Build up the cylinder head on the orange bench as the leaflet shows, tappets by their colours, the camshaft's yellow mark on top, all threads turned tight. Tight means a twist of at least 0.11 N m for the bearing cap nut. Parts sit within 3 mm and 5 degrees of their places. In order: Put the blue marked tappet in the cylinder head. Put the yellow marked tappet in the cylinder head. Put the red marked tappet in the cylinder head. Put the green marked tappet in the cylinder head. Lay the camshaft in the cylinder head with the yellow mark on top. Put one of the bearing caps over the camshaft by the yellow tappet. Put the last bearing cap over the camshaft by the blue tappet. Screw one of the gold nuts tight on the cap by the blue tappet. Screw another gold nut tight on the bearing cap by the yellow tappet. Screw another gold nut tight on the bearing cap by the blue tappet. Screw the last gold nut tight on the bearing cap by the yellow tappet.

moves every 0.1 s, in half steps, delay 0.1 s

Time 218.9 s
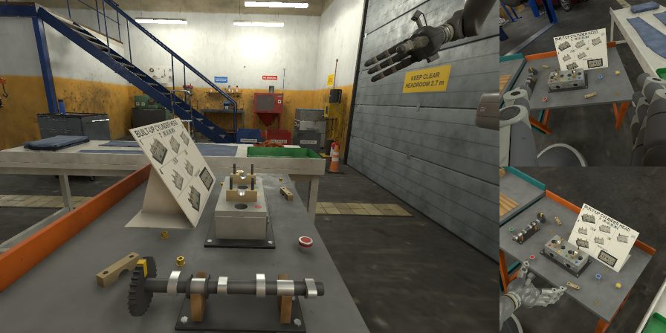C516 R613465465410544493503521598152t500408676i530590678m500590678r470590678e654374395

hold
Ri500503499r500503499
Ri500513494r500513494
Ri500520490r500520490
Ri500527483r500527483
Ri500521485r500521485
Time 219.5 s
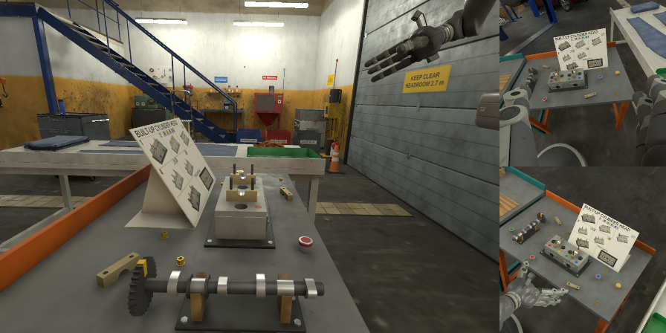C516 R613465465410544493503521598152t500407676i530610668m500590678r470610668e654374395

Ri500514489r500514489
Ri500507494r500507494
hold
hold
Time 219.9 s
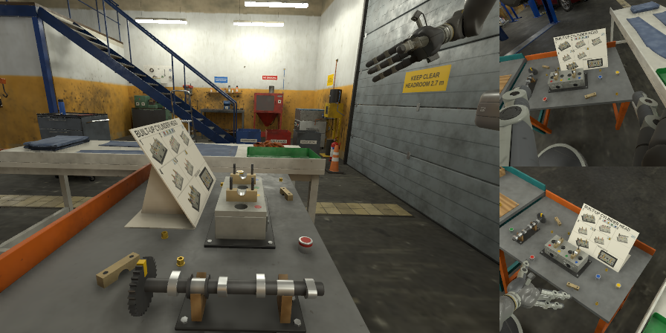C516 R613465465410543493503521598152t500407676i530624657m500590678r470624657e654374395

B505500500
B517500500
B532500500
B545500500
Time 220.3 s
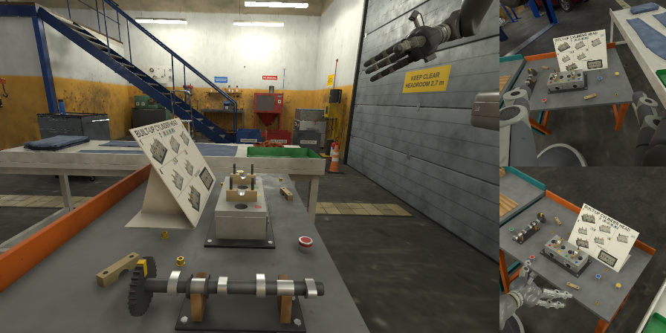C516 R607465467410543493503521598152t500407676i530625657m500590678r470625657e647374398

B552500500
B552500500
B547500500
B536500500
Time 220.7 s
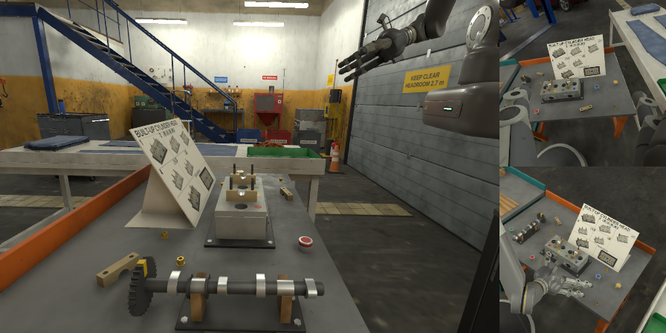C516 R584465475410544493502522598152t500407676i530625657m500590678r470625657e625374405

B522500500
hold
hold
hold
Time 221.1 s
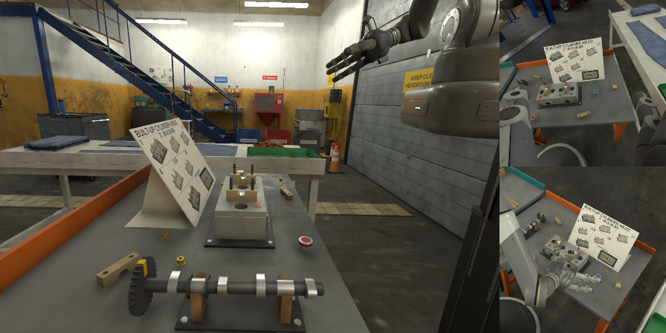C516 R580465477410544493502522598152t500407676i530625657m500590678r470625657e620374407

hold
hold
hold
hold
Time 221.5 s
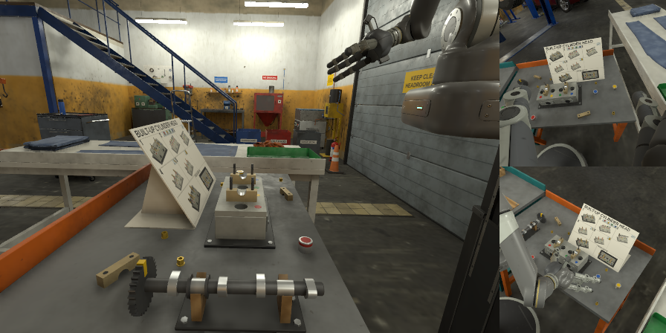C516 R580465477410543493502521598152t500407676i530625657m500590678r470625657e620374407

R486516501t500507500m500494500
R468534502500500498500t500512500m500488500
R452552501500502494500t500511500m500489500
R440564502503502490500t500509499m500490499
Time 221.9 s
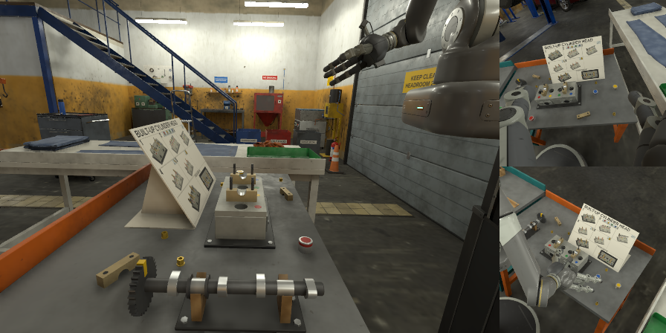C516 R573472477411545493503521598138t500418677i530625657m500579679r470625657e619375410

R432572501505504486500t500507499m500490499
R428576501505506484500t500507500m500489500
R426578501505506482500t500507500m500488500
R426578501505506482500t500507500m500488500
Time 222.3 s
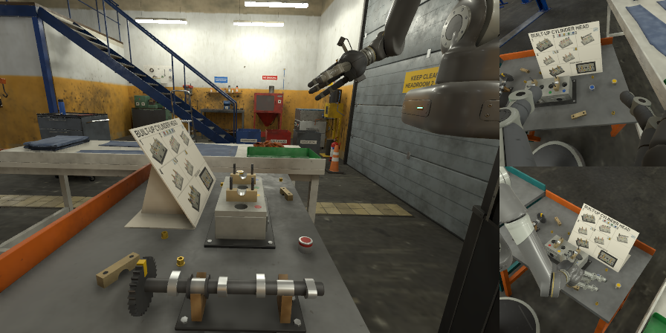C516 R558489477416554496508518598116t500426676i530625657m500566678r470625657e613377415

R428578501505506482500t500507500m500488500
R428578501503506480500t500508499m500488500
R428580501505506480500t500508499m500488500
R428580501505506482500t500509500m500488500
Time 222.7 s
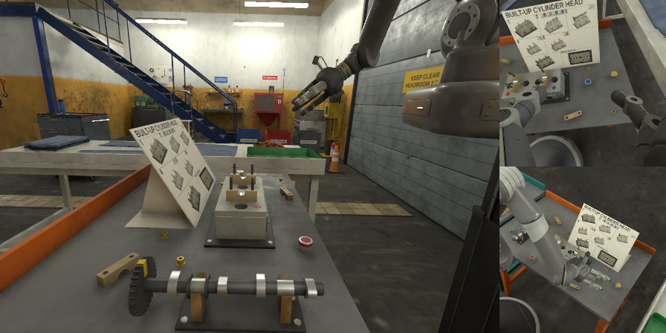C516 R542507478424565501513514598092t500435676i530625657m500551678r470625657e605381422

R428580501505506482500t500509500m500488500
R428580503505506482500t500510500m500488500
R428580503505506482500t500510500m500495500
R428582501505506482500t500510500m500495500e444540534
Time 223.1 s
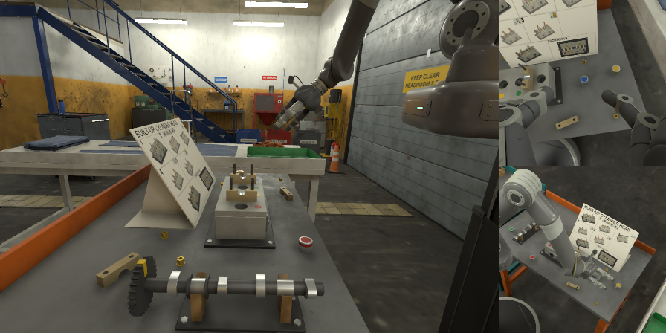C516 R526526478433574505518509598069t500445676i530625657m500538678r470625657e593389431

R430582501505506482500t500512500m500496500e440544532
R432582503505506482500t500512500m500497500e432548528
R432584503505506482500t500512500e428554523
R434586502505506482500t500506499i500498502m500488497r500498502e427558519
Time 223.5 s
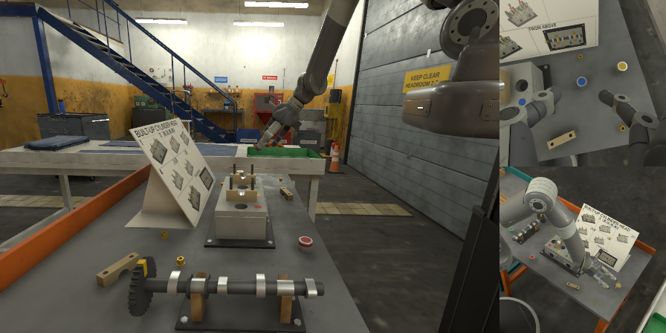C516 R511545479444582509522504597053t500458676i530625657m500535678r470625657e578400438

R442584502505504484500t500503500i500501500m500499500r500501500
R452578503503504488500t500506499i500499501m500493499r500499501
R468564502t500502500i500500499m500506501r500500499
R482546503502502498500
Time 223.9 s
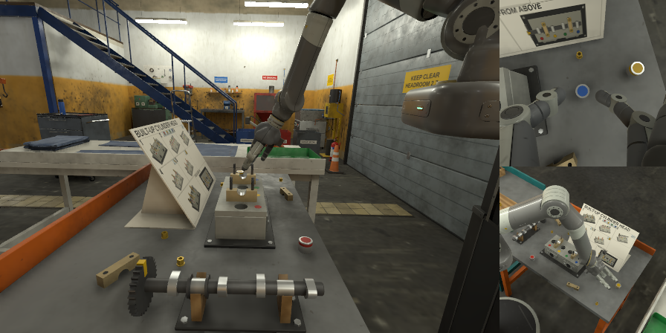C516 R500562479451587511525501597042t500463675i530622659m500529677r470622659e565413441

R494522504i500504496m500505501r500504496
Ri500505496r500505496
hold
R500500500
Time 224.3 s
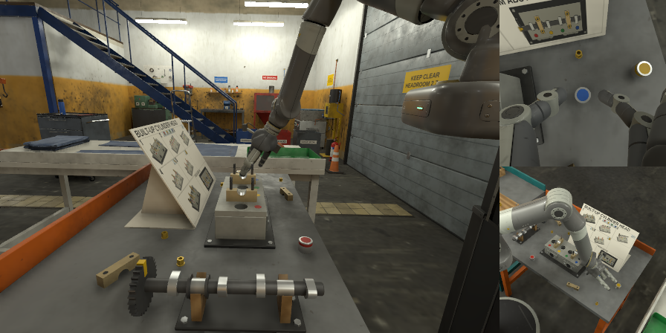C516 R500565479451586512525500597048t500463676i530624658m500534678r470624658e562416441

Ri500501499r500501499
R500502500t500503500m500497500
R500512502t500505499i500499501m500491498r500499501
R500528504t500502500i500500499m500498500r500500499
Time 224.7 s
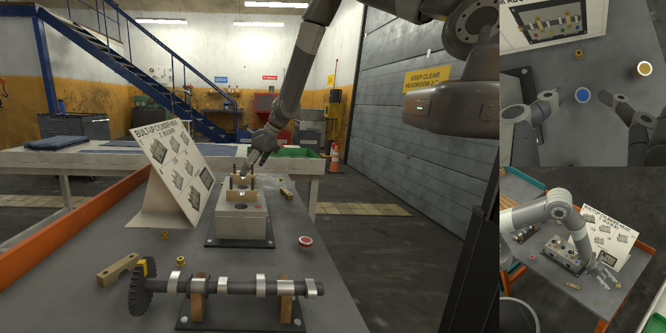C516 R500567479451587512525500597043t500465675i530625657m500531678r470625657e561417441

R500538504t500506499i500498501m500490498r500498501
R500540500t500500501i500501499m500502501r500501499
R500536500m500503501
R500528500e488524505
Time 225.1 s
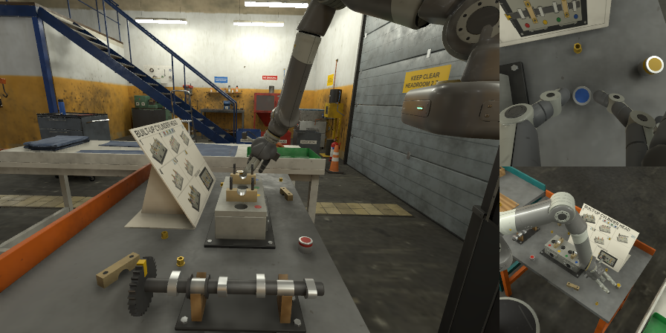C516 R499575480451586512525500597038t500467676i530625657m500529678r470625657e557424442

R500516500e496512504
Re498502500
hold
hold
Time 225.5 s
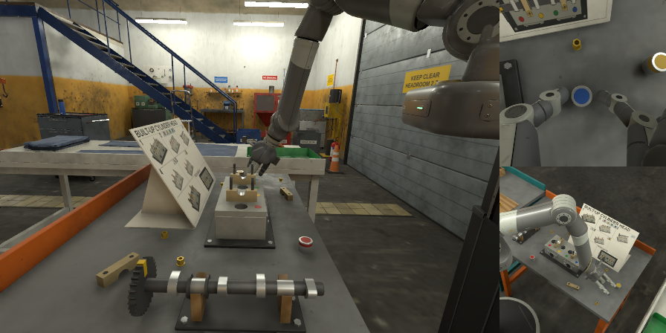C516 R499577480451586512525500597041t500466676i530625656m500531678r470625656e556425443

Rt500505500m500495500
hold
Rt500505500m500495500
Rt500505500m500495500
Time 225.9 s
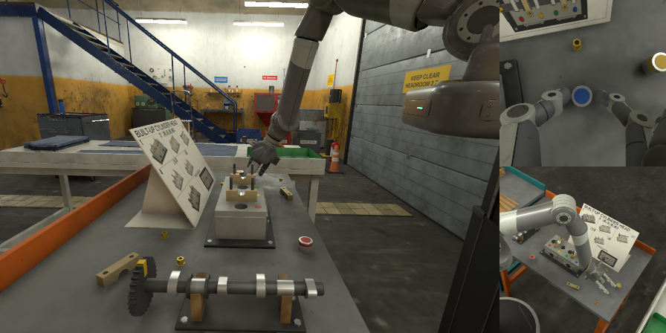C516 R499577480451586513525500597033t500471676i530625656m500527678r470625656e556425443

Rt500505500m500495500
Rt500501500m500499500
Rt500504499i500498502m500493498r500498502
Rt500508497i500493506m500486495r500493506
R500498500t500512496i500493506m500481493r500493506
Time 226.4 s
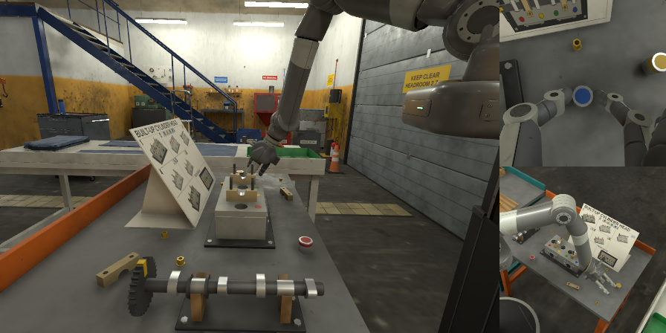C516 R499577480451586513525500597028t500473676i530624657m500524678r470624657e556425443

R500482498i500492506m500483494r500492506
R500464496500496500500t500512496i500492506m500482494r500492506
R501458488500482500500i500492506r500492506
R501460482500468500500i500492505r500492505
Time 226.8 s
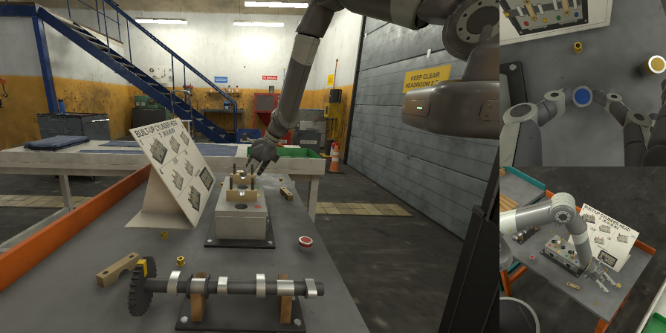C516 R499572479451586511522500598026t500474676i530614665m500523678r470614665e561420443

R499460480500462500500i500492505r500492505e514474493
R498460470500454500500i500492505r500492505e478474466
R495460458500444500500i500492505r500492505e472480464
R495460454498436500500i500492504r500492504
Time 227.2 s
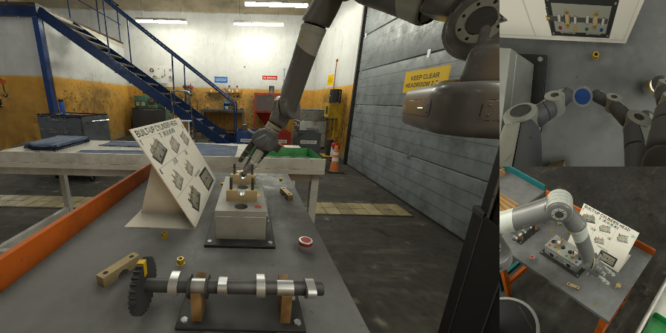C516 R499563473450586496490499599026t500474676i530604672m500523678r470604672e560415439

R499460450498432498500
R498462446498430498500e497490490
R494464441498430500500i500496501r500496501e495494492
R494468441500430500500
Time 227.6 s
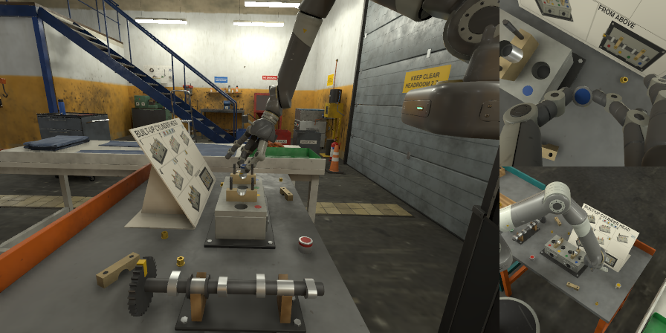C516 R499554460459587471442500581026t500474676i530597675m500523678r470597675e559412436

R494472439500430500500
R492480439498436500500
R492492443498444500500
R495510458498460500500
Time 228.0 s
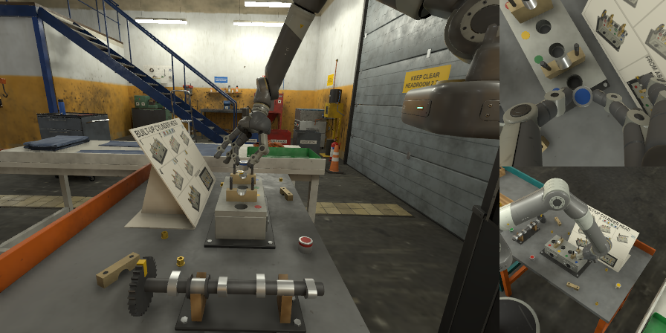C516 R498549447478587455410499543026t500474676i530594676m500523678r470594676e554412432

R497526478498482498500
R499524492500494500500
hold
hold
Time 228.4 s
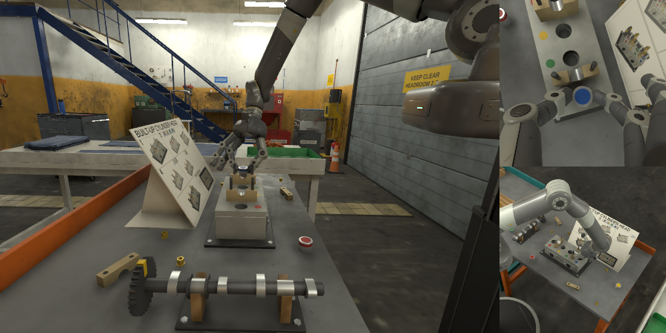C516 R498553443485587453405500530026t500474676i530594676m500523678r470594676e552416432

hold
hold
R500500500
R500504500
R500506500
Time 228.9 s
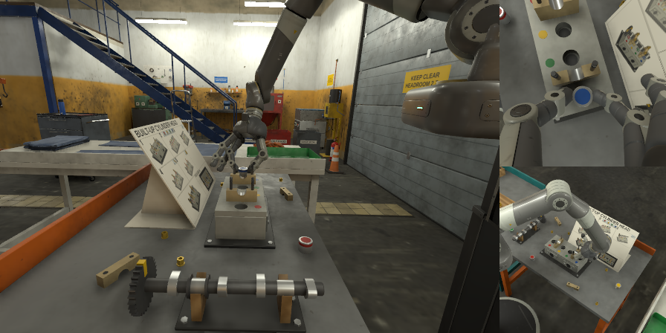C516 R498553443485587453405500530026t500474676i530594676m500523678r470594676e552416433

R500506500
R502506500
R502508500
R500508500
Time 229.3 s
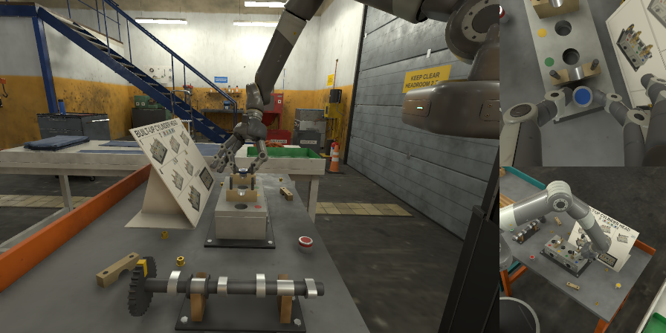C516 R498555443485587453405500530026t500474676i530594676m500523678r470594676e552417433

R498508500
R500508500
R500508500
R500506500
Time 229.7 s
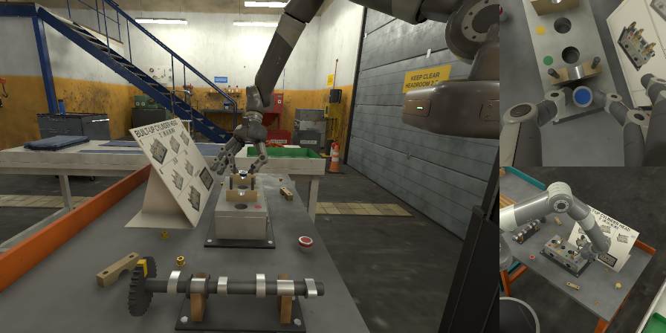C516 R498557443485587452405500530026t500474676i530594676m500523678r470594676e551419434

R500504500
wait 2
Rt500508498m500488496
R500498500t500502499m500497499
Rt500499500m500501500
R500500500t500497500m500502500
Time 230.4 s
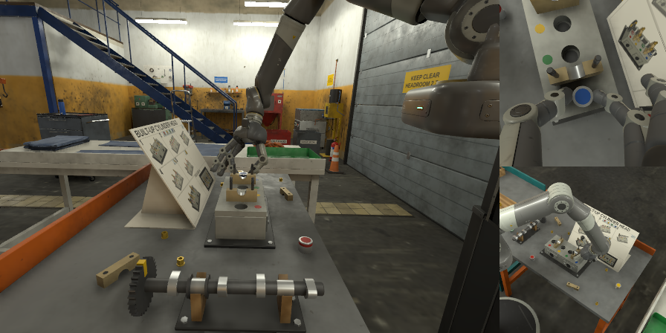C516 R498558443485587453405500530029t500473676i530594676m500525678r470594676e551419434

Rt500496500m500503500
Rt500495500i500504498m500505500r500504498
Rt500495500i500514493m500505500r500514493
Ri500522487r500522487
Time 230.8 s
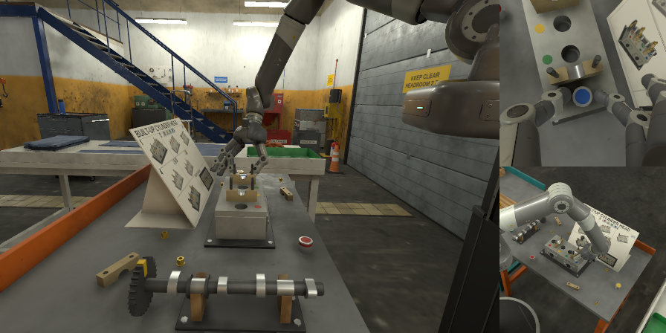C516 R498558443485587453405500530038t500468676i530599674m500530678r470599674e551419434

R500498500t500496500i500520488m500504500r500520488
R500480500t500496500m500504500
R500460502500502500500i500508494r500508494
R499448514500506500500i500506495r500506495
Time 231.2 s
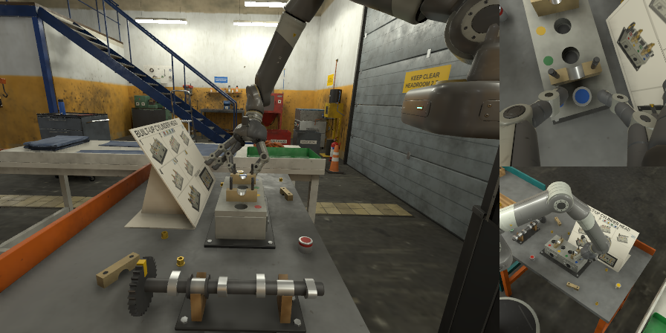C516 R498553443484587453405499531046t500464676i530619661m500534678r470619661e552416433

R500448534498514500500i500505496r500505496
R500464566498534498500
R498482590500552500500
R497498600500562500500
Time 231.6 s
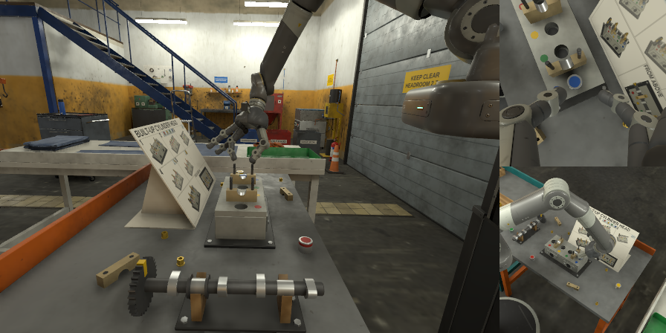C516 R497545456474587458415500553048t500463676i530624657m500534678r470624657e557412434

R495506604500564500500
R495514602500564502500
R495518602500566502500
R495522602502566500500e495520512
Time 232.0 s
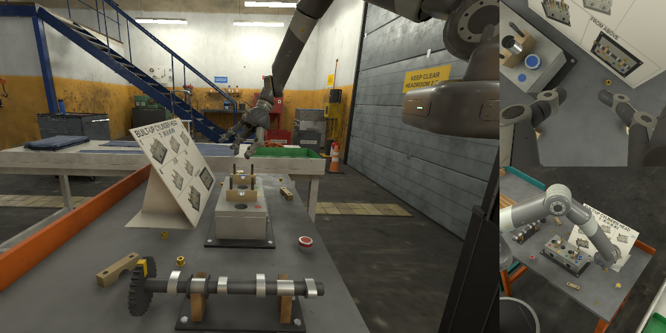C516 R495547480457586475451501587048t500463676i530624657m500534678r470624657e560415439

R493528600502566500500e487526509
R492534596502566500500i500500499r500500499
R494538594502564500500
R494544588504560500500i500501499r500501499
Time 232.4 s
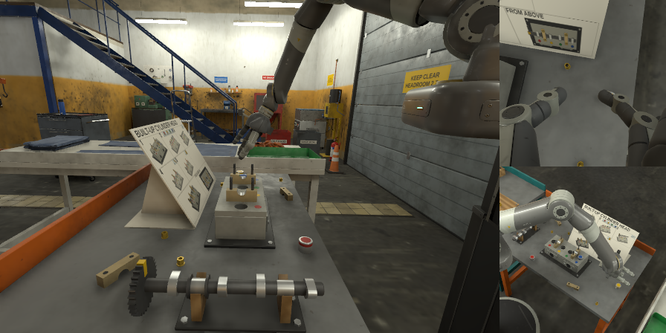C516 R494554502450587498498501600048t500463676i530623657m500534678r470623657e556423441

R493550574504552500500
R495550546502534500500
R496542524502516500500
R499524510
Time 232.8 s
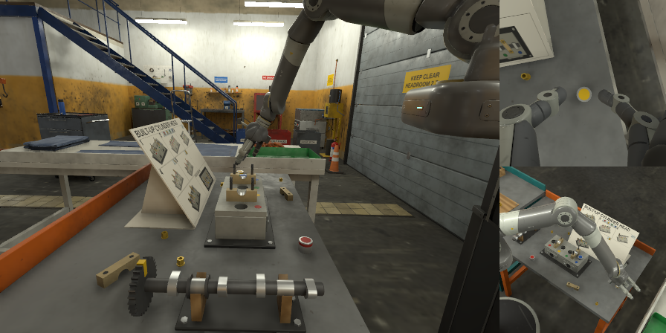C516 R493565514452587512525501597048t500463676i530625656m500534678r470625656e553432444

hold
hold
R500500498
R500502500t500503500m500497500
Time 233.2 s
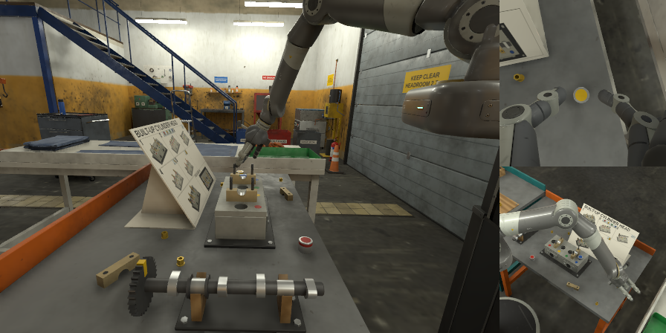C516 R493565514452587512525500597048t500463676i530625657m500534678r470625657e553433444

R498514500i500499501m500495499r500499501
R498528498i500500501m500498500r500500501
R500538498t500504499i500499501m500494499r500499501
R500540498t500501500i500499500m500501500r500499500
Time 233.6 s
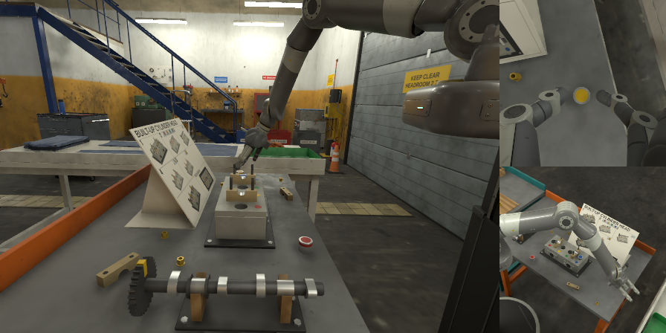C516 R493571514452587512525500597041t500466676i530625657m500531678r470625657e553437445

R500534500i500500499m500501500r500500499
R500528500i500504496r500504496
R500516500i500503497r500503497
hold
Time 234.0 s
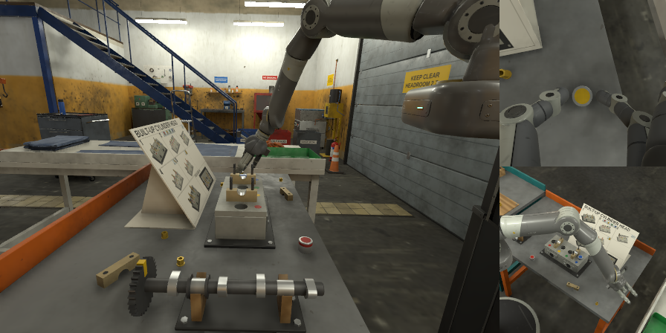C516 R493577514452587512525500597041t500467676i530621661m500531678r470621660e553442447

hold
Ri500503497r500503497
Rt500504500i500506495m500497500r500506495
Rt500505500m500496500
Rm500496500
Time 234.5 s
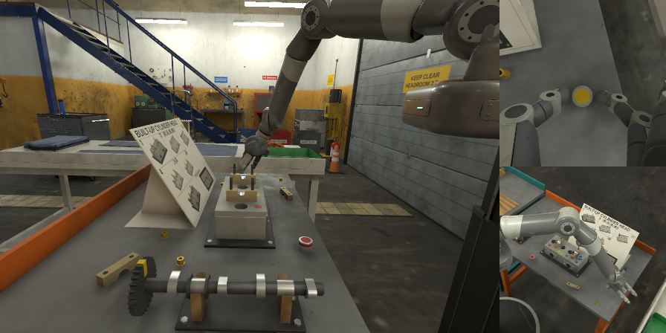C516 R493577514452587512525500597037t500469676i530622659m500529678r470622659e553441447

Rt500505500m500496500
Rt500505500m500496500
Rm500496500
Rt500501500m500499500
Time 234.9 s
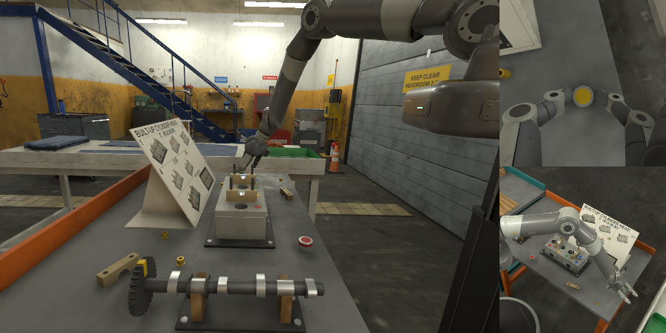C516 R493577514452587513525500597029t500473676i530625657m500526678r470625657e553441447

Rt500504499i500498501m500493498r500498501
Rt500508497i500495505m500486495r500495505
Rt500511496i500491507m500482494r500491507
R500496500i500491507m500484494r500491507
R500480498t500511496i500492506m500483494r500492506
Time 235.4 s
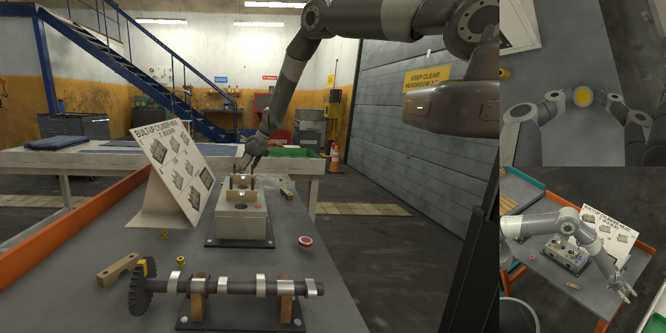C516 R493577514452587512525500597026t500474675i530617664m500524677r470617664e553441447

R500460494500498500500i500492505r500492505
R502442476500492500500i500493505r500493505
R503434454500484500500t500511497i500493504r500493504
R504436440500474500500i500494504r500494504
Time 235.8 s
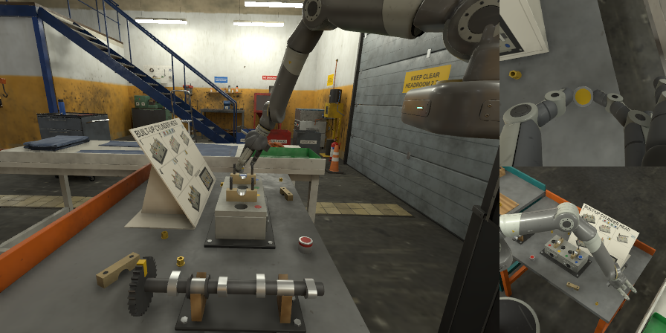C516 R493567510451587511521500598026t500475675i530608670m500524677r470608670e554430444

R504444434500468500500i500497502r500497502
R504454432498464500500i500497501r500497501
R503458428498464500500i500499500r500499500
R505460428498464500500e506460476
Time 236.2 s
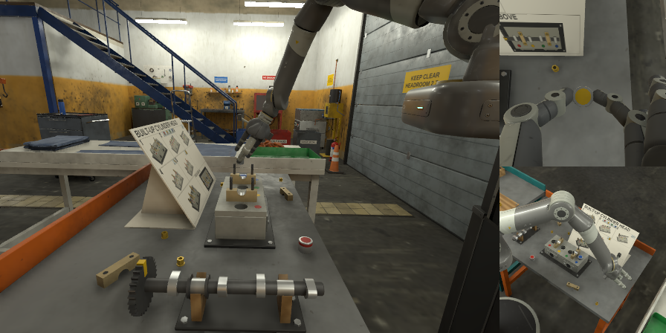C516 R494555495450586499497499600026t500475675i530602674m500524677r470602674e558418440

R505462426498464500500i500496502r500497502
R503466424498462498500
R503468424498462498500
R503468424498464500500i500497501r500499500
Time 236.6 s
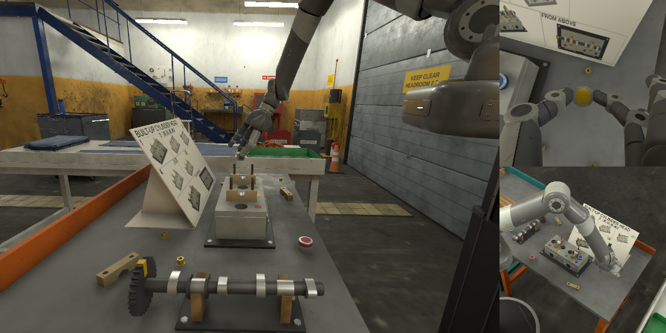C516 R495547478452587486470499595026t500475675i530599675m500524677r470599675e560409434

R501470422498464500500
R503472422500464500500
R503474422500462500500i500498501r500498500
R503476420498462498500
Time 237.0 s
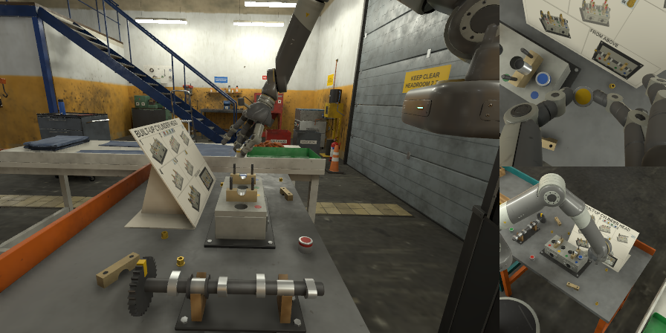C516 R495541461457587474446499584026t500475675i530596676m500524677r470599675e561403429

R501478420498464498500r500496501
R501480418498464500500
R501482418498464500500
R501488420498464498500
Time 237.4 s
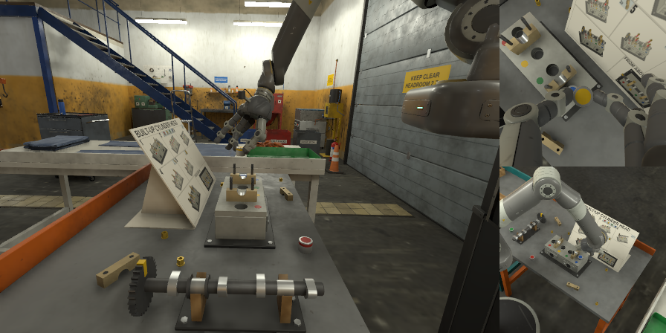C516 R496536443467587463425499566026t500475675i530594677m500524677r470594676e561398423

R501492418500464498500
R501500418500464500500
R501508418498464500500
R503522422498464500500
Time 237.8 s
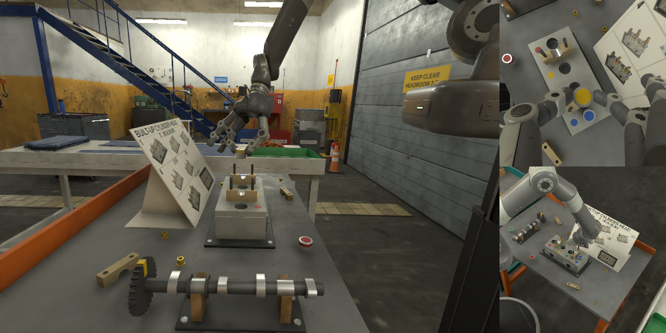C516 R497535424478587455410499543026t500475675i530594677m500524677r470594676e559397418

R501536430500466500500
R500556444500472500500
R501570462500480500500
R499564482500488500500
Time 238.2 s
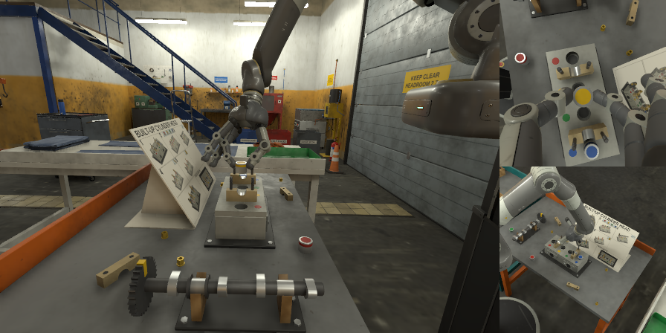C516 R497545410490587451402500520026t500475675i530594677m500524677r470594676e551404419

R500544494
R502522498
hold
hold
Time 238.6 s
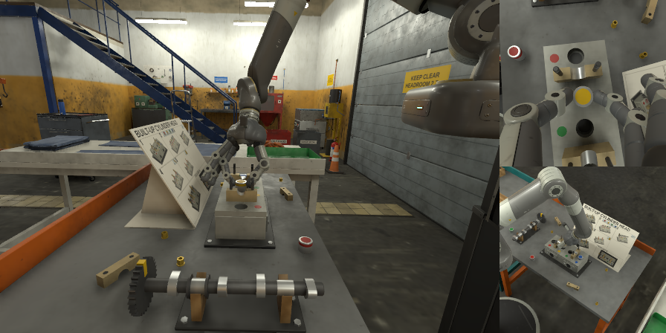C516 R498553408492587451401500517026t500475675i530594677m500524677r470594676e548408421

hold
hold
R502502500
R502504500
R502506498
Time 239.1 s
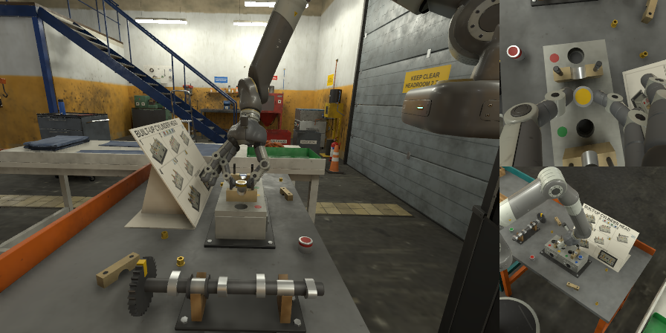C516 R498554408491587451401500517026t500475675i530594677m500524677r470594676e548408421

R502506498
R502508498
R502508500
R502508500e492506495
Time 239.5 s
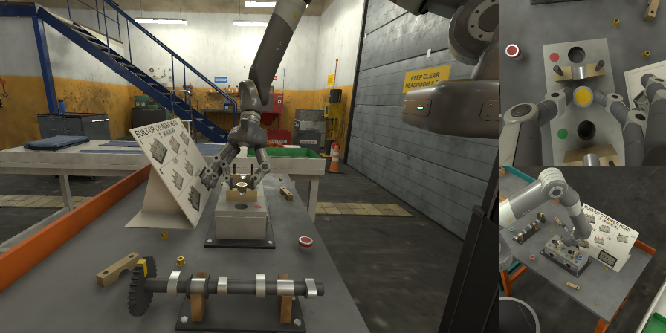C516 R498556408491587451401500517026t500475675i530594677m500524677r470594676e548409422

R500508500e492506495
R500508500
R500508502
hold
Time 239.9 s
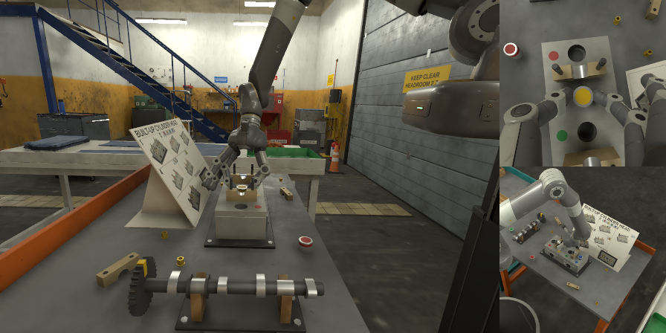C516 R498558408491587451401500517026t500475675i530594677m500524677r470594676e547411421

R500500500
hold
hold
R500498500t500508497m500487496
Rt500503499m500496499
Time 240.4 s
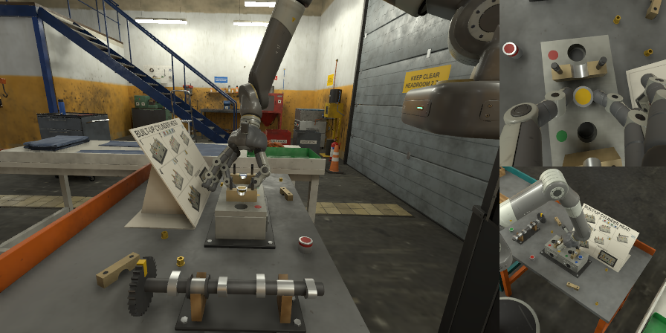C516 R498558408491587451401500517026t500474675i530594677m500524677r470594676e547411421

Rt500499500m500501500
Rt500498500m500502500
Rt500497500m500503500
R500500500t500496500m500503500
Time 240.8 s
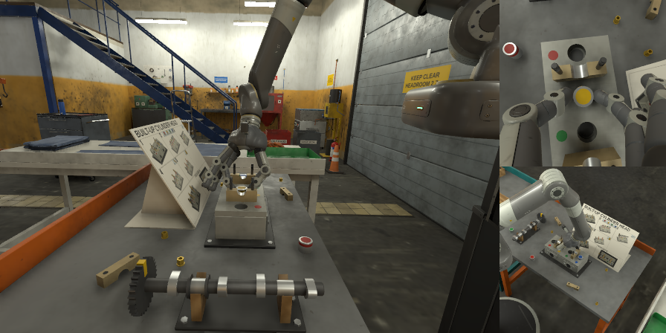C516 R498557408491587451401500517031t500472676i530594677m500527678r470594676e547411421

Rt500495500i500515492m500503500r500514493
Ri500522487m500503500r500517491
R500498500t500495500i500522486m500503500r500520488
R500480500t500495500i500515489m500505500r500514490
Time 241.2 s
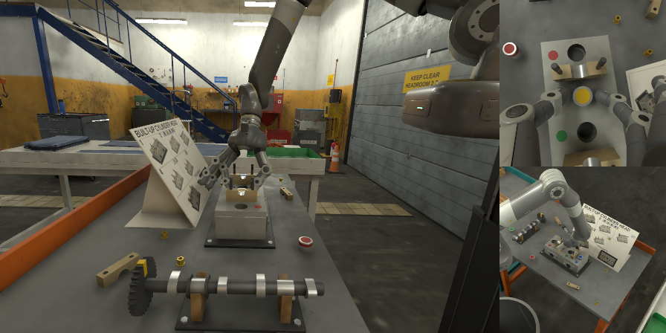C516 R498557408491587451401500517040t500467676i530614666m500531678r470610668e547411421

R502460500500498500500i500510492r500511492
R504438498500482500500r500508494
R504428494500462498500
R507436488500444498500i500502498r500504497
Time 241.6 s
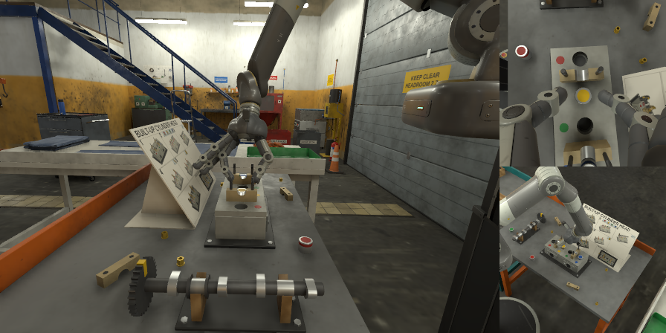C516 R499545408498587451400499503047t500464676i530623658m500534678r470622659e550403417

R513450481498432498500
R524466474498426498500
R530478466498424498500
R535492462500424498500
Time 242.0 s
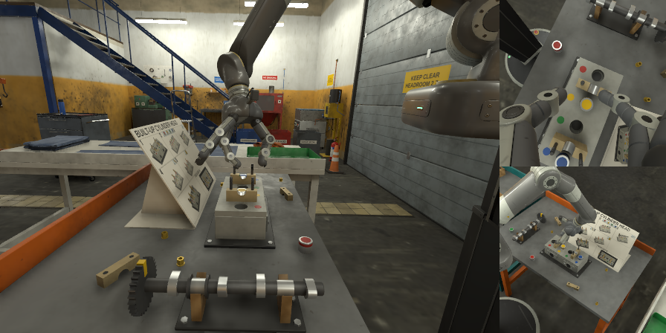C516 R504536402524587456413499451048t500464676i530625657m500535678r470625657e548402411

R535504460500424498500
R537512460500424498500
R537516462500426498500
R537520462500426498500
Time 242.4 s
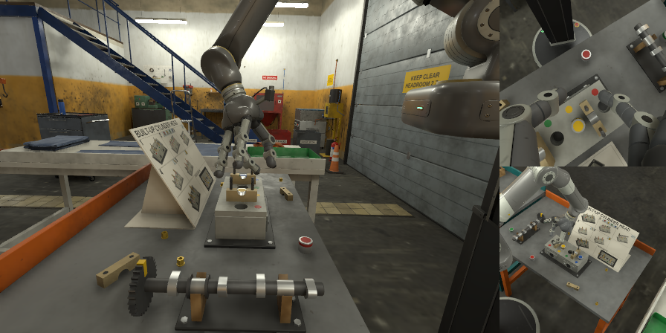C516 R513538395544586477454500411048t500464676i530625657m500535678r470625657e544402403

R535524460500426498500
R535526462500426498500e480500441
R534528464500426500500
R534530464502426500500
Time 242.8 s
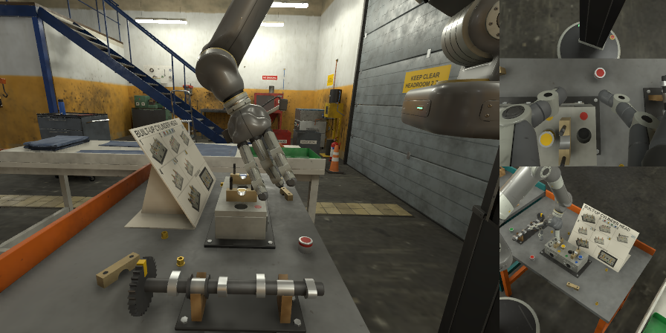C516 R521544387551586505510500401048t500464676i530625657m500535678r470625657e540402391

R536530464502426500500
R534530466500428500500
R534532468500428500500
R534534470502426500500
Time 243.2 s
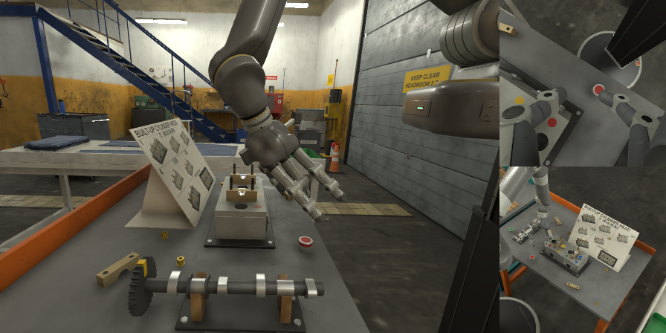C516 R528551381540586532562500422048t500464676i530625657m500535678r470625657e537402377

R534536470502428500500
R532540472500432500500
R528542476500438500500
R521540483500456500500
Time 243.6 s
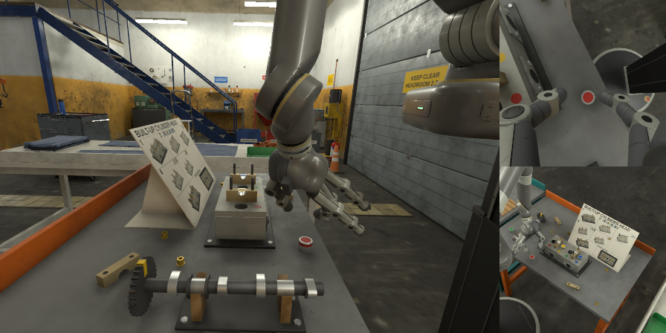C516 R535560375519586548593500464048t500464676i530625657m500535678r470625657e536405360

R515536489500476500500
R506522494
hold
R500500500
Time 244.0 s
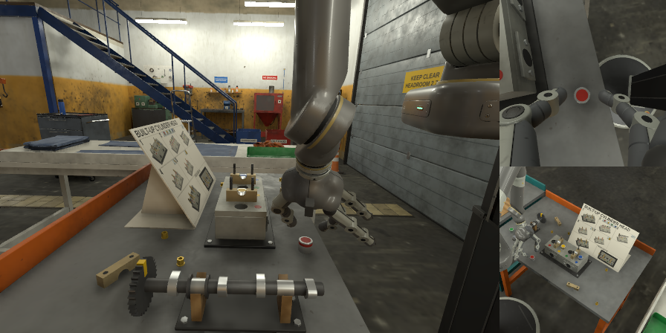C516 R536566373513585550597500475048t500464676i530625657m500535678r470625657e534409354

hold
R500502502t500503500m500497500
R500514502i500499501m500495499r500499501
R502528502i500500501m500497500r500500499
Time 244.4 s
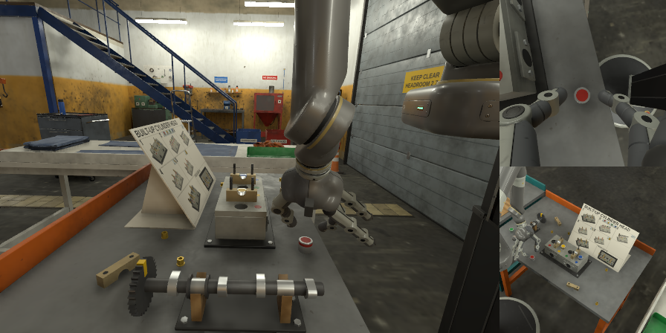C516 R536567374513586550597500474044t500465676i530625657m500532678r470625657e534410354

R504536502t500504499i500499501m500495499r500499501
R502538502t500501500i500499500m500500501r500501499
R500534500i500500499
R500528500t500499501i500503497
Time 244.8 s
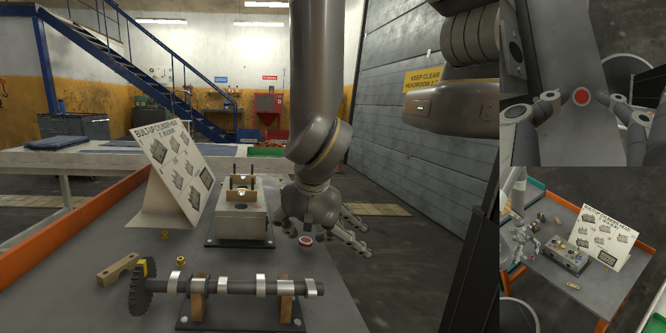C516 R537575374514585550597500474040t500467676i530620661m500531678r470625657e530418351

R500516500t500499500i500503497m500501500
hold
Ri500503497
Ri500503497
Rt500504500i500506495m500496500
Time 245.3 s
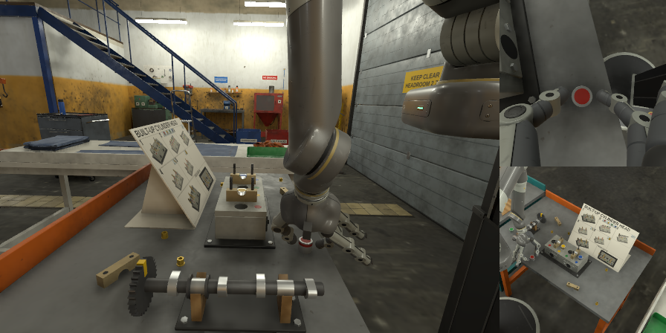C516 R537577374513586550597500474042t500466676i530618663m500531678r470625657e529420351

Rm500495500
Rt500504500m500495500
Rt500504500i500503497m500495500
Rt500504500m500495500
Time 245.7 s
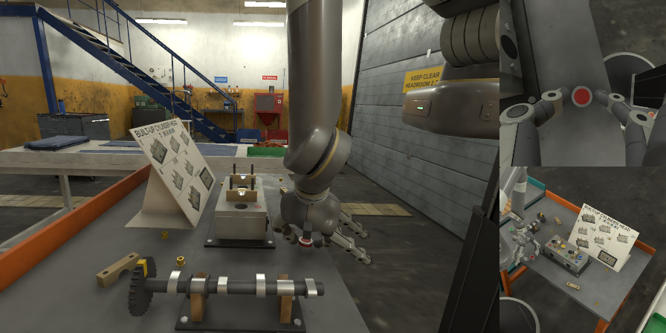C516 R537577374513586550597500474032t500470676i530624658m500526678r470625657e529420351

Rt500504500m500495500
Rt500501500m500498499
Rt500504499i500501499m500492497r500497503
Rt500508497i500498502m500486495r500493506
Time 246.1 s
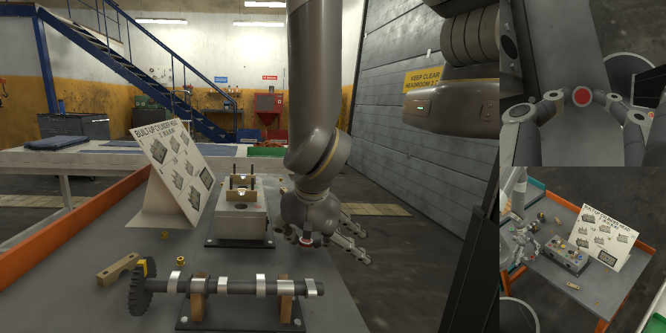C516 R537577374513586550597500474028t500472676i530621660m500524678r470625657e529420351

Rt500511496i500494505m500483494r500493506
R500496500i500492506r500492506
R500480500t500511497i500492506m500483494r500492506
R498462502500498500500i500494504r500492506
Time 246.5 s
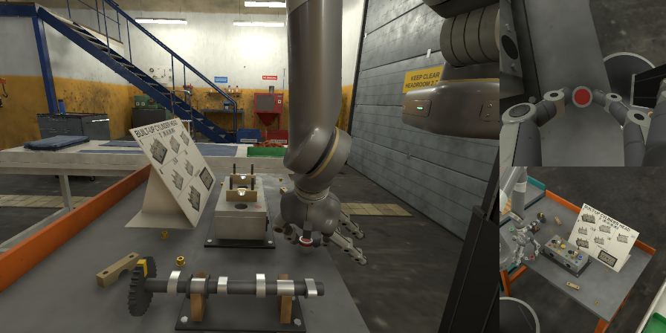C516 R537575374513586550597500474026t500473675i530613667m500523678r470615665e529418351

R490440505500494500500i500494504r500492505
R477426509500490500500i500494504r500492505
R457424513500488500500i500494504r500492505
R439430520500486500500i500496502r500492505
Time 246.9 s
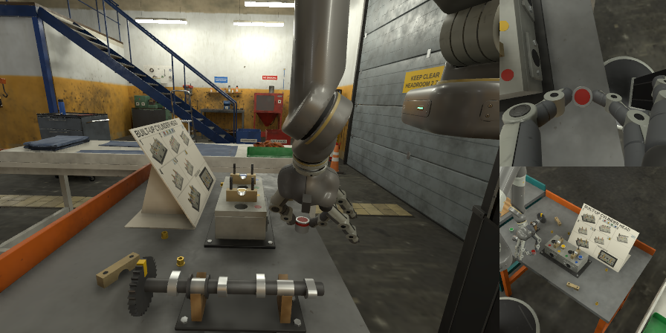C516 R531560376510586550598500481026t500473675i530606671m500523678r470605671e538404357

R424442525500486500500
R418454529502486500500
R414464530502486500500i500497502
R412474528500486500500i500495502
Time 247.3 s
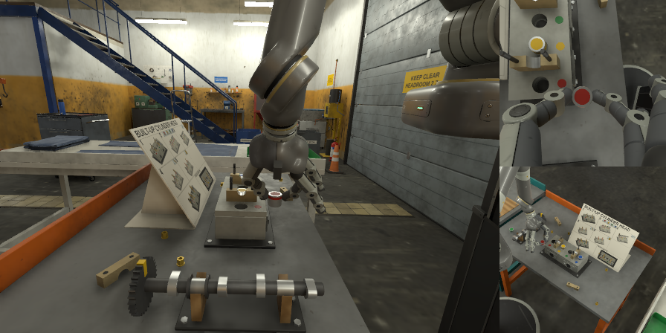C516 R513549382504586551600500492026t500473675i530603673m500523678r470600675e542398364

R418492527500486500500
R432508524502488502500
R459524513i500496501
R484532505
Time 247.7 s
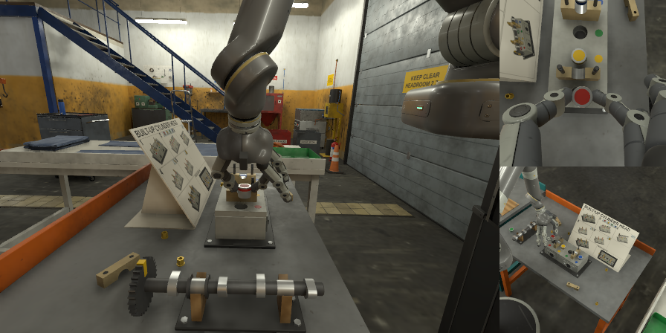C516 R499551386500586552600500500026t500473675i530597675m500523678r470599675e538402367

R496520502
R500506500
hold
hold
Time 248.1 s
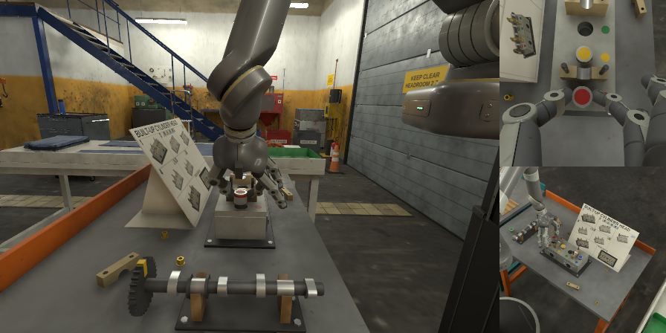C516 R498553387500586552600500500026t500473675i530594676m500523678r470599675e536404366

R500500500
R500502500
R502506502
R502508502
R502508500
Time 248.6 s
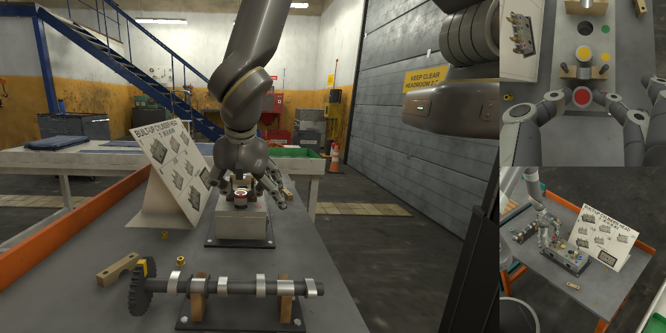C516 R498554387500586552600500500026t500473675i530594676m500523678r470599675e536405366

R502508500
R502508500
R500508500
R500508502
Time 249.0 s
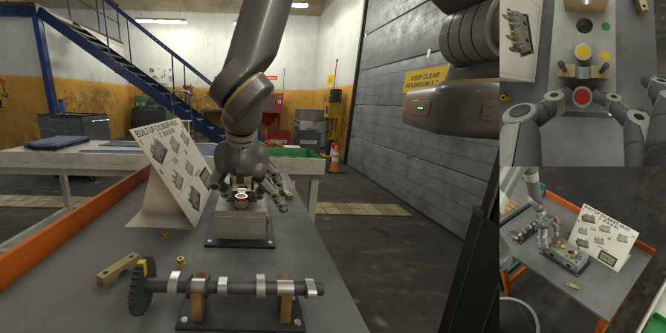C516 R498556387500586552600500500026t500473675i530594676m500523678r470599675e535406365

R500506502
R500506500
hold
R500502500
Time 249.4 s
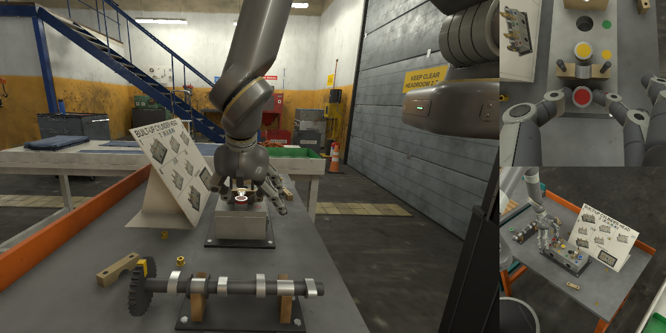C516 R498558387500586552600500500026t500473675i530594676m500523678r470599675e534407365

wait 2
Rt500506498m500491497
R500498500t500501500m500499500
Rt500498500m500501500
R500500500t500497500m500502500
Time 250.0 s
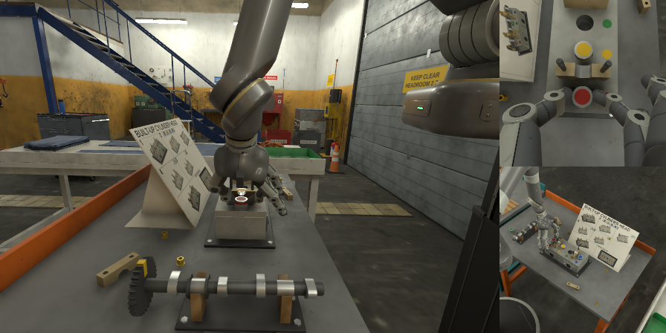C516 R498558387499586552600500500028t500473676i530594676m500524678r470599675e534407365

R500502500t500496500m500503500
Rt500495500i500509496m500506500r500507496
Rt500495500i500516492m500505500r500514491
Rt500495500i500521488r500515491
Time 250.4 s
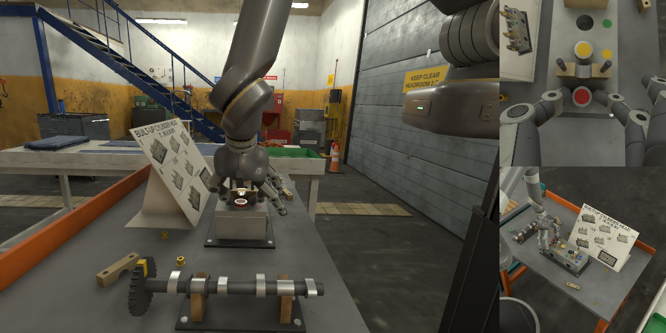C516 R498558387499586552600501500037t500469676i530599674m500529678r470603673e534407365

R500496500t500493500i500518488m500504500r500514490
R500480500t500492500i500513490m500504500r500512490
R502462498t500497500i500508493r500509492
R503448486500508500500t500501500i500505496m500502500r500506495
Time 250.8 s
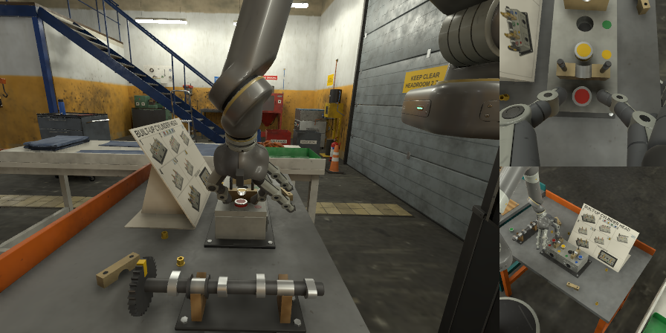C516 R498555387499586552600500500048t500461676i530620660m500533678r470620661e536404366

R506446470500520500500
R505460450500542498500
R506478434500562498500
R507492428500570498500
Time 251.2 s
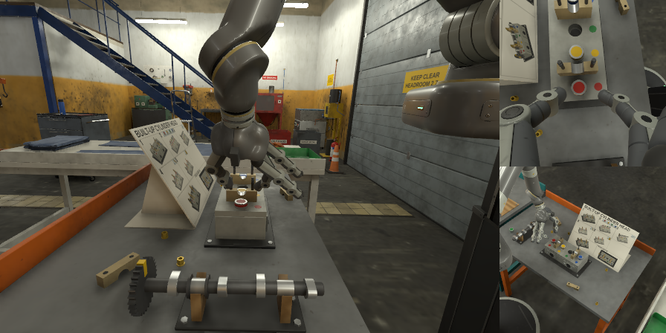C516 R500545378511586550597501477048t500463676i530624657m500534678r470625657e538402365

R509498430502574498500i500500499
R511502431500574498500
R510506433500574500500i500501499
R510508435500574500500
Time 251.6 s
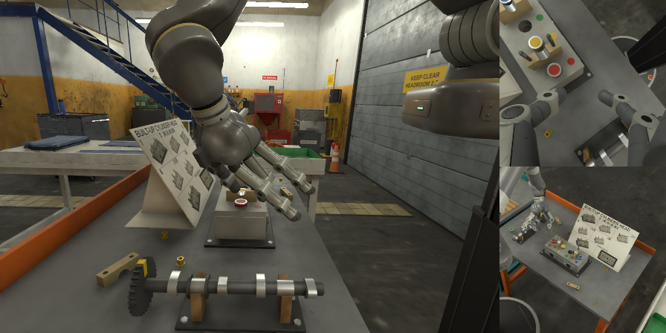C516 R502544362537585537571500429048t500463676i530624657m500534678r470624657e533409364

R510510435500574498500
R510512435498574498500
R510514435498574500500
R512514437498574500500
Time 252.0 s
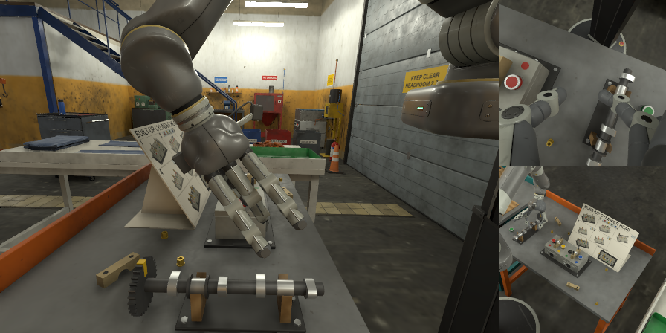C516 R505546347551585512522501402048t500463676i530625657m500534678r470624657e529414366

R514514437498574498500
R514518437498574498500
R514520437498574500500
R516520437498576500500
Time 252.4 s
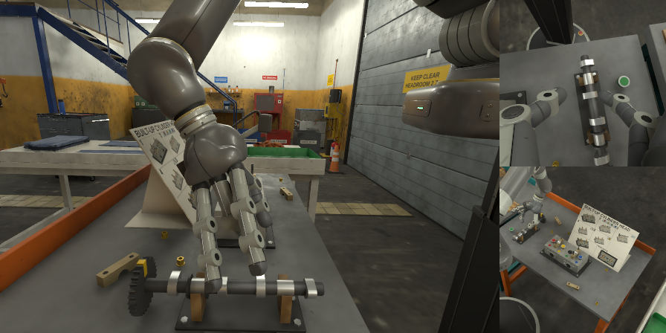C516 R508550332551584483467501406048t500463676i530625657m500534678r470624657e529414370

R516522439498576500500
R514526439498574502500e509486515
R514530441498574502500e505490514
R516536441498570500500
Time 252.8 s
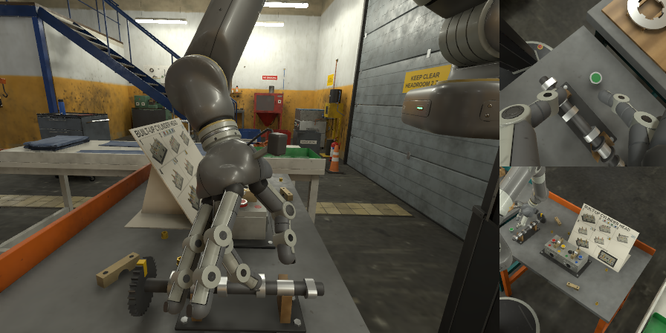C516 R511555317533584458421500438048t500463676i530625657m500534678r470624657e530411373

R516542447498560500500
R510544465500540502500
R505540482500520502500
R505524492
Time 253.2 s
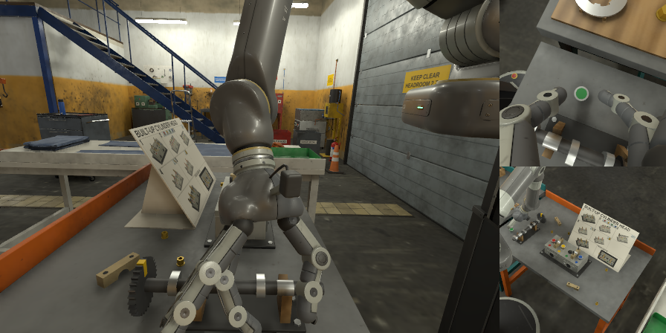C516 R513564307516584448404500472048t500463676i530625657m500534678r470624657e527417377

hold
hold
hold
hold
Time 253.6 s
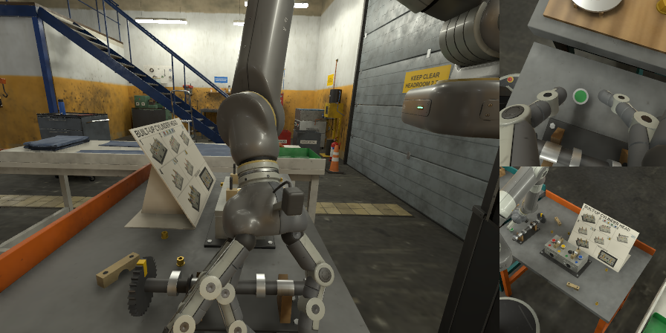C516 R513566306515584448404500473048t500463676i530625657m500534678r470624657e526418378

R502514500t500501500m500498499
R502528500t500505499i500497503m500492498r500498502
R502538500t500501500i500500501m500498500r500500499
R500540500t500505499i500496503m500492499r500498502
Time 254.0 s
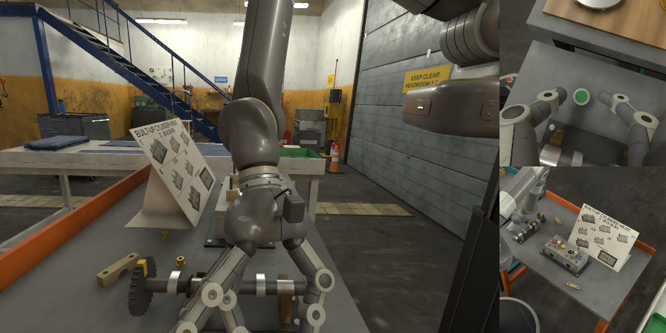C516 R513570306515584448404500473041t500465675i530624658m500530677r470624658e524423379

R500536500500502500500t500501500i500501499m500499500r500501499
R502528502t500506499i500499501m500492498r500500499
R502514502t500499501i500505496m500504501r500503497
R500504500i500504496r500504496
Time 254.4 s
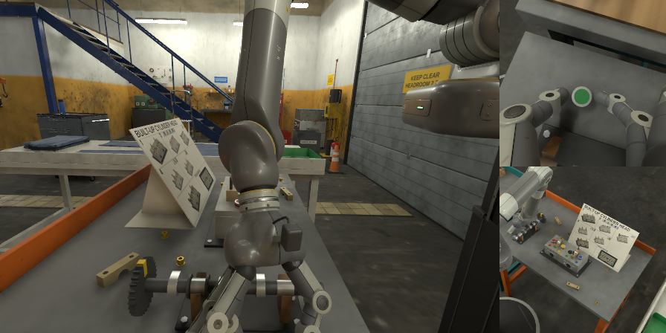C516 R514577306515584447404500474033t500469675i530621660m500525676r470620661e521429381

Rr500503497
Ri500503497r500503497
Rt500504500i500503497m500496500r500505496
Rt500505500
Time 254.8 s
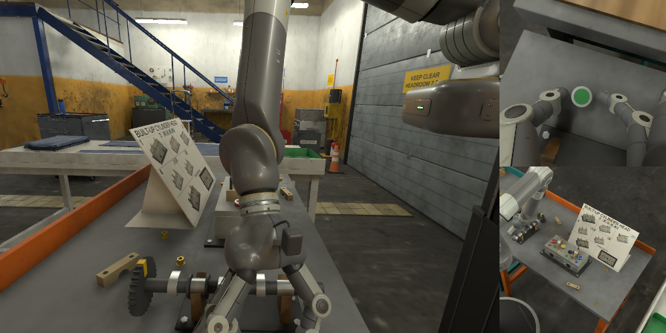C516 R514577306514584447404500474040t500467676i530621660m500530678r470619662e521430380

Rt500505500m500496500
Rt500505500m500496500
Rt500505500m500496500
Rt500505500m500496500
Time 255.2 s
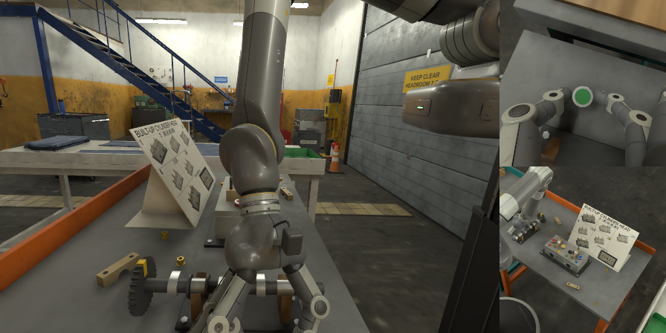C516 R514577306514584447404500474029t500473676i530621661m500525678r470623659e521430381

Rt500502499m500497499
Rt500505498i500501499m500490497r500499501
Rt500510496i500497502m500484494r500495504
Rt500511496i500494505m500483494r500491507
R500496500t500511496i500494505m500483494r500492507
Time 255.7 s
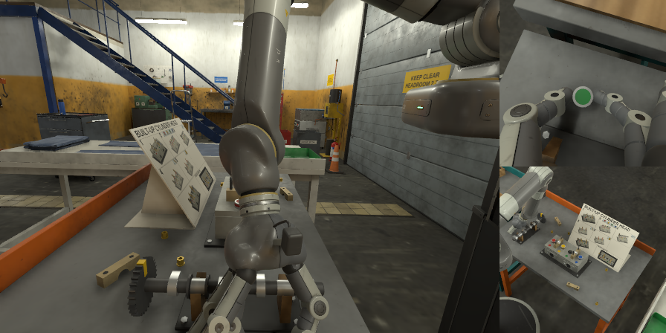C516 R514577306514584447404500474026t500474675i530616664m500524677r470619662e521430381

R498478502t500511497i500495503r500492506
R496456504500502500500i500496503r500492506
R487436517500512500500i500496503r500495503
R478424533500526500500i500495503r500499500
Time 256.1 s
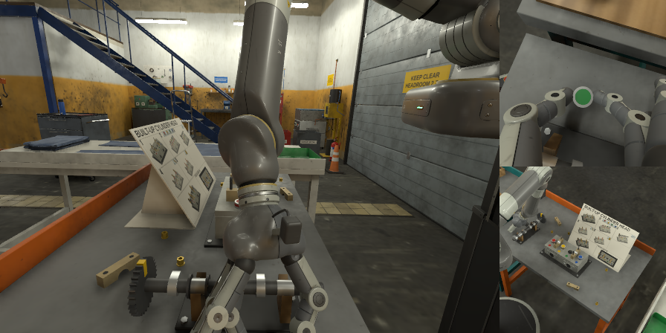C516 R513571307513584447403500476026t500475675i530610669m500524677r470608670e525421382

R469426550500544500500i500498501
R464434560498556500500
R466448560498556500500i500498501r500505497e546474599
R472462554500550500500
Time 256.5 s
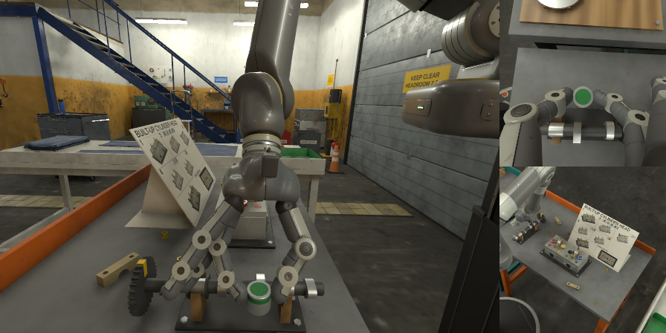C516 R505555318493584446401499511026t500475675i530607671m500524677r470603674e536410400

R479470547500544498500i500496502
R476470555498546500500i500496502e544528615
R474466564498554500500e553526608
R471462570498560502500i500496502e556524594
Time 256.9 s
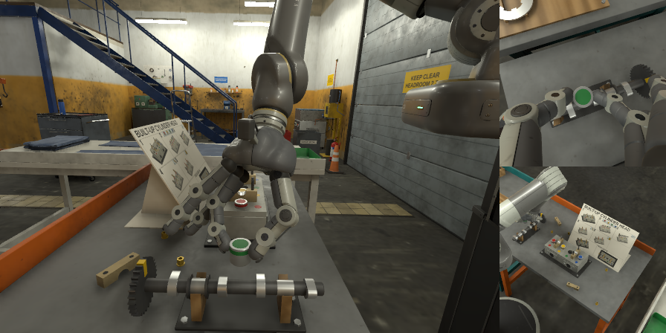C516 R499548331475584452412500547026t500475675i530602673m500524677r470608671e546414424

R473464578500564500500e557522582
R472464586500570500500e554518568
R476466595500574500500i500497501e549506547
R480470597500574502500
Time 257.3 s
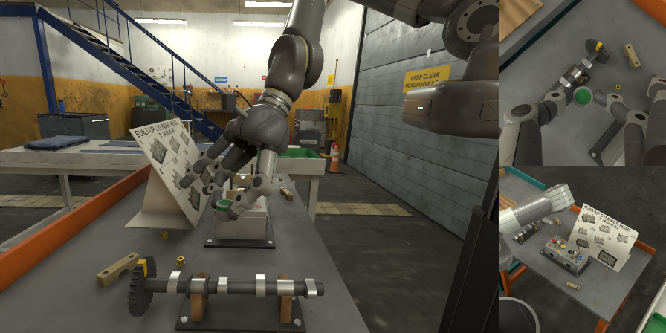C516 R492539350454584471446500584026t500475675i530599675m500524677r470608670e558417439

R484474597500574502500
R488476597502574500500i500498501
R493480600502574500500e511466481
R499486600502572500500e507470480
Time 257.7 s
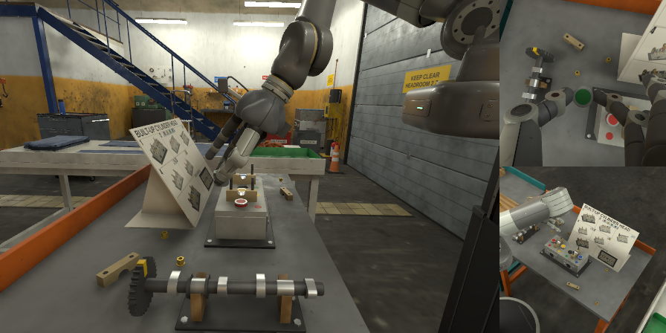C516 R489533373445584500501500600026t500475675i530596676m500524677r470608670e564411439

R503492602500574498500e502468474
R507496603500574498500e496470470
R513504601502574500500e486480469
R519516600504574500500e478490472
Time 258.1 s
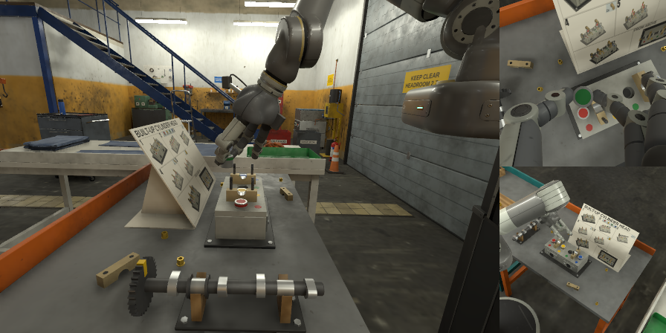C516 R490532396454584528554501584026t500475675i530595676m500524677r470608670e564406434

R524532594502574498500e467508480
R524546586502570498500e459524487
R522566566502556498500e452542497
R517576543500538498500e452554505
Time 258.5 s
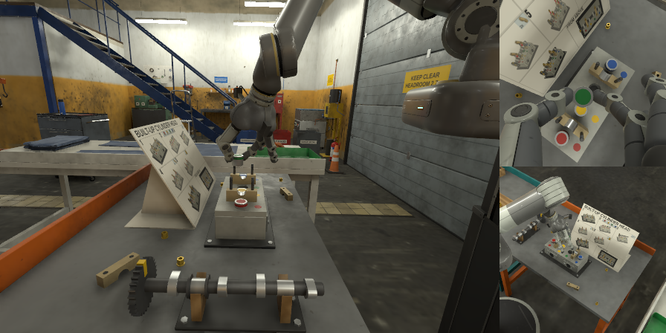C516 R496540417475584549590501544026t500475675i530595676m500524677r470608670e557411433

R511568523500520498500e460550505
R503550508502508500500e470540502
R502528500
hold
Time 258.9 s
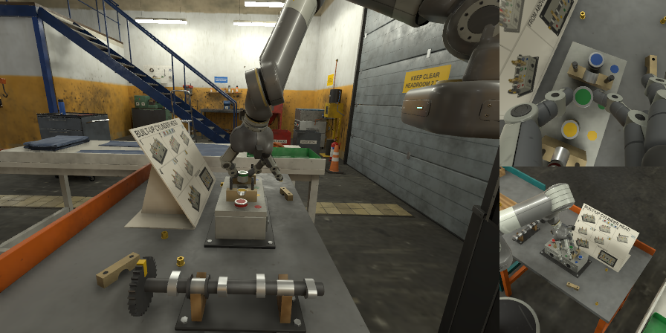C516 R498553421483584552595500531026t500475675i530595676m500524677r470608670e551419434

hold
hold
hold
R500502500
R500506502
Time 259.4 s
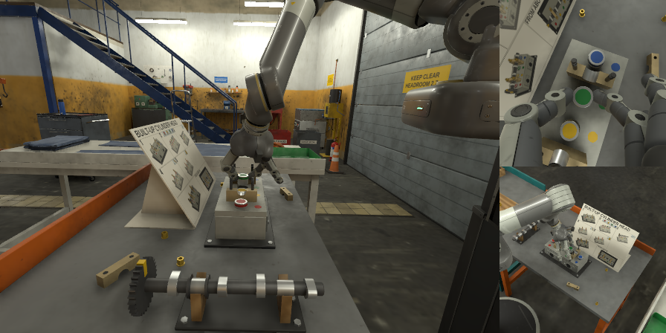C516 R498553421483584552595500531026t500475675i530595676m500524677r470608670e550420434

R500508502
R500508500
R500508500
R500508500
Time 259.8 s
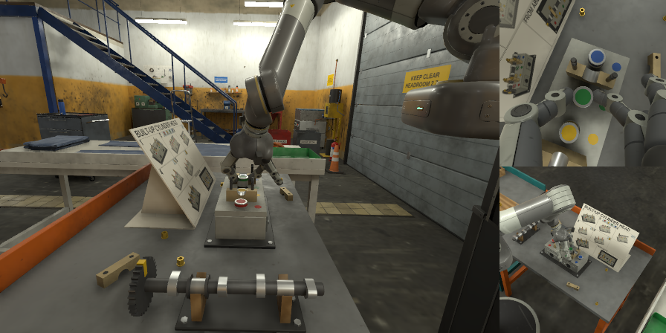C516 R498555421483584552595500531026t500475675i530595676m500524677r470608670e550421434

R500508500
R500508500
R500508500
R500506500
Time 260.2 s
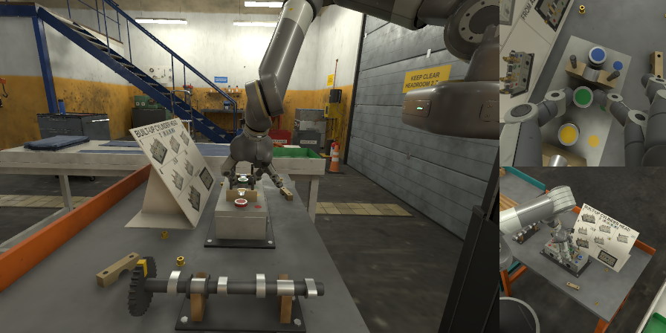C516 R498557421483584552595500531026t500475675i530595676m500524677r470608670e549423434

R500504500
hold
hold
R500498500t500508498m500487496
Rt500503499m500495499
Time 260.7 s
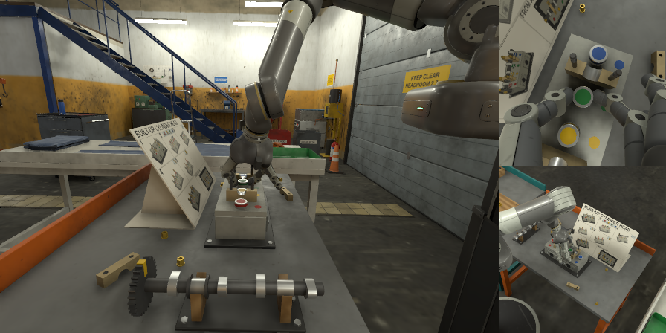C516 R498558421483584552595500531026t500475676i530595676m500524677r470608670e548423434

Rt500499500m500501500
R500500500t500498500m500502500
R500502500t500497500m500503500
Rt500496500m500503500
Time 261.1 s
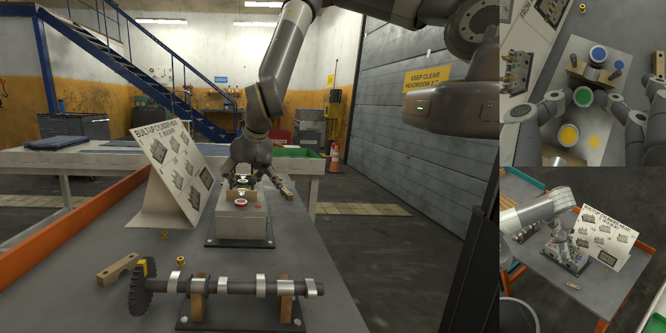C516 R498558421483584552595500531030t500473676i530595676m500527678r470608670e548423434

Rt500494500i500514492m500504500r500508494
Rt500494500i500517491r500511492
R500496500t500493500i500517490m500503500
R500480500t500491500i500516489m500505500r500505496e512486503
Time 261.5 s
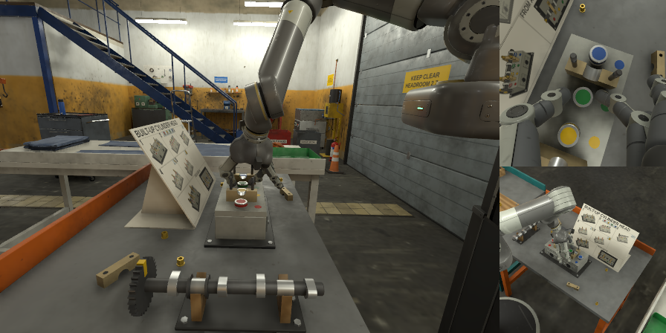C516 R498558421483584552595500531039t500467676i530609669m500530678r470614666e548423434

R500460498t500495500i500512490m500505500r500505496e520470499
R499438490500496500500t500498500i500509492r500505496e529448490
R500424476500490500500i500504496e533438482
R497432450498480500500i500503497r500505495e528444478
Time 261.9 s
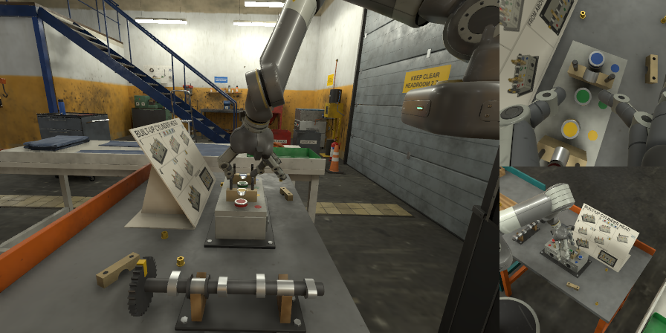C516 R498547420481584551594500534050t500462676i530619662m500535678r470620661e555413432

R497448430498470498500i500503497r500504496e516458477
R493464419500466498500r500504496e503474478
R492478413500464500500i500506494r500503497e493488480
R494488409498464500500e487496481
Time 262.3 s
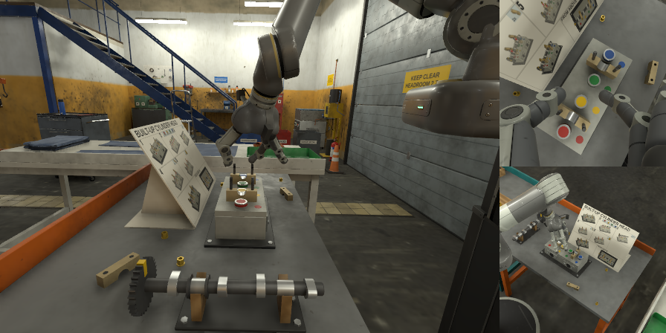C516 R497536404471584545584500554050t500462676i530617663m500536678r470620661e556406427

R494494409498464498500e481502483
R492500411498464498500r500503497e475510482
R494504411498464500500r500503497e473514484
R494506411498464500500r500503497e471518484
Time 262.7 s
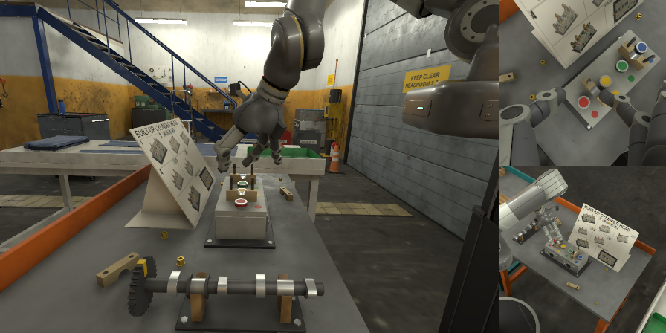C516 R495536383460585535565500576050t500462676i530619662m500536678r470618663e550408423

R494508411498464498500r500503497e467522484
R492512411498466498500e465526484
R492514413498466500500r500505496e465530482
R494518413498464500500r500506495e465534482
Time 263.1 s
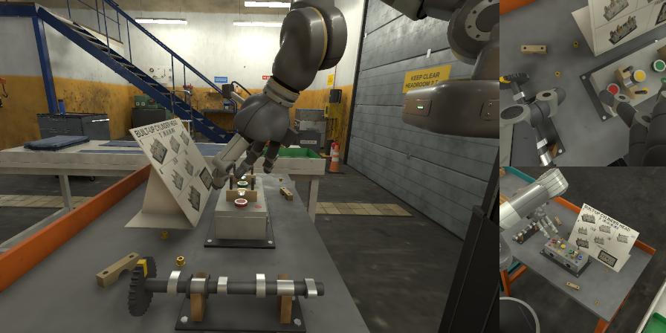C516 R493538363454586523543499590050t500462676i530619662m500536678r470615665e542413418

R492518413498464498500r500505496e463536482
R492524415498464498500r500505496e461544479
R494530415498464500500r500505496e461546481
R495538422498468500500r500505496e461552477
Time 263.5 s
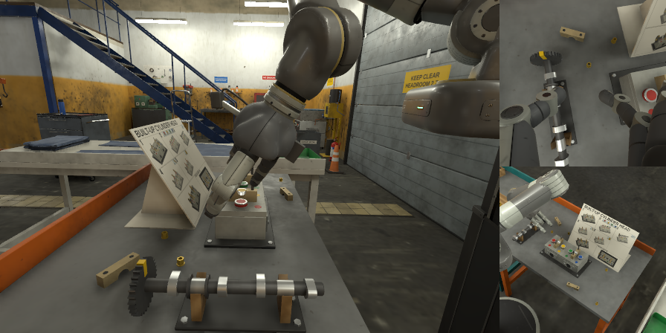C516 R492543343450586509516499599050t500462676i530619662m500536678r470621661e533422413

R494544433498474498500e463554478
R495546456498484500500e469552480
R499540478r500502498e479540489
R500522494e490522497
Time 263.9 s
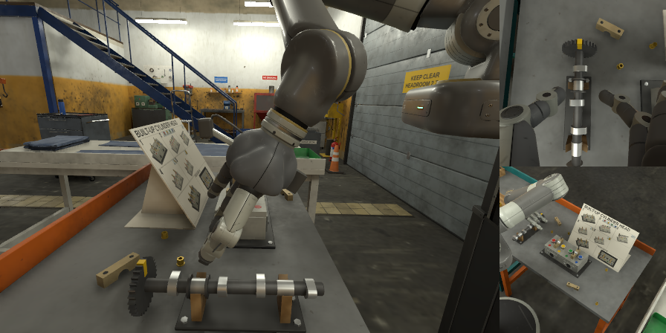C516 R490553330450587500500500600050t500462676i530619662m500536678r470623659e526433408

R502506500500500500500e498506502
hold
R500498500
R500500500t500503500m500498500r500502498
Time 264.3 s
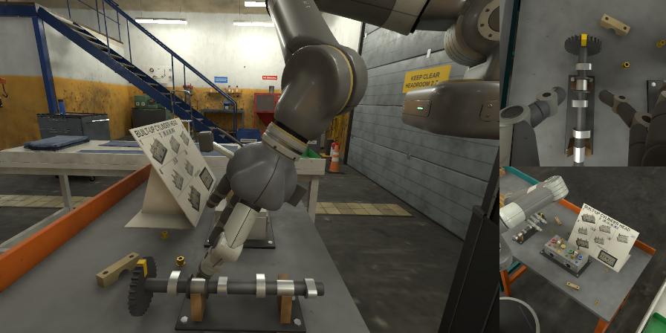C516 R491554330450586500500500600050t500462676i530619662m500536678r470623659e526433408

R500514500496500500500i500505495m500495499r500501499
R500530500494498500500t500502500i500506495m500498500r500502498
R500540502494498500500t500504499i500505496m500494499r500501499
R502544502496500500500t500501500i500505496m500501500r500504497e491546513
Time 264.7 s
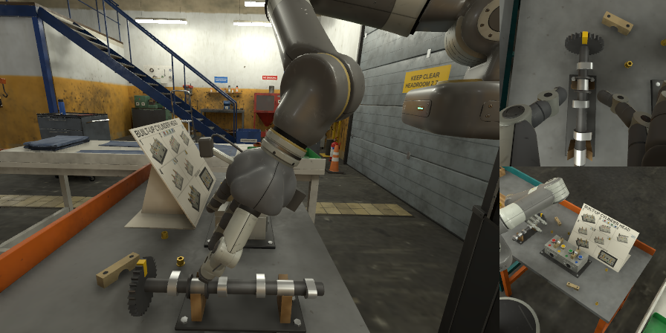C516 R490559330450587497499502600045t500464676i530621661m500533678r470622659e525439410

R500544500i500503497
R500544502498500500500m500503501r500502498
R500538500t500499500r500501499
R502530500i500503497
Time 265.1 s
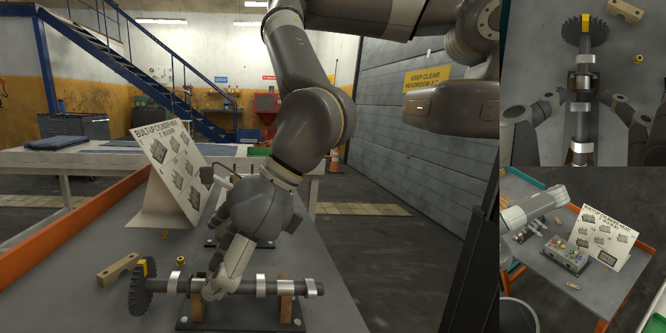C516 R490569330450587496499504600045t500465676i530622659m500533678r470625657e523448410

R502516500i500504496
hold
hold
hold
R500500500
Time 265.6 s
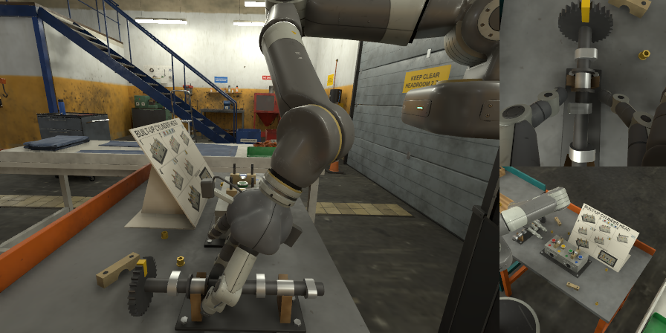C516 R491572330450587496499504600046t500464676i530622659m500534678r470625657e523449410

Rt500504500i500503497m500494500
hold
Rt500504500m500494500
Rt500504500i500503497m500494500
Rt500504500m500494500
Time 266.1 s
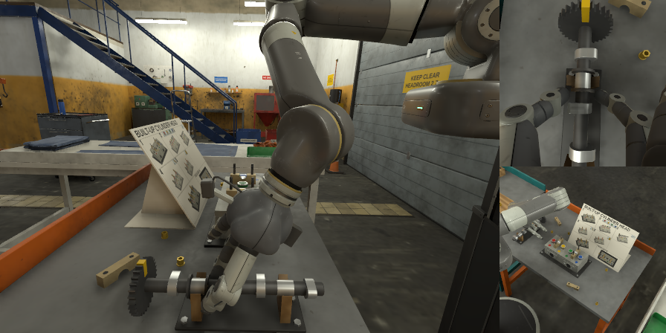C516 R491572330450587496499504600035t500468676i530621660m500527678r470625657e523450410

Rt500504501m500494500
Rt500504501m500494500
Rt500505500m500500499
Rt500505498m500492497r500499501
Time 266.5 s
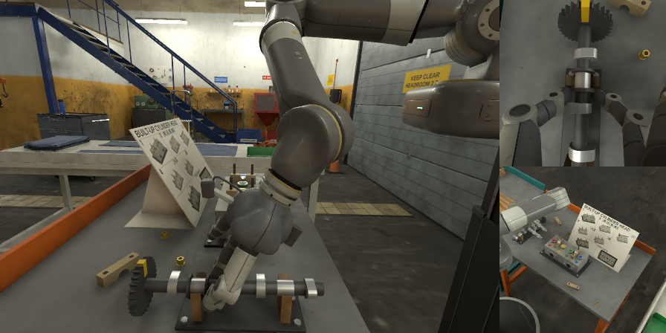C516 R491572330450587496499504600028t500473676i530621661m500524678r470625657e523450410

Rt500512496i500501499m500479492r500494505
Rt500519492i500497503m500468486r500493506
Rt500523491i500494505m500465483r500492506
Rt500525489i500493506m500466481r500492506
Rt500526488i500493505m500462478r500492506
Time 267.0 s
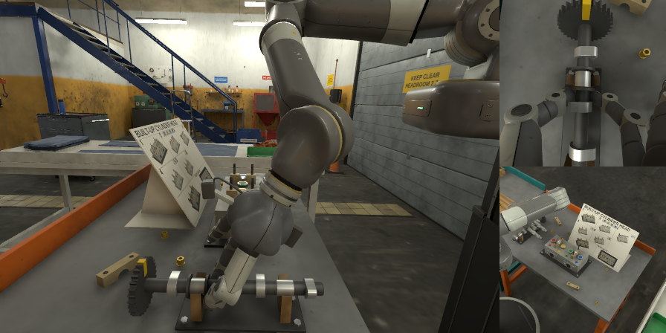C516 R491572330451587496500504600015t500477674i530616664m500516676r470617663e523450409

Ri500494504r500492505
Rt500527488i500494504m500460477r500492505
Rt500526488i500494504r500492505
Ri500495503r500492505
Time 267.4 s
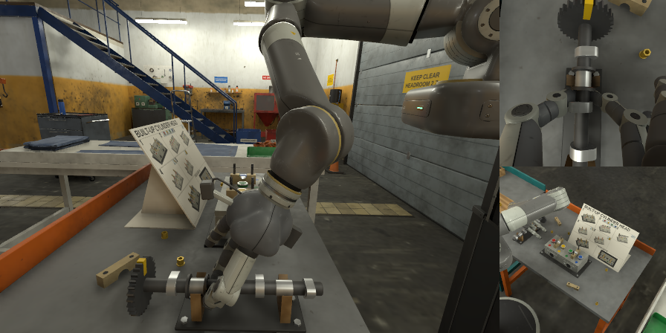C516 R491572330451587496500504600014t500478674i530608670m500516676r470607670e522450409

Rr500492505
hold
Ri500497501r500496502
R500486502
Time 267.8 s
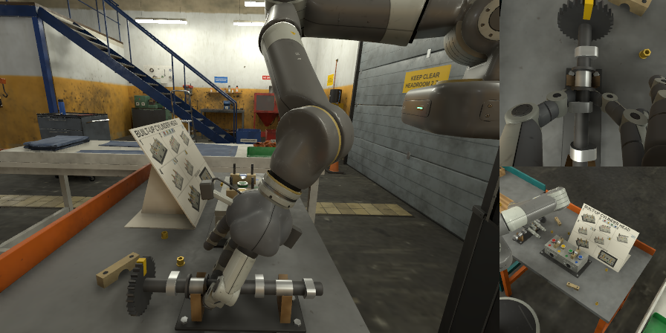C516 R491572330451587496500504600014t500478674i530604672m500516676r470599675e522450409

R500466502i500496502r500499500e509478511
R500442502t500526488i500495502m500459476r500499500
R504422502500496502500
R507410513500488502500t500525489i500496502r500498501e536426528
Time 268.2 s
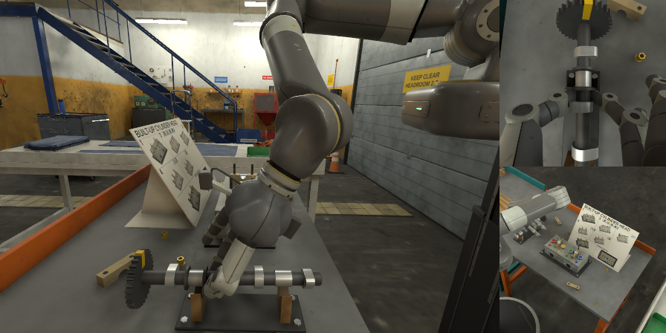C516 R490565330451587496499504600014t500479674i530598675m500516677r470596676e525441411

R508416529502476502500e551430549
R505432542502468502500e560436560
R505448548502466500500e568444565
R507458551502466500500e572452563
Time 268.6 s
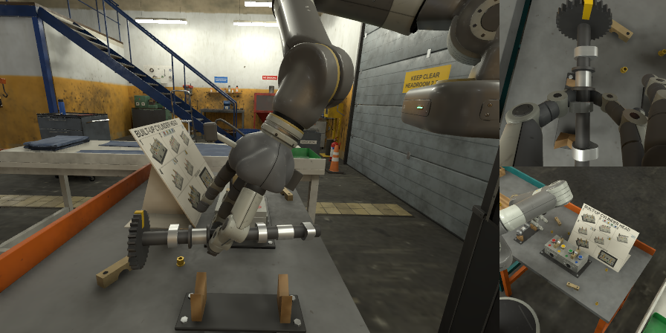C516 R491549337451587488480503598014t500479674i530596676m500516677r470595677e538427424

R506464555500464500500e573452551
R506466559500464502500e573448541
R506470561500466502500e570446527
R508476561502466500500e566440506
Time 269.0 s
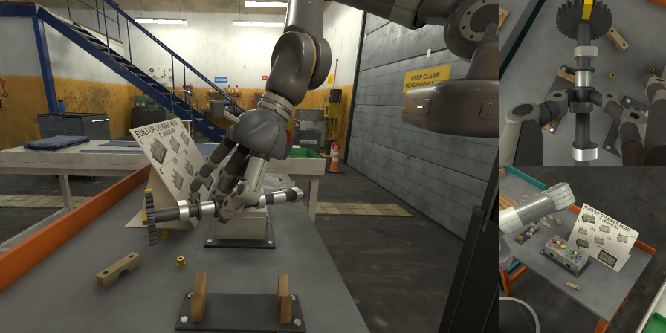C516 R492543349456587476455501589014t500479674i530595676m500516677r470595677e553416434

R508478561502466500500e555430482
R508480557502468502500e541424457
R507482549500472502500i500499500m500458474e521422429
R505484544500474502500e504424402
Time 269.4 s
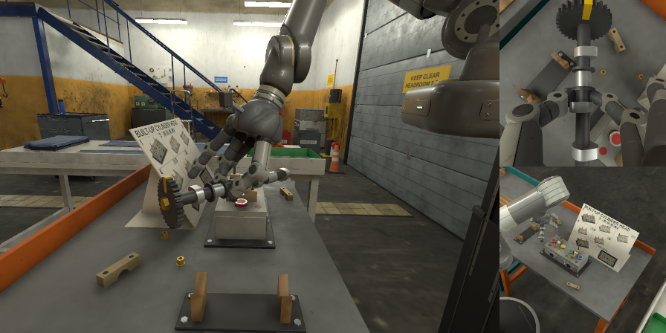C516 R494540361463587467434500575014t500479674i530595676m500516677r470595677e562401427

R501482548502472502500e497436398
R502482556502468502500e495458420
R508484563502468500500e499480454
R508486565502468500500e499496482
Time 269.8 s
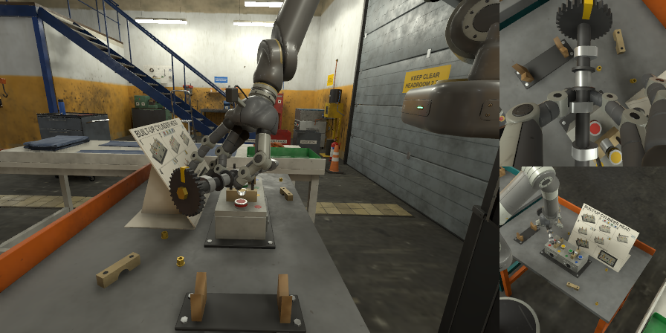C516 R494538372470587460418498557014t500479674i530594676m500516677r470595677e561391412

R508490563502466502500e498504500
R506492561500466502500e493512510
R506494561500466502500
R506496563502466502500
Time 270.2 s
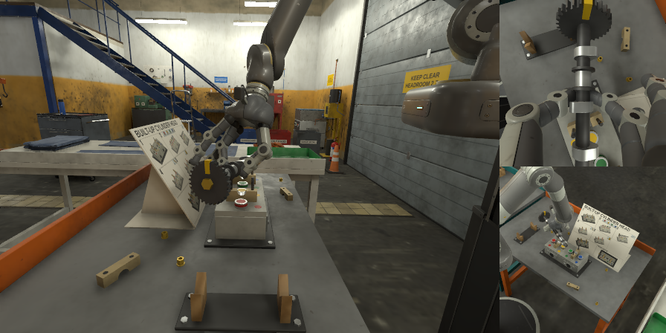C516 R496537386481587454406497534014t500479674i530594676m500516677r470595677e560393414

R508500563502466502500
R506504561500466502500
R504518556500472500500
R505536550500480500500
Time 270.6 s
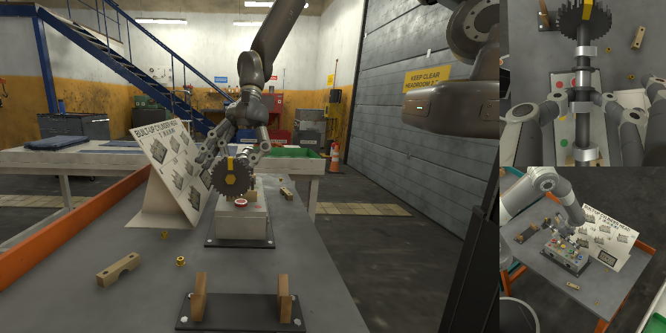C516 R497539400492587451400495508014t500479674i530594676m500516677r470595677e557400420

R504542532500488502500
R501536512
R500520500
hold
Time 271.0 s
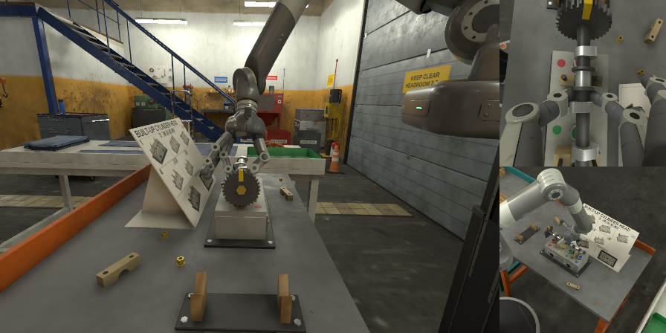C516 R497549405496587450400495500014t500479674i530594676m500516677r470595677e553407426

hold
Rt500524490m500457473
hold
hold
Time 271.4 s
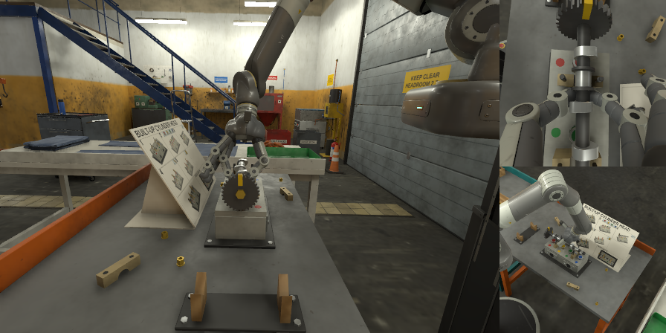C516 R497550405495587451400494500014t500479674i530594676m500516677r470595677e553407425

hold
hold
R502492500
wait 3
R504494502
R504498500
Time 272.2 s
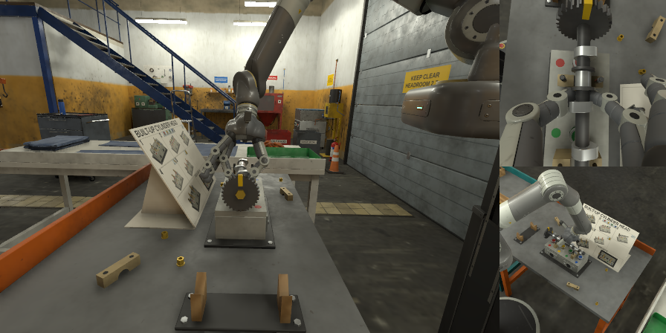C516 R497550405495587451400494500014t500479674i530594676m500516677r470595677e554407425

R504500500500502502500
R504500500500502504500
R504500500500502504500
R504500500
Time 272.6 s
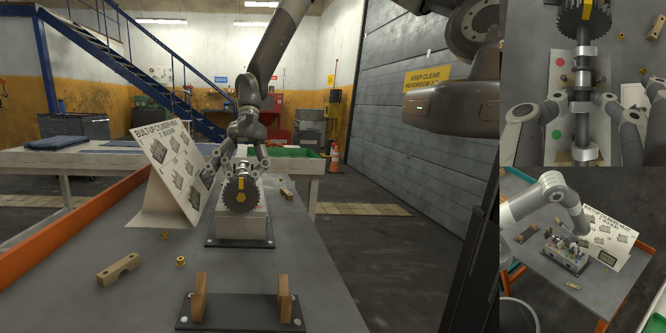C516 R498552405493587451400493501014t500478674i530594676m500516677r470595677e554408427

R502500500500502502500
R502500500
R502500502
R502502502
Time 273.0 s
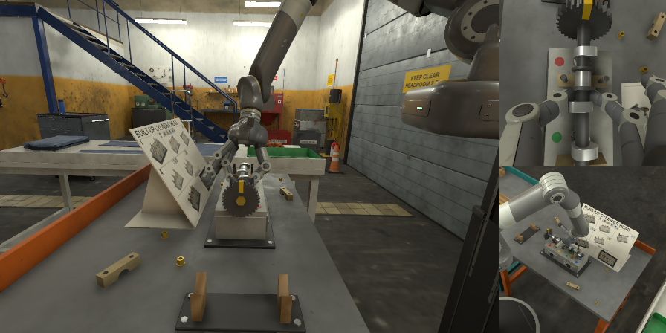C516 R498554405492587451400492502014t500478674i530594676m500516677r470595677e554409428

R500502502
R500502500
R502502500
R502502502
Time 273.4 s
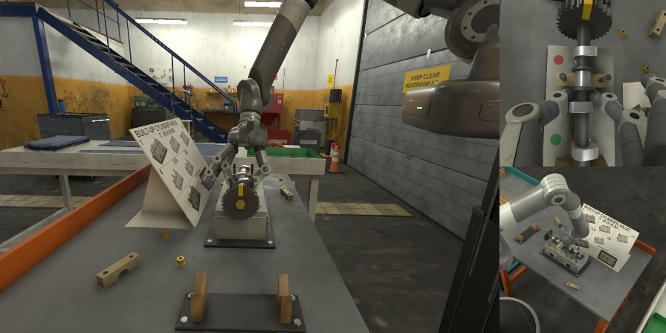C516 R498556405492587451400492502014t500479674i530594676m500516677r470595677e553410429

R502498502m500457472
hold
hold
R500492502
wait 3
R502500498t500518493m500466480
Rt500506498m500487495
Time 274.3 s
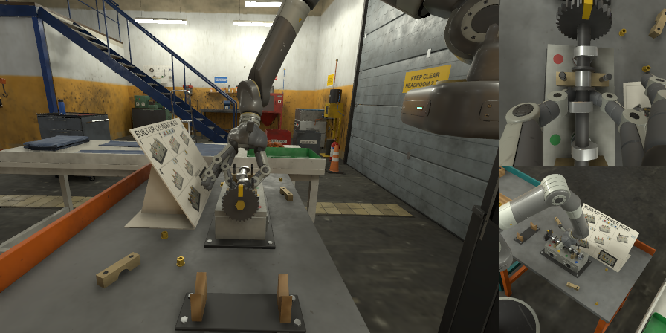C516 R498556405492587451400492502014t500479674i530594676m500516677r470595677e553411429

Rt500499500m500501500
Rt500498500m500502500
R500500500t500497500m500503500
Rt500496500m500503500
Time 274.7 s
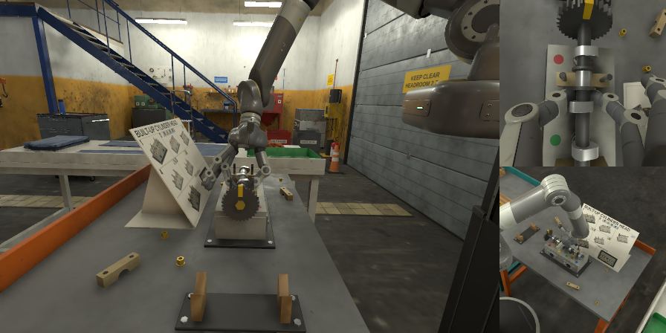C516 R498556405492587451400492502019t500477675i530594676m500519678r470595677e553411429

Rt500486501i500515492m500514500r500515492
Rt500484501i500517491m500516500r500519490
Rt500490501i500517490m500512500r500518489
Ri500516489m500504500r500513491
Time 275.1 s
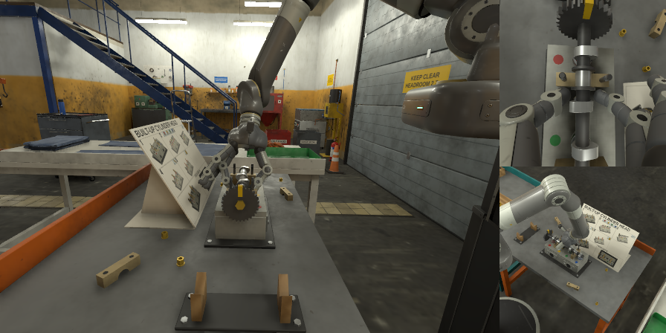C516 R498556405492587451400492502045t500464675i530608669m500533678r470610669e553411429

Ri500513490r500510492
Rt500501500i500509492m500499500r500509493
Rt500502500i500505496
Rr500504496
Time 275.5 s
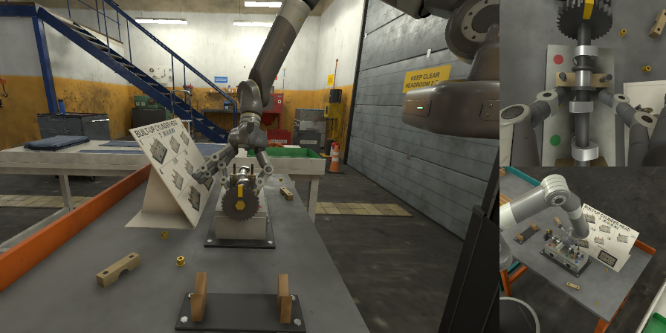C516 R498556405492587451400492502048t500463676i530622659m500534678r470622660e553411429

Ri500501499
hold
Rt500502500i500501499
Ri500503497
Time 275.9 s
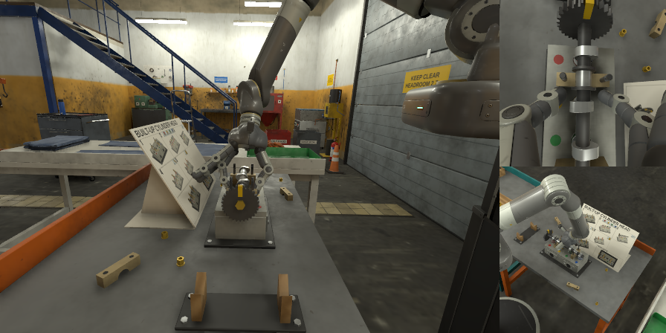C516 R498556405492587451400492502047t500463676i530621660m500534678r470624657e553411429

R498500500
Ri500504496
Rt500503500
hold
hold
Rt500501499m500501500
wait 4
R500482500t500492500m500509500
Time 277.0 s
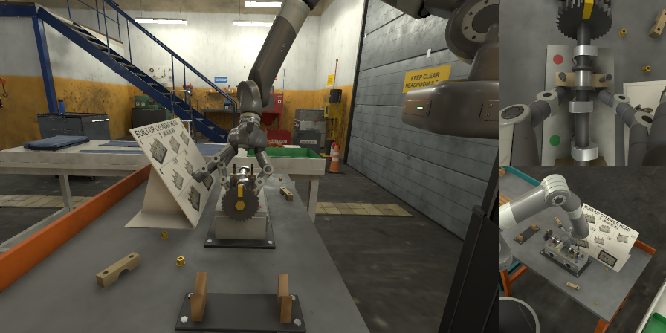C516 R498556405492587451400492502049t500462676i530622660m500535678r470624657e553411429

R502460502t500481499m500517500
R509442509500502500500t500474500m500524500
R517436519500508500500m500519500
R530446538498520498500t500488500
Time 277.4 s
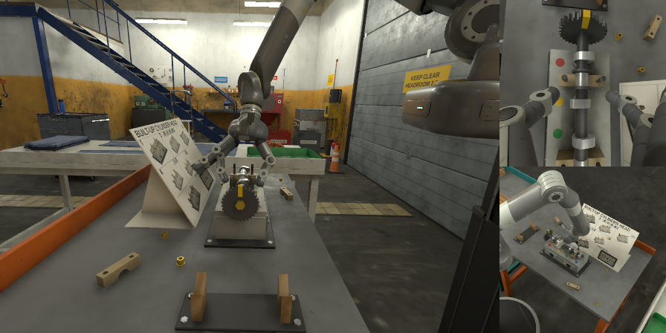C516 R499546406491587452400491504087t500444676i530622660m500554678r470624657e559402426

R540464555498530498500
R544480561498536498500
R544488559496536498500
R546492557496536498500
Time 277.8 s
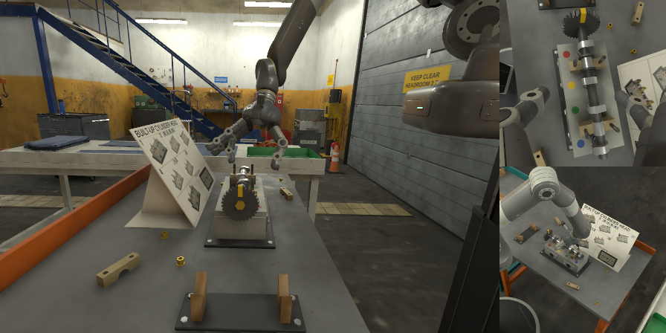C516 R508539418480587454404493527101t500436676i530622660m500561678r470624657e571395428

R546498559498536498500
R546502561498536498500
R544504559496536498500
R544510559498536498500
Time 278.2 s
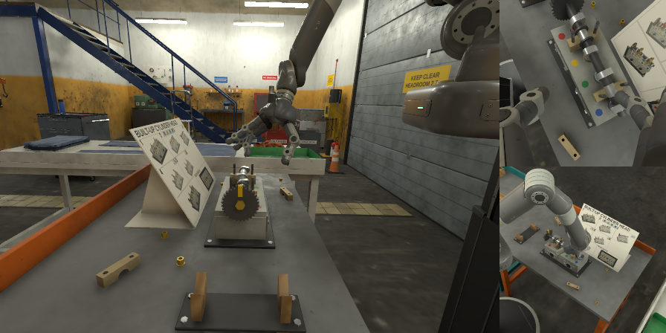C516 R517539431469586460416495553101t500436676i530622660m500561678r470624657e580394431

R544514557498536500500
R544518557498536500500
R542524557498536500500
R541532551498536500500
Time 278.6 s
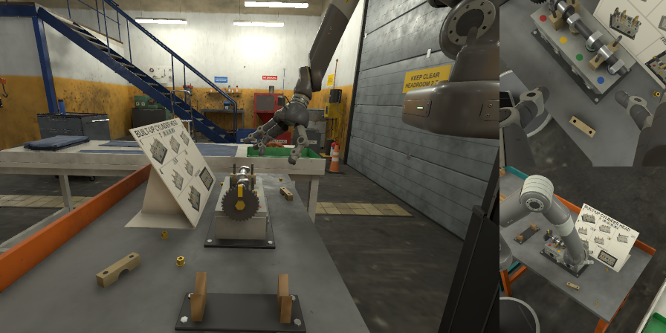C516 R527542445459586468434497575101t500436676i530622660m500561678r470624657e588395437

R539538549498536500500
R533546544498536500500
R528554538498536500500
R522562528498534500500
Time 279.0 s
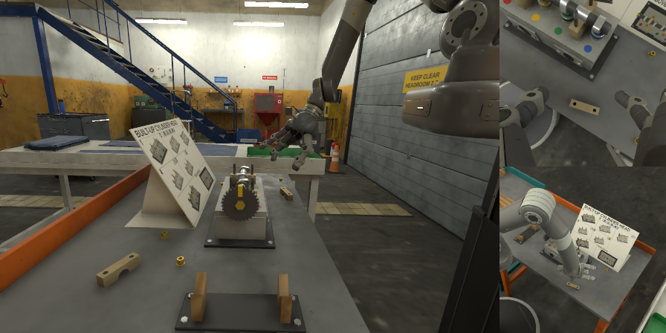C516 R535552455452585478457499590102t500436676i530622660m500561678r470624657e597403447

R517566519498530500500e547558553
R509560511500522500500e543560547
R504546504
R500524500502504500500
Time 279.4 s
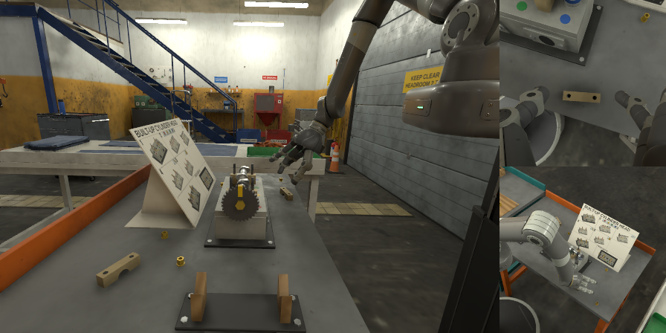C516 R538565459449585487476501597102t500436676i530622660m500561678r470624657e605415456

hold
R500500500500500500500
hold
hold
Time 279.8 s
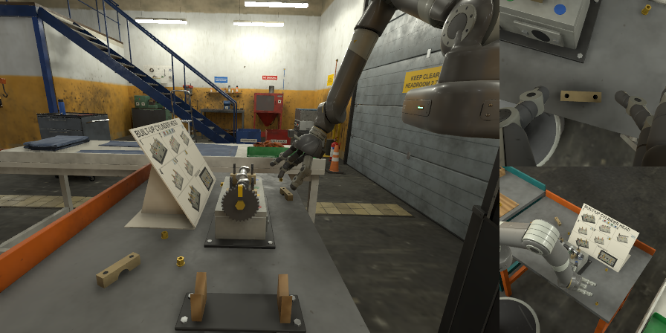C516 R538567459448585487476500597102t500436676i530622660m500561678r470624657e606416457

R500512498t500503500i500503497m500499500
R500526498i500504496m500498500
R500536500t500502500
R500540502
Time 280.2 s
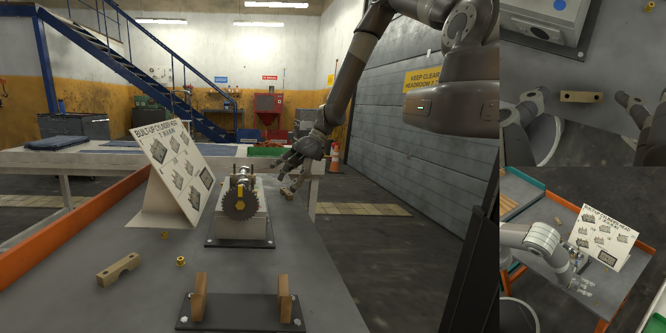C516 R538571459449585487476500597098t500438676i530622660m500560678r470624657e608421460

R500536500
R500526500
R500514500
hold
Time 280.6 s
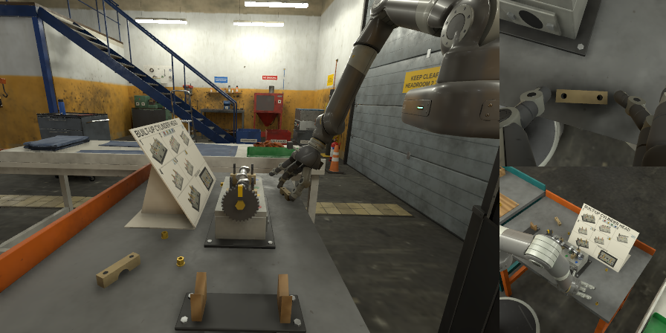C516 R538578459448585487476500597098t500438676i530622660m500560678r470624657e611429464

hold
hold
Rt500503500i500503497m500495500
Rt500504500
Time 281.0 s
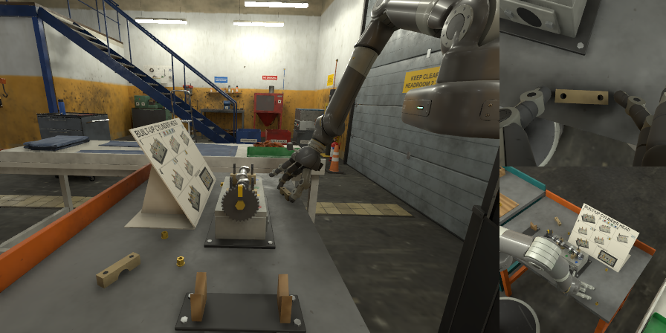C516 R538579459448585487476500597096t500439676i530621660m500559678r470624657e611429464

Rm500495500
Rt500503500m500495500
Rm500495500
Rt500503500m500495500
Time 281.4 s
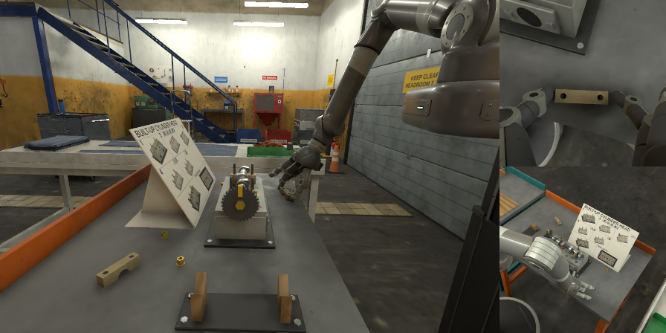C516 R538578459448585487476500597086t500442676i530621661m500552678r470624657e611429464

Rt500503500m500495500
Rt500505500m500495500
Rt500505500m500495500
Rt500505500m500495500
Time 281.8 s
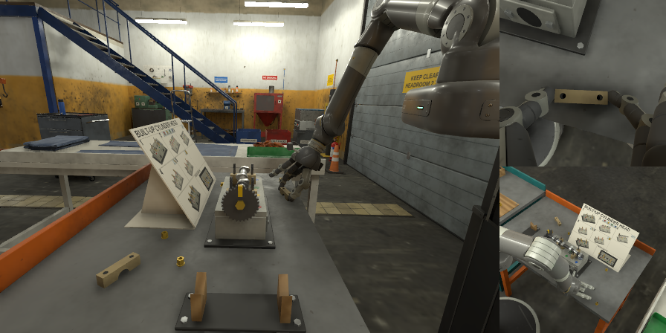C516 R538578459448585487476500597077t500446676i530621661m500547678r470624657e611429464

Rt500502500
Rt500507500i500501499m500488499r500495504
Rt500513499i500497502m500480497r500493506
Rt500515499i500494505m500479496r500492506
R500496500t500516499i500494505m500478496r500492506
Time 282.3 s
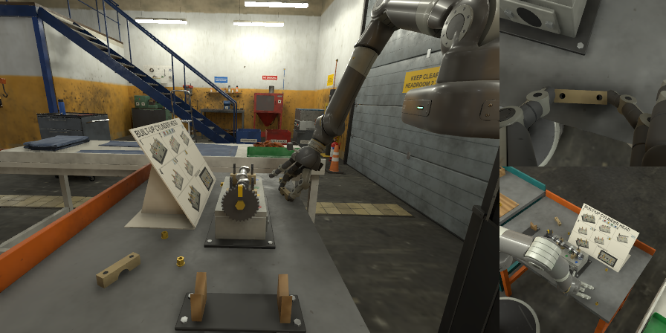C516 R538579459448585487476500597074t500447676i530615666m500545678r470618662e611429464

R500480500t500516498i500495503r500492506
R500458500500496500500i500496503m500477496r500492505
R496434496500488500500i500496503r500492505
R493418491500480500500i500495503r500492505
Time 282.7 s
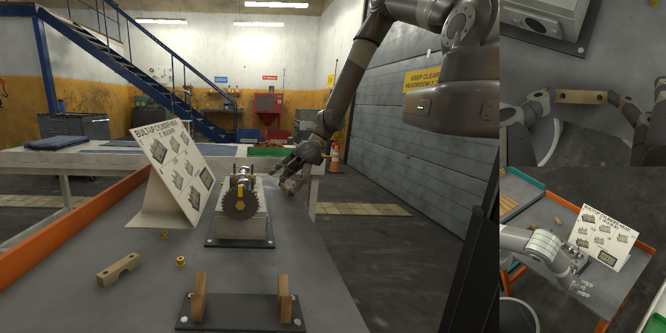C516 R538570459449585486472500596074t500448676i530610669m500545678r470608669e604418458

R489416485500472500500i500498501r500492505
R485418481500464500500r500492504
R480426473498462498500i500498501r500491504
R472432464498462498500
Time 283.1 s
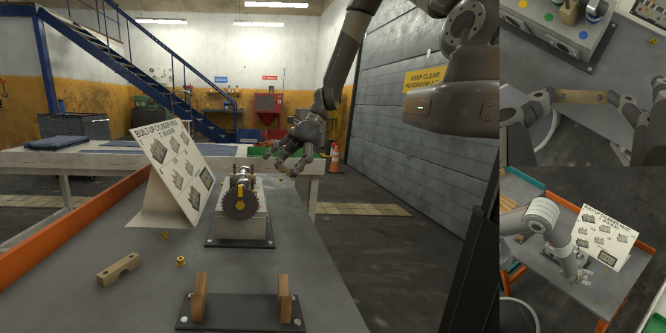C516 R535552454454585474450500587074t500448676i530607671m500545678r470598674e592402445

R467438456500462500500i500496502r500496502
R463446449500464500500i500496502
R460454443498464500500
R458462441498462500500i500496502
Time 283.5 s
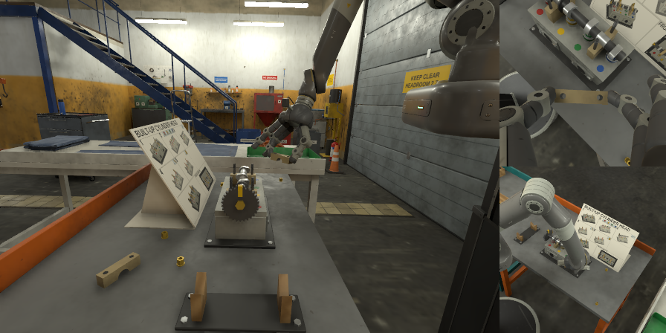C516 R527539443463585462428500569074t500448676i530602673m500545678r470595676e585394434

R456468439500462500500
R454474435500464500500
R452480433498464500500i500497501
R452486433498464500500
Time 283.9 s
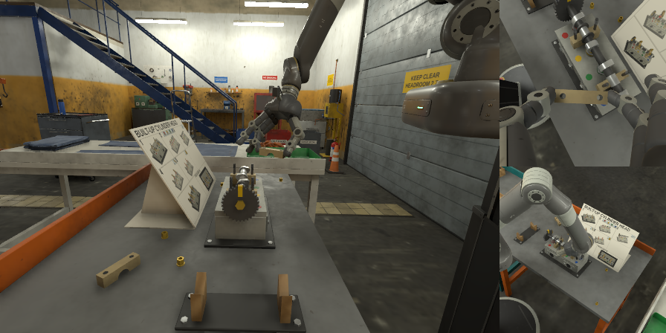C516 R517533428476585453411500546074t500448676i530598675m500545678r470594676e577392428

R452490435500464500500
R452494433500464500500i500498501
R452498431500464500500
R452504431498466500500
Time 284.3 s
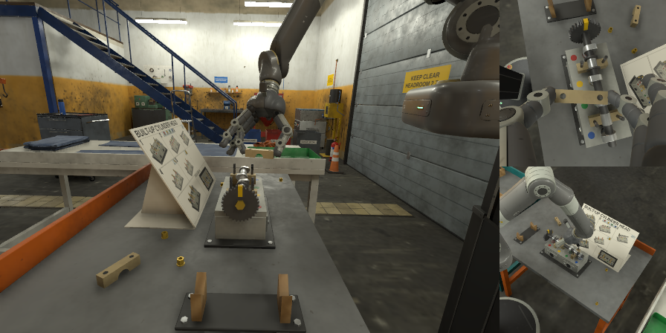C516 R507532413490585448402500519074t500449676i530595676m500546678r470594676e567394424

R452512431498470500500
R454520435500474502500
R469528456500484502500
R485532479
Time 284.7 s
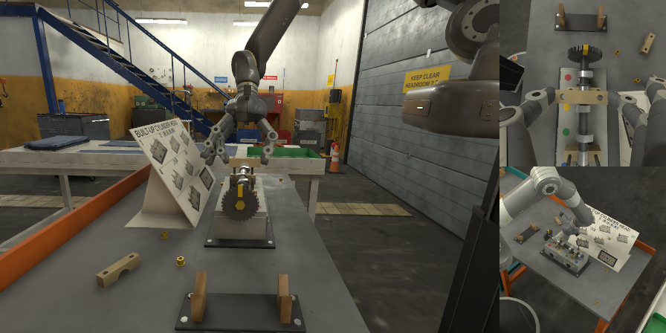C516 R498537399500585447400500499074t500448676i530595676m500546678r470594676e557400421

R496520494500500500500
hold
R500500500
hold
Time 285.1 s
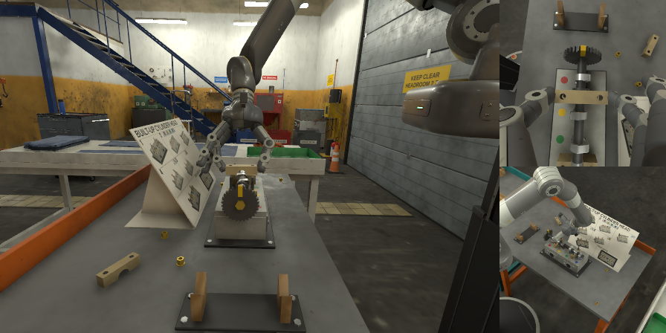C516 R497539398500585447400500499074t500448676i530595676m500546678r470594676e555402422

hold
R502502500
R504504498500502502500
R504506498
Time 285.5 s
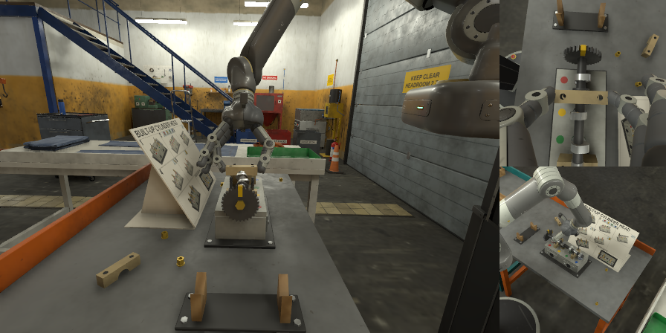C516 R497540398500585447400499500074t500448676i530595676m500546678r470594676e555402422

R502506498
R500508498
R500510498
R500510500
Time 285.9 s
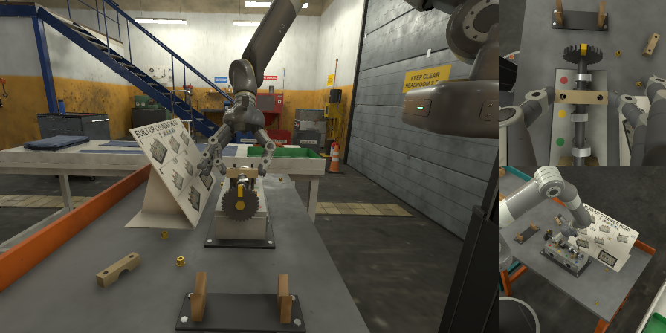C516 R498542398499585447400499500074t500448676i530595676m500546678r470594676e555403423

R500510500
R500510500
R500510500
R502510500
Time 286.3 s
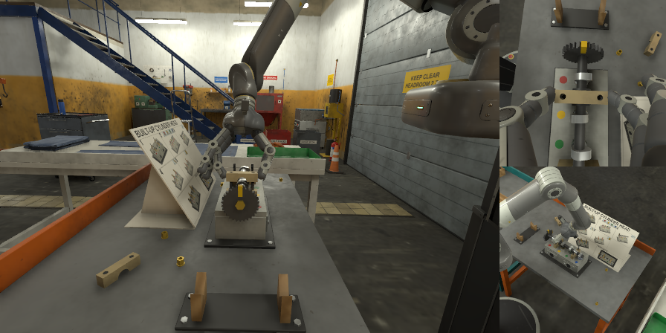C516 R498544398499585447400499500074t500448676i530595676m500546678r470594676e554405424

R502510500
R500510502
R500510502
R500510500
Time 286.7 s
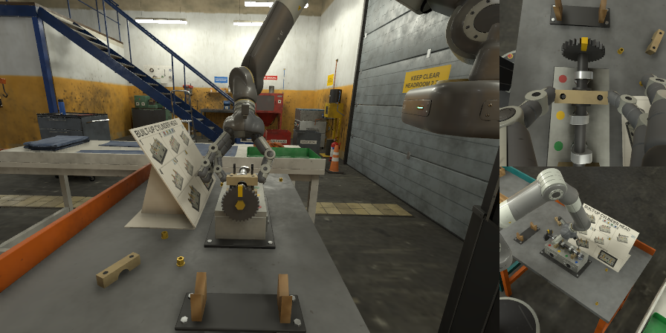C516 R498547398499585447400499500074t500448676i530595676m500546678r470594676e553406425

R500510500
R500510500
R500510500
R500510500
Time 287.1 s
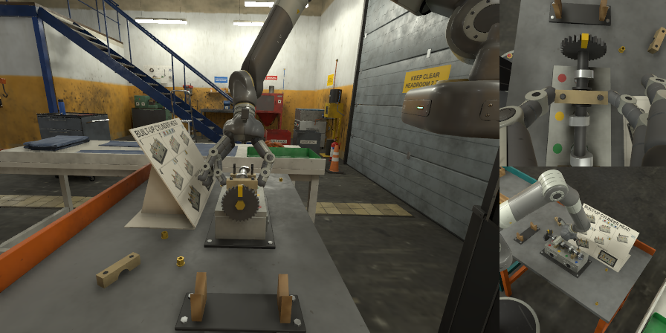C516 R498549398499585447400499500074t500448676i530595676m500546678r470594676e552408425

R500508500
R500506500
hold
hold
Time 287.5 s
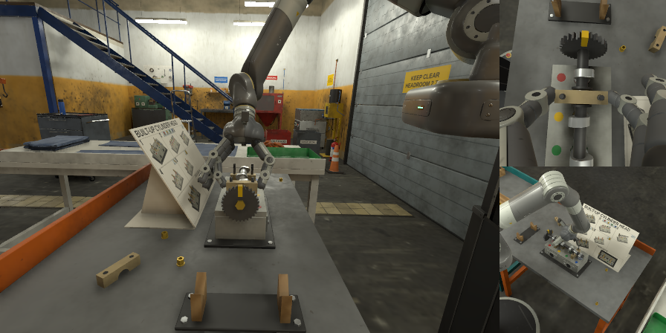C516 R498550398499585447400499500074t500448676i530595676m500546678r470594676e552409426

R500502500t500507500m500488499
Rt500501500m500500501
Rt500499500m500501500
Rt500498500m500502500
Rt500496501m500503500
Rt500491501i500508496m500509500r500509496
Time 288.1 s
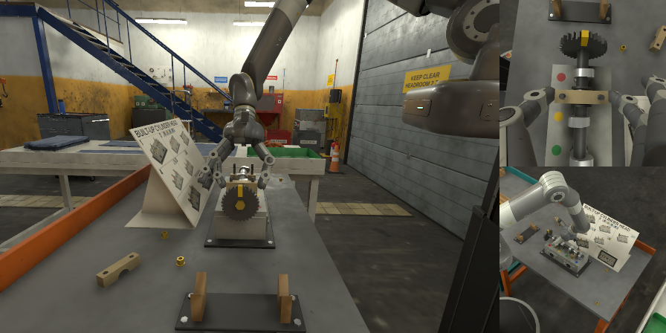C516 R498550398499585447400499500079t500446676i530595676m500548679r470594676e552409426

Rt500487500i500517491m500514499r500519490
Ri500520488m500511499r500520488
R502498500i500519487r500516489
R502480500t500499499m500502500r500512490
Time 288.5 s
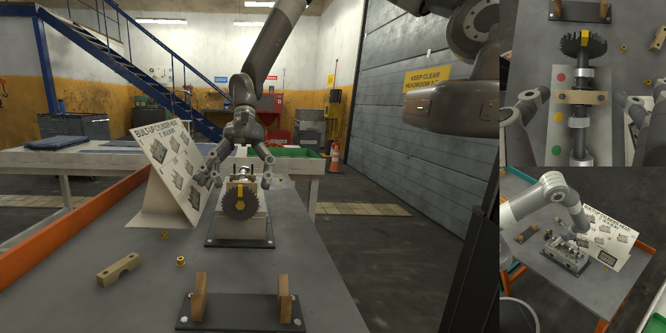C516 R498550398499585447400499500103t500435676i530613667m500561678r470613666e552409426

R500456498500504502500t500502499i500508493r500509493
R498432494500514502500t500504499i500504496
R495418484500528500500t500502500i500503497r500503498
R482430463498542500500i500503497
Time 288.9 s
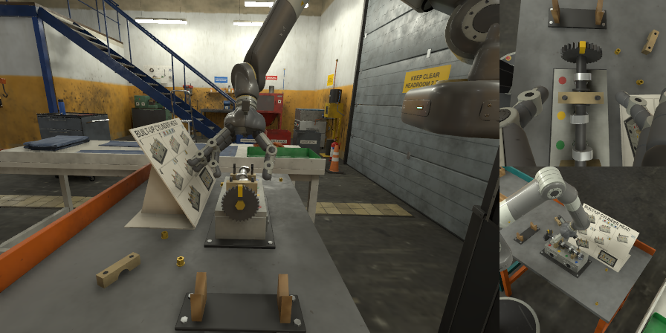C516 R497539397494585447400498508103t500436676i530620661m500562678r470624657e559398421

R468454444496554500500i500503497
R454488435496560500500
R446512434496560502500i500503497
R453518447498550502500i500503497
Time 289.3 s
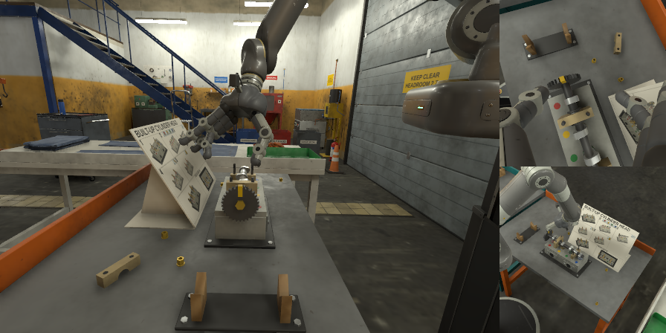C516 R489531385473584453412499548103t500436676i530619662m500562678r470625657e562392414

R468516466498536502500i500506494e490510503
R476514476498526502500e491514515
R477514480500522502500e494522530
R477516480500522502500e499530546
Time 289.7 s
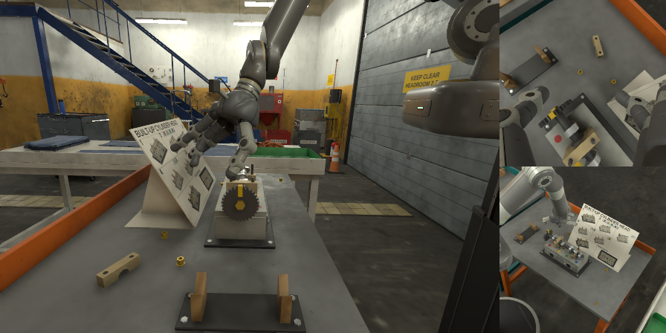C516 R481535377461583461428499570103t500436676i530618662m500562678r470625657e560395416

R479518479500522502500e503552574
R480516477500522500500e513578607
R477512480498524500500e514598615
R471510484498526504500e502594586
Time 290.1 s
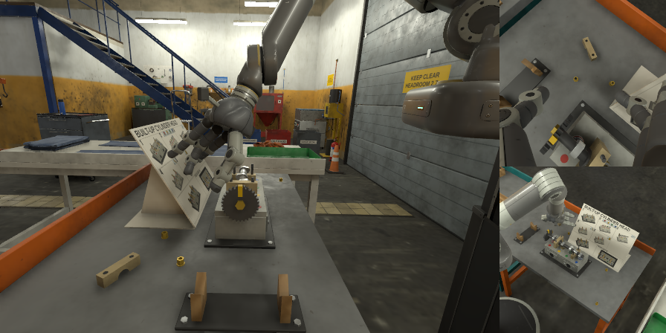C516 R477539372455583468442500581103t500436676i530619662m500562678r470624657e561410435

R469514480500526504500e486582553
R470516476500526502500
R471518478500526502500
R466522474500534504500
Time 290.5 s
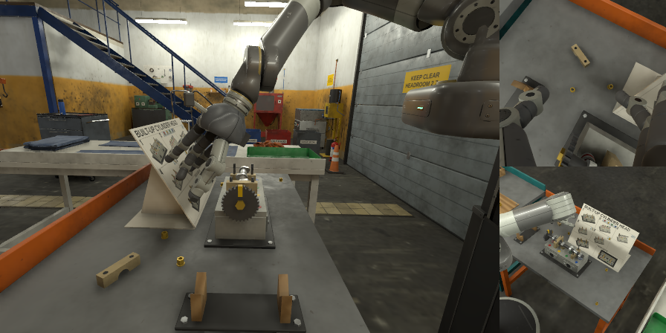C516 R470542368448582477459500591103t500436676i530619662m500562678r470624657e556425442

R454532463500546504500
R443540454500554502500e409576448
R433548451500560502500e399572419
R431552453502564504500e397566393
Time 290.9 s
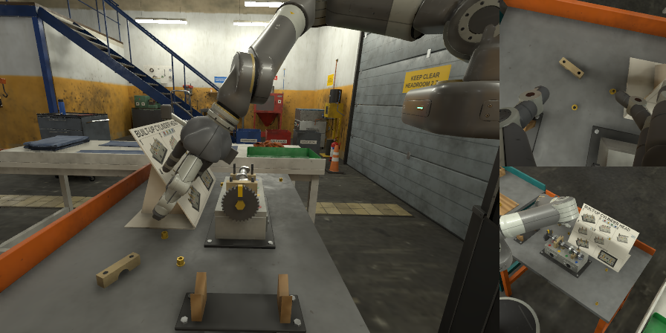C516 R459549361442582497495500600103t500436676i530619662m500562678r470624657e538441432

R431558455502562504500e406562378
R433562457502558504500e422566377
R452556469502540502500e447548398
R473546482502520502500e470526432
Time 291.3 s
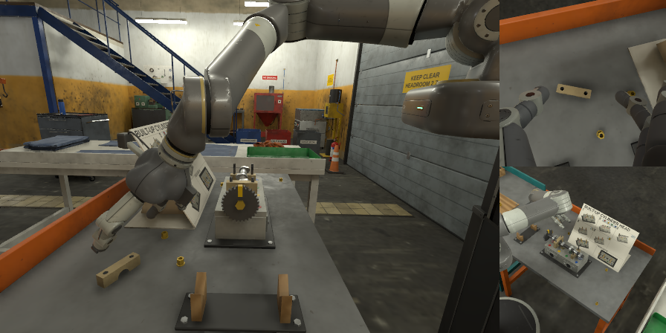C516 R444562352445580523539501592103t500436676i530619662m500562678r470624657e521454407

R488528495e486518467
hold
hold
R500500500
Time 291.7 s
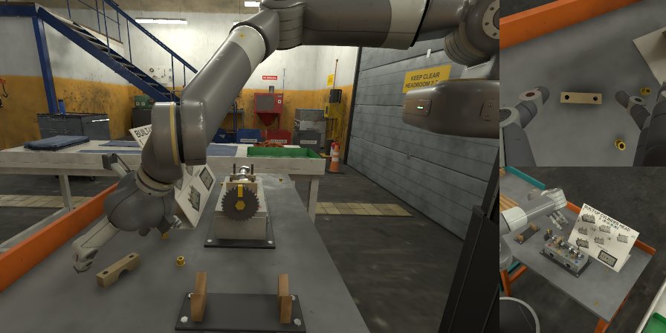C516 R441567351446580526544500590103t500436676i530619662m500562678r470624657e519456403

Rt500502500m500498500
R498510500m500496500
R498524500t500501500m500499500
R500534500t500503500m500495500
R500538500t500499500m500499500
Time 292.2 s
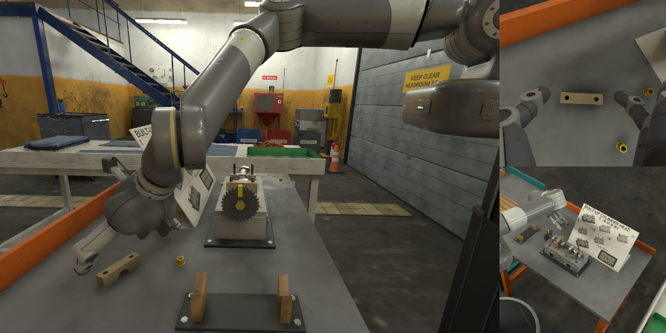C516 R441571351446580526544500590099t500437676i530619662m500560678r470624657e519459402

R500536500t500503500i500505495m500494500
R502532500t500501500i500506495m500501500
R500518500500500500500e498518502
hold
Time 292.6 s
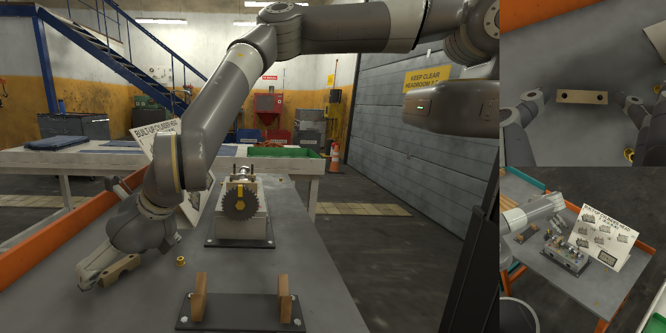C516 R441578350446580526543500590095t500439676i530621661m500557678r470624657e518464401

hold
hold
Rt500502500m500498500
Rt500505500m500495500
Rm500495500
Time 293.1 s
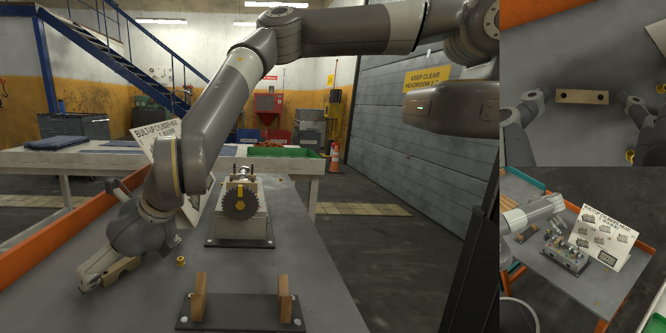C516 R441579351446580526543500590095t500439676i530625657m500558678r470624657e518464401

Rt500504500m500495500
Rm500495500
Rt500502500m500495500
Rt500503500m500495500
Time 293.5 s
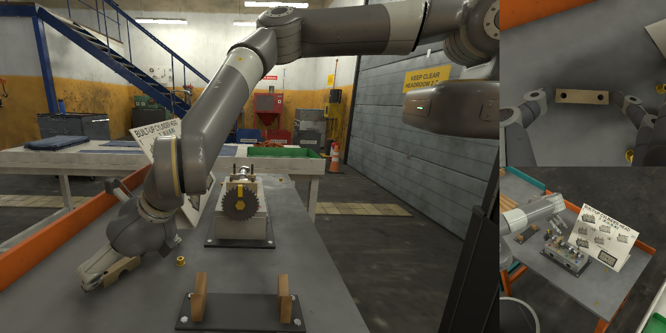C516 R441579351446580526543500590084t500443676i530625657m500551678r470624657e518464401

Rt500505500m500495500
Rt500505500m500495500
Rt500505500m500495500
Rt500503500m500494500
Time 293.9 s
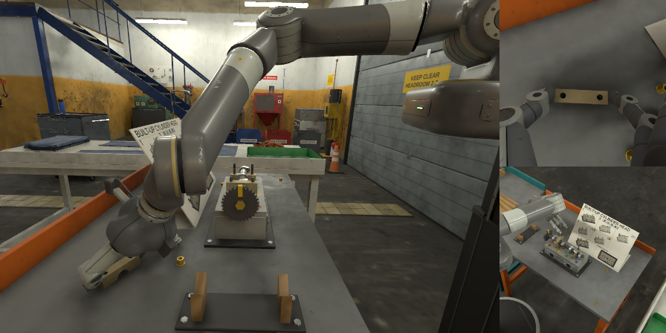C516 R441579351446580526543500590076t500447676i530624657m500547678r470624657e518464401

Rt500508499i500496503m500486498r500496503
Rt500514499i500492507m500478496r500492507
R500486500r500493506
R502464500t500516498i500492506m500477496r500492506
R504436504500506500500i500492506r500492506
R507416509500512500500i500492505r500493505e507442509
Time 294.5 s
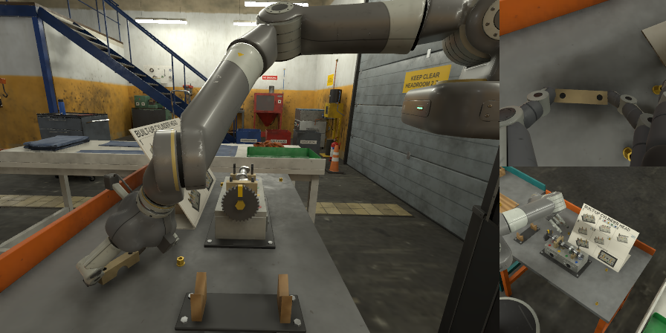C516 R441573351446580526544500590074t500448676i530614666m500545678r470614666e519458402

R513404519500520500500i500492505r500492505e511434511
R522402532500526498500i500492505e514426507
R531410544502530498500i500492505r500495503e518424507
R540420555502534500500r500494503e523426512
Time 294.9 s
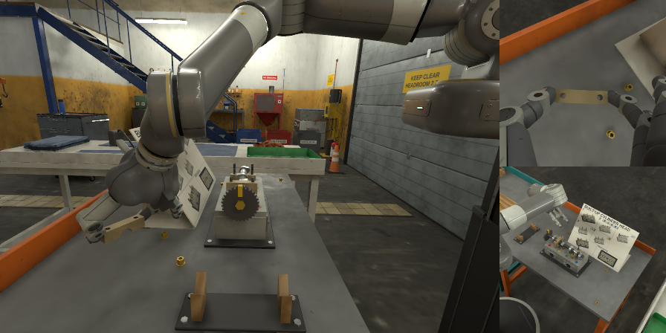C516 R445552356451580534558501582074t500448676i530605672m500546678r470606671e522442405

R548432567500534500500e529430518
R551442576500534498500e533434522
R555454580500534498500r500495502e534442524
R557464582502532498500e536448526
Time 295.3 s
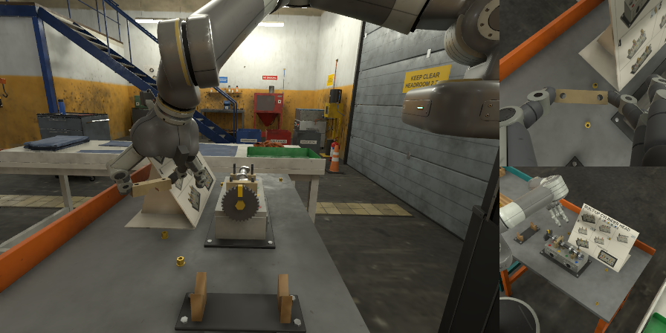C516 R456538371461580545576501565074t500448676i530601674m500546678r470600674e530428410

R561472584502532498500r500495502e536452526
R560478586502534498500e536456526
R560484590500534498500e538462527
R562490590500534498500e540466529
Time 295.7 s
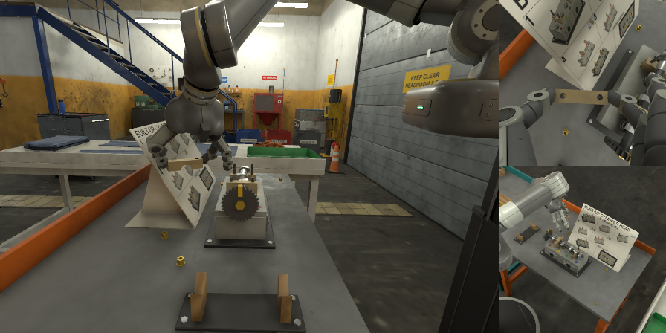C516 R469533390473580554590501545074t500448676i530600674m500546678r470595676e538418417

R562494590502534498500e538472529
R562496588502532500500e536476528
R560502588500532500500e536480528
R562508588500532498500e534486528
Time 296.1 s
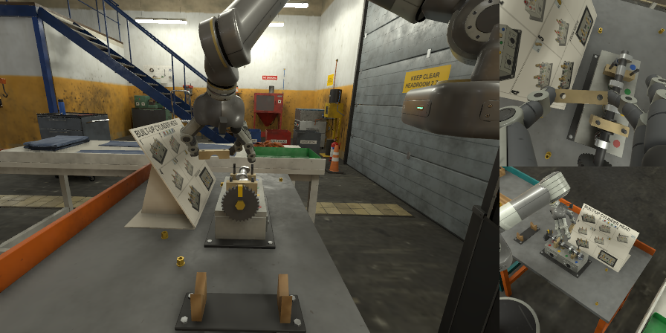C516 R483531410486580559598501521074t500448676i530600674m500546678r470595676e547412424

R559514584500528498500e532494530
R553520578500522498500e530500532
R540526557502514500500e516510527
R522532530
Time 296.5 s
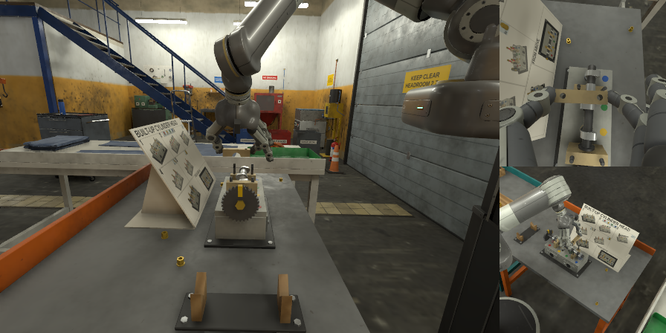C516 R496535428498580560600500502074t500448676i530600674m500546678r470595676e554412431

R509526511
R502510502500500498500
hold
hold
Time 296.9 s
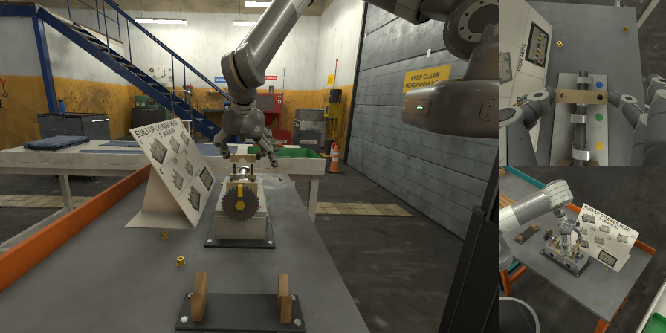C516 R498539431500580560600500501074t500448676i530600674m500546678r470595676e553414432

hold
R500502500
R502504500
R502506502
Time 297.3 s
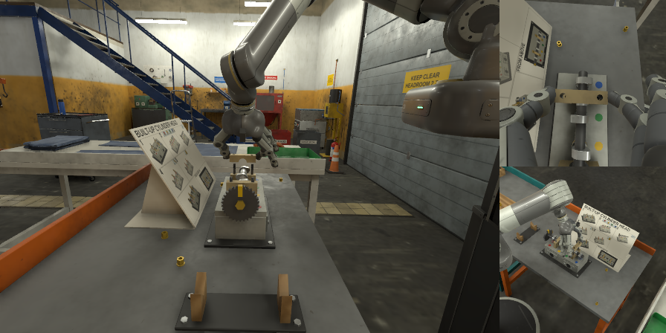C516 R498540431500580560600500501074t500448676i530600674m500546678r470595676e553414432

R502508502
R502508502
R502508500
R500508500
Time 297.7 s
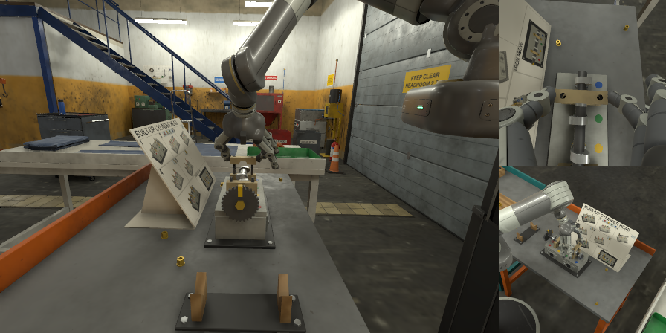C516 R498542431500580560600500501074t500448676i530600674m500546678r470595676e552416433

R500510500
R500510500
R500510500
R500510500
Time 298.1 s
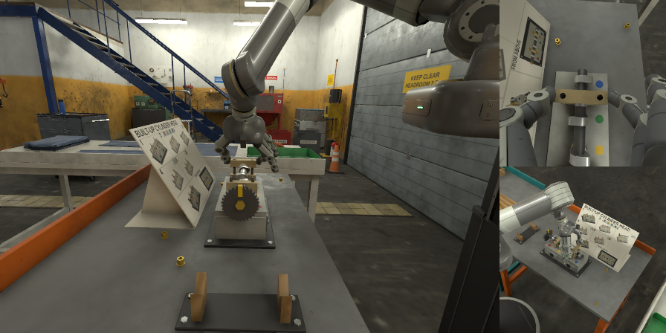C516 R498544431500580560600500501074t500448676i530600674m500546678r470595676e551417433

R500510500
R500510500
R500510500e498512506
R500510500
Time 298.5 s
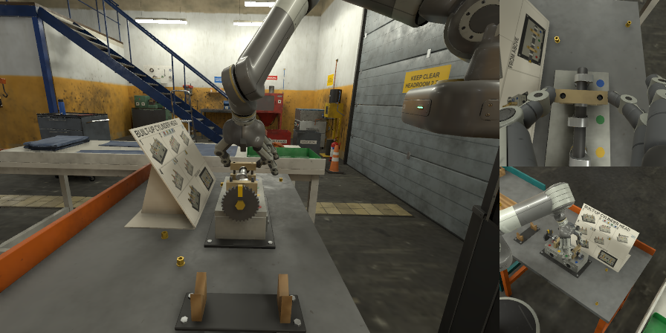C516 R498547431500580560600500501074t500448676i530600674m500546678r470595676e550419433

R500510500
R500510498
R500510500
R500510500
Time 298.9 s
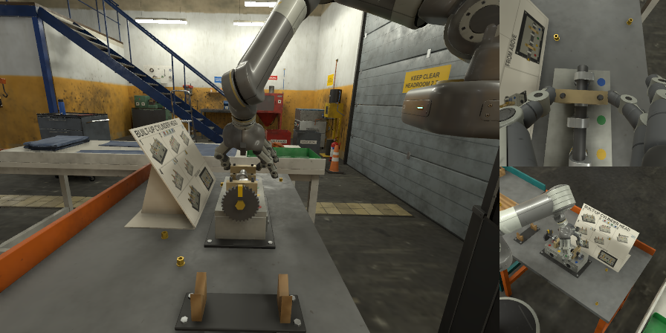C516 R498549431500580560600500501074t500448676i530600674m500546678r470595676e549421433

R502510500
R502506500
hold
R500504500
R500500500
hold
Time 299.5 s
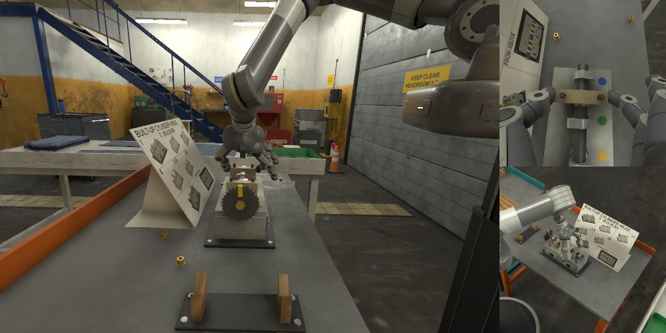C516 R498550431500580560600500501074t500448675i530600674m500546678r470595676e548422433

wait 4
Rt500512499m500480497
R502498500t500505500m500492499
R500500500t500499500m500501500
Rt500498500m500502500
Rt500497500m500502500
Rt500496500m500503500
Rt500490500i500510494m500512500r500512494
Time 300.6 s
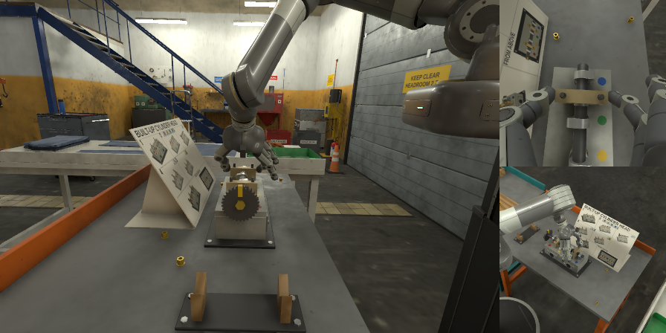C516 R498550431500580560600500501080t500446676i530600674m500549678r470595676e548422433

Ri500514491m500513500r500520489
Ri500514491r500520488
Ri500512491m500504500r500516489
R502498500t500507500i500512490m500495500r500512490
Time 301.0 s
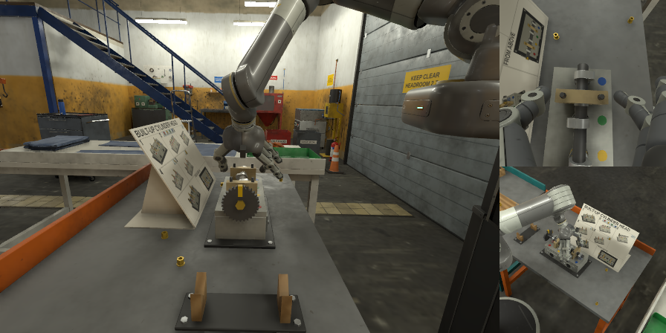C516 R498550431500580560600500501100t500437676i530615665m500561678r470615665e548422433

R502480500t500515500m500488500
R502462504t500513500m500488500
R511454519502492504500t500507500m500488500
R522458538505482508500t500504500m500488500e557460522
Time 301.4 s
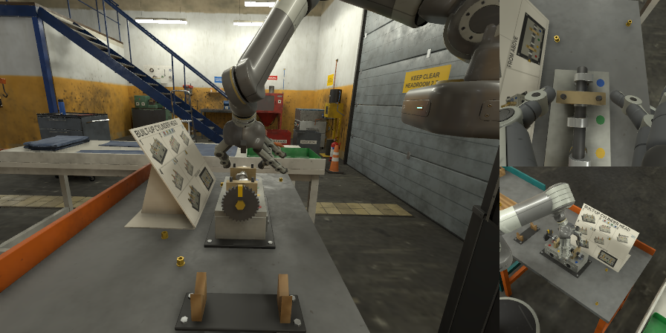C516 R498544432499580560600500502078t500449676i530622660m500550678r470620661e553415433

R532476554507472511500t500510500m500488500e570472539
R538494563509460511500t500511500m500488500e581484549
R540502565509454509500t500512500m500488500e591494554
R542508567508452503500t500512500m500488500e599500555
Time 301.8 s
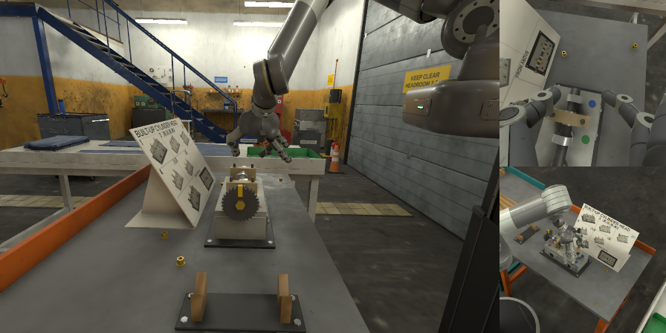C516 R505540444477575562596507527055t500458676i530622659m500536678r470619662e570411443

R541514571508450499500t500512500m500495500e607506553
R543520577509446493500t500511500m500495500e613502544
R546522585507442484500t500502500i500502498m500495499e614492528
R548524587506442476500t500505498i500499500m500487496r500503498
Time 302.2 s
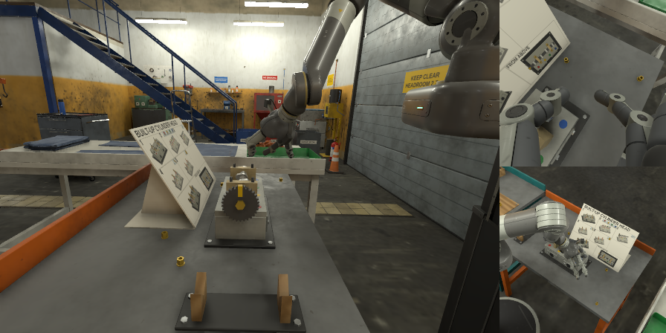C516 R514544460457573553578500562033t500470676i530622659m500527678r470619662e594411452

R547526583502444470500t500502499i500503497m500497499r500505495
R541528577498448468500t500508498i500502499m500493498r500503498
R535526570494454466500t500498501i500506495m500504502r500504497
R532526566492458463500t500502500i500503497m500496500r500500501
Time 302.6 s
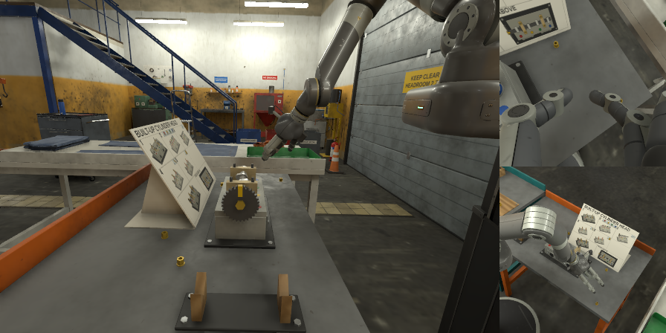C516 R524550478456583536545486588021t500474675i530621660m500519676r470623659e599405449

R528524562492460463500t500499501i500503497m500505502r500501499
R523522554492464465500
R521522549490466467500m500505501
R521526549490466465500
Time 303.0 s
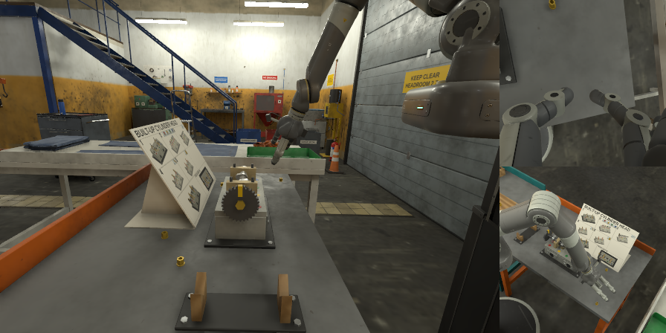C516 R530555491471594519511484598026t500474675i530624657m500523678r470624658e581405443

R523538552486464463500e414556500
R523548554481462459500e425582519
R521550543484472467500e444580522
R512544525491486483500e471558518
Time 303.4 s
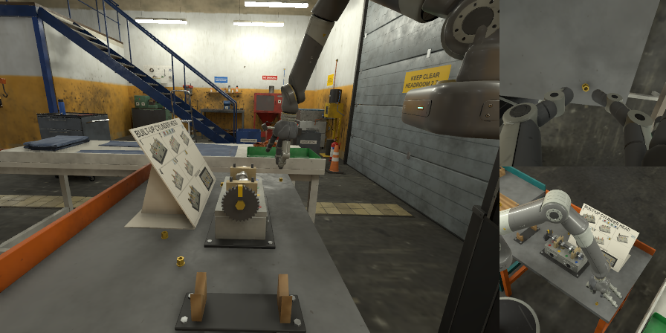C516 R536564502495600502480497598027t500473675i530625657m500524678r470624657e565420446

R506528506
R502510498500500498500
R500502498
R498500500502500500500
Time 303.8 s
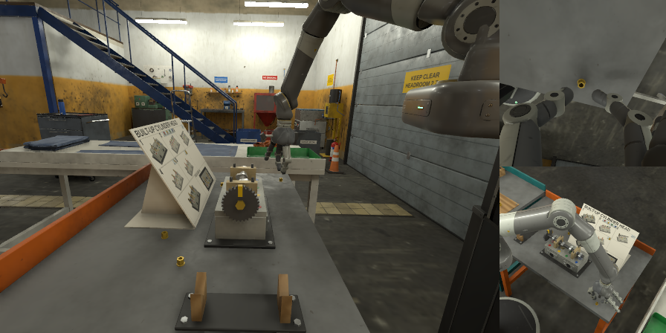C516 R537569504500600499476501597027t500473675i530625657m500524678r470624657e564424447

hold
R500500498t500501500m500498500
R500510498500504500500i500499501m500497499
R498520500500510500500t500500501i500500501m500499500
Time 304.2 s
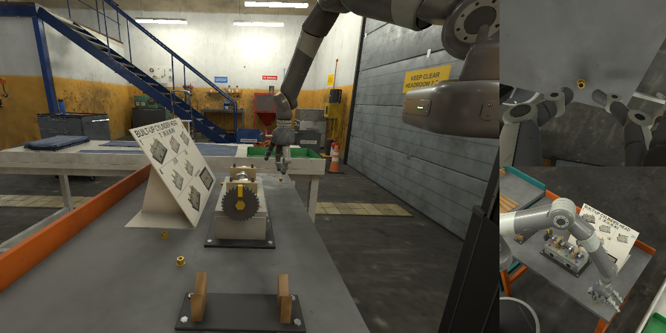C516 R537570504500600500477500597026t500474675i530625657m500524678r470624657e563424447

R500530500500510500500t500502500m500497499
R500536500500508500500t500507498i500496504m500490497r500495504
R500534498t500501500i500499500m500501500r500501500
R500526498t500505499i500499500m500495499r500499501
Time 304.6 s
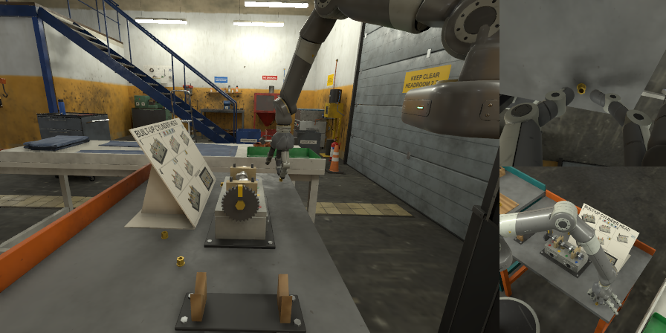C516 R537577504500600500484500599017t500477675i530623659m500517676r470622659e561430449

R500516500t500499500i500503498m500502501r500503498
Rt500504499i500499501m500494499r500498502
Rt500498501i500502499m500504502r500501499
hold
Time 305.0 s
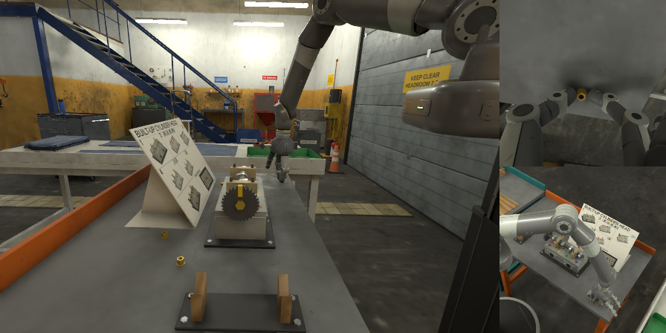C516 R537579504500600500484500599014t500479675i530623658m500516676r470623658e561431450

Rt500499501m500502501
Rt500503501m500496500
hold
Rt500504500m500496500
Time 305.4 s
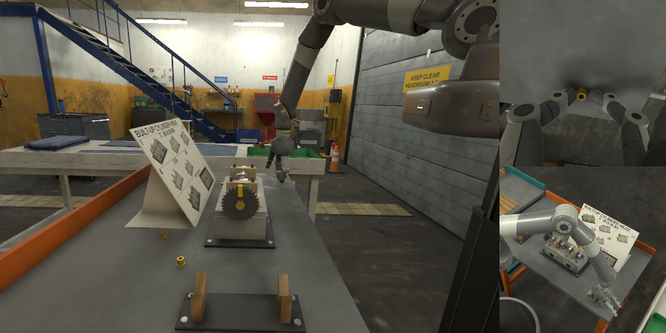C516 R537579504500600500484500599015t500479676i530625657m500517678r470624657e561431450

Rt500505500m500496500
Rt500505500m500496500
Rt500502499m500497499
Rt500504498i500497502m500492497r500495504
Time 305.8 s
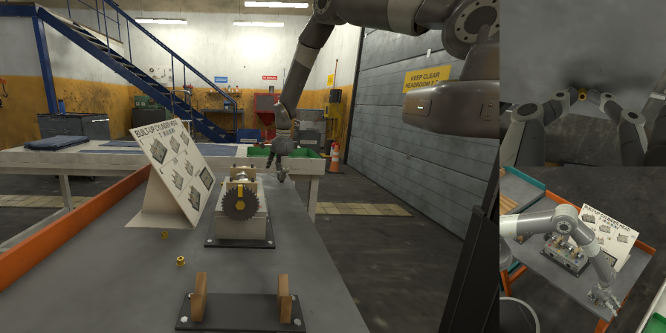C516 R537579504500600500484500599010t500482676i530625657m500515678r470625657e561431450

Rt500507496i500493506m500488494r500493506
R500488500t500508497i500493506m500488495r500492506
R500468500t500508497i500492506m500488495r500492506
R495444490500488500500i500492506r500492506
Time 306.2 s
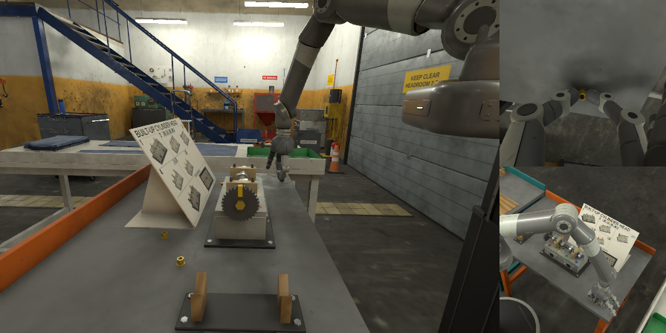C516 R537576504500600500484500599008t500482675i530617664m500514677r470616664e562429449

R488426473500472500500i500492506r500492505
R479420455500456500500i500492505r500492505
R472426438500444500500i500492505r500492505
R467436428500438500500i500494504r500492505
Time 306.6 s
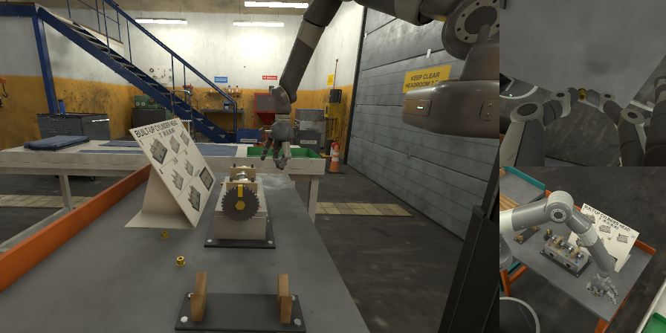C516 R533560494499600501453499588008t500482675i530607671m500514677r470606670e564413441

R463442421498434498500i500493504r500492505
R461450417498434498500i500495502r500492504
R460456413498436498500
R460460411498436498500i500497501
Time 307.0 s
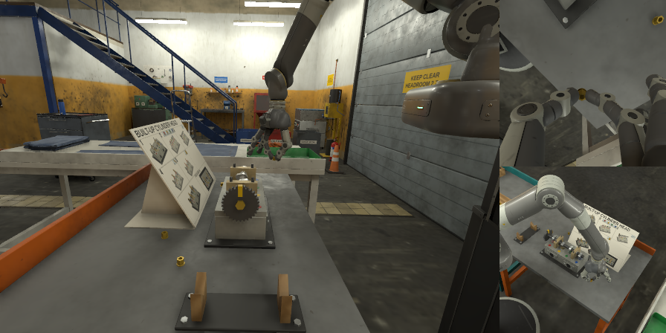C516 R524548476500600501416499554008t500482675i530600674m500514677r470597675e566401431

R458462411498436500500i500495502r500498501
R458466411498436500500
R458470411500436500500
R458474409500436500500
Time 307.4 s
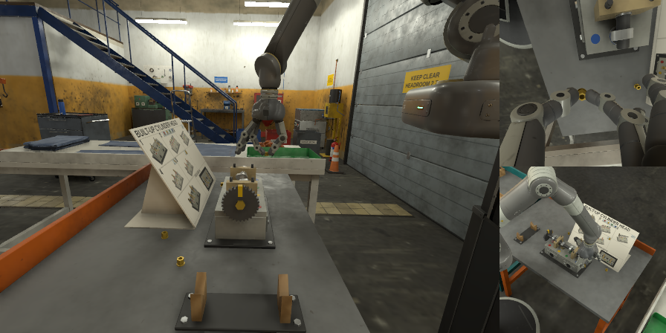C516 R515540456500600501400499507008t500482675i530595676m500514677r470595676e567394422

R458478407498436500500
R460486411498446498500
R461496419500458500500
R472510440500472500500
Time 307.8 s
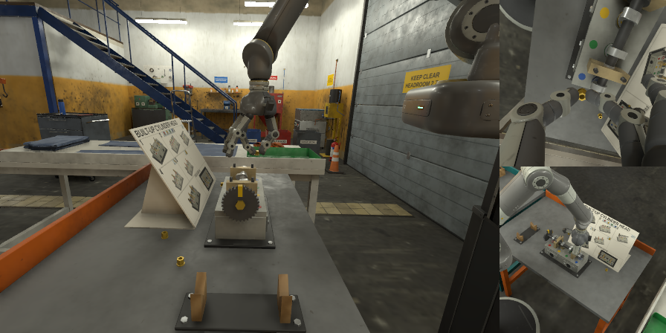C516 R506537436500600500406500465008t500482675i530595676m500514677r470595676e564391415

R486524469
R495522490498498500500
hold
R500500500
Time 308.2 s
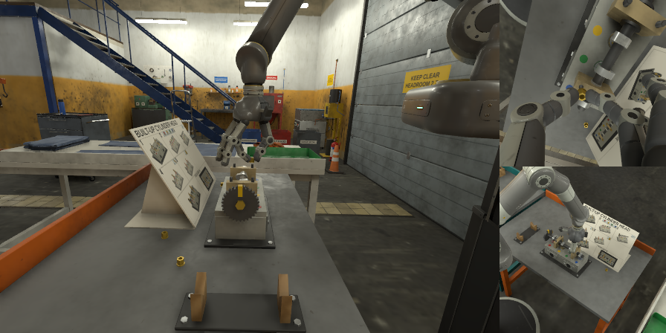C516 R504541432500600500408500460008t500482675i530595676m500514677r470595676e561393415

hold
hold
R502502500
R502504498
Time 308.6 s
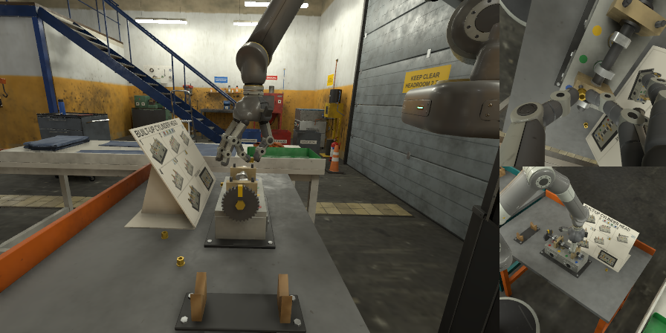C516 R504541432500600500408500460008t500482675i530595676m500514677r470595676e561393415

R502504498
R502506500
R502508500
R502508500
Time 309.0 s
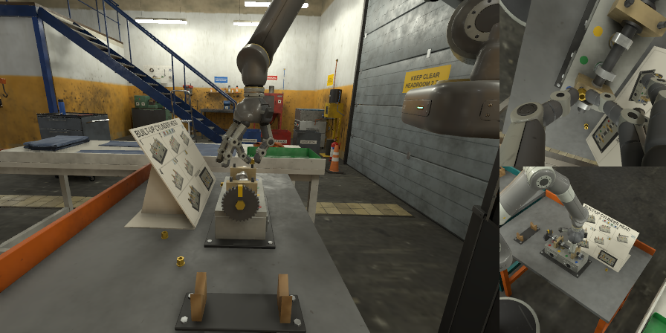C516 R505542432500600500408500460008t500482675i530595676m500514677r470595676e561393415

R502508500
R500510500
R500510500
R500508500
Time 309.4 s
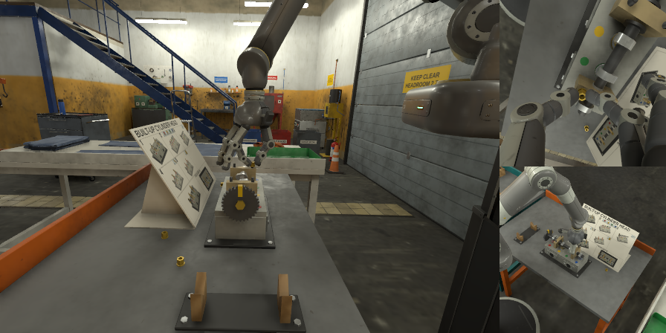C516 R505544432500600500408500460008t500482675i530595676m500513677r470595676e560395416

R500506500
R500500500
hold
hold
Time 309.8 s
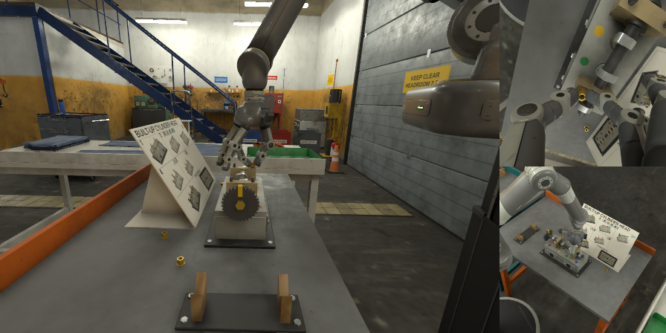C516 R505544432500600500408500460008t500482675i530595676m500513677r470595676e560394416

hold
R500500500
hold
R500500500500520500500
R500500500500562500500
R500500500500594500500
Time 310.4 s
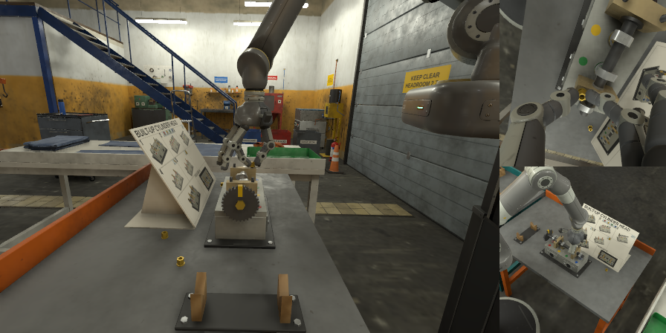C516 R505544432500600500402500481008t500482675i530595676m500514677r470595676e559394414

R500500500500604500500
R500500500500604500500
R500500500500604500500
R500500500500604500500
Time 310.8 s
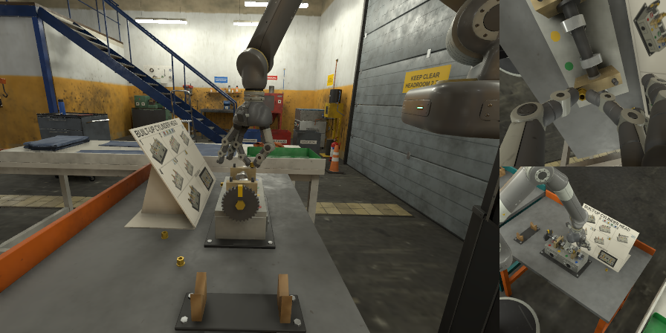C516 R504544432500600500419500558008t500482675i530595676m500514677r470595676e554394406

R500500500500604500500
R502500500500604500500
R502500500500604500500
R502500498500604500500
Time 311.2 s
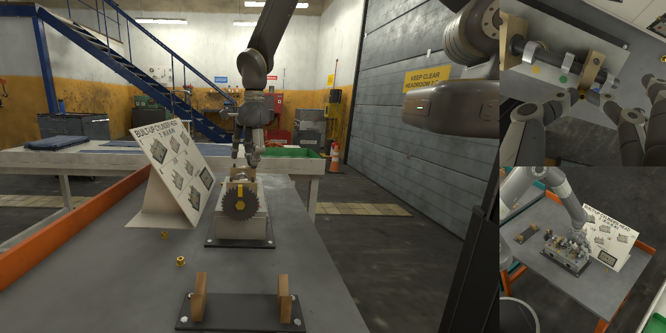C516 R504544432500600500486500599008t500482675i530595676m500514677r470595676e550394398

R502500498500602500500
R502500498500602500500
R502500498500604500500
R502500498500604500500
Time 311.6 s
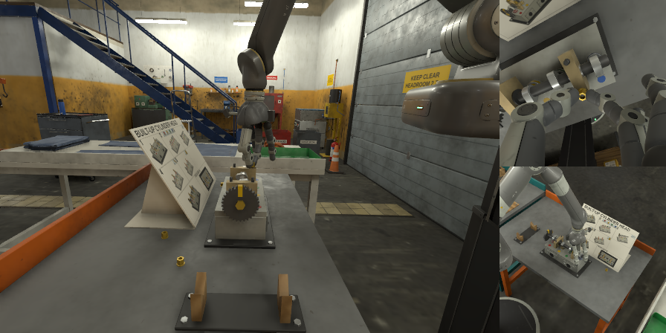C516 R505544432499600500562500578008t500483675i530595676m500514677r470595676e545396389

R502500498500604500500
R502500498500604500500
R502500496498604500500
R500500496498604500500e480518463
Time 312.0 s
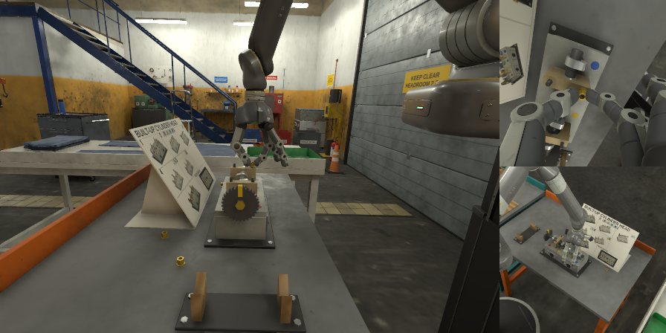C516 R505544432499600500600501508008t500482675i530595676m500514677r470595676e540399380

R500500496500602500500
R500500496500582500500
R500500498500542498500
hold
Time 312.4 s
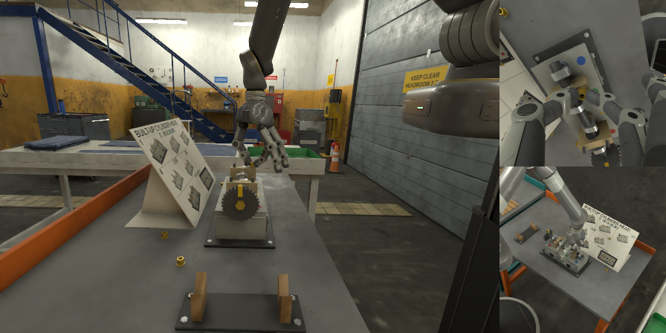C516 R505544432500600500587500452008t500482675i530595676m500514677r470595676e537403373

R500500498
hold
R500500498500500500500t500504499m500493498
R500500496500506500500t500501500m500499500
Rt500499500m500501500
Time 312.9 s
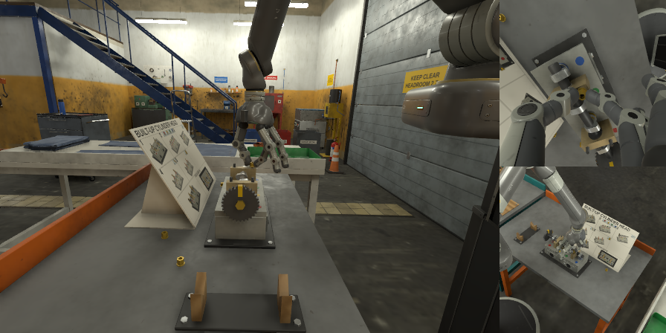C516 R505544432500600500587500450009t500482676i530595676m500514678r470595676e537403372

R500500496500496500500t500498500m500503500
R500500498500470500500t500497499m500504499
R502498502500426500500m500503500
R502496502500396500500
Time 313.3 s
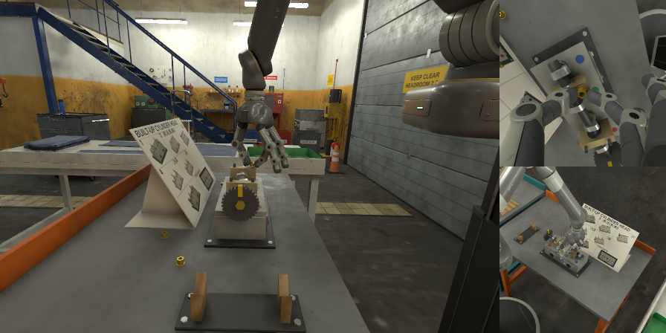C516 R505544431500600500594500465015t500479676i530595676m500517677r470595676e538401375

R500496502500388500500t500499500i500504498m500502500r500504498
R500498502500388500500i500515492m500502500r500516491
R500498502500388500500i500520488r500522487
R500498502498388500500t500499501i500519488r500519488
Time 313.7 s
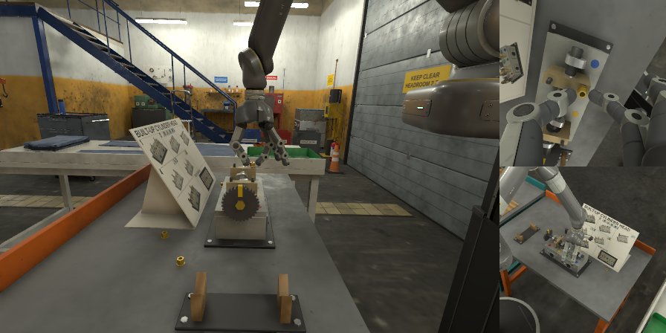C516 R505544432500600501588500548018t500478675i530604671m500520677r470604671e544396385

R500498500498390500500i500515489r500514490
R498498500500390500500r500508493
R498500500500388500500i500506495r500505495
R498500500500388500500m500501501r500503497
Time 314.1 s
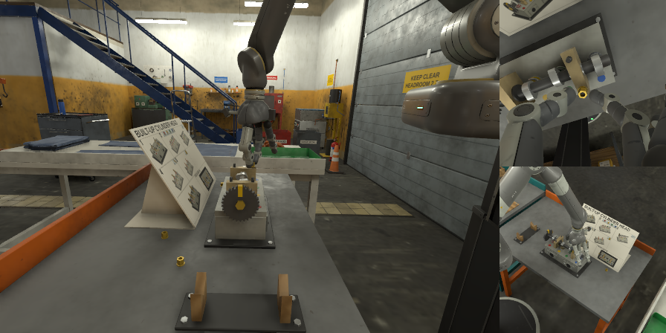C516 R505543432500600500519500598019t500477676i530622659m500520678r470621660e549394395

R498500502500388500500
R500500500498390500500r500505496
R500500498498390500500r500505496e525498546
R500500500500390500500
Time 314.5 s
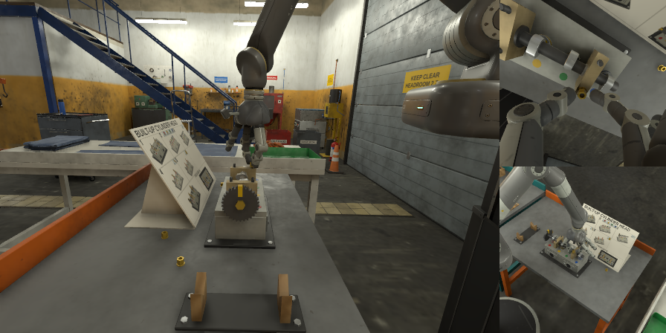C516 R504543432500600500437500578021t500477676i530624657m500521678r470623659e554393404

R500500500500390500500r500501499
R500500498500388500500r500501499
R500500498500388500500
R500500498500390500500r500502498
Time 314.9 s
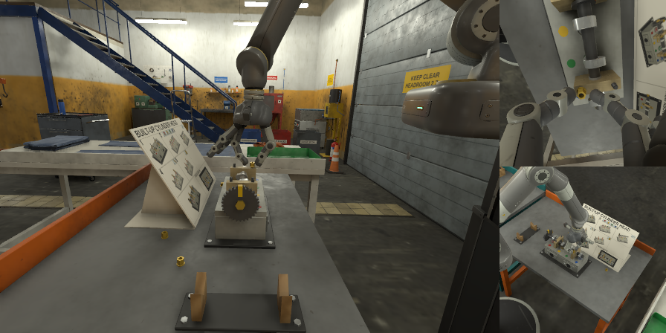C516 R504543432500600500400500502021t500477676i530624657m500521678r470623658e558394412

R500500498500390500500
R502500500500388500500
R502500500500388500500
R502502500500388500500
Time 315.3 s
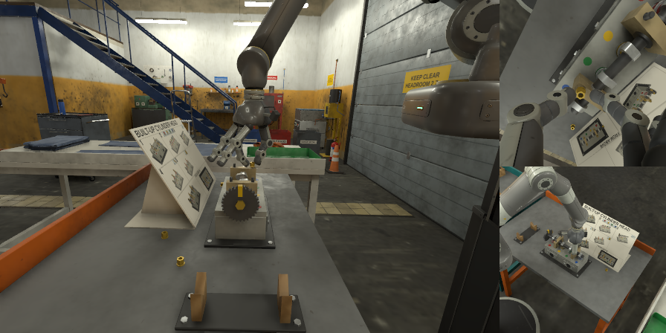C516 R504543431500600500434500425021t500477676i530624657m500521678r470623659e563395420

R500502500500390500500
R500502500500412500500
R500500500500456500500
hold
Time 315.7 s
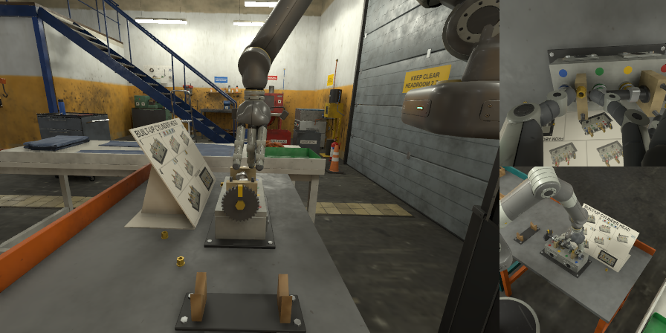C516 R505544432500600500501500400020t500477676i530624657m500521678r470623659e566397426

hold
hold
Rt500505500m500494500r500502498
hold
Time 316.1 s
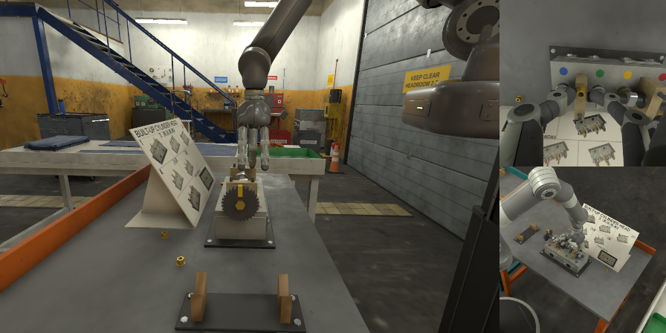C516 R505544431500600500502500400020t500477676i530624657m500521679r470623659e566397426

Rt500506500m500494500
Rt500500499m500494500
Rt500500499m500494499
Rt500502499m500498499
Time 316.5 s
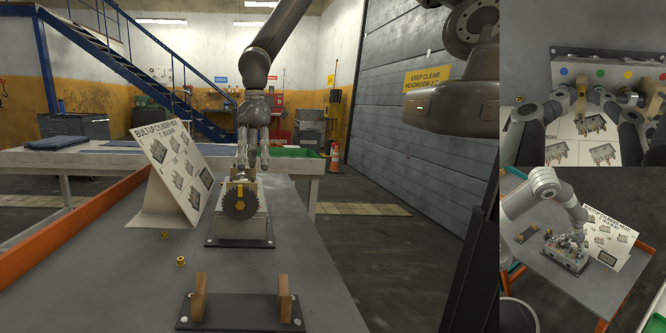C516 R505544432500600500501500400010t500480676i530624657m500514679r470622660e566397426

Rt500507498i500499501m500495497r500502498
Rt500510497i500493506m500490495r500498502
Rt500511496m500487494r500494505
Ri500492506r500492507
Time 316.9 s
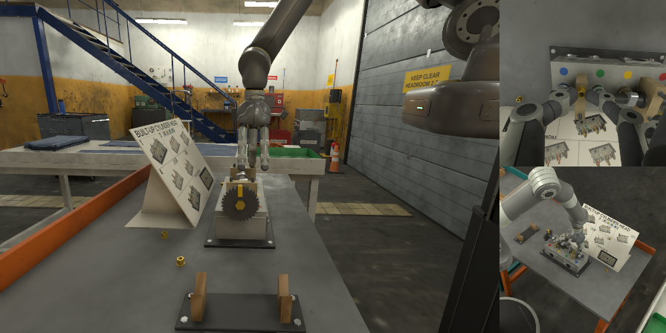C516 R505544432500600500501500400008t500481676i530621660m500513678r470620661e566397426

R500500498500520500500t500510497i500492506r500492506
R500500500500562500500i500492506r500493505
R500498500500592500500t500509497i500492505r500494504
R500498498500602500500i500492505r500495503
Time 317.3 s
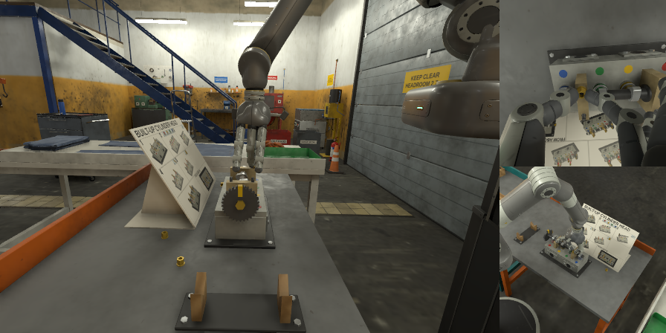C516 R504544432500600500470500405007t500482676i530611668m500513678r470611668e564396422

R500500500500604500500i500492505r500496502
R500500500498604500500i500492505r500496502
R500500498498604500500i500493504r500495503
R500500498500604500500r500494503
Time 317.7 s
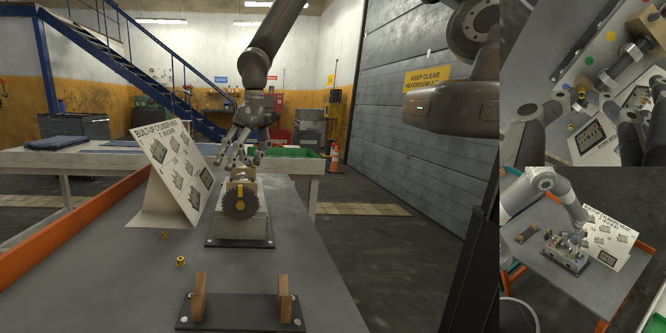C516 R504544432500600500411500455008t500482676i530601674m500513678r470605672e559394415

R500500498500604500500
R502500498500604500500
R500500498500602500500i500498501r500497501
R500500498500602500500m500487495r500496501
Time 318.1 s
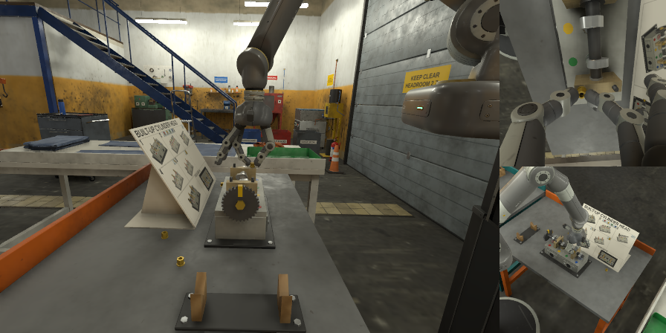C516 R504544432500600500406500534008t500482676i530599675m500513678r470599675e555393407

R500500498500604500500
R500500498500604500500
R500500498500602500500
R500500498500604500500
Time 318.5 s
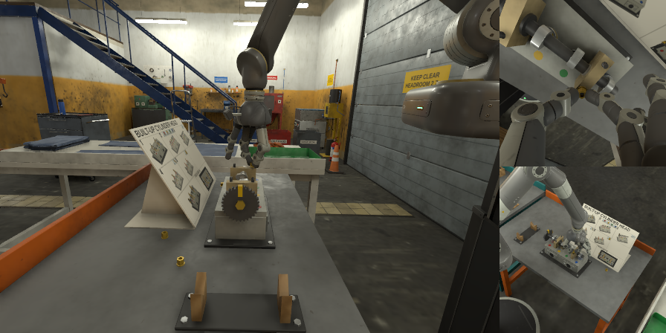C516 R505544432500600500459500591008t500482676i530597676m500513678r470595676e551394399

R500500498500604500500
R500500498500602500500e484504471
R500500498500604500500
R500500498500604500500
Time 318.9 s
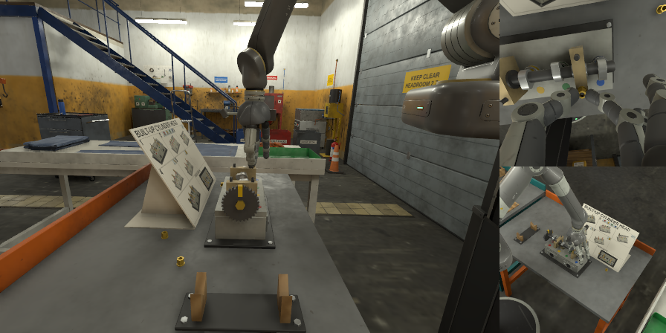C516 R505544432500600500537500593008t500482676i530597676m500514678r470595676e547395392

R500500498500604500500
R500500498500602500500
R500500498500602500500
R500500498502602500500
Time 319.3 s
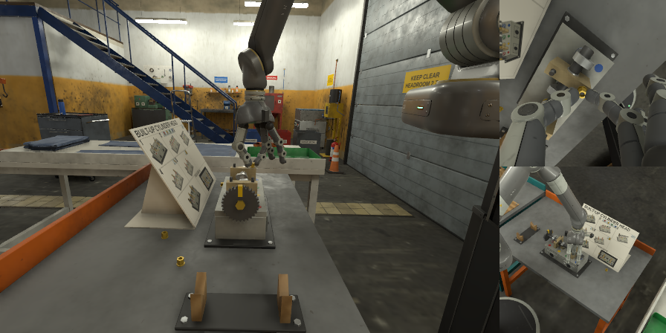C516 R505544432500600499593500537008t500482676i530597676m500514678r470595676e542398383

R500500498502604500500
R500500498500604500500
R500500500500582500500
R502500500500540500500
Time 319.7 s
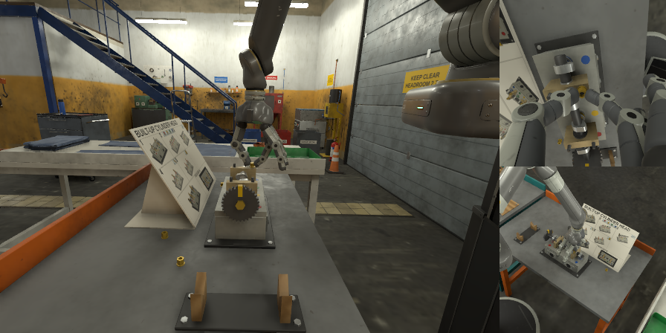C516 R505544432500600500592500461007t500482676i530597676m500513678r470595676e537402373

hold
hold
R500500500500504500500t500507498m500489496
R500500500500510500500t500503499m500496498
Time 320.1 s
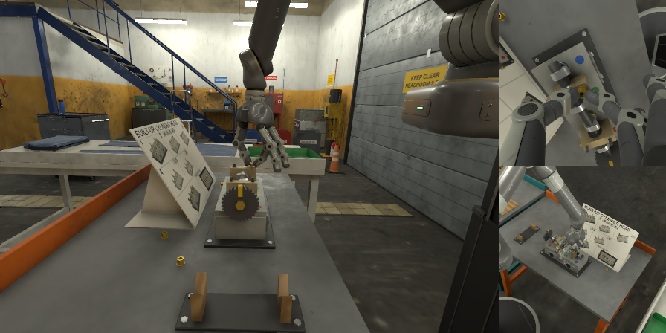C516 R505544432499600500587500451007t500482676i530597676m500513678r470595676e537402372

R502498500500502498500t500499500m500501500
R502500500500484498500t500498500m500502500
R502500500500444500500t500497500m500503500
R502498502500406500500t500496500m500504500
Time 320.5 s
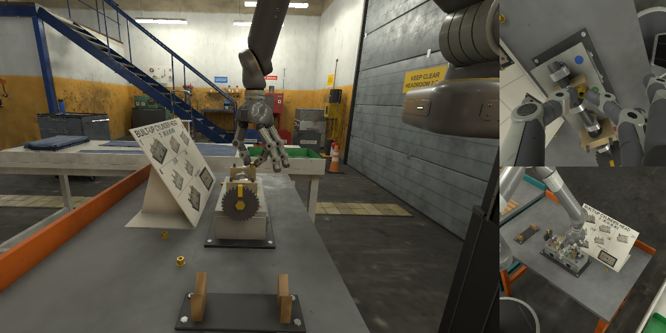C516 R505544432500600500591500458012t500480676i530597676m500515678r470595676e538401374

R500498502500390500500t500496499i500512493m500506500r500513494
R498500500500388500500i500520488m500504500r500517491
R498500500500388500500t500500499i500520487r500519488
R500498502498388500500t500501500i500513490r500516489
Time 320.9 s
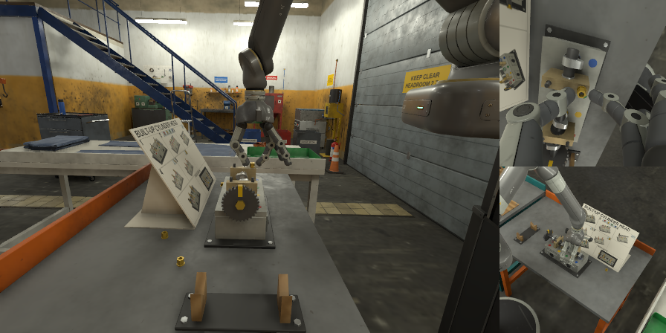C516 R505544432500600501592500540021t500476676i530612667m500520678r470608669e543397384

R500498502498388500500i500506495r500512491
R498500502500388500500i500503497r500508494e527488550
R498500500500388500500
R500500500498390500500i500505496r500502498
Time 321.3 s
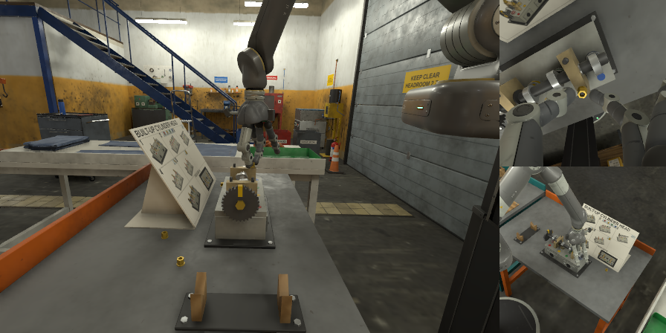C516 R505544432500600501528499596020t500477676i530617664m500520678r470623658e548394395

R500498500498390500500
R498500500500390500500i500506495
R498500500500390500500i500505496r500501499
R500500498500388500500i500504497
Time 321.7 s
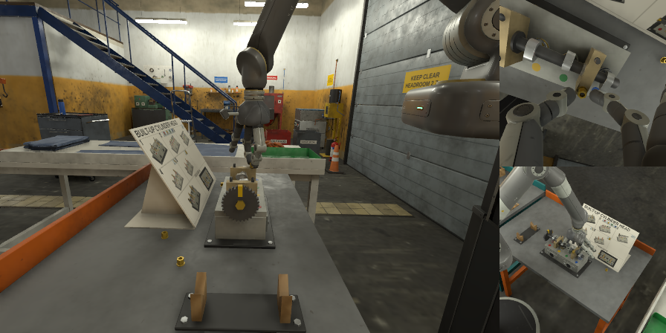C516 R504544432500600501445500583020t500477676i530622660m500520678r470624657e553393403

R500500500498388500500
R500500500498388500500
R500500498500390500500
R502500498500390500500
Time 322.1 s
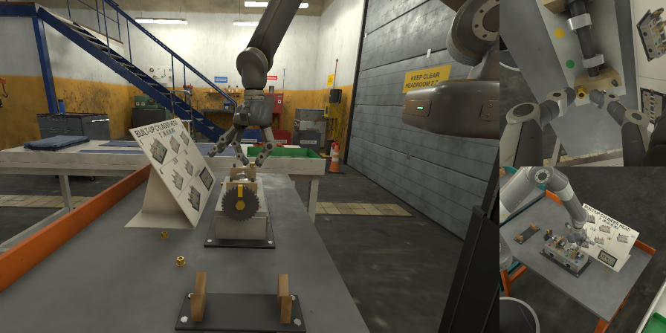C516 R504544432500600500401500511020t500477676i530624657m500520678r470624657e558394412

R502500498500388500500
R500500500500388500500
R500502500500390500500
R500502498500390500500
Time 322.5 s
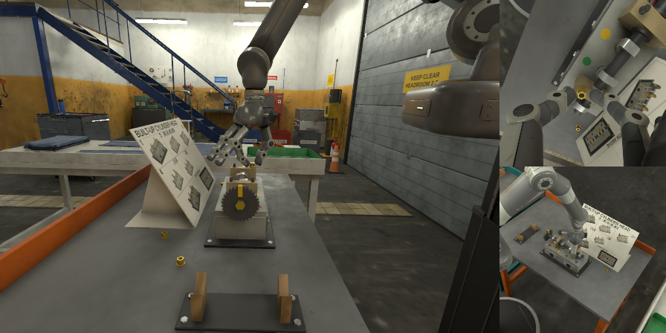C516 R504544432500600500428500431020t500477676i530625657m500520678r470625657e562395420

R502502498500390500500
R502500500500396500500
R500500500500436500500
R500500500500480500500
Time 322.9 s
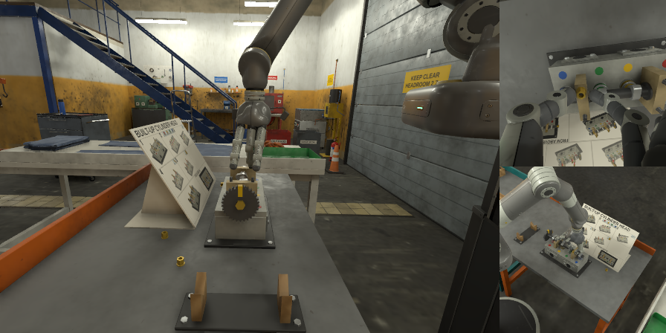C516 R505544431500600500499500400020t500477676i530625657m500520678r470625657e566397426

hold
hold
Rt500505500m500494500
hold
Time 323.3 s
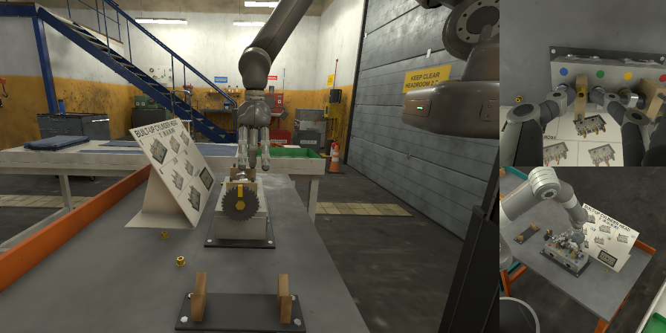C516 R505544431500600500502500400020t500477676i530625657m500520678r470625657e566397426

Rm500494500
Rt500499500m500494500
Rt500499500m500494500
Rt500502499m500497498
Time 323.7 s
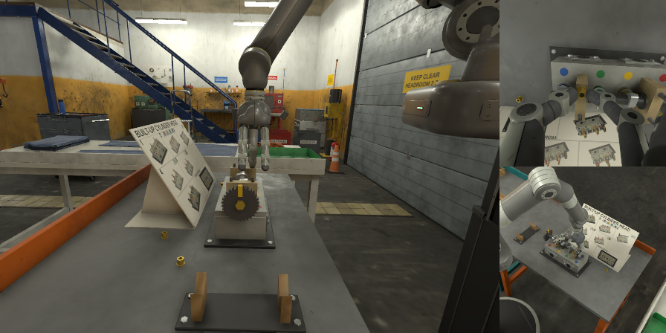C516 R505544432500600500502500400011t500480676i530625657m500514679r470625657e566397426

Rt500507498i500497503m500494496r500497503
Rt500510497i500493506m500489495r500493506
R500500500500524500500t500510497i500493506m500488495r500493506
R500500500500564500500i500492506r500492506
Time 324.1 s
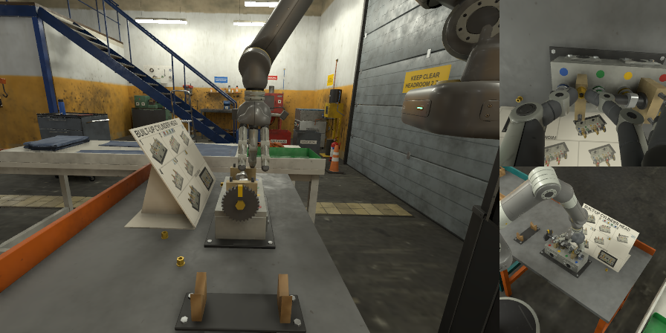C516 R505544432500600500499500400008t500481676i530620661m500513678r470620661e565397425

R500500500500592500500i500492506r500492506
R500500500500600500500i500492506r500492506
R500500500500602500500i500492505m500487495r500492505
R500500500500602500500t500508497i500492505r500492505
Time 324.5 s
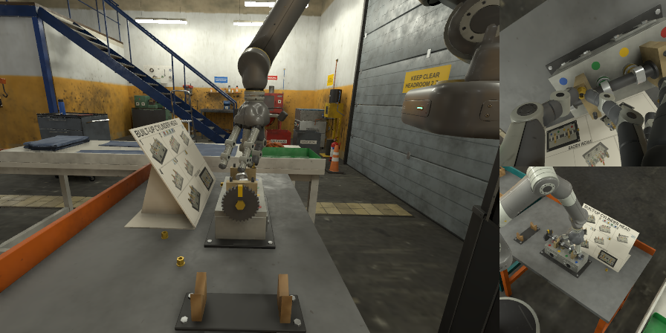C516 R505544432500600500435500424008t500482676i530611668m500513678r470611668e561395418

R500500500500600500500i500492505r500492505
R500500500500600500500i500492505r500492505
R500500500500600500500
R500500500500600500500
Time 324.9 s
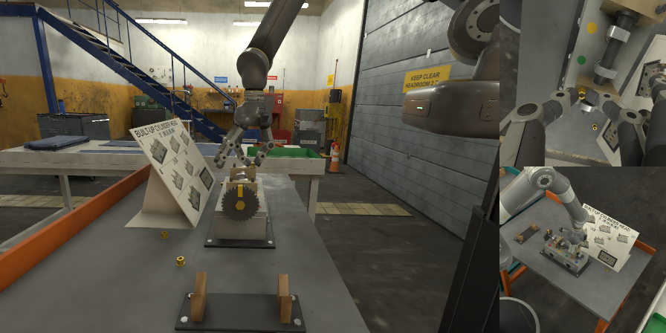C516 R504544432500600500400500492008t500482676i530601674m500513678r470601674e557394411

R502500500500600500500
R502500500500600500500
R502500500500600500500
R502500500500600500500
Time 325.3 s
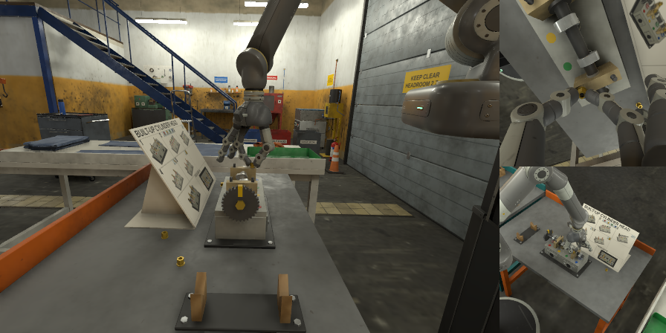C516 R504544432500600500424500565008t500482676i530599675m500513678r470599675e553394404

R502500500500600500500
R502500500500600500500
R502500498500602500500
R502500498500602500500
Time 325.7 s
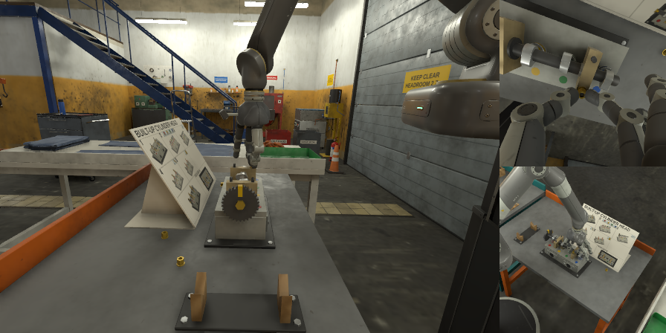C516 R505544432500600500492500600008t500482676i530599675m500513678r470599675e549394396

R502500498500600500500
R502500498502598500500
R502500498502600500500
R502500498500600500500e482510467
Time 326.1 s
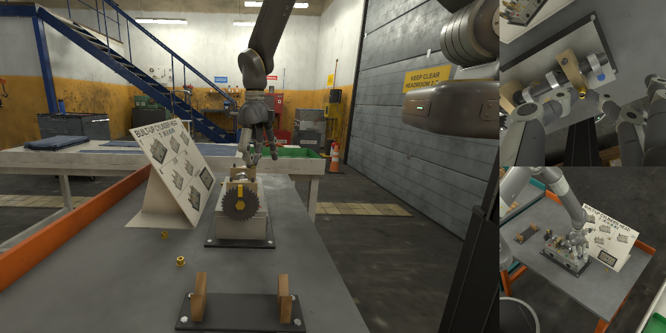C516 R505544432500600500565500576008t500482676i530599675m500513678r470599675e545396388

R500500498500600500500
R500500498500600500500
R500500498500576500500
R500500498500536500500
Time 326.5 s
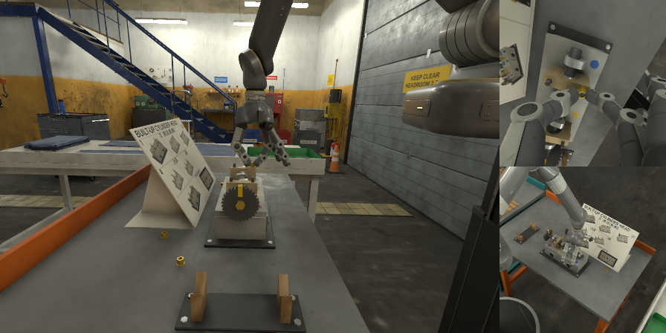C516 R505544432500600500599500510007t500482676i530599675m500513678r470599675e541399380

hold
hold
R500500500500504500500t500506498m500490496
R500498500500508500500t500502499m500497499
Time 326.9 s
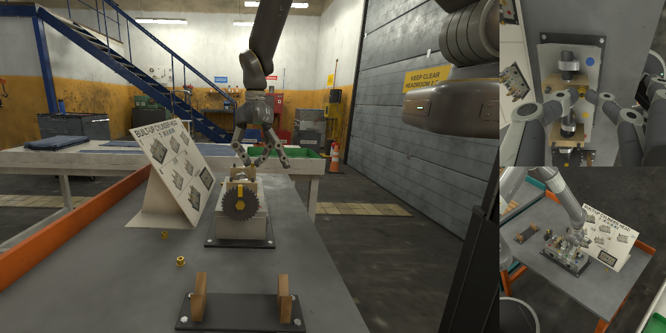C516 R505544432500600500600500501008t500482676i530599675m500513678r470599675e540399379

R500498500500500500500t500499500m500501500
R500498500500486500500t500498500m500502500
R502498500500448500500t500497500m500503500
R502500500500410500500t500496500m500504500
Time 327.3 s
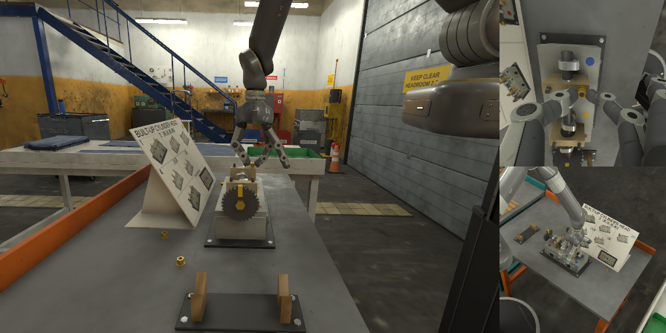C516 R505544432500600500600500508012t500480676i530599675m500515678r470599675e541398381

R500500504500394500500t500496500i500512492m500505500r500512492
R498498502500392500500i500515491r500519488
R498498500500392500500t500499500i500516490r500519487
R500500500500392500500i500513490r500513490
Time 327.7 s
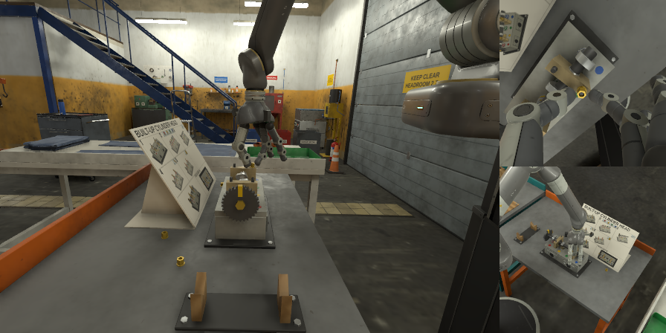C516 R505544432500600500562500578020t500476676i530612667m500520678r470614666e546395390

R500500502500392500500t500501500i500507494
R498500502500394500500i500508493r500505496
R498500500500394500500
R500500500500394500500i500508493r500505496
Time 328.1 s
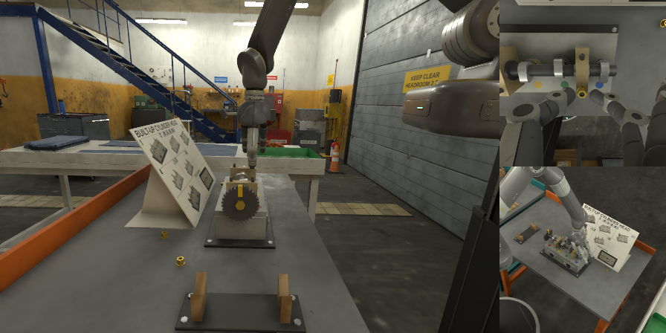C516 R505544432500600501483499599020t500477676i530620662m500521678r470621660e550394399

R500498500498394500500i500505496
R500500500498392500500
R498500500500392500500i500500499r500502498
R500500498500394500500
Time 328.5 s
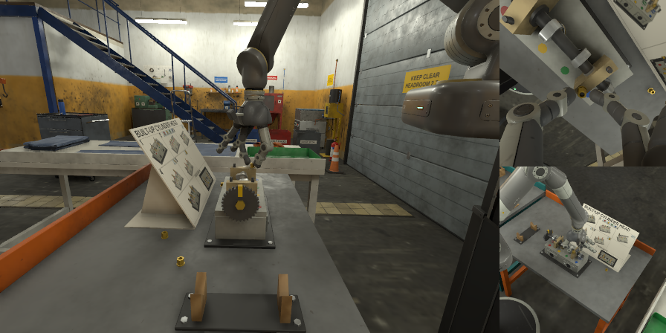C516 R505544432500600500415500553020t500477676i530625657m500521678r470623659e555393407

R500500498500394500500
R500502498500394500500i500501500
R500502498500394500500
R502500498500394500500
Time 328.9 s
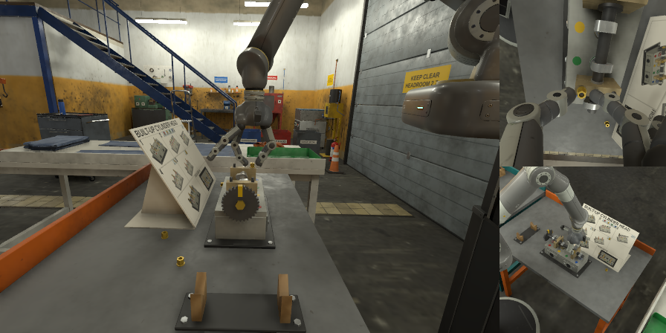C516 R504544432500600500404500473020t500477676i530626656m500521678r470623659e559394415

R502500500500392500500
R502500500500400500500
R500500500500440500500
hold
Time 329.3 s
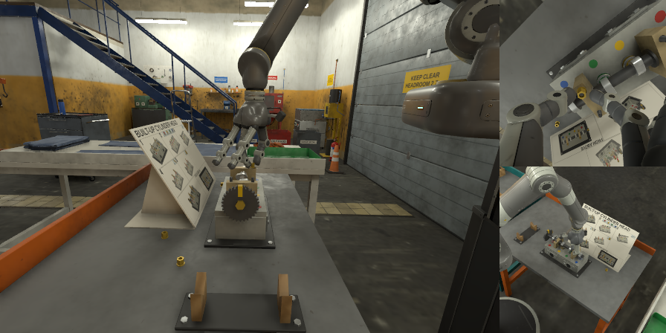C516 R505544432499600500449500414020t500477676i530625657m500521678r470623659e563395421

R498500498500498500500
hold
hold
Rt500504500m500495500r500502498
Rt500505500m500494500
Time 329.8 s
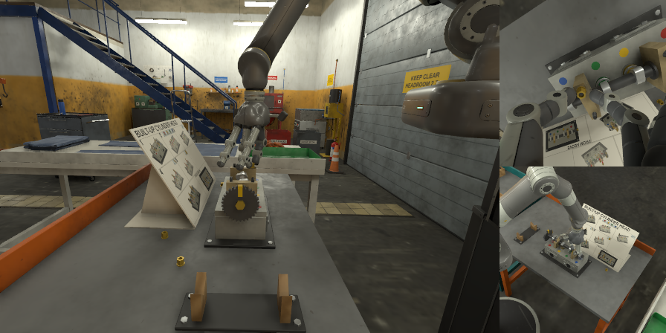C516 R505544432500600500452500412020t500477676i530625657m500520678r470623659e563396421

Rt500505500m500494500
Rt500499500m500494500
Rt500499500m500494500
Rt500503499m500496498
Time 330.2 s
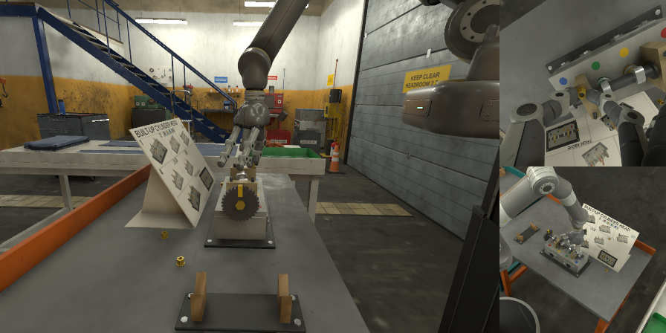C516 R505544432500600500452500412011t500480676i530625657m500514679r470622660e563396421

Rt500509497i500498502m500491495r500500499
Rt500513495i500494505m500485492r500496503
R500500500500508500500t500514495i500490508m500482492r500493506
R500500500500544500500m500482492r500494505
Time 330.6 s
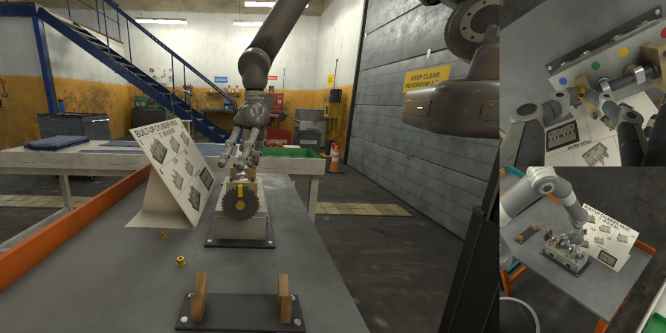C516 R505544432500600500451500413007t500482675i530620661m500512678r470616664e563396421

R500500500500584500500i500492506r500495503
R500500502500600500500t500512495i500492505r500496503e485496477
R500500502500602500500i500492505r500498501
R500500502500604500500i500492505r500501500
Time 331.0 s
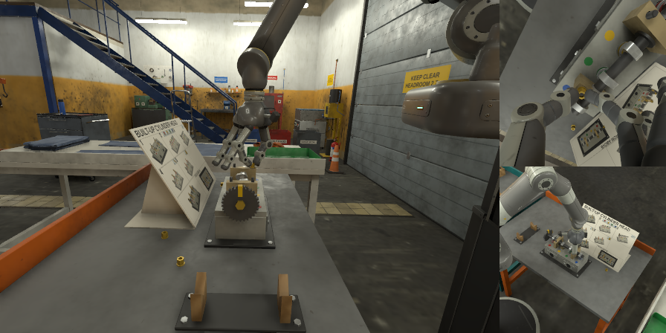C516 R504544432500600500409500458007t500482675i530610668m500513678r470608671e559394415

R500500500500604500500i500492505
R502500500500602500500i500492505r500498501
R502500502500602500500r500499501
R502500500500602500500
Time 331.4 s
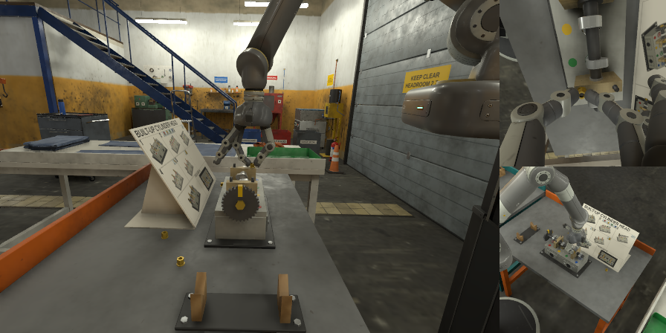C516 R504544432500600500407500537007t500483675i530601674m500513678r470606672e555394408

R502500500500602500500
R502500500500602500500
R502500500500602500500
R502500500500602500500
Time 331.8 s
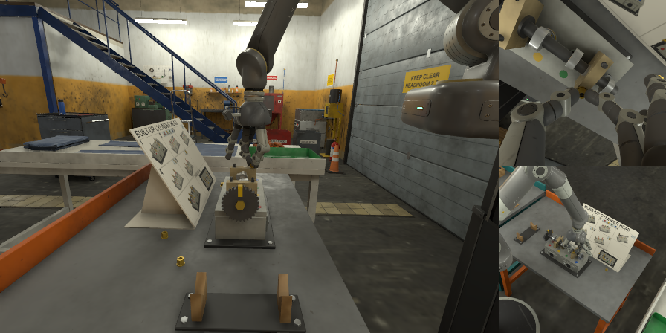C516 R505544432500600500461500592007t500483675i530599675m500513678r470606672e551394400

R502500500500602500500
R504500498500602500500
R502500498500602500500
R502500498500602500500
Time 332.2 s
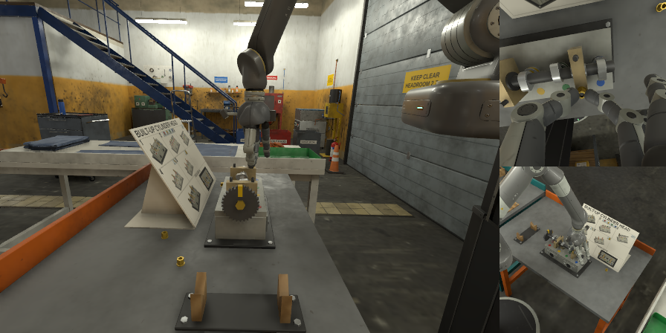C516 R505544432500600500539500592007t500483675i530599675m500513678r470606672e547395392

R502500498502602500500
R502500498502602500500
R502500498500602500500
R502500498500602500500
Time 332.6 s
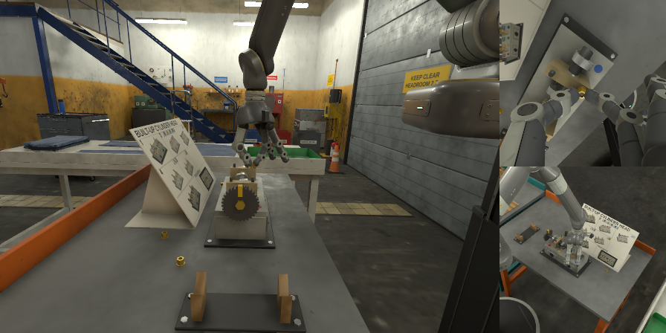C516 R505544432499600500593501536007t500483675i530599675m500513678r470606672e542398382

R500500498500602498500
R500500498500602498500
R500500498500602500500e481522461
R500502498500602500500
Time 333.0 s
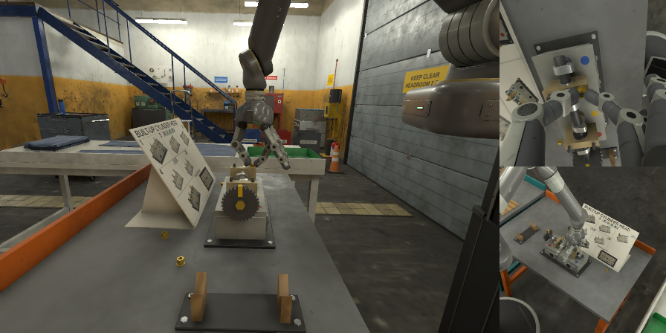C516 R505544432500600500591500458006t500483675i530599675m500512678r470606672e537403373

R500502498500602500500
R500502498500602500500
R500502500500594500500e470552440
R500502500500558498500
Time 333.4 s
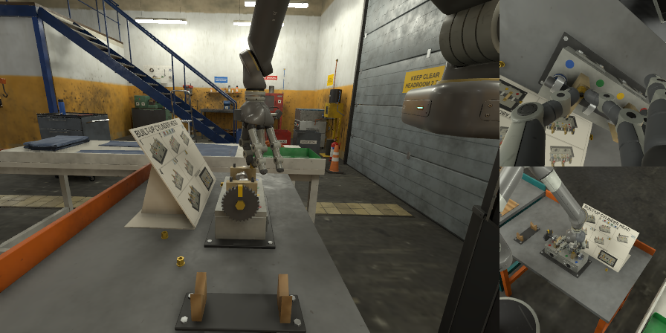C516 R505544432499600500534500406006t500483675i530599675m500512678r470606672e532411361

hold
hold
R502502500500498500500
R500500500500500500500
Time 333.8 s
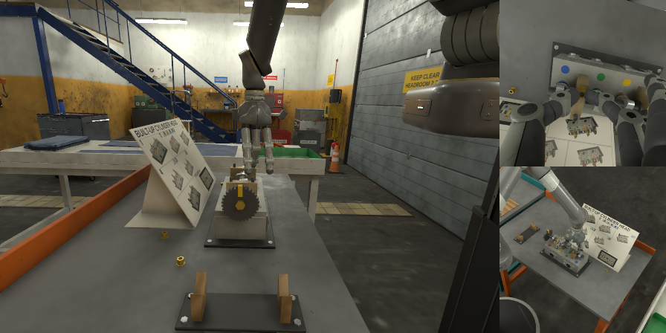C516 R505544432500600500517500402006t500483675i530599675m500512678r470606672e531413359

Rt500509497i500501499m500484493
Rt500504499i500502498m500491497r500504497
Rt500499501i500504497m500497499r500506496
Rt500500501i500506497m500496499r500507495
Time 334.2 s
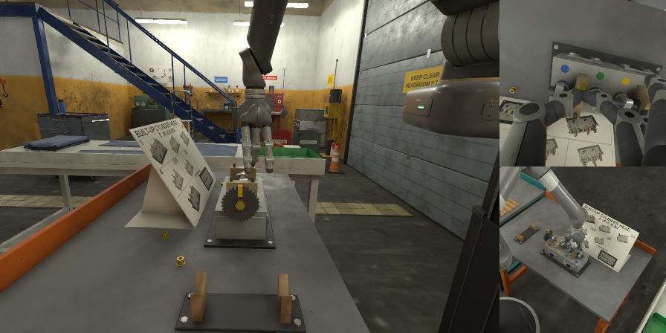C516 R505543431500600500517500401000t500488673i530600674m500508676r470606671e531413358

R500508502500500500500i500505497r500505496
R502508502500504500500t500497501i500509494m500501500r500508494e492514493
R502510502500504500500t500492502i500515490m500509502r500510493e491520487
R502510500500496498500t500490502i500516489m500512502r500517486e491518491
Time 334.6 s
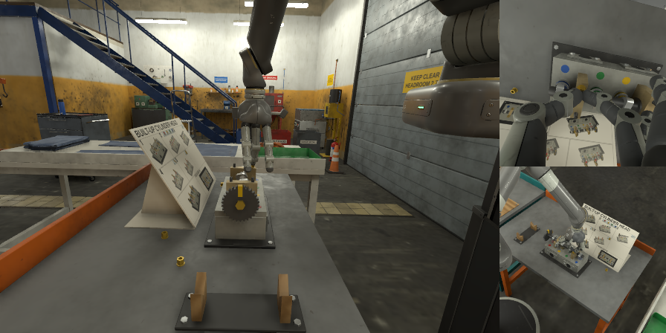C516 R505543432499600500514500401000t500487674i530608669m500509676r470611668e530415357

R502508500500476498500t500491502i500513490m500513503r500511491e496506502
R502504500500438500500t500493501m500509501e507482520
R502500502500406500500t500496501m500503501r500502498
R504498502500396500500t500499500e524452554
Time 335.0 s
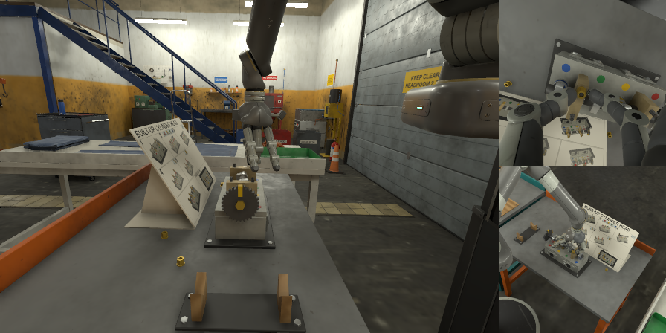C516 R505544431500600500545500411021t500477676i530624658m500522678r470624657e531412360

R502498502500394500500m500499500
R500498502500394500500t500501500
R500500500500394500500
R500500500500394500500
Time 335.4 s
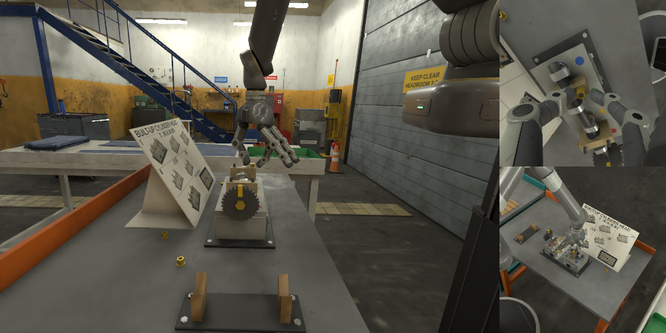C516 R505544432500600500596500473021t500476676i530624657m500521678r470625657e537403372

R500498502500394500500e525472552
R500498502500394500500
R500500502500396500500
R500502500500396500500
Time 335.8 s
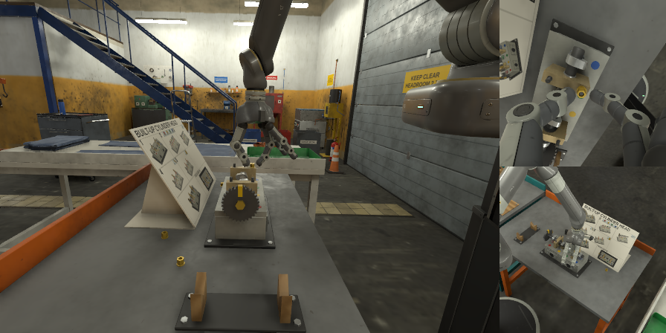C516 R505544432500600500585500553021t500477676i530624657m500521678r470625657e542397383

R498502500500394500500
R500502502500394500500
R498502502500396500500
R498502500500396500500
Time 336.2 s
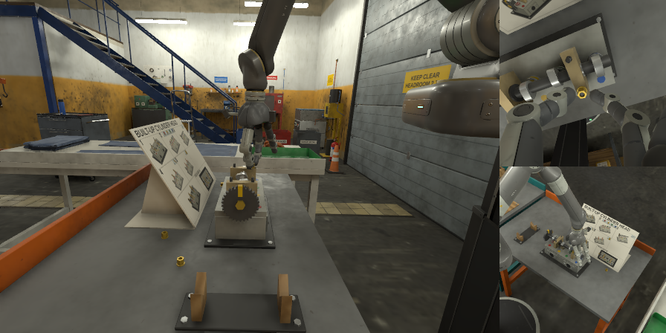C516 R505545432500600500519500598021t500477676i530624657m500521678r470625657e546395392

R500504500500408500500
R500502500498450498500
hold
R500500498500500500500
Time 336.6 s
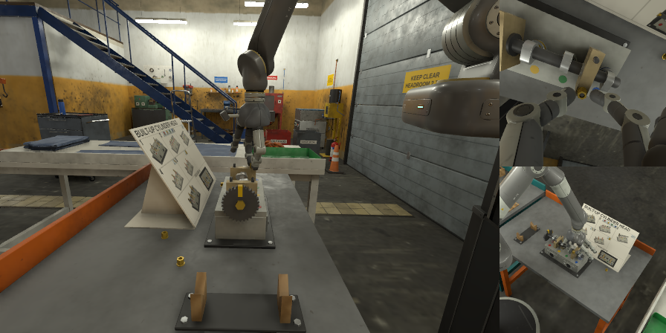C516 R505545433500600500466500594021t500477676i530624657m500521678r470625657e548395397

hold
hold
Rt500505500m500495500
hold
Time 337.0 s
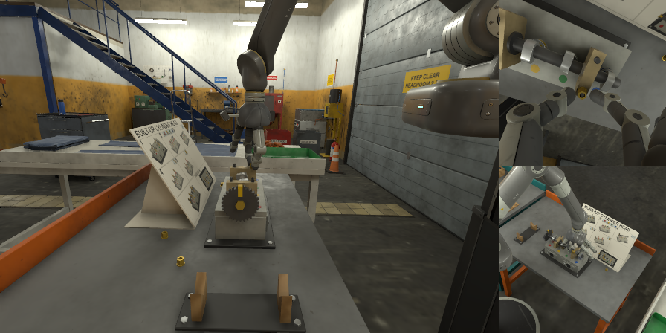C516 R505545432500600500467500594020t500477676i530624657m500521678r470625657e548395397

Rt500505500m500495500
Rt500505500m500495500
Rt500501500m500495500
Rt500502499m500498499
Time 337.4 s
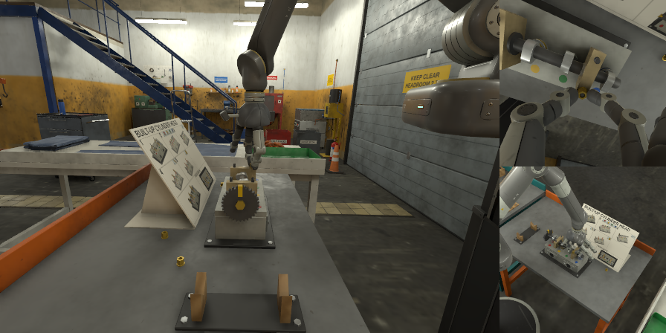C516 R505545432500600500467500594010t500482676i530624657m500515679r470625657e548395397

Rt500510496i500496503m500485493r500496504
Rt500519491i500493506m500474486r500493506
R500500500500506500500t500523489i500492506m500467482r500493506
R498498500500522500500i500492506r500492506
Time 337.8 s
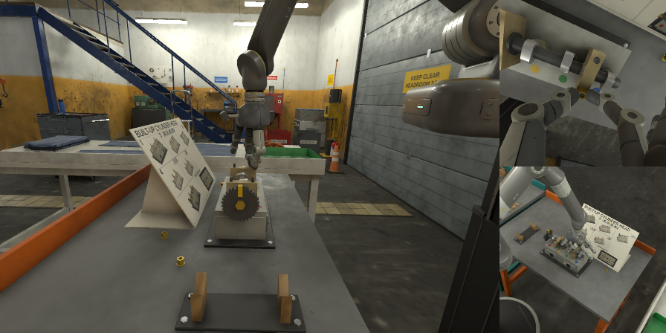C516 R505545432500600500468500595007t500483675i530618662m500514678r470619662e548395396

R498498500500536500500i500492506r500492506
R498498500500542500500i500492505r500492506
R500498500500544500500i500492505r500492505
R500498500500544500500i500492505r500492505
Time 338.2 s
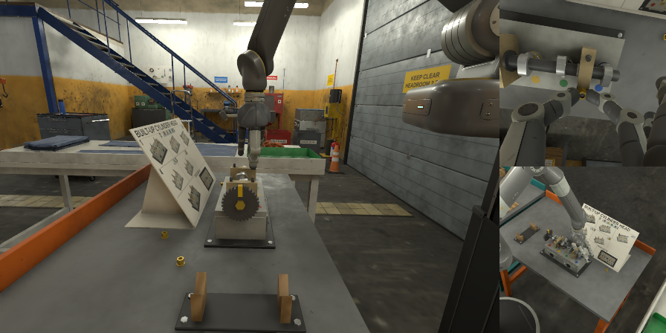C516 R505545432500600500498500600007t500483675i530608669m500513678r470610669e546395393

R500498500500544500500i500492505r500492505
R500498500500544500500i500492505r500492504
R500498500500538502500i500492504
R500498502500520502500
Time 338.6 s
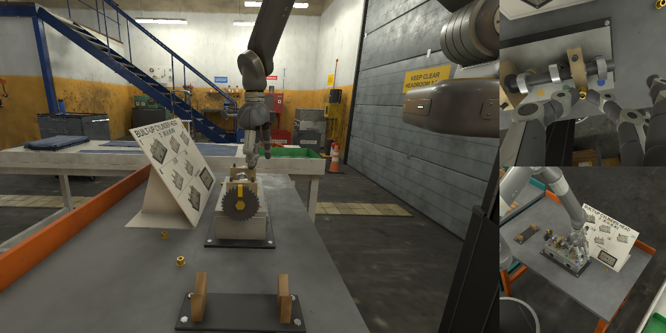C516 R505545432500600500529500596007t500483675i530599675m500514678r470600674e545396390

R498500502500506500500r500495502
R498500502i500498501
hold
R500500500
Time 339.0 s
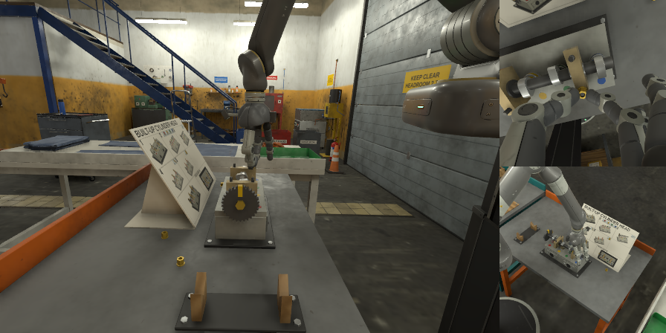C516 R505545432500600501532500595007t500483675i530595676m500514678r470595676e545396389

hold
hold
hold
R500500500
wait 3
R498500502500494500500t500519492m500472486
R496500502498490500500t500508497m500487495
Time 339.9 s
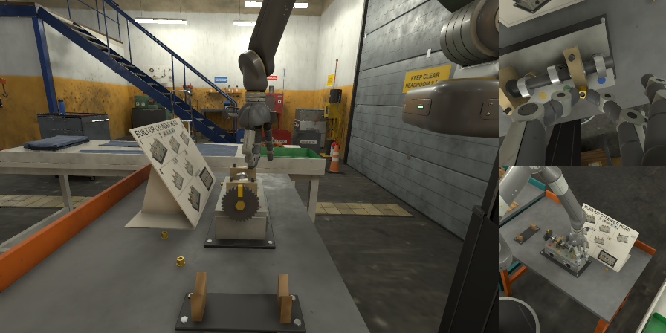C516 R505545432500600501531499595007t500483675i530595676m500514678r470595676e545396389

R496498502498488500500t500499500m500501500
R496498502500488500500t500498500m500502500
R498498500500492500500t500498500m500503500
Rt500497500m500503500
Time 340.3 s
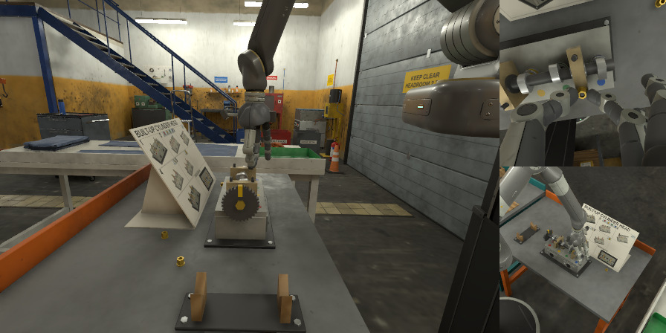C516 R505545432500600500522500597012t500480676i530595676m500516678r470595676e545396390

Rt500496500i500512494m500505500r500512494
Rt500497500i500518490m500503500r500520489
R500500500i500518489m500502500r500520488
Ri500515490r500516489
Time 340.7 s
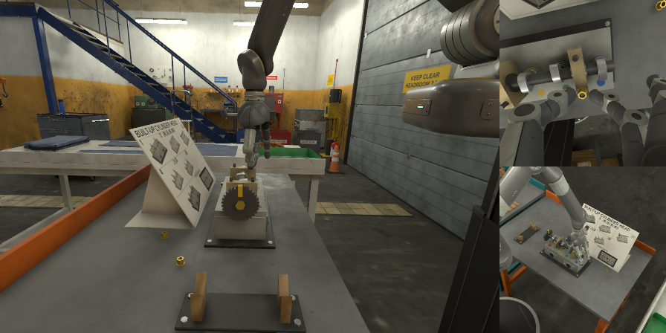C516 R505545432500600500522500598020t500477676i530608670m500520678r470610669e545396391

R500490500t500496500i500513490m500504500r500511491
R500470500r500507494
R493452486500494500500i500505495r500503497
R482444463500484500500r500505496
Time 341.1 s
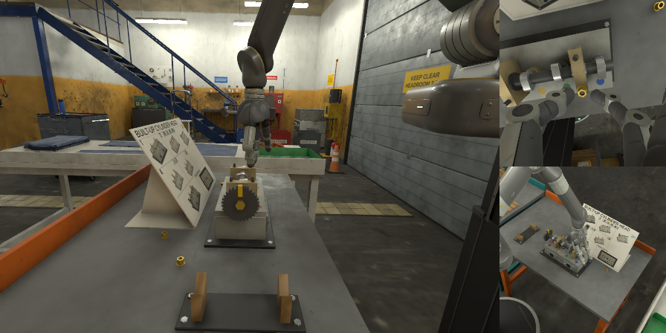C516 R505540432500600500522500598026t500474676i530623659m500524678r470621661e548392388

R470450440500468500500
R457464419500452500500
R452476409500442500500r500501499
R450486406500440498500i500501500
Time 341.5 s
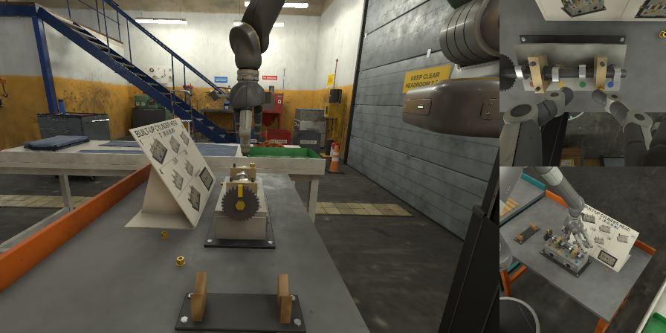C516 R497530417499600500493500600028t500473676i530624657m500524678r470625657e553387380

R450494406500440498500
R452502407500440500500
R452508407498440500500
R452514407498440500500
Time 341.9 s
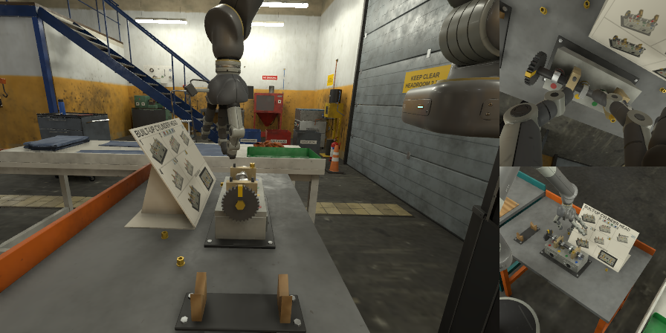C516 R486530396500600501448500585028t500473676i530625657m500524678r470625657e550389374

R452524411500440500500
R454534413500440502500
R457546417498440502500
R461556423498440500500
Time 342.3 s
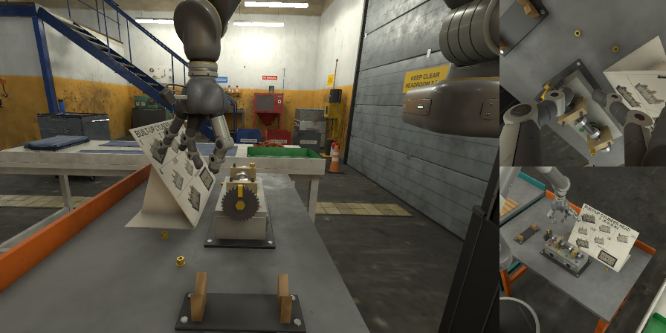C516 R476536376500600500415500552028t500473676i530625657m500524678r470625657e542396370

R466570434500440500500
R472584446500442502500
R479592460498446502500
R487592477498454502500
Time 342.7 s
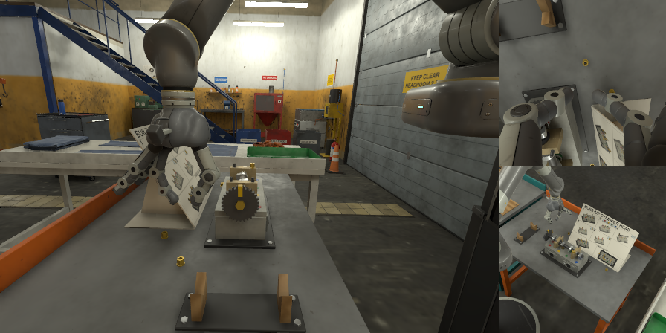C516 R469553362501600501400501508028t500473676i530625657m500524678r470625657e531411368

R495580490500468502500
R498560496500484502500
R500536500
R500514502500500502500
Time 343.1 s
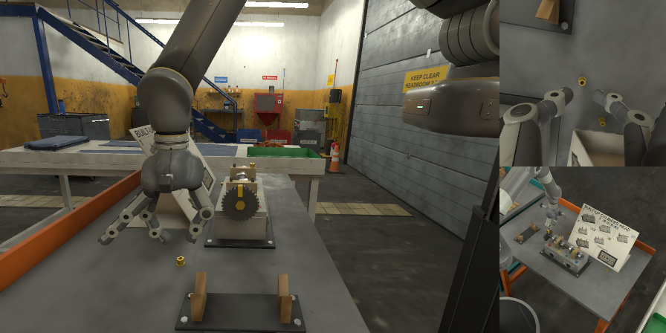C516 R467568359501600500401501487028t500473676i530625657m500524678r470625657e525420368

hold
hold
hold
hold
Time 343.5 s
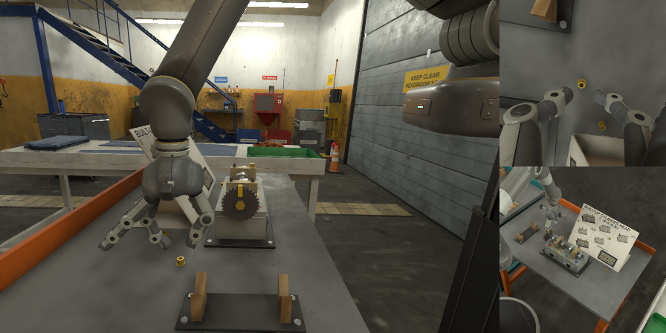C516 R467569359500600500401500487028t500473676i530625657m500524678r470625657e525421368

R502512502500502500500t500503499m500496499
R502526502500504500500t500509497i500497502m500486495r500496503
R500534500t500504499i500499500m500495499r500499500
R500536500500502500500t500510497i500496503m500487496r500496504
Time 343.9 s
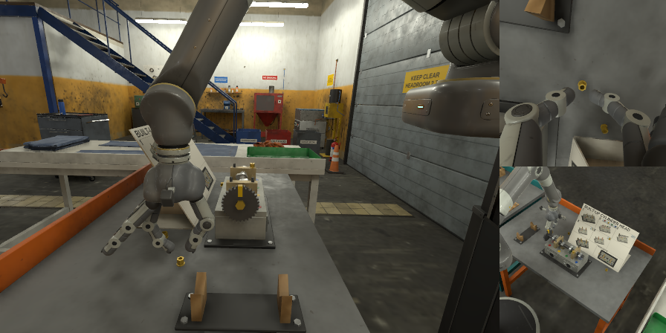C516 R467574359500600500401500489014t500478674i530622659m500516675r470622659e523424368

R500532500t500500501i500502499m500501501r500502498
R500524500t500497502i500502498m500506503r500502498
R500512500m500510503r500502498
Ri500501499m500507502r500503497
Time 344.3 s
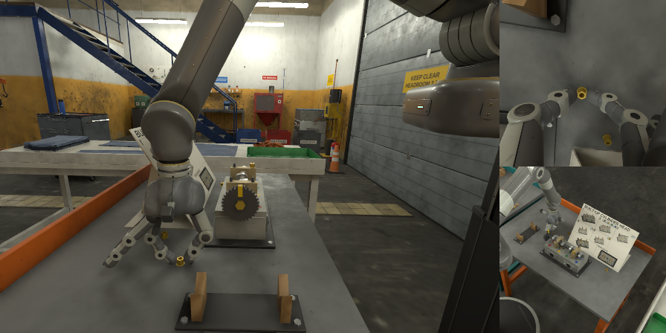C516 R467579359500600500401500490017t500479675i530624657m500519678r470620661e522428367

Rt500497501m500502501r500503497
Rr500505496
Rt500502501m500496500
Rt500504500m500495500
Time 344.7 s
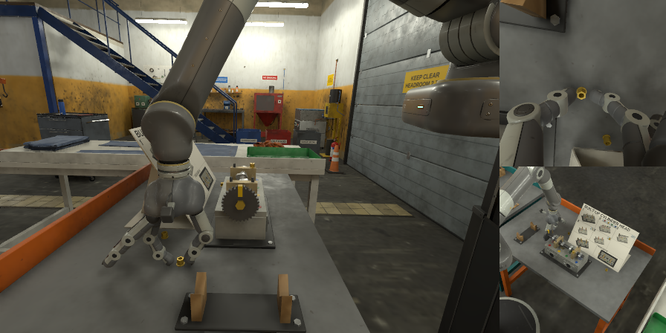C516 R467579359500600500401500490019t500478676i530625657m500520678r470622660e522428367

Rt500505500m500495500r500503497
Rt500505500m500495500
Rt500505500m500495500
Rt500501500m500498499
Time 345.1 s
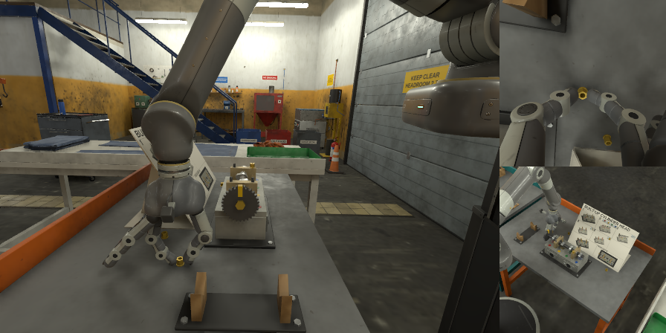C516 R467579359500600500401500490010t500482676i530625657m500516679r470621660e522428367

Rt500504498i500497503m500493497r500502498
Rt500507497i500493506m500488495r500498502
R500500500t500508496i500493506m500487494r500494505
R500484500t500508497i500492506m500487495r500492506
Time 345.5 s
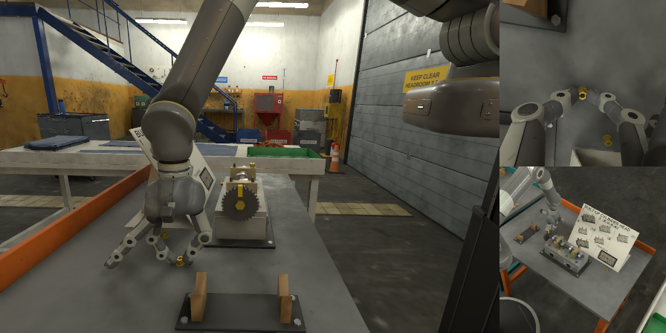C516 R467579359500600500401500490008t500483675i530619662m500514678r470618663e522428367

R500464504i500492506r500492506
R497442518500496500500i500492506r500494504
R494430534500492500500i500492505r500494504
R497424550500488500500i500492505m500487495r500494504
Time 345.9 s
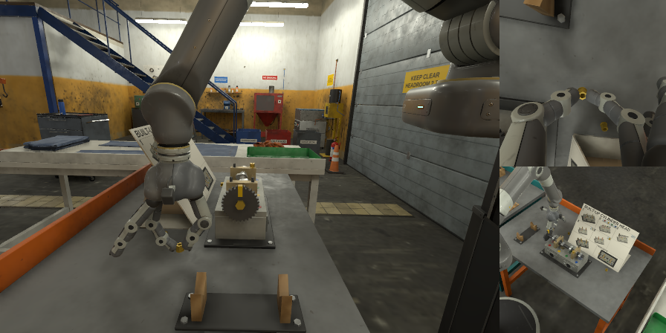C516 R466568363500600500401500487008t500483675i530610668m500514678r470609669e526419370

R506424561500486500500i500492505r500494503
R516426565498486500500i500492505
R526432566500486498500i500493504r500497502
R536438567500484498500i500496502r500495503
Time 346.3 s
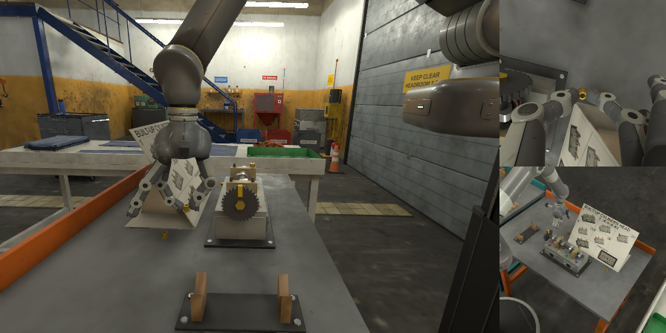C516 R470551377499600500403499476008t500483675i530600674m500514678r470603672e534407381

R544442563500484498500
R554448564500486498500i500498500r500499501
R560456560500486498500i500498501r500499500
R561470552500488498500i500497501r500501499
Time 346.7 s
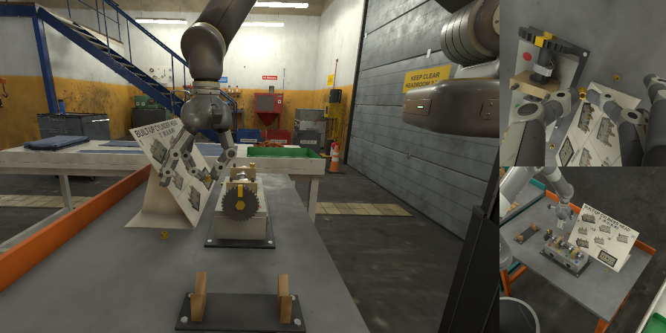C516 R481540391499600500407499464008t500483675i530597675m500514678r470600675e545395389

R557484542500492498500
R538506527500496500500r500499500
R519520513500498500500
R506518502r500497501
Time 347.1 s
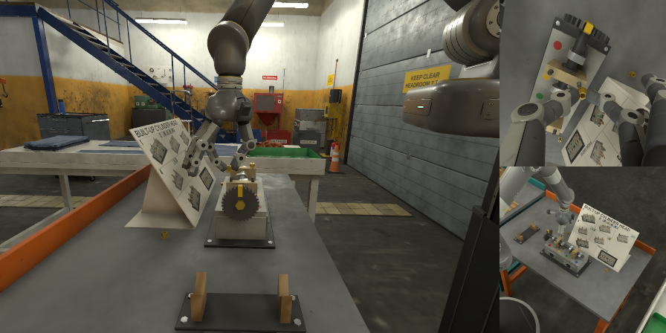C516 R490540398499600500408499460008t500483675i530595676m500514678r470599675e550392393

Rr500496501
R502500500
hold
hold
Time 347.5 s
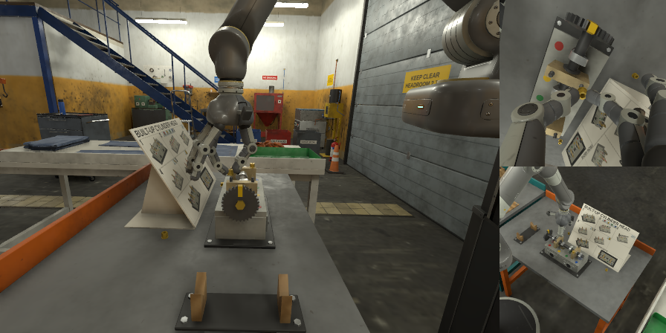C516 R490541398500600500408500460008t500483675i530595676m500514678r470595676e550392393

hold
R500500500
R500502500
R502506500
R502506500500502500500
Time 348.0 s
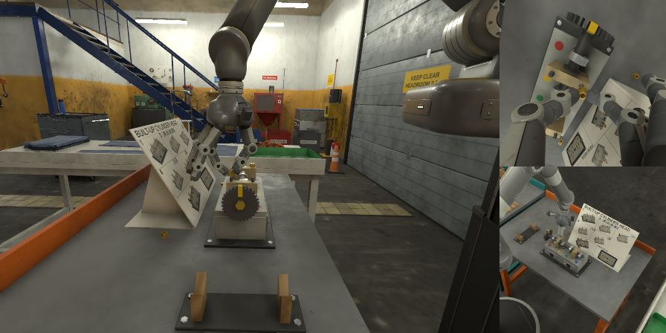C516 R490541398500600500408500460008t500483675i530595676m500514678r470595676e549393393

R502506498
R502508500
R500510500
R500510500
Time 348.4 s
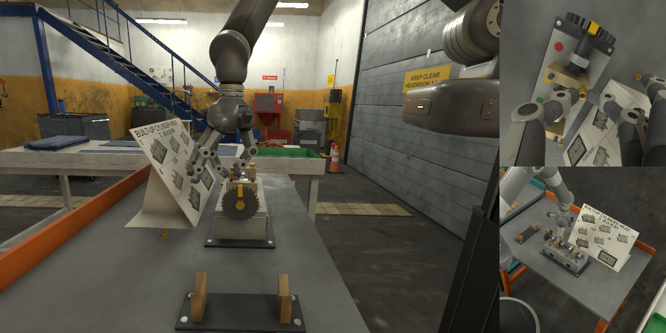C516 R491543398500600500408500461008t500483675i530595676m500514678r470595676e548394393

R500508500
R500508500
R500506500
R500500500
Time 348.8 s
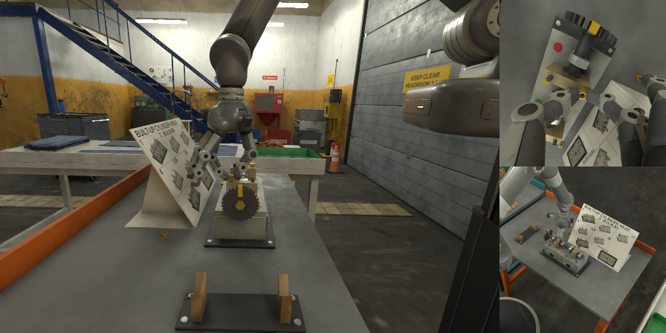C516 R491544397500600500408500461007t500483675i530595676m500514678r470595676e547394393

hold
hold
hold
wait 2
R500500502500542500500
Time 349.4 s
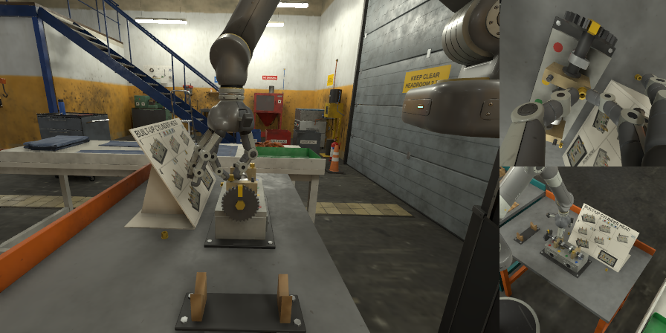C516 R491544397500600500408500461008t500483675i530595676m500514678r470595676e548394393

R500500502500582500500
R500500500500596500500
R502502502500598500500
R502502502500596500500
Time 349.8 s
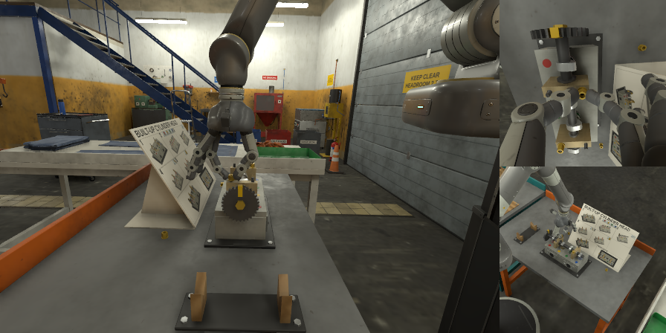C516 R491544398500600500404500529008t500483675i530595676m500514678r470595676e546394386

R502500500500596500500
R502500500500596500500
R502502500500596500500
R502502500500596500500
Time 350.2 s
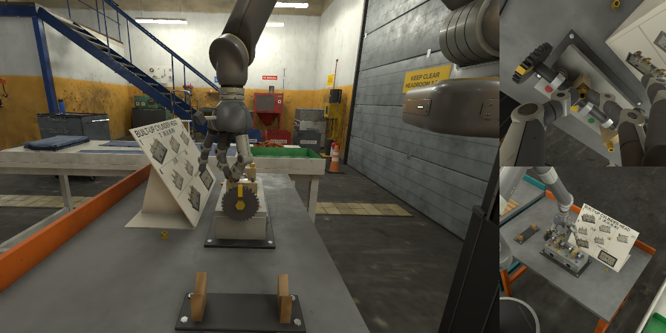C516 R491544398500600500450500587008t500483675i530595676m500514678r470595676e545394378

R502500498500596500500
R502500498500596500500
R502502498500594500500
R502502498500594500500
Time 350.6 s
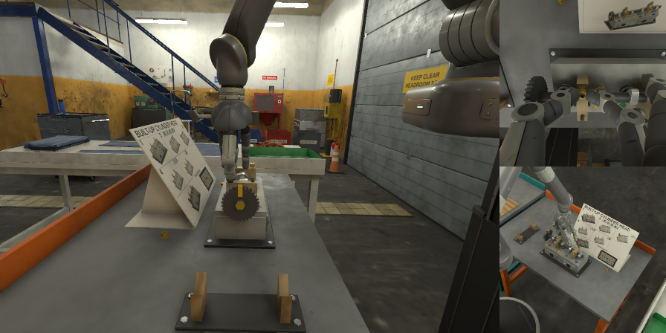C516 R491544398500600500522500598008t500483675i530595676m500514678r470595676e543396369

R500500498500596500500
R500500498500596500500
R500502498500596500500
R500500498500596500500
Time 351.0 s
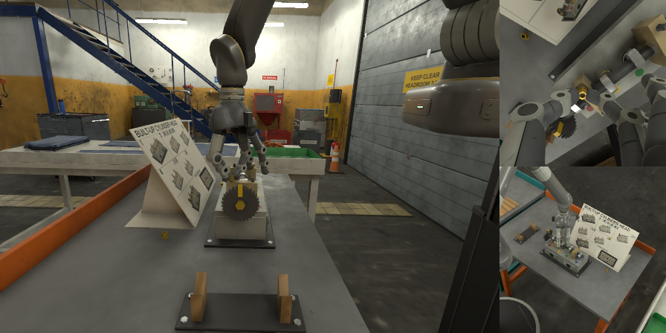C516 R491544397500600500583500556008t500483675i530595676m500514678r470595676e541399359

R500500498500596500500
R500500498500596500500
R498500498500588500500
R498500498500554500500
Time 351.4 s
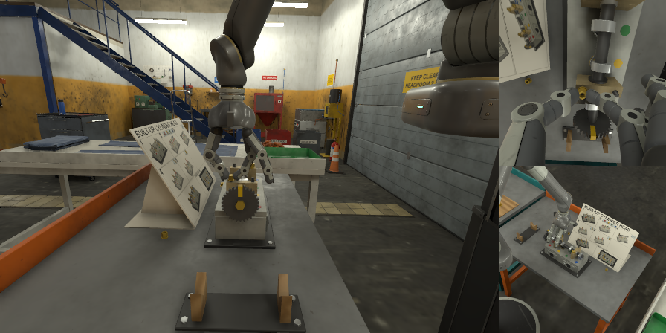C516 R491544397500600500599500487008t500483676i530595676m500514678r470595676e540404348

hold
hold
hold
R500500498500504500500t500504499m500494498
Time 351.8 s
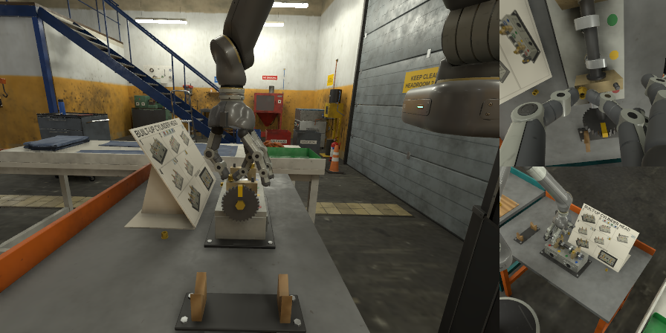C516 R491544397500600500598500478008t500483676i530595676m500514678r470595676e540405347

R502500500500508500500t500501500m500499500
R502500500500500500500t500499500m500501500
R500500500500484500500t500497500m500503500
R500500500500446500500t500496500m500504500
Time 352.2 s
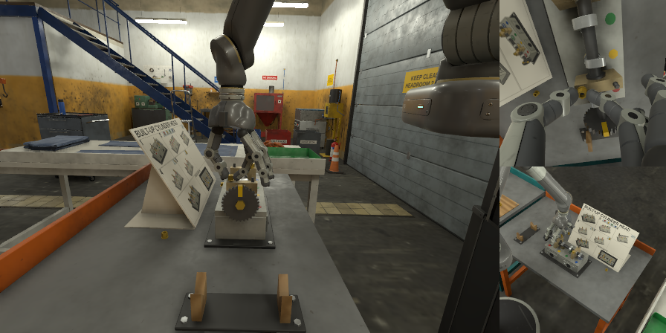C516 R491544397500600500598500480012t500481676i530595676m500516678r470595676e540405347

R502498502500408500500i500502499m500504500r500502499
R502496504500394500500i500509496m500503500r500509496
R500496502500392500500i500518490m500502500r500515492
R498498500500392500500i500519489r500517490
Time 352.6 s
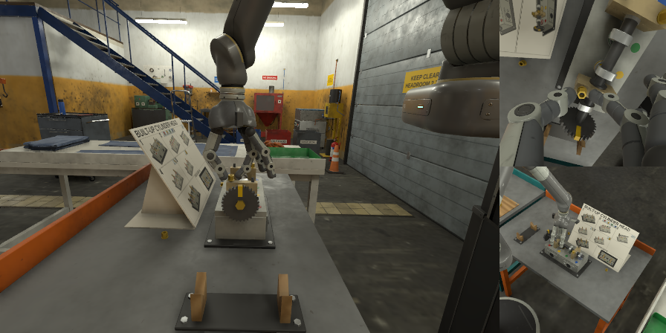C516 R491544397500600500584500554018t500478676i530604672m500520678r470603672e541399358

R498498500500394500500i500516489m500501500r500516490
R500498502500394500500i500512491r500512492
R500498502500392500500i500505495r500510492
R500500500500392500500i500505496
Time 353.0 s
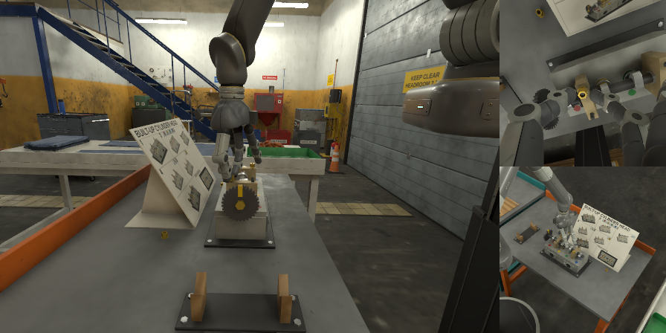C516 R491544398500600501517500599019t500478676i530619662m500520678r470620661e543396368

R498500500500394500500i500505496r500504496
R498500500498394498500
R498498500498392498500i500504496r500502499
R500500500500392500500
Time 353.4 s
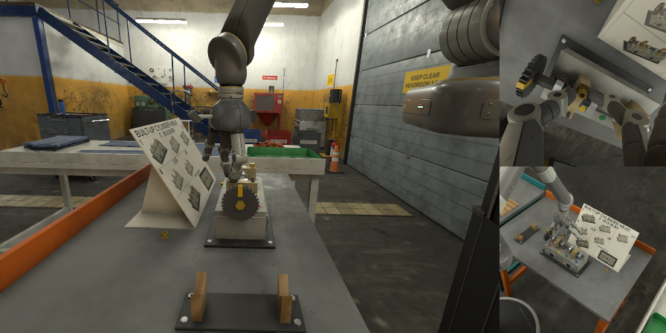C516 R491544397500600500438500578019t500478676i530623658m500521678r470624657e545394378

R500500500500394500500
R500500498500394500500
R500500498500394500500
R500500500500394500500
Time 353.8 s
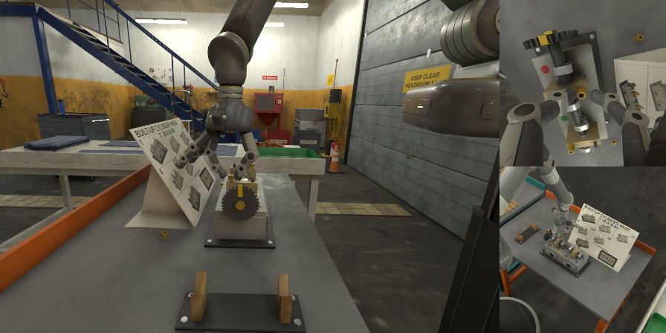C516 R490544397500600501400500506019t500478676i530625657m500521678r470625657e547393387

R500500500498394500500
R502502498500394498500
R502502498500400500500
R500500498500440500500
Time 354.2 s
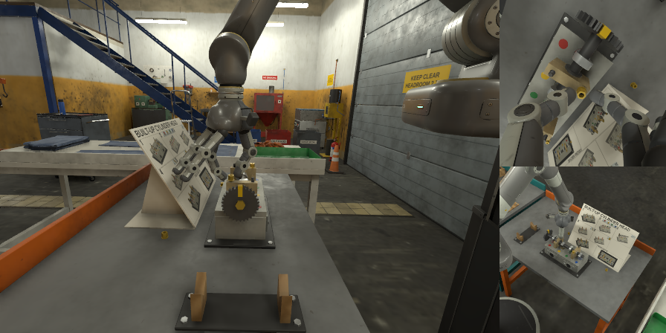C516 R491544397500600500427500432020t500478676i530625657m500521678r470625657e548394396

R500500502500480500500
hold
R500500500
Rt500505500m500495500
Rt500506500
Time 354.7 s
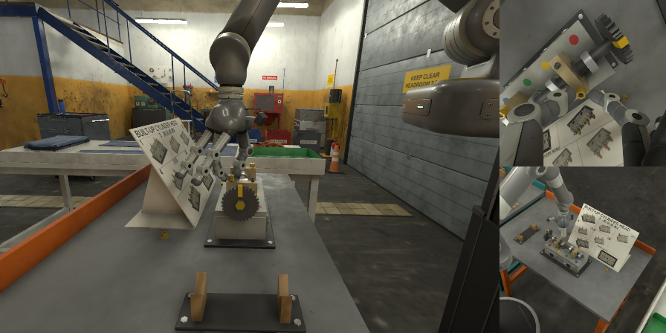C516 R491544397500600500434500425019t500478676i530625657m500520678r470625657e549394397

Rt500506500m500495500
Rt500500499m500494500
Rt500499499m500495500
Rt500502499m500499499
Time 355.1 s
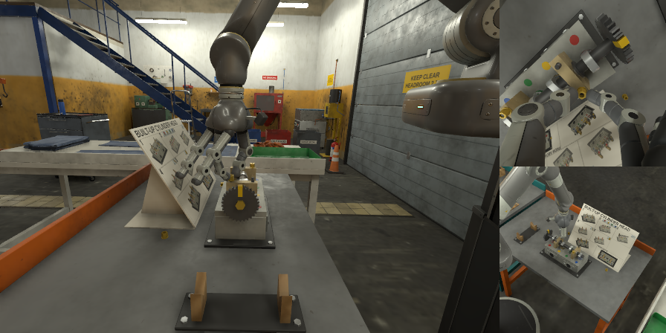C516 R491544397500600500433500425010t500480676i530625657m500514679r470625657e549394397

Rt500507498i500498502m500496497r500499501
Rt500510497i500494505m500491496r500495504
R500500500500508500500t500512496i500493506m500488495r500492507
R500500500500542500500i500492506r500493506
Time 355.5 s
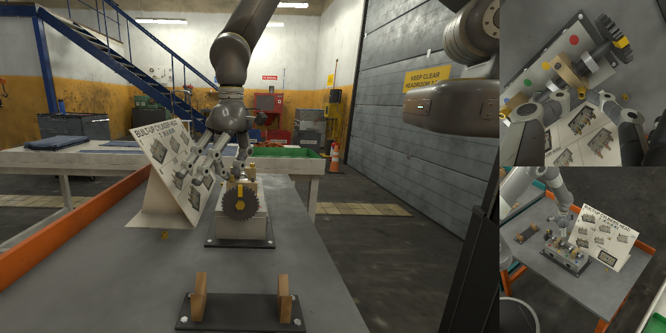C516 R491544397500600500433500426008t500482676i530621660m500513678r470622660e548394397

R498500500500580500500i500492506m500488495r500492506
R498500500500596500500t500509497i500492506r500492506
R500498500500598500500i500492505r500492506
R500498500500598500500i500492505r500492505
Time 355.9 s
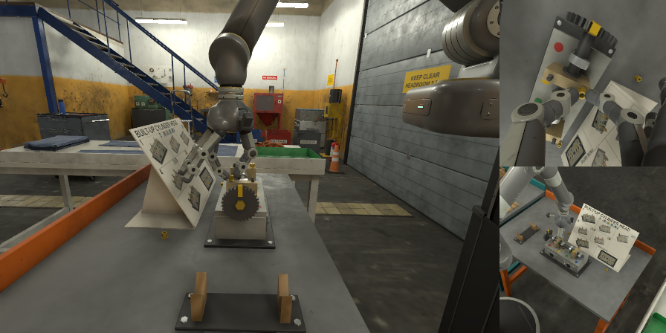C516 R491544397500600500403500477008t500482676i530612667m500513677r470612667e547394390

R500500500500598500500i500492505r500495503
R500500500500598500500i500492505
R500500500500596500500i500492504r500496502
R500500500500596500500
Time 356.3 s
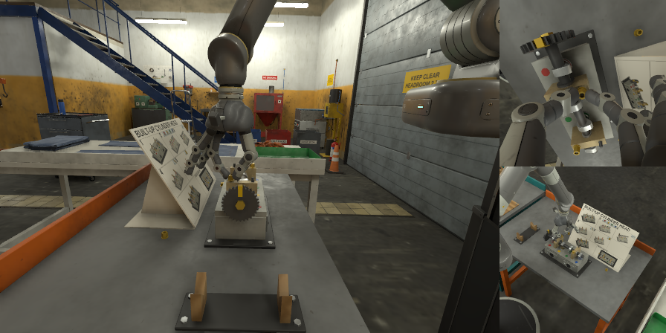C516 R491544397500600500414500551008t500482676i530602673m500513678r470606671e545394382

R500500500500598500500i500495502r500495503
R502500500502598500500i500496502r500495502
R502500500502596500500
R502500500500596500500
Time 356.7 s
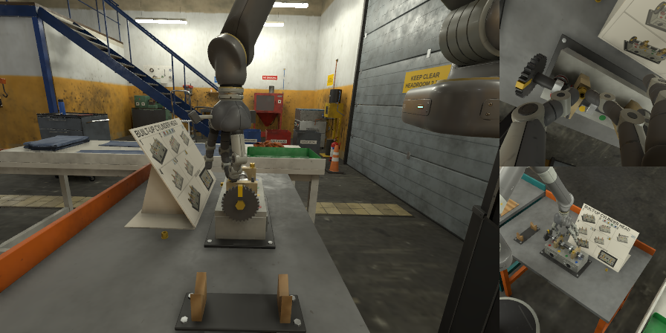C516 R491544398500600500473500596008t500483676i530596676m500514678r470600674e544395373

R502500500500598500500m500487495r500496502
R502500500500598500500
R502500498502598500500
R502500498502598500500
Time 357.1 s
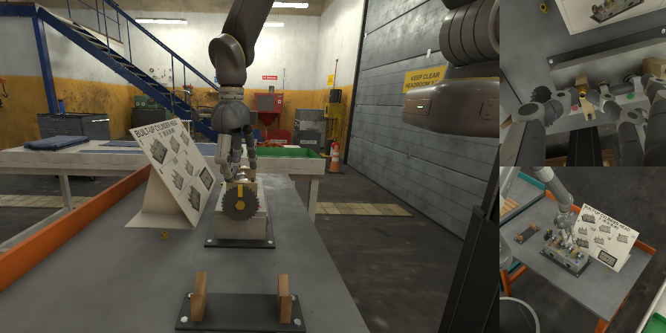C516 R491544398500600500547500588008t500483676i530594676m500514678r470596676e542397364

R502500498500596500500
R502500498500596500500
R502500498500598500500
R502500498500598500500
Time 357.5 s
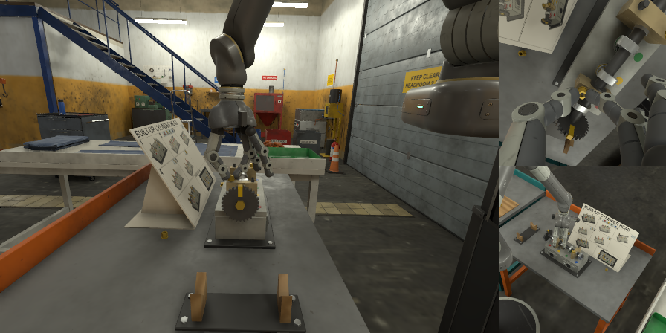C516 R491544397500600500595500532008t500483676i530594676m500514678r470595676e541401353

R502500498500590500500
R500500498500554500500
hold
R500500498500500500500
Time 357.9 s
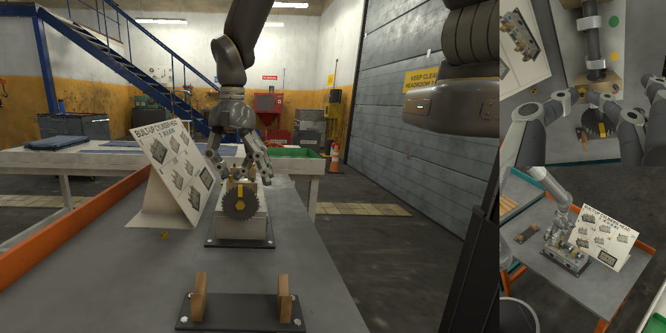C516 R491544397500600500598500479007t500483676i530594676m500514678r470595676e540405347

hold
R500500498500500500500t500507497m500490496
R500498498500504500500t500502499m500497499
R502498498500508500500t500499500m500501500
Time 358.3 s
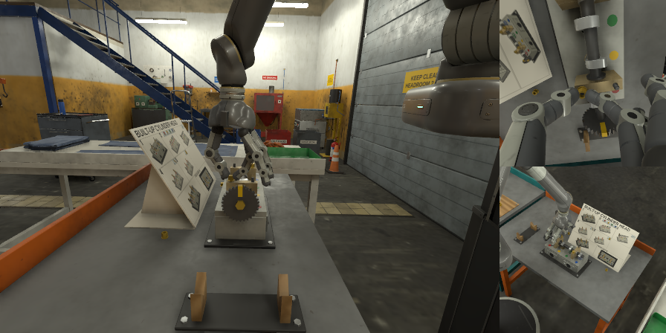C516 R491544397500600500597500478008t500482676i530594676m500514678r470595676e540405347

R502500498500500500500t500498500m500502500
R500500500500484498500t500497500m500503500
R500500502500446498500t500496500m500504500
R500500502500410500500t500496500i500515492m500505500r500514492
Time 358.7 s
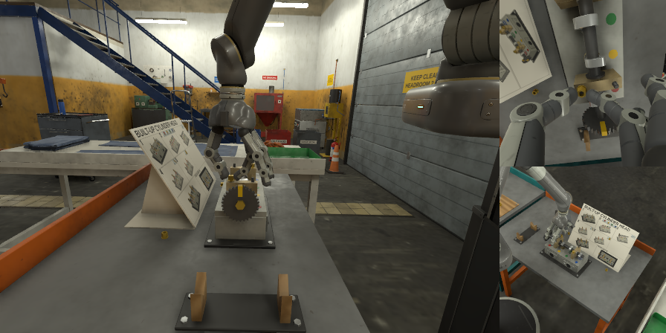C516 R491544397500600500599500486013t500479676i530594676m500516678r470595676e540404349

R500498504500394502500t500498500i500520489r500519489
R500498502500392500500i500523486r500520488
R500498502500392500500i500515489r500517488
R498500500500392500500i500510492r500511491
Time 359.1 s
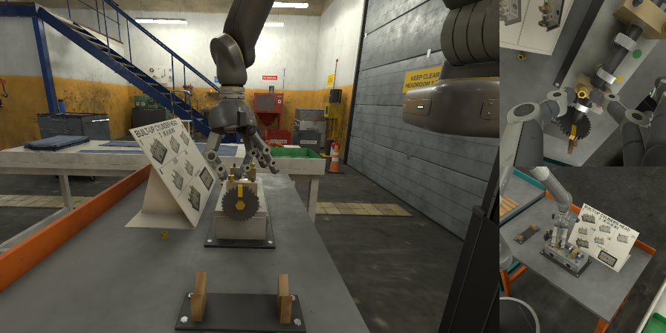C516 R491544397500600500578500562020t500477676i530616664m500520678r470615665e542398360

R500500502500394500500i500506495r500507494
R500498502500394500500
R500500500498392500500
R498500500498394500500i500500499
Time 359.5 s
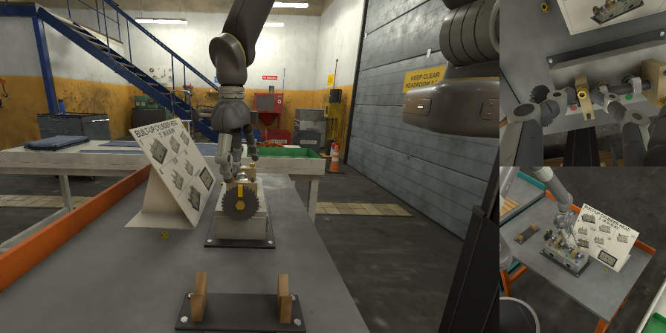C516 R491544398500600500506500600020t500477676i530624657m500521678r470624657e544395371

R498500500500394500500
R500500498500394500500i500501498
R500498500500394500500i500503497
R500498500500392500500i500503497
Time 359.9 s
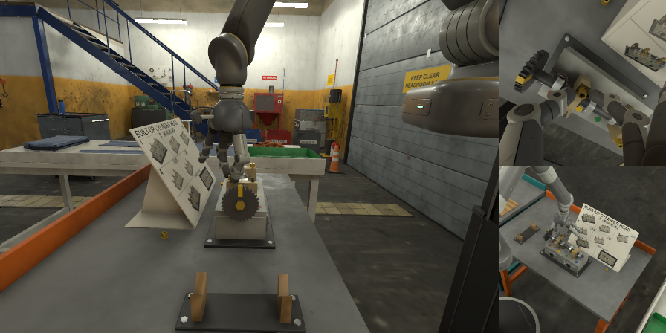C516 R491544397500600500430500571020t500477676i530620661m500521678r470624657e545394381

R500500500500392500500
R500502498500394498500i500503497
R500502498500394498500i500503497
R500502500500394500500i500503497
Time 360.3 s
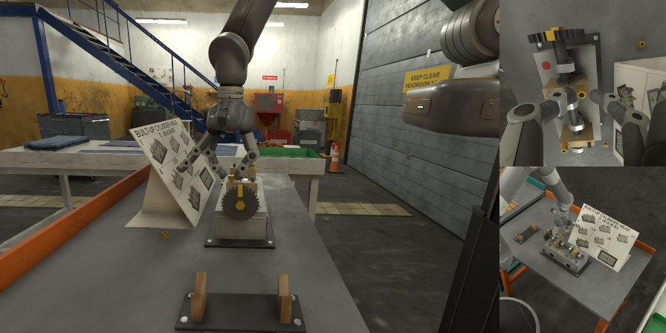C516 R491544397500600500400500495020t500477676i530618663m500521678r470624657e547394389

R502500500500394500500i500503497
R502500498500400500500
R500500500500440500500i500505496
R500500500500482500500
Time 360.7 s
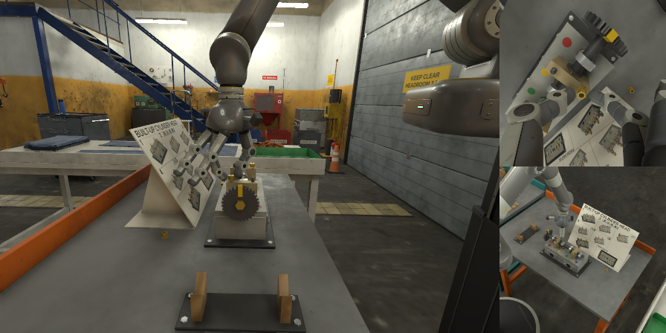C516 R491544397500600500431500428020t500477676i530616665m500521678r470624657e548394397

Ri500506495
Ri500505496
Rt500505499i500505496m500496500
Rt500506499m500495500
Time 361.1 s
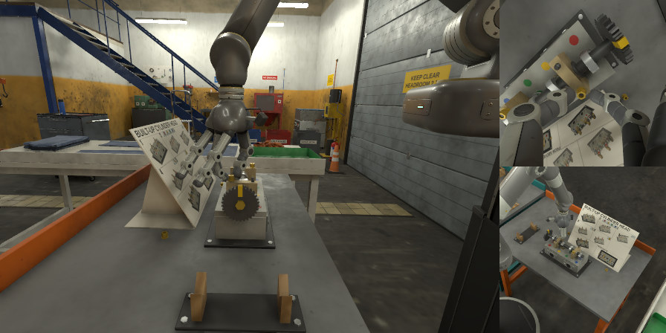C516 R491544397500600501433500426020t500477676i530622659m500521678r470624657e548394397

Rt500506500
Rt500501500m500495500
Rt500499500m500495500
Rm500495500
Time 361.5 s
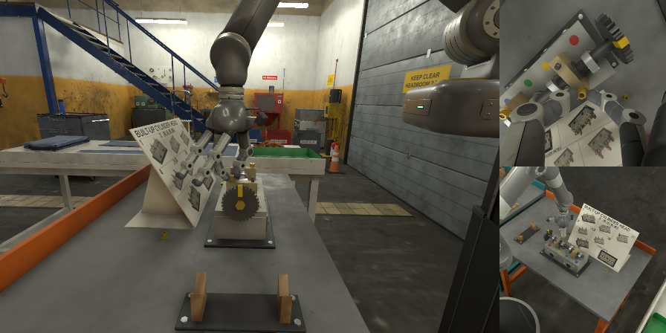C516 R491544397500600500433500426011t500480676i530623659m500514678r470624657e549394397

Rt500503499m500498499
Rt500507498i500499500m500494497r500497503
Rt500511496i500495504m500490495r500493506
Ri500492506m500488495r500493506
R500500500498506500500i500493505r500492506
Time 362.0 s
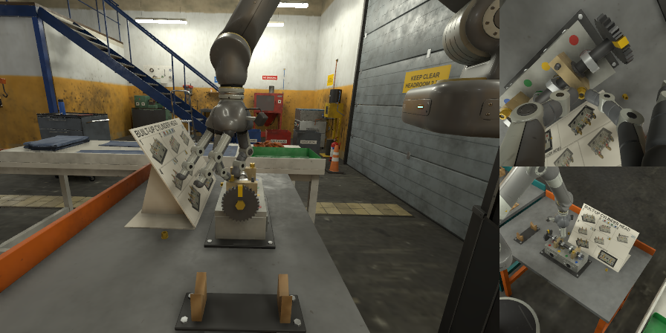C516 R491544397500600500433500426008t500482676i530614666m500513678r470619662e548394397

R500500500498542500500i500496503r500492506
R500500500500580500500t500509497i500499501r500492506
R500500500500596500500r500492505
R500500500500598500500i500501499r500492505
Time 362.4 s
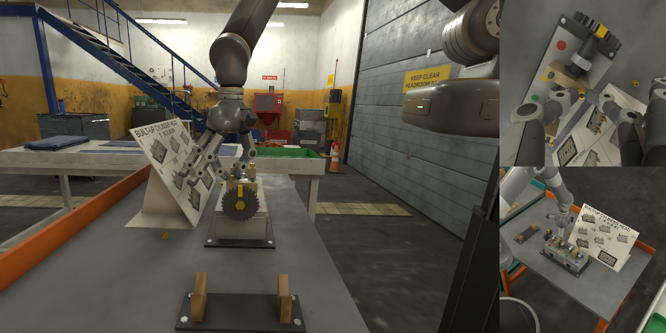C516 R491544397500600500405500468007t500482676i530608670m500513678r470610669e547394392

R500500502500598500500
R500500502500598500500r500493504
R500500500500596500500i500497502
R502500500500596500500i500495503
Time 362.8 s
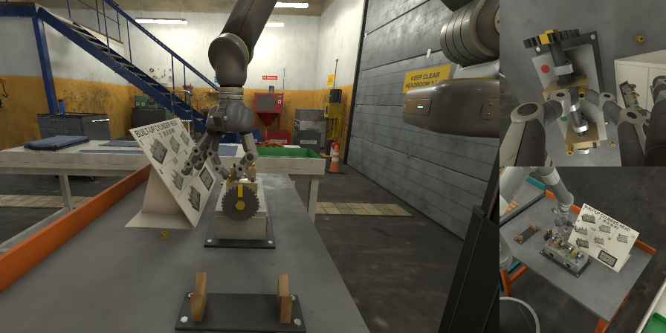C516 R491544397500600500409500542007t500482676i530608670m500513678r470601674e546394384

R502500500500598500500r500497501
R502500500500598500500
R502500500500596500500i500498501m500487495r500497501
R502500500500598500500i500498501r500496502
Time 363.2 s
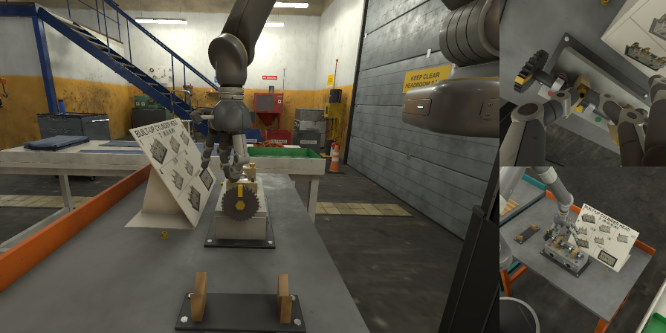C516 R491544398500600500464500593007t500483676i530603673m500513678r470598675e544395375

R502500500500598500500
R502500500500596500500i500498501
R502500498500596500500
R502500498500598500500
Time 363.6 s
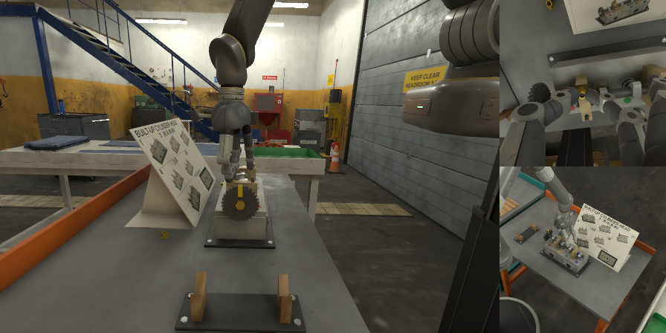C516 R491544398500600500538500593007t500483676i530601674m500514678r470595677e543396366

R502500498500598500500i500498501m500487494
R502500498500596500500
R502500498500596500500
R502500498500598498500
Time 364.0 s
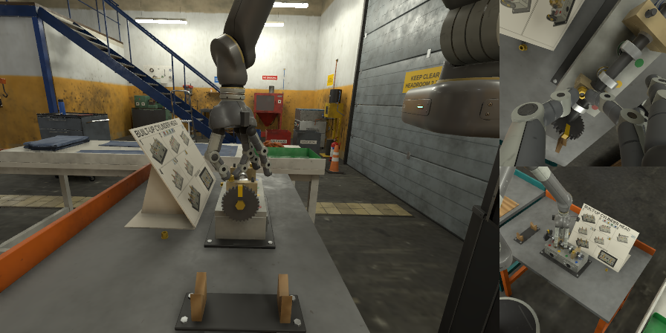C516 R491544398499600500591501541007t500483676i530600675m500513678r470595677e541400356

R502500496500598498500
R500502496500590500500
R500500498500554500500
R500500498500518500500
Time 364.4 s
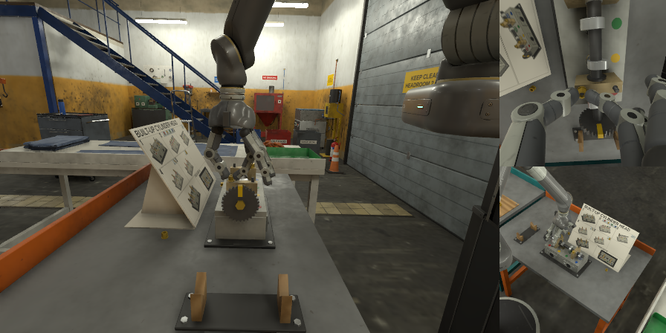C516 R491544397500600500598500480007t500482676i530600675m500513678r470595677e540405347

hold
hold
R500500498500502500500t500506498i500499500m500490496
R500500498500506500500t500502499m500497499
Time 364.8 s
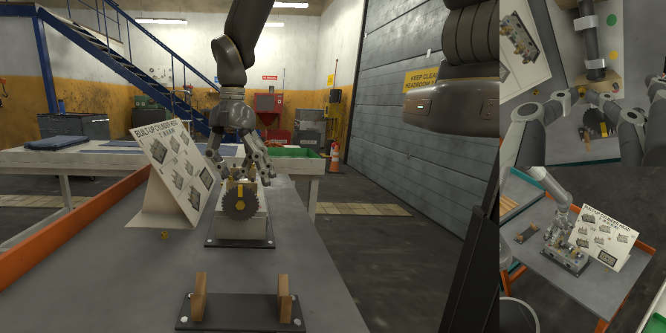C516 R491544397499600500597500477007t500482676i530599675m500513678r470595677e540405347

R500500498500500500500t500499500i500501500m500501500
R500500498500484498500t500498500m500502500
R502500500500444498500t500497500m500503500
R502500502500408500500t500496500i500499500m500504500
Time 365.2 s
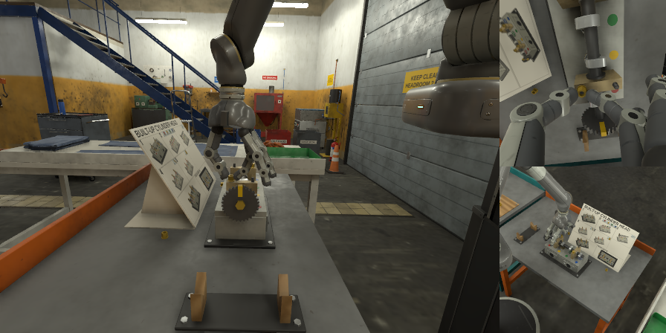C516 R491544397500600500600500494012t500480676i530600675m500515678r470595677e540404349

R502500504500394500500
R500500504500392500500i500503498m500503500r500504498
R498498502500392500500i500513492m500502500r500515492
R498498500500392500500i500516490m500502500r500521487
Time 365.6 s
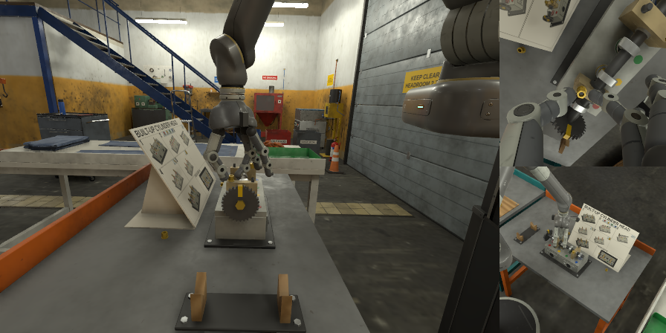C516 R491544397500600500571500570019t500477676i530604672m500519678r470600674e542398360

R500500500500392500500i500516489r500521486
R498500500498394500500i500513490r500515489
R498500500498394500500i500509493r500509493
R498498502500392500500i500506495r500505496
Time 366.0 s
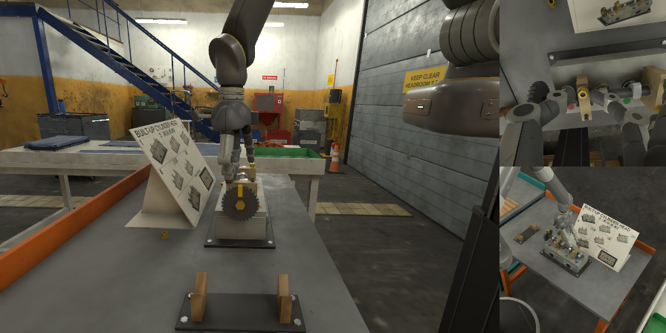C516 R491544397500600500496500600020t500477676i530622660m500520678r470621660e543395371

R500498500500392500500
R500500498500394500500r500502498
R500500500500394500500i500501499
R500500500500394500500
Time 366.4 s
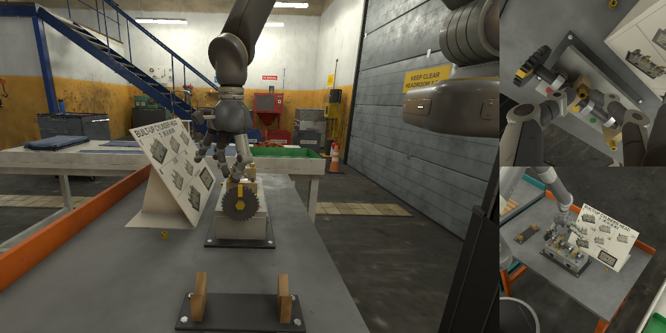C516 R491544397500600501423499563020t500477676i530623658m500521678r470624657e545394380

R500500500500394498500
R500500500500394498500
R500502498498394500500i500502498
R502502498498394500500
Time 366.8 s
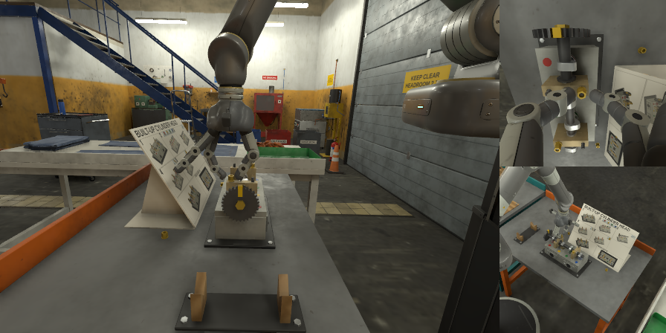C516 R491544397500600500401500485020t500477676i530623658m500521678r470625657e547394390

R502500500500392500500
R500500500500400500500
R500500500500440500500
R500500500500482500500
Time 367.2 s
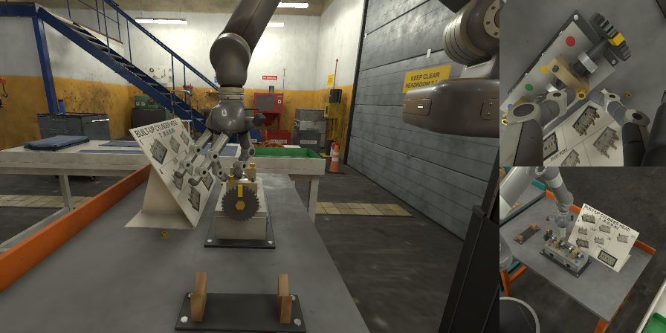C516 R491544397500600500433500426020t500477676i530623659m500521678r470625657e548394397

hold
hold
Rt500505500i500502498m500496500
Rm500495500
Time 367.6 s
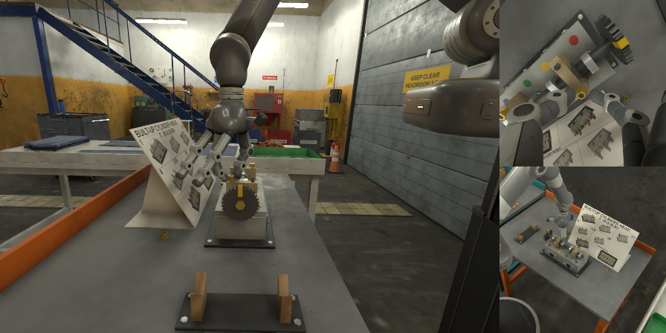C516 R491544397500600500433500426019t500478676i530623659m500520678r470625657e548395397

Rt500505500
Rt500501500m500495500
Rm500495500
Rm500495500
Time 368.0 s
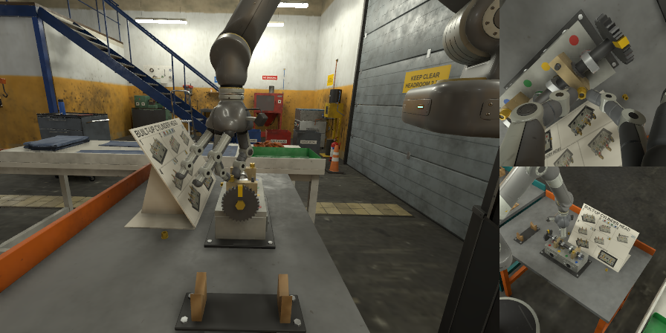C516 R491544397500600500433500426010t500480676i530622660m500514678r470625657e548394397

Rt500503499m500498499
Rt500507498i500501499m500494497r500497503
Rt500510496i500496503m500489495r500493506
Rt500510496i500493506m500488495r500493506
R500500500500506500500t500510496i500492506m500488495r500492506
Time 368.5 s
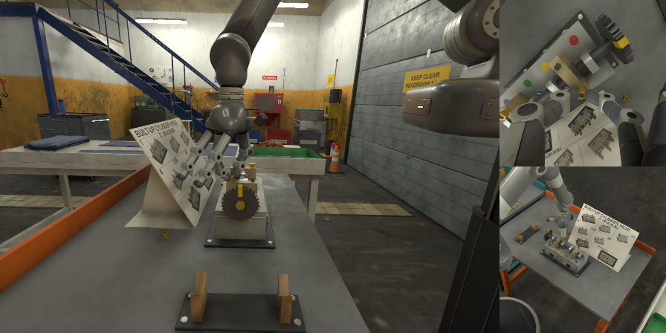C516 R491544397500600500433500426008t500482676i530616665m500513678r470619662e548395397

R500500500500544500500i500494504r500492506
R500500500500586500500t500509497i500495503r500492506
R500500500500602500500i500494504m500487495r500492505
R500500500500604500500i500493504r500492505
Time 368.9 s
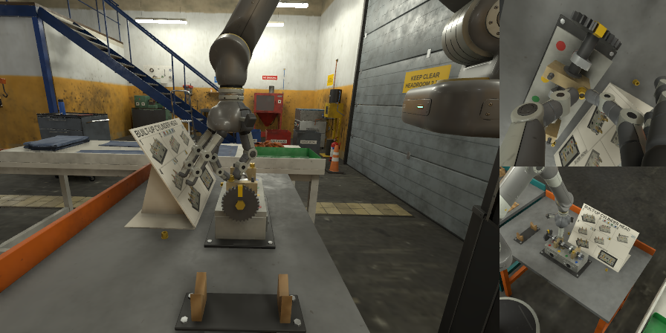C516 R491544397500600500404500471008t500482676i530609669m500513678r470610668e547394391

R500500502500606500500i500493504r500492505
R500500502500606500500r500492505
R502500500500604500500i500495502r500493504
R502500500500602500500
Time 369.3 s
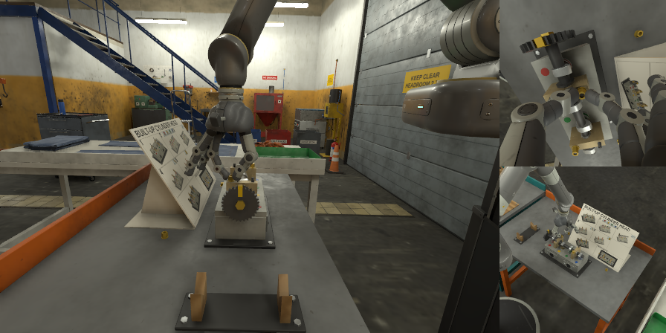C516 R491544397500600500414500551008t500482676i530601674m500513678r470600674e545394383

R502500500500604500500i500496502
R502500500500604500500i500495502r500498501
R502500500500604500500
R502500500500604500500
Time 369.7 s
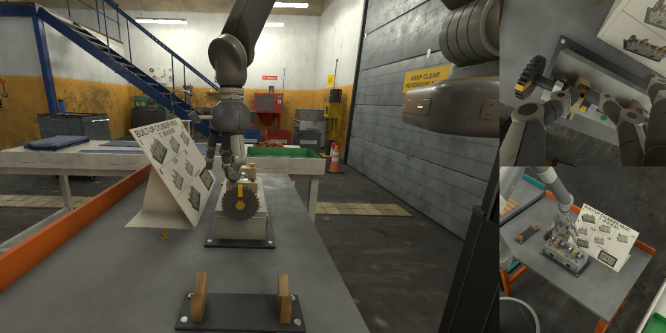C516 R491544398500600500477500597007t500483676i530595676m500513678r470598675e544395374

R504500500500604500500
R504500498500604500500
R502500498500604500500
R502500498500604500500
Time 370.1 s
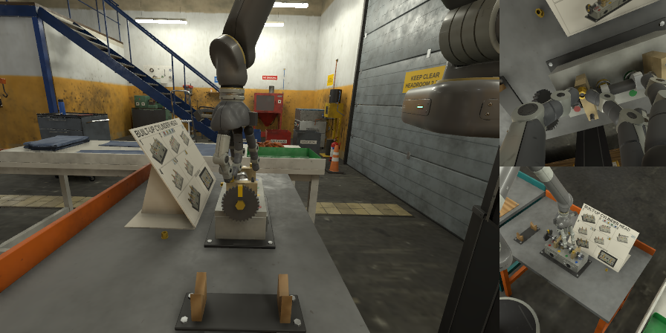C516 R491544398500600500556501583007t500483676i530594676m500513678r470597676e542397364

R502500498500604498500
R502500498500596498500
R502502498502558500500
hold
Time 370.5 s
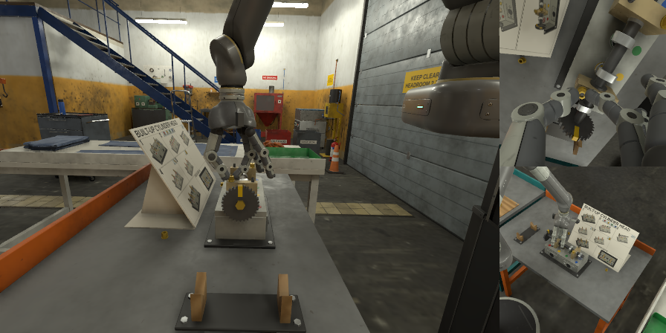C516 R491544398500600500595500531007t500483676i530594676m500513678r470597676e541401354

R502500498500502500500
hold
Rt500506498m500490496
R502500498500502500500t500502500m500496499
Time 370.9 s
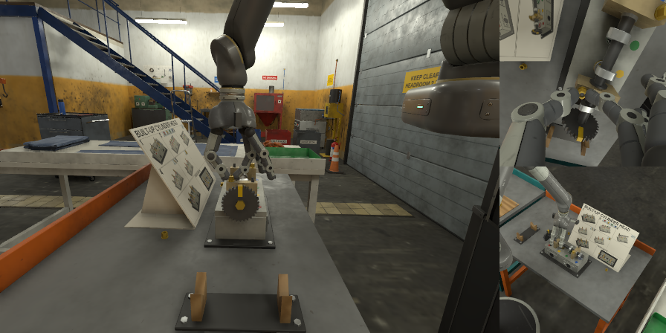C516 R491544398500600500595500530008t500482676i530594676m500513678r470597676e541401354

R502500498500506500500t500499500m500501500
R500500498500500498500t500498500m500502500
R500500500500484498500t500497500m500503500
R500500502500448500500t500496500m500504500
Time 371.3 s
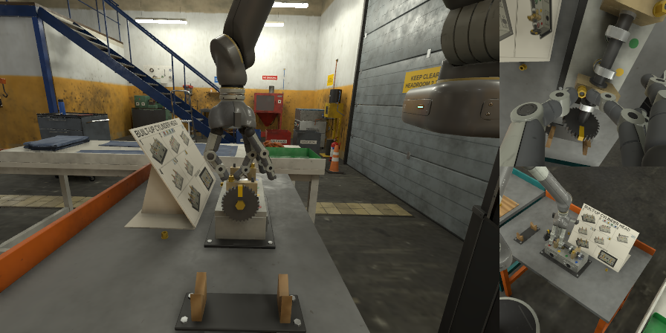C516 R491544397500600500595500532012t500480676i530594676m500516678r470597676e541401354

R502498502500414500500i500514493m500505500r500513492
R500498502500402500500i500520489r500517490
R498500502500400500500i500522486r500516490
R498500500498398500500i500516489r500515489
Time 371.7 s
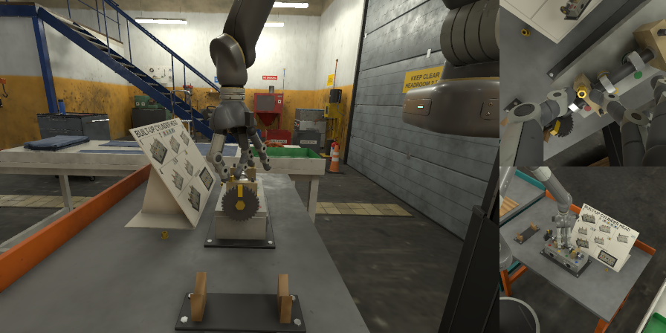C516 R491544397500600501551499586020t500477676i530612666m500520678r470613667e542397363

R498498500498400500500i500511491r500511491
R500500502500400500500i500506495r500508493
R500500500500400500500i500502498
R500500500500400500500r500502498
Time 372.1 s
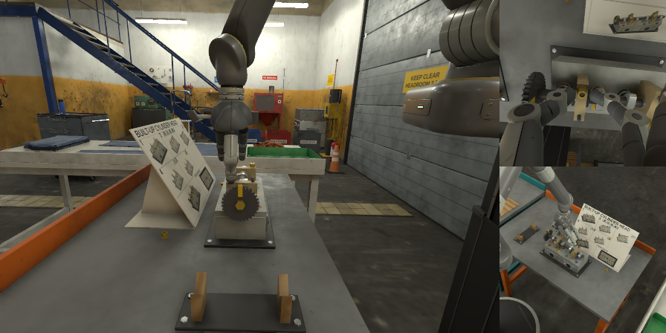C516 R491544397500600500474500597021t500477676i530621661m500521678r470623658e544395373

R498500500500400500500i500505496
R500500500500400500500
R500500500500400500500i500503497
R500500498500400500500i500501499
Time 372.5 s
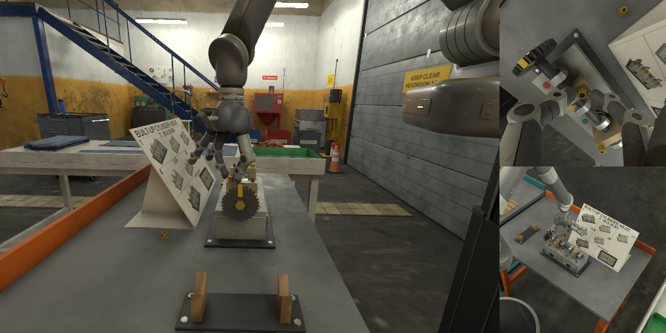C516 R491544397500600501413499550021t500477676i530625657m500521678r470624657e545394382

R500500498500400498500
R500500500500400498500
R500502500498408500500
R500500500498444500500
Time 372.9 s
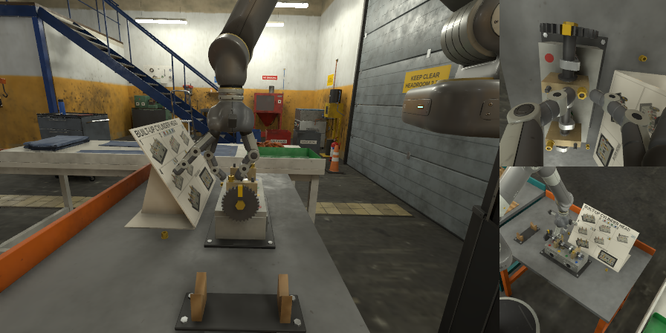C516 R491544397500600500403500477021t500477676i530625657m500521678r470624657e547394391

hold
R500500498
hold
hold
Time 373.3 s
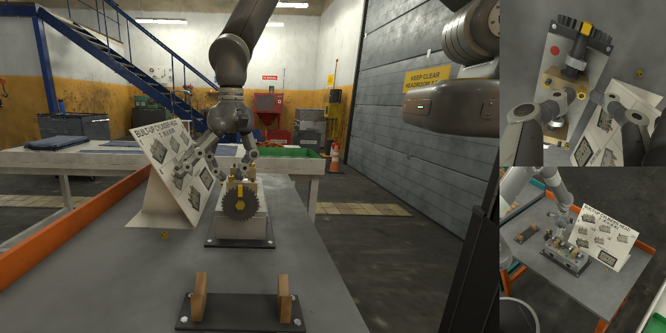C516 R491544397500600500405500469021t500477676i530625657m500521678r470624657e547394392

hold
hold
R502500500
hold
hold
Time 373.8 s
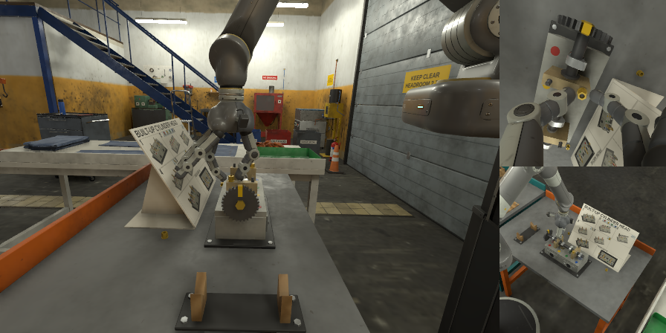C516 R491544397500600500405500469021t500477676i530625657m500521678r470624657e547394392

hold
Rt500506500m500495500
Rm500494500
Rt500506500m500494500
Rt500506499m500494499
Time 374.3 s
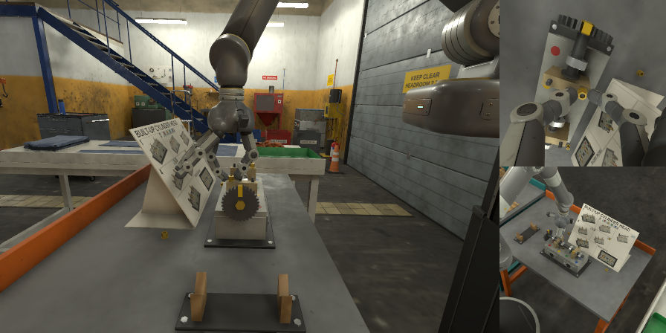C516 R491544397500600500405500469011t500481677i530625657m500516679r470624657e547394392

Rt500502499m500498499
Rt500506498i500498502m500492497r500498502
Rt500510496i500493506m500485494r500494505
Rt500514494i500493506m500480491r500493506
R500500500500506500500i500493506r500492506
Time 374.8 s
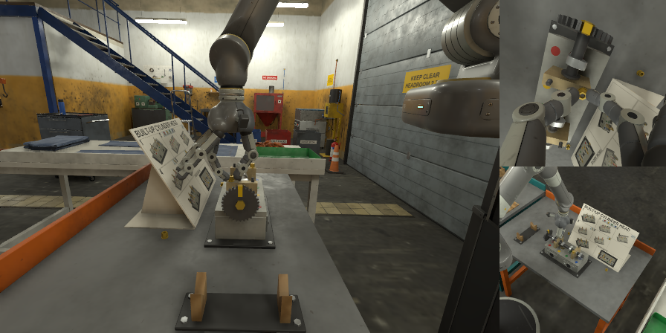C516 R491545397500600500405500469007t500483676i530620661m500514678r470620661e547394392

R500500502500542500500i500492506r500492506
R498498502500580500500i500492506r500492506
R498498502500596500500i500492506r500492505
R500498502500596500500i500492505r500492505
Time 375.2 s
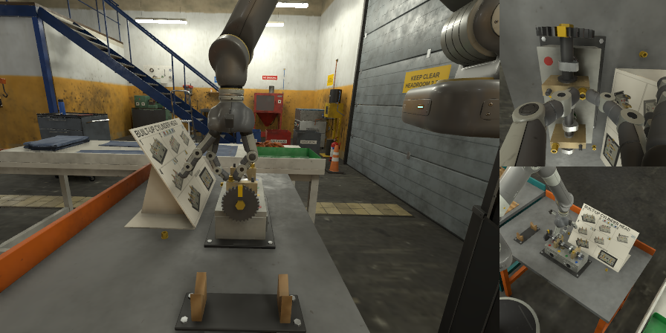C516 R491545397500600500402500520007t500483676i530611668m500514678r470610668e546394387

R500498502500596500500i500495503r500492505
R502498502502598500500r500492505
R502498502502598500500i500496502r500492504
R502500502500598500500
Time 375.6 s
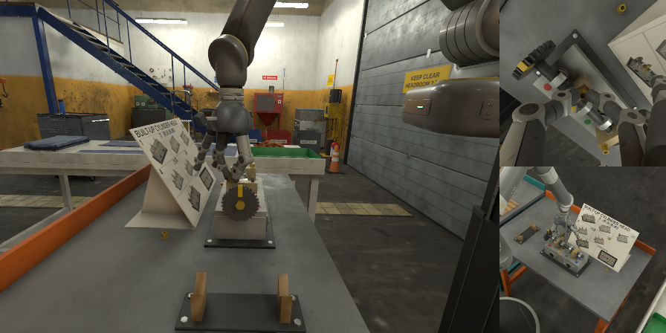C516 R491545397500600500443500582007t500483676i530605672m500514678r470600674e544394378

R504498502500596500500i500496502r500495502
R504498502500596500500i500496502r500496502
R504500502500596500500
R504500502500598500500i500496502
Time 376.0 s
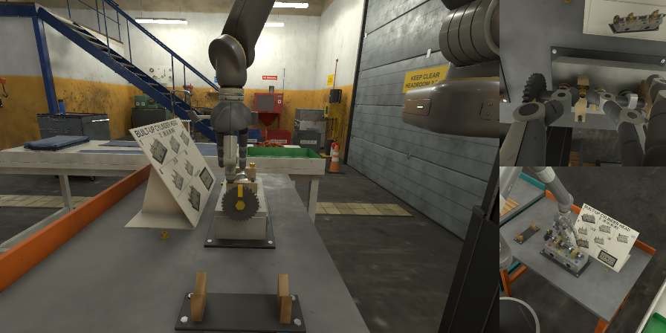C516 R491545398500600500514500599007t500483676i530600674m500514678r470595676e543396369

R504500500500598500500
R506500500500596500500
R504500500500596498500
R504500498500596498500i500498501
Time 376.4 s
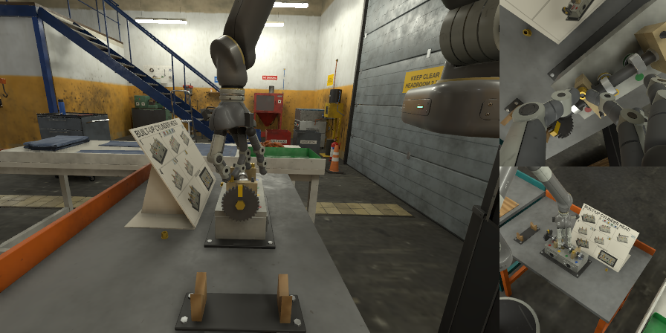C516 R491545398500600499579501562007t500483676i530598675m500514678r470594677e541399360

R504500498502598500500
R504498498502598500500
R504500496500596498500
R504500498498590498500
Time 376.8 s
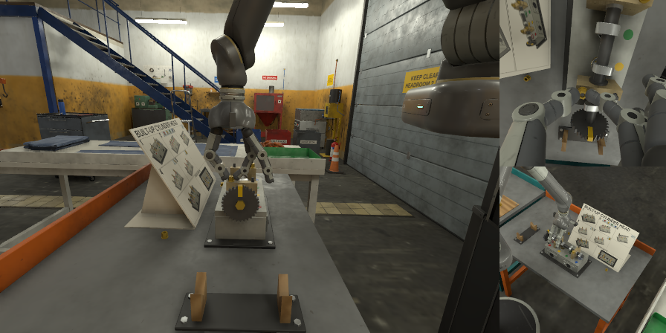C516 R491544398500600500600500491007t500483676i530596676m500514678r470594677e540404348

R502502498500556500500
R502506498t500510497m500486495r500501499
Rt500503499i500503498m500494498r500505498
Rt500502500i500505497m500493498r500507497
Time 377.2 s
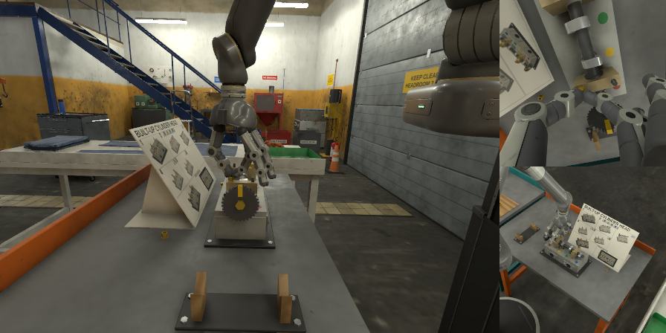C516 R492543398499600500594501466000t500490673i530597676m500509676r470596676e540405345

R498502500500500500500t500503499i500505497m500491497r500506497
Rt500504499m500490496
Rt500505498i500501500m500489495r500500499
Ri500498501m500488495r500499501
R500500500500500500500t500506497i500497502m500487494r500497501
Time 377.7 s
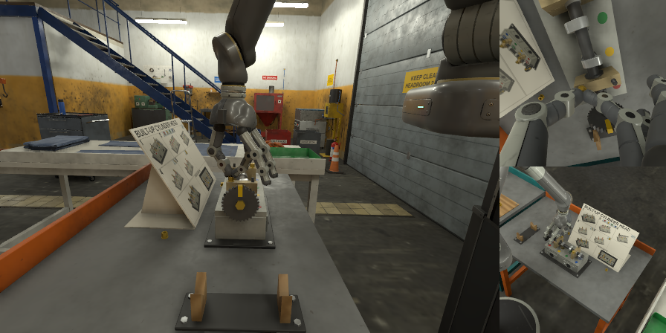C516 R492543398499600500594501465000t500490674i530602673m500509676r470600673e540405345

Ri500496502m500486494r500496502
Ri500496502r500496502
Rm500487494
R500500500500500500500i500497501r500498501
Rt500505497m500488494
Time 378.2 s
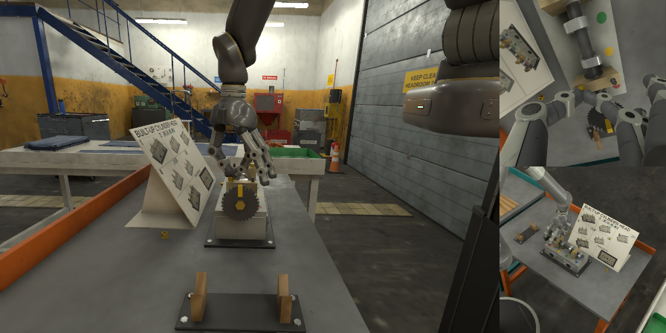C516 R492543397499600500593501464000t500489673i530595676m500508676r470595676e540405344

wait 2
Rt500505497m500489494
R498502500t500503498i500502499m500491495r500501499
R498508500500504498500t500496500i500513493m500500499r500512494
R498512498t500488502i500517491m500511502r500520488
R498510498500496500500t500485503i500522486m500515504r500522486
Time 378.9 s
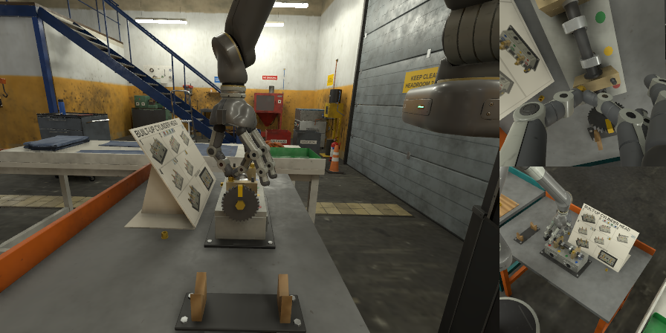C516 R492543397500600501593500462000t500486673i530605671m500509674r470606670e540406344

R500510498498470500500t500486503i500518487m500516504r500519487
R502504502500430500500t500491502i500513490m500508502
R502498502500402500500t500498501m500502500
R502498502500392500500t500501500m500499500
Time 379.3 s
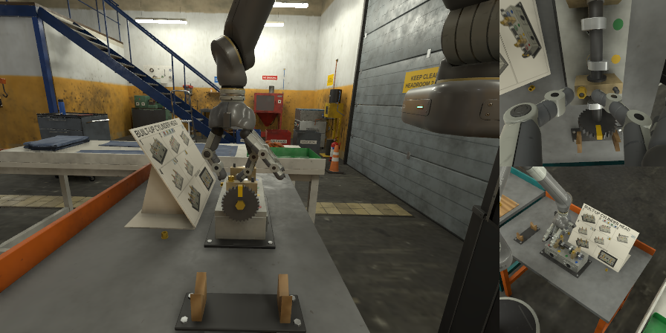C516 R492544397500600500600500509027t500474676i530624657m500524678r470624658e540403351

R498498502500392500500t500502500m500498500
R498500500500392500500t500502500
R500502500500394500500
R500502502500394500500m500499500
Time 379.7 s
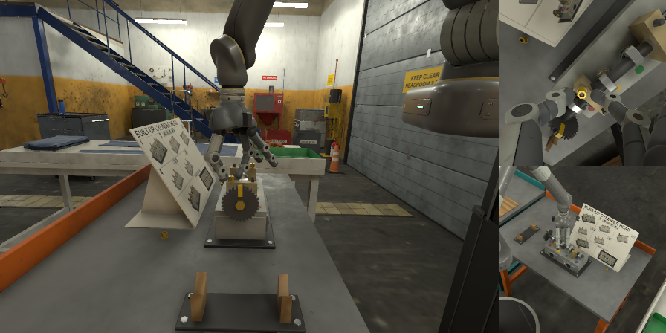C516 R491545398500600500559500580023t500476676i530625657m500522678r470624657e542398362

R500502502500392498500t500501500m500499500
R500502500500392498500t500501500
R498504500498416500500
R500502500498460500500
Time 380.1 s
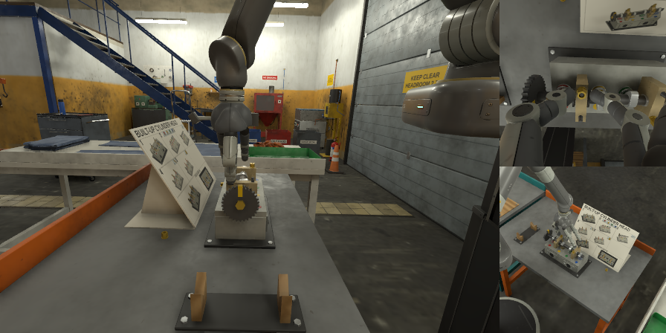C516 R491545398500600500486500599021t500477676i530625657m500521678r470624657e543396372

R500500500500490500500
hold
hold
hold
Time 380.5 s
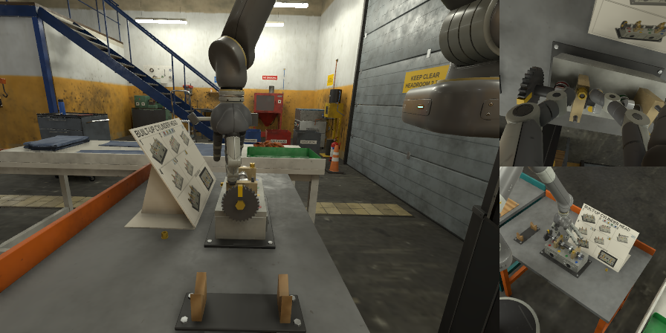C516 R491545398500600500482500598021t500477676i530625657m500521678r470624657e543396372

Rt500503500m500496500
Rt500504500m500495500
Rt500505500m500495500
Rt500504500m500494500
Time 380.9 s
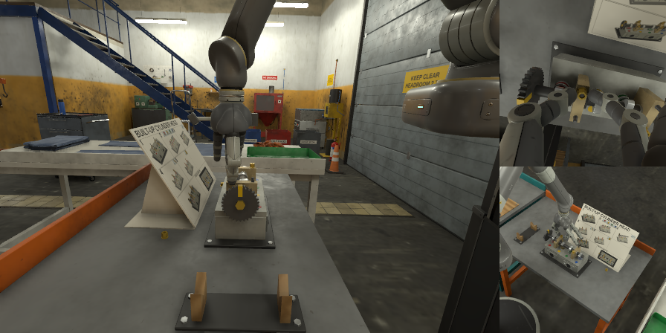C516 R491545398500600500482500598014t500480676i530625657m500517678r470624657e543396372

Rt500499500m500494500
Rt500503499m500495498
Rt500512496i500497503m500483492r500495504
Rt500520491i500493506m500472485r500493506
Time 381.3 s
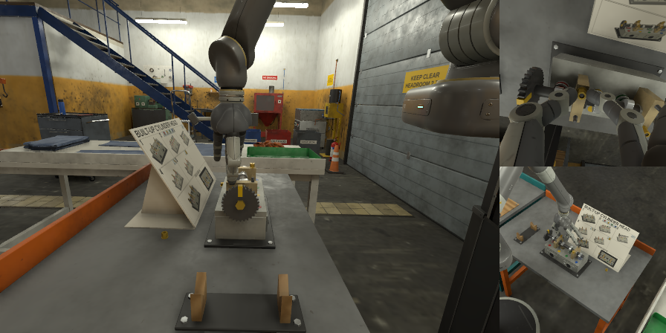C516 R491545398500600500482500598010t500481676i530624658m500514678r470623658e543396372

R500500500500502500500t500523489i500491507m500468482r500492506
R500498500500518500500t500522490i500492506m500468483r500492506
R500498500500538500500i500492506r500492506
R500498500500546500500i500492505r500492505
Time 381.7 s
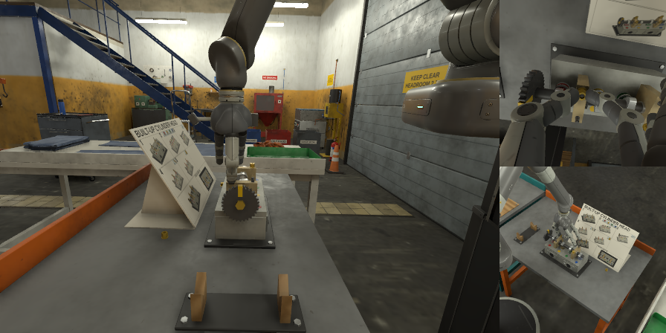C516 R491545398500600500497500600006t500483675i530614666m500513677r470613666e542396371

R500498500500548500500i500492505r500492505
R500498500500548500500i500492505m500468483r500492505
R500498500500544500500i500492505r500492505
R500498500500528500500i500492505r500492505
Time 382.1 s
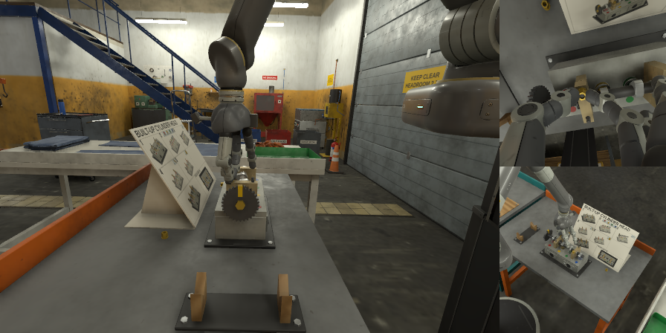C516 R491545398500600500532500595007t500483675i530604672m500513678r470603672e542397366

Rr500493503
hold
hold
R502498500498496500500t500512495m500481491
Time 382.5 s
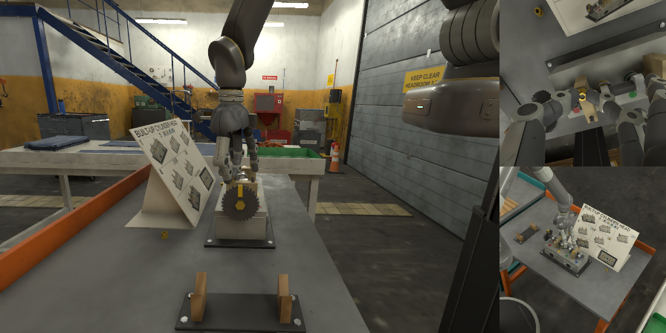C516 R491545398500600501536499593007t500483675i530599675m500513678r470596675e542398365

R502498500498490500500t500501500i500501500m500498500r500502500
R502498500500488500500t500499500m500501500
R502498500500488500500t500497500m500503500
R502498500500492500500t500497499m500503499
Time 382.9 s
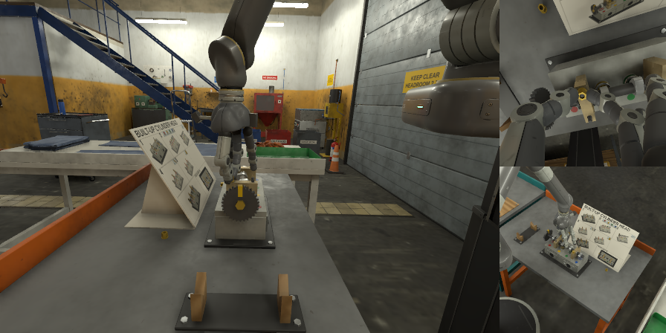C516 R491545398500600500528500596011t500481675i530600675m500516678r470599675e542397366

Rt500497499m500503499
Rt500497500
Rt500499500i500507495m500503500r500510494
Rt500499501i500517489m500503501r500515491
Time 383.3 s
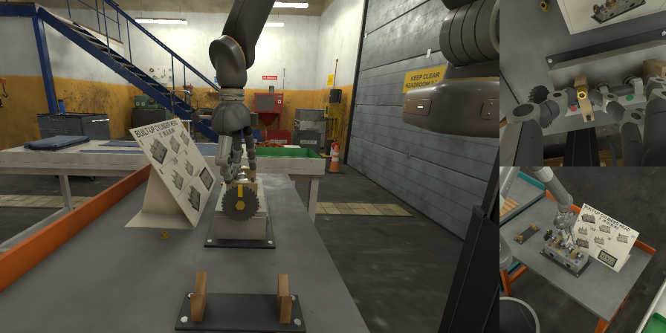C516 R491545398500600500527500596017t500478675i530601675m500519677r470600674e542397366

Ri500516489r500516490
R500500500500496500500t500499501i500512492r500515490
R500502500500488500500i500505496r500512491
R500502500500488500500i500505496r500508493
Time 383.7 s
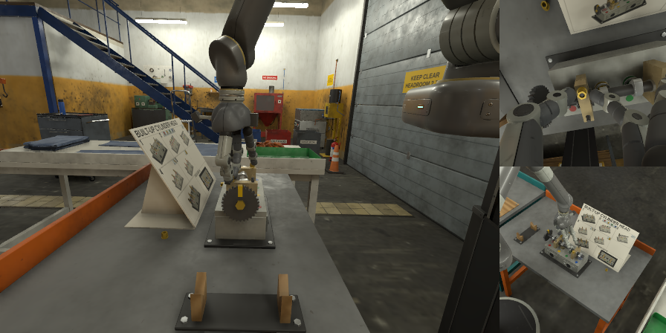C516 R491545398500600500523499597020t500477676i530617664m500521678r470620661e542397367

R500500502500494500500i500507494
Ri500506494
R500500500
Ri500503497r500501499
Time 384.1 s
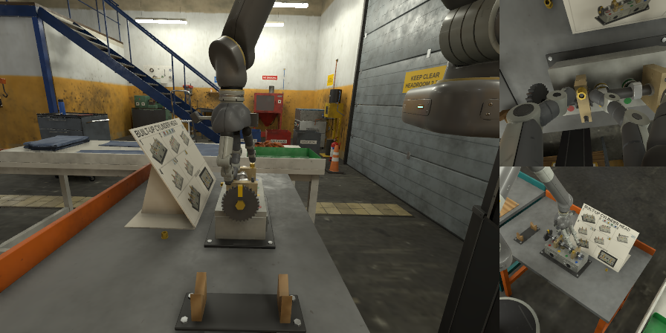C516 R491545398500600500520499598020t500477676i530621661m500521678r470624658e542397367

Ri500505496
Rt500504500i500505496m500495500
Rt500505500m500494500
Rt500505500m500494500
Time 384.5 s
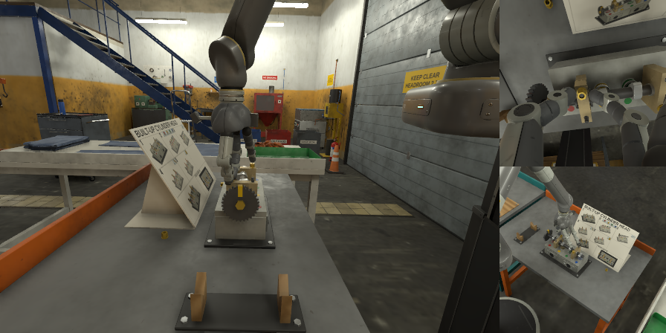C516 R491545398500600500520499598014t500479676i530624658m500517678r470625657e542397367

Rt500505500m500494500
Rt500500499m500494500
Rt500505498i500501499m500493497r500499501
Rt500513494i500498502m500481490r500494505
Rt500522490i500494505m500470483r500493506
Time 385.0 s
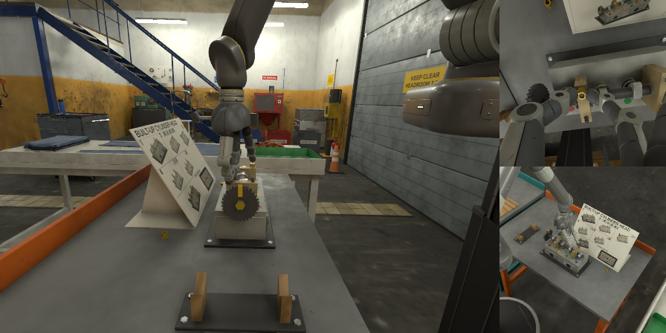C516 R491545398500600501520499598009t500481676i530623659m500513679r470624657e542397367

R500500500500502500500t500523490i500491507m500468482r500492506
R500498500500514500500i500491507r500492506
R500498500500526500500t500522490i500494504r500492506
R500498500500530502500i500497502r500492505
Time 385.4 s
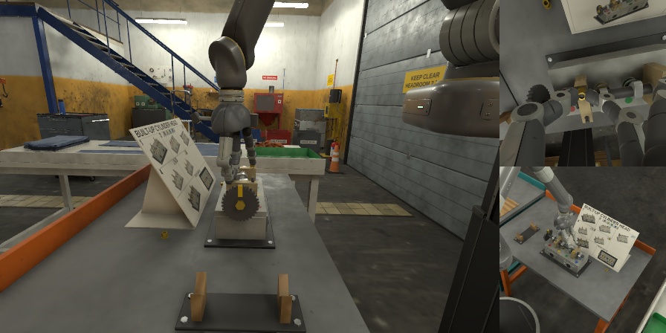C516 R491545398500600501527499596006t500483675i530610669m500513678r470614665e542397366

R500498500498528502500r500492505
R502498500498518500500r500492505
Rr500492505
Ri500502498r500492505
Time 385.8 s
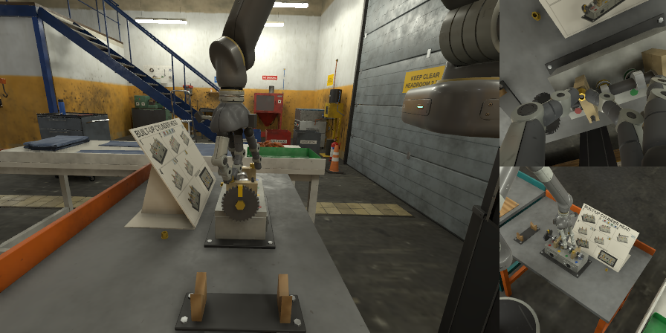C516 R491545398500600501542500591007t500483675i530606672m500513678r470605671e542398365

hold
Rt500516493i500502498m500475487r500497501
R502500498498496500500t500506498i500503498m500491496r500501499
R502500498498490500500t500499500i500504498m500501500r500504498
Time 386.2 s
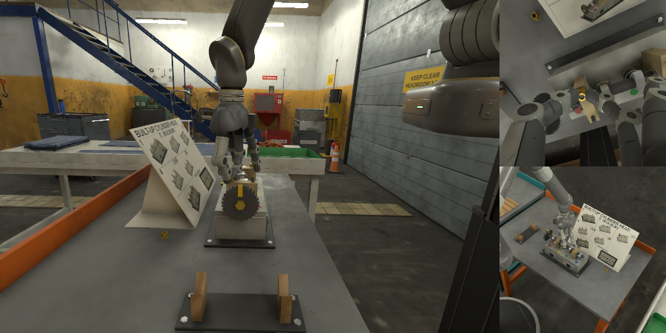C516 R491545398500600501542499591007t500483675i530602674m500513678r470598675e542398365

R502498500498488500500t500498500m500502500
R502498502500488500500t500496500m500503500
Rt500496500m500503500
R500498500500498500500t500495500i500510493m500505500r500511493
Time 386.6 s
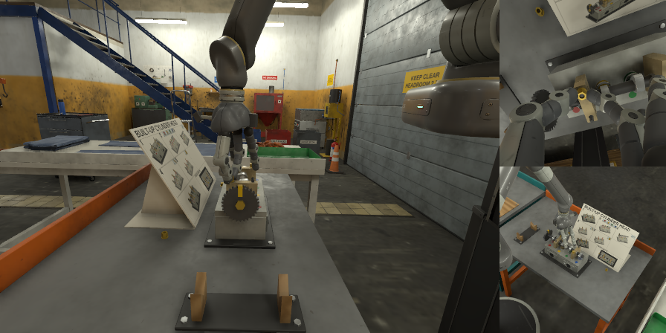C516 R491545398500600500534500594013t500479676i530605672m500516678r470602673e542397366

Rt500497500i500514490r500515490
Rt500499500i500513490r500515490
R500500500500494500500r500512490
R500502500500460500500i500507494r500508493
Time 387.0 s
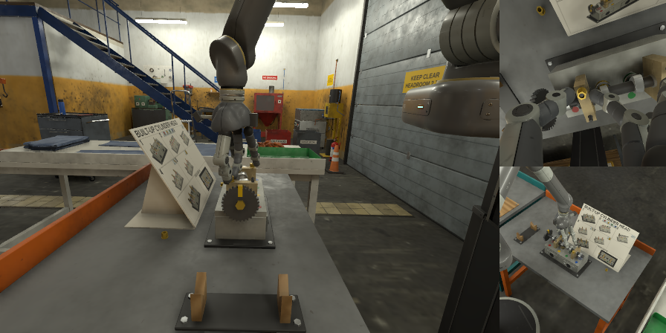C516 R491545398500600500533500594021t500476676i530618662m500520678r470618663e542397366

R500502500500424500500r500504496
R500500502500408500500r500503497
R500500500500412498500
R500500500500446500500i500501499r500503497
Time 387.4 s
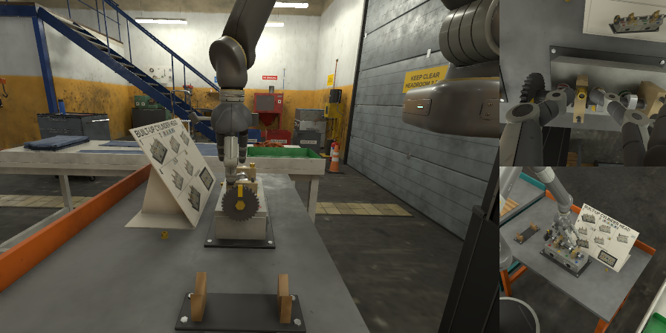C516 R491545398500600500477499597021t500476676i530624658m500521678r470618663e543395374

Rr500503497
R500500500
hold
Rt500504500m500495500r500509492
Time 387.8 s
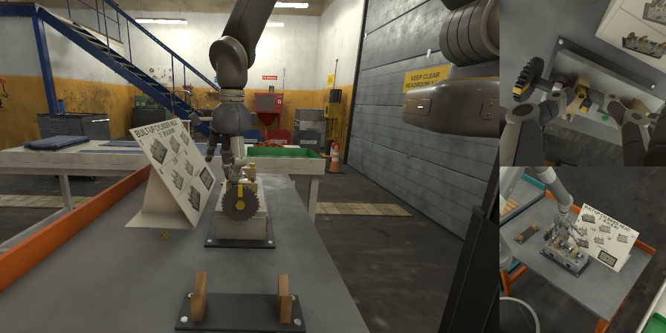C516 R491545398499600500462499592021t500476676i530625657m500521678r470616665e543395375

Rm500494500r500509492
Rt500504500m500494500
Rt500504500m500494499
Rt500499500m500494499
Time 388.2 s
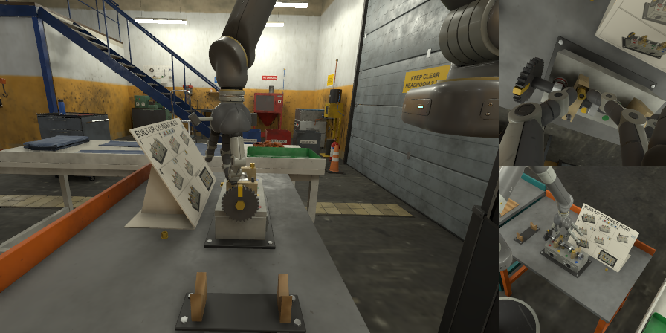C516 R491545398499600500462500593012t500480676i530625657m500515679r470620661e543395375

Rt500504499i500499501m500492497r500504496
Rt500513495i500496504m500480491r500501499
Rt500521491i500493506m500470484r500497502
R500500498500502500500t500522490i500492507m500468482r500495504
R500498498500520500500t500522490i500492506m500467482r500494504
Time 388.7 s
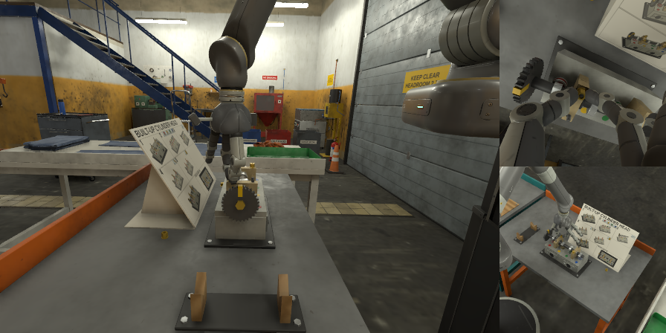C516 R491545398499600500463499593008t500482675i530619662m500513678r470613666e543395375

R500498500498540500500i500492506r500496503
R500498500498548500500i500492506r500498501
R500498500500550500500i500492505
R500498500500550500500
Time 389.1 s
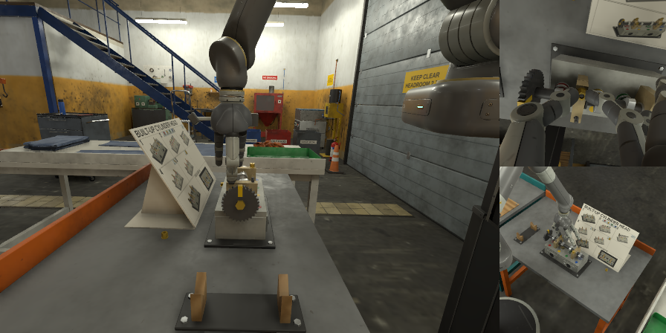C516 R491545398500600500496500600007t500482675i530609670m500513678r470608670e543396371

R500498500500550500500i500497502r500496502
R500498500500550500500i500495503r500494504
R500498500500546500500
R500498500500528500500i500498501r500496502
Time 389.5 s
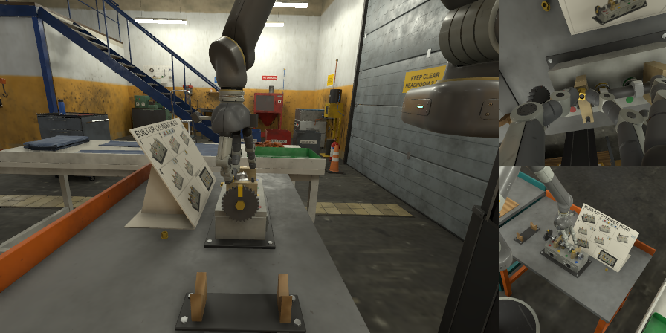C516 R491545398500600500533500594008t500482675i530603673m500513678r470604673e542397366

Ri500499500r500499500
R502500498t500519492i500499500m500469484
Rt500521490i500498501m500467481r500497501
Rt500516493i500498501m500474487r500497501
R504500498498494500500t500506498i500500501m500491496r500499500
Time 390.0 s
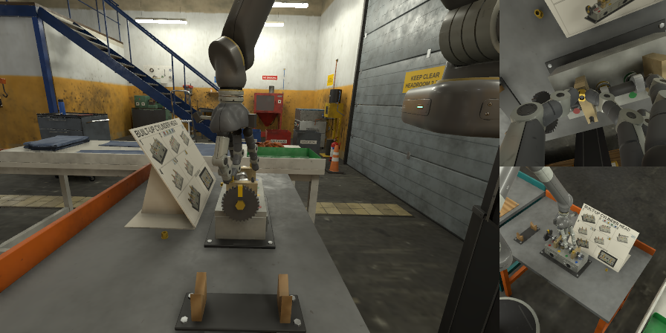C516 R490545398500600500537500593007t500482675i530601674m500513678r470600674e542398365

R504498498498488500500t500499500i500501499m500501500r500502499
R504498498500486500500t500498500m500501500
R502498498500486498500t500497500m500502500
R502498500t500496500m500503500r500501500
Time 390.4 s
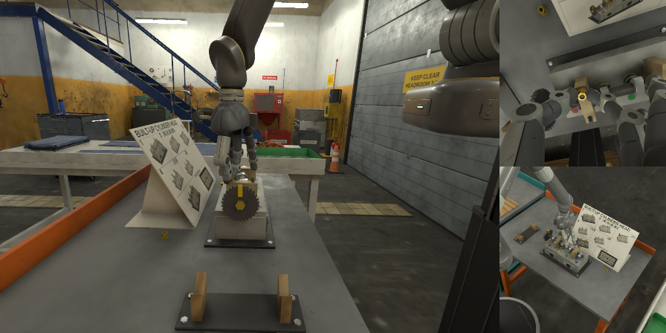C516 R491545398500600500529500596013t500480676i530601674m500516679r470601673e542397367

R500500500500496500500t500495500i500512493m500505499r500511493
R500500500t500498500i500517489r500516489
Ri500516489r500516489
R500500500500494500500i500512491m500501500r500512491
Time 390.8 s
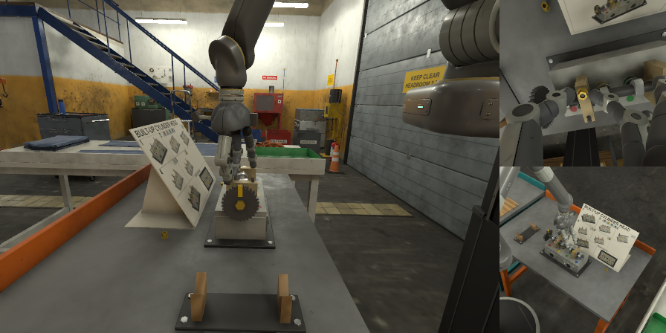C516 R491545398500600500526500596021t500476676i530614666m500521678r470613666e542397367

R502502502500456500500i500508494r500508494
R502502502500424500500i500505496r500505496
R502500502500444500500i500502498
Rr500501499
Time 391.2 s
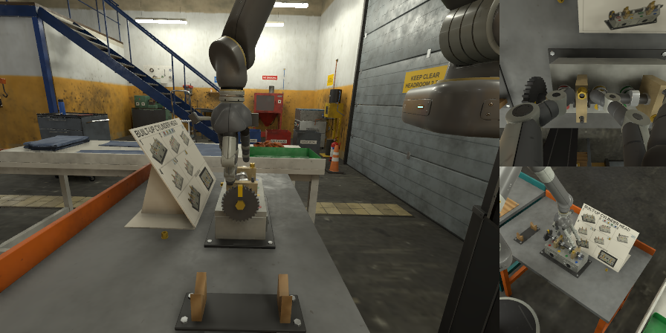C516 R491545398500600500490500600021t500476676i530623658m500521678r470624658e543396372

R500500498500498500500
Ri500503497
Rt500504500i500503497m500496500
Rm500495500
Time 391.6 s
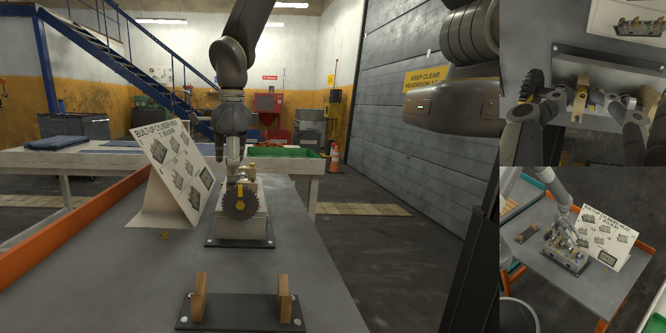C516 R491545398500600500487500599021t500476676i530622659m500521678r470623658e543396372

Rt500504500m500495500
Rt500504500i500503497m500495500
Rt500504500m500495500
Rt500501500m500495500
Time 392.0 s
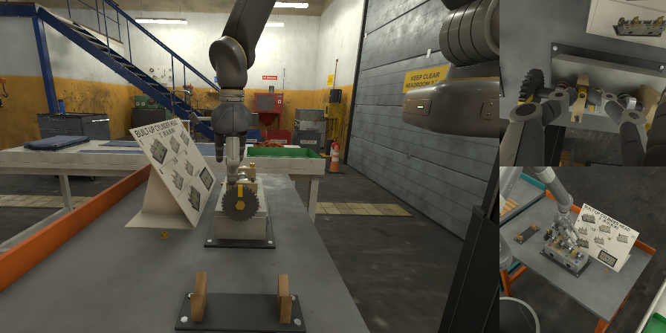C516 R491545398500600500487500599010t500481676i530621660m500515678r470623659e543396372

Rt500504498i500503497m500494497r500501499
Rt500512495i500499500m500481491r500498501
Rt500520491i500496503m500470484r500495505
Rt500522490i500494505m500468483r500492506
R500498500500502500500i500495504m500468483r500493505
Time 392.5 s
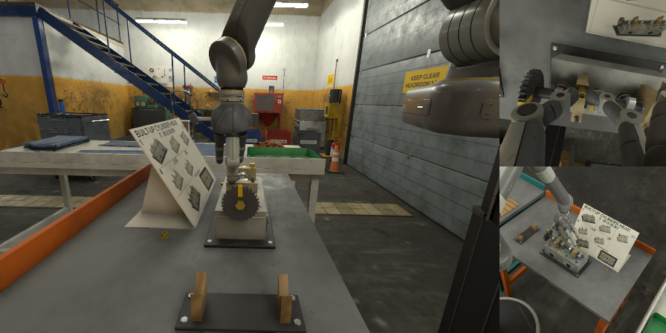C516 R491545398500600500487500599007t500483675i530615665m500513677r470618663e543396372

R500498500500518500500i500496503r500492506
R500498500500536500500r500492505
R500498500500542500500i500497502r500492505
R500498500500544500500
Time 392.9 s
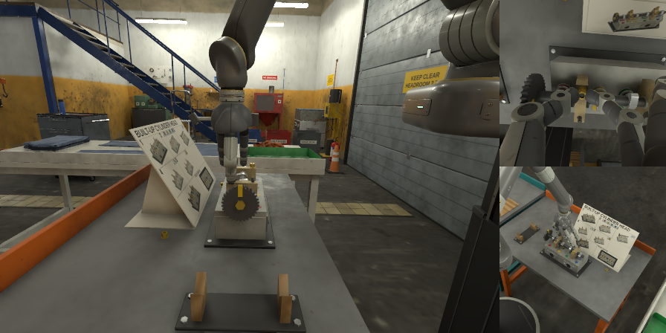C516 R491545398500600500505500600006t500483675i530610669m500513677r470607670e542397369

R500498500500544500500r500495503
R500498500500540500500i500499501m500468482r500495503
R500498500500526502500
hold
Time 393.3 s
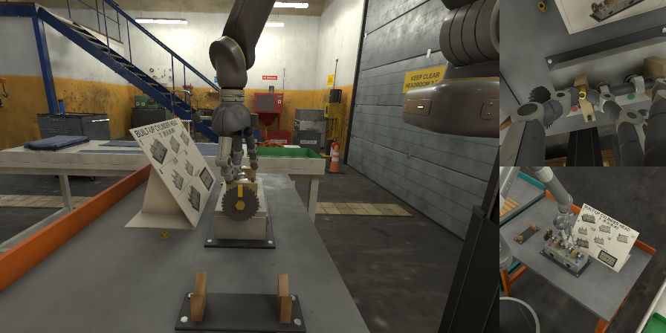C516 R491545398500600500535500594008t500483675i530609670m500514678r470602674e542397365

R500500502
hold
Rt500516493m500474487
R500500502498496498500t500506498i500501500m500491497
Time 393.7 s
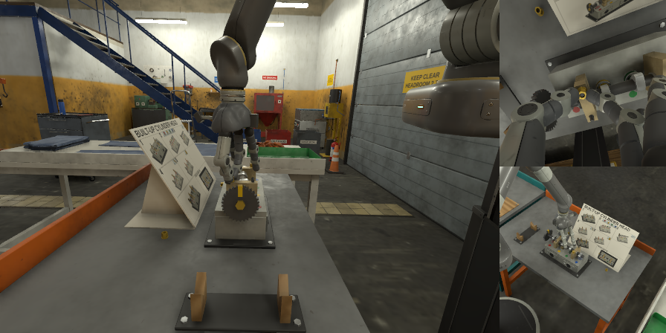C516 R491545398499600501536500593008t500483675i530606672m500514678r470600674e542397365

R500500502498490498500t500499500m500501500
R500498502500488500500t500498500m500502500
R500498500500490500500t500497500i500500501m500503500
R500500500500494500500t500497500i500501500m500504500
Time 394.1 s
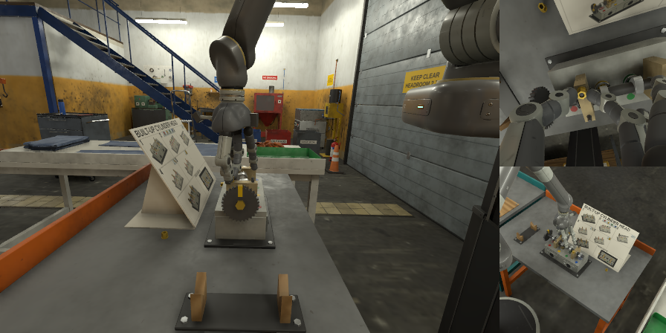C516 R491545398500600500528500596013t500479676i530607671m500516678r470600674e542397366

R500500500
hold
Ri500508495m500502500r500512493
Ri500514490r500514491
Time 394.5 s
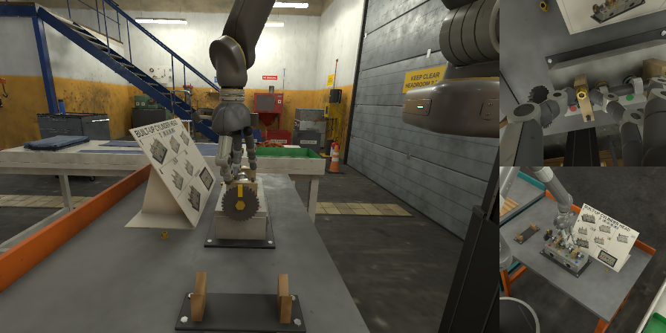C516 R491545398500600500527500596019t500477676i530606671m500520678r470603673e542397366

Ri500511492r500512492
R500490500t500496500i500507495m500504500r500509493
R500472500i500506495r500510492
R499458514i500505495r500509492
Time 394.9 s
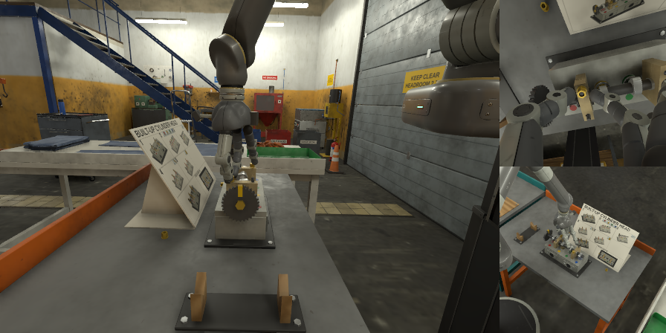C516 R491542398500600500527500596024t500475676i530618663m500523678r470618663e544395366

R494454536
R488466561i500505496r500503497
R484482585i500505496r500502498
R482496597498502500500
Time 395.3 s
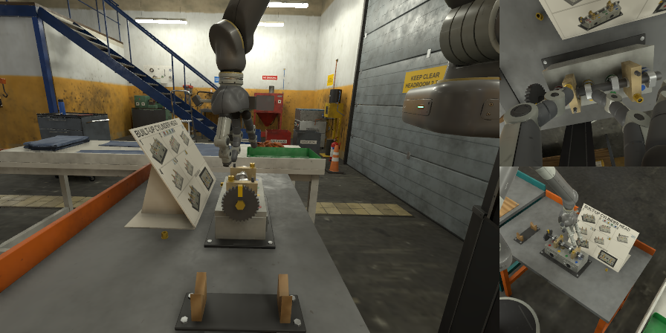C516 R489535410500600500527500596027t500474676i530620661m500524678r470624657e545394372

R481506601i500505496
R481514599
R482518597502502500500
R482520597
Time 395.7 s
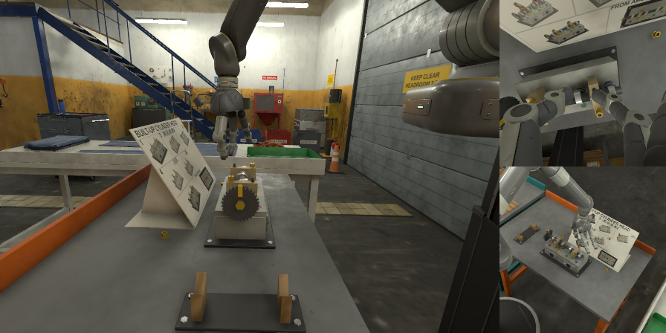C516 R485537432500600500528500596027t500474676i530623659m500524678r470624657e539401384

R482524597500502502500
R484528597500502502500
R484530597
R482534593502502500500
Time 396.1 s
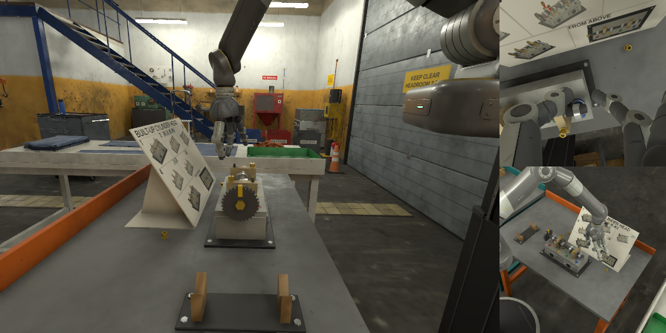C516 R481543454500600499529500596027t500474676i530623659m500524678r470624657e533413398

R484540589
R484548587502502502500
R484556583
R487562571500502502500
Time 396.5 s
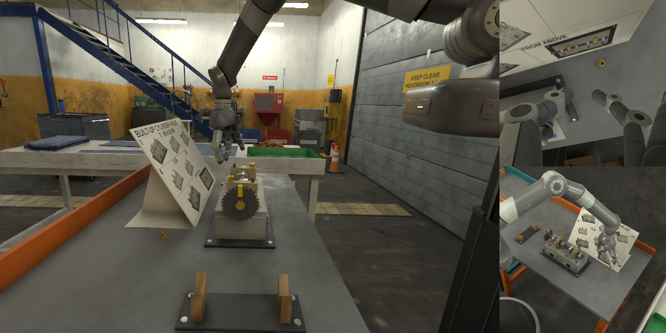C516 R477554474501600500531500595027t500474676i530623659m500524678r470624657e529429412

R488568555
R491564538
R497552520
R498532506
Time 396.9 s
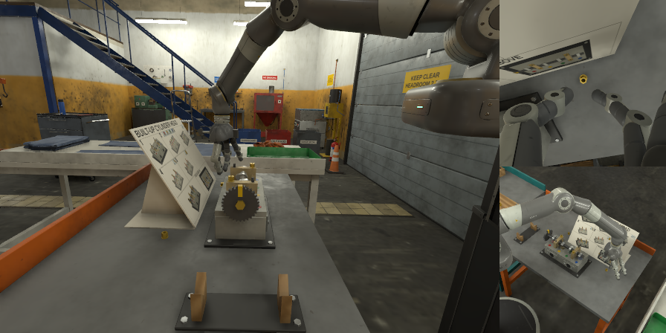C516 R475568483501600499531501595027t500474676i530623659m500524678r470624657e529445420

R498514500
hold
hold
hold
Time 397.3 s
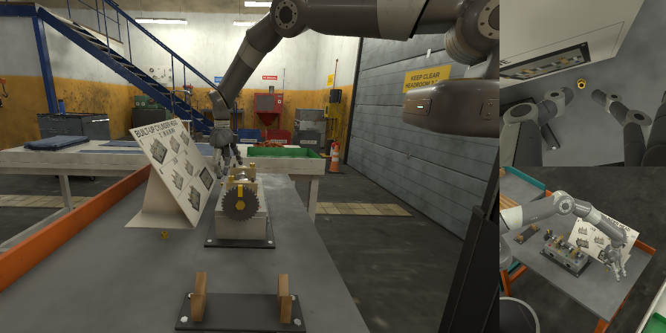C516 R475569483500600500531500595027t500474676i530623659m500524678r470624657e528446420

hold
hold
R498498500
hold
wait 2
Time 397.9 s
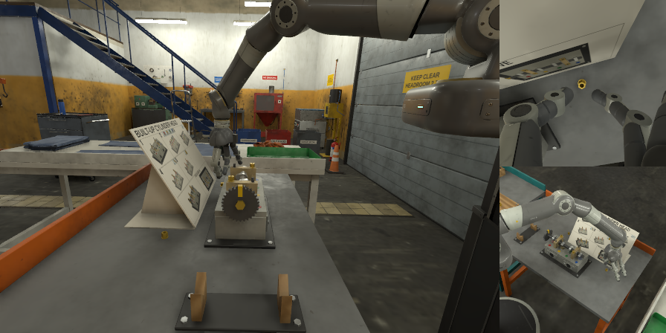C516 R475569483500600500531500595027t500474676i530623659m500524678r470624657e528446420

R502512498500498500500t500502500m500496499
R502526498500496500500t500508498i500499500m500487496r500497503
R500534500t500503499i500502498m500495498r500500501
R500536500500498500500t500509497i500499500m500488496r500496504
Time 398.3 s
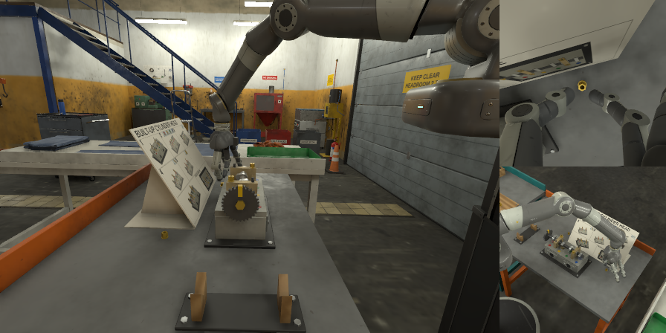C516 R475574483500600500530500595014t500478675i530620661m500516676r470624658e528449421

R500534500t500499501i500503497m500505502r500501499
R500524500
R500514500i500503497r500504496
Rr500504496
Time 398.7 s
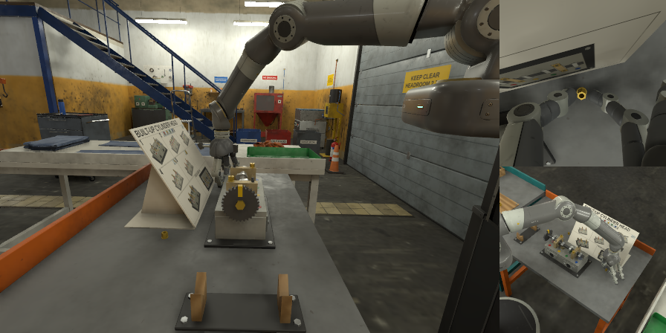C516 R475579483500600500529500596018t500478675i530618663m500520678r470622660e528453422

Ri500503497r500504496
Rt500498501i500505496
Rt500503501i500509492m500497501r500503497
Rm500496500
Rt500504500m500495500
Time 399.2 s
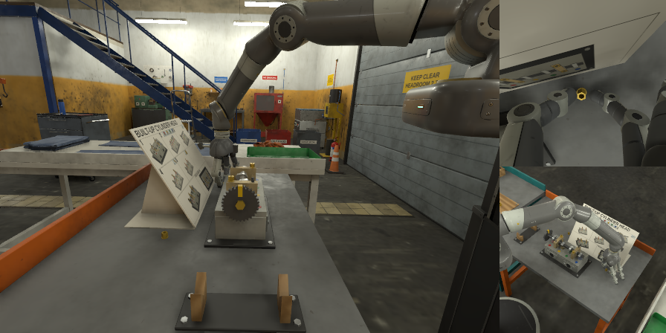C516 R475579483500600499529501596017t500479676i530620661m500519678r470621660e528453422

R502504500502500500500t500506500m500494500
Rm500495500
R502504502t500501499m500499499
Rt500503498i500503497m500494497r500503498
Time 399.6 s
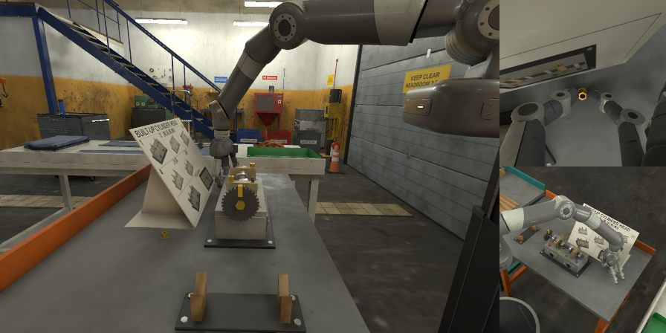C516 R475579482500600500529500596010t500482677i530620661m500515679r470621661e528453422

Rt500507497i500499501m500489495r500499501
R502500502t500509497i500495504m500487495r500494505
R502484500i500493505r500492506
R502462496500496500500i500493505r500491507
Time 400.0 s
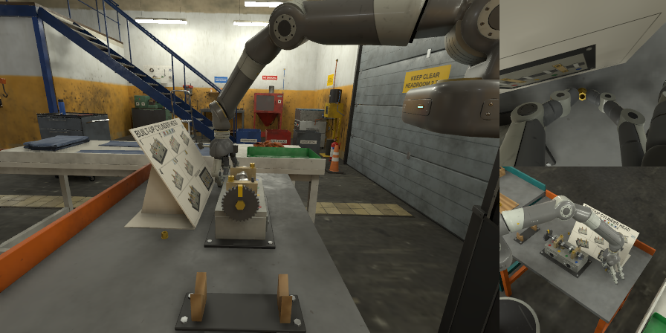C516 R475579483500600500529500596008t500483675i530616664m500514678r470618663e528452421

R505440478500482500500i500492505r500493505
R513428459500466500500i500492505r500492505
R516426441500452498500i500492505r500495503
R521428429500444498500i500492504r500495503
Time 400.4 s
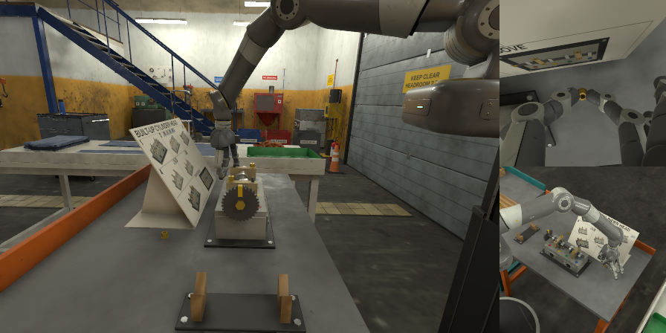C516 R477565477499600500511500599008t500483675i530607670m500514678r470608670e530434416

R523432423500440498500i500494503r500494503
R523436421498440498500i500495502
R523440419498440498500i500495502r500495502
R524442417498440498500i500495502r500495502
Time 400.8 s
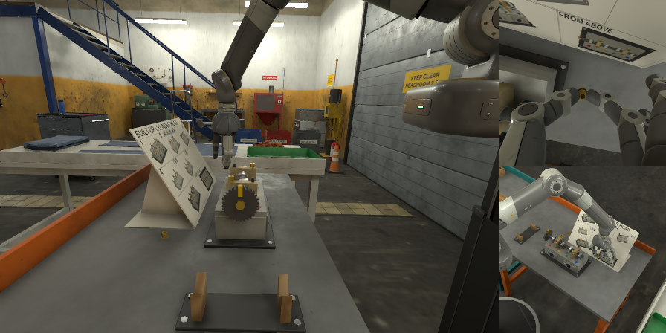C516 R482551460499600501466499594008t500483675i530599674m500514678r470601673e537413408

R526446414498440498500r500495502
R526452414500442498500
R523464421500452498500
R519478431498464498500
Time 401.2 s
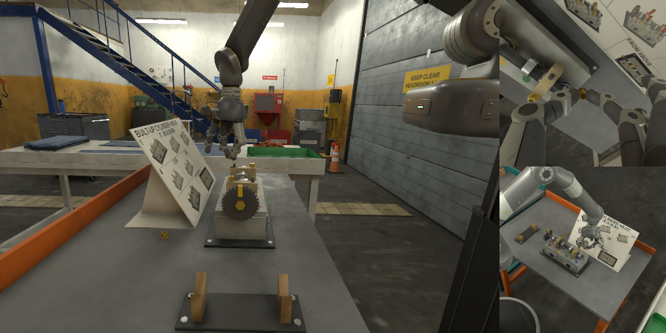C516 R488539441499600501428499570008t500483675i530595676m500514678r470596675e546398400

R513502455498480498500
R507520478498492498500
R501518492
hold
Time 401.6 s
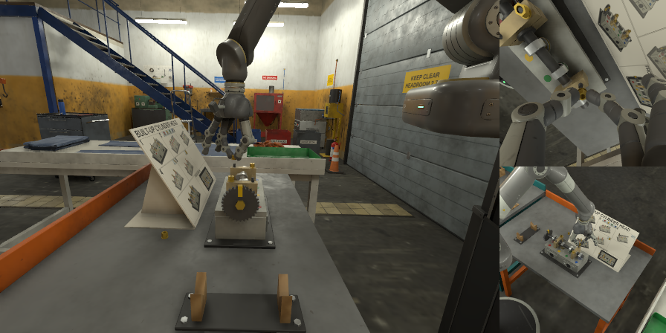C516 R490540432500600500419500559008t500483675i530595676m500514678r470596676e546397398

hold
R502500500
hold
hold
hold
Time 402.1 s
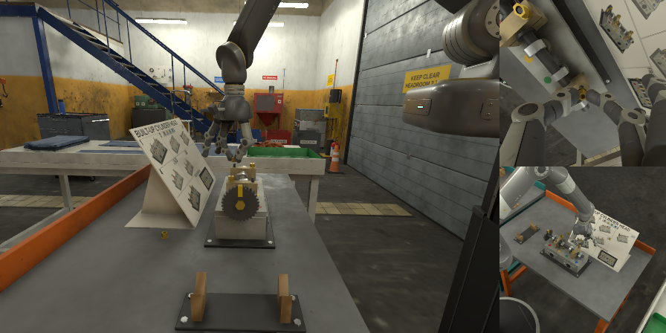C516 R490541432500600500420500559008t500483675i530595676m500514678r470596676e546397398

R502502500
hold
R500500500
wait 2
R500502500
R502506498
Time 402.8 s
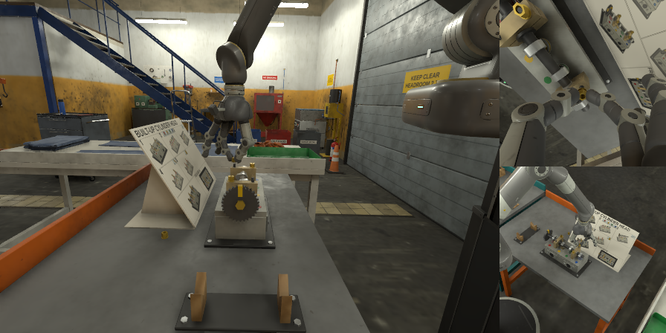C516 R490541432500600500420500559008t500483675i530595676m500514678r470596676e546397398

R502508498
R502508498
R500510500
R500510500
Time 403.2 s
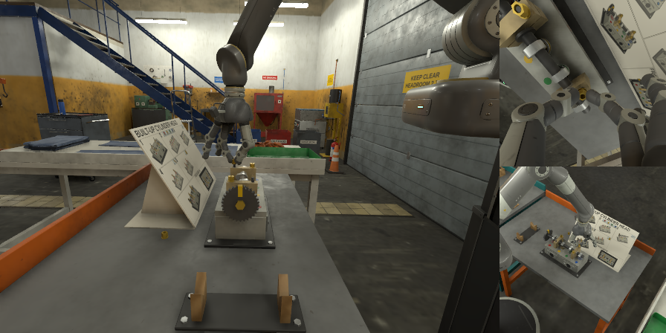C516 R491543432500600500420500559008t500483675i530595676m500514678r470596676e545398399

R500508500
R500508500
R500508500
R500500500
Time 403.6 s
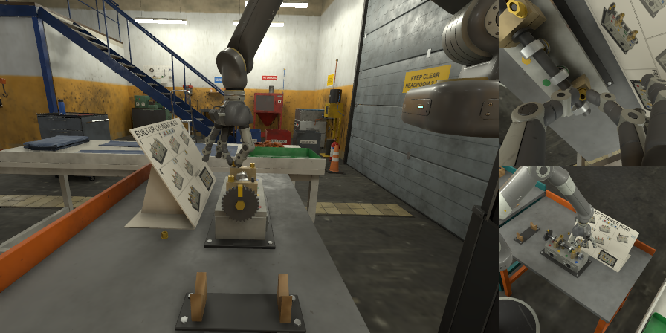C516 R490544432500600500420500559008t500483676i530595676m500514677r470596676e544399399

hold
hold
hold
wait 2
R500500500500546500500
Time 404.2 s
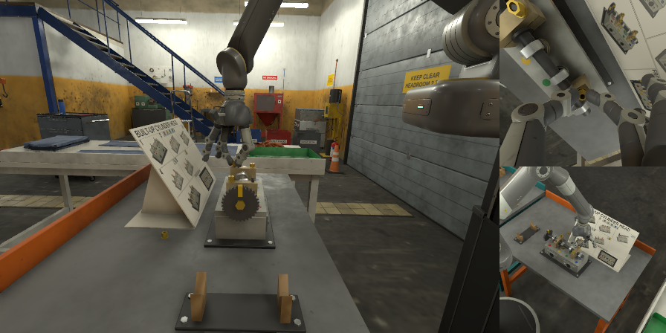C516 R490544432500600500420500559008t500483676i530595676m500514677r470596676e544399399

R500500500500592500500
R500502500500606500500
R500502500500606500500
R500500500500608500500
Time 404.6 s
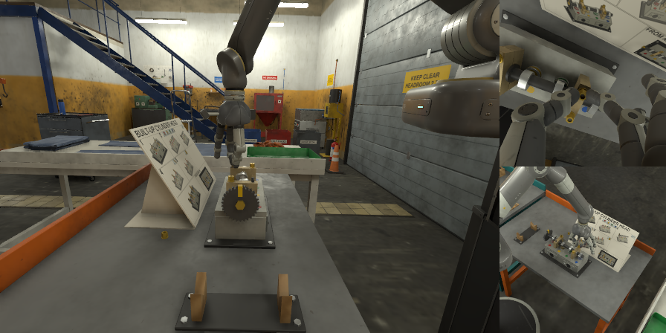C516 R490544432500600500483500599008t500483676i530595676m500514678r470596676e541400391

R500500500500608500500
R500502498500606500500
R502502498500606500500
R500500498500606500500
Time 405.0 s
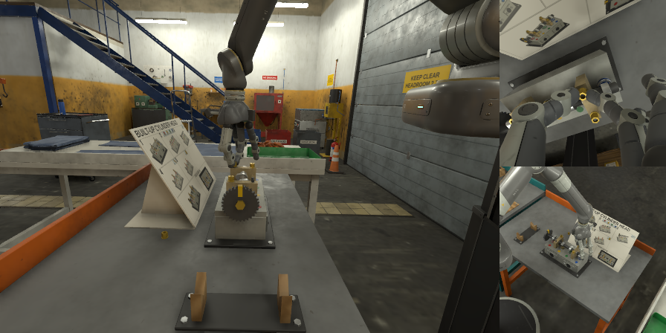C516 R491544432500600500562500579008t500483676i530595676m500514678r470596676e536404381

R500502498500606500500
R500502498500606500500
R500502498500606500500
R500502498500606500500
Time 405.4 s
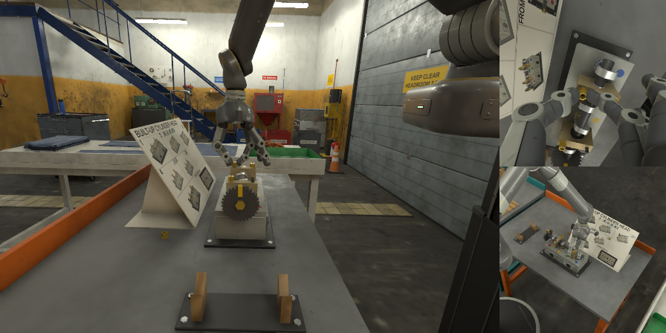C516 R491544432500600500600500507008t500483676i530595676m500514678r470596676e532409371

R498500498500608500500
R498502498500608500500
R498502498500598500500
R498500498500560500500
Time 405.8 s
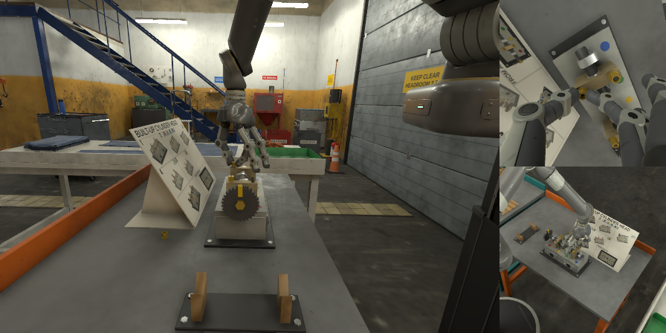C516 R491544432500600500574500433008t500483676i530595676m500514678r470596676e528417361

hold
hold
R498502498500498500500
Rt500506498m500490496r500499501
R498500496500504500500t500502499m500497499r500499500
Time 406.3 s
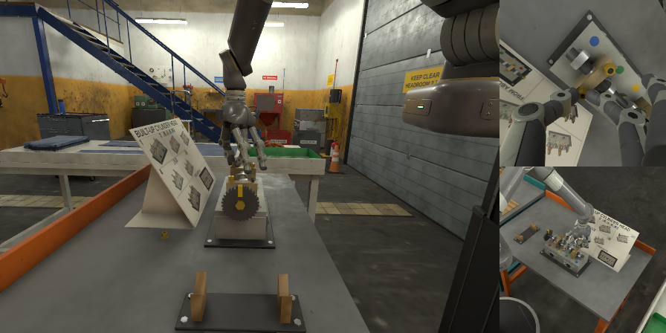C516 R491544432500600500567500426008t500483676i530595676m500514678r470596676e527418360

R498500496500508500500t500499500m500501500r500500499
R498500496500500500500t500498500m500502500r500501500
R498500498500482500500t500497500m500503500r500501500
R502500502500444500500t500497500m500504500
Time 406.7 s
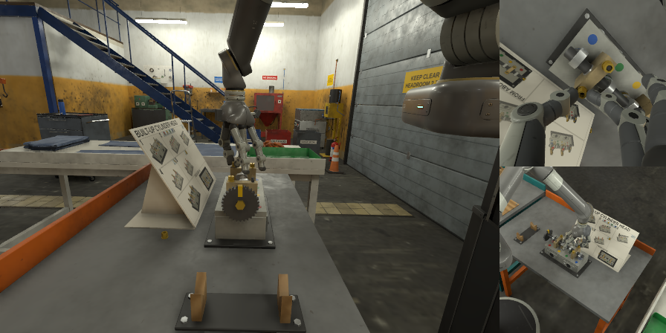C516 R490544431500600500567500425012t500481676i530595676m500516678r470596675e528418360

R502498502500406500500t500497500
R502496502500390500500i500512494m500503500r500512494
R500496502500388500500i500520489r500517491
R500498502500388498500i500520488r500519488
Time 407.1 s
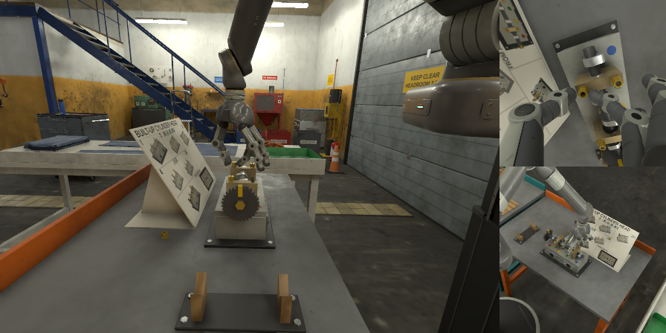C516 R491544432500600500599500487019t500478676i530601673m500520678r470603673e532410369

R500498502500388500500i500516489r500514490
R500498502500388500500i500511492r500511491
R500498502500388500500i500507494r500508493
R500500500500388500500
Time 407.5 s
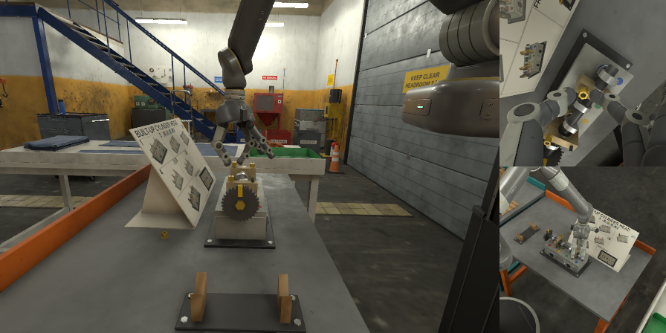C516 R491544432500600500573500568020t500477676i530622659m500521678r470621660e536404380

R498500500500388500500i500503497
R500500500498388500500i500504496r500502499
R500498500498390500500
R500500500500390500500
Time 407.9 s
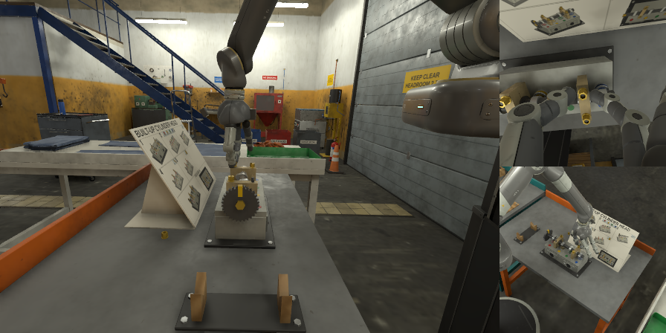C516 R490544432500600500495500600020t500477676i530622660m500521678r470625657e541400390

R498500500500388500500i500503497
R500500500500388500500
R500500500500390500500
R500500498500390500500
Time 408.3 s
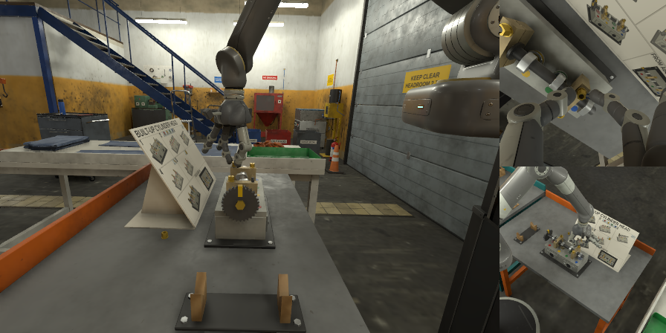C516 R490544432500600500420500560020t500477676i530621660m500521678r470625657e545399400

R498498498500390500500i500503497
R500500498500390500500
R500500500500388500500
R502500500500388498500i500503497
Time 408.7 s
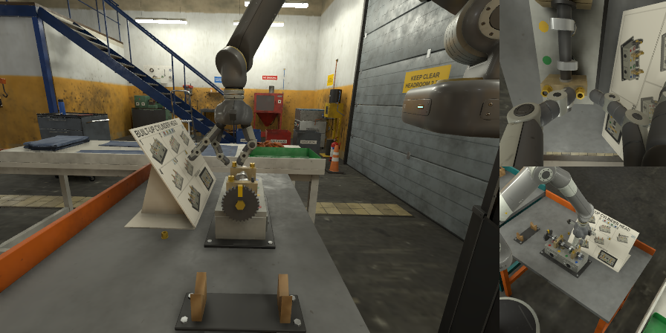C516 R490544431500600500402500478020t500477676i530620661m500521678r470625657e549399408

R502500498500390498500
R500502498500390500500i500503497
R500502500500396500500i500503497
R502502500498436500500i500503497
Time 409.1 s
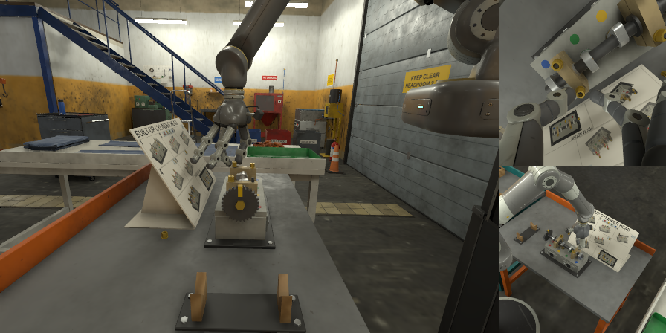C516 R490544431500600501453500412020t500477676i530618663m500521678r470625657e553400416

Ri500503497
R500500500
Ri500505496
Rt500505500i500509492m500496500
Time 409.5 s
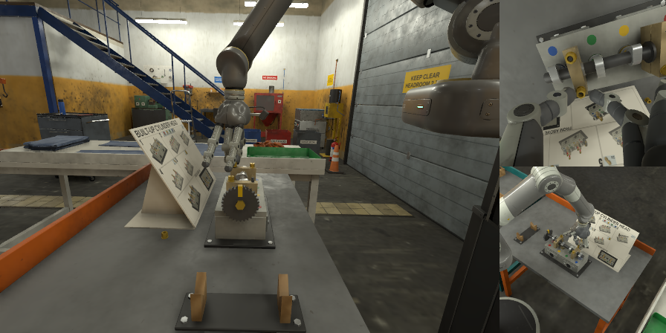C516 R490544431500600500470500405020t500477676i530615665m500521678r470625657e554400418

Rt500506500m500495500
hold
Rt500500499m500495500
Rt500499499m500495500
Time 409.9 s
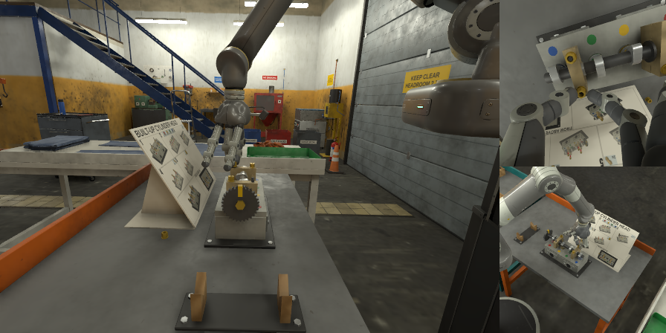C516 R490544432500600500470500405012t500480677i530620662m500516678r470625657e554400418

Rm500495500
Rm500495500
Rt500504499m500497499r500499501
Rt500508498i500502498m500493497r500497503
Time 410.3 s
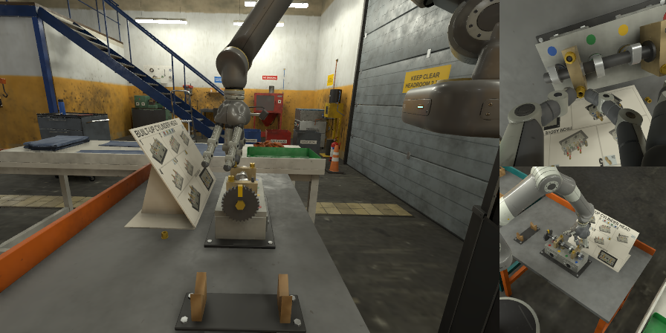C516 R490544431500600500470500405010t500478676i530620662m500512679r470625657e554400418

Rt500511496i500498502m500489494r500492507
R500500500502506500500i500494504m500488494r500491507
R500498500500544500500i500493505m500487495r500491507
R500498500500584500500t500509497i500493505m500487495r500492506
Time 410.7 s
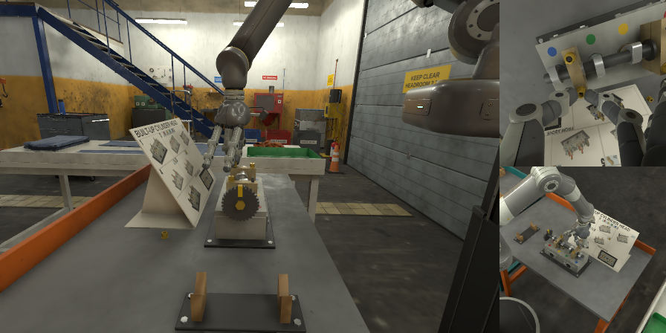C516 R490544431500600500456500410008t500481676i530613666m500512678r470615665e553400416

R500500500500600500500i500492505r500492505
R500498500500604500500i500492505r500492505
R500498500500604500500i500494504r500493504
R500500498500604500500i500494503r500492504
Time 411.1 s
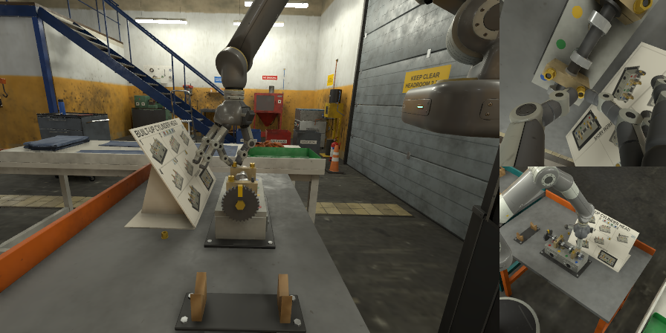C516 R490544432500600500405500469008t500481676i530605672m500512678r470606671e549399409

R500500498500604500500
R500498498500602500500r500494503
R500498498500602500500i500496502r500494503
R500500498500604500500
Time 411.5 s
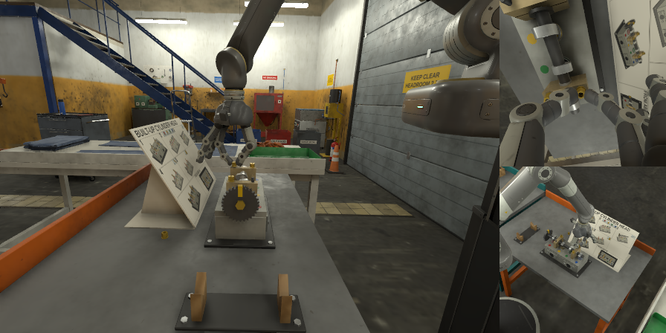C516 R490544432500600500411500546008t500481676i530600674m500512678r470598675e545399401

R500500496500604500500i500496502m500487494
R500500496500604500500
R500500496500602500500
R500500496500602500500
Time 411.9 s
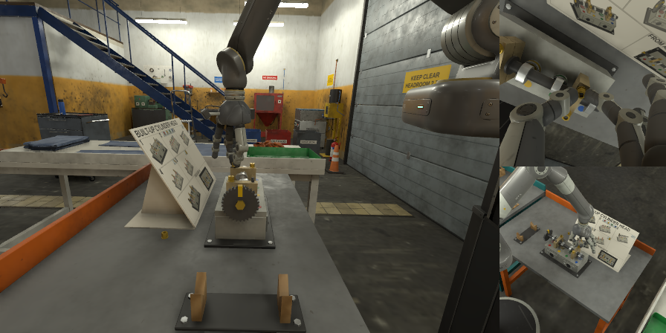C516 R491544432500600500472500596008t500481676i530596676m500512678r470595676e541400392

R498500496500604500500
R498500498500604500500
R498500496500604502500
R498500498500604500500
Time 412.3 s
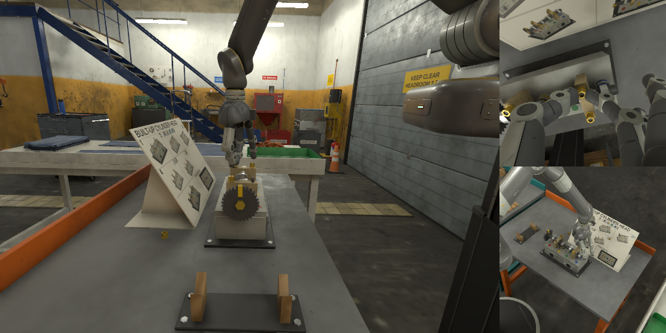C516 R491544432500600500551500586008t500482675i530596676m500513678r470595676e537402384

R498500498500602500500
R498500498502602500500
R498500498502604500500
R498500498500604500500
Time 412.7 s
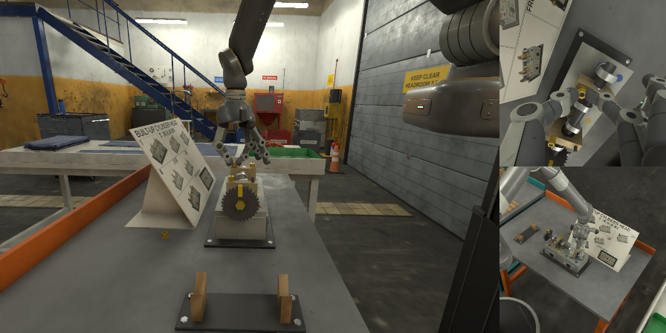C516 R491544432500600500597500524008t500482675i530596676m500513678r470595676e533407373

R498500498500604500500
R498500498500604500500
R498500498500602500500
R498500500500594500500
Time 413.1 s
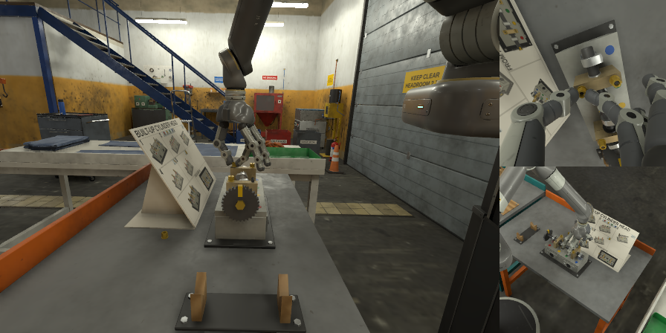C516 R491544431500600500584500446008t500482675i530596676m500513678r470595676e529414363

R498500500500558500500t500507498i500498500m500485493r500499500
R500500500500520500500
R500500500
hold
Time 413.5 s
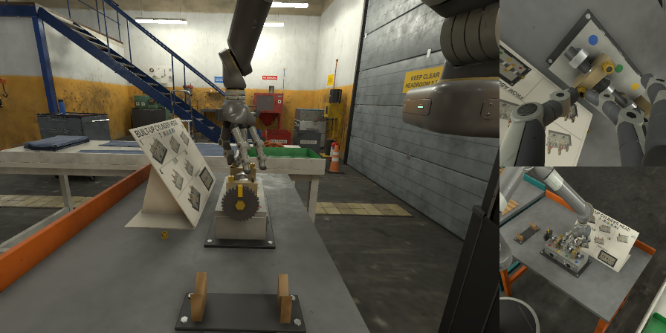C516 R491544431500600500567500426008t500482676i530594676m500513678r470594676e528417360

Rt500505498m500489495
R500500500500504500500t500502499m500496498
R500498500500508500500t500499500m500501500
R500498500500502500500t500498500m500502500
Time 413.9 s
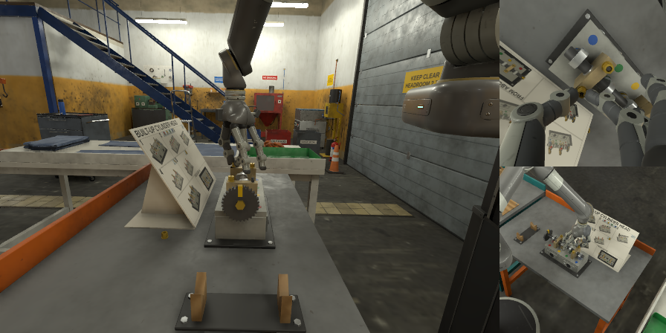C516 R491544431500600500565500424010t500481676i530594676m500514678r470594676e528417360

R500500500500484500500t500497500m500503500
R500500500500444500500t500496500m500504500
R502500502500406500500t500496500i500514493m500505500r500514493
R502498502500392500500t500499500i500517491r500517491
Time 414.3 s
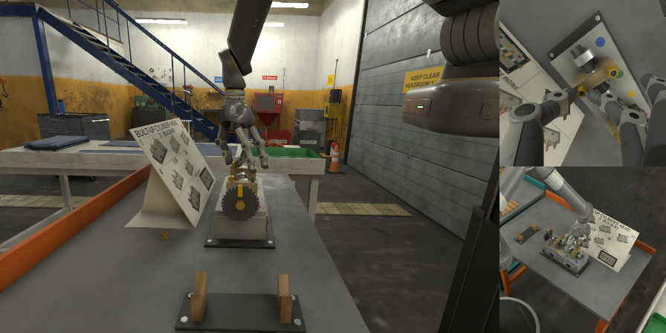C516 R491544431500600500590500456018t500477676i530597675m500518678r470597675e529413364

R502498502500388500500i500520488r500517490
R500500502500388500500i500515490r500516489
R500500502500388500500i500512492r500513490
R500498502500388500500i500509493r500510492
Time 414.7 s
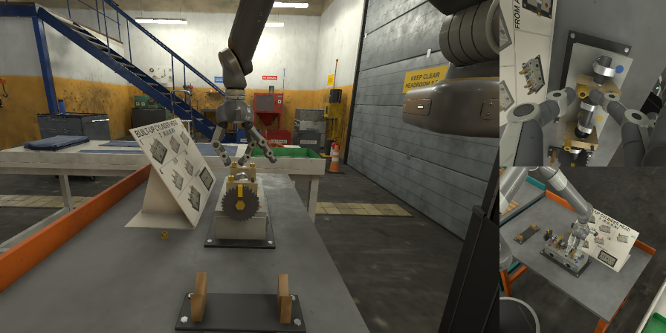C516 R491544432500600500592500540020t500477676i530619661m500520678r470619662e534406375

R500498500500388500500
R498500500500388500500
R498500500500390500500
R500500502500390500500
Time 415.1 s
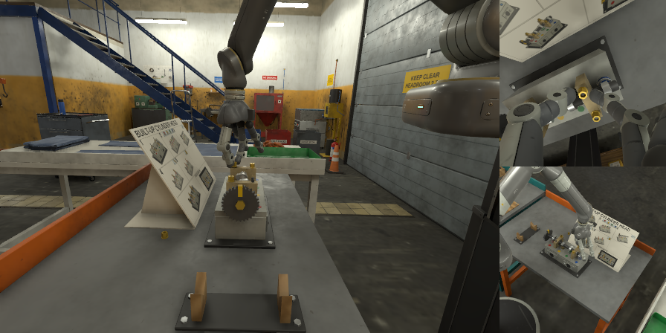C516 R490544432500600500528500596020t500477676i530624657m500520678r470624657e538402385

R500500500500390500500
R500500500498388500500
R498500500498388500500
R500500500500388500500
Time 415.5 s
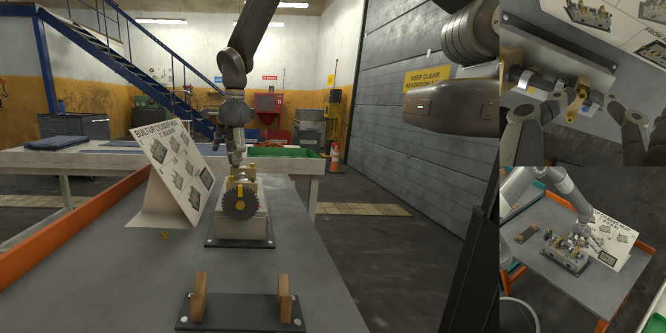C516 R490544432500600500444500583020t500477676i530624657m500520678r470624657e543399396

R500500498500390500500
R500498498500390500500
R500498500500388500500
R500500500500388500500
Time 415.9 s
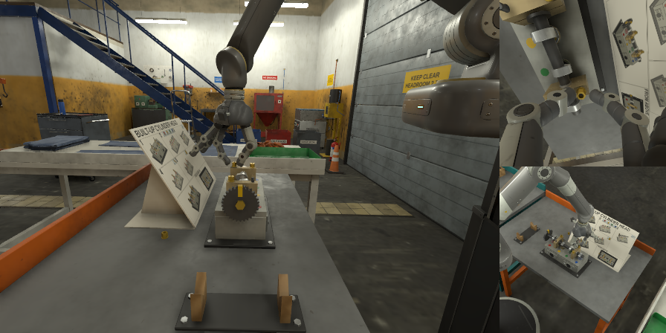C516 R490544432500600500401500511020t500477676i530624657m500520678r470624657e547398404

R500502498500390500500
R500502498500390500500
R502500498500388498500
R502500500500388498500
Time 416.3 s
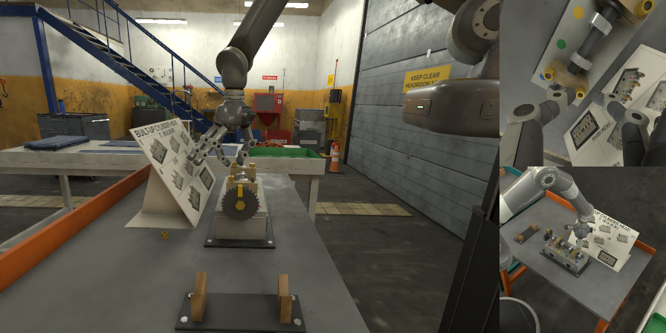C516 R490544431500600500428500431020t500477676i530624657m500520678r470624657e551399413

R500502500500396500500
R500502500500438500500
R502500500500482500500
hold
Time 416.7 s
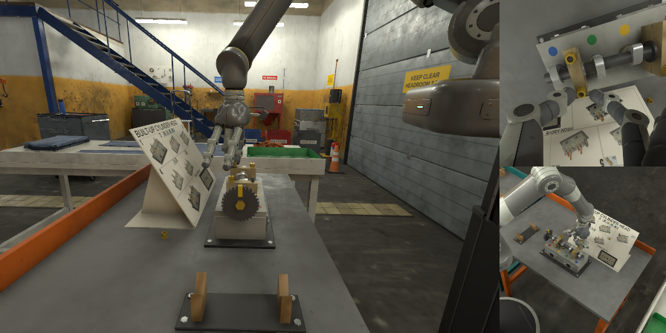C516 R490544431500600500470500405020t500477676i530624657m500520678r470624657e554400418

hold
R500500500500500500500t500504500m500495500
Rt500505500m500494500
Rt500505500m500494500
Rt500500499m500494500
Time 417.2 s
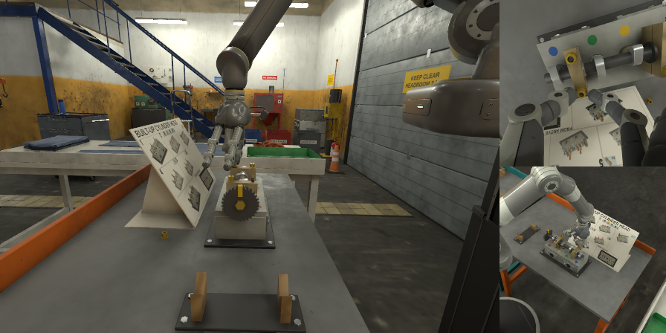C516 R490544431500600500470500405013t500480676i530624657m500516678r470624657e554400418

Rt500499500m500494500
Rt500502499m500497499
Rt500507498i500497502m500494496r500497502
Rt500510497i500493506m500490495r500493506
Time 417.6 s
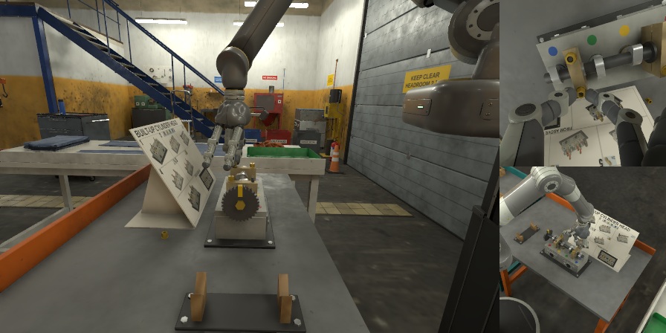C516 R490544431500600500470500405010t500479676i530624657m500513679r470624657e554400418

R500500500500508500500t500511496i500492506m500488494r500492506
R500500500500544500500i500492506r500492506
R500500500500584500500t500509497i500492506r500492506
R500498500500602500500i500492505r500492505
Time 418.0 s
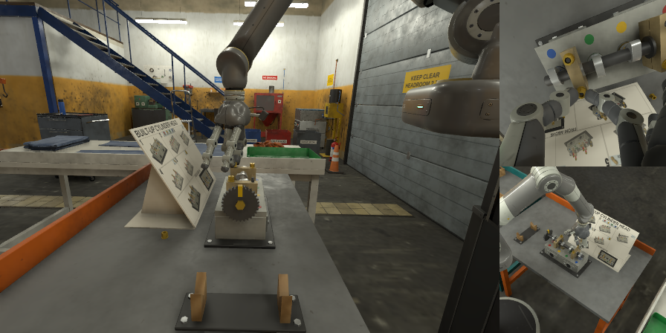C516 R490544432500600500448500414008t500482675i530615665m500513678r470615664e552400415

R500498500500604500500i500492505r500492505
R500500500500604502500i500492505r500492505
R500500498500604502500i500492505r500492505
R500498498500602500500i500492505r500492505
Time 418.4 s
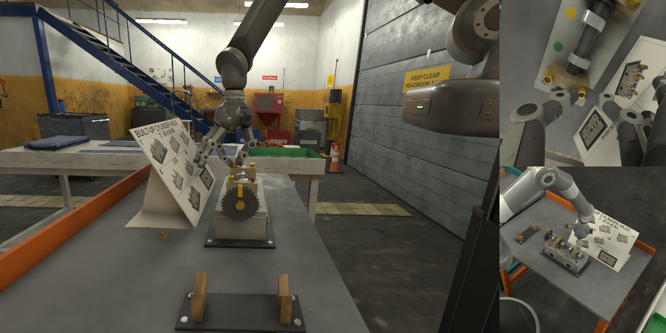C516 R490544432500600500402500479008t500482676i530605671m500513678r470605671e548399407

R500500500500602500500i500492504m500487495r500491504
R500500498500604500500
R500498498500604500500
R500500498500602500500i500497501r500499501
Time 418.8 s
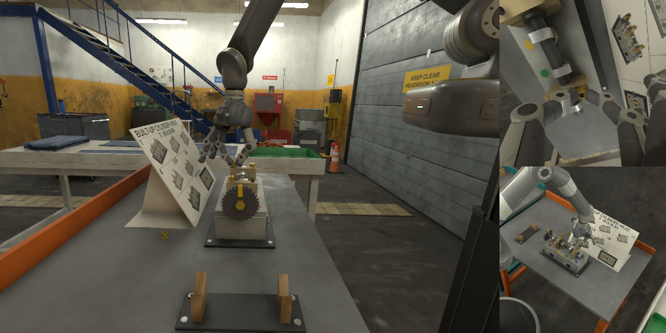C516 R490544432500600500417500556008t500482676i530597675m500513678r470595676e544399399

R500500498500602500500
R500500498500604500500e479508455
R500500498500604500500
R500500498500604500500
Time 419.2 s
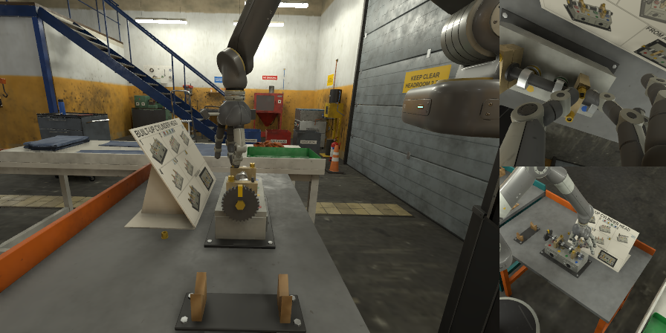C516 R491544432500600500483500598008t500482676i530594676m500513678r470595676e540401390

R500500498500602500500
R500500498500602500500
R500500498500604500500
R500500498502604500500
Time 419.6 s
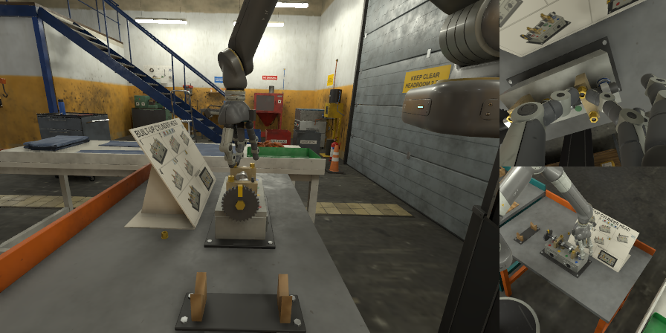C516 R491544432500600500559500581008t500483676i530594676m500514678r470595676e536404381

R500500498502602500500
R500500498500602500500
R500500498500604500500
R500500498500604500500
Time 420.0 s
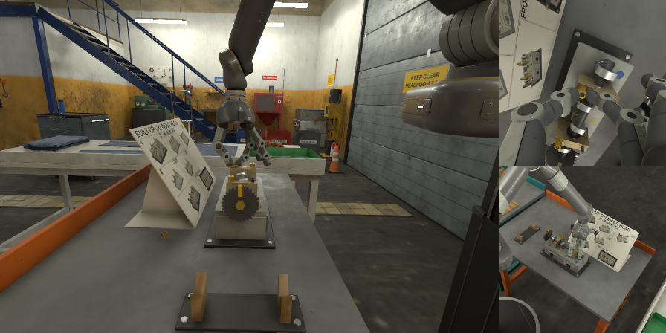C516 R491544432500600500599500514008t500483676i530594676m500514678r470595676e532409370

R500500498500604500500
R500500498500602500500
R500500498500596500500
R500500498500558500500
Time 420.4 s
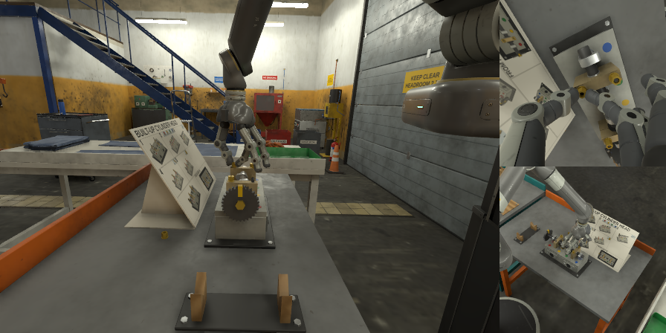C516 R491544431500600500579500439008t500482676i530594676m500513678r470595676e528417361

R500500500500518500500
R500500500
hold
R500500500500500500500t500506498m500490496
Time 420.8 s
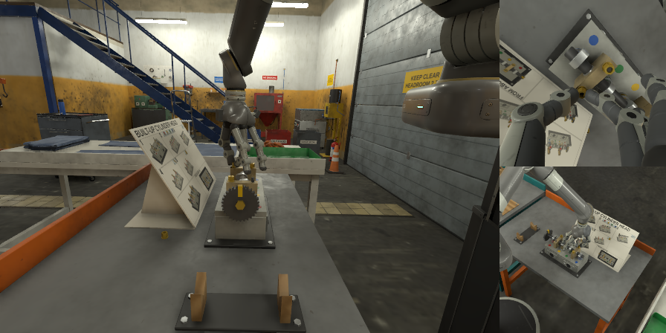C516 R491544431500600500567500426008t500482676i530594676m500513678r470595676e527418360

R500498500500506500500t500502500m500496499
R500498500500508500500t500499500m500501500
R500498500500500500500t500498500m500502500
R500500500500484500500t500497499m500503499
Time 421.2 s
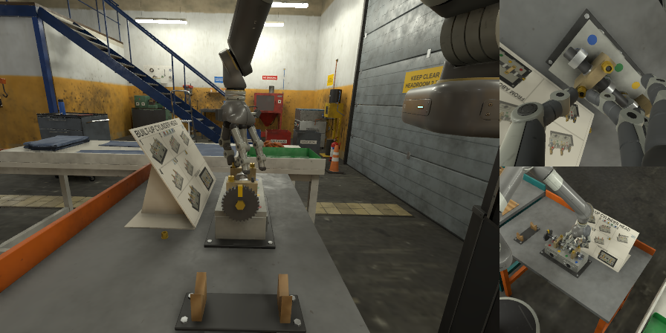C516 R491544431500600500565500424011t500480676i530594676m500515679r470595676e527418359

R502500500500446500500t500496500m500504500
R502498500500406500500t500496500i500514493m500505500r500515492
R502498502500390500500t500498500i500517491r500519489
R500500502500388500500i500517490r500518489
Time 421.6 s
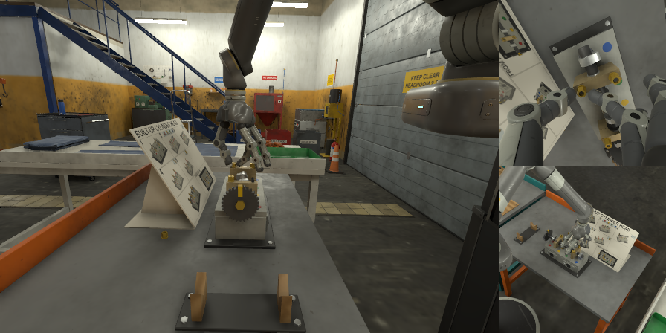C516 R491544431500600500597500476019t500477676i530605671m500520678r470607670e530411367

R500500502500388500500i500516489r500515489
R500498502500388500500i500513490r500512491
R500498502500388500500i500510492r500508493
R498500502500388500500
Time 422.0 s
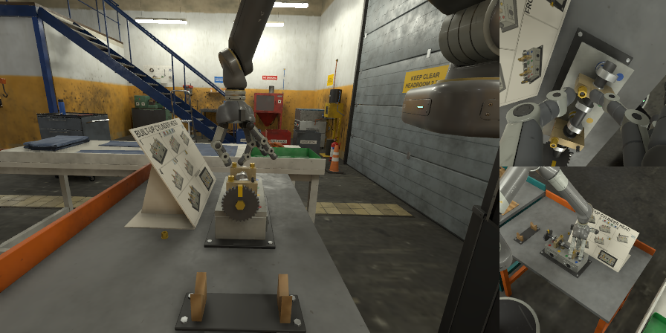C516 R491544432500600500581500559020t500477676i530622659m500520678r470624658e535405377

R498500500500388500500r500501499
R500500500500390500500r500503497
R502500500500388500500r500503497
R500498500500388500500r500505496
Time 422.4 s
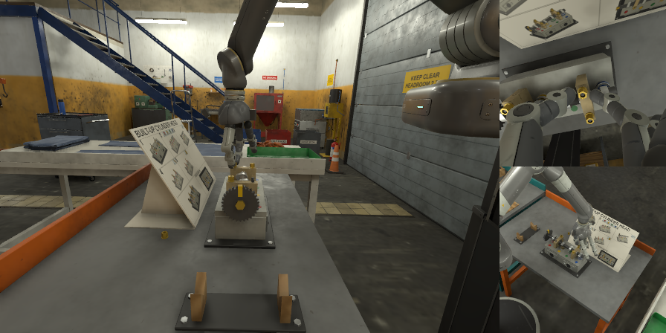C516 R491544432500600500506500600020t500477676i530624657m500520678r470620661e539401388

R498500500500390500500r500503497
R498500500498390500500
R500500500498388500500r500505496
R500500500500388500500r500503497
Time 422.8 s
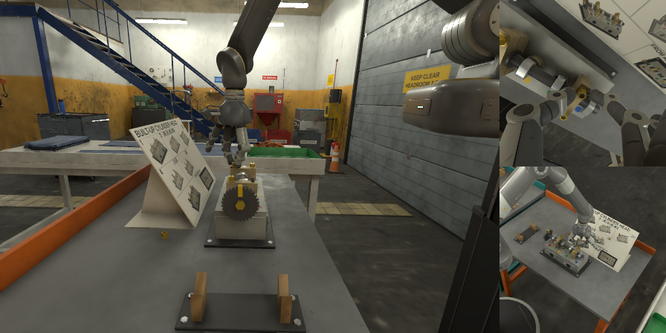C516 R490544432500600500427500569020t500477676i530624657m500520678r470620661e544399398

R500500498500390500500
R500500498500390500500r500505496
R500500500500388500500r500505496
R500500500500388500500
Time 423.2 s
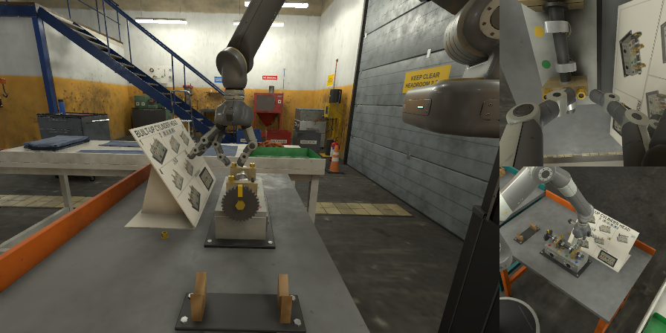C516 R490544432500600500401500489020t500477676i530624657m500520678r470622659e548399406

R500500498500390500500
R502500498500390500500
R502502498500388500500r500501499
R502502500500396500500
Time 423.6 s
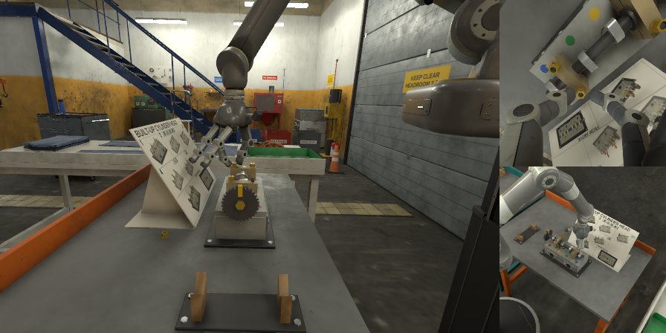C516 R490544431500600500445500417020t500477676i530624657m500520678r470624657e552400415

R500500500500438500500
R500500500500480500500
hold
hold
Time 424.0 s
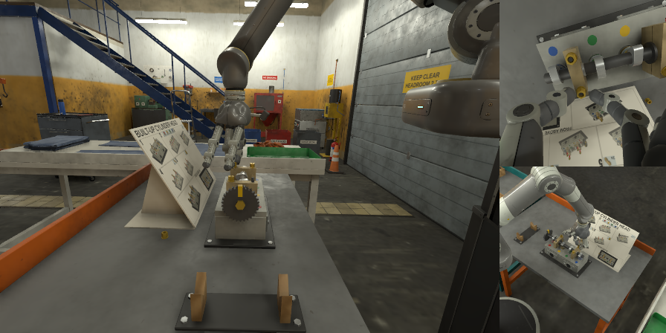C516 R490544431500600500471500404020t500477676i530624657m500520678r470625657e554400418

Rt500504500m500495500
Rt500505500m500494500
Rt500505500m500494500
Rt500501500m500494500
Rt500499500m500494500
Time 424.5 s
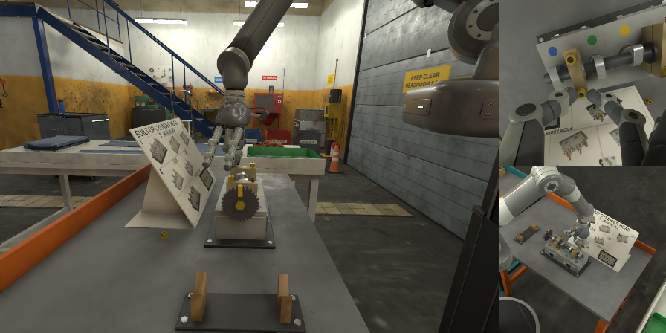C516 R491544431500600500470500405011t500480676i530624657m500515678r470625657e554400418

Rt500501499m500498499
Rt500507498i500498502m500492496r500497502
Rt500512496i500493506m500486493r500493506
R500500500500508500500t500514495m500482492r500493506
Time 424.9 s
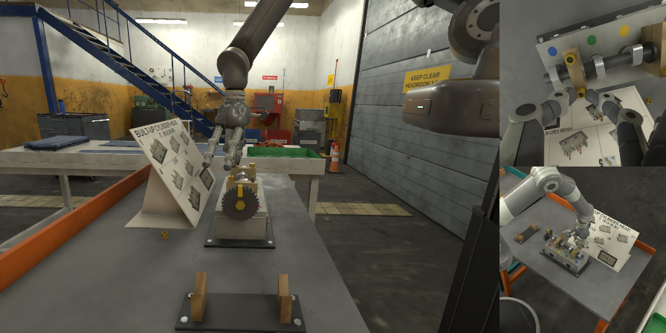C516 R490544431500600500470500405008t500480676i530623658m500512678r470623658e554400418

R500500500500546500500i500492506m500482492r500492506
R500500500500586500500t500513495i500492506r500492506
R500500500500604500500i500492506r500492506
R500500500500606500500i500492505r500492505
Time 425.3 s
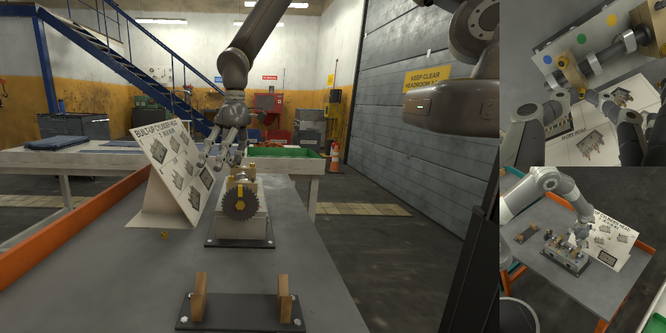C516 R490544432500600500431500427007t500482676i530613666m500512678r470613666e551399412

R500500500500606500500i500492505r500492505
R500500500500608500500i500492505r500492505
R500498500500606500500i500492505r500492505
R500498500500606500500
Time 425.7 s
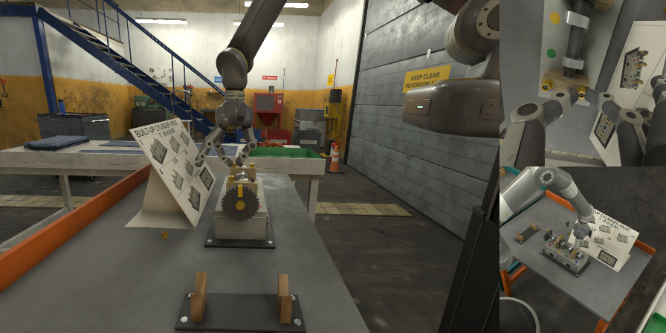C516 R490544432500600500400500502007t500482676i530604672m500512678r470604672e547399404

R500500500500606500500
R500500500500606500500
R502500498500606500500
R502500498500606500500
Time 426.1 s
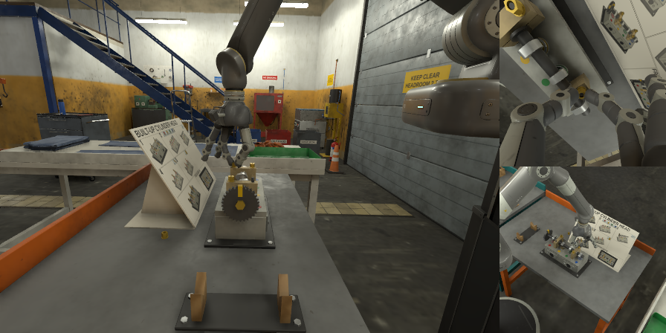C516 R490544432500600500434500575007t500482676i530599675m500512678r470599675e543400396

R500500498500606500500
R500500498500606500500
R500500498500606500500
R500500498500606500500
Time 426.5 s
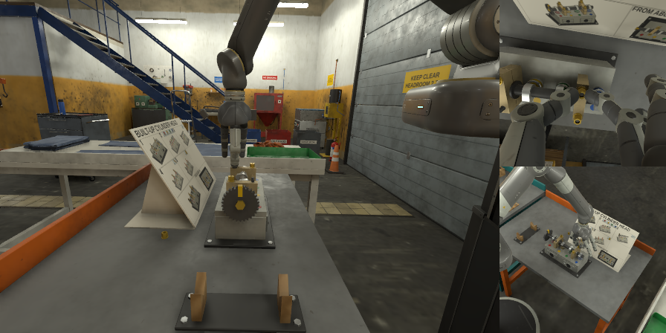C516 R491544432500600500510500599007t500482676i530599675m500513678r470599675e539402387

R500500498500606500500
R500500498502606500500
R500500498502606500500
R500500498500606500500
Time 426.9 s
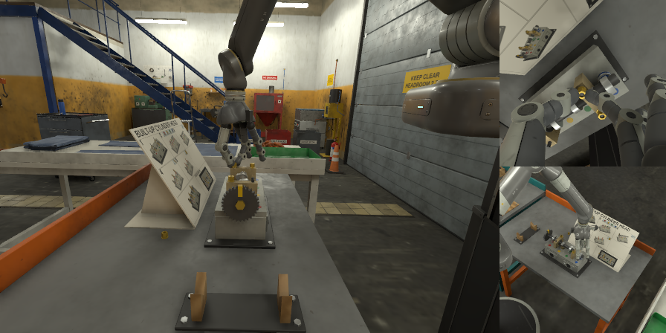C516 R491544432500600500580500560007t500482676i530599675m500513678r470599675e534406377

R500500498500606500500
R500500498500606500500m500480491
R500500498500606500500
R500500498500606500500
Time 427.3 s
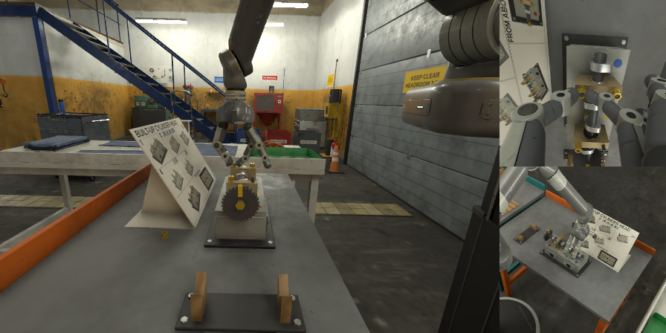C516 R491544432500600500598500481007t500482676i530599675m500513678r470599675e530412367

R500500498500606500500
R498500498500606500500
R498500498500606498500
R498500498500598500500
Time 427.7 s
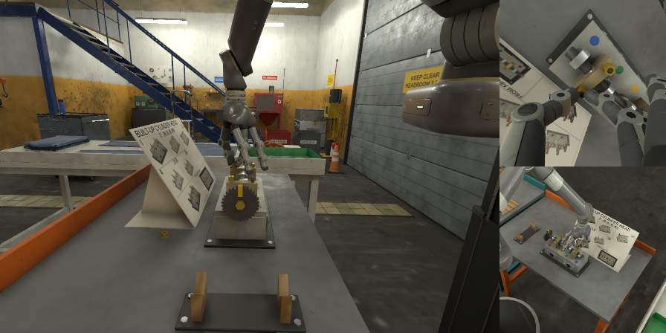C516 R491544431500600500552500415007t500482676i530599675m500513678r470599675e526421357

R500500498500560500500
hold
R500500500
hold
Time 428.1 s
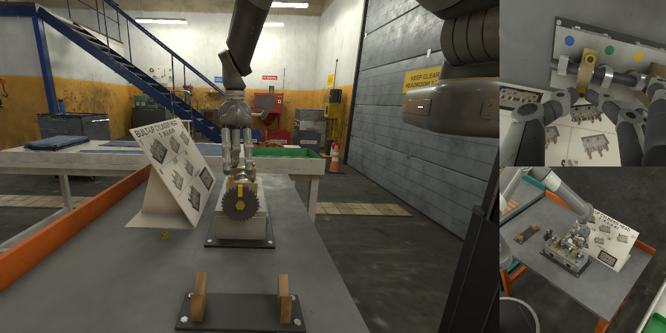C516 R491544431500600500518500402007t500482676i530599675m500512678r470599675e525425354

R500500500500500500500t500509497m500485494
R500498500500506500500t500503499m500495498e497512490
R500498500500510500500t500499500m500501500e495520484
R500500500500502500500t500498500m500502500e497514488
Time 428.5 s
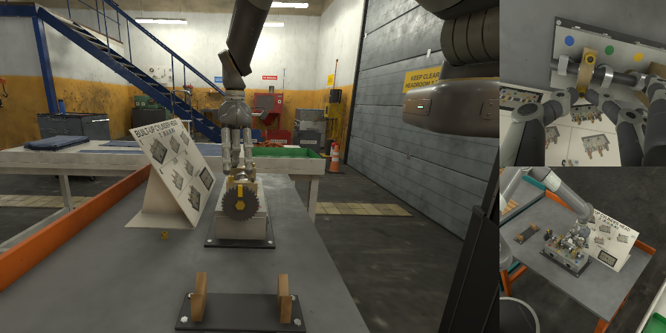C516 R491544431500600500515500401009t500481676i530599675m500513679r470599675e525427352

R502500500500484500500t500497500m500503500e498506494
R502500500500448500500t500496500m500504500
R502500500500412500500t500495500i500512492m500506500r500512492
R502498502500396500500t500497500i500519488r500515491
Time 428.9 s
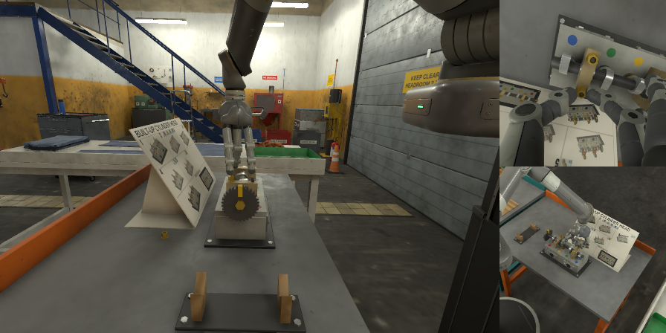C516 R491544431500600500541500409016t500478676i530599675m500517679r470599675e525424354

R502498502500396500500t500500499i500519487r500516490e519448547
R500498502500396500500t500501500i500513490r500514490
R500498502500394500500r500507494
R500500500500394500500i500505496m500500499r500505496
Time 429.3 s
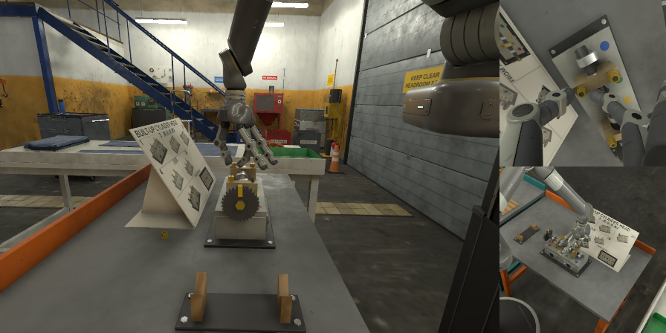C516 R491544432500600500595500468021t500476676i530618663m500521679r470618663e529413365

R500500500500396500500r500505496
R500500502500396500500i500505496
R500500502500396500500i500504496r500504496
R500500502500396500500
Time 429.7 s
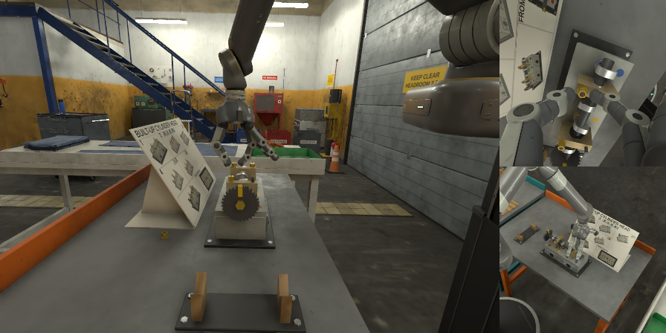C516 R491544432500600500588500547021t500477676i530622659m500521678r470623659e534407375

R500500500500396500500
R500502500500396500500
R500502500500396500500
R498502500500396500500
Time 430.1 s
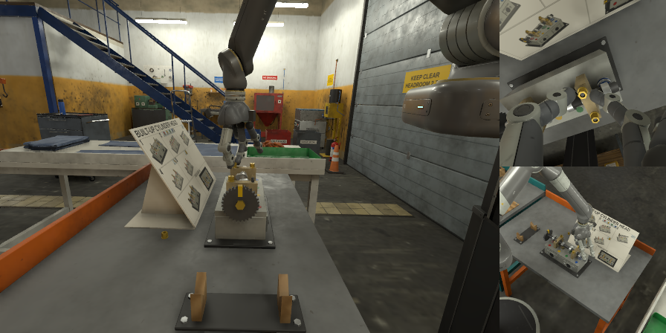C516 R491545432500600501526500597021t500477676i530624657m500521678r470624657e538402385

R498502500498404500500
R500502500500442498500
R500502500500482500500
R500500498
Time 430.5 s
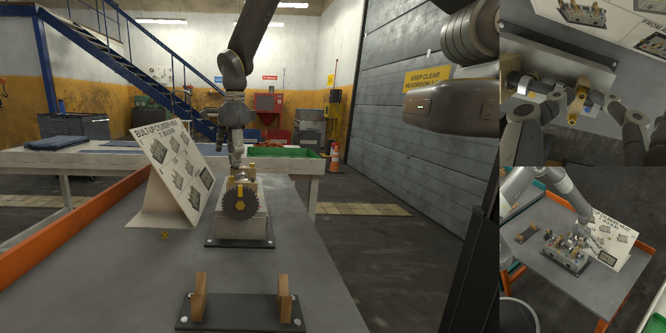C516 R490545432500600500469500595021t500477676i530624657m500521678r470624657e540401390

hold
hold
hold
Rt500506500m500496501
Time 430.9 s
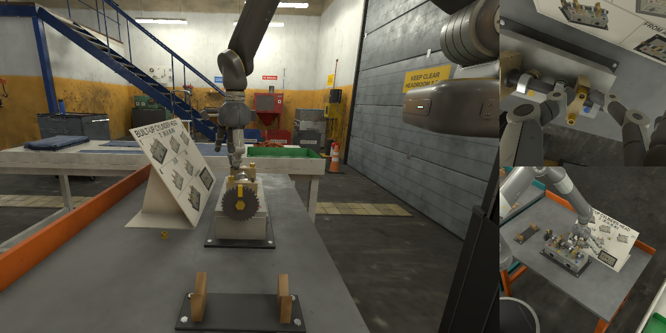C516 R490545432500600500470500595021t500477676i530624657m500521678r470624657e540401390

hold
Rt500506500m500495500
Rt500506500m500494500
Rt500500499m500494500
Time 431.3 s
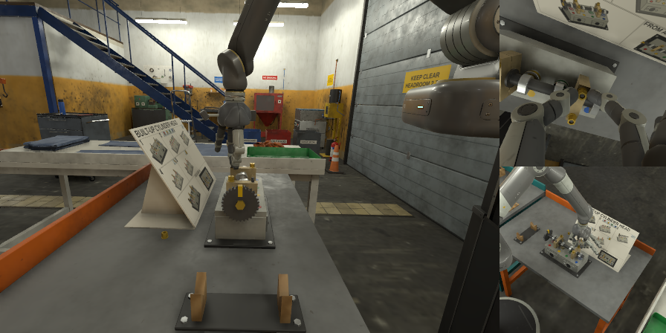C516 R491545432500600500470500595010t500482677i530624657m500516679r470624657e540401390

Rt500502499m500498499
Rt500510496i500497503m500486494r500497503
Rt500519492i500493506m500475487r500493506
Rt500524489i500493506m500467482r500493506
Ri500492506r500492506
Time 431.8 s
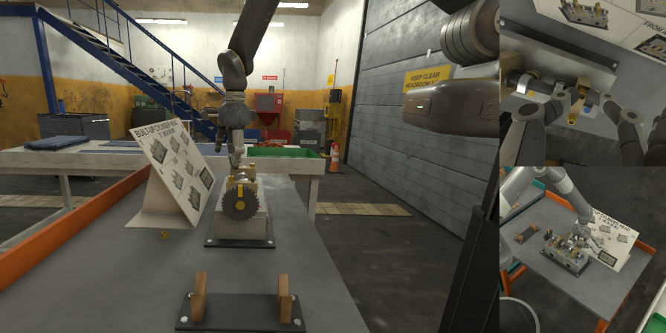C516 R491545432500600500470500595008t500483676i530620661m500514678r470620661e540401390

R500500500500510500500t500523489i500492506m500466481r500492506
R500500502500526500500i500492506r500492506
R502500502498536500500i500492505r500492505
R502498502498540500500i500492505r500492505
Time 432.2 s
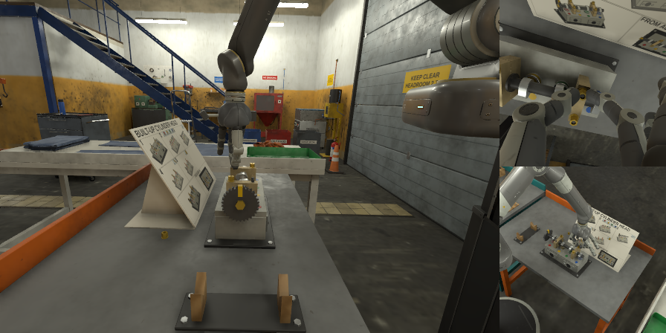C516 R491545432499600501483499598007t500484676i530611668m500514678r470611668e539401388

R500498502498542498500i500492505r500492505
R502498502500542498500i500492505m500467482r500492505
R502498500500540500500
R502500500500540500500
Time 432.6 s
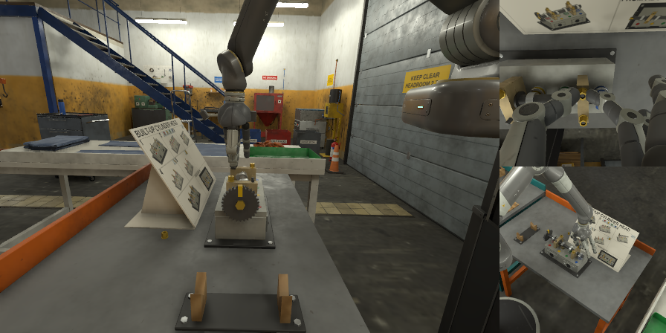C516 R491545432500600500514500599007t500484676i530601674m500514678r470601674e537403385

R502500502500532500500
R502500502500516500500
hold
hold
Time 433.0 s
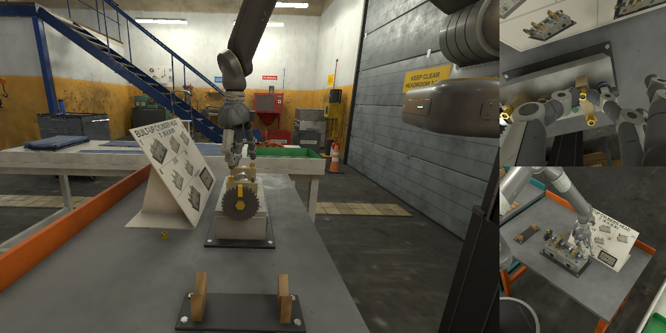C516 R490545432500600500532500595008t500483676i530599675m500515678r470599675e537403383

R504500500500494500500t500512495m500482492
R504500500500488500500t500501500m500499500
R504500502498486500500t500498500m500501500
R504498502498488500500t500497500m500503500
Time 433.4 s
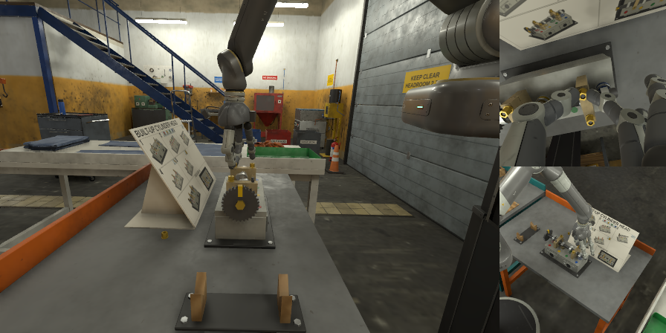C516 R490545432500600501526499596010t500482676i530599675m500515679r470599675e537403384

Rt500497499m500504499
R500500500500496500500t500496499i500507496m500506499r500507496
Rt500496500i500514491m500504500r500514491
Rt500498500i500519487r500519487
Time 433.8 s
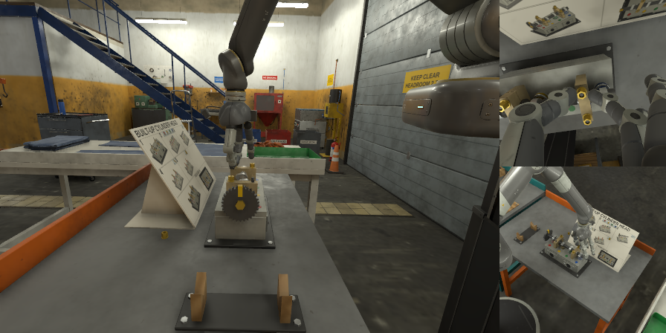C516 R491545432500600500522500598019t500478676i530603673m500520678r470603673e538403385

R500496498t500496500m500504500
R500482496i500512491r500512491
R501468488i500507494r500507494
R499462462500496498500i500505496r500505496
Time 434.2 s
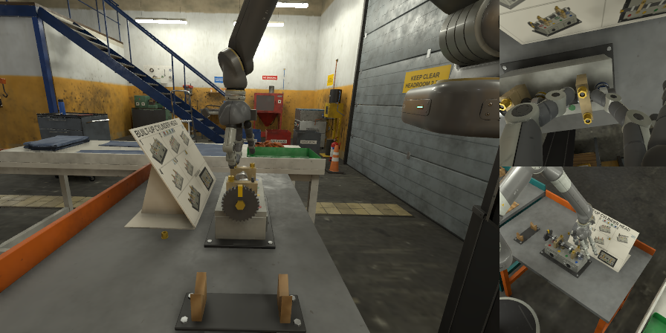C516 R491542432499600500522500598026t500474676i530622660m500524678r470622660e539400383

R496464436500488498500
R491470417500478496500i500504497r500504496
R486476411500468494500i500502498r500502498
R482486411498464494500
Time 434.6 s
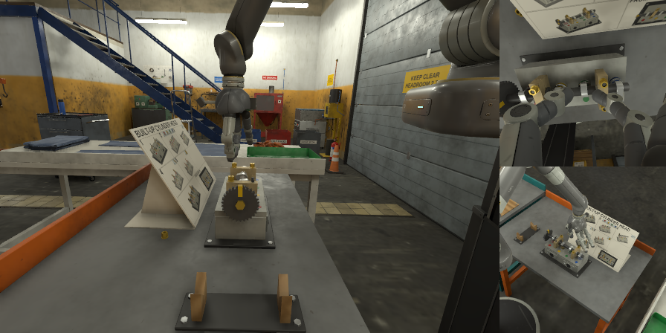C516 R489535417501600500509499600028t500473676i530624658m500525678r470623658e544395373

R480494414498464494500r500503497
R475500416500464494500
R474504414500464494500
R471512416500464496500
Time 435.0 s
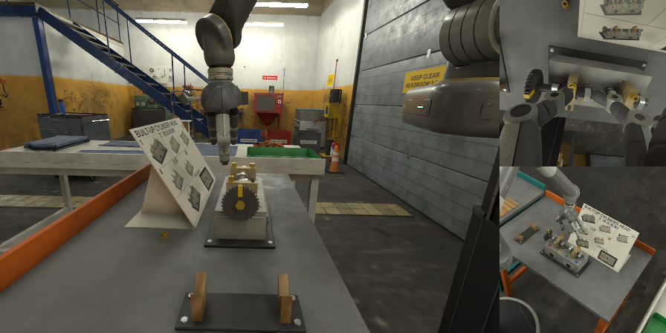C516 R485534397505600502481499598028t500473676i530625657m500525678r470623659e544395365

R471518418500466496500
R469522420500466496500
R467528420502464496500
R465532426502464496500
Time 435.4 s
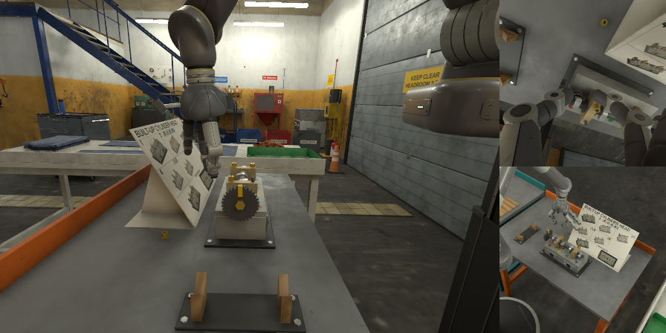C516 R478538379508600504455500589028t500473676i530625657m500525678r470623659e540401357

R463536427502466496500
R460542433502466496500
R460548439502464496500
R455554451502464498500
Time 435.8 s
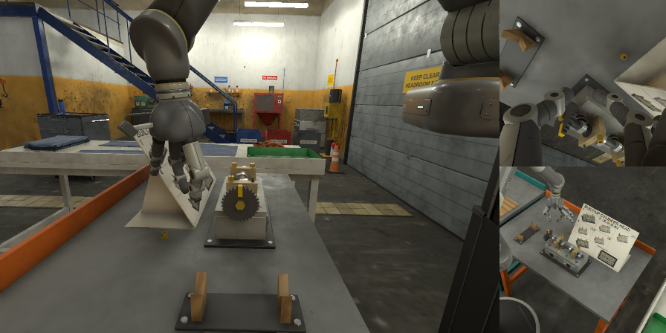C516 R470547363510599509432500574028t500473676i530625657m500525678r470623659e533412350

R452560469504466498500
R452562501504466498500
R454558531502464500500
R460546559502464500500
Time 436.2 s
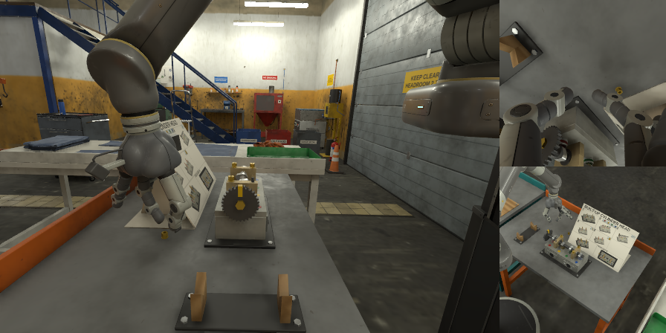C516 R459560359510598515415500552028t500473676i530625657m500525678r470623659e525427349

R467536574504466500500
R472528582504470500500
R476520583502476500500
R483514569502486502500
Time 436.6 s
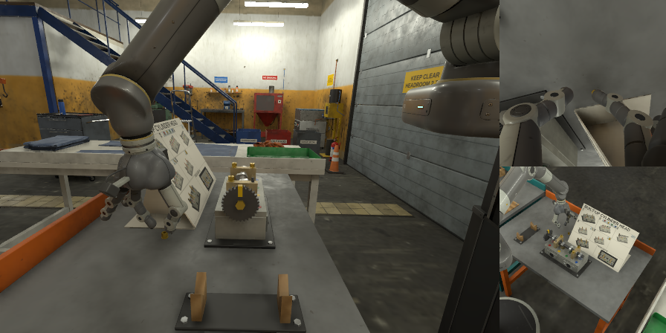C516 R452568375507598519404501529028t500473676i530625657m500525678r470623659e520435358

R489508547502494502500
R495502522
hold
hold
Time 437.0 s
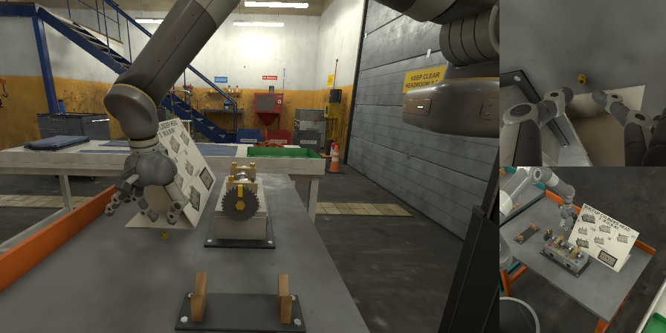C516 R450569384505598520403500525028t500473676i530625657m500525678r470623659e519436362

R500500500
R500502500t500503500m500496500r500502498
R500512500500498500500t500505499i500498501m500492498r500501499
R502524500500496500500t500503500i500500499m500497500r500502498
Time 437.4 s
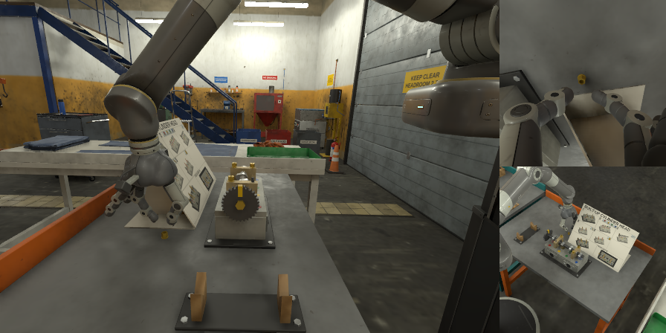C516 R450570384505598520403500524022t500475676i530624657m500521678r470622660e519437362

R502534500t500507498i500498502m500490497r500501499
R500536500500498500500t500499500i500502499m500501500r500503497
R500532500t500499501m500503501r500505496
R500524500t500498501m500505502
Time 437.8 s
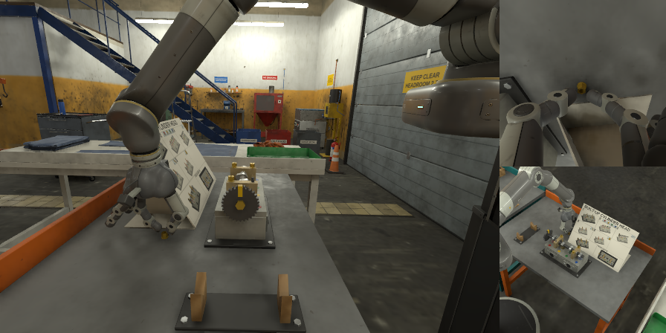C516 R450578384505598521403500523017t500478675i530625657m500518677r470622660e518442362

R500512500r500503497
hold
hold
Rt500503500m500496500
Rt500504500m500495500
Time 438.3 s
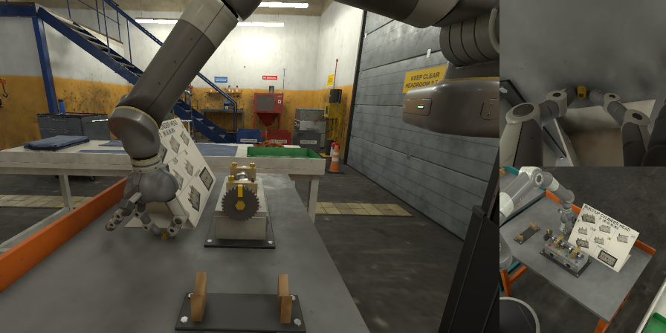C516 R450579384505598521403500523019t500477675i530625657m500520678r470625657e517443362

Rm500495500
Rt500504500m500495500
Rt500504500m500495500
Rt500504500m500495500
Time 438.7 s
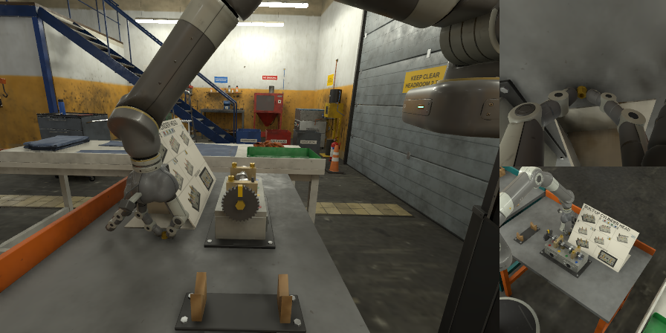C516 R450579384505598520403500523011t500480676i530625657m500514678r470625657e517443362

Rt500501500m500498499
Rt500504499i500498502m500493497r500497503
Rt500507497i500494505m500489495r500493506
Rt500508497i500491508m500488495r500493506
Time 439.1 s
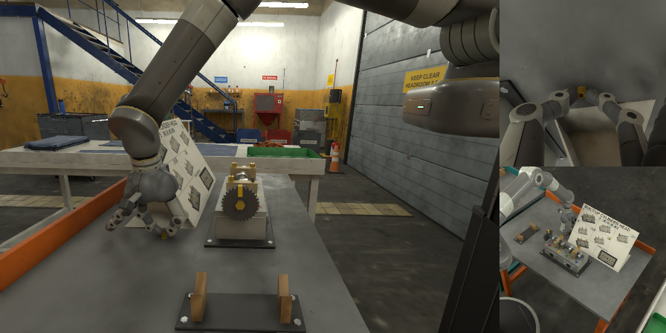C516 R450579384505598520403500523009t500481676i530623659m500513678r470622659e517443362

R500502500t500509497i500492507m500488495r500492506
R502486498t500508497i500492506r500492506
R510464495i500492506r500492506
R527438488500492500500t500505498i500494504m500492497r500492505
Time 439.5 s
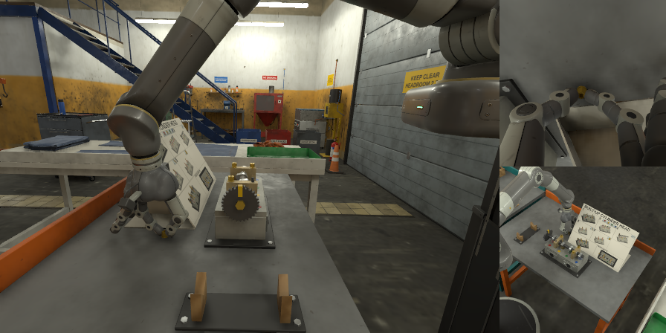C516 R451576384505598521403500523008t500481675i530610669m500512678r470612667e518439361

R543424483500484500500t500503499i500499500m500495498r500492505
R555416482500480500500i500503498m500494498
R561414484500476500500t500505498m500493497r500495503
R567416488500474498500t500506498i500504497m500491497r500495503
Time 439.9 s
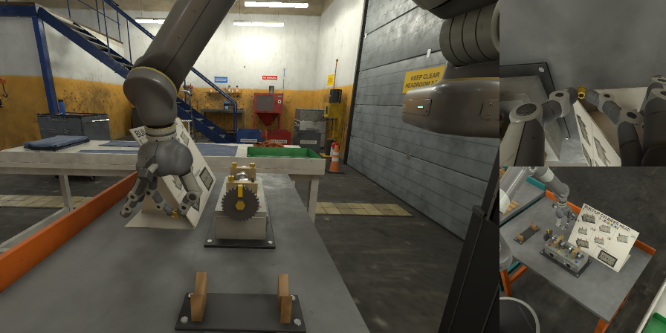C516 R462558380500598521400499507009t500481675i530608670m500513678r470604672e528417359

R572420497500474498500t500507498m500490496r500495502
R576424505500474498500i500499501m500489496r500496502
R579428513500476498500t500508497i500496503m500487495r500496502
R583436524500476496500i500495503r500495502
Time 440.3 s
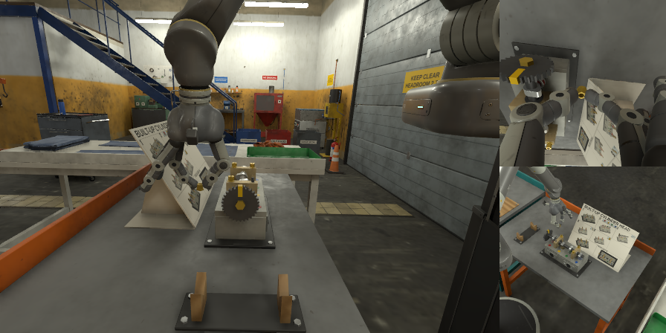C516 R479540380496598520401498487008t500481676i530609670m500513678r470599675e544396361

R584446534502474496500i500499501r500496501
R585462548500474498500r500497501
R582478558500476498500i500499500
R568506557500480498500t500508497i500499500
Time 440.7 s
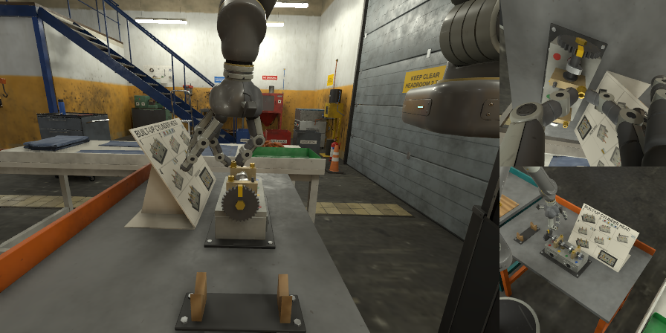C516 R497532390492598519405499468008t500481675i530606671m500512678r470595676e559383368

R549530547500484498500
R526542530i500496502
R509542513502498498500
R502524502t500506498i500494503m500492497
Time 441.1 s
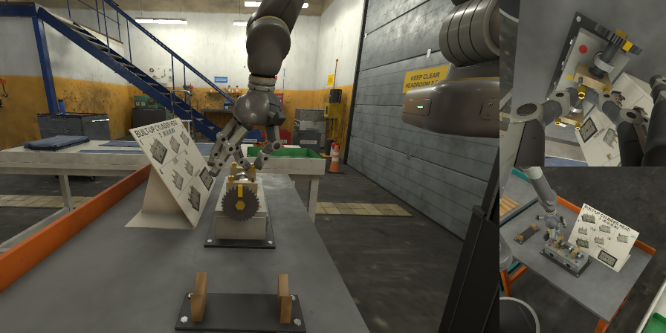C516 R505540397492598519408500460008t500481675i530602673m500512678r470594676e556385372

R500506500500500500500t500503499i500497501m500495498r500503499
Ri500499500r500505498
Ri500502498r500507497
Ri500504498r500506497
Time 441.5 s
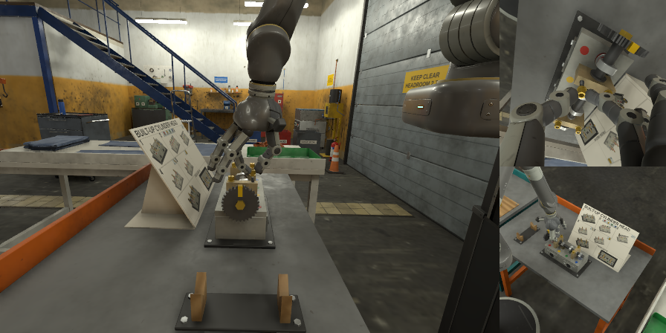C516 R505540397492598519408500460009t500481676i530600674m500513678r470599674e555385372

R502504498i500504498r500505497
R504508498
R502510500
R500510500
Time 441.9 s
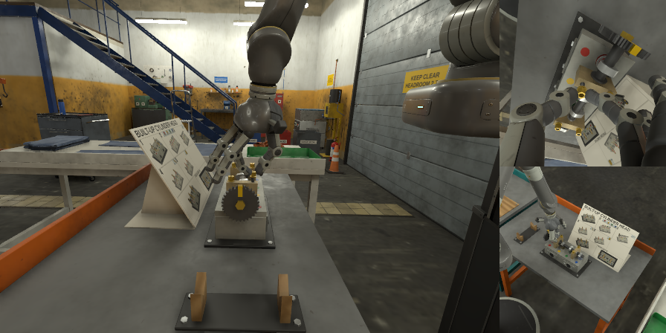C516 R505542397492598519408500460009t500481676i530603672m500513678r470604672e554386371

R500510500
R500508500i500502499r500501500
R500508500
R500508502
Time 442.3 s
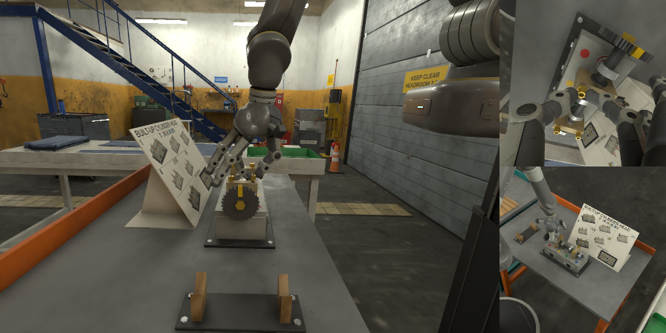C516 R505544397492598519408500460009t500481675i530604671m500513678r470605671e552388371

R500500500t500504498i500499500m500493497r500499500
Rt500505498i500496502m500491497r500497501
Ri500494503r500496502
Ri500494503r500494503
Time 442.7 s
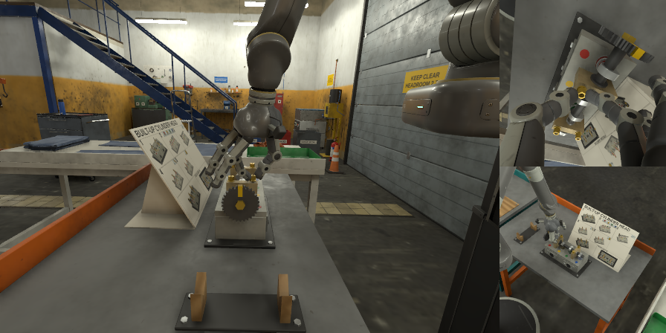C516 R505544397492598519408500460008t500481675i530601673m500513678r470602672e552388371

Rr500494503
Ri500497502m500492497
Ri500498501m500493497r500497501
R502500502498526500500t500504499i500502499m500494498r500502499
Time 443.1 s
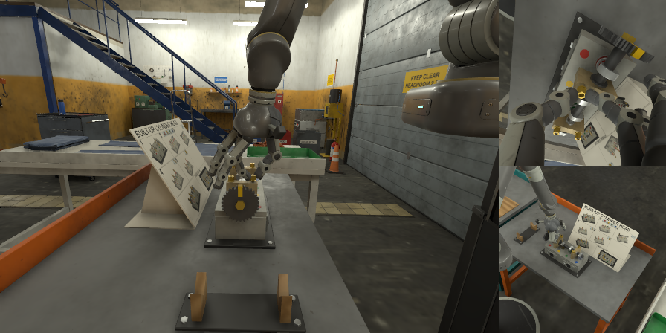C516 R505544397492598519408500460008t500481675i530597675m500513678r470596675e552388371

R500500502496570500500i500505498r500505498
R498500502496596500500i500505497r500506497
R498500502496602500500t500504499i500502499m500491497r500502499
R500500502496602500500t500505498i500498501m500490496r500498501
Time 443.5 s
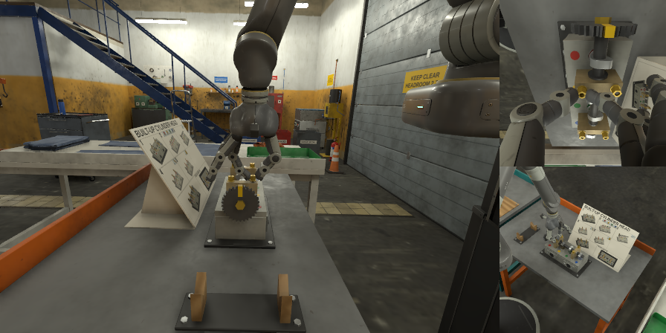C516 R505544397504598517403500524009t500482675i530601673m500514678r470601673e549390368

R502500504496600502500t500506498i500496502m500488496r500496502
R502500502496600504500t500507498i500495502m500487495r500495502
R502500502496602504500t500507497i500496502m500486494r500496502
R504500502496600504500
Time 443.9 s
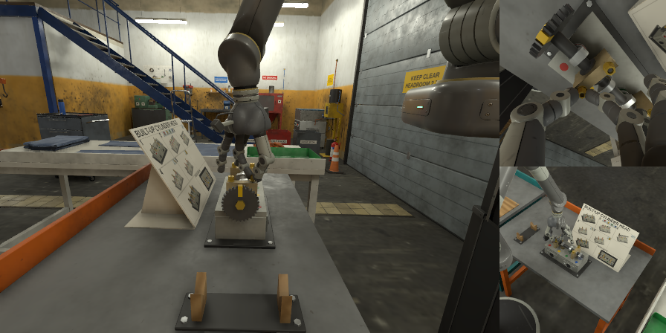C516 R505544398512599507449500586008t500482675i530597675m500513678r470597675e546394367

R502500500498600506500i500498501r500498501
R504500500500600506500
R504500500500600504500
R504500498502600504500
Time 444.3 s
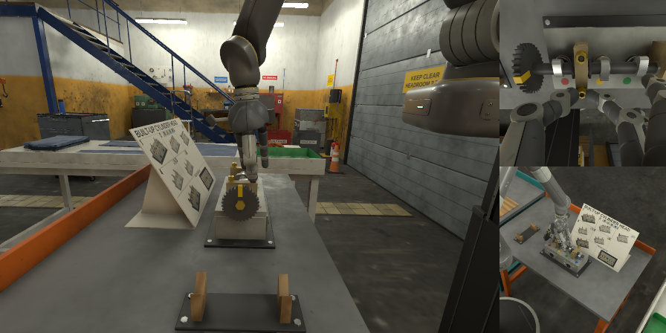C516 R505544398510599497525500597008t500482675i530595676m500513678r470595676e544395365

R504500498504602504500
R502500498504602504500
R502500496504600504500
R502500496504600502500
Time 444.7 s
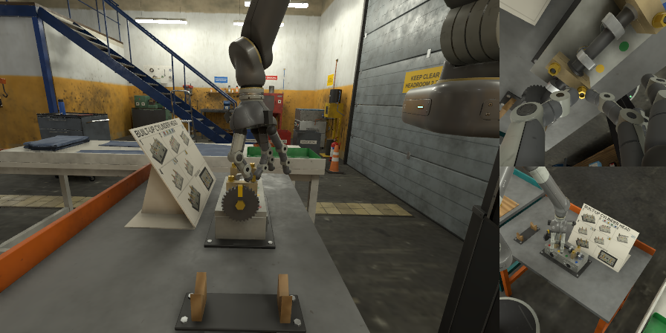C516 R505544398503600494587500550008t500482675i530595676m500513678r470595676e544396359

R500500496506600502500
R500500496506600500500
R500500496506602500500
R498500498506602498500
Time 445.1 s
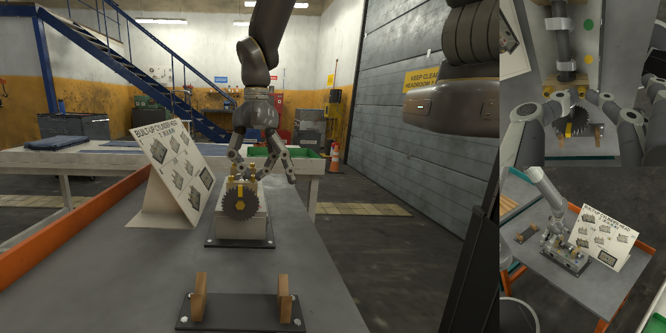C516 R505544397499600497596500473008t500482675i530595676m500513678r470595676e544400347

R498500498504600496500
R498500498504572498500
R498500500502530500500
R500500500500506500500
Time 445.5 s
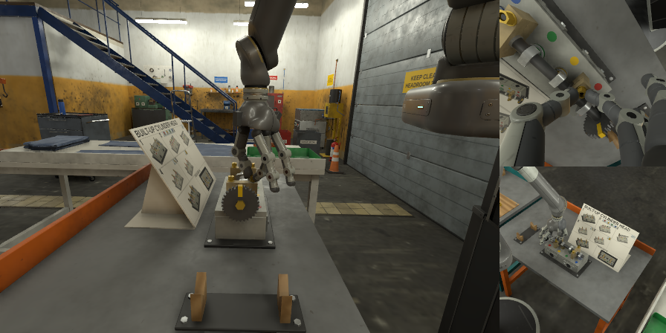C516 R505544397500600500569500428008t500482675i530595676m500513678r470595676e543406337

hold
Rm500487495
R500500500500502500500t500503499m500494498
R500500502500508500500t500499500m500501500
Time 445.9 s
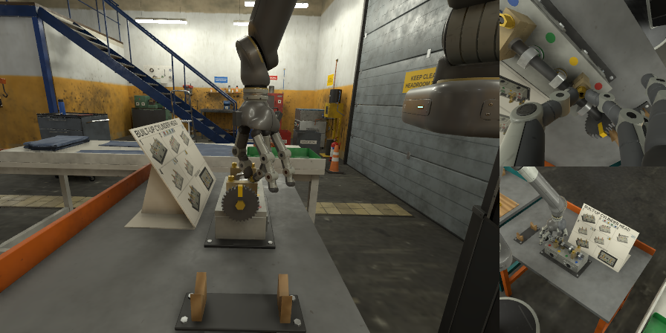C516 R505544397500600500569500427008t500482675i530595676m500513678r470595676e543406337

Rt500498500m500502500
R500500500500494500500t500497500m500502500
R502500500500462500500t500496500m500503500
R502498502500422500500
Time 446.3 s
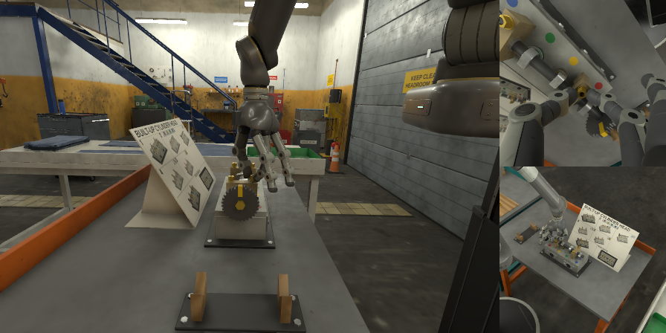C516 R505544397500600500576500435014t500479675i530595676m500516678r470595676e543405338

R502498502500400500500t500499500i500511494m500505500r500511494
R500498502500394500500i500519489r500517491
R500498502500392500500i500520488r500517490
R500498502500392500500i500518488r500515490
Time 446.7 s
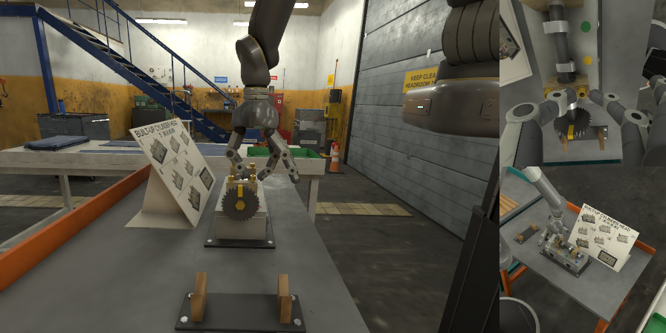C516 R505544397500600500600500509020t500477675i530611667m500521678r470610668e545398350

R500498502500392500500t500500501i500512491r500513490
R500498502500394500500i500507494r500510492
R500500500500394500500i500504497r500507495
R500500500500394500500
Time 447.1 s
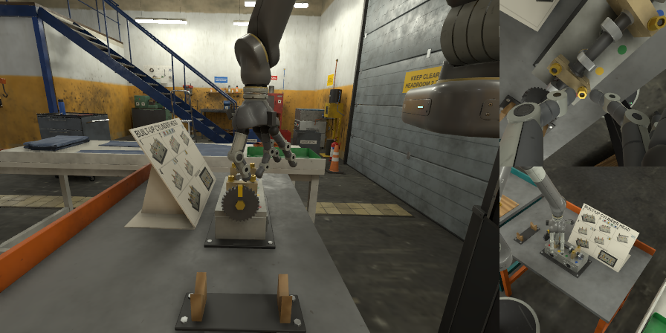C516 R505544398500600500560500580020t500477676i530623658m500521678r470623658e547393361

R498498502500394500500i500501499
R498500502500394500500
R498500500498394500500
R500500500498394500500
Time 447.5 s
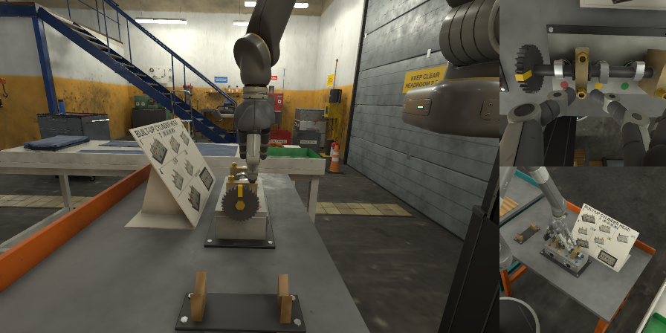C516 R505544398500600500481500598020t500477676i530624657m500521678r470625657e549390371

R500500500500394500500
R500500498500394500500
R500500498500394500500
R500500500500394500500
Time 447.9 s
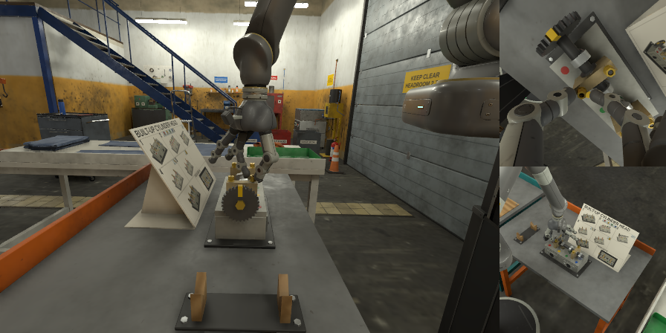C516 R505544398500600500414500552020t500477676i530624657m500521678r470625657e551389381

R500500500500394500500
R500500500500394500500
R500500500500422500500
R500500500500468500500
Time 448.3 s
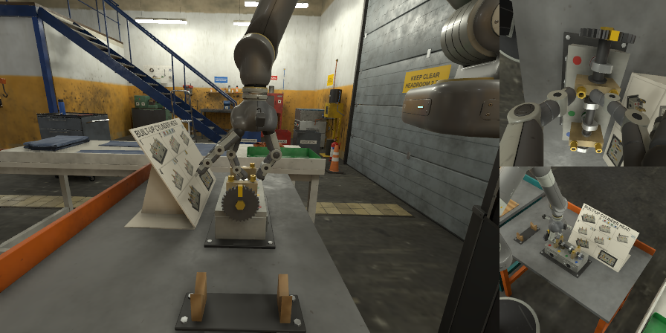C516 R504544398499600500402499480020t500477676i530624657m500521678r470625657e553389388

hold
hold
Rt500502500m500498500
Rt500506500m500494500
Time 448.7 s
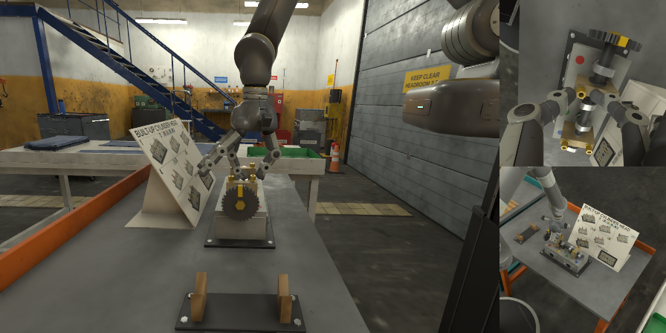C516 R504544397499600500403499477020t500478676i530624657m500521678r470625657e553389389

hold
Rt500506500m500494500
Rt500500499m500494499
Rm500494499
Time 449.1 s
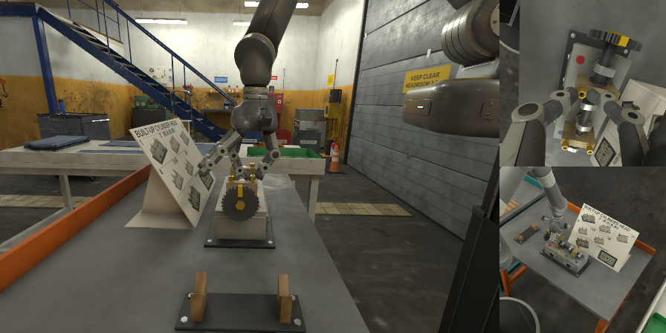C516 R505544398500600500403500478010t500481677i530624657m500515679r470625657e553389389

Rt500505498i500500501m500496498
Rt500510497i500495504m500492496r500497503
R500500500t500513496i500493506m500488495r500493506
R500500500500526500500i500490508m500488495r500493506
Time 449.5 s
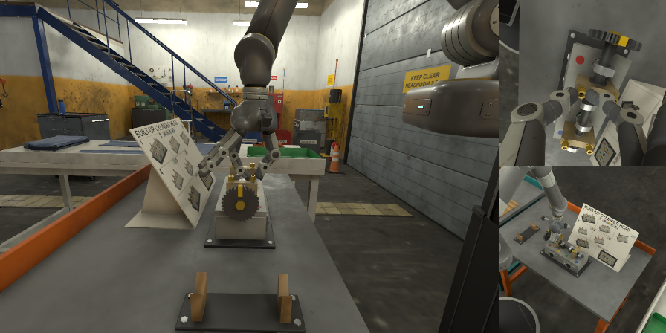C516 R505544398500600500403500478008t500482676i530618663m500513678r470622660e553389389

R498500500500566500500i500493505m500487495r500492506
R498500500500592500500i500496503r500492506
R500500500500598500500i500499501r500492506
R500500500500598500500i500501500r500492505
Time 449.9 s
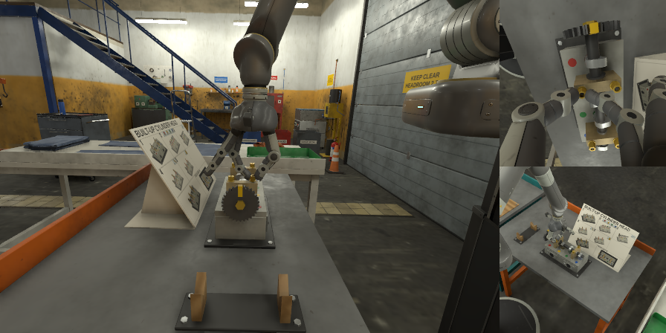C516 R505544398500600500408500538007t500483676i530608670m500513678r470612667e551389382

R500500500500600500500r500492505
R500500500500600500500
R500500500500598500500r500493504
R500502500500598500500
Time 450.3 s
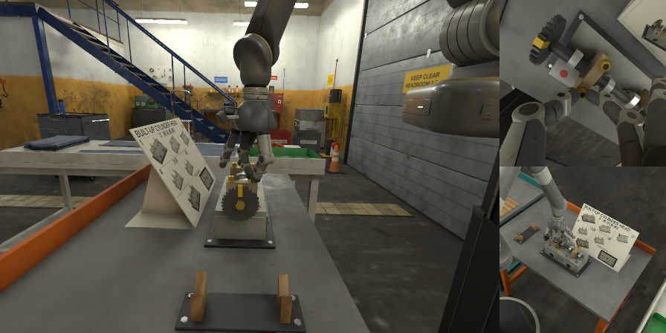C516 R505544398500600500460500592007t500483676i530608671m500514678r470604672e550390374

R500500500500598500500
R500500500500598500500
R500502500500596500500t500509497m500486494r500498501
R502500500502596500500
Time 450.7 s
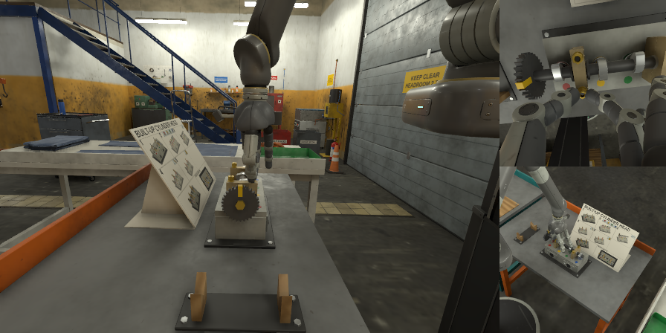C516 R505544398500600499535501594007t500483676i530608671m500514678r470600674e548392366

R502500500502598500500
R500502500500598500500
R500502500500596500500
R502502498500596500500
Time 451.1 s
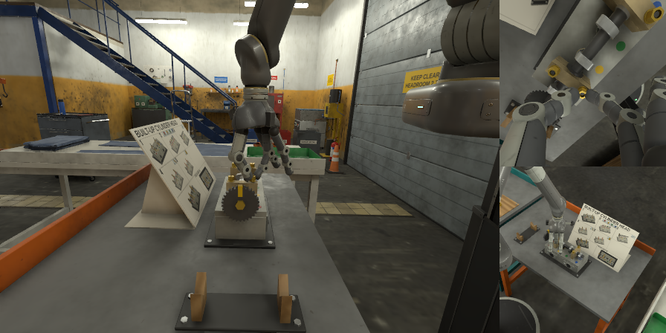C516 R505544398500600500590500544007t500483676i530608671m500514678r470599675e546395355

R502502498500598500500
R500502498500598500500
R500502498500596500500
R500502498500596500500
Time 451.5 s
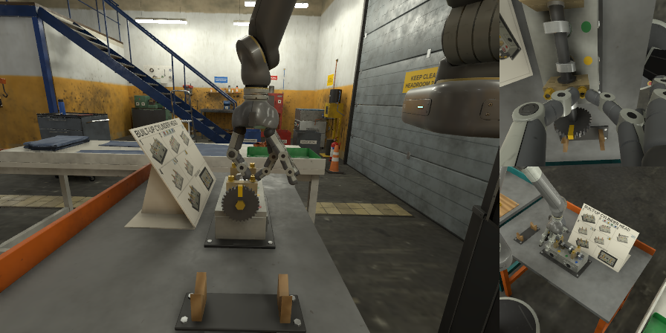C516 R505544397499600500595501470007t500483676i530608671m500514678r470599675e544401344

R500502498500598498500
R500500498500572498500
R500502498500530500500
hold
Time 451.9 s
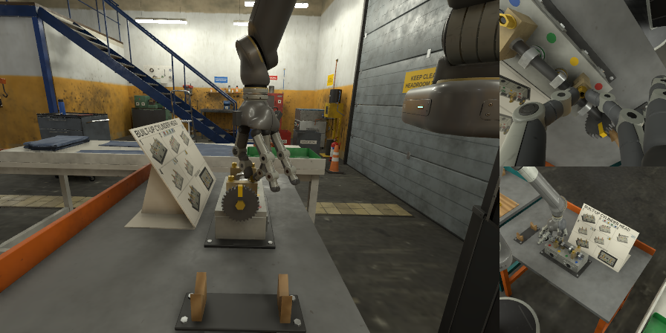C516 R505544397500600500568500426007t500483676i530608671m500514678r470599675e543406336

hold
R500500498500504500500t500507498i500501500m500490496r500499500
R500500498500508500500t500502499m500497499
R500500498500500500500t500499500m500501500r500501500
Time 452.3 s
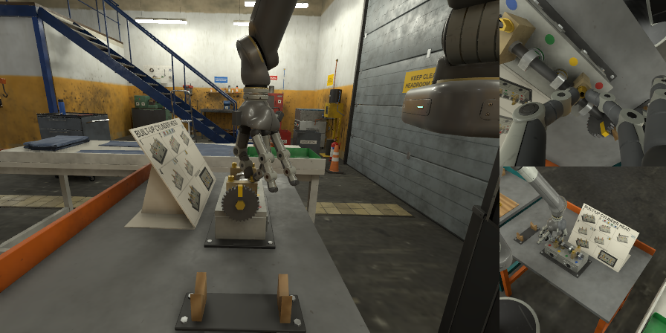C516 R505544397499600500565500424008t500482676i530607671m500514678r470598675e543407336

R500500500500484500500t500498500i500500501m500502500r500501500
R502500500500446498500t500497500i500500501m500504500
R502500502500410498500t500496500i500501500m500505500r500501499
R500500502500394500500t500495499i500509494m500505500r500513492
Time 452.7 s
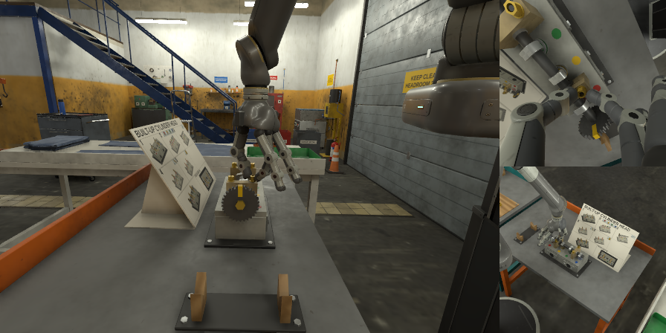C516 R505544397500600500589500455015t500479677i530608670m500518678r470599675e544403341

R500500502500392500500t500497499i500510493r500516490
R500498502500392500500t500499500i500506495r500516489
R500498502498394500500t500501500i500506495r500513490
R500500502498394500500t500501500i500508493r500510492
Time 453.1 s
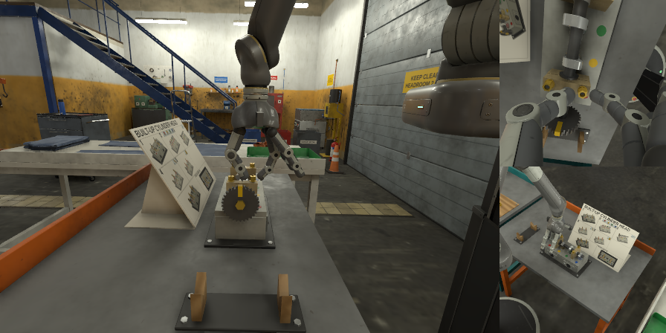C516 R505544398500600500593500537021t500476676i530616664m500521678r470617663e546396353

R500500502500392500500i500508493
R500498500500392500500r500504497
R500500500500394500500
R498500500500394500500
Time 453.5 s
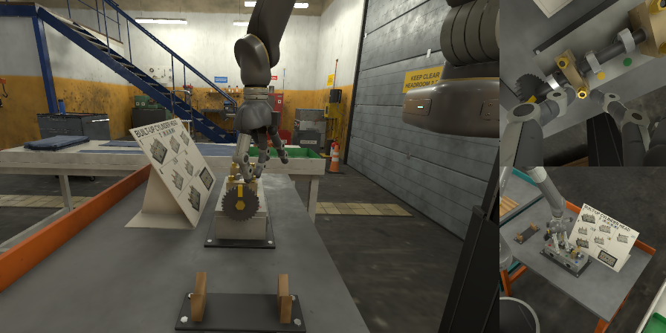C516 R505544398500600500535500594021t500477676i530624657m500521678r470625657e548392365

R498500500500394500500
R498498500500394500500
R500500500498392500500
R500500500498392500500
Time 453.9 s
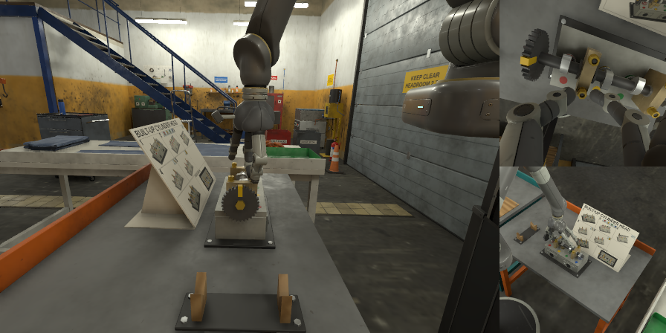C516 R505544398500600500454500589021t500477676i530624657m500521678r470625657e550390375

R500500500500394500500
R500500498500394500500
R500500498500394500500
R500502500500394500500
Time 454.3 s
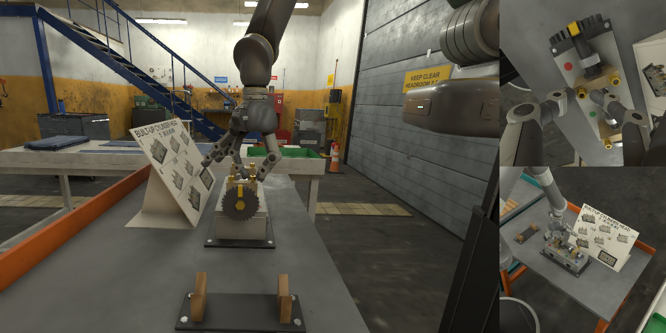C516 R505544397500600500403500525021t500477676i530624657m500521678r470625657e552389384

R500502500500402500500
R500500500500440500500
R500500500500480498500
hold
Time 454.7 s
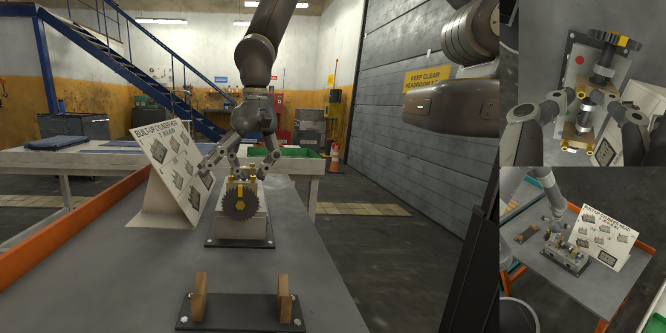C516 R505544397500600500403500477021t500477676i530624657m500521678r470625657e553389389

R500500500500502500500
hold
Rt500505500m500495500
Rt500506500m500494500
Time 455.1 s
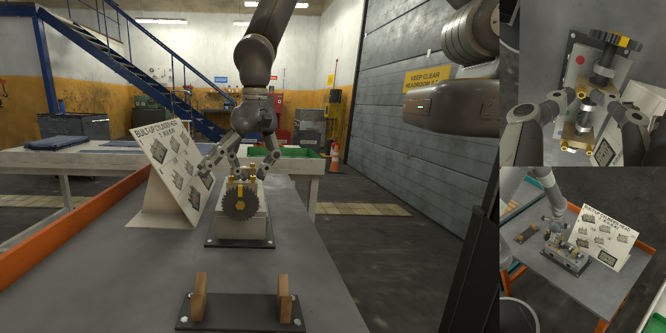C516 R505544397500600500403500477019t500478676i530624657m500520678r470625657e553389388

Rm500494500
Rt500501500m500494500
Rm500494500
Rt500502499m500498499
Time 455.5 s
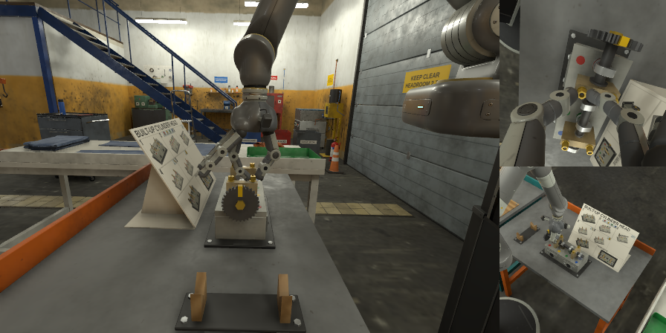C516 R505544397500600500403500477010t500480677i530624657m500513679r470625657e553389388

Rt500506498i500498502m500494497r500498501
Rt500510497i500493505m500490495r500495505
R500500500500506500500t500511496i500493506m500487494r500493506
R500500500500542500500i500492506r500492506
R500500500500580500500i500492506r500492506
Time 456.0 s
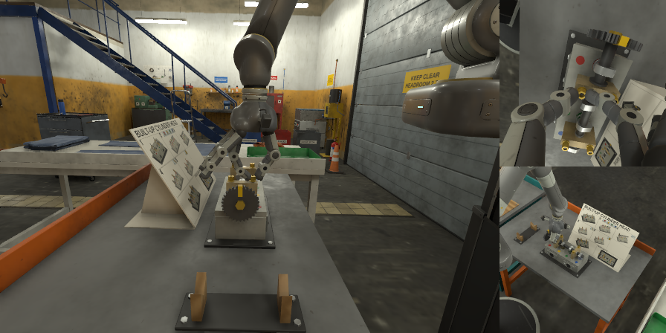C516 R505544397500600500401500484008t500482676i530618662m500513678r470619662e552389387

R500500500500596500500i500492505r500492506
R500500500500598500500i500492505r500492505
R500500500500598500500i500492505r500492505
R500500500500598500500i500492505r500492505
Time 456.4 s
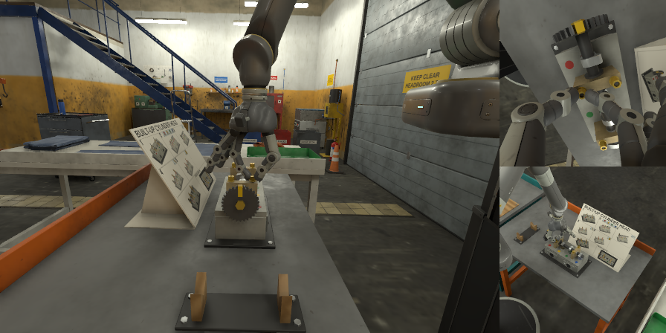C516 R505544398500600500416500554008t500482676i530608669m500513678r470609669e550389380

R502500500500598500500i500492505r500492505
R502500500500596500500i500492504r500492504
R502500500502596500500i500492504r500495502
R502498500502598500500
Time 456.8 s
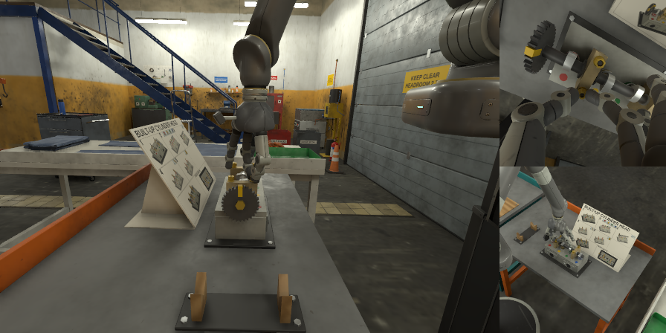C516 R505544398500600500476500597008t500482676i530599674m500513678r470599675e549390371

R502500500500598500500r500496501
R502500500500598500500
R502498498500598500500
R502500498500596500500
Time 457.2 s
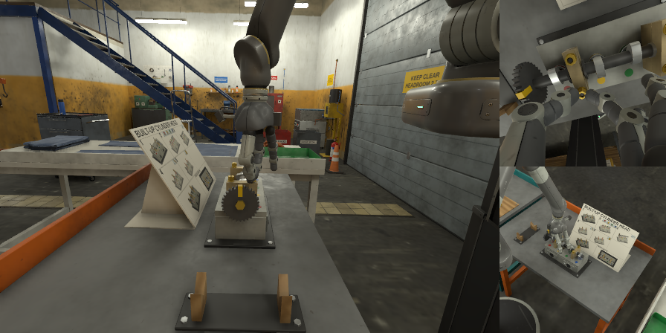C516 R505544398500600500551500586008t500483676i530595676m500514678r470594676e547393362

R502500498500596500500
R500500498502598500500
R500500498502598500500
R502500498500596500500
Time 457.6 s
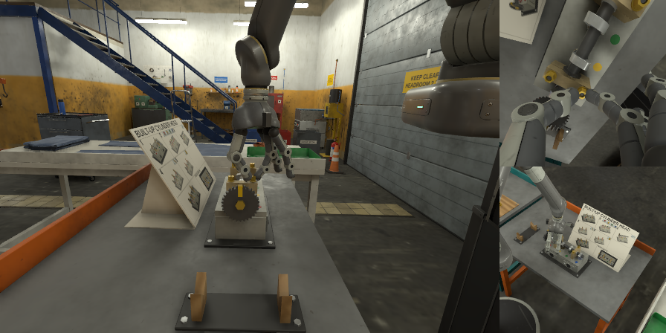C516 R505544398500600500596500528008t500483676i530595676m500514678r470594676e545397351

R500500498500596500500
R500500498500598500500
R500500498500598500500
R500500498500590500500
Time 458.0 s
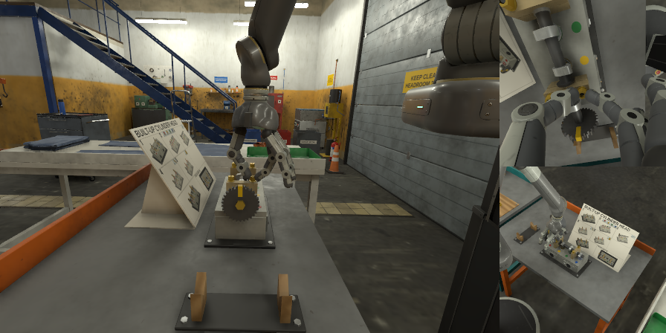C516 R505544397500600500589500454007t500483676i530595676m500513678r470594676e543404340

R500500498500554500500
R500500498500518500500
hold
hold
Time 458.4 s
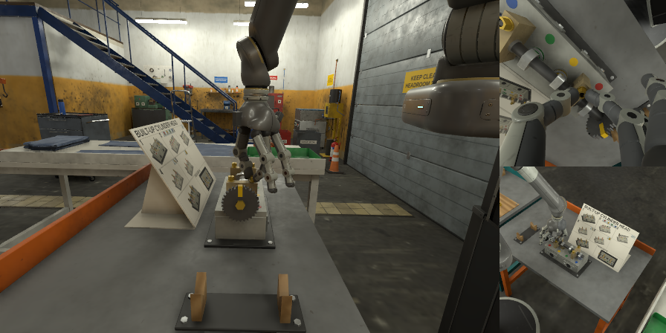C516 R505544397500600500567500426007t500483676i530595676m500513678r470594676e543407336

R500498498500502500500t500507498m500490496
R500498498500506500500t500502499m500496499
R500498498500500500500t500499500m500501500
R500500500500484500500t500498500m500502500
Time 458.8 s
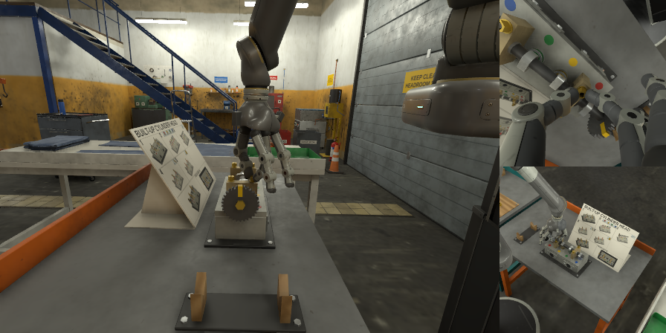C516 R505544397500600500565500424009t500481676i530595676m500514678r470594676e543407336

R502500500500446500500t500497500m500504500
R502500502500408498500t500496500m500504500
R502498502500394498500t500496499i500515492m500505500r500514493
R500498502500392500500i500520489r500517491
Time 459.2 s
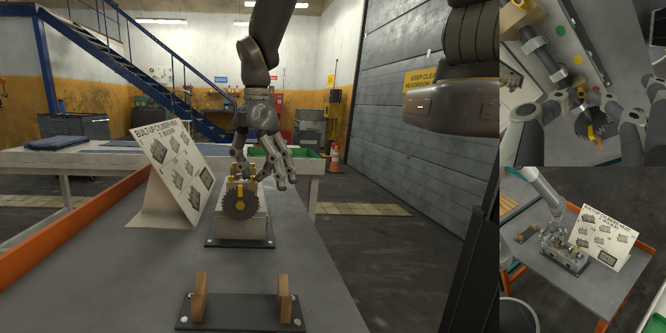C516 R505544397500600500594500465017t500478676i530595676m500518678r470595676e544401344

R500500502500392500500t500499500i500520488r500521488
R500500502500392500500t500501500i500515489r500514490
R500498502498392500500t500501500i500510492r500512491
R500498502498394500500i500507494r500508493
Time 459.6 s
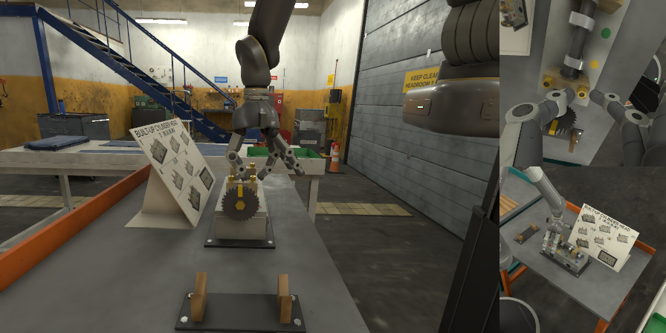C516 R505544397500600500589500546021t500477676i530619662m500521678r470617663e546395356

R498500502500394500500
R498500500500392500500i500502498r500503498
R500500500500394500500
R500500500500394500500i500501499
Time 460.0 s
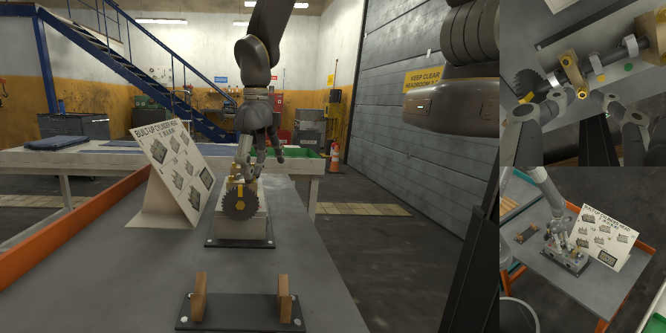C516 R505544398500600500525500597020t500477676i530624658m500521678r470625657e548391367

R498498500500394500500
R498500500500394500500
R500500500500394500500
R500500500498394498500
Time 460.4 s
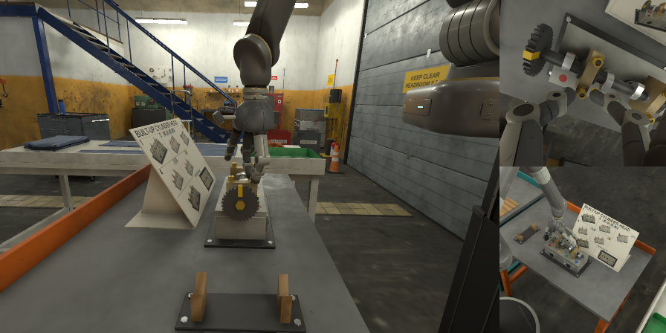C516 R505544398500600501445499583020t500477676i530624657m500521678r470625657e550389377

R500500500498394498500
R500502498500392500500
R500502498500392500500
R500500498500402500500
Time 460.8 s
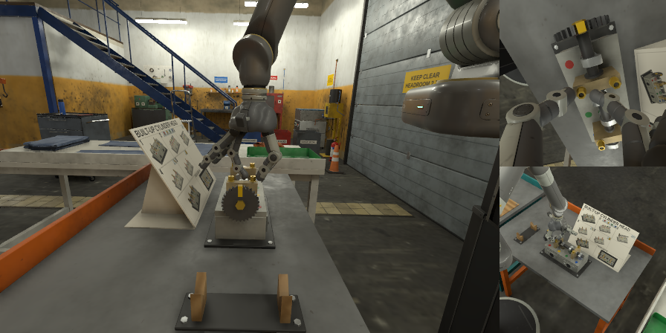C516 R505544397500600500401500514020t500477676i530624657m500521678r470625657e552389386

R500500500500440500500
hold
hold
hold
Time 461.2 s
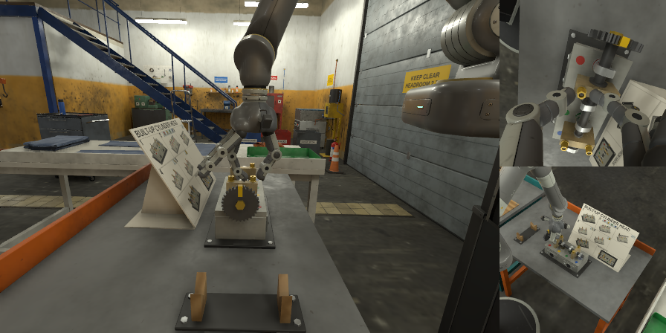C516 R505544397500600500403500477020t500477676i530624657m500521678r470625657e552389388

Rt500504500m500495500
Rt500505500
Rm500494500
Rt500505500m500494500
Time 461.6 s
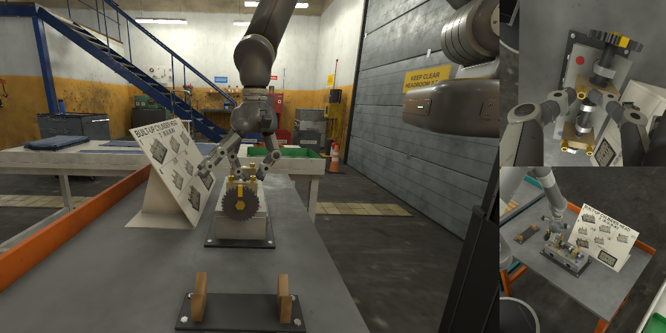C516 R505544397500600500403500478013t500480676i530624657m500517678r470625657e552389388

Rt500499500m500494500
Rt500501499m500498499
Rt500504498i500498502m500494497r500499501
Rt500509497i500493506m500490495r500495504
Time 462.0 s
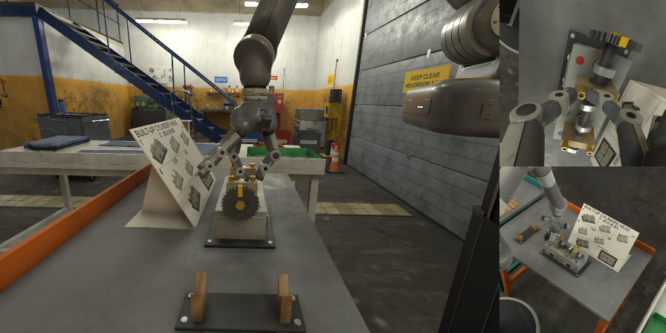C516 R505544397500600500402500478010t500480676i530624657m500513678r470624657e552389388

R500500500500506500500t500510497m500487495r500491507
R500498502500544500500i500492506m500488495r500492506
R500498502500586500500i500492506r500492506
R500500500500602500500i500492506r500492505
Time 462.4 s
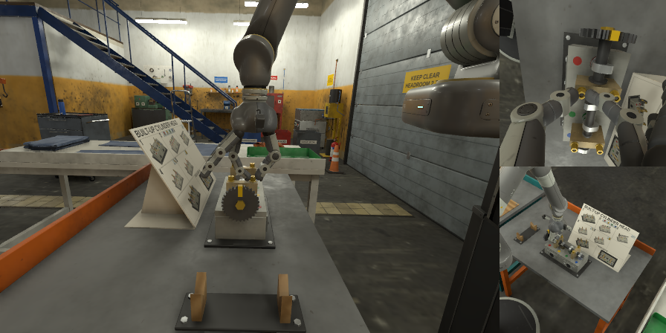C516 R505544397500600500401500512008t500482676i530615665m500513678r470615665e552389385

R500500502500604500500i500492505r500492505
R502500502500604500500i500492505m500487495r500492505
R502500500500604500500i500492505r500492505
R502500500500604500500i500492505r500492505
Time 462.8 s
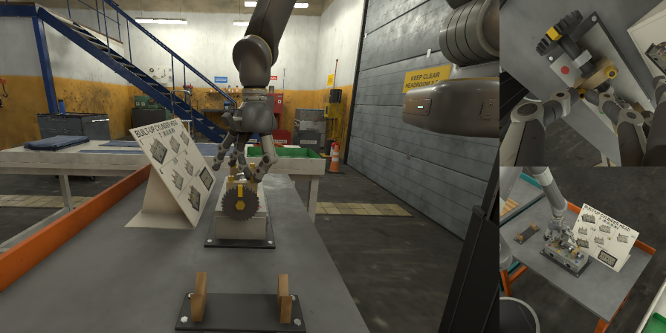C516 R505544398500600500440500580008t500482676i530605671m500513678r470605671e550390377

R502500500500604500500i500493504m500487494r500491504
R502500500502604500500
R502500500502604500500r500495502
R502500498500604500500
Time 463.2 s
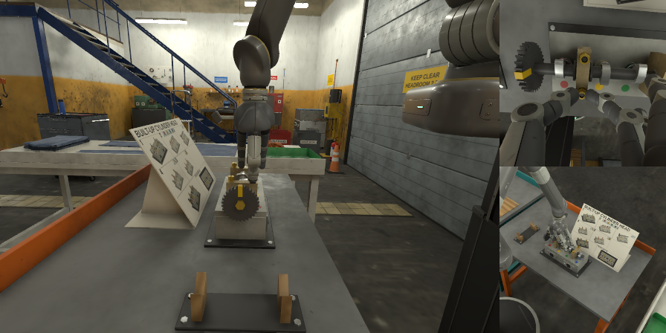C516 R505544398500600500518500598008t500482676i530599675m500513678r470596675e548392367

R502500498500604500500e491514447
R502500498500604500500i500498500
R502500498502604500500
R502500498500604500500i500498501
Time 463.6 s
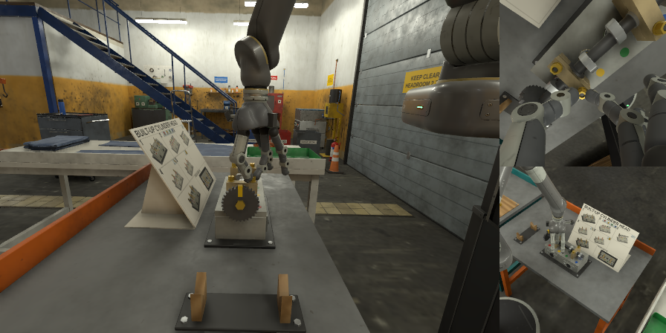C516 R505544398500600500584500554008t500482676i530596675m500513678r470595676e546395356

R502500498500604500500
R502500496500604500500
R500500496500596500500
R500500498500558500500
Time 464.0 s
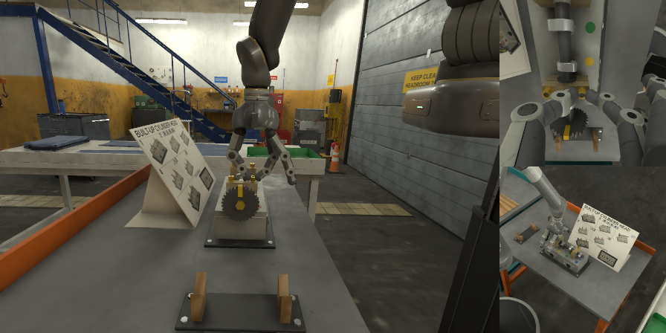C516 R505544397500600500598500479008t500482676i530596676m500513678r470595676e544401345

hold
hold
hold
R500498498500504500500t500504499m500493498
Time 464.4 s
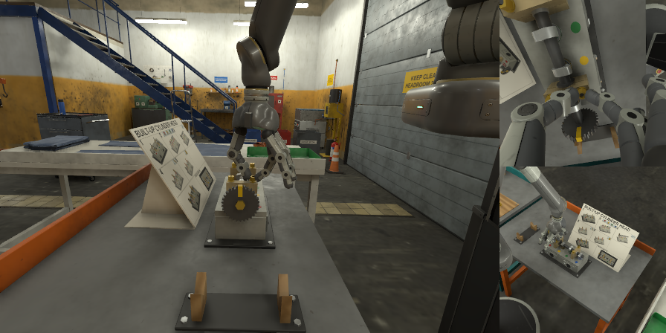C516 R505544397500600500596500471008t500482676i530596676m500513678r470595676e544402344

R500498498500510500500t500501500m500499500
R500498498500502498500t500499500m500501500
R500500498500484498500t500497500m500503500
R500500500500448500500t500496499m500504499
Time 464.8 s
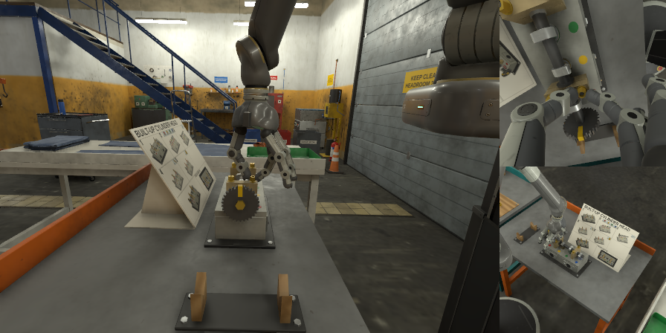C516 R505544397500600500596500471011t500480676i530596676m500515678r470595676e544402343

R502500502500414500500t500496499
R502498504500400500500i500505497m500504500r500505497
R500498504500398500500t500499500i500516491r500517491
R500500502500400500500i500518489r500520488
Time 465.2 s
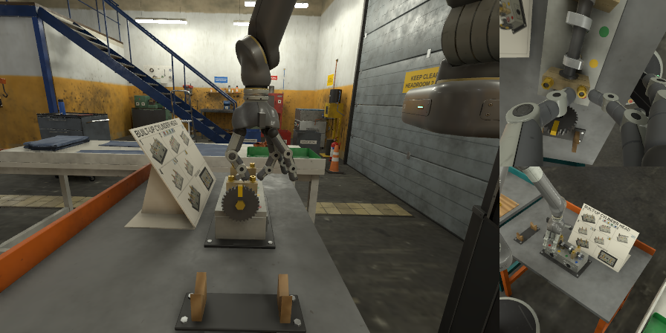C516 R505544398500600500591500542019t500477675i530602673m500519678r470601673e546396354

R498500500500400500500i500518488r500516490
R498498500500400500500i500514490m500501500r500513491
R500500502498400500500i500510492r500509494
R500500502498400500500r500507495
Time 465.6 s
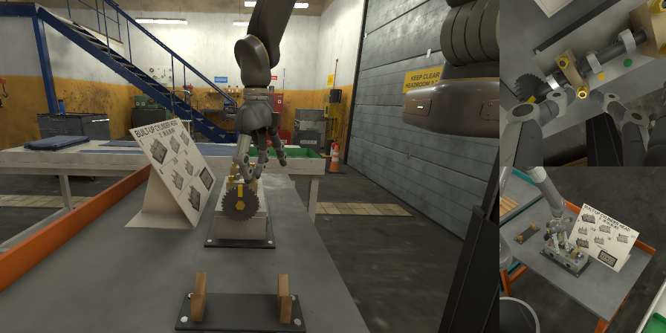C516 R505544398500600500535500594020t500477676i530622660m500520678r470621660e548392364

R498500502500400500500i500503497r500503497
R498498498500400500500
R500500498500400500500
R500500500500400500500r500501499
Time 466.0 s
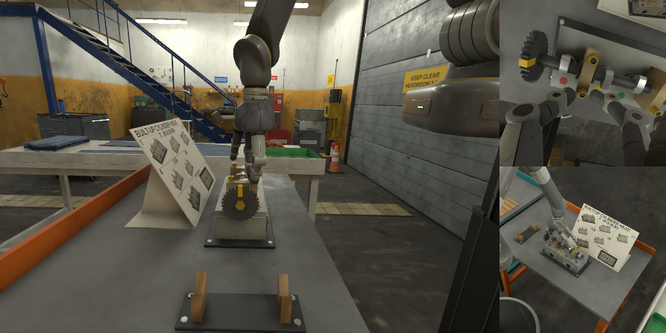C516 R505544398500600500458500591020t500477676i530624657m500521678r470624657e549390374

R500500500500400500500
R500500500500400500500
R500502500500408500500
R500502500498444500500
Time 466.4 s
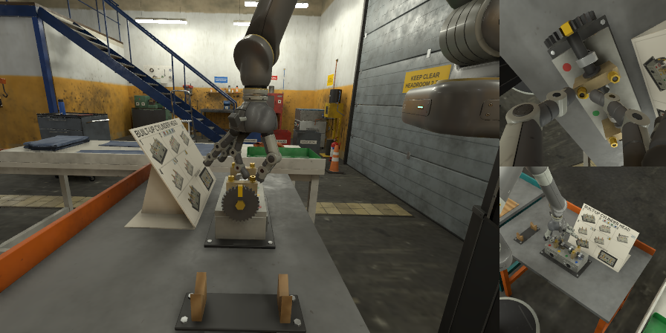C516 R505544398499600501407499537020t500477676i530625657m500521678r470624657e551389382

R500500500498482498500
hold
R500500498500502500500
R500500500
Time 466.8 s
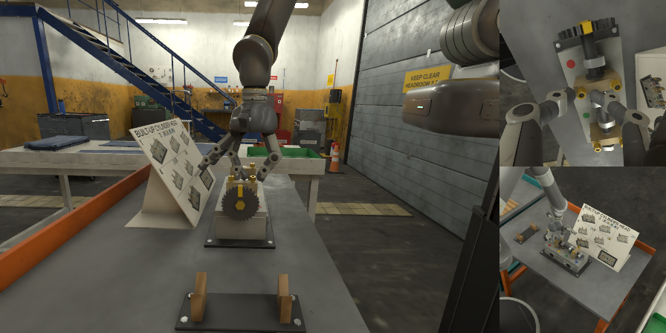C516 R505544397500600500404500529020t500477676i530625657m500521678r470624657e551389383

Rt500503500m500496500
Rt500504500m500495500
Rt500504500m500495500
Rt500504500m500495500
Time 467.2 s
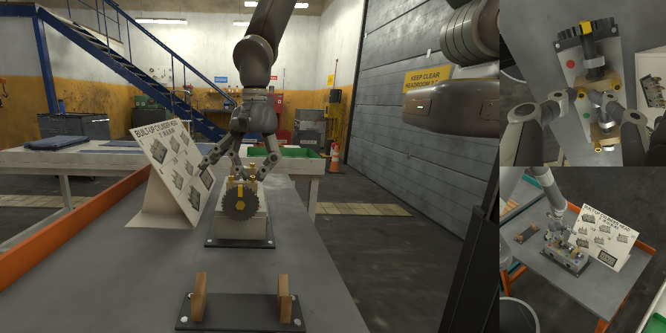C516 R505544397500600500404500529013t500480676i530625657m500516678r470624657e551389383

Rt500504500m500495500
Rt500499500m500495500
Rt500502499i500499501m500495498r500500501
Rt500507497i500495505m500489495r500494505
Rt500512495i500493506m500483491r500493506
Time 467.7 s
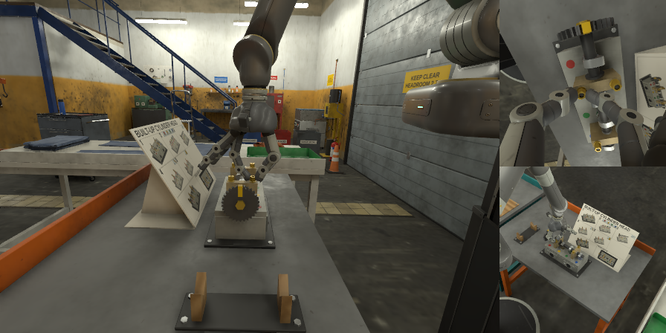C516 R504544398500600500404500529009t500481676i530624657m500513678r470625657e551389383

Rt500513495i500493506m500483492r500490508
R502500500500508500500i500492506m500483492r500494505
R502500500500544500500i500492506r500496503
R502500500500584500500i500492506r500498501
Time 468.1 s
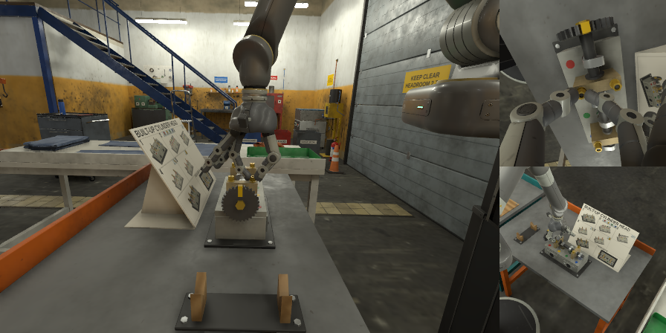C516 R505544398500600500407500536007t500482675i530615665m500513678r470611668e551389382

R502500500500600500500i500492505m500482492r500498501
R502500500500602500500i500492505r500498501
R502500500500604500500r500495503
R502500500500604500500i500494503r500494503
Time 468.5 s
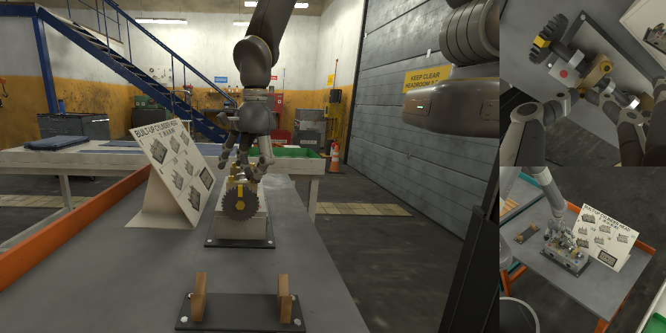C516 R505544398500600500458500591007t500483675i530605671m500513678r470608670e549390373

R502500500502602500500
R502500498502602500500i500496502r500495502
R502500498500602500500i500496502r500495503
R502500498500602500500i500496502r500494503
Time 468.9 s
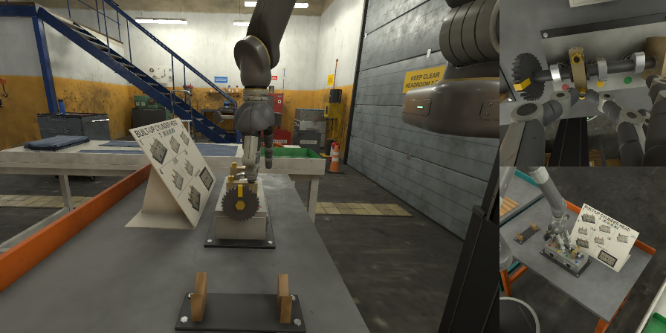C516 R505544398500600500536500593007t500483675i530600674m500513678r470601673e547393363

R502500498500602500500
R502500498500602500500
R502500498500602500500i500498501r500498501
R500500496500602500500
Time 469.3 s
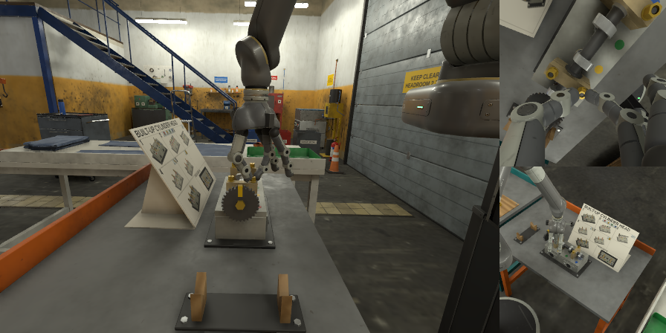C516 R505544398500600500592500539007t500483675i530597676m500513678r470596676e545397353

R500500496500602500500
R500500498500596500500
R500500498500558500500
hold
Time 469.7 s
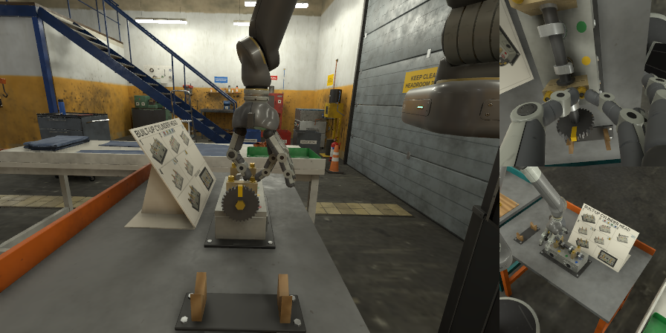C516 R505544397500600500595500467007t500483675i530596676m500513678r470595677e544402343

hold
R500500498500504498500t500508497m500486494
R500498498500510498500t500503499m500495498
R500500498500502500500t500499500m500501500
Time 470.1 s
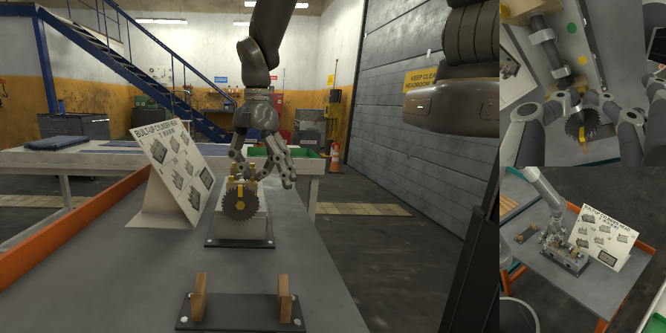C516 R505544397500600500592500462007t500482675i530596676m500513678r470595677e544403342

R500500500500484500500t500498500m500502500
R500500502500452500500t500497500m500503500
R500500502500420500500t500497500m500504500
R500498502500406500500m500503500
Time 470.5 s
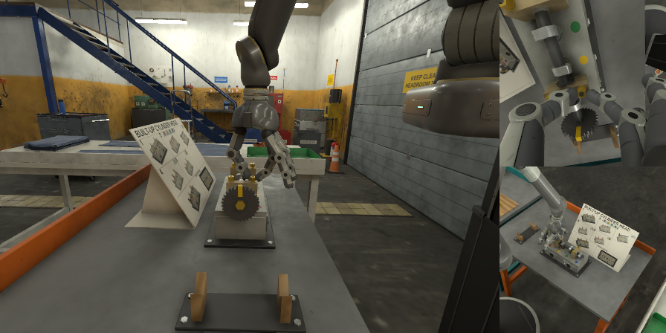C516 R505544397500600500599500486013t500480675i530596676m500516678r470595677e544400347

R500498502500404500500t500499500i500512493m500504500r500512493
R500500500500404500500i500517490r500517491
R500500502500406500500t500499500i500517490r500517490
R500500502498406500500i500516489r500516489
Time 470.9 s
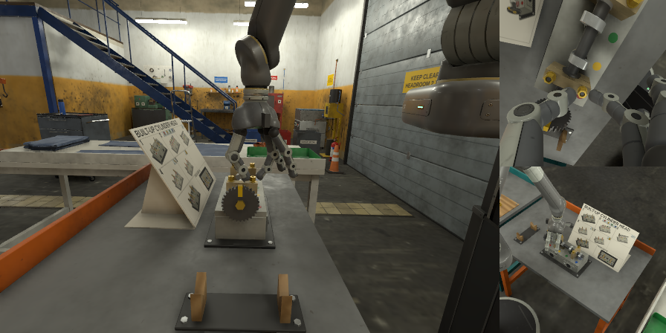C516 R505544397500600501582500557018t500478676i530608669m500520678r470608670e546394357

R500500502498406500500i500513490r500512491
R500502502500404500500r500510492
R498502500500404500500i500505496
R498504498500406500500i500503498r500503497
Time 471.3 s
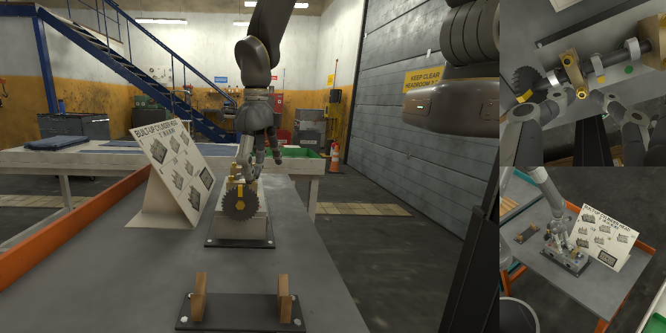C516 R505545398500600500521500598020t500477676i530623659m500520678r470623659e548392368

R500502500500414500500
R500500500500446500500
R500500500i500501499r500503497
Rr500504496
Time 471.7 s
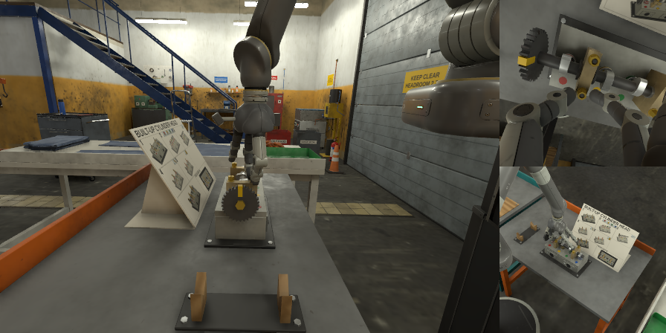C516 R505545398500600500470500595020t500477676i530623658m500520678r470622660e549391373

hold
Rt500504500m500496500r500503497
Rm500495500
Rt500504500
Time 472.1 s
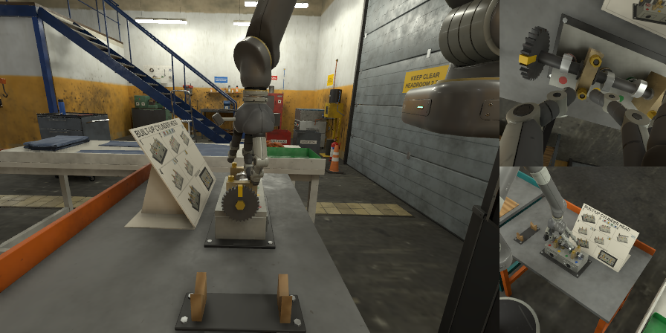C516 R505545398500600500470500596016t500479676i530623658m500519678r470621660e549391373

Rt500504500m500495500
Rt500504500m500495500
Rt500501500m500499500
Rt500508497i500499500m500487494r500502498
Rt500516493i500496503m500475487r500498501
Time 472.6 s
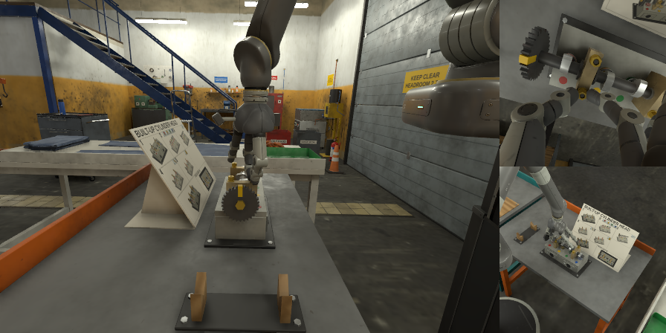C516 R505545398500600500471500596010t500482676i530623659m500515679r470621660e549391372

R500500500500502500500t500522490i500493506m500467482r500495504
R500500500500518500500t500521490i500494505m500469483r500494505
R500500500500534500500t500521490i500495504m500468483r500495503
R500500500500540500500i500495503r500496502
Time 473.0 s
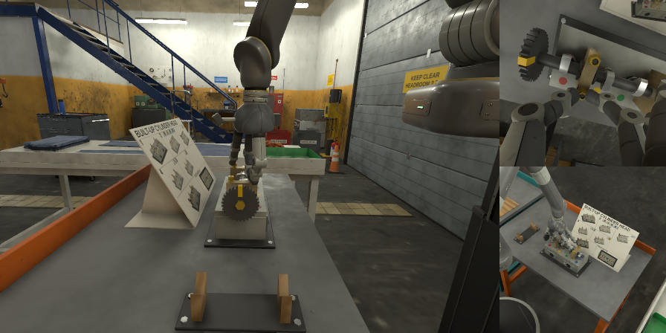C516 R505545398500600500480500598006t500483675i530614666m500513677r470613667e548391371

R500498502500542500500i500496503r500497502
R502498500500542500500i500498501r500492505
R502500500500542500500
R502500500500542500500r500495503
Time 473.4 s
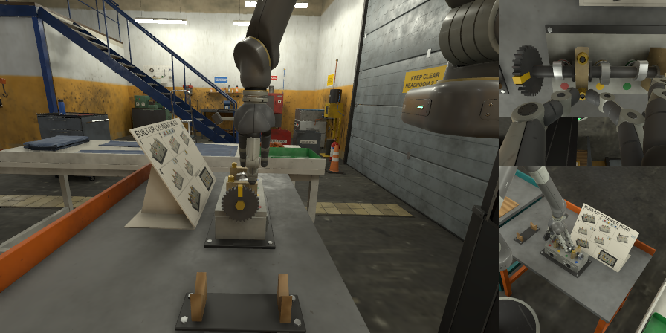C516 R505545398500600500512500599006t500483675i530606672m500513677r470606671e547392367

R500498500500538500500r500497501
R500500500500524500500
Rr500497501
Ri500505497r500496502
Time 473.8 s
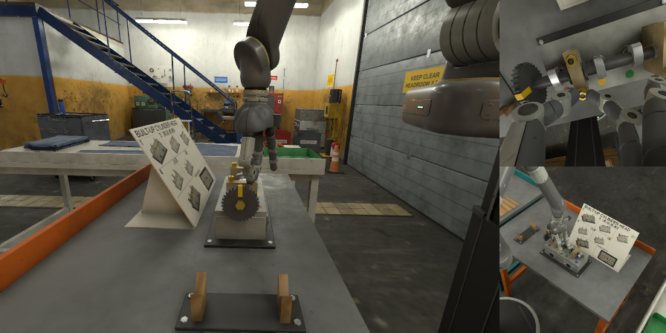C516 R505545398500600500533500594007t500483675i530603673m500514678r470601674e547393365

R502500500r500495502
Rt500516493i500503498m500475488r500497501
R502500500500494500500t500506498i500499501m500491497r500501499
R502500500500490500500t500499500i500497502m500501500r500504498
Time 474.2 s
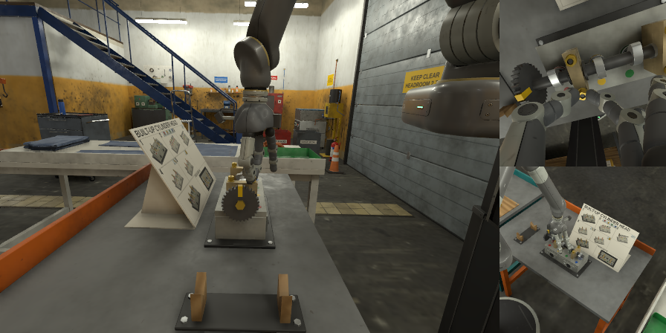C516 R505545398500600500532500595007t500483675i530606671m500514678r470596676e547392365

R502500502500488500500t500498500m500502500
R500498502500488500500t500497500m500503500
Rt500496500m500503500
R500498500498498500500i500502499m500504500r500503499
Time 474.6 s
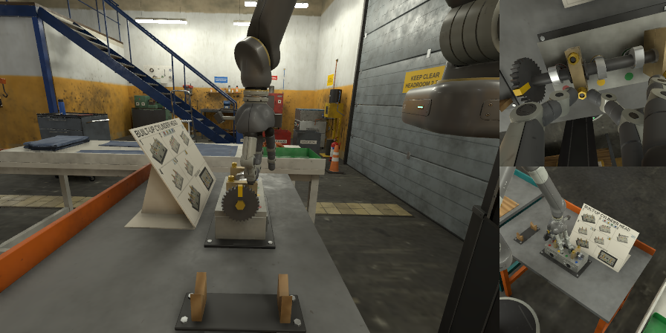C516 R505545398500600501524500597014t500480676i530604673m500517678r470600674e547392366

R500500500
R500500500500500500500i500509494r500513492
R500498500t500497500i500511493m500504500r500516490
R500482500t500488500i500515488m500512500r500516489
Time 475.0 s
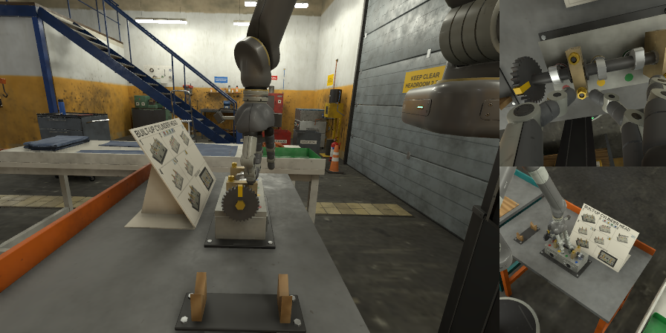C516 R505545398500600500524500597019t500477676i530608670m500520678r470608669e547392366

R500464502t500480500m500520500r500511491
R505448514502502506500t500478500i500509493m500521500r500506495
R508438533503504512500i500508493m500515500
R513434551505504516500i500508493
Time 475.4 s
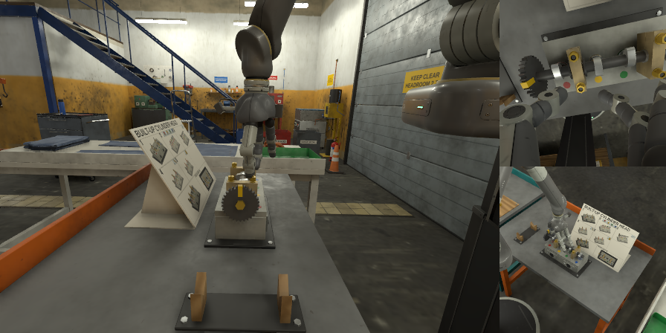C516 R506536400496600501525500597059t500458676i530617663m500541678r470620661e557385367

R516438563507506520500i500505496r500503497
R517442571507506522500i500505496r500502498
R517446575507506522500i500505496r500502498
R517452579507506522500r500504497
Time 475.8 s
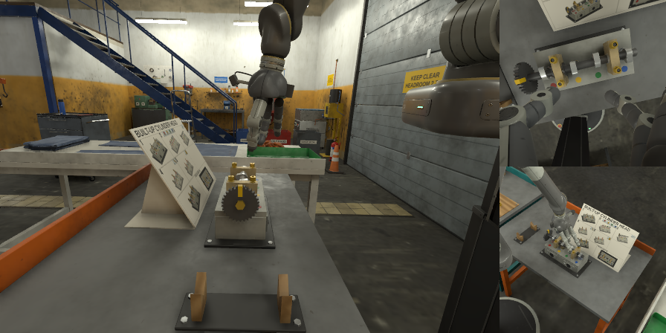C516 R508522415480598506528500596069t500453676i530622659m500545678r470622659e572376375

R519460581509506523500
R517472577509506521500r500502498
R514484567507506516500
R511504547503504510500e504500528
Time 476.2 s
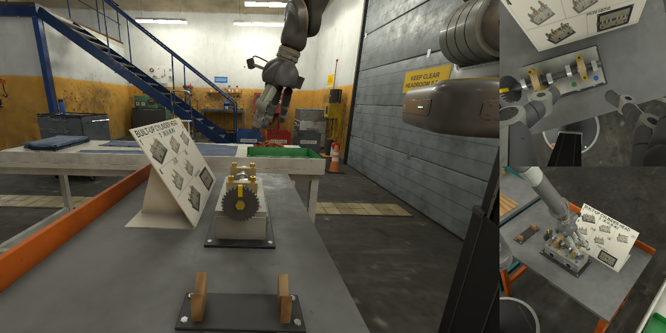C516 R512514432465593512533500594069t500453676i530625657m500545678r470625656e583372384

R506518526502502506500e490506523
R501514510
R500504502
hold
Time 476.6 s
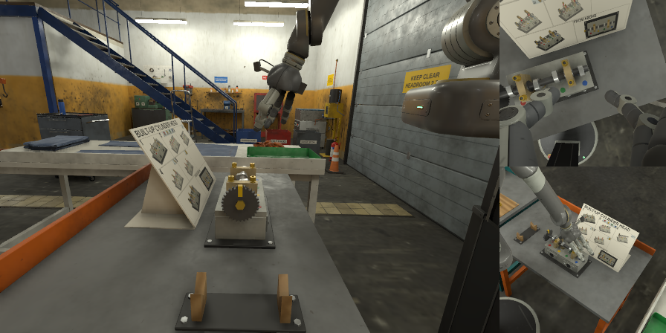C516 R513516437462591514534500594069t500453676i530625657m500545678r470625656e581373387

hold
hold
hold
hold
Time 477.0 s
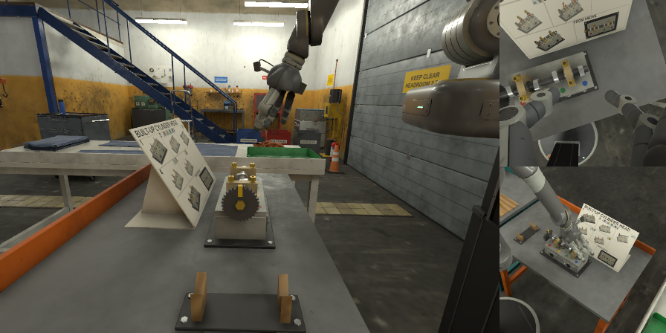C516 R513516437462591514534500594069t500453676i530625657m500545678r470625656e581373387

hold
hold
hold
hold
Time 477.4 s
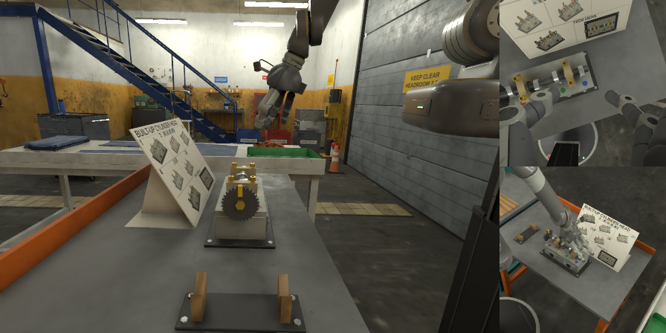C516 R513516437462591514534500594069t500453676i530625657m500545678r470625656e581373387

hold
hold
hold
hold
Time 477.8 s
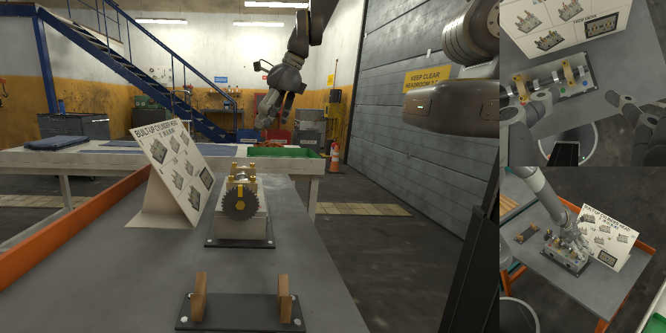C516 R513516437462591514534500594069t500453676i530625657m500545678r470625656e581373387

done
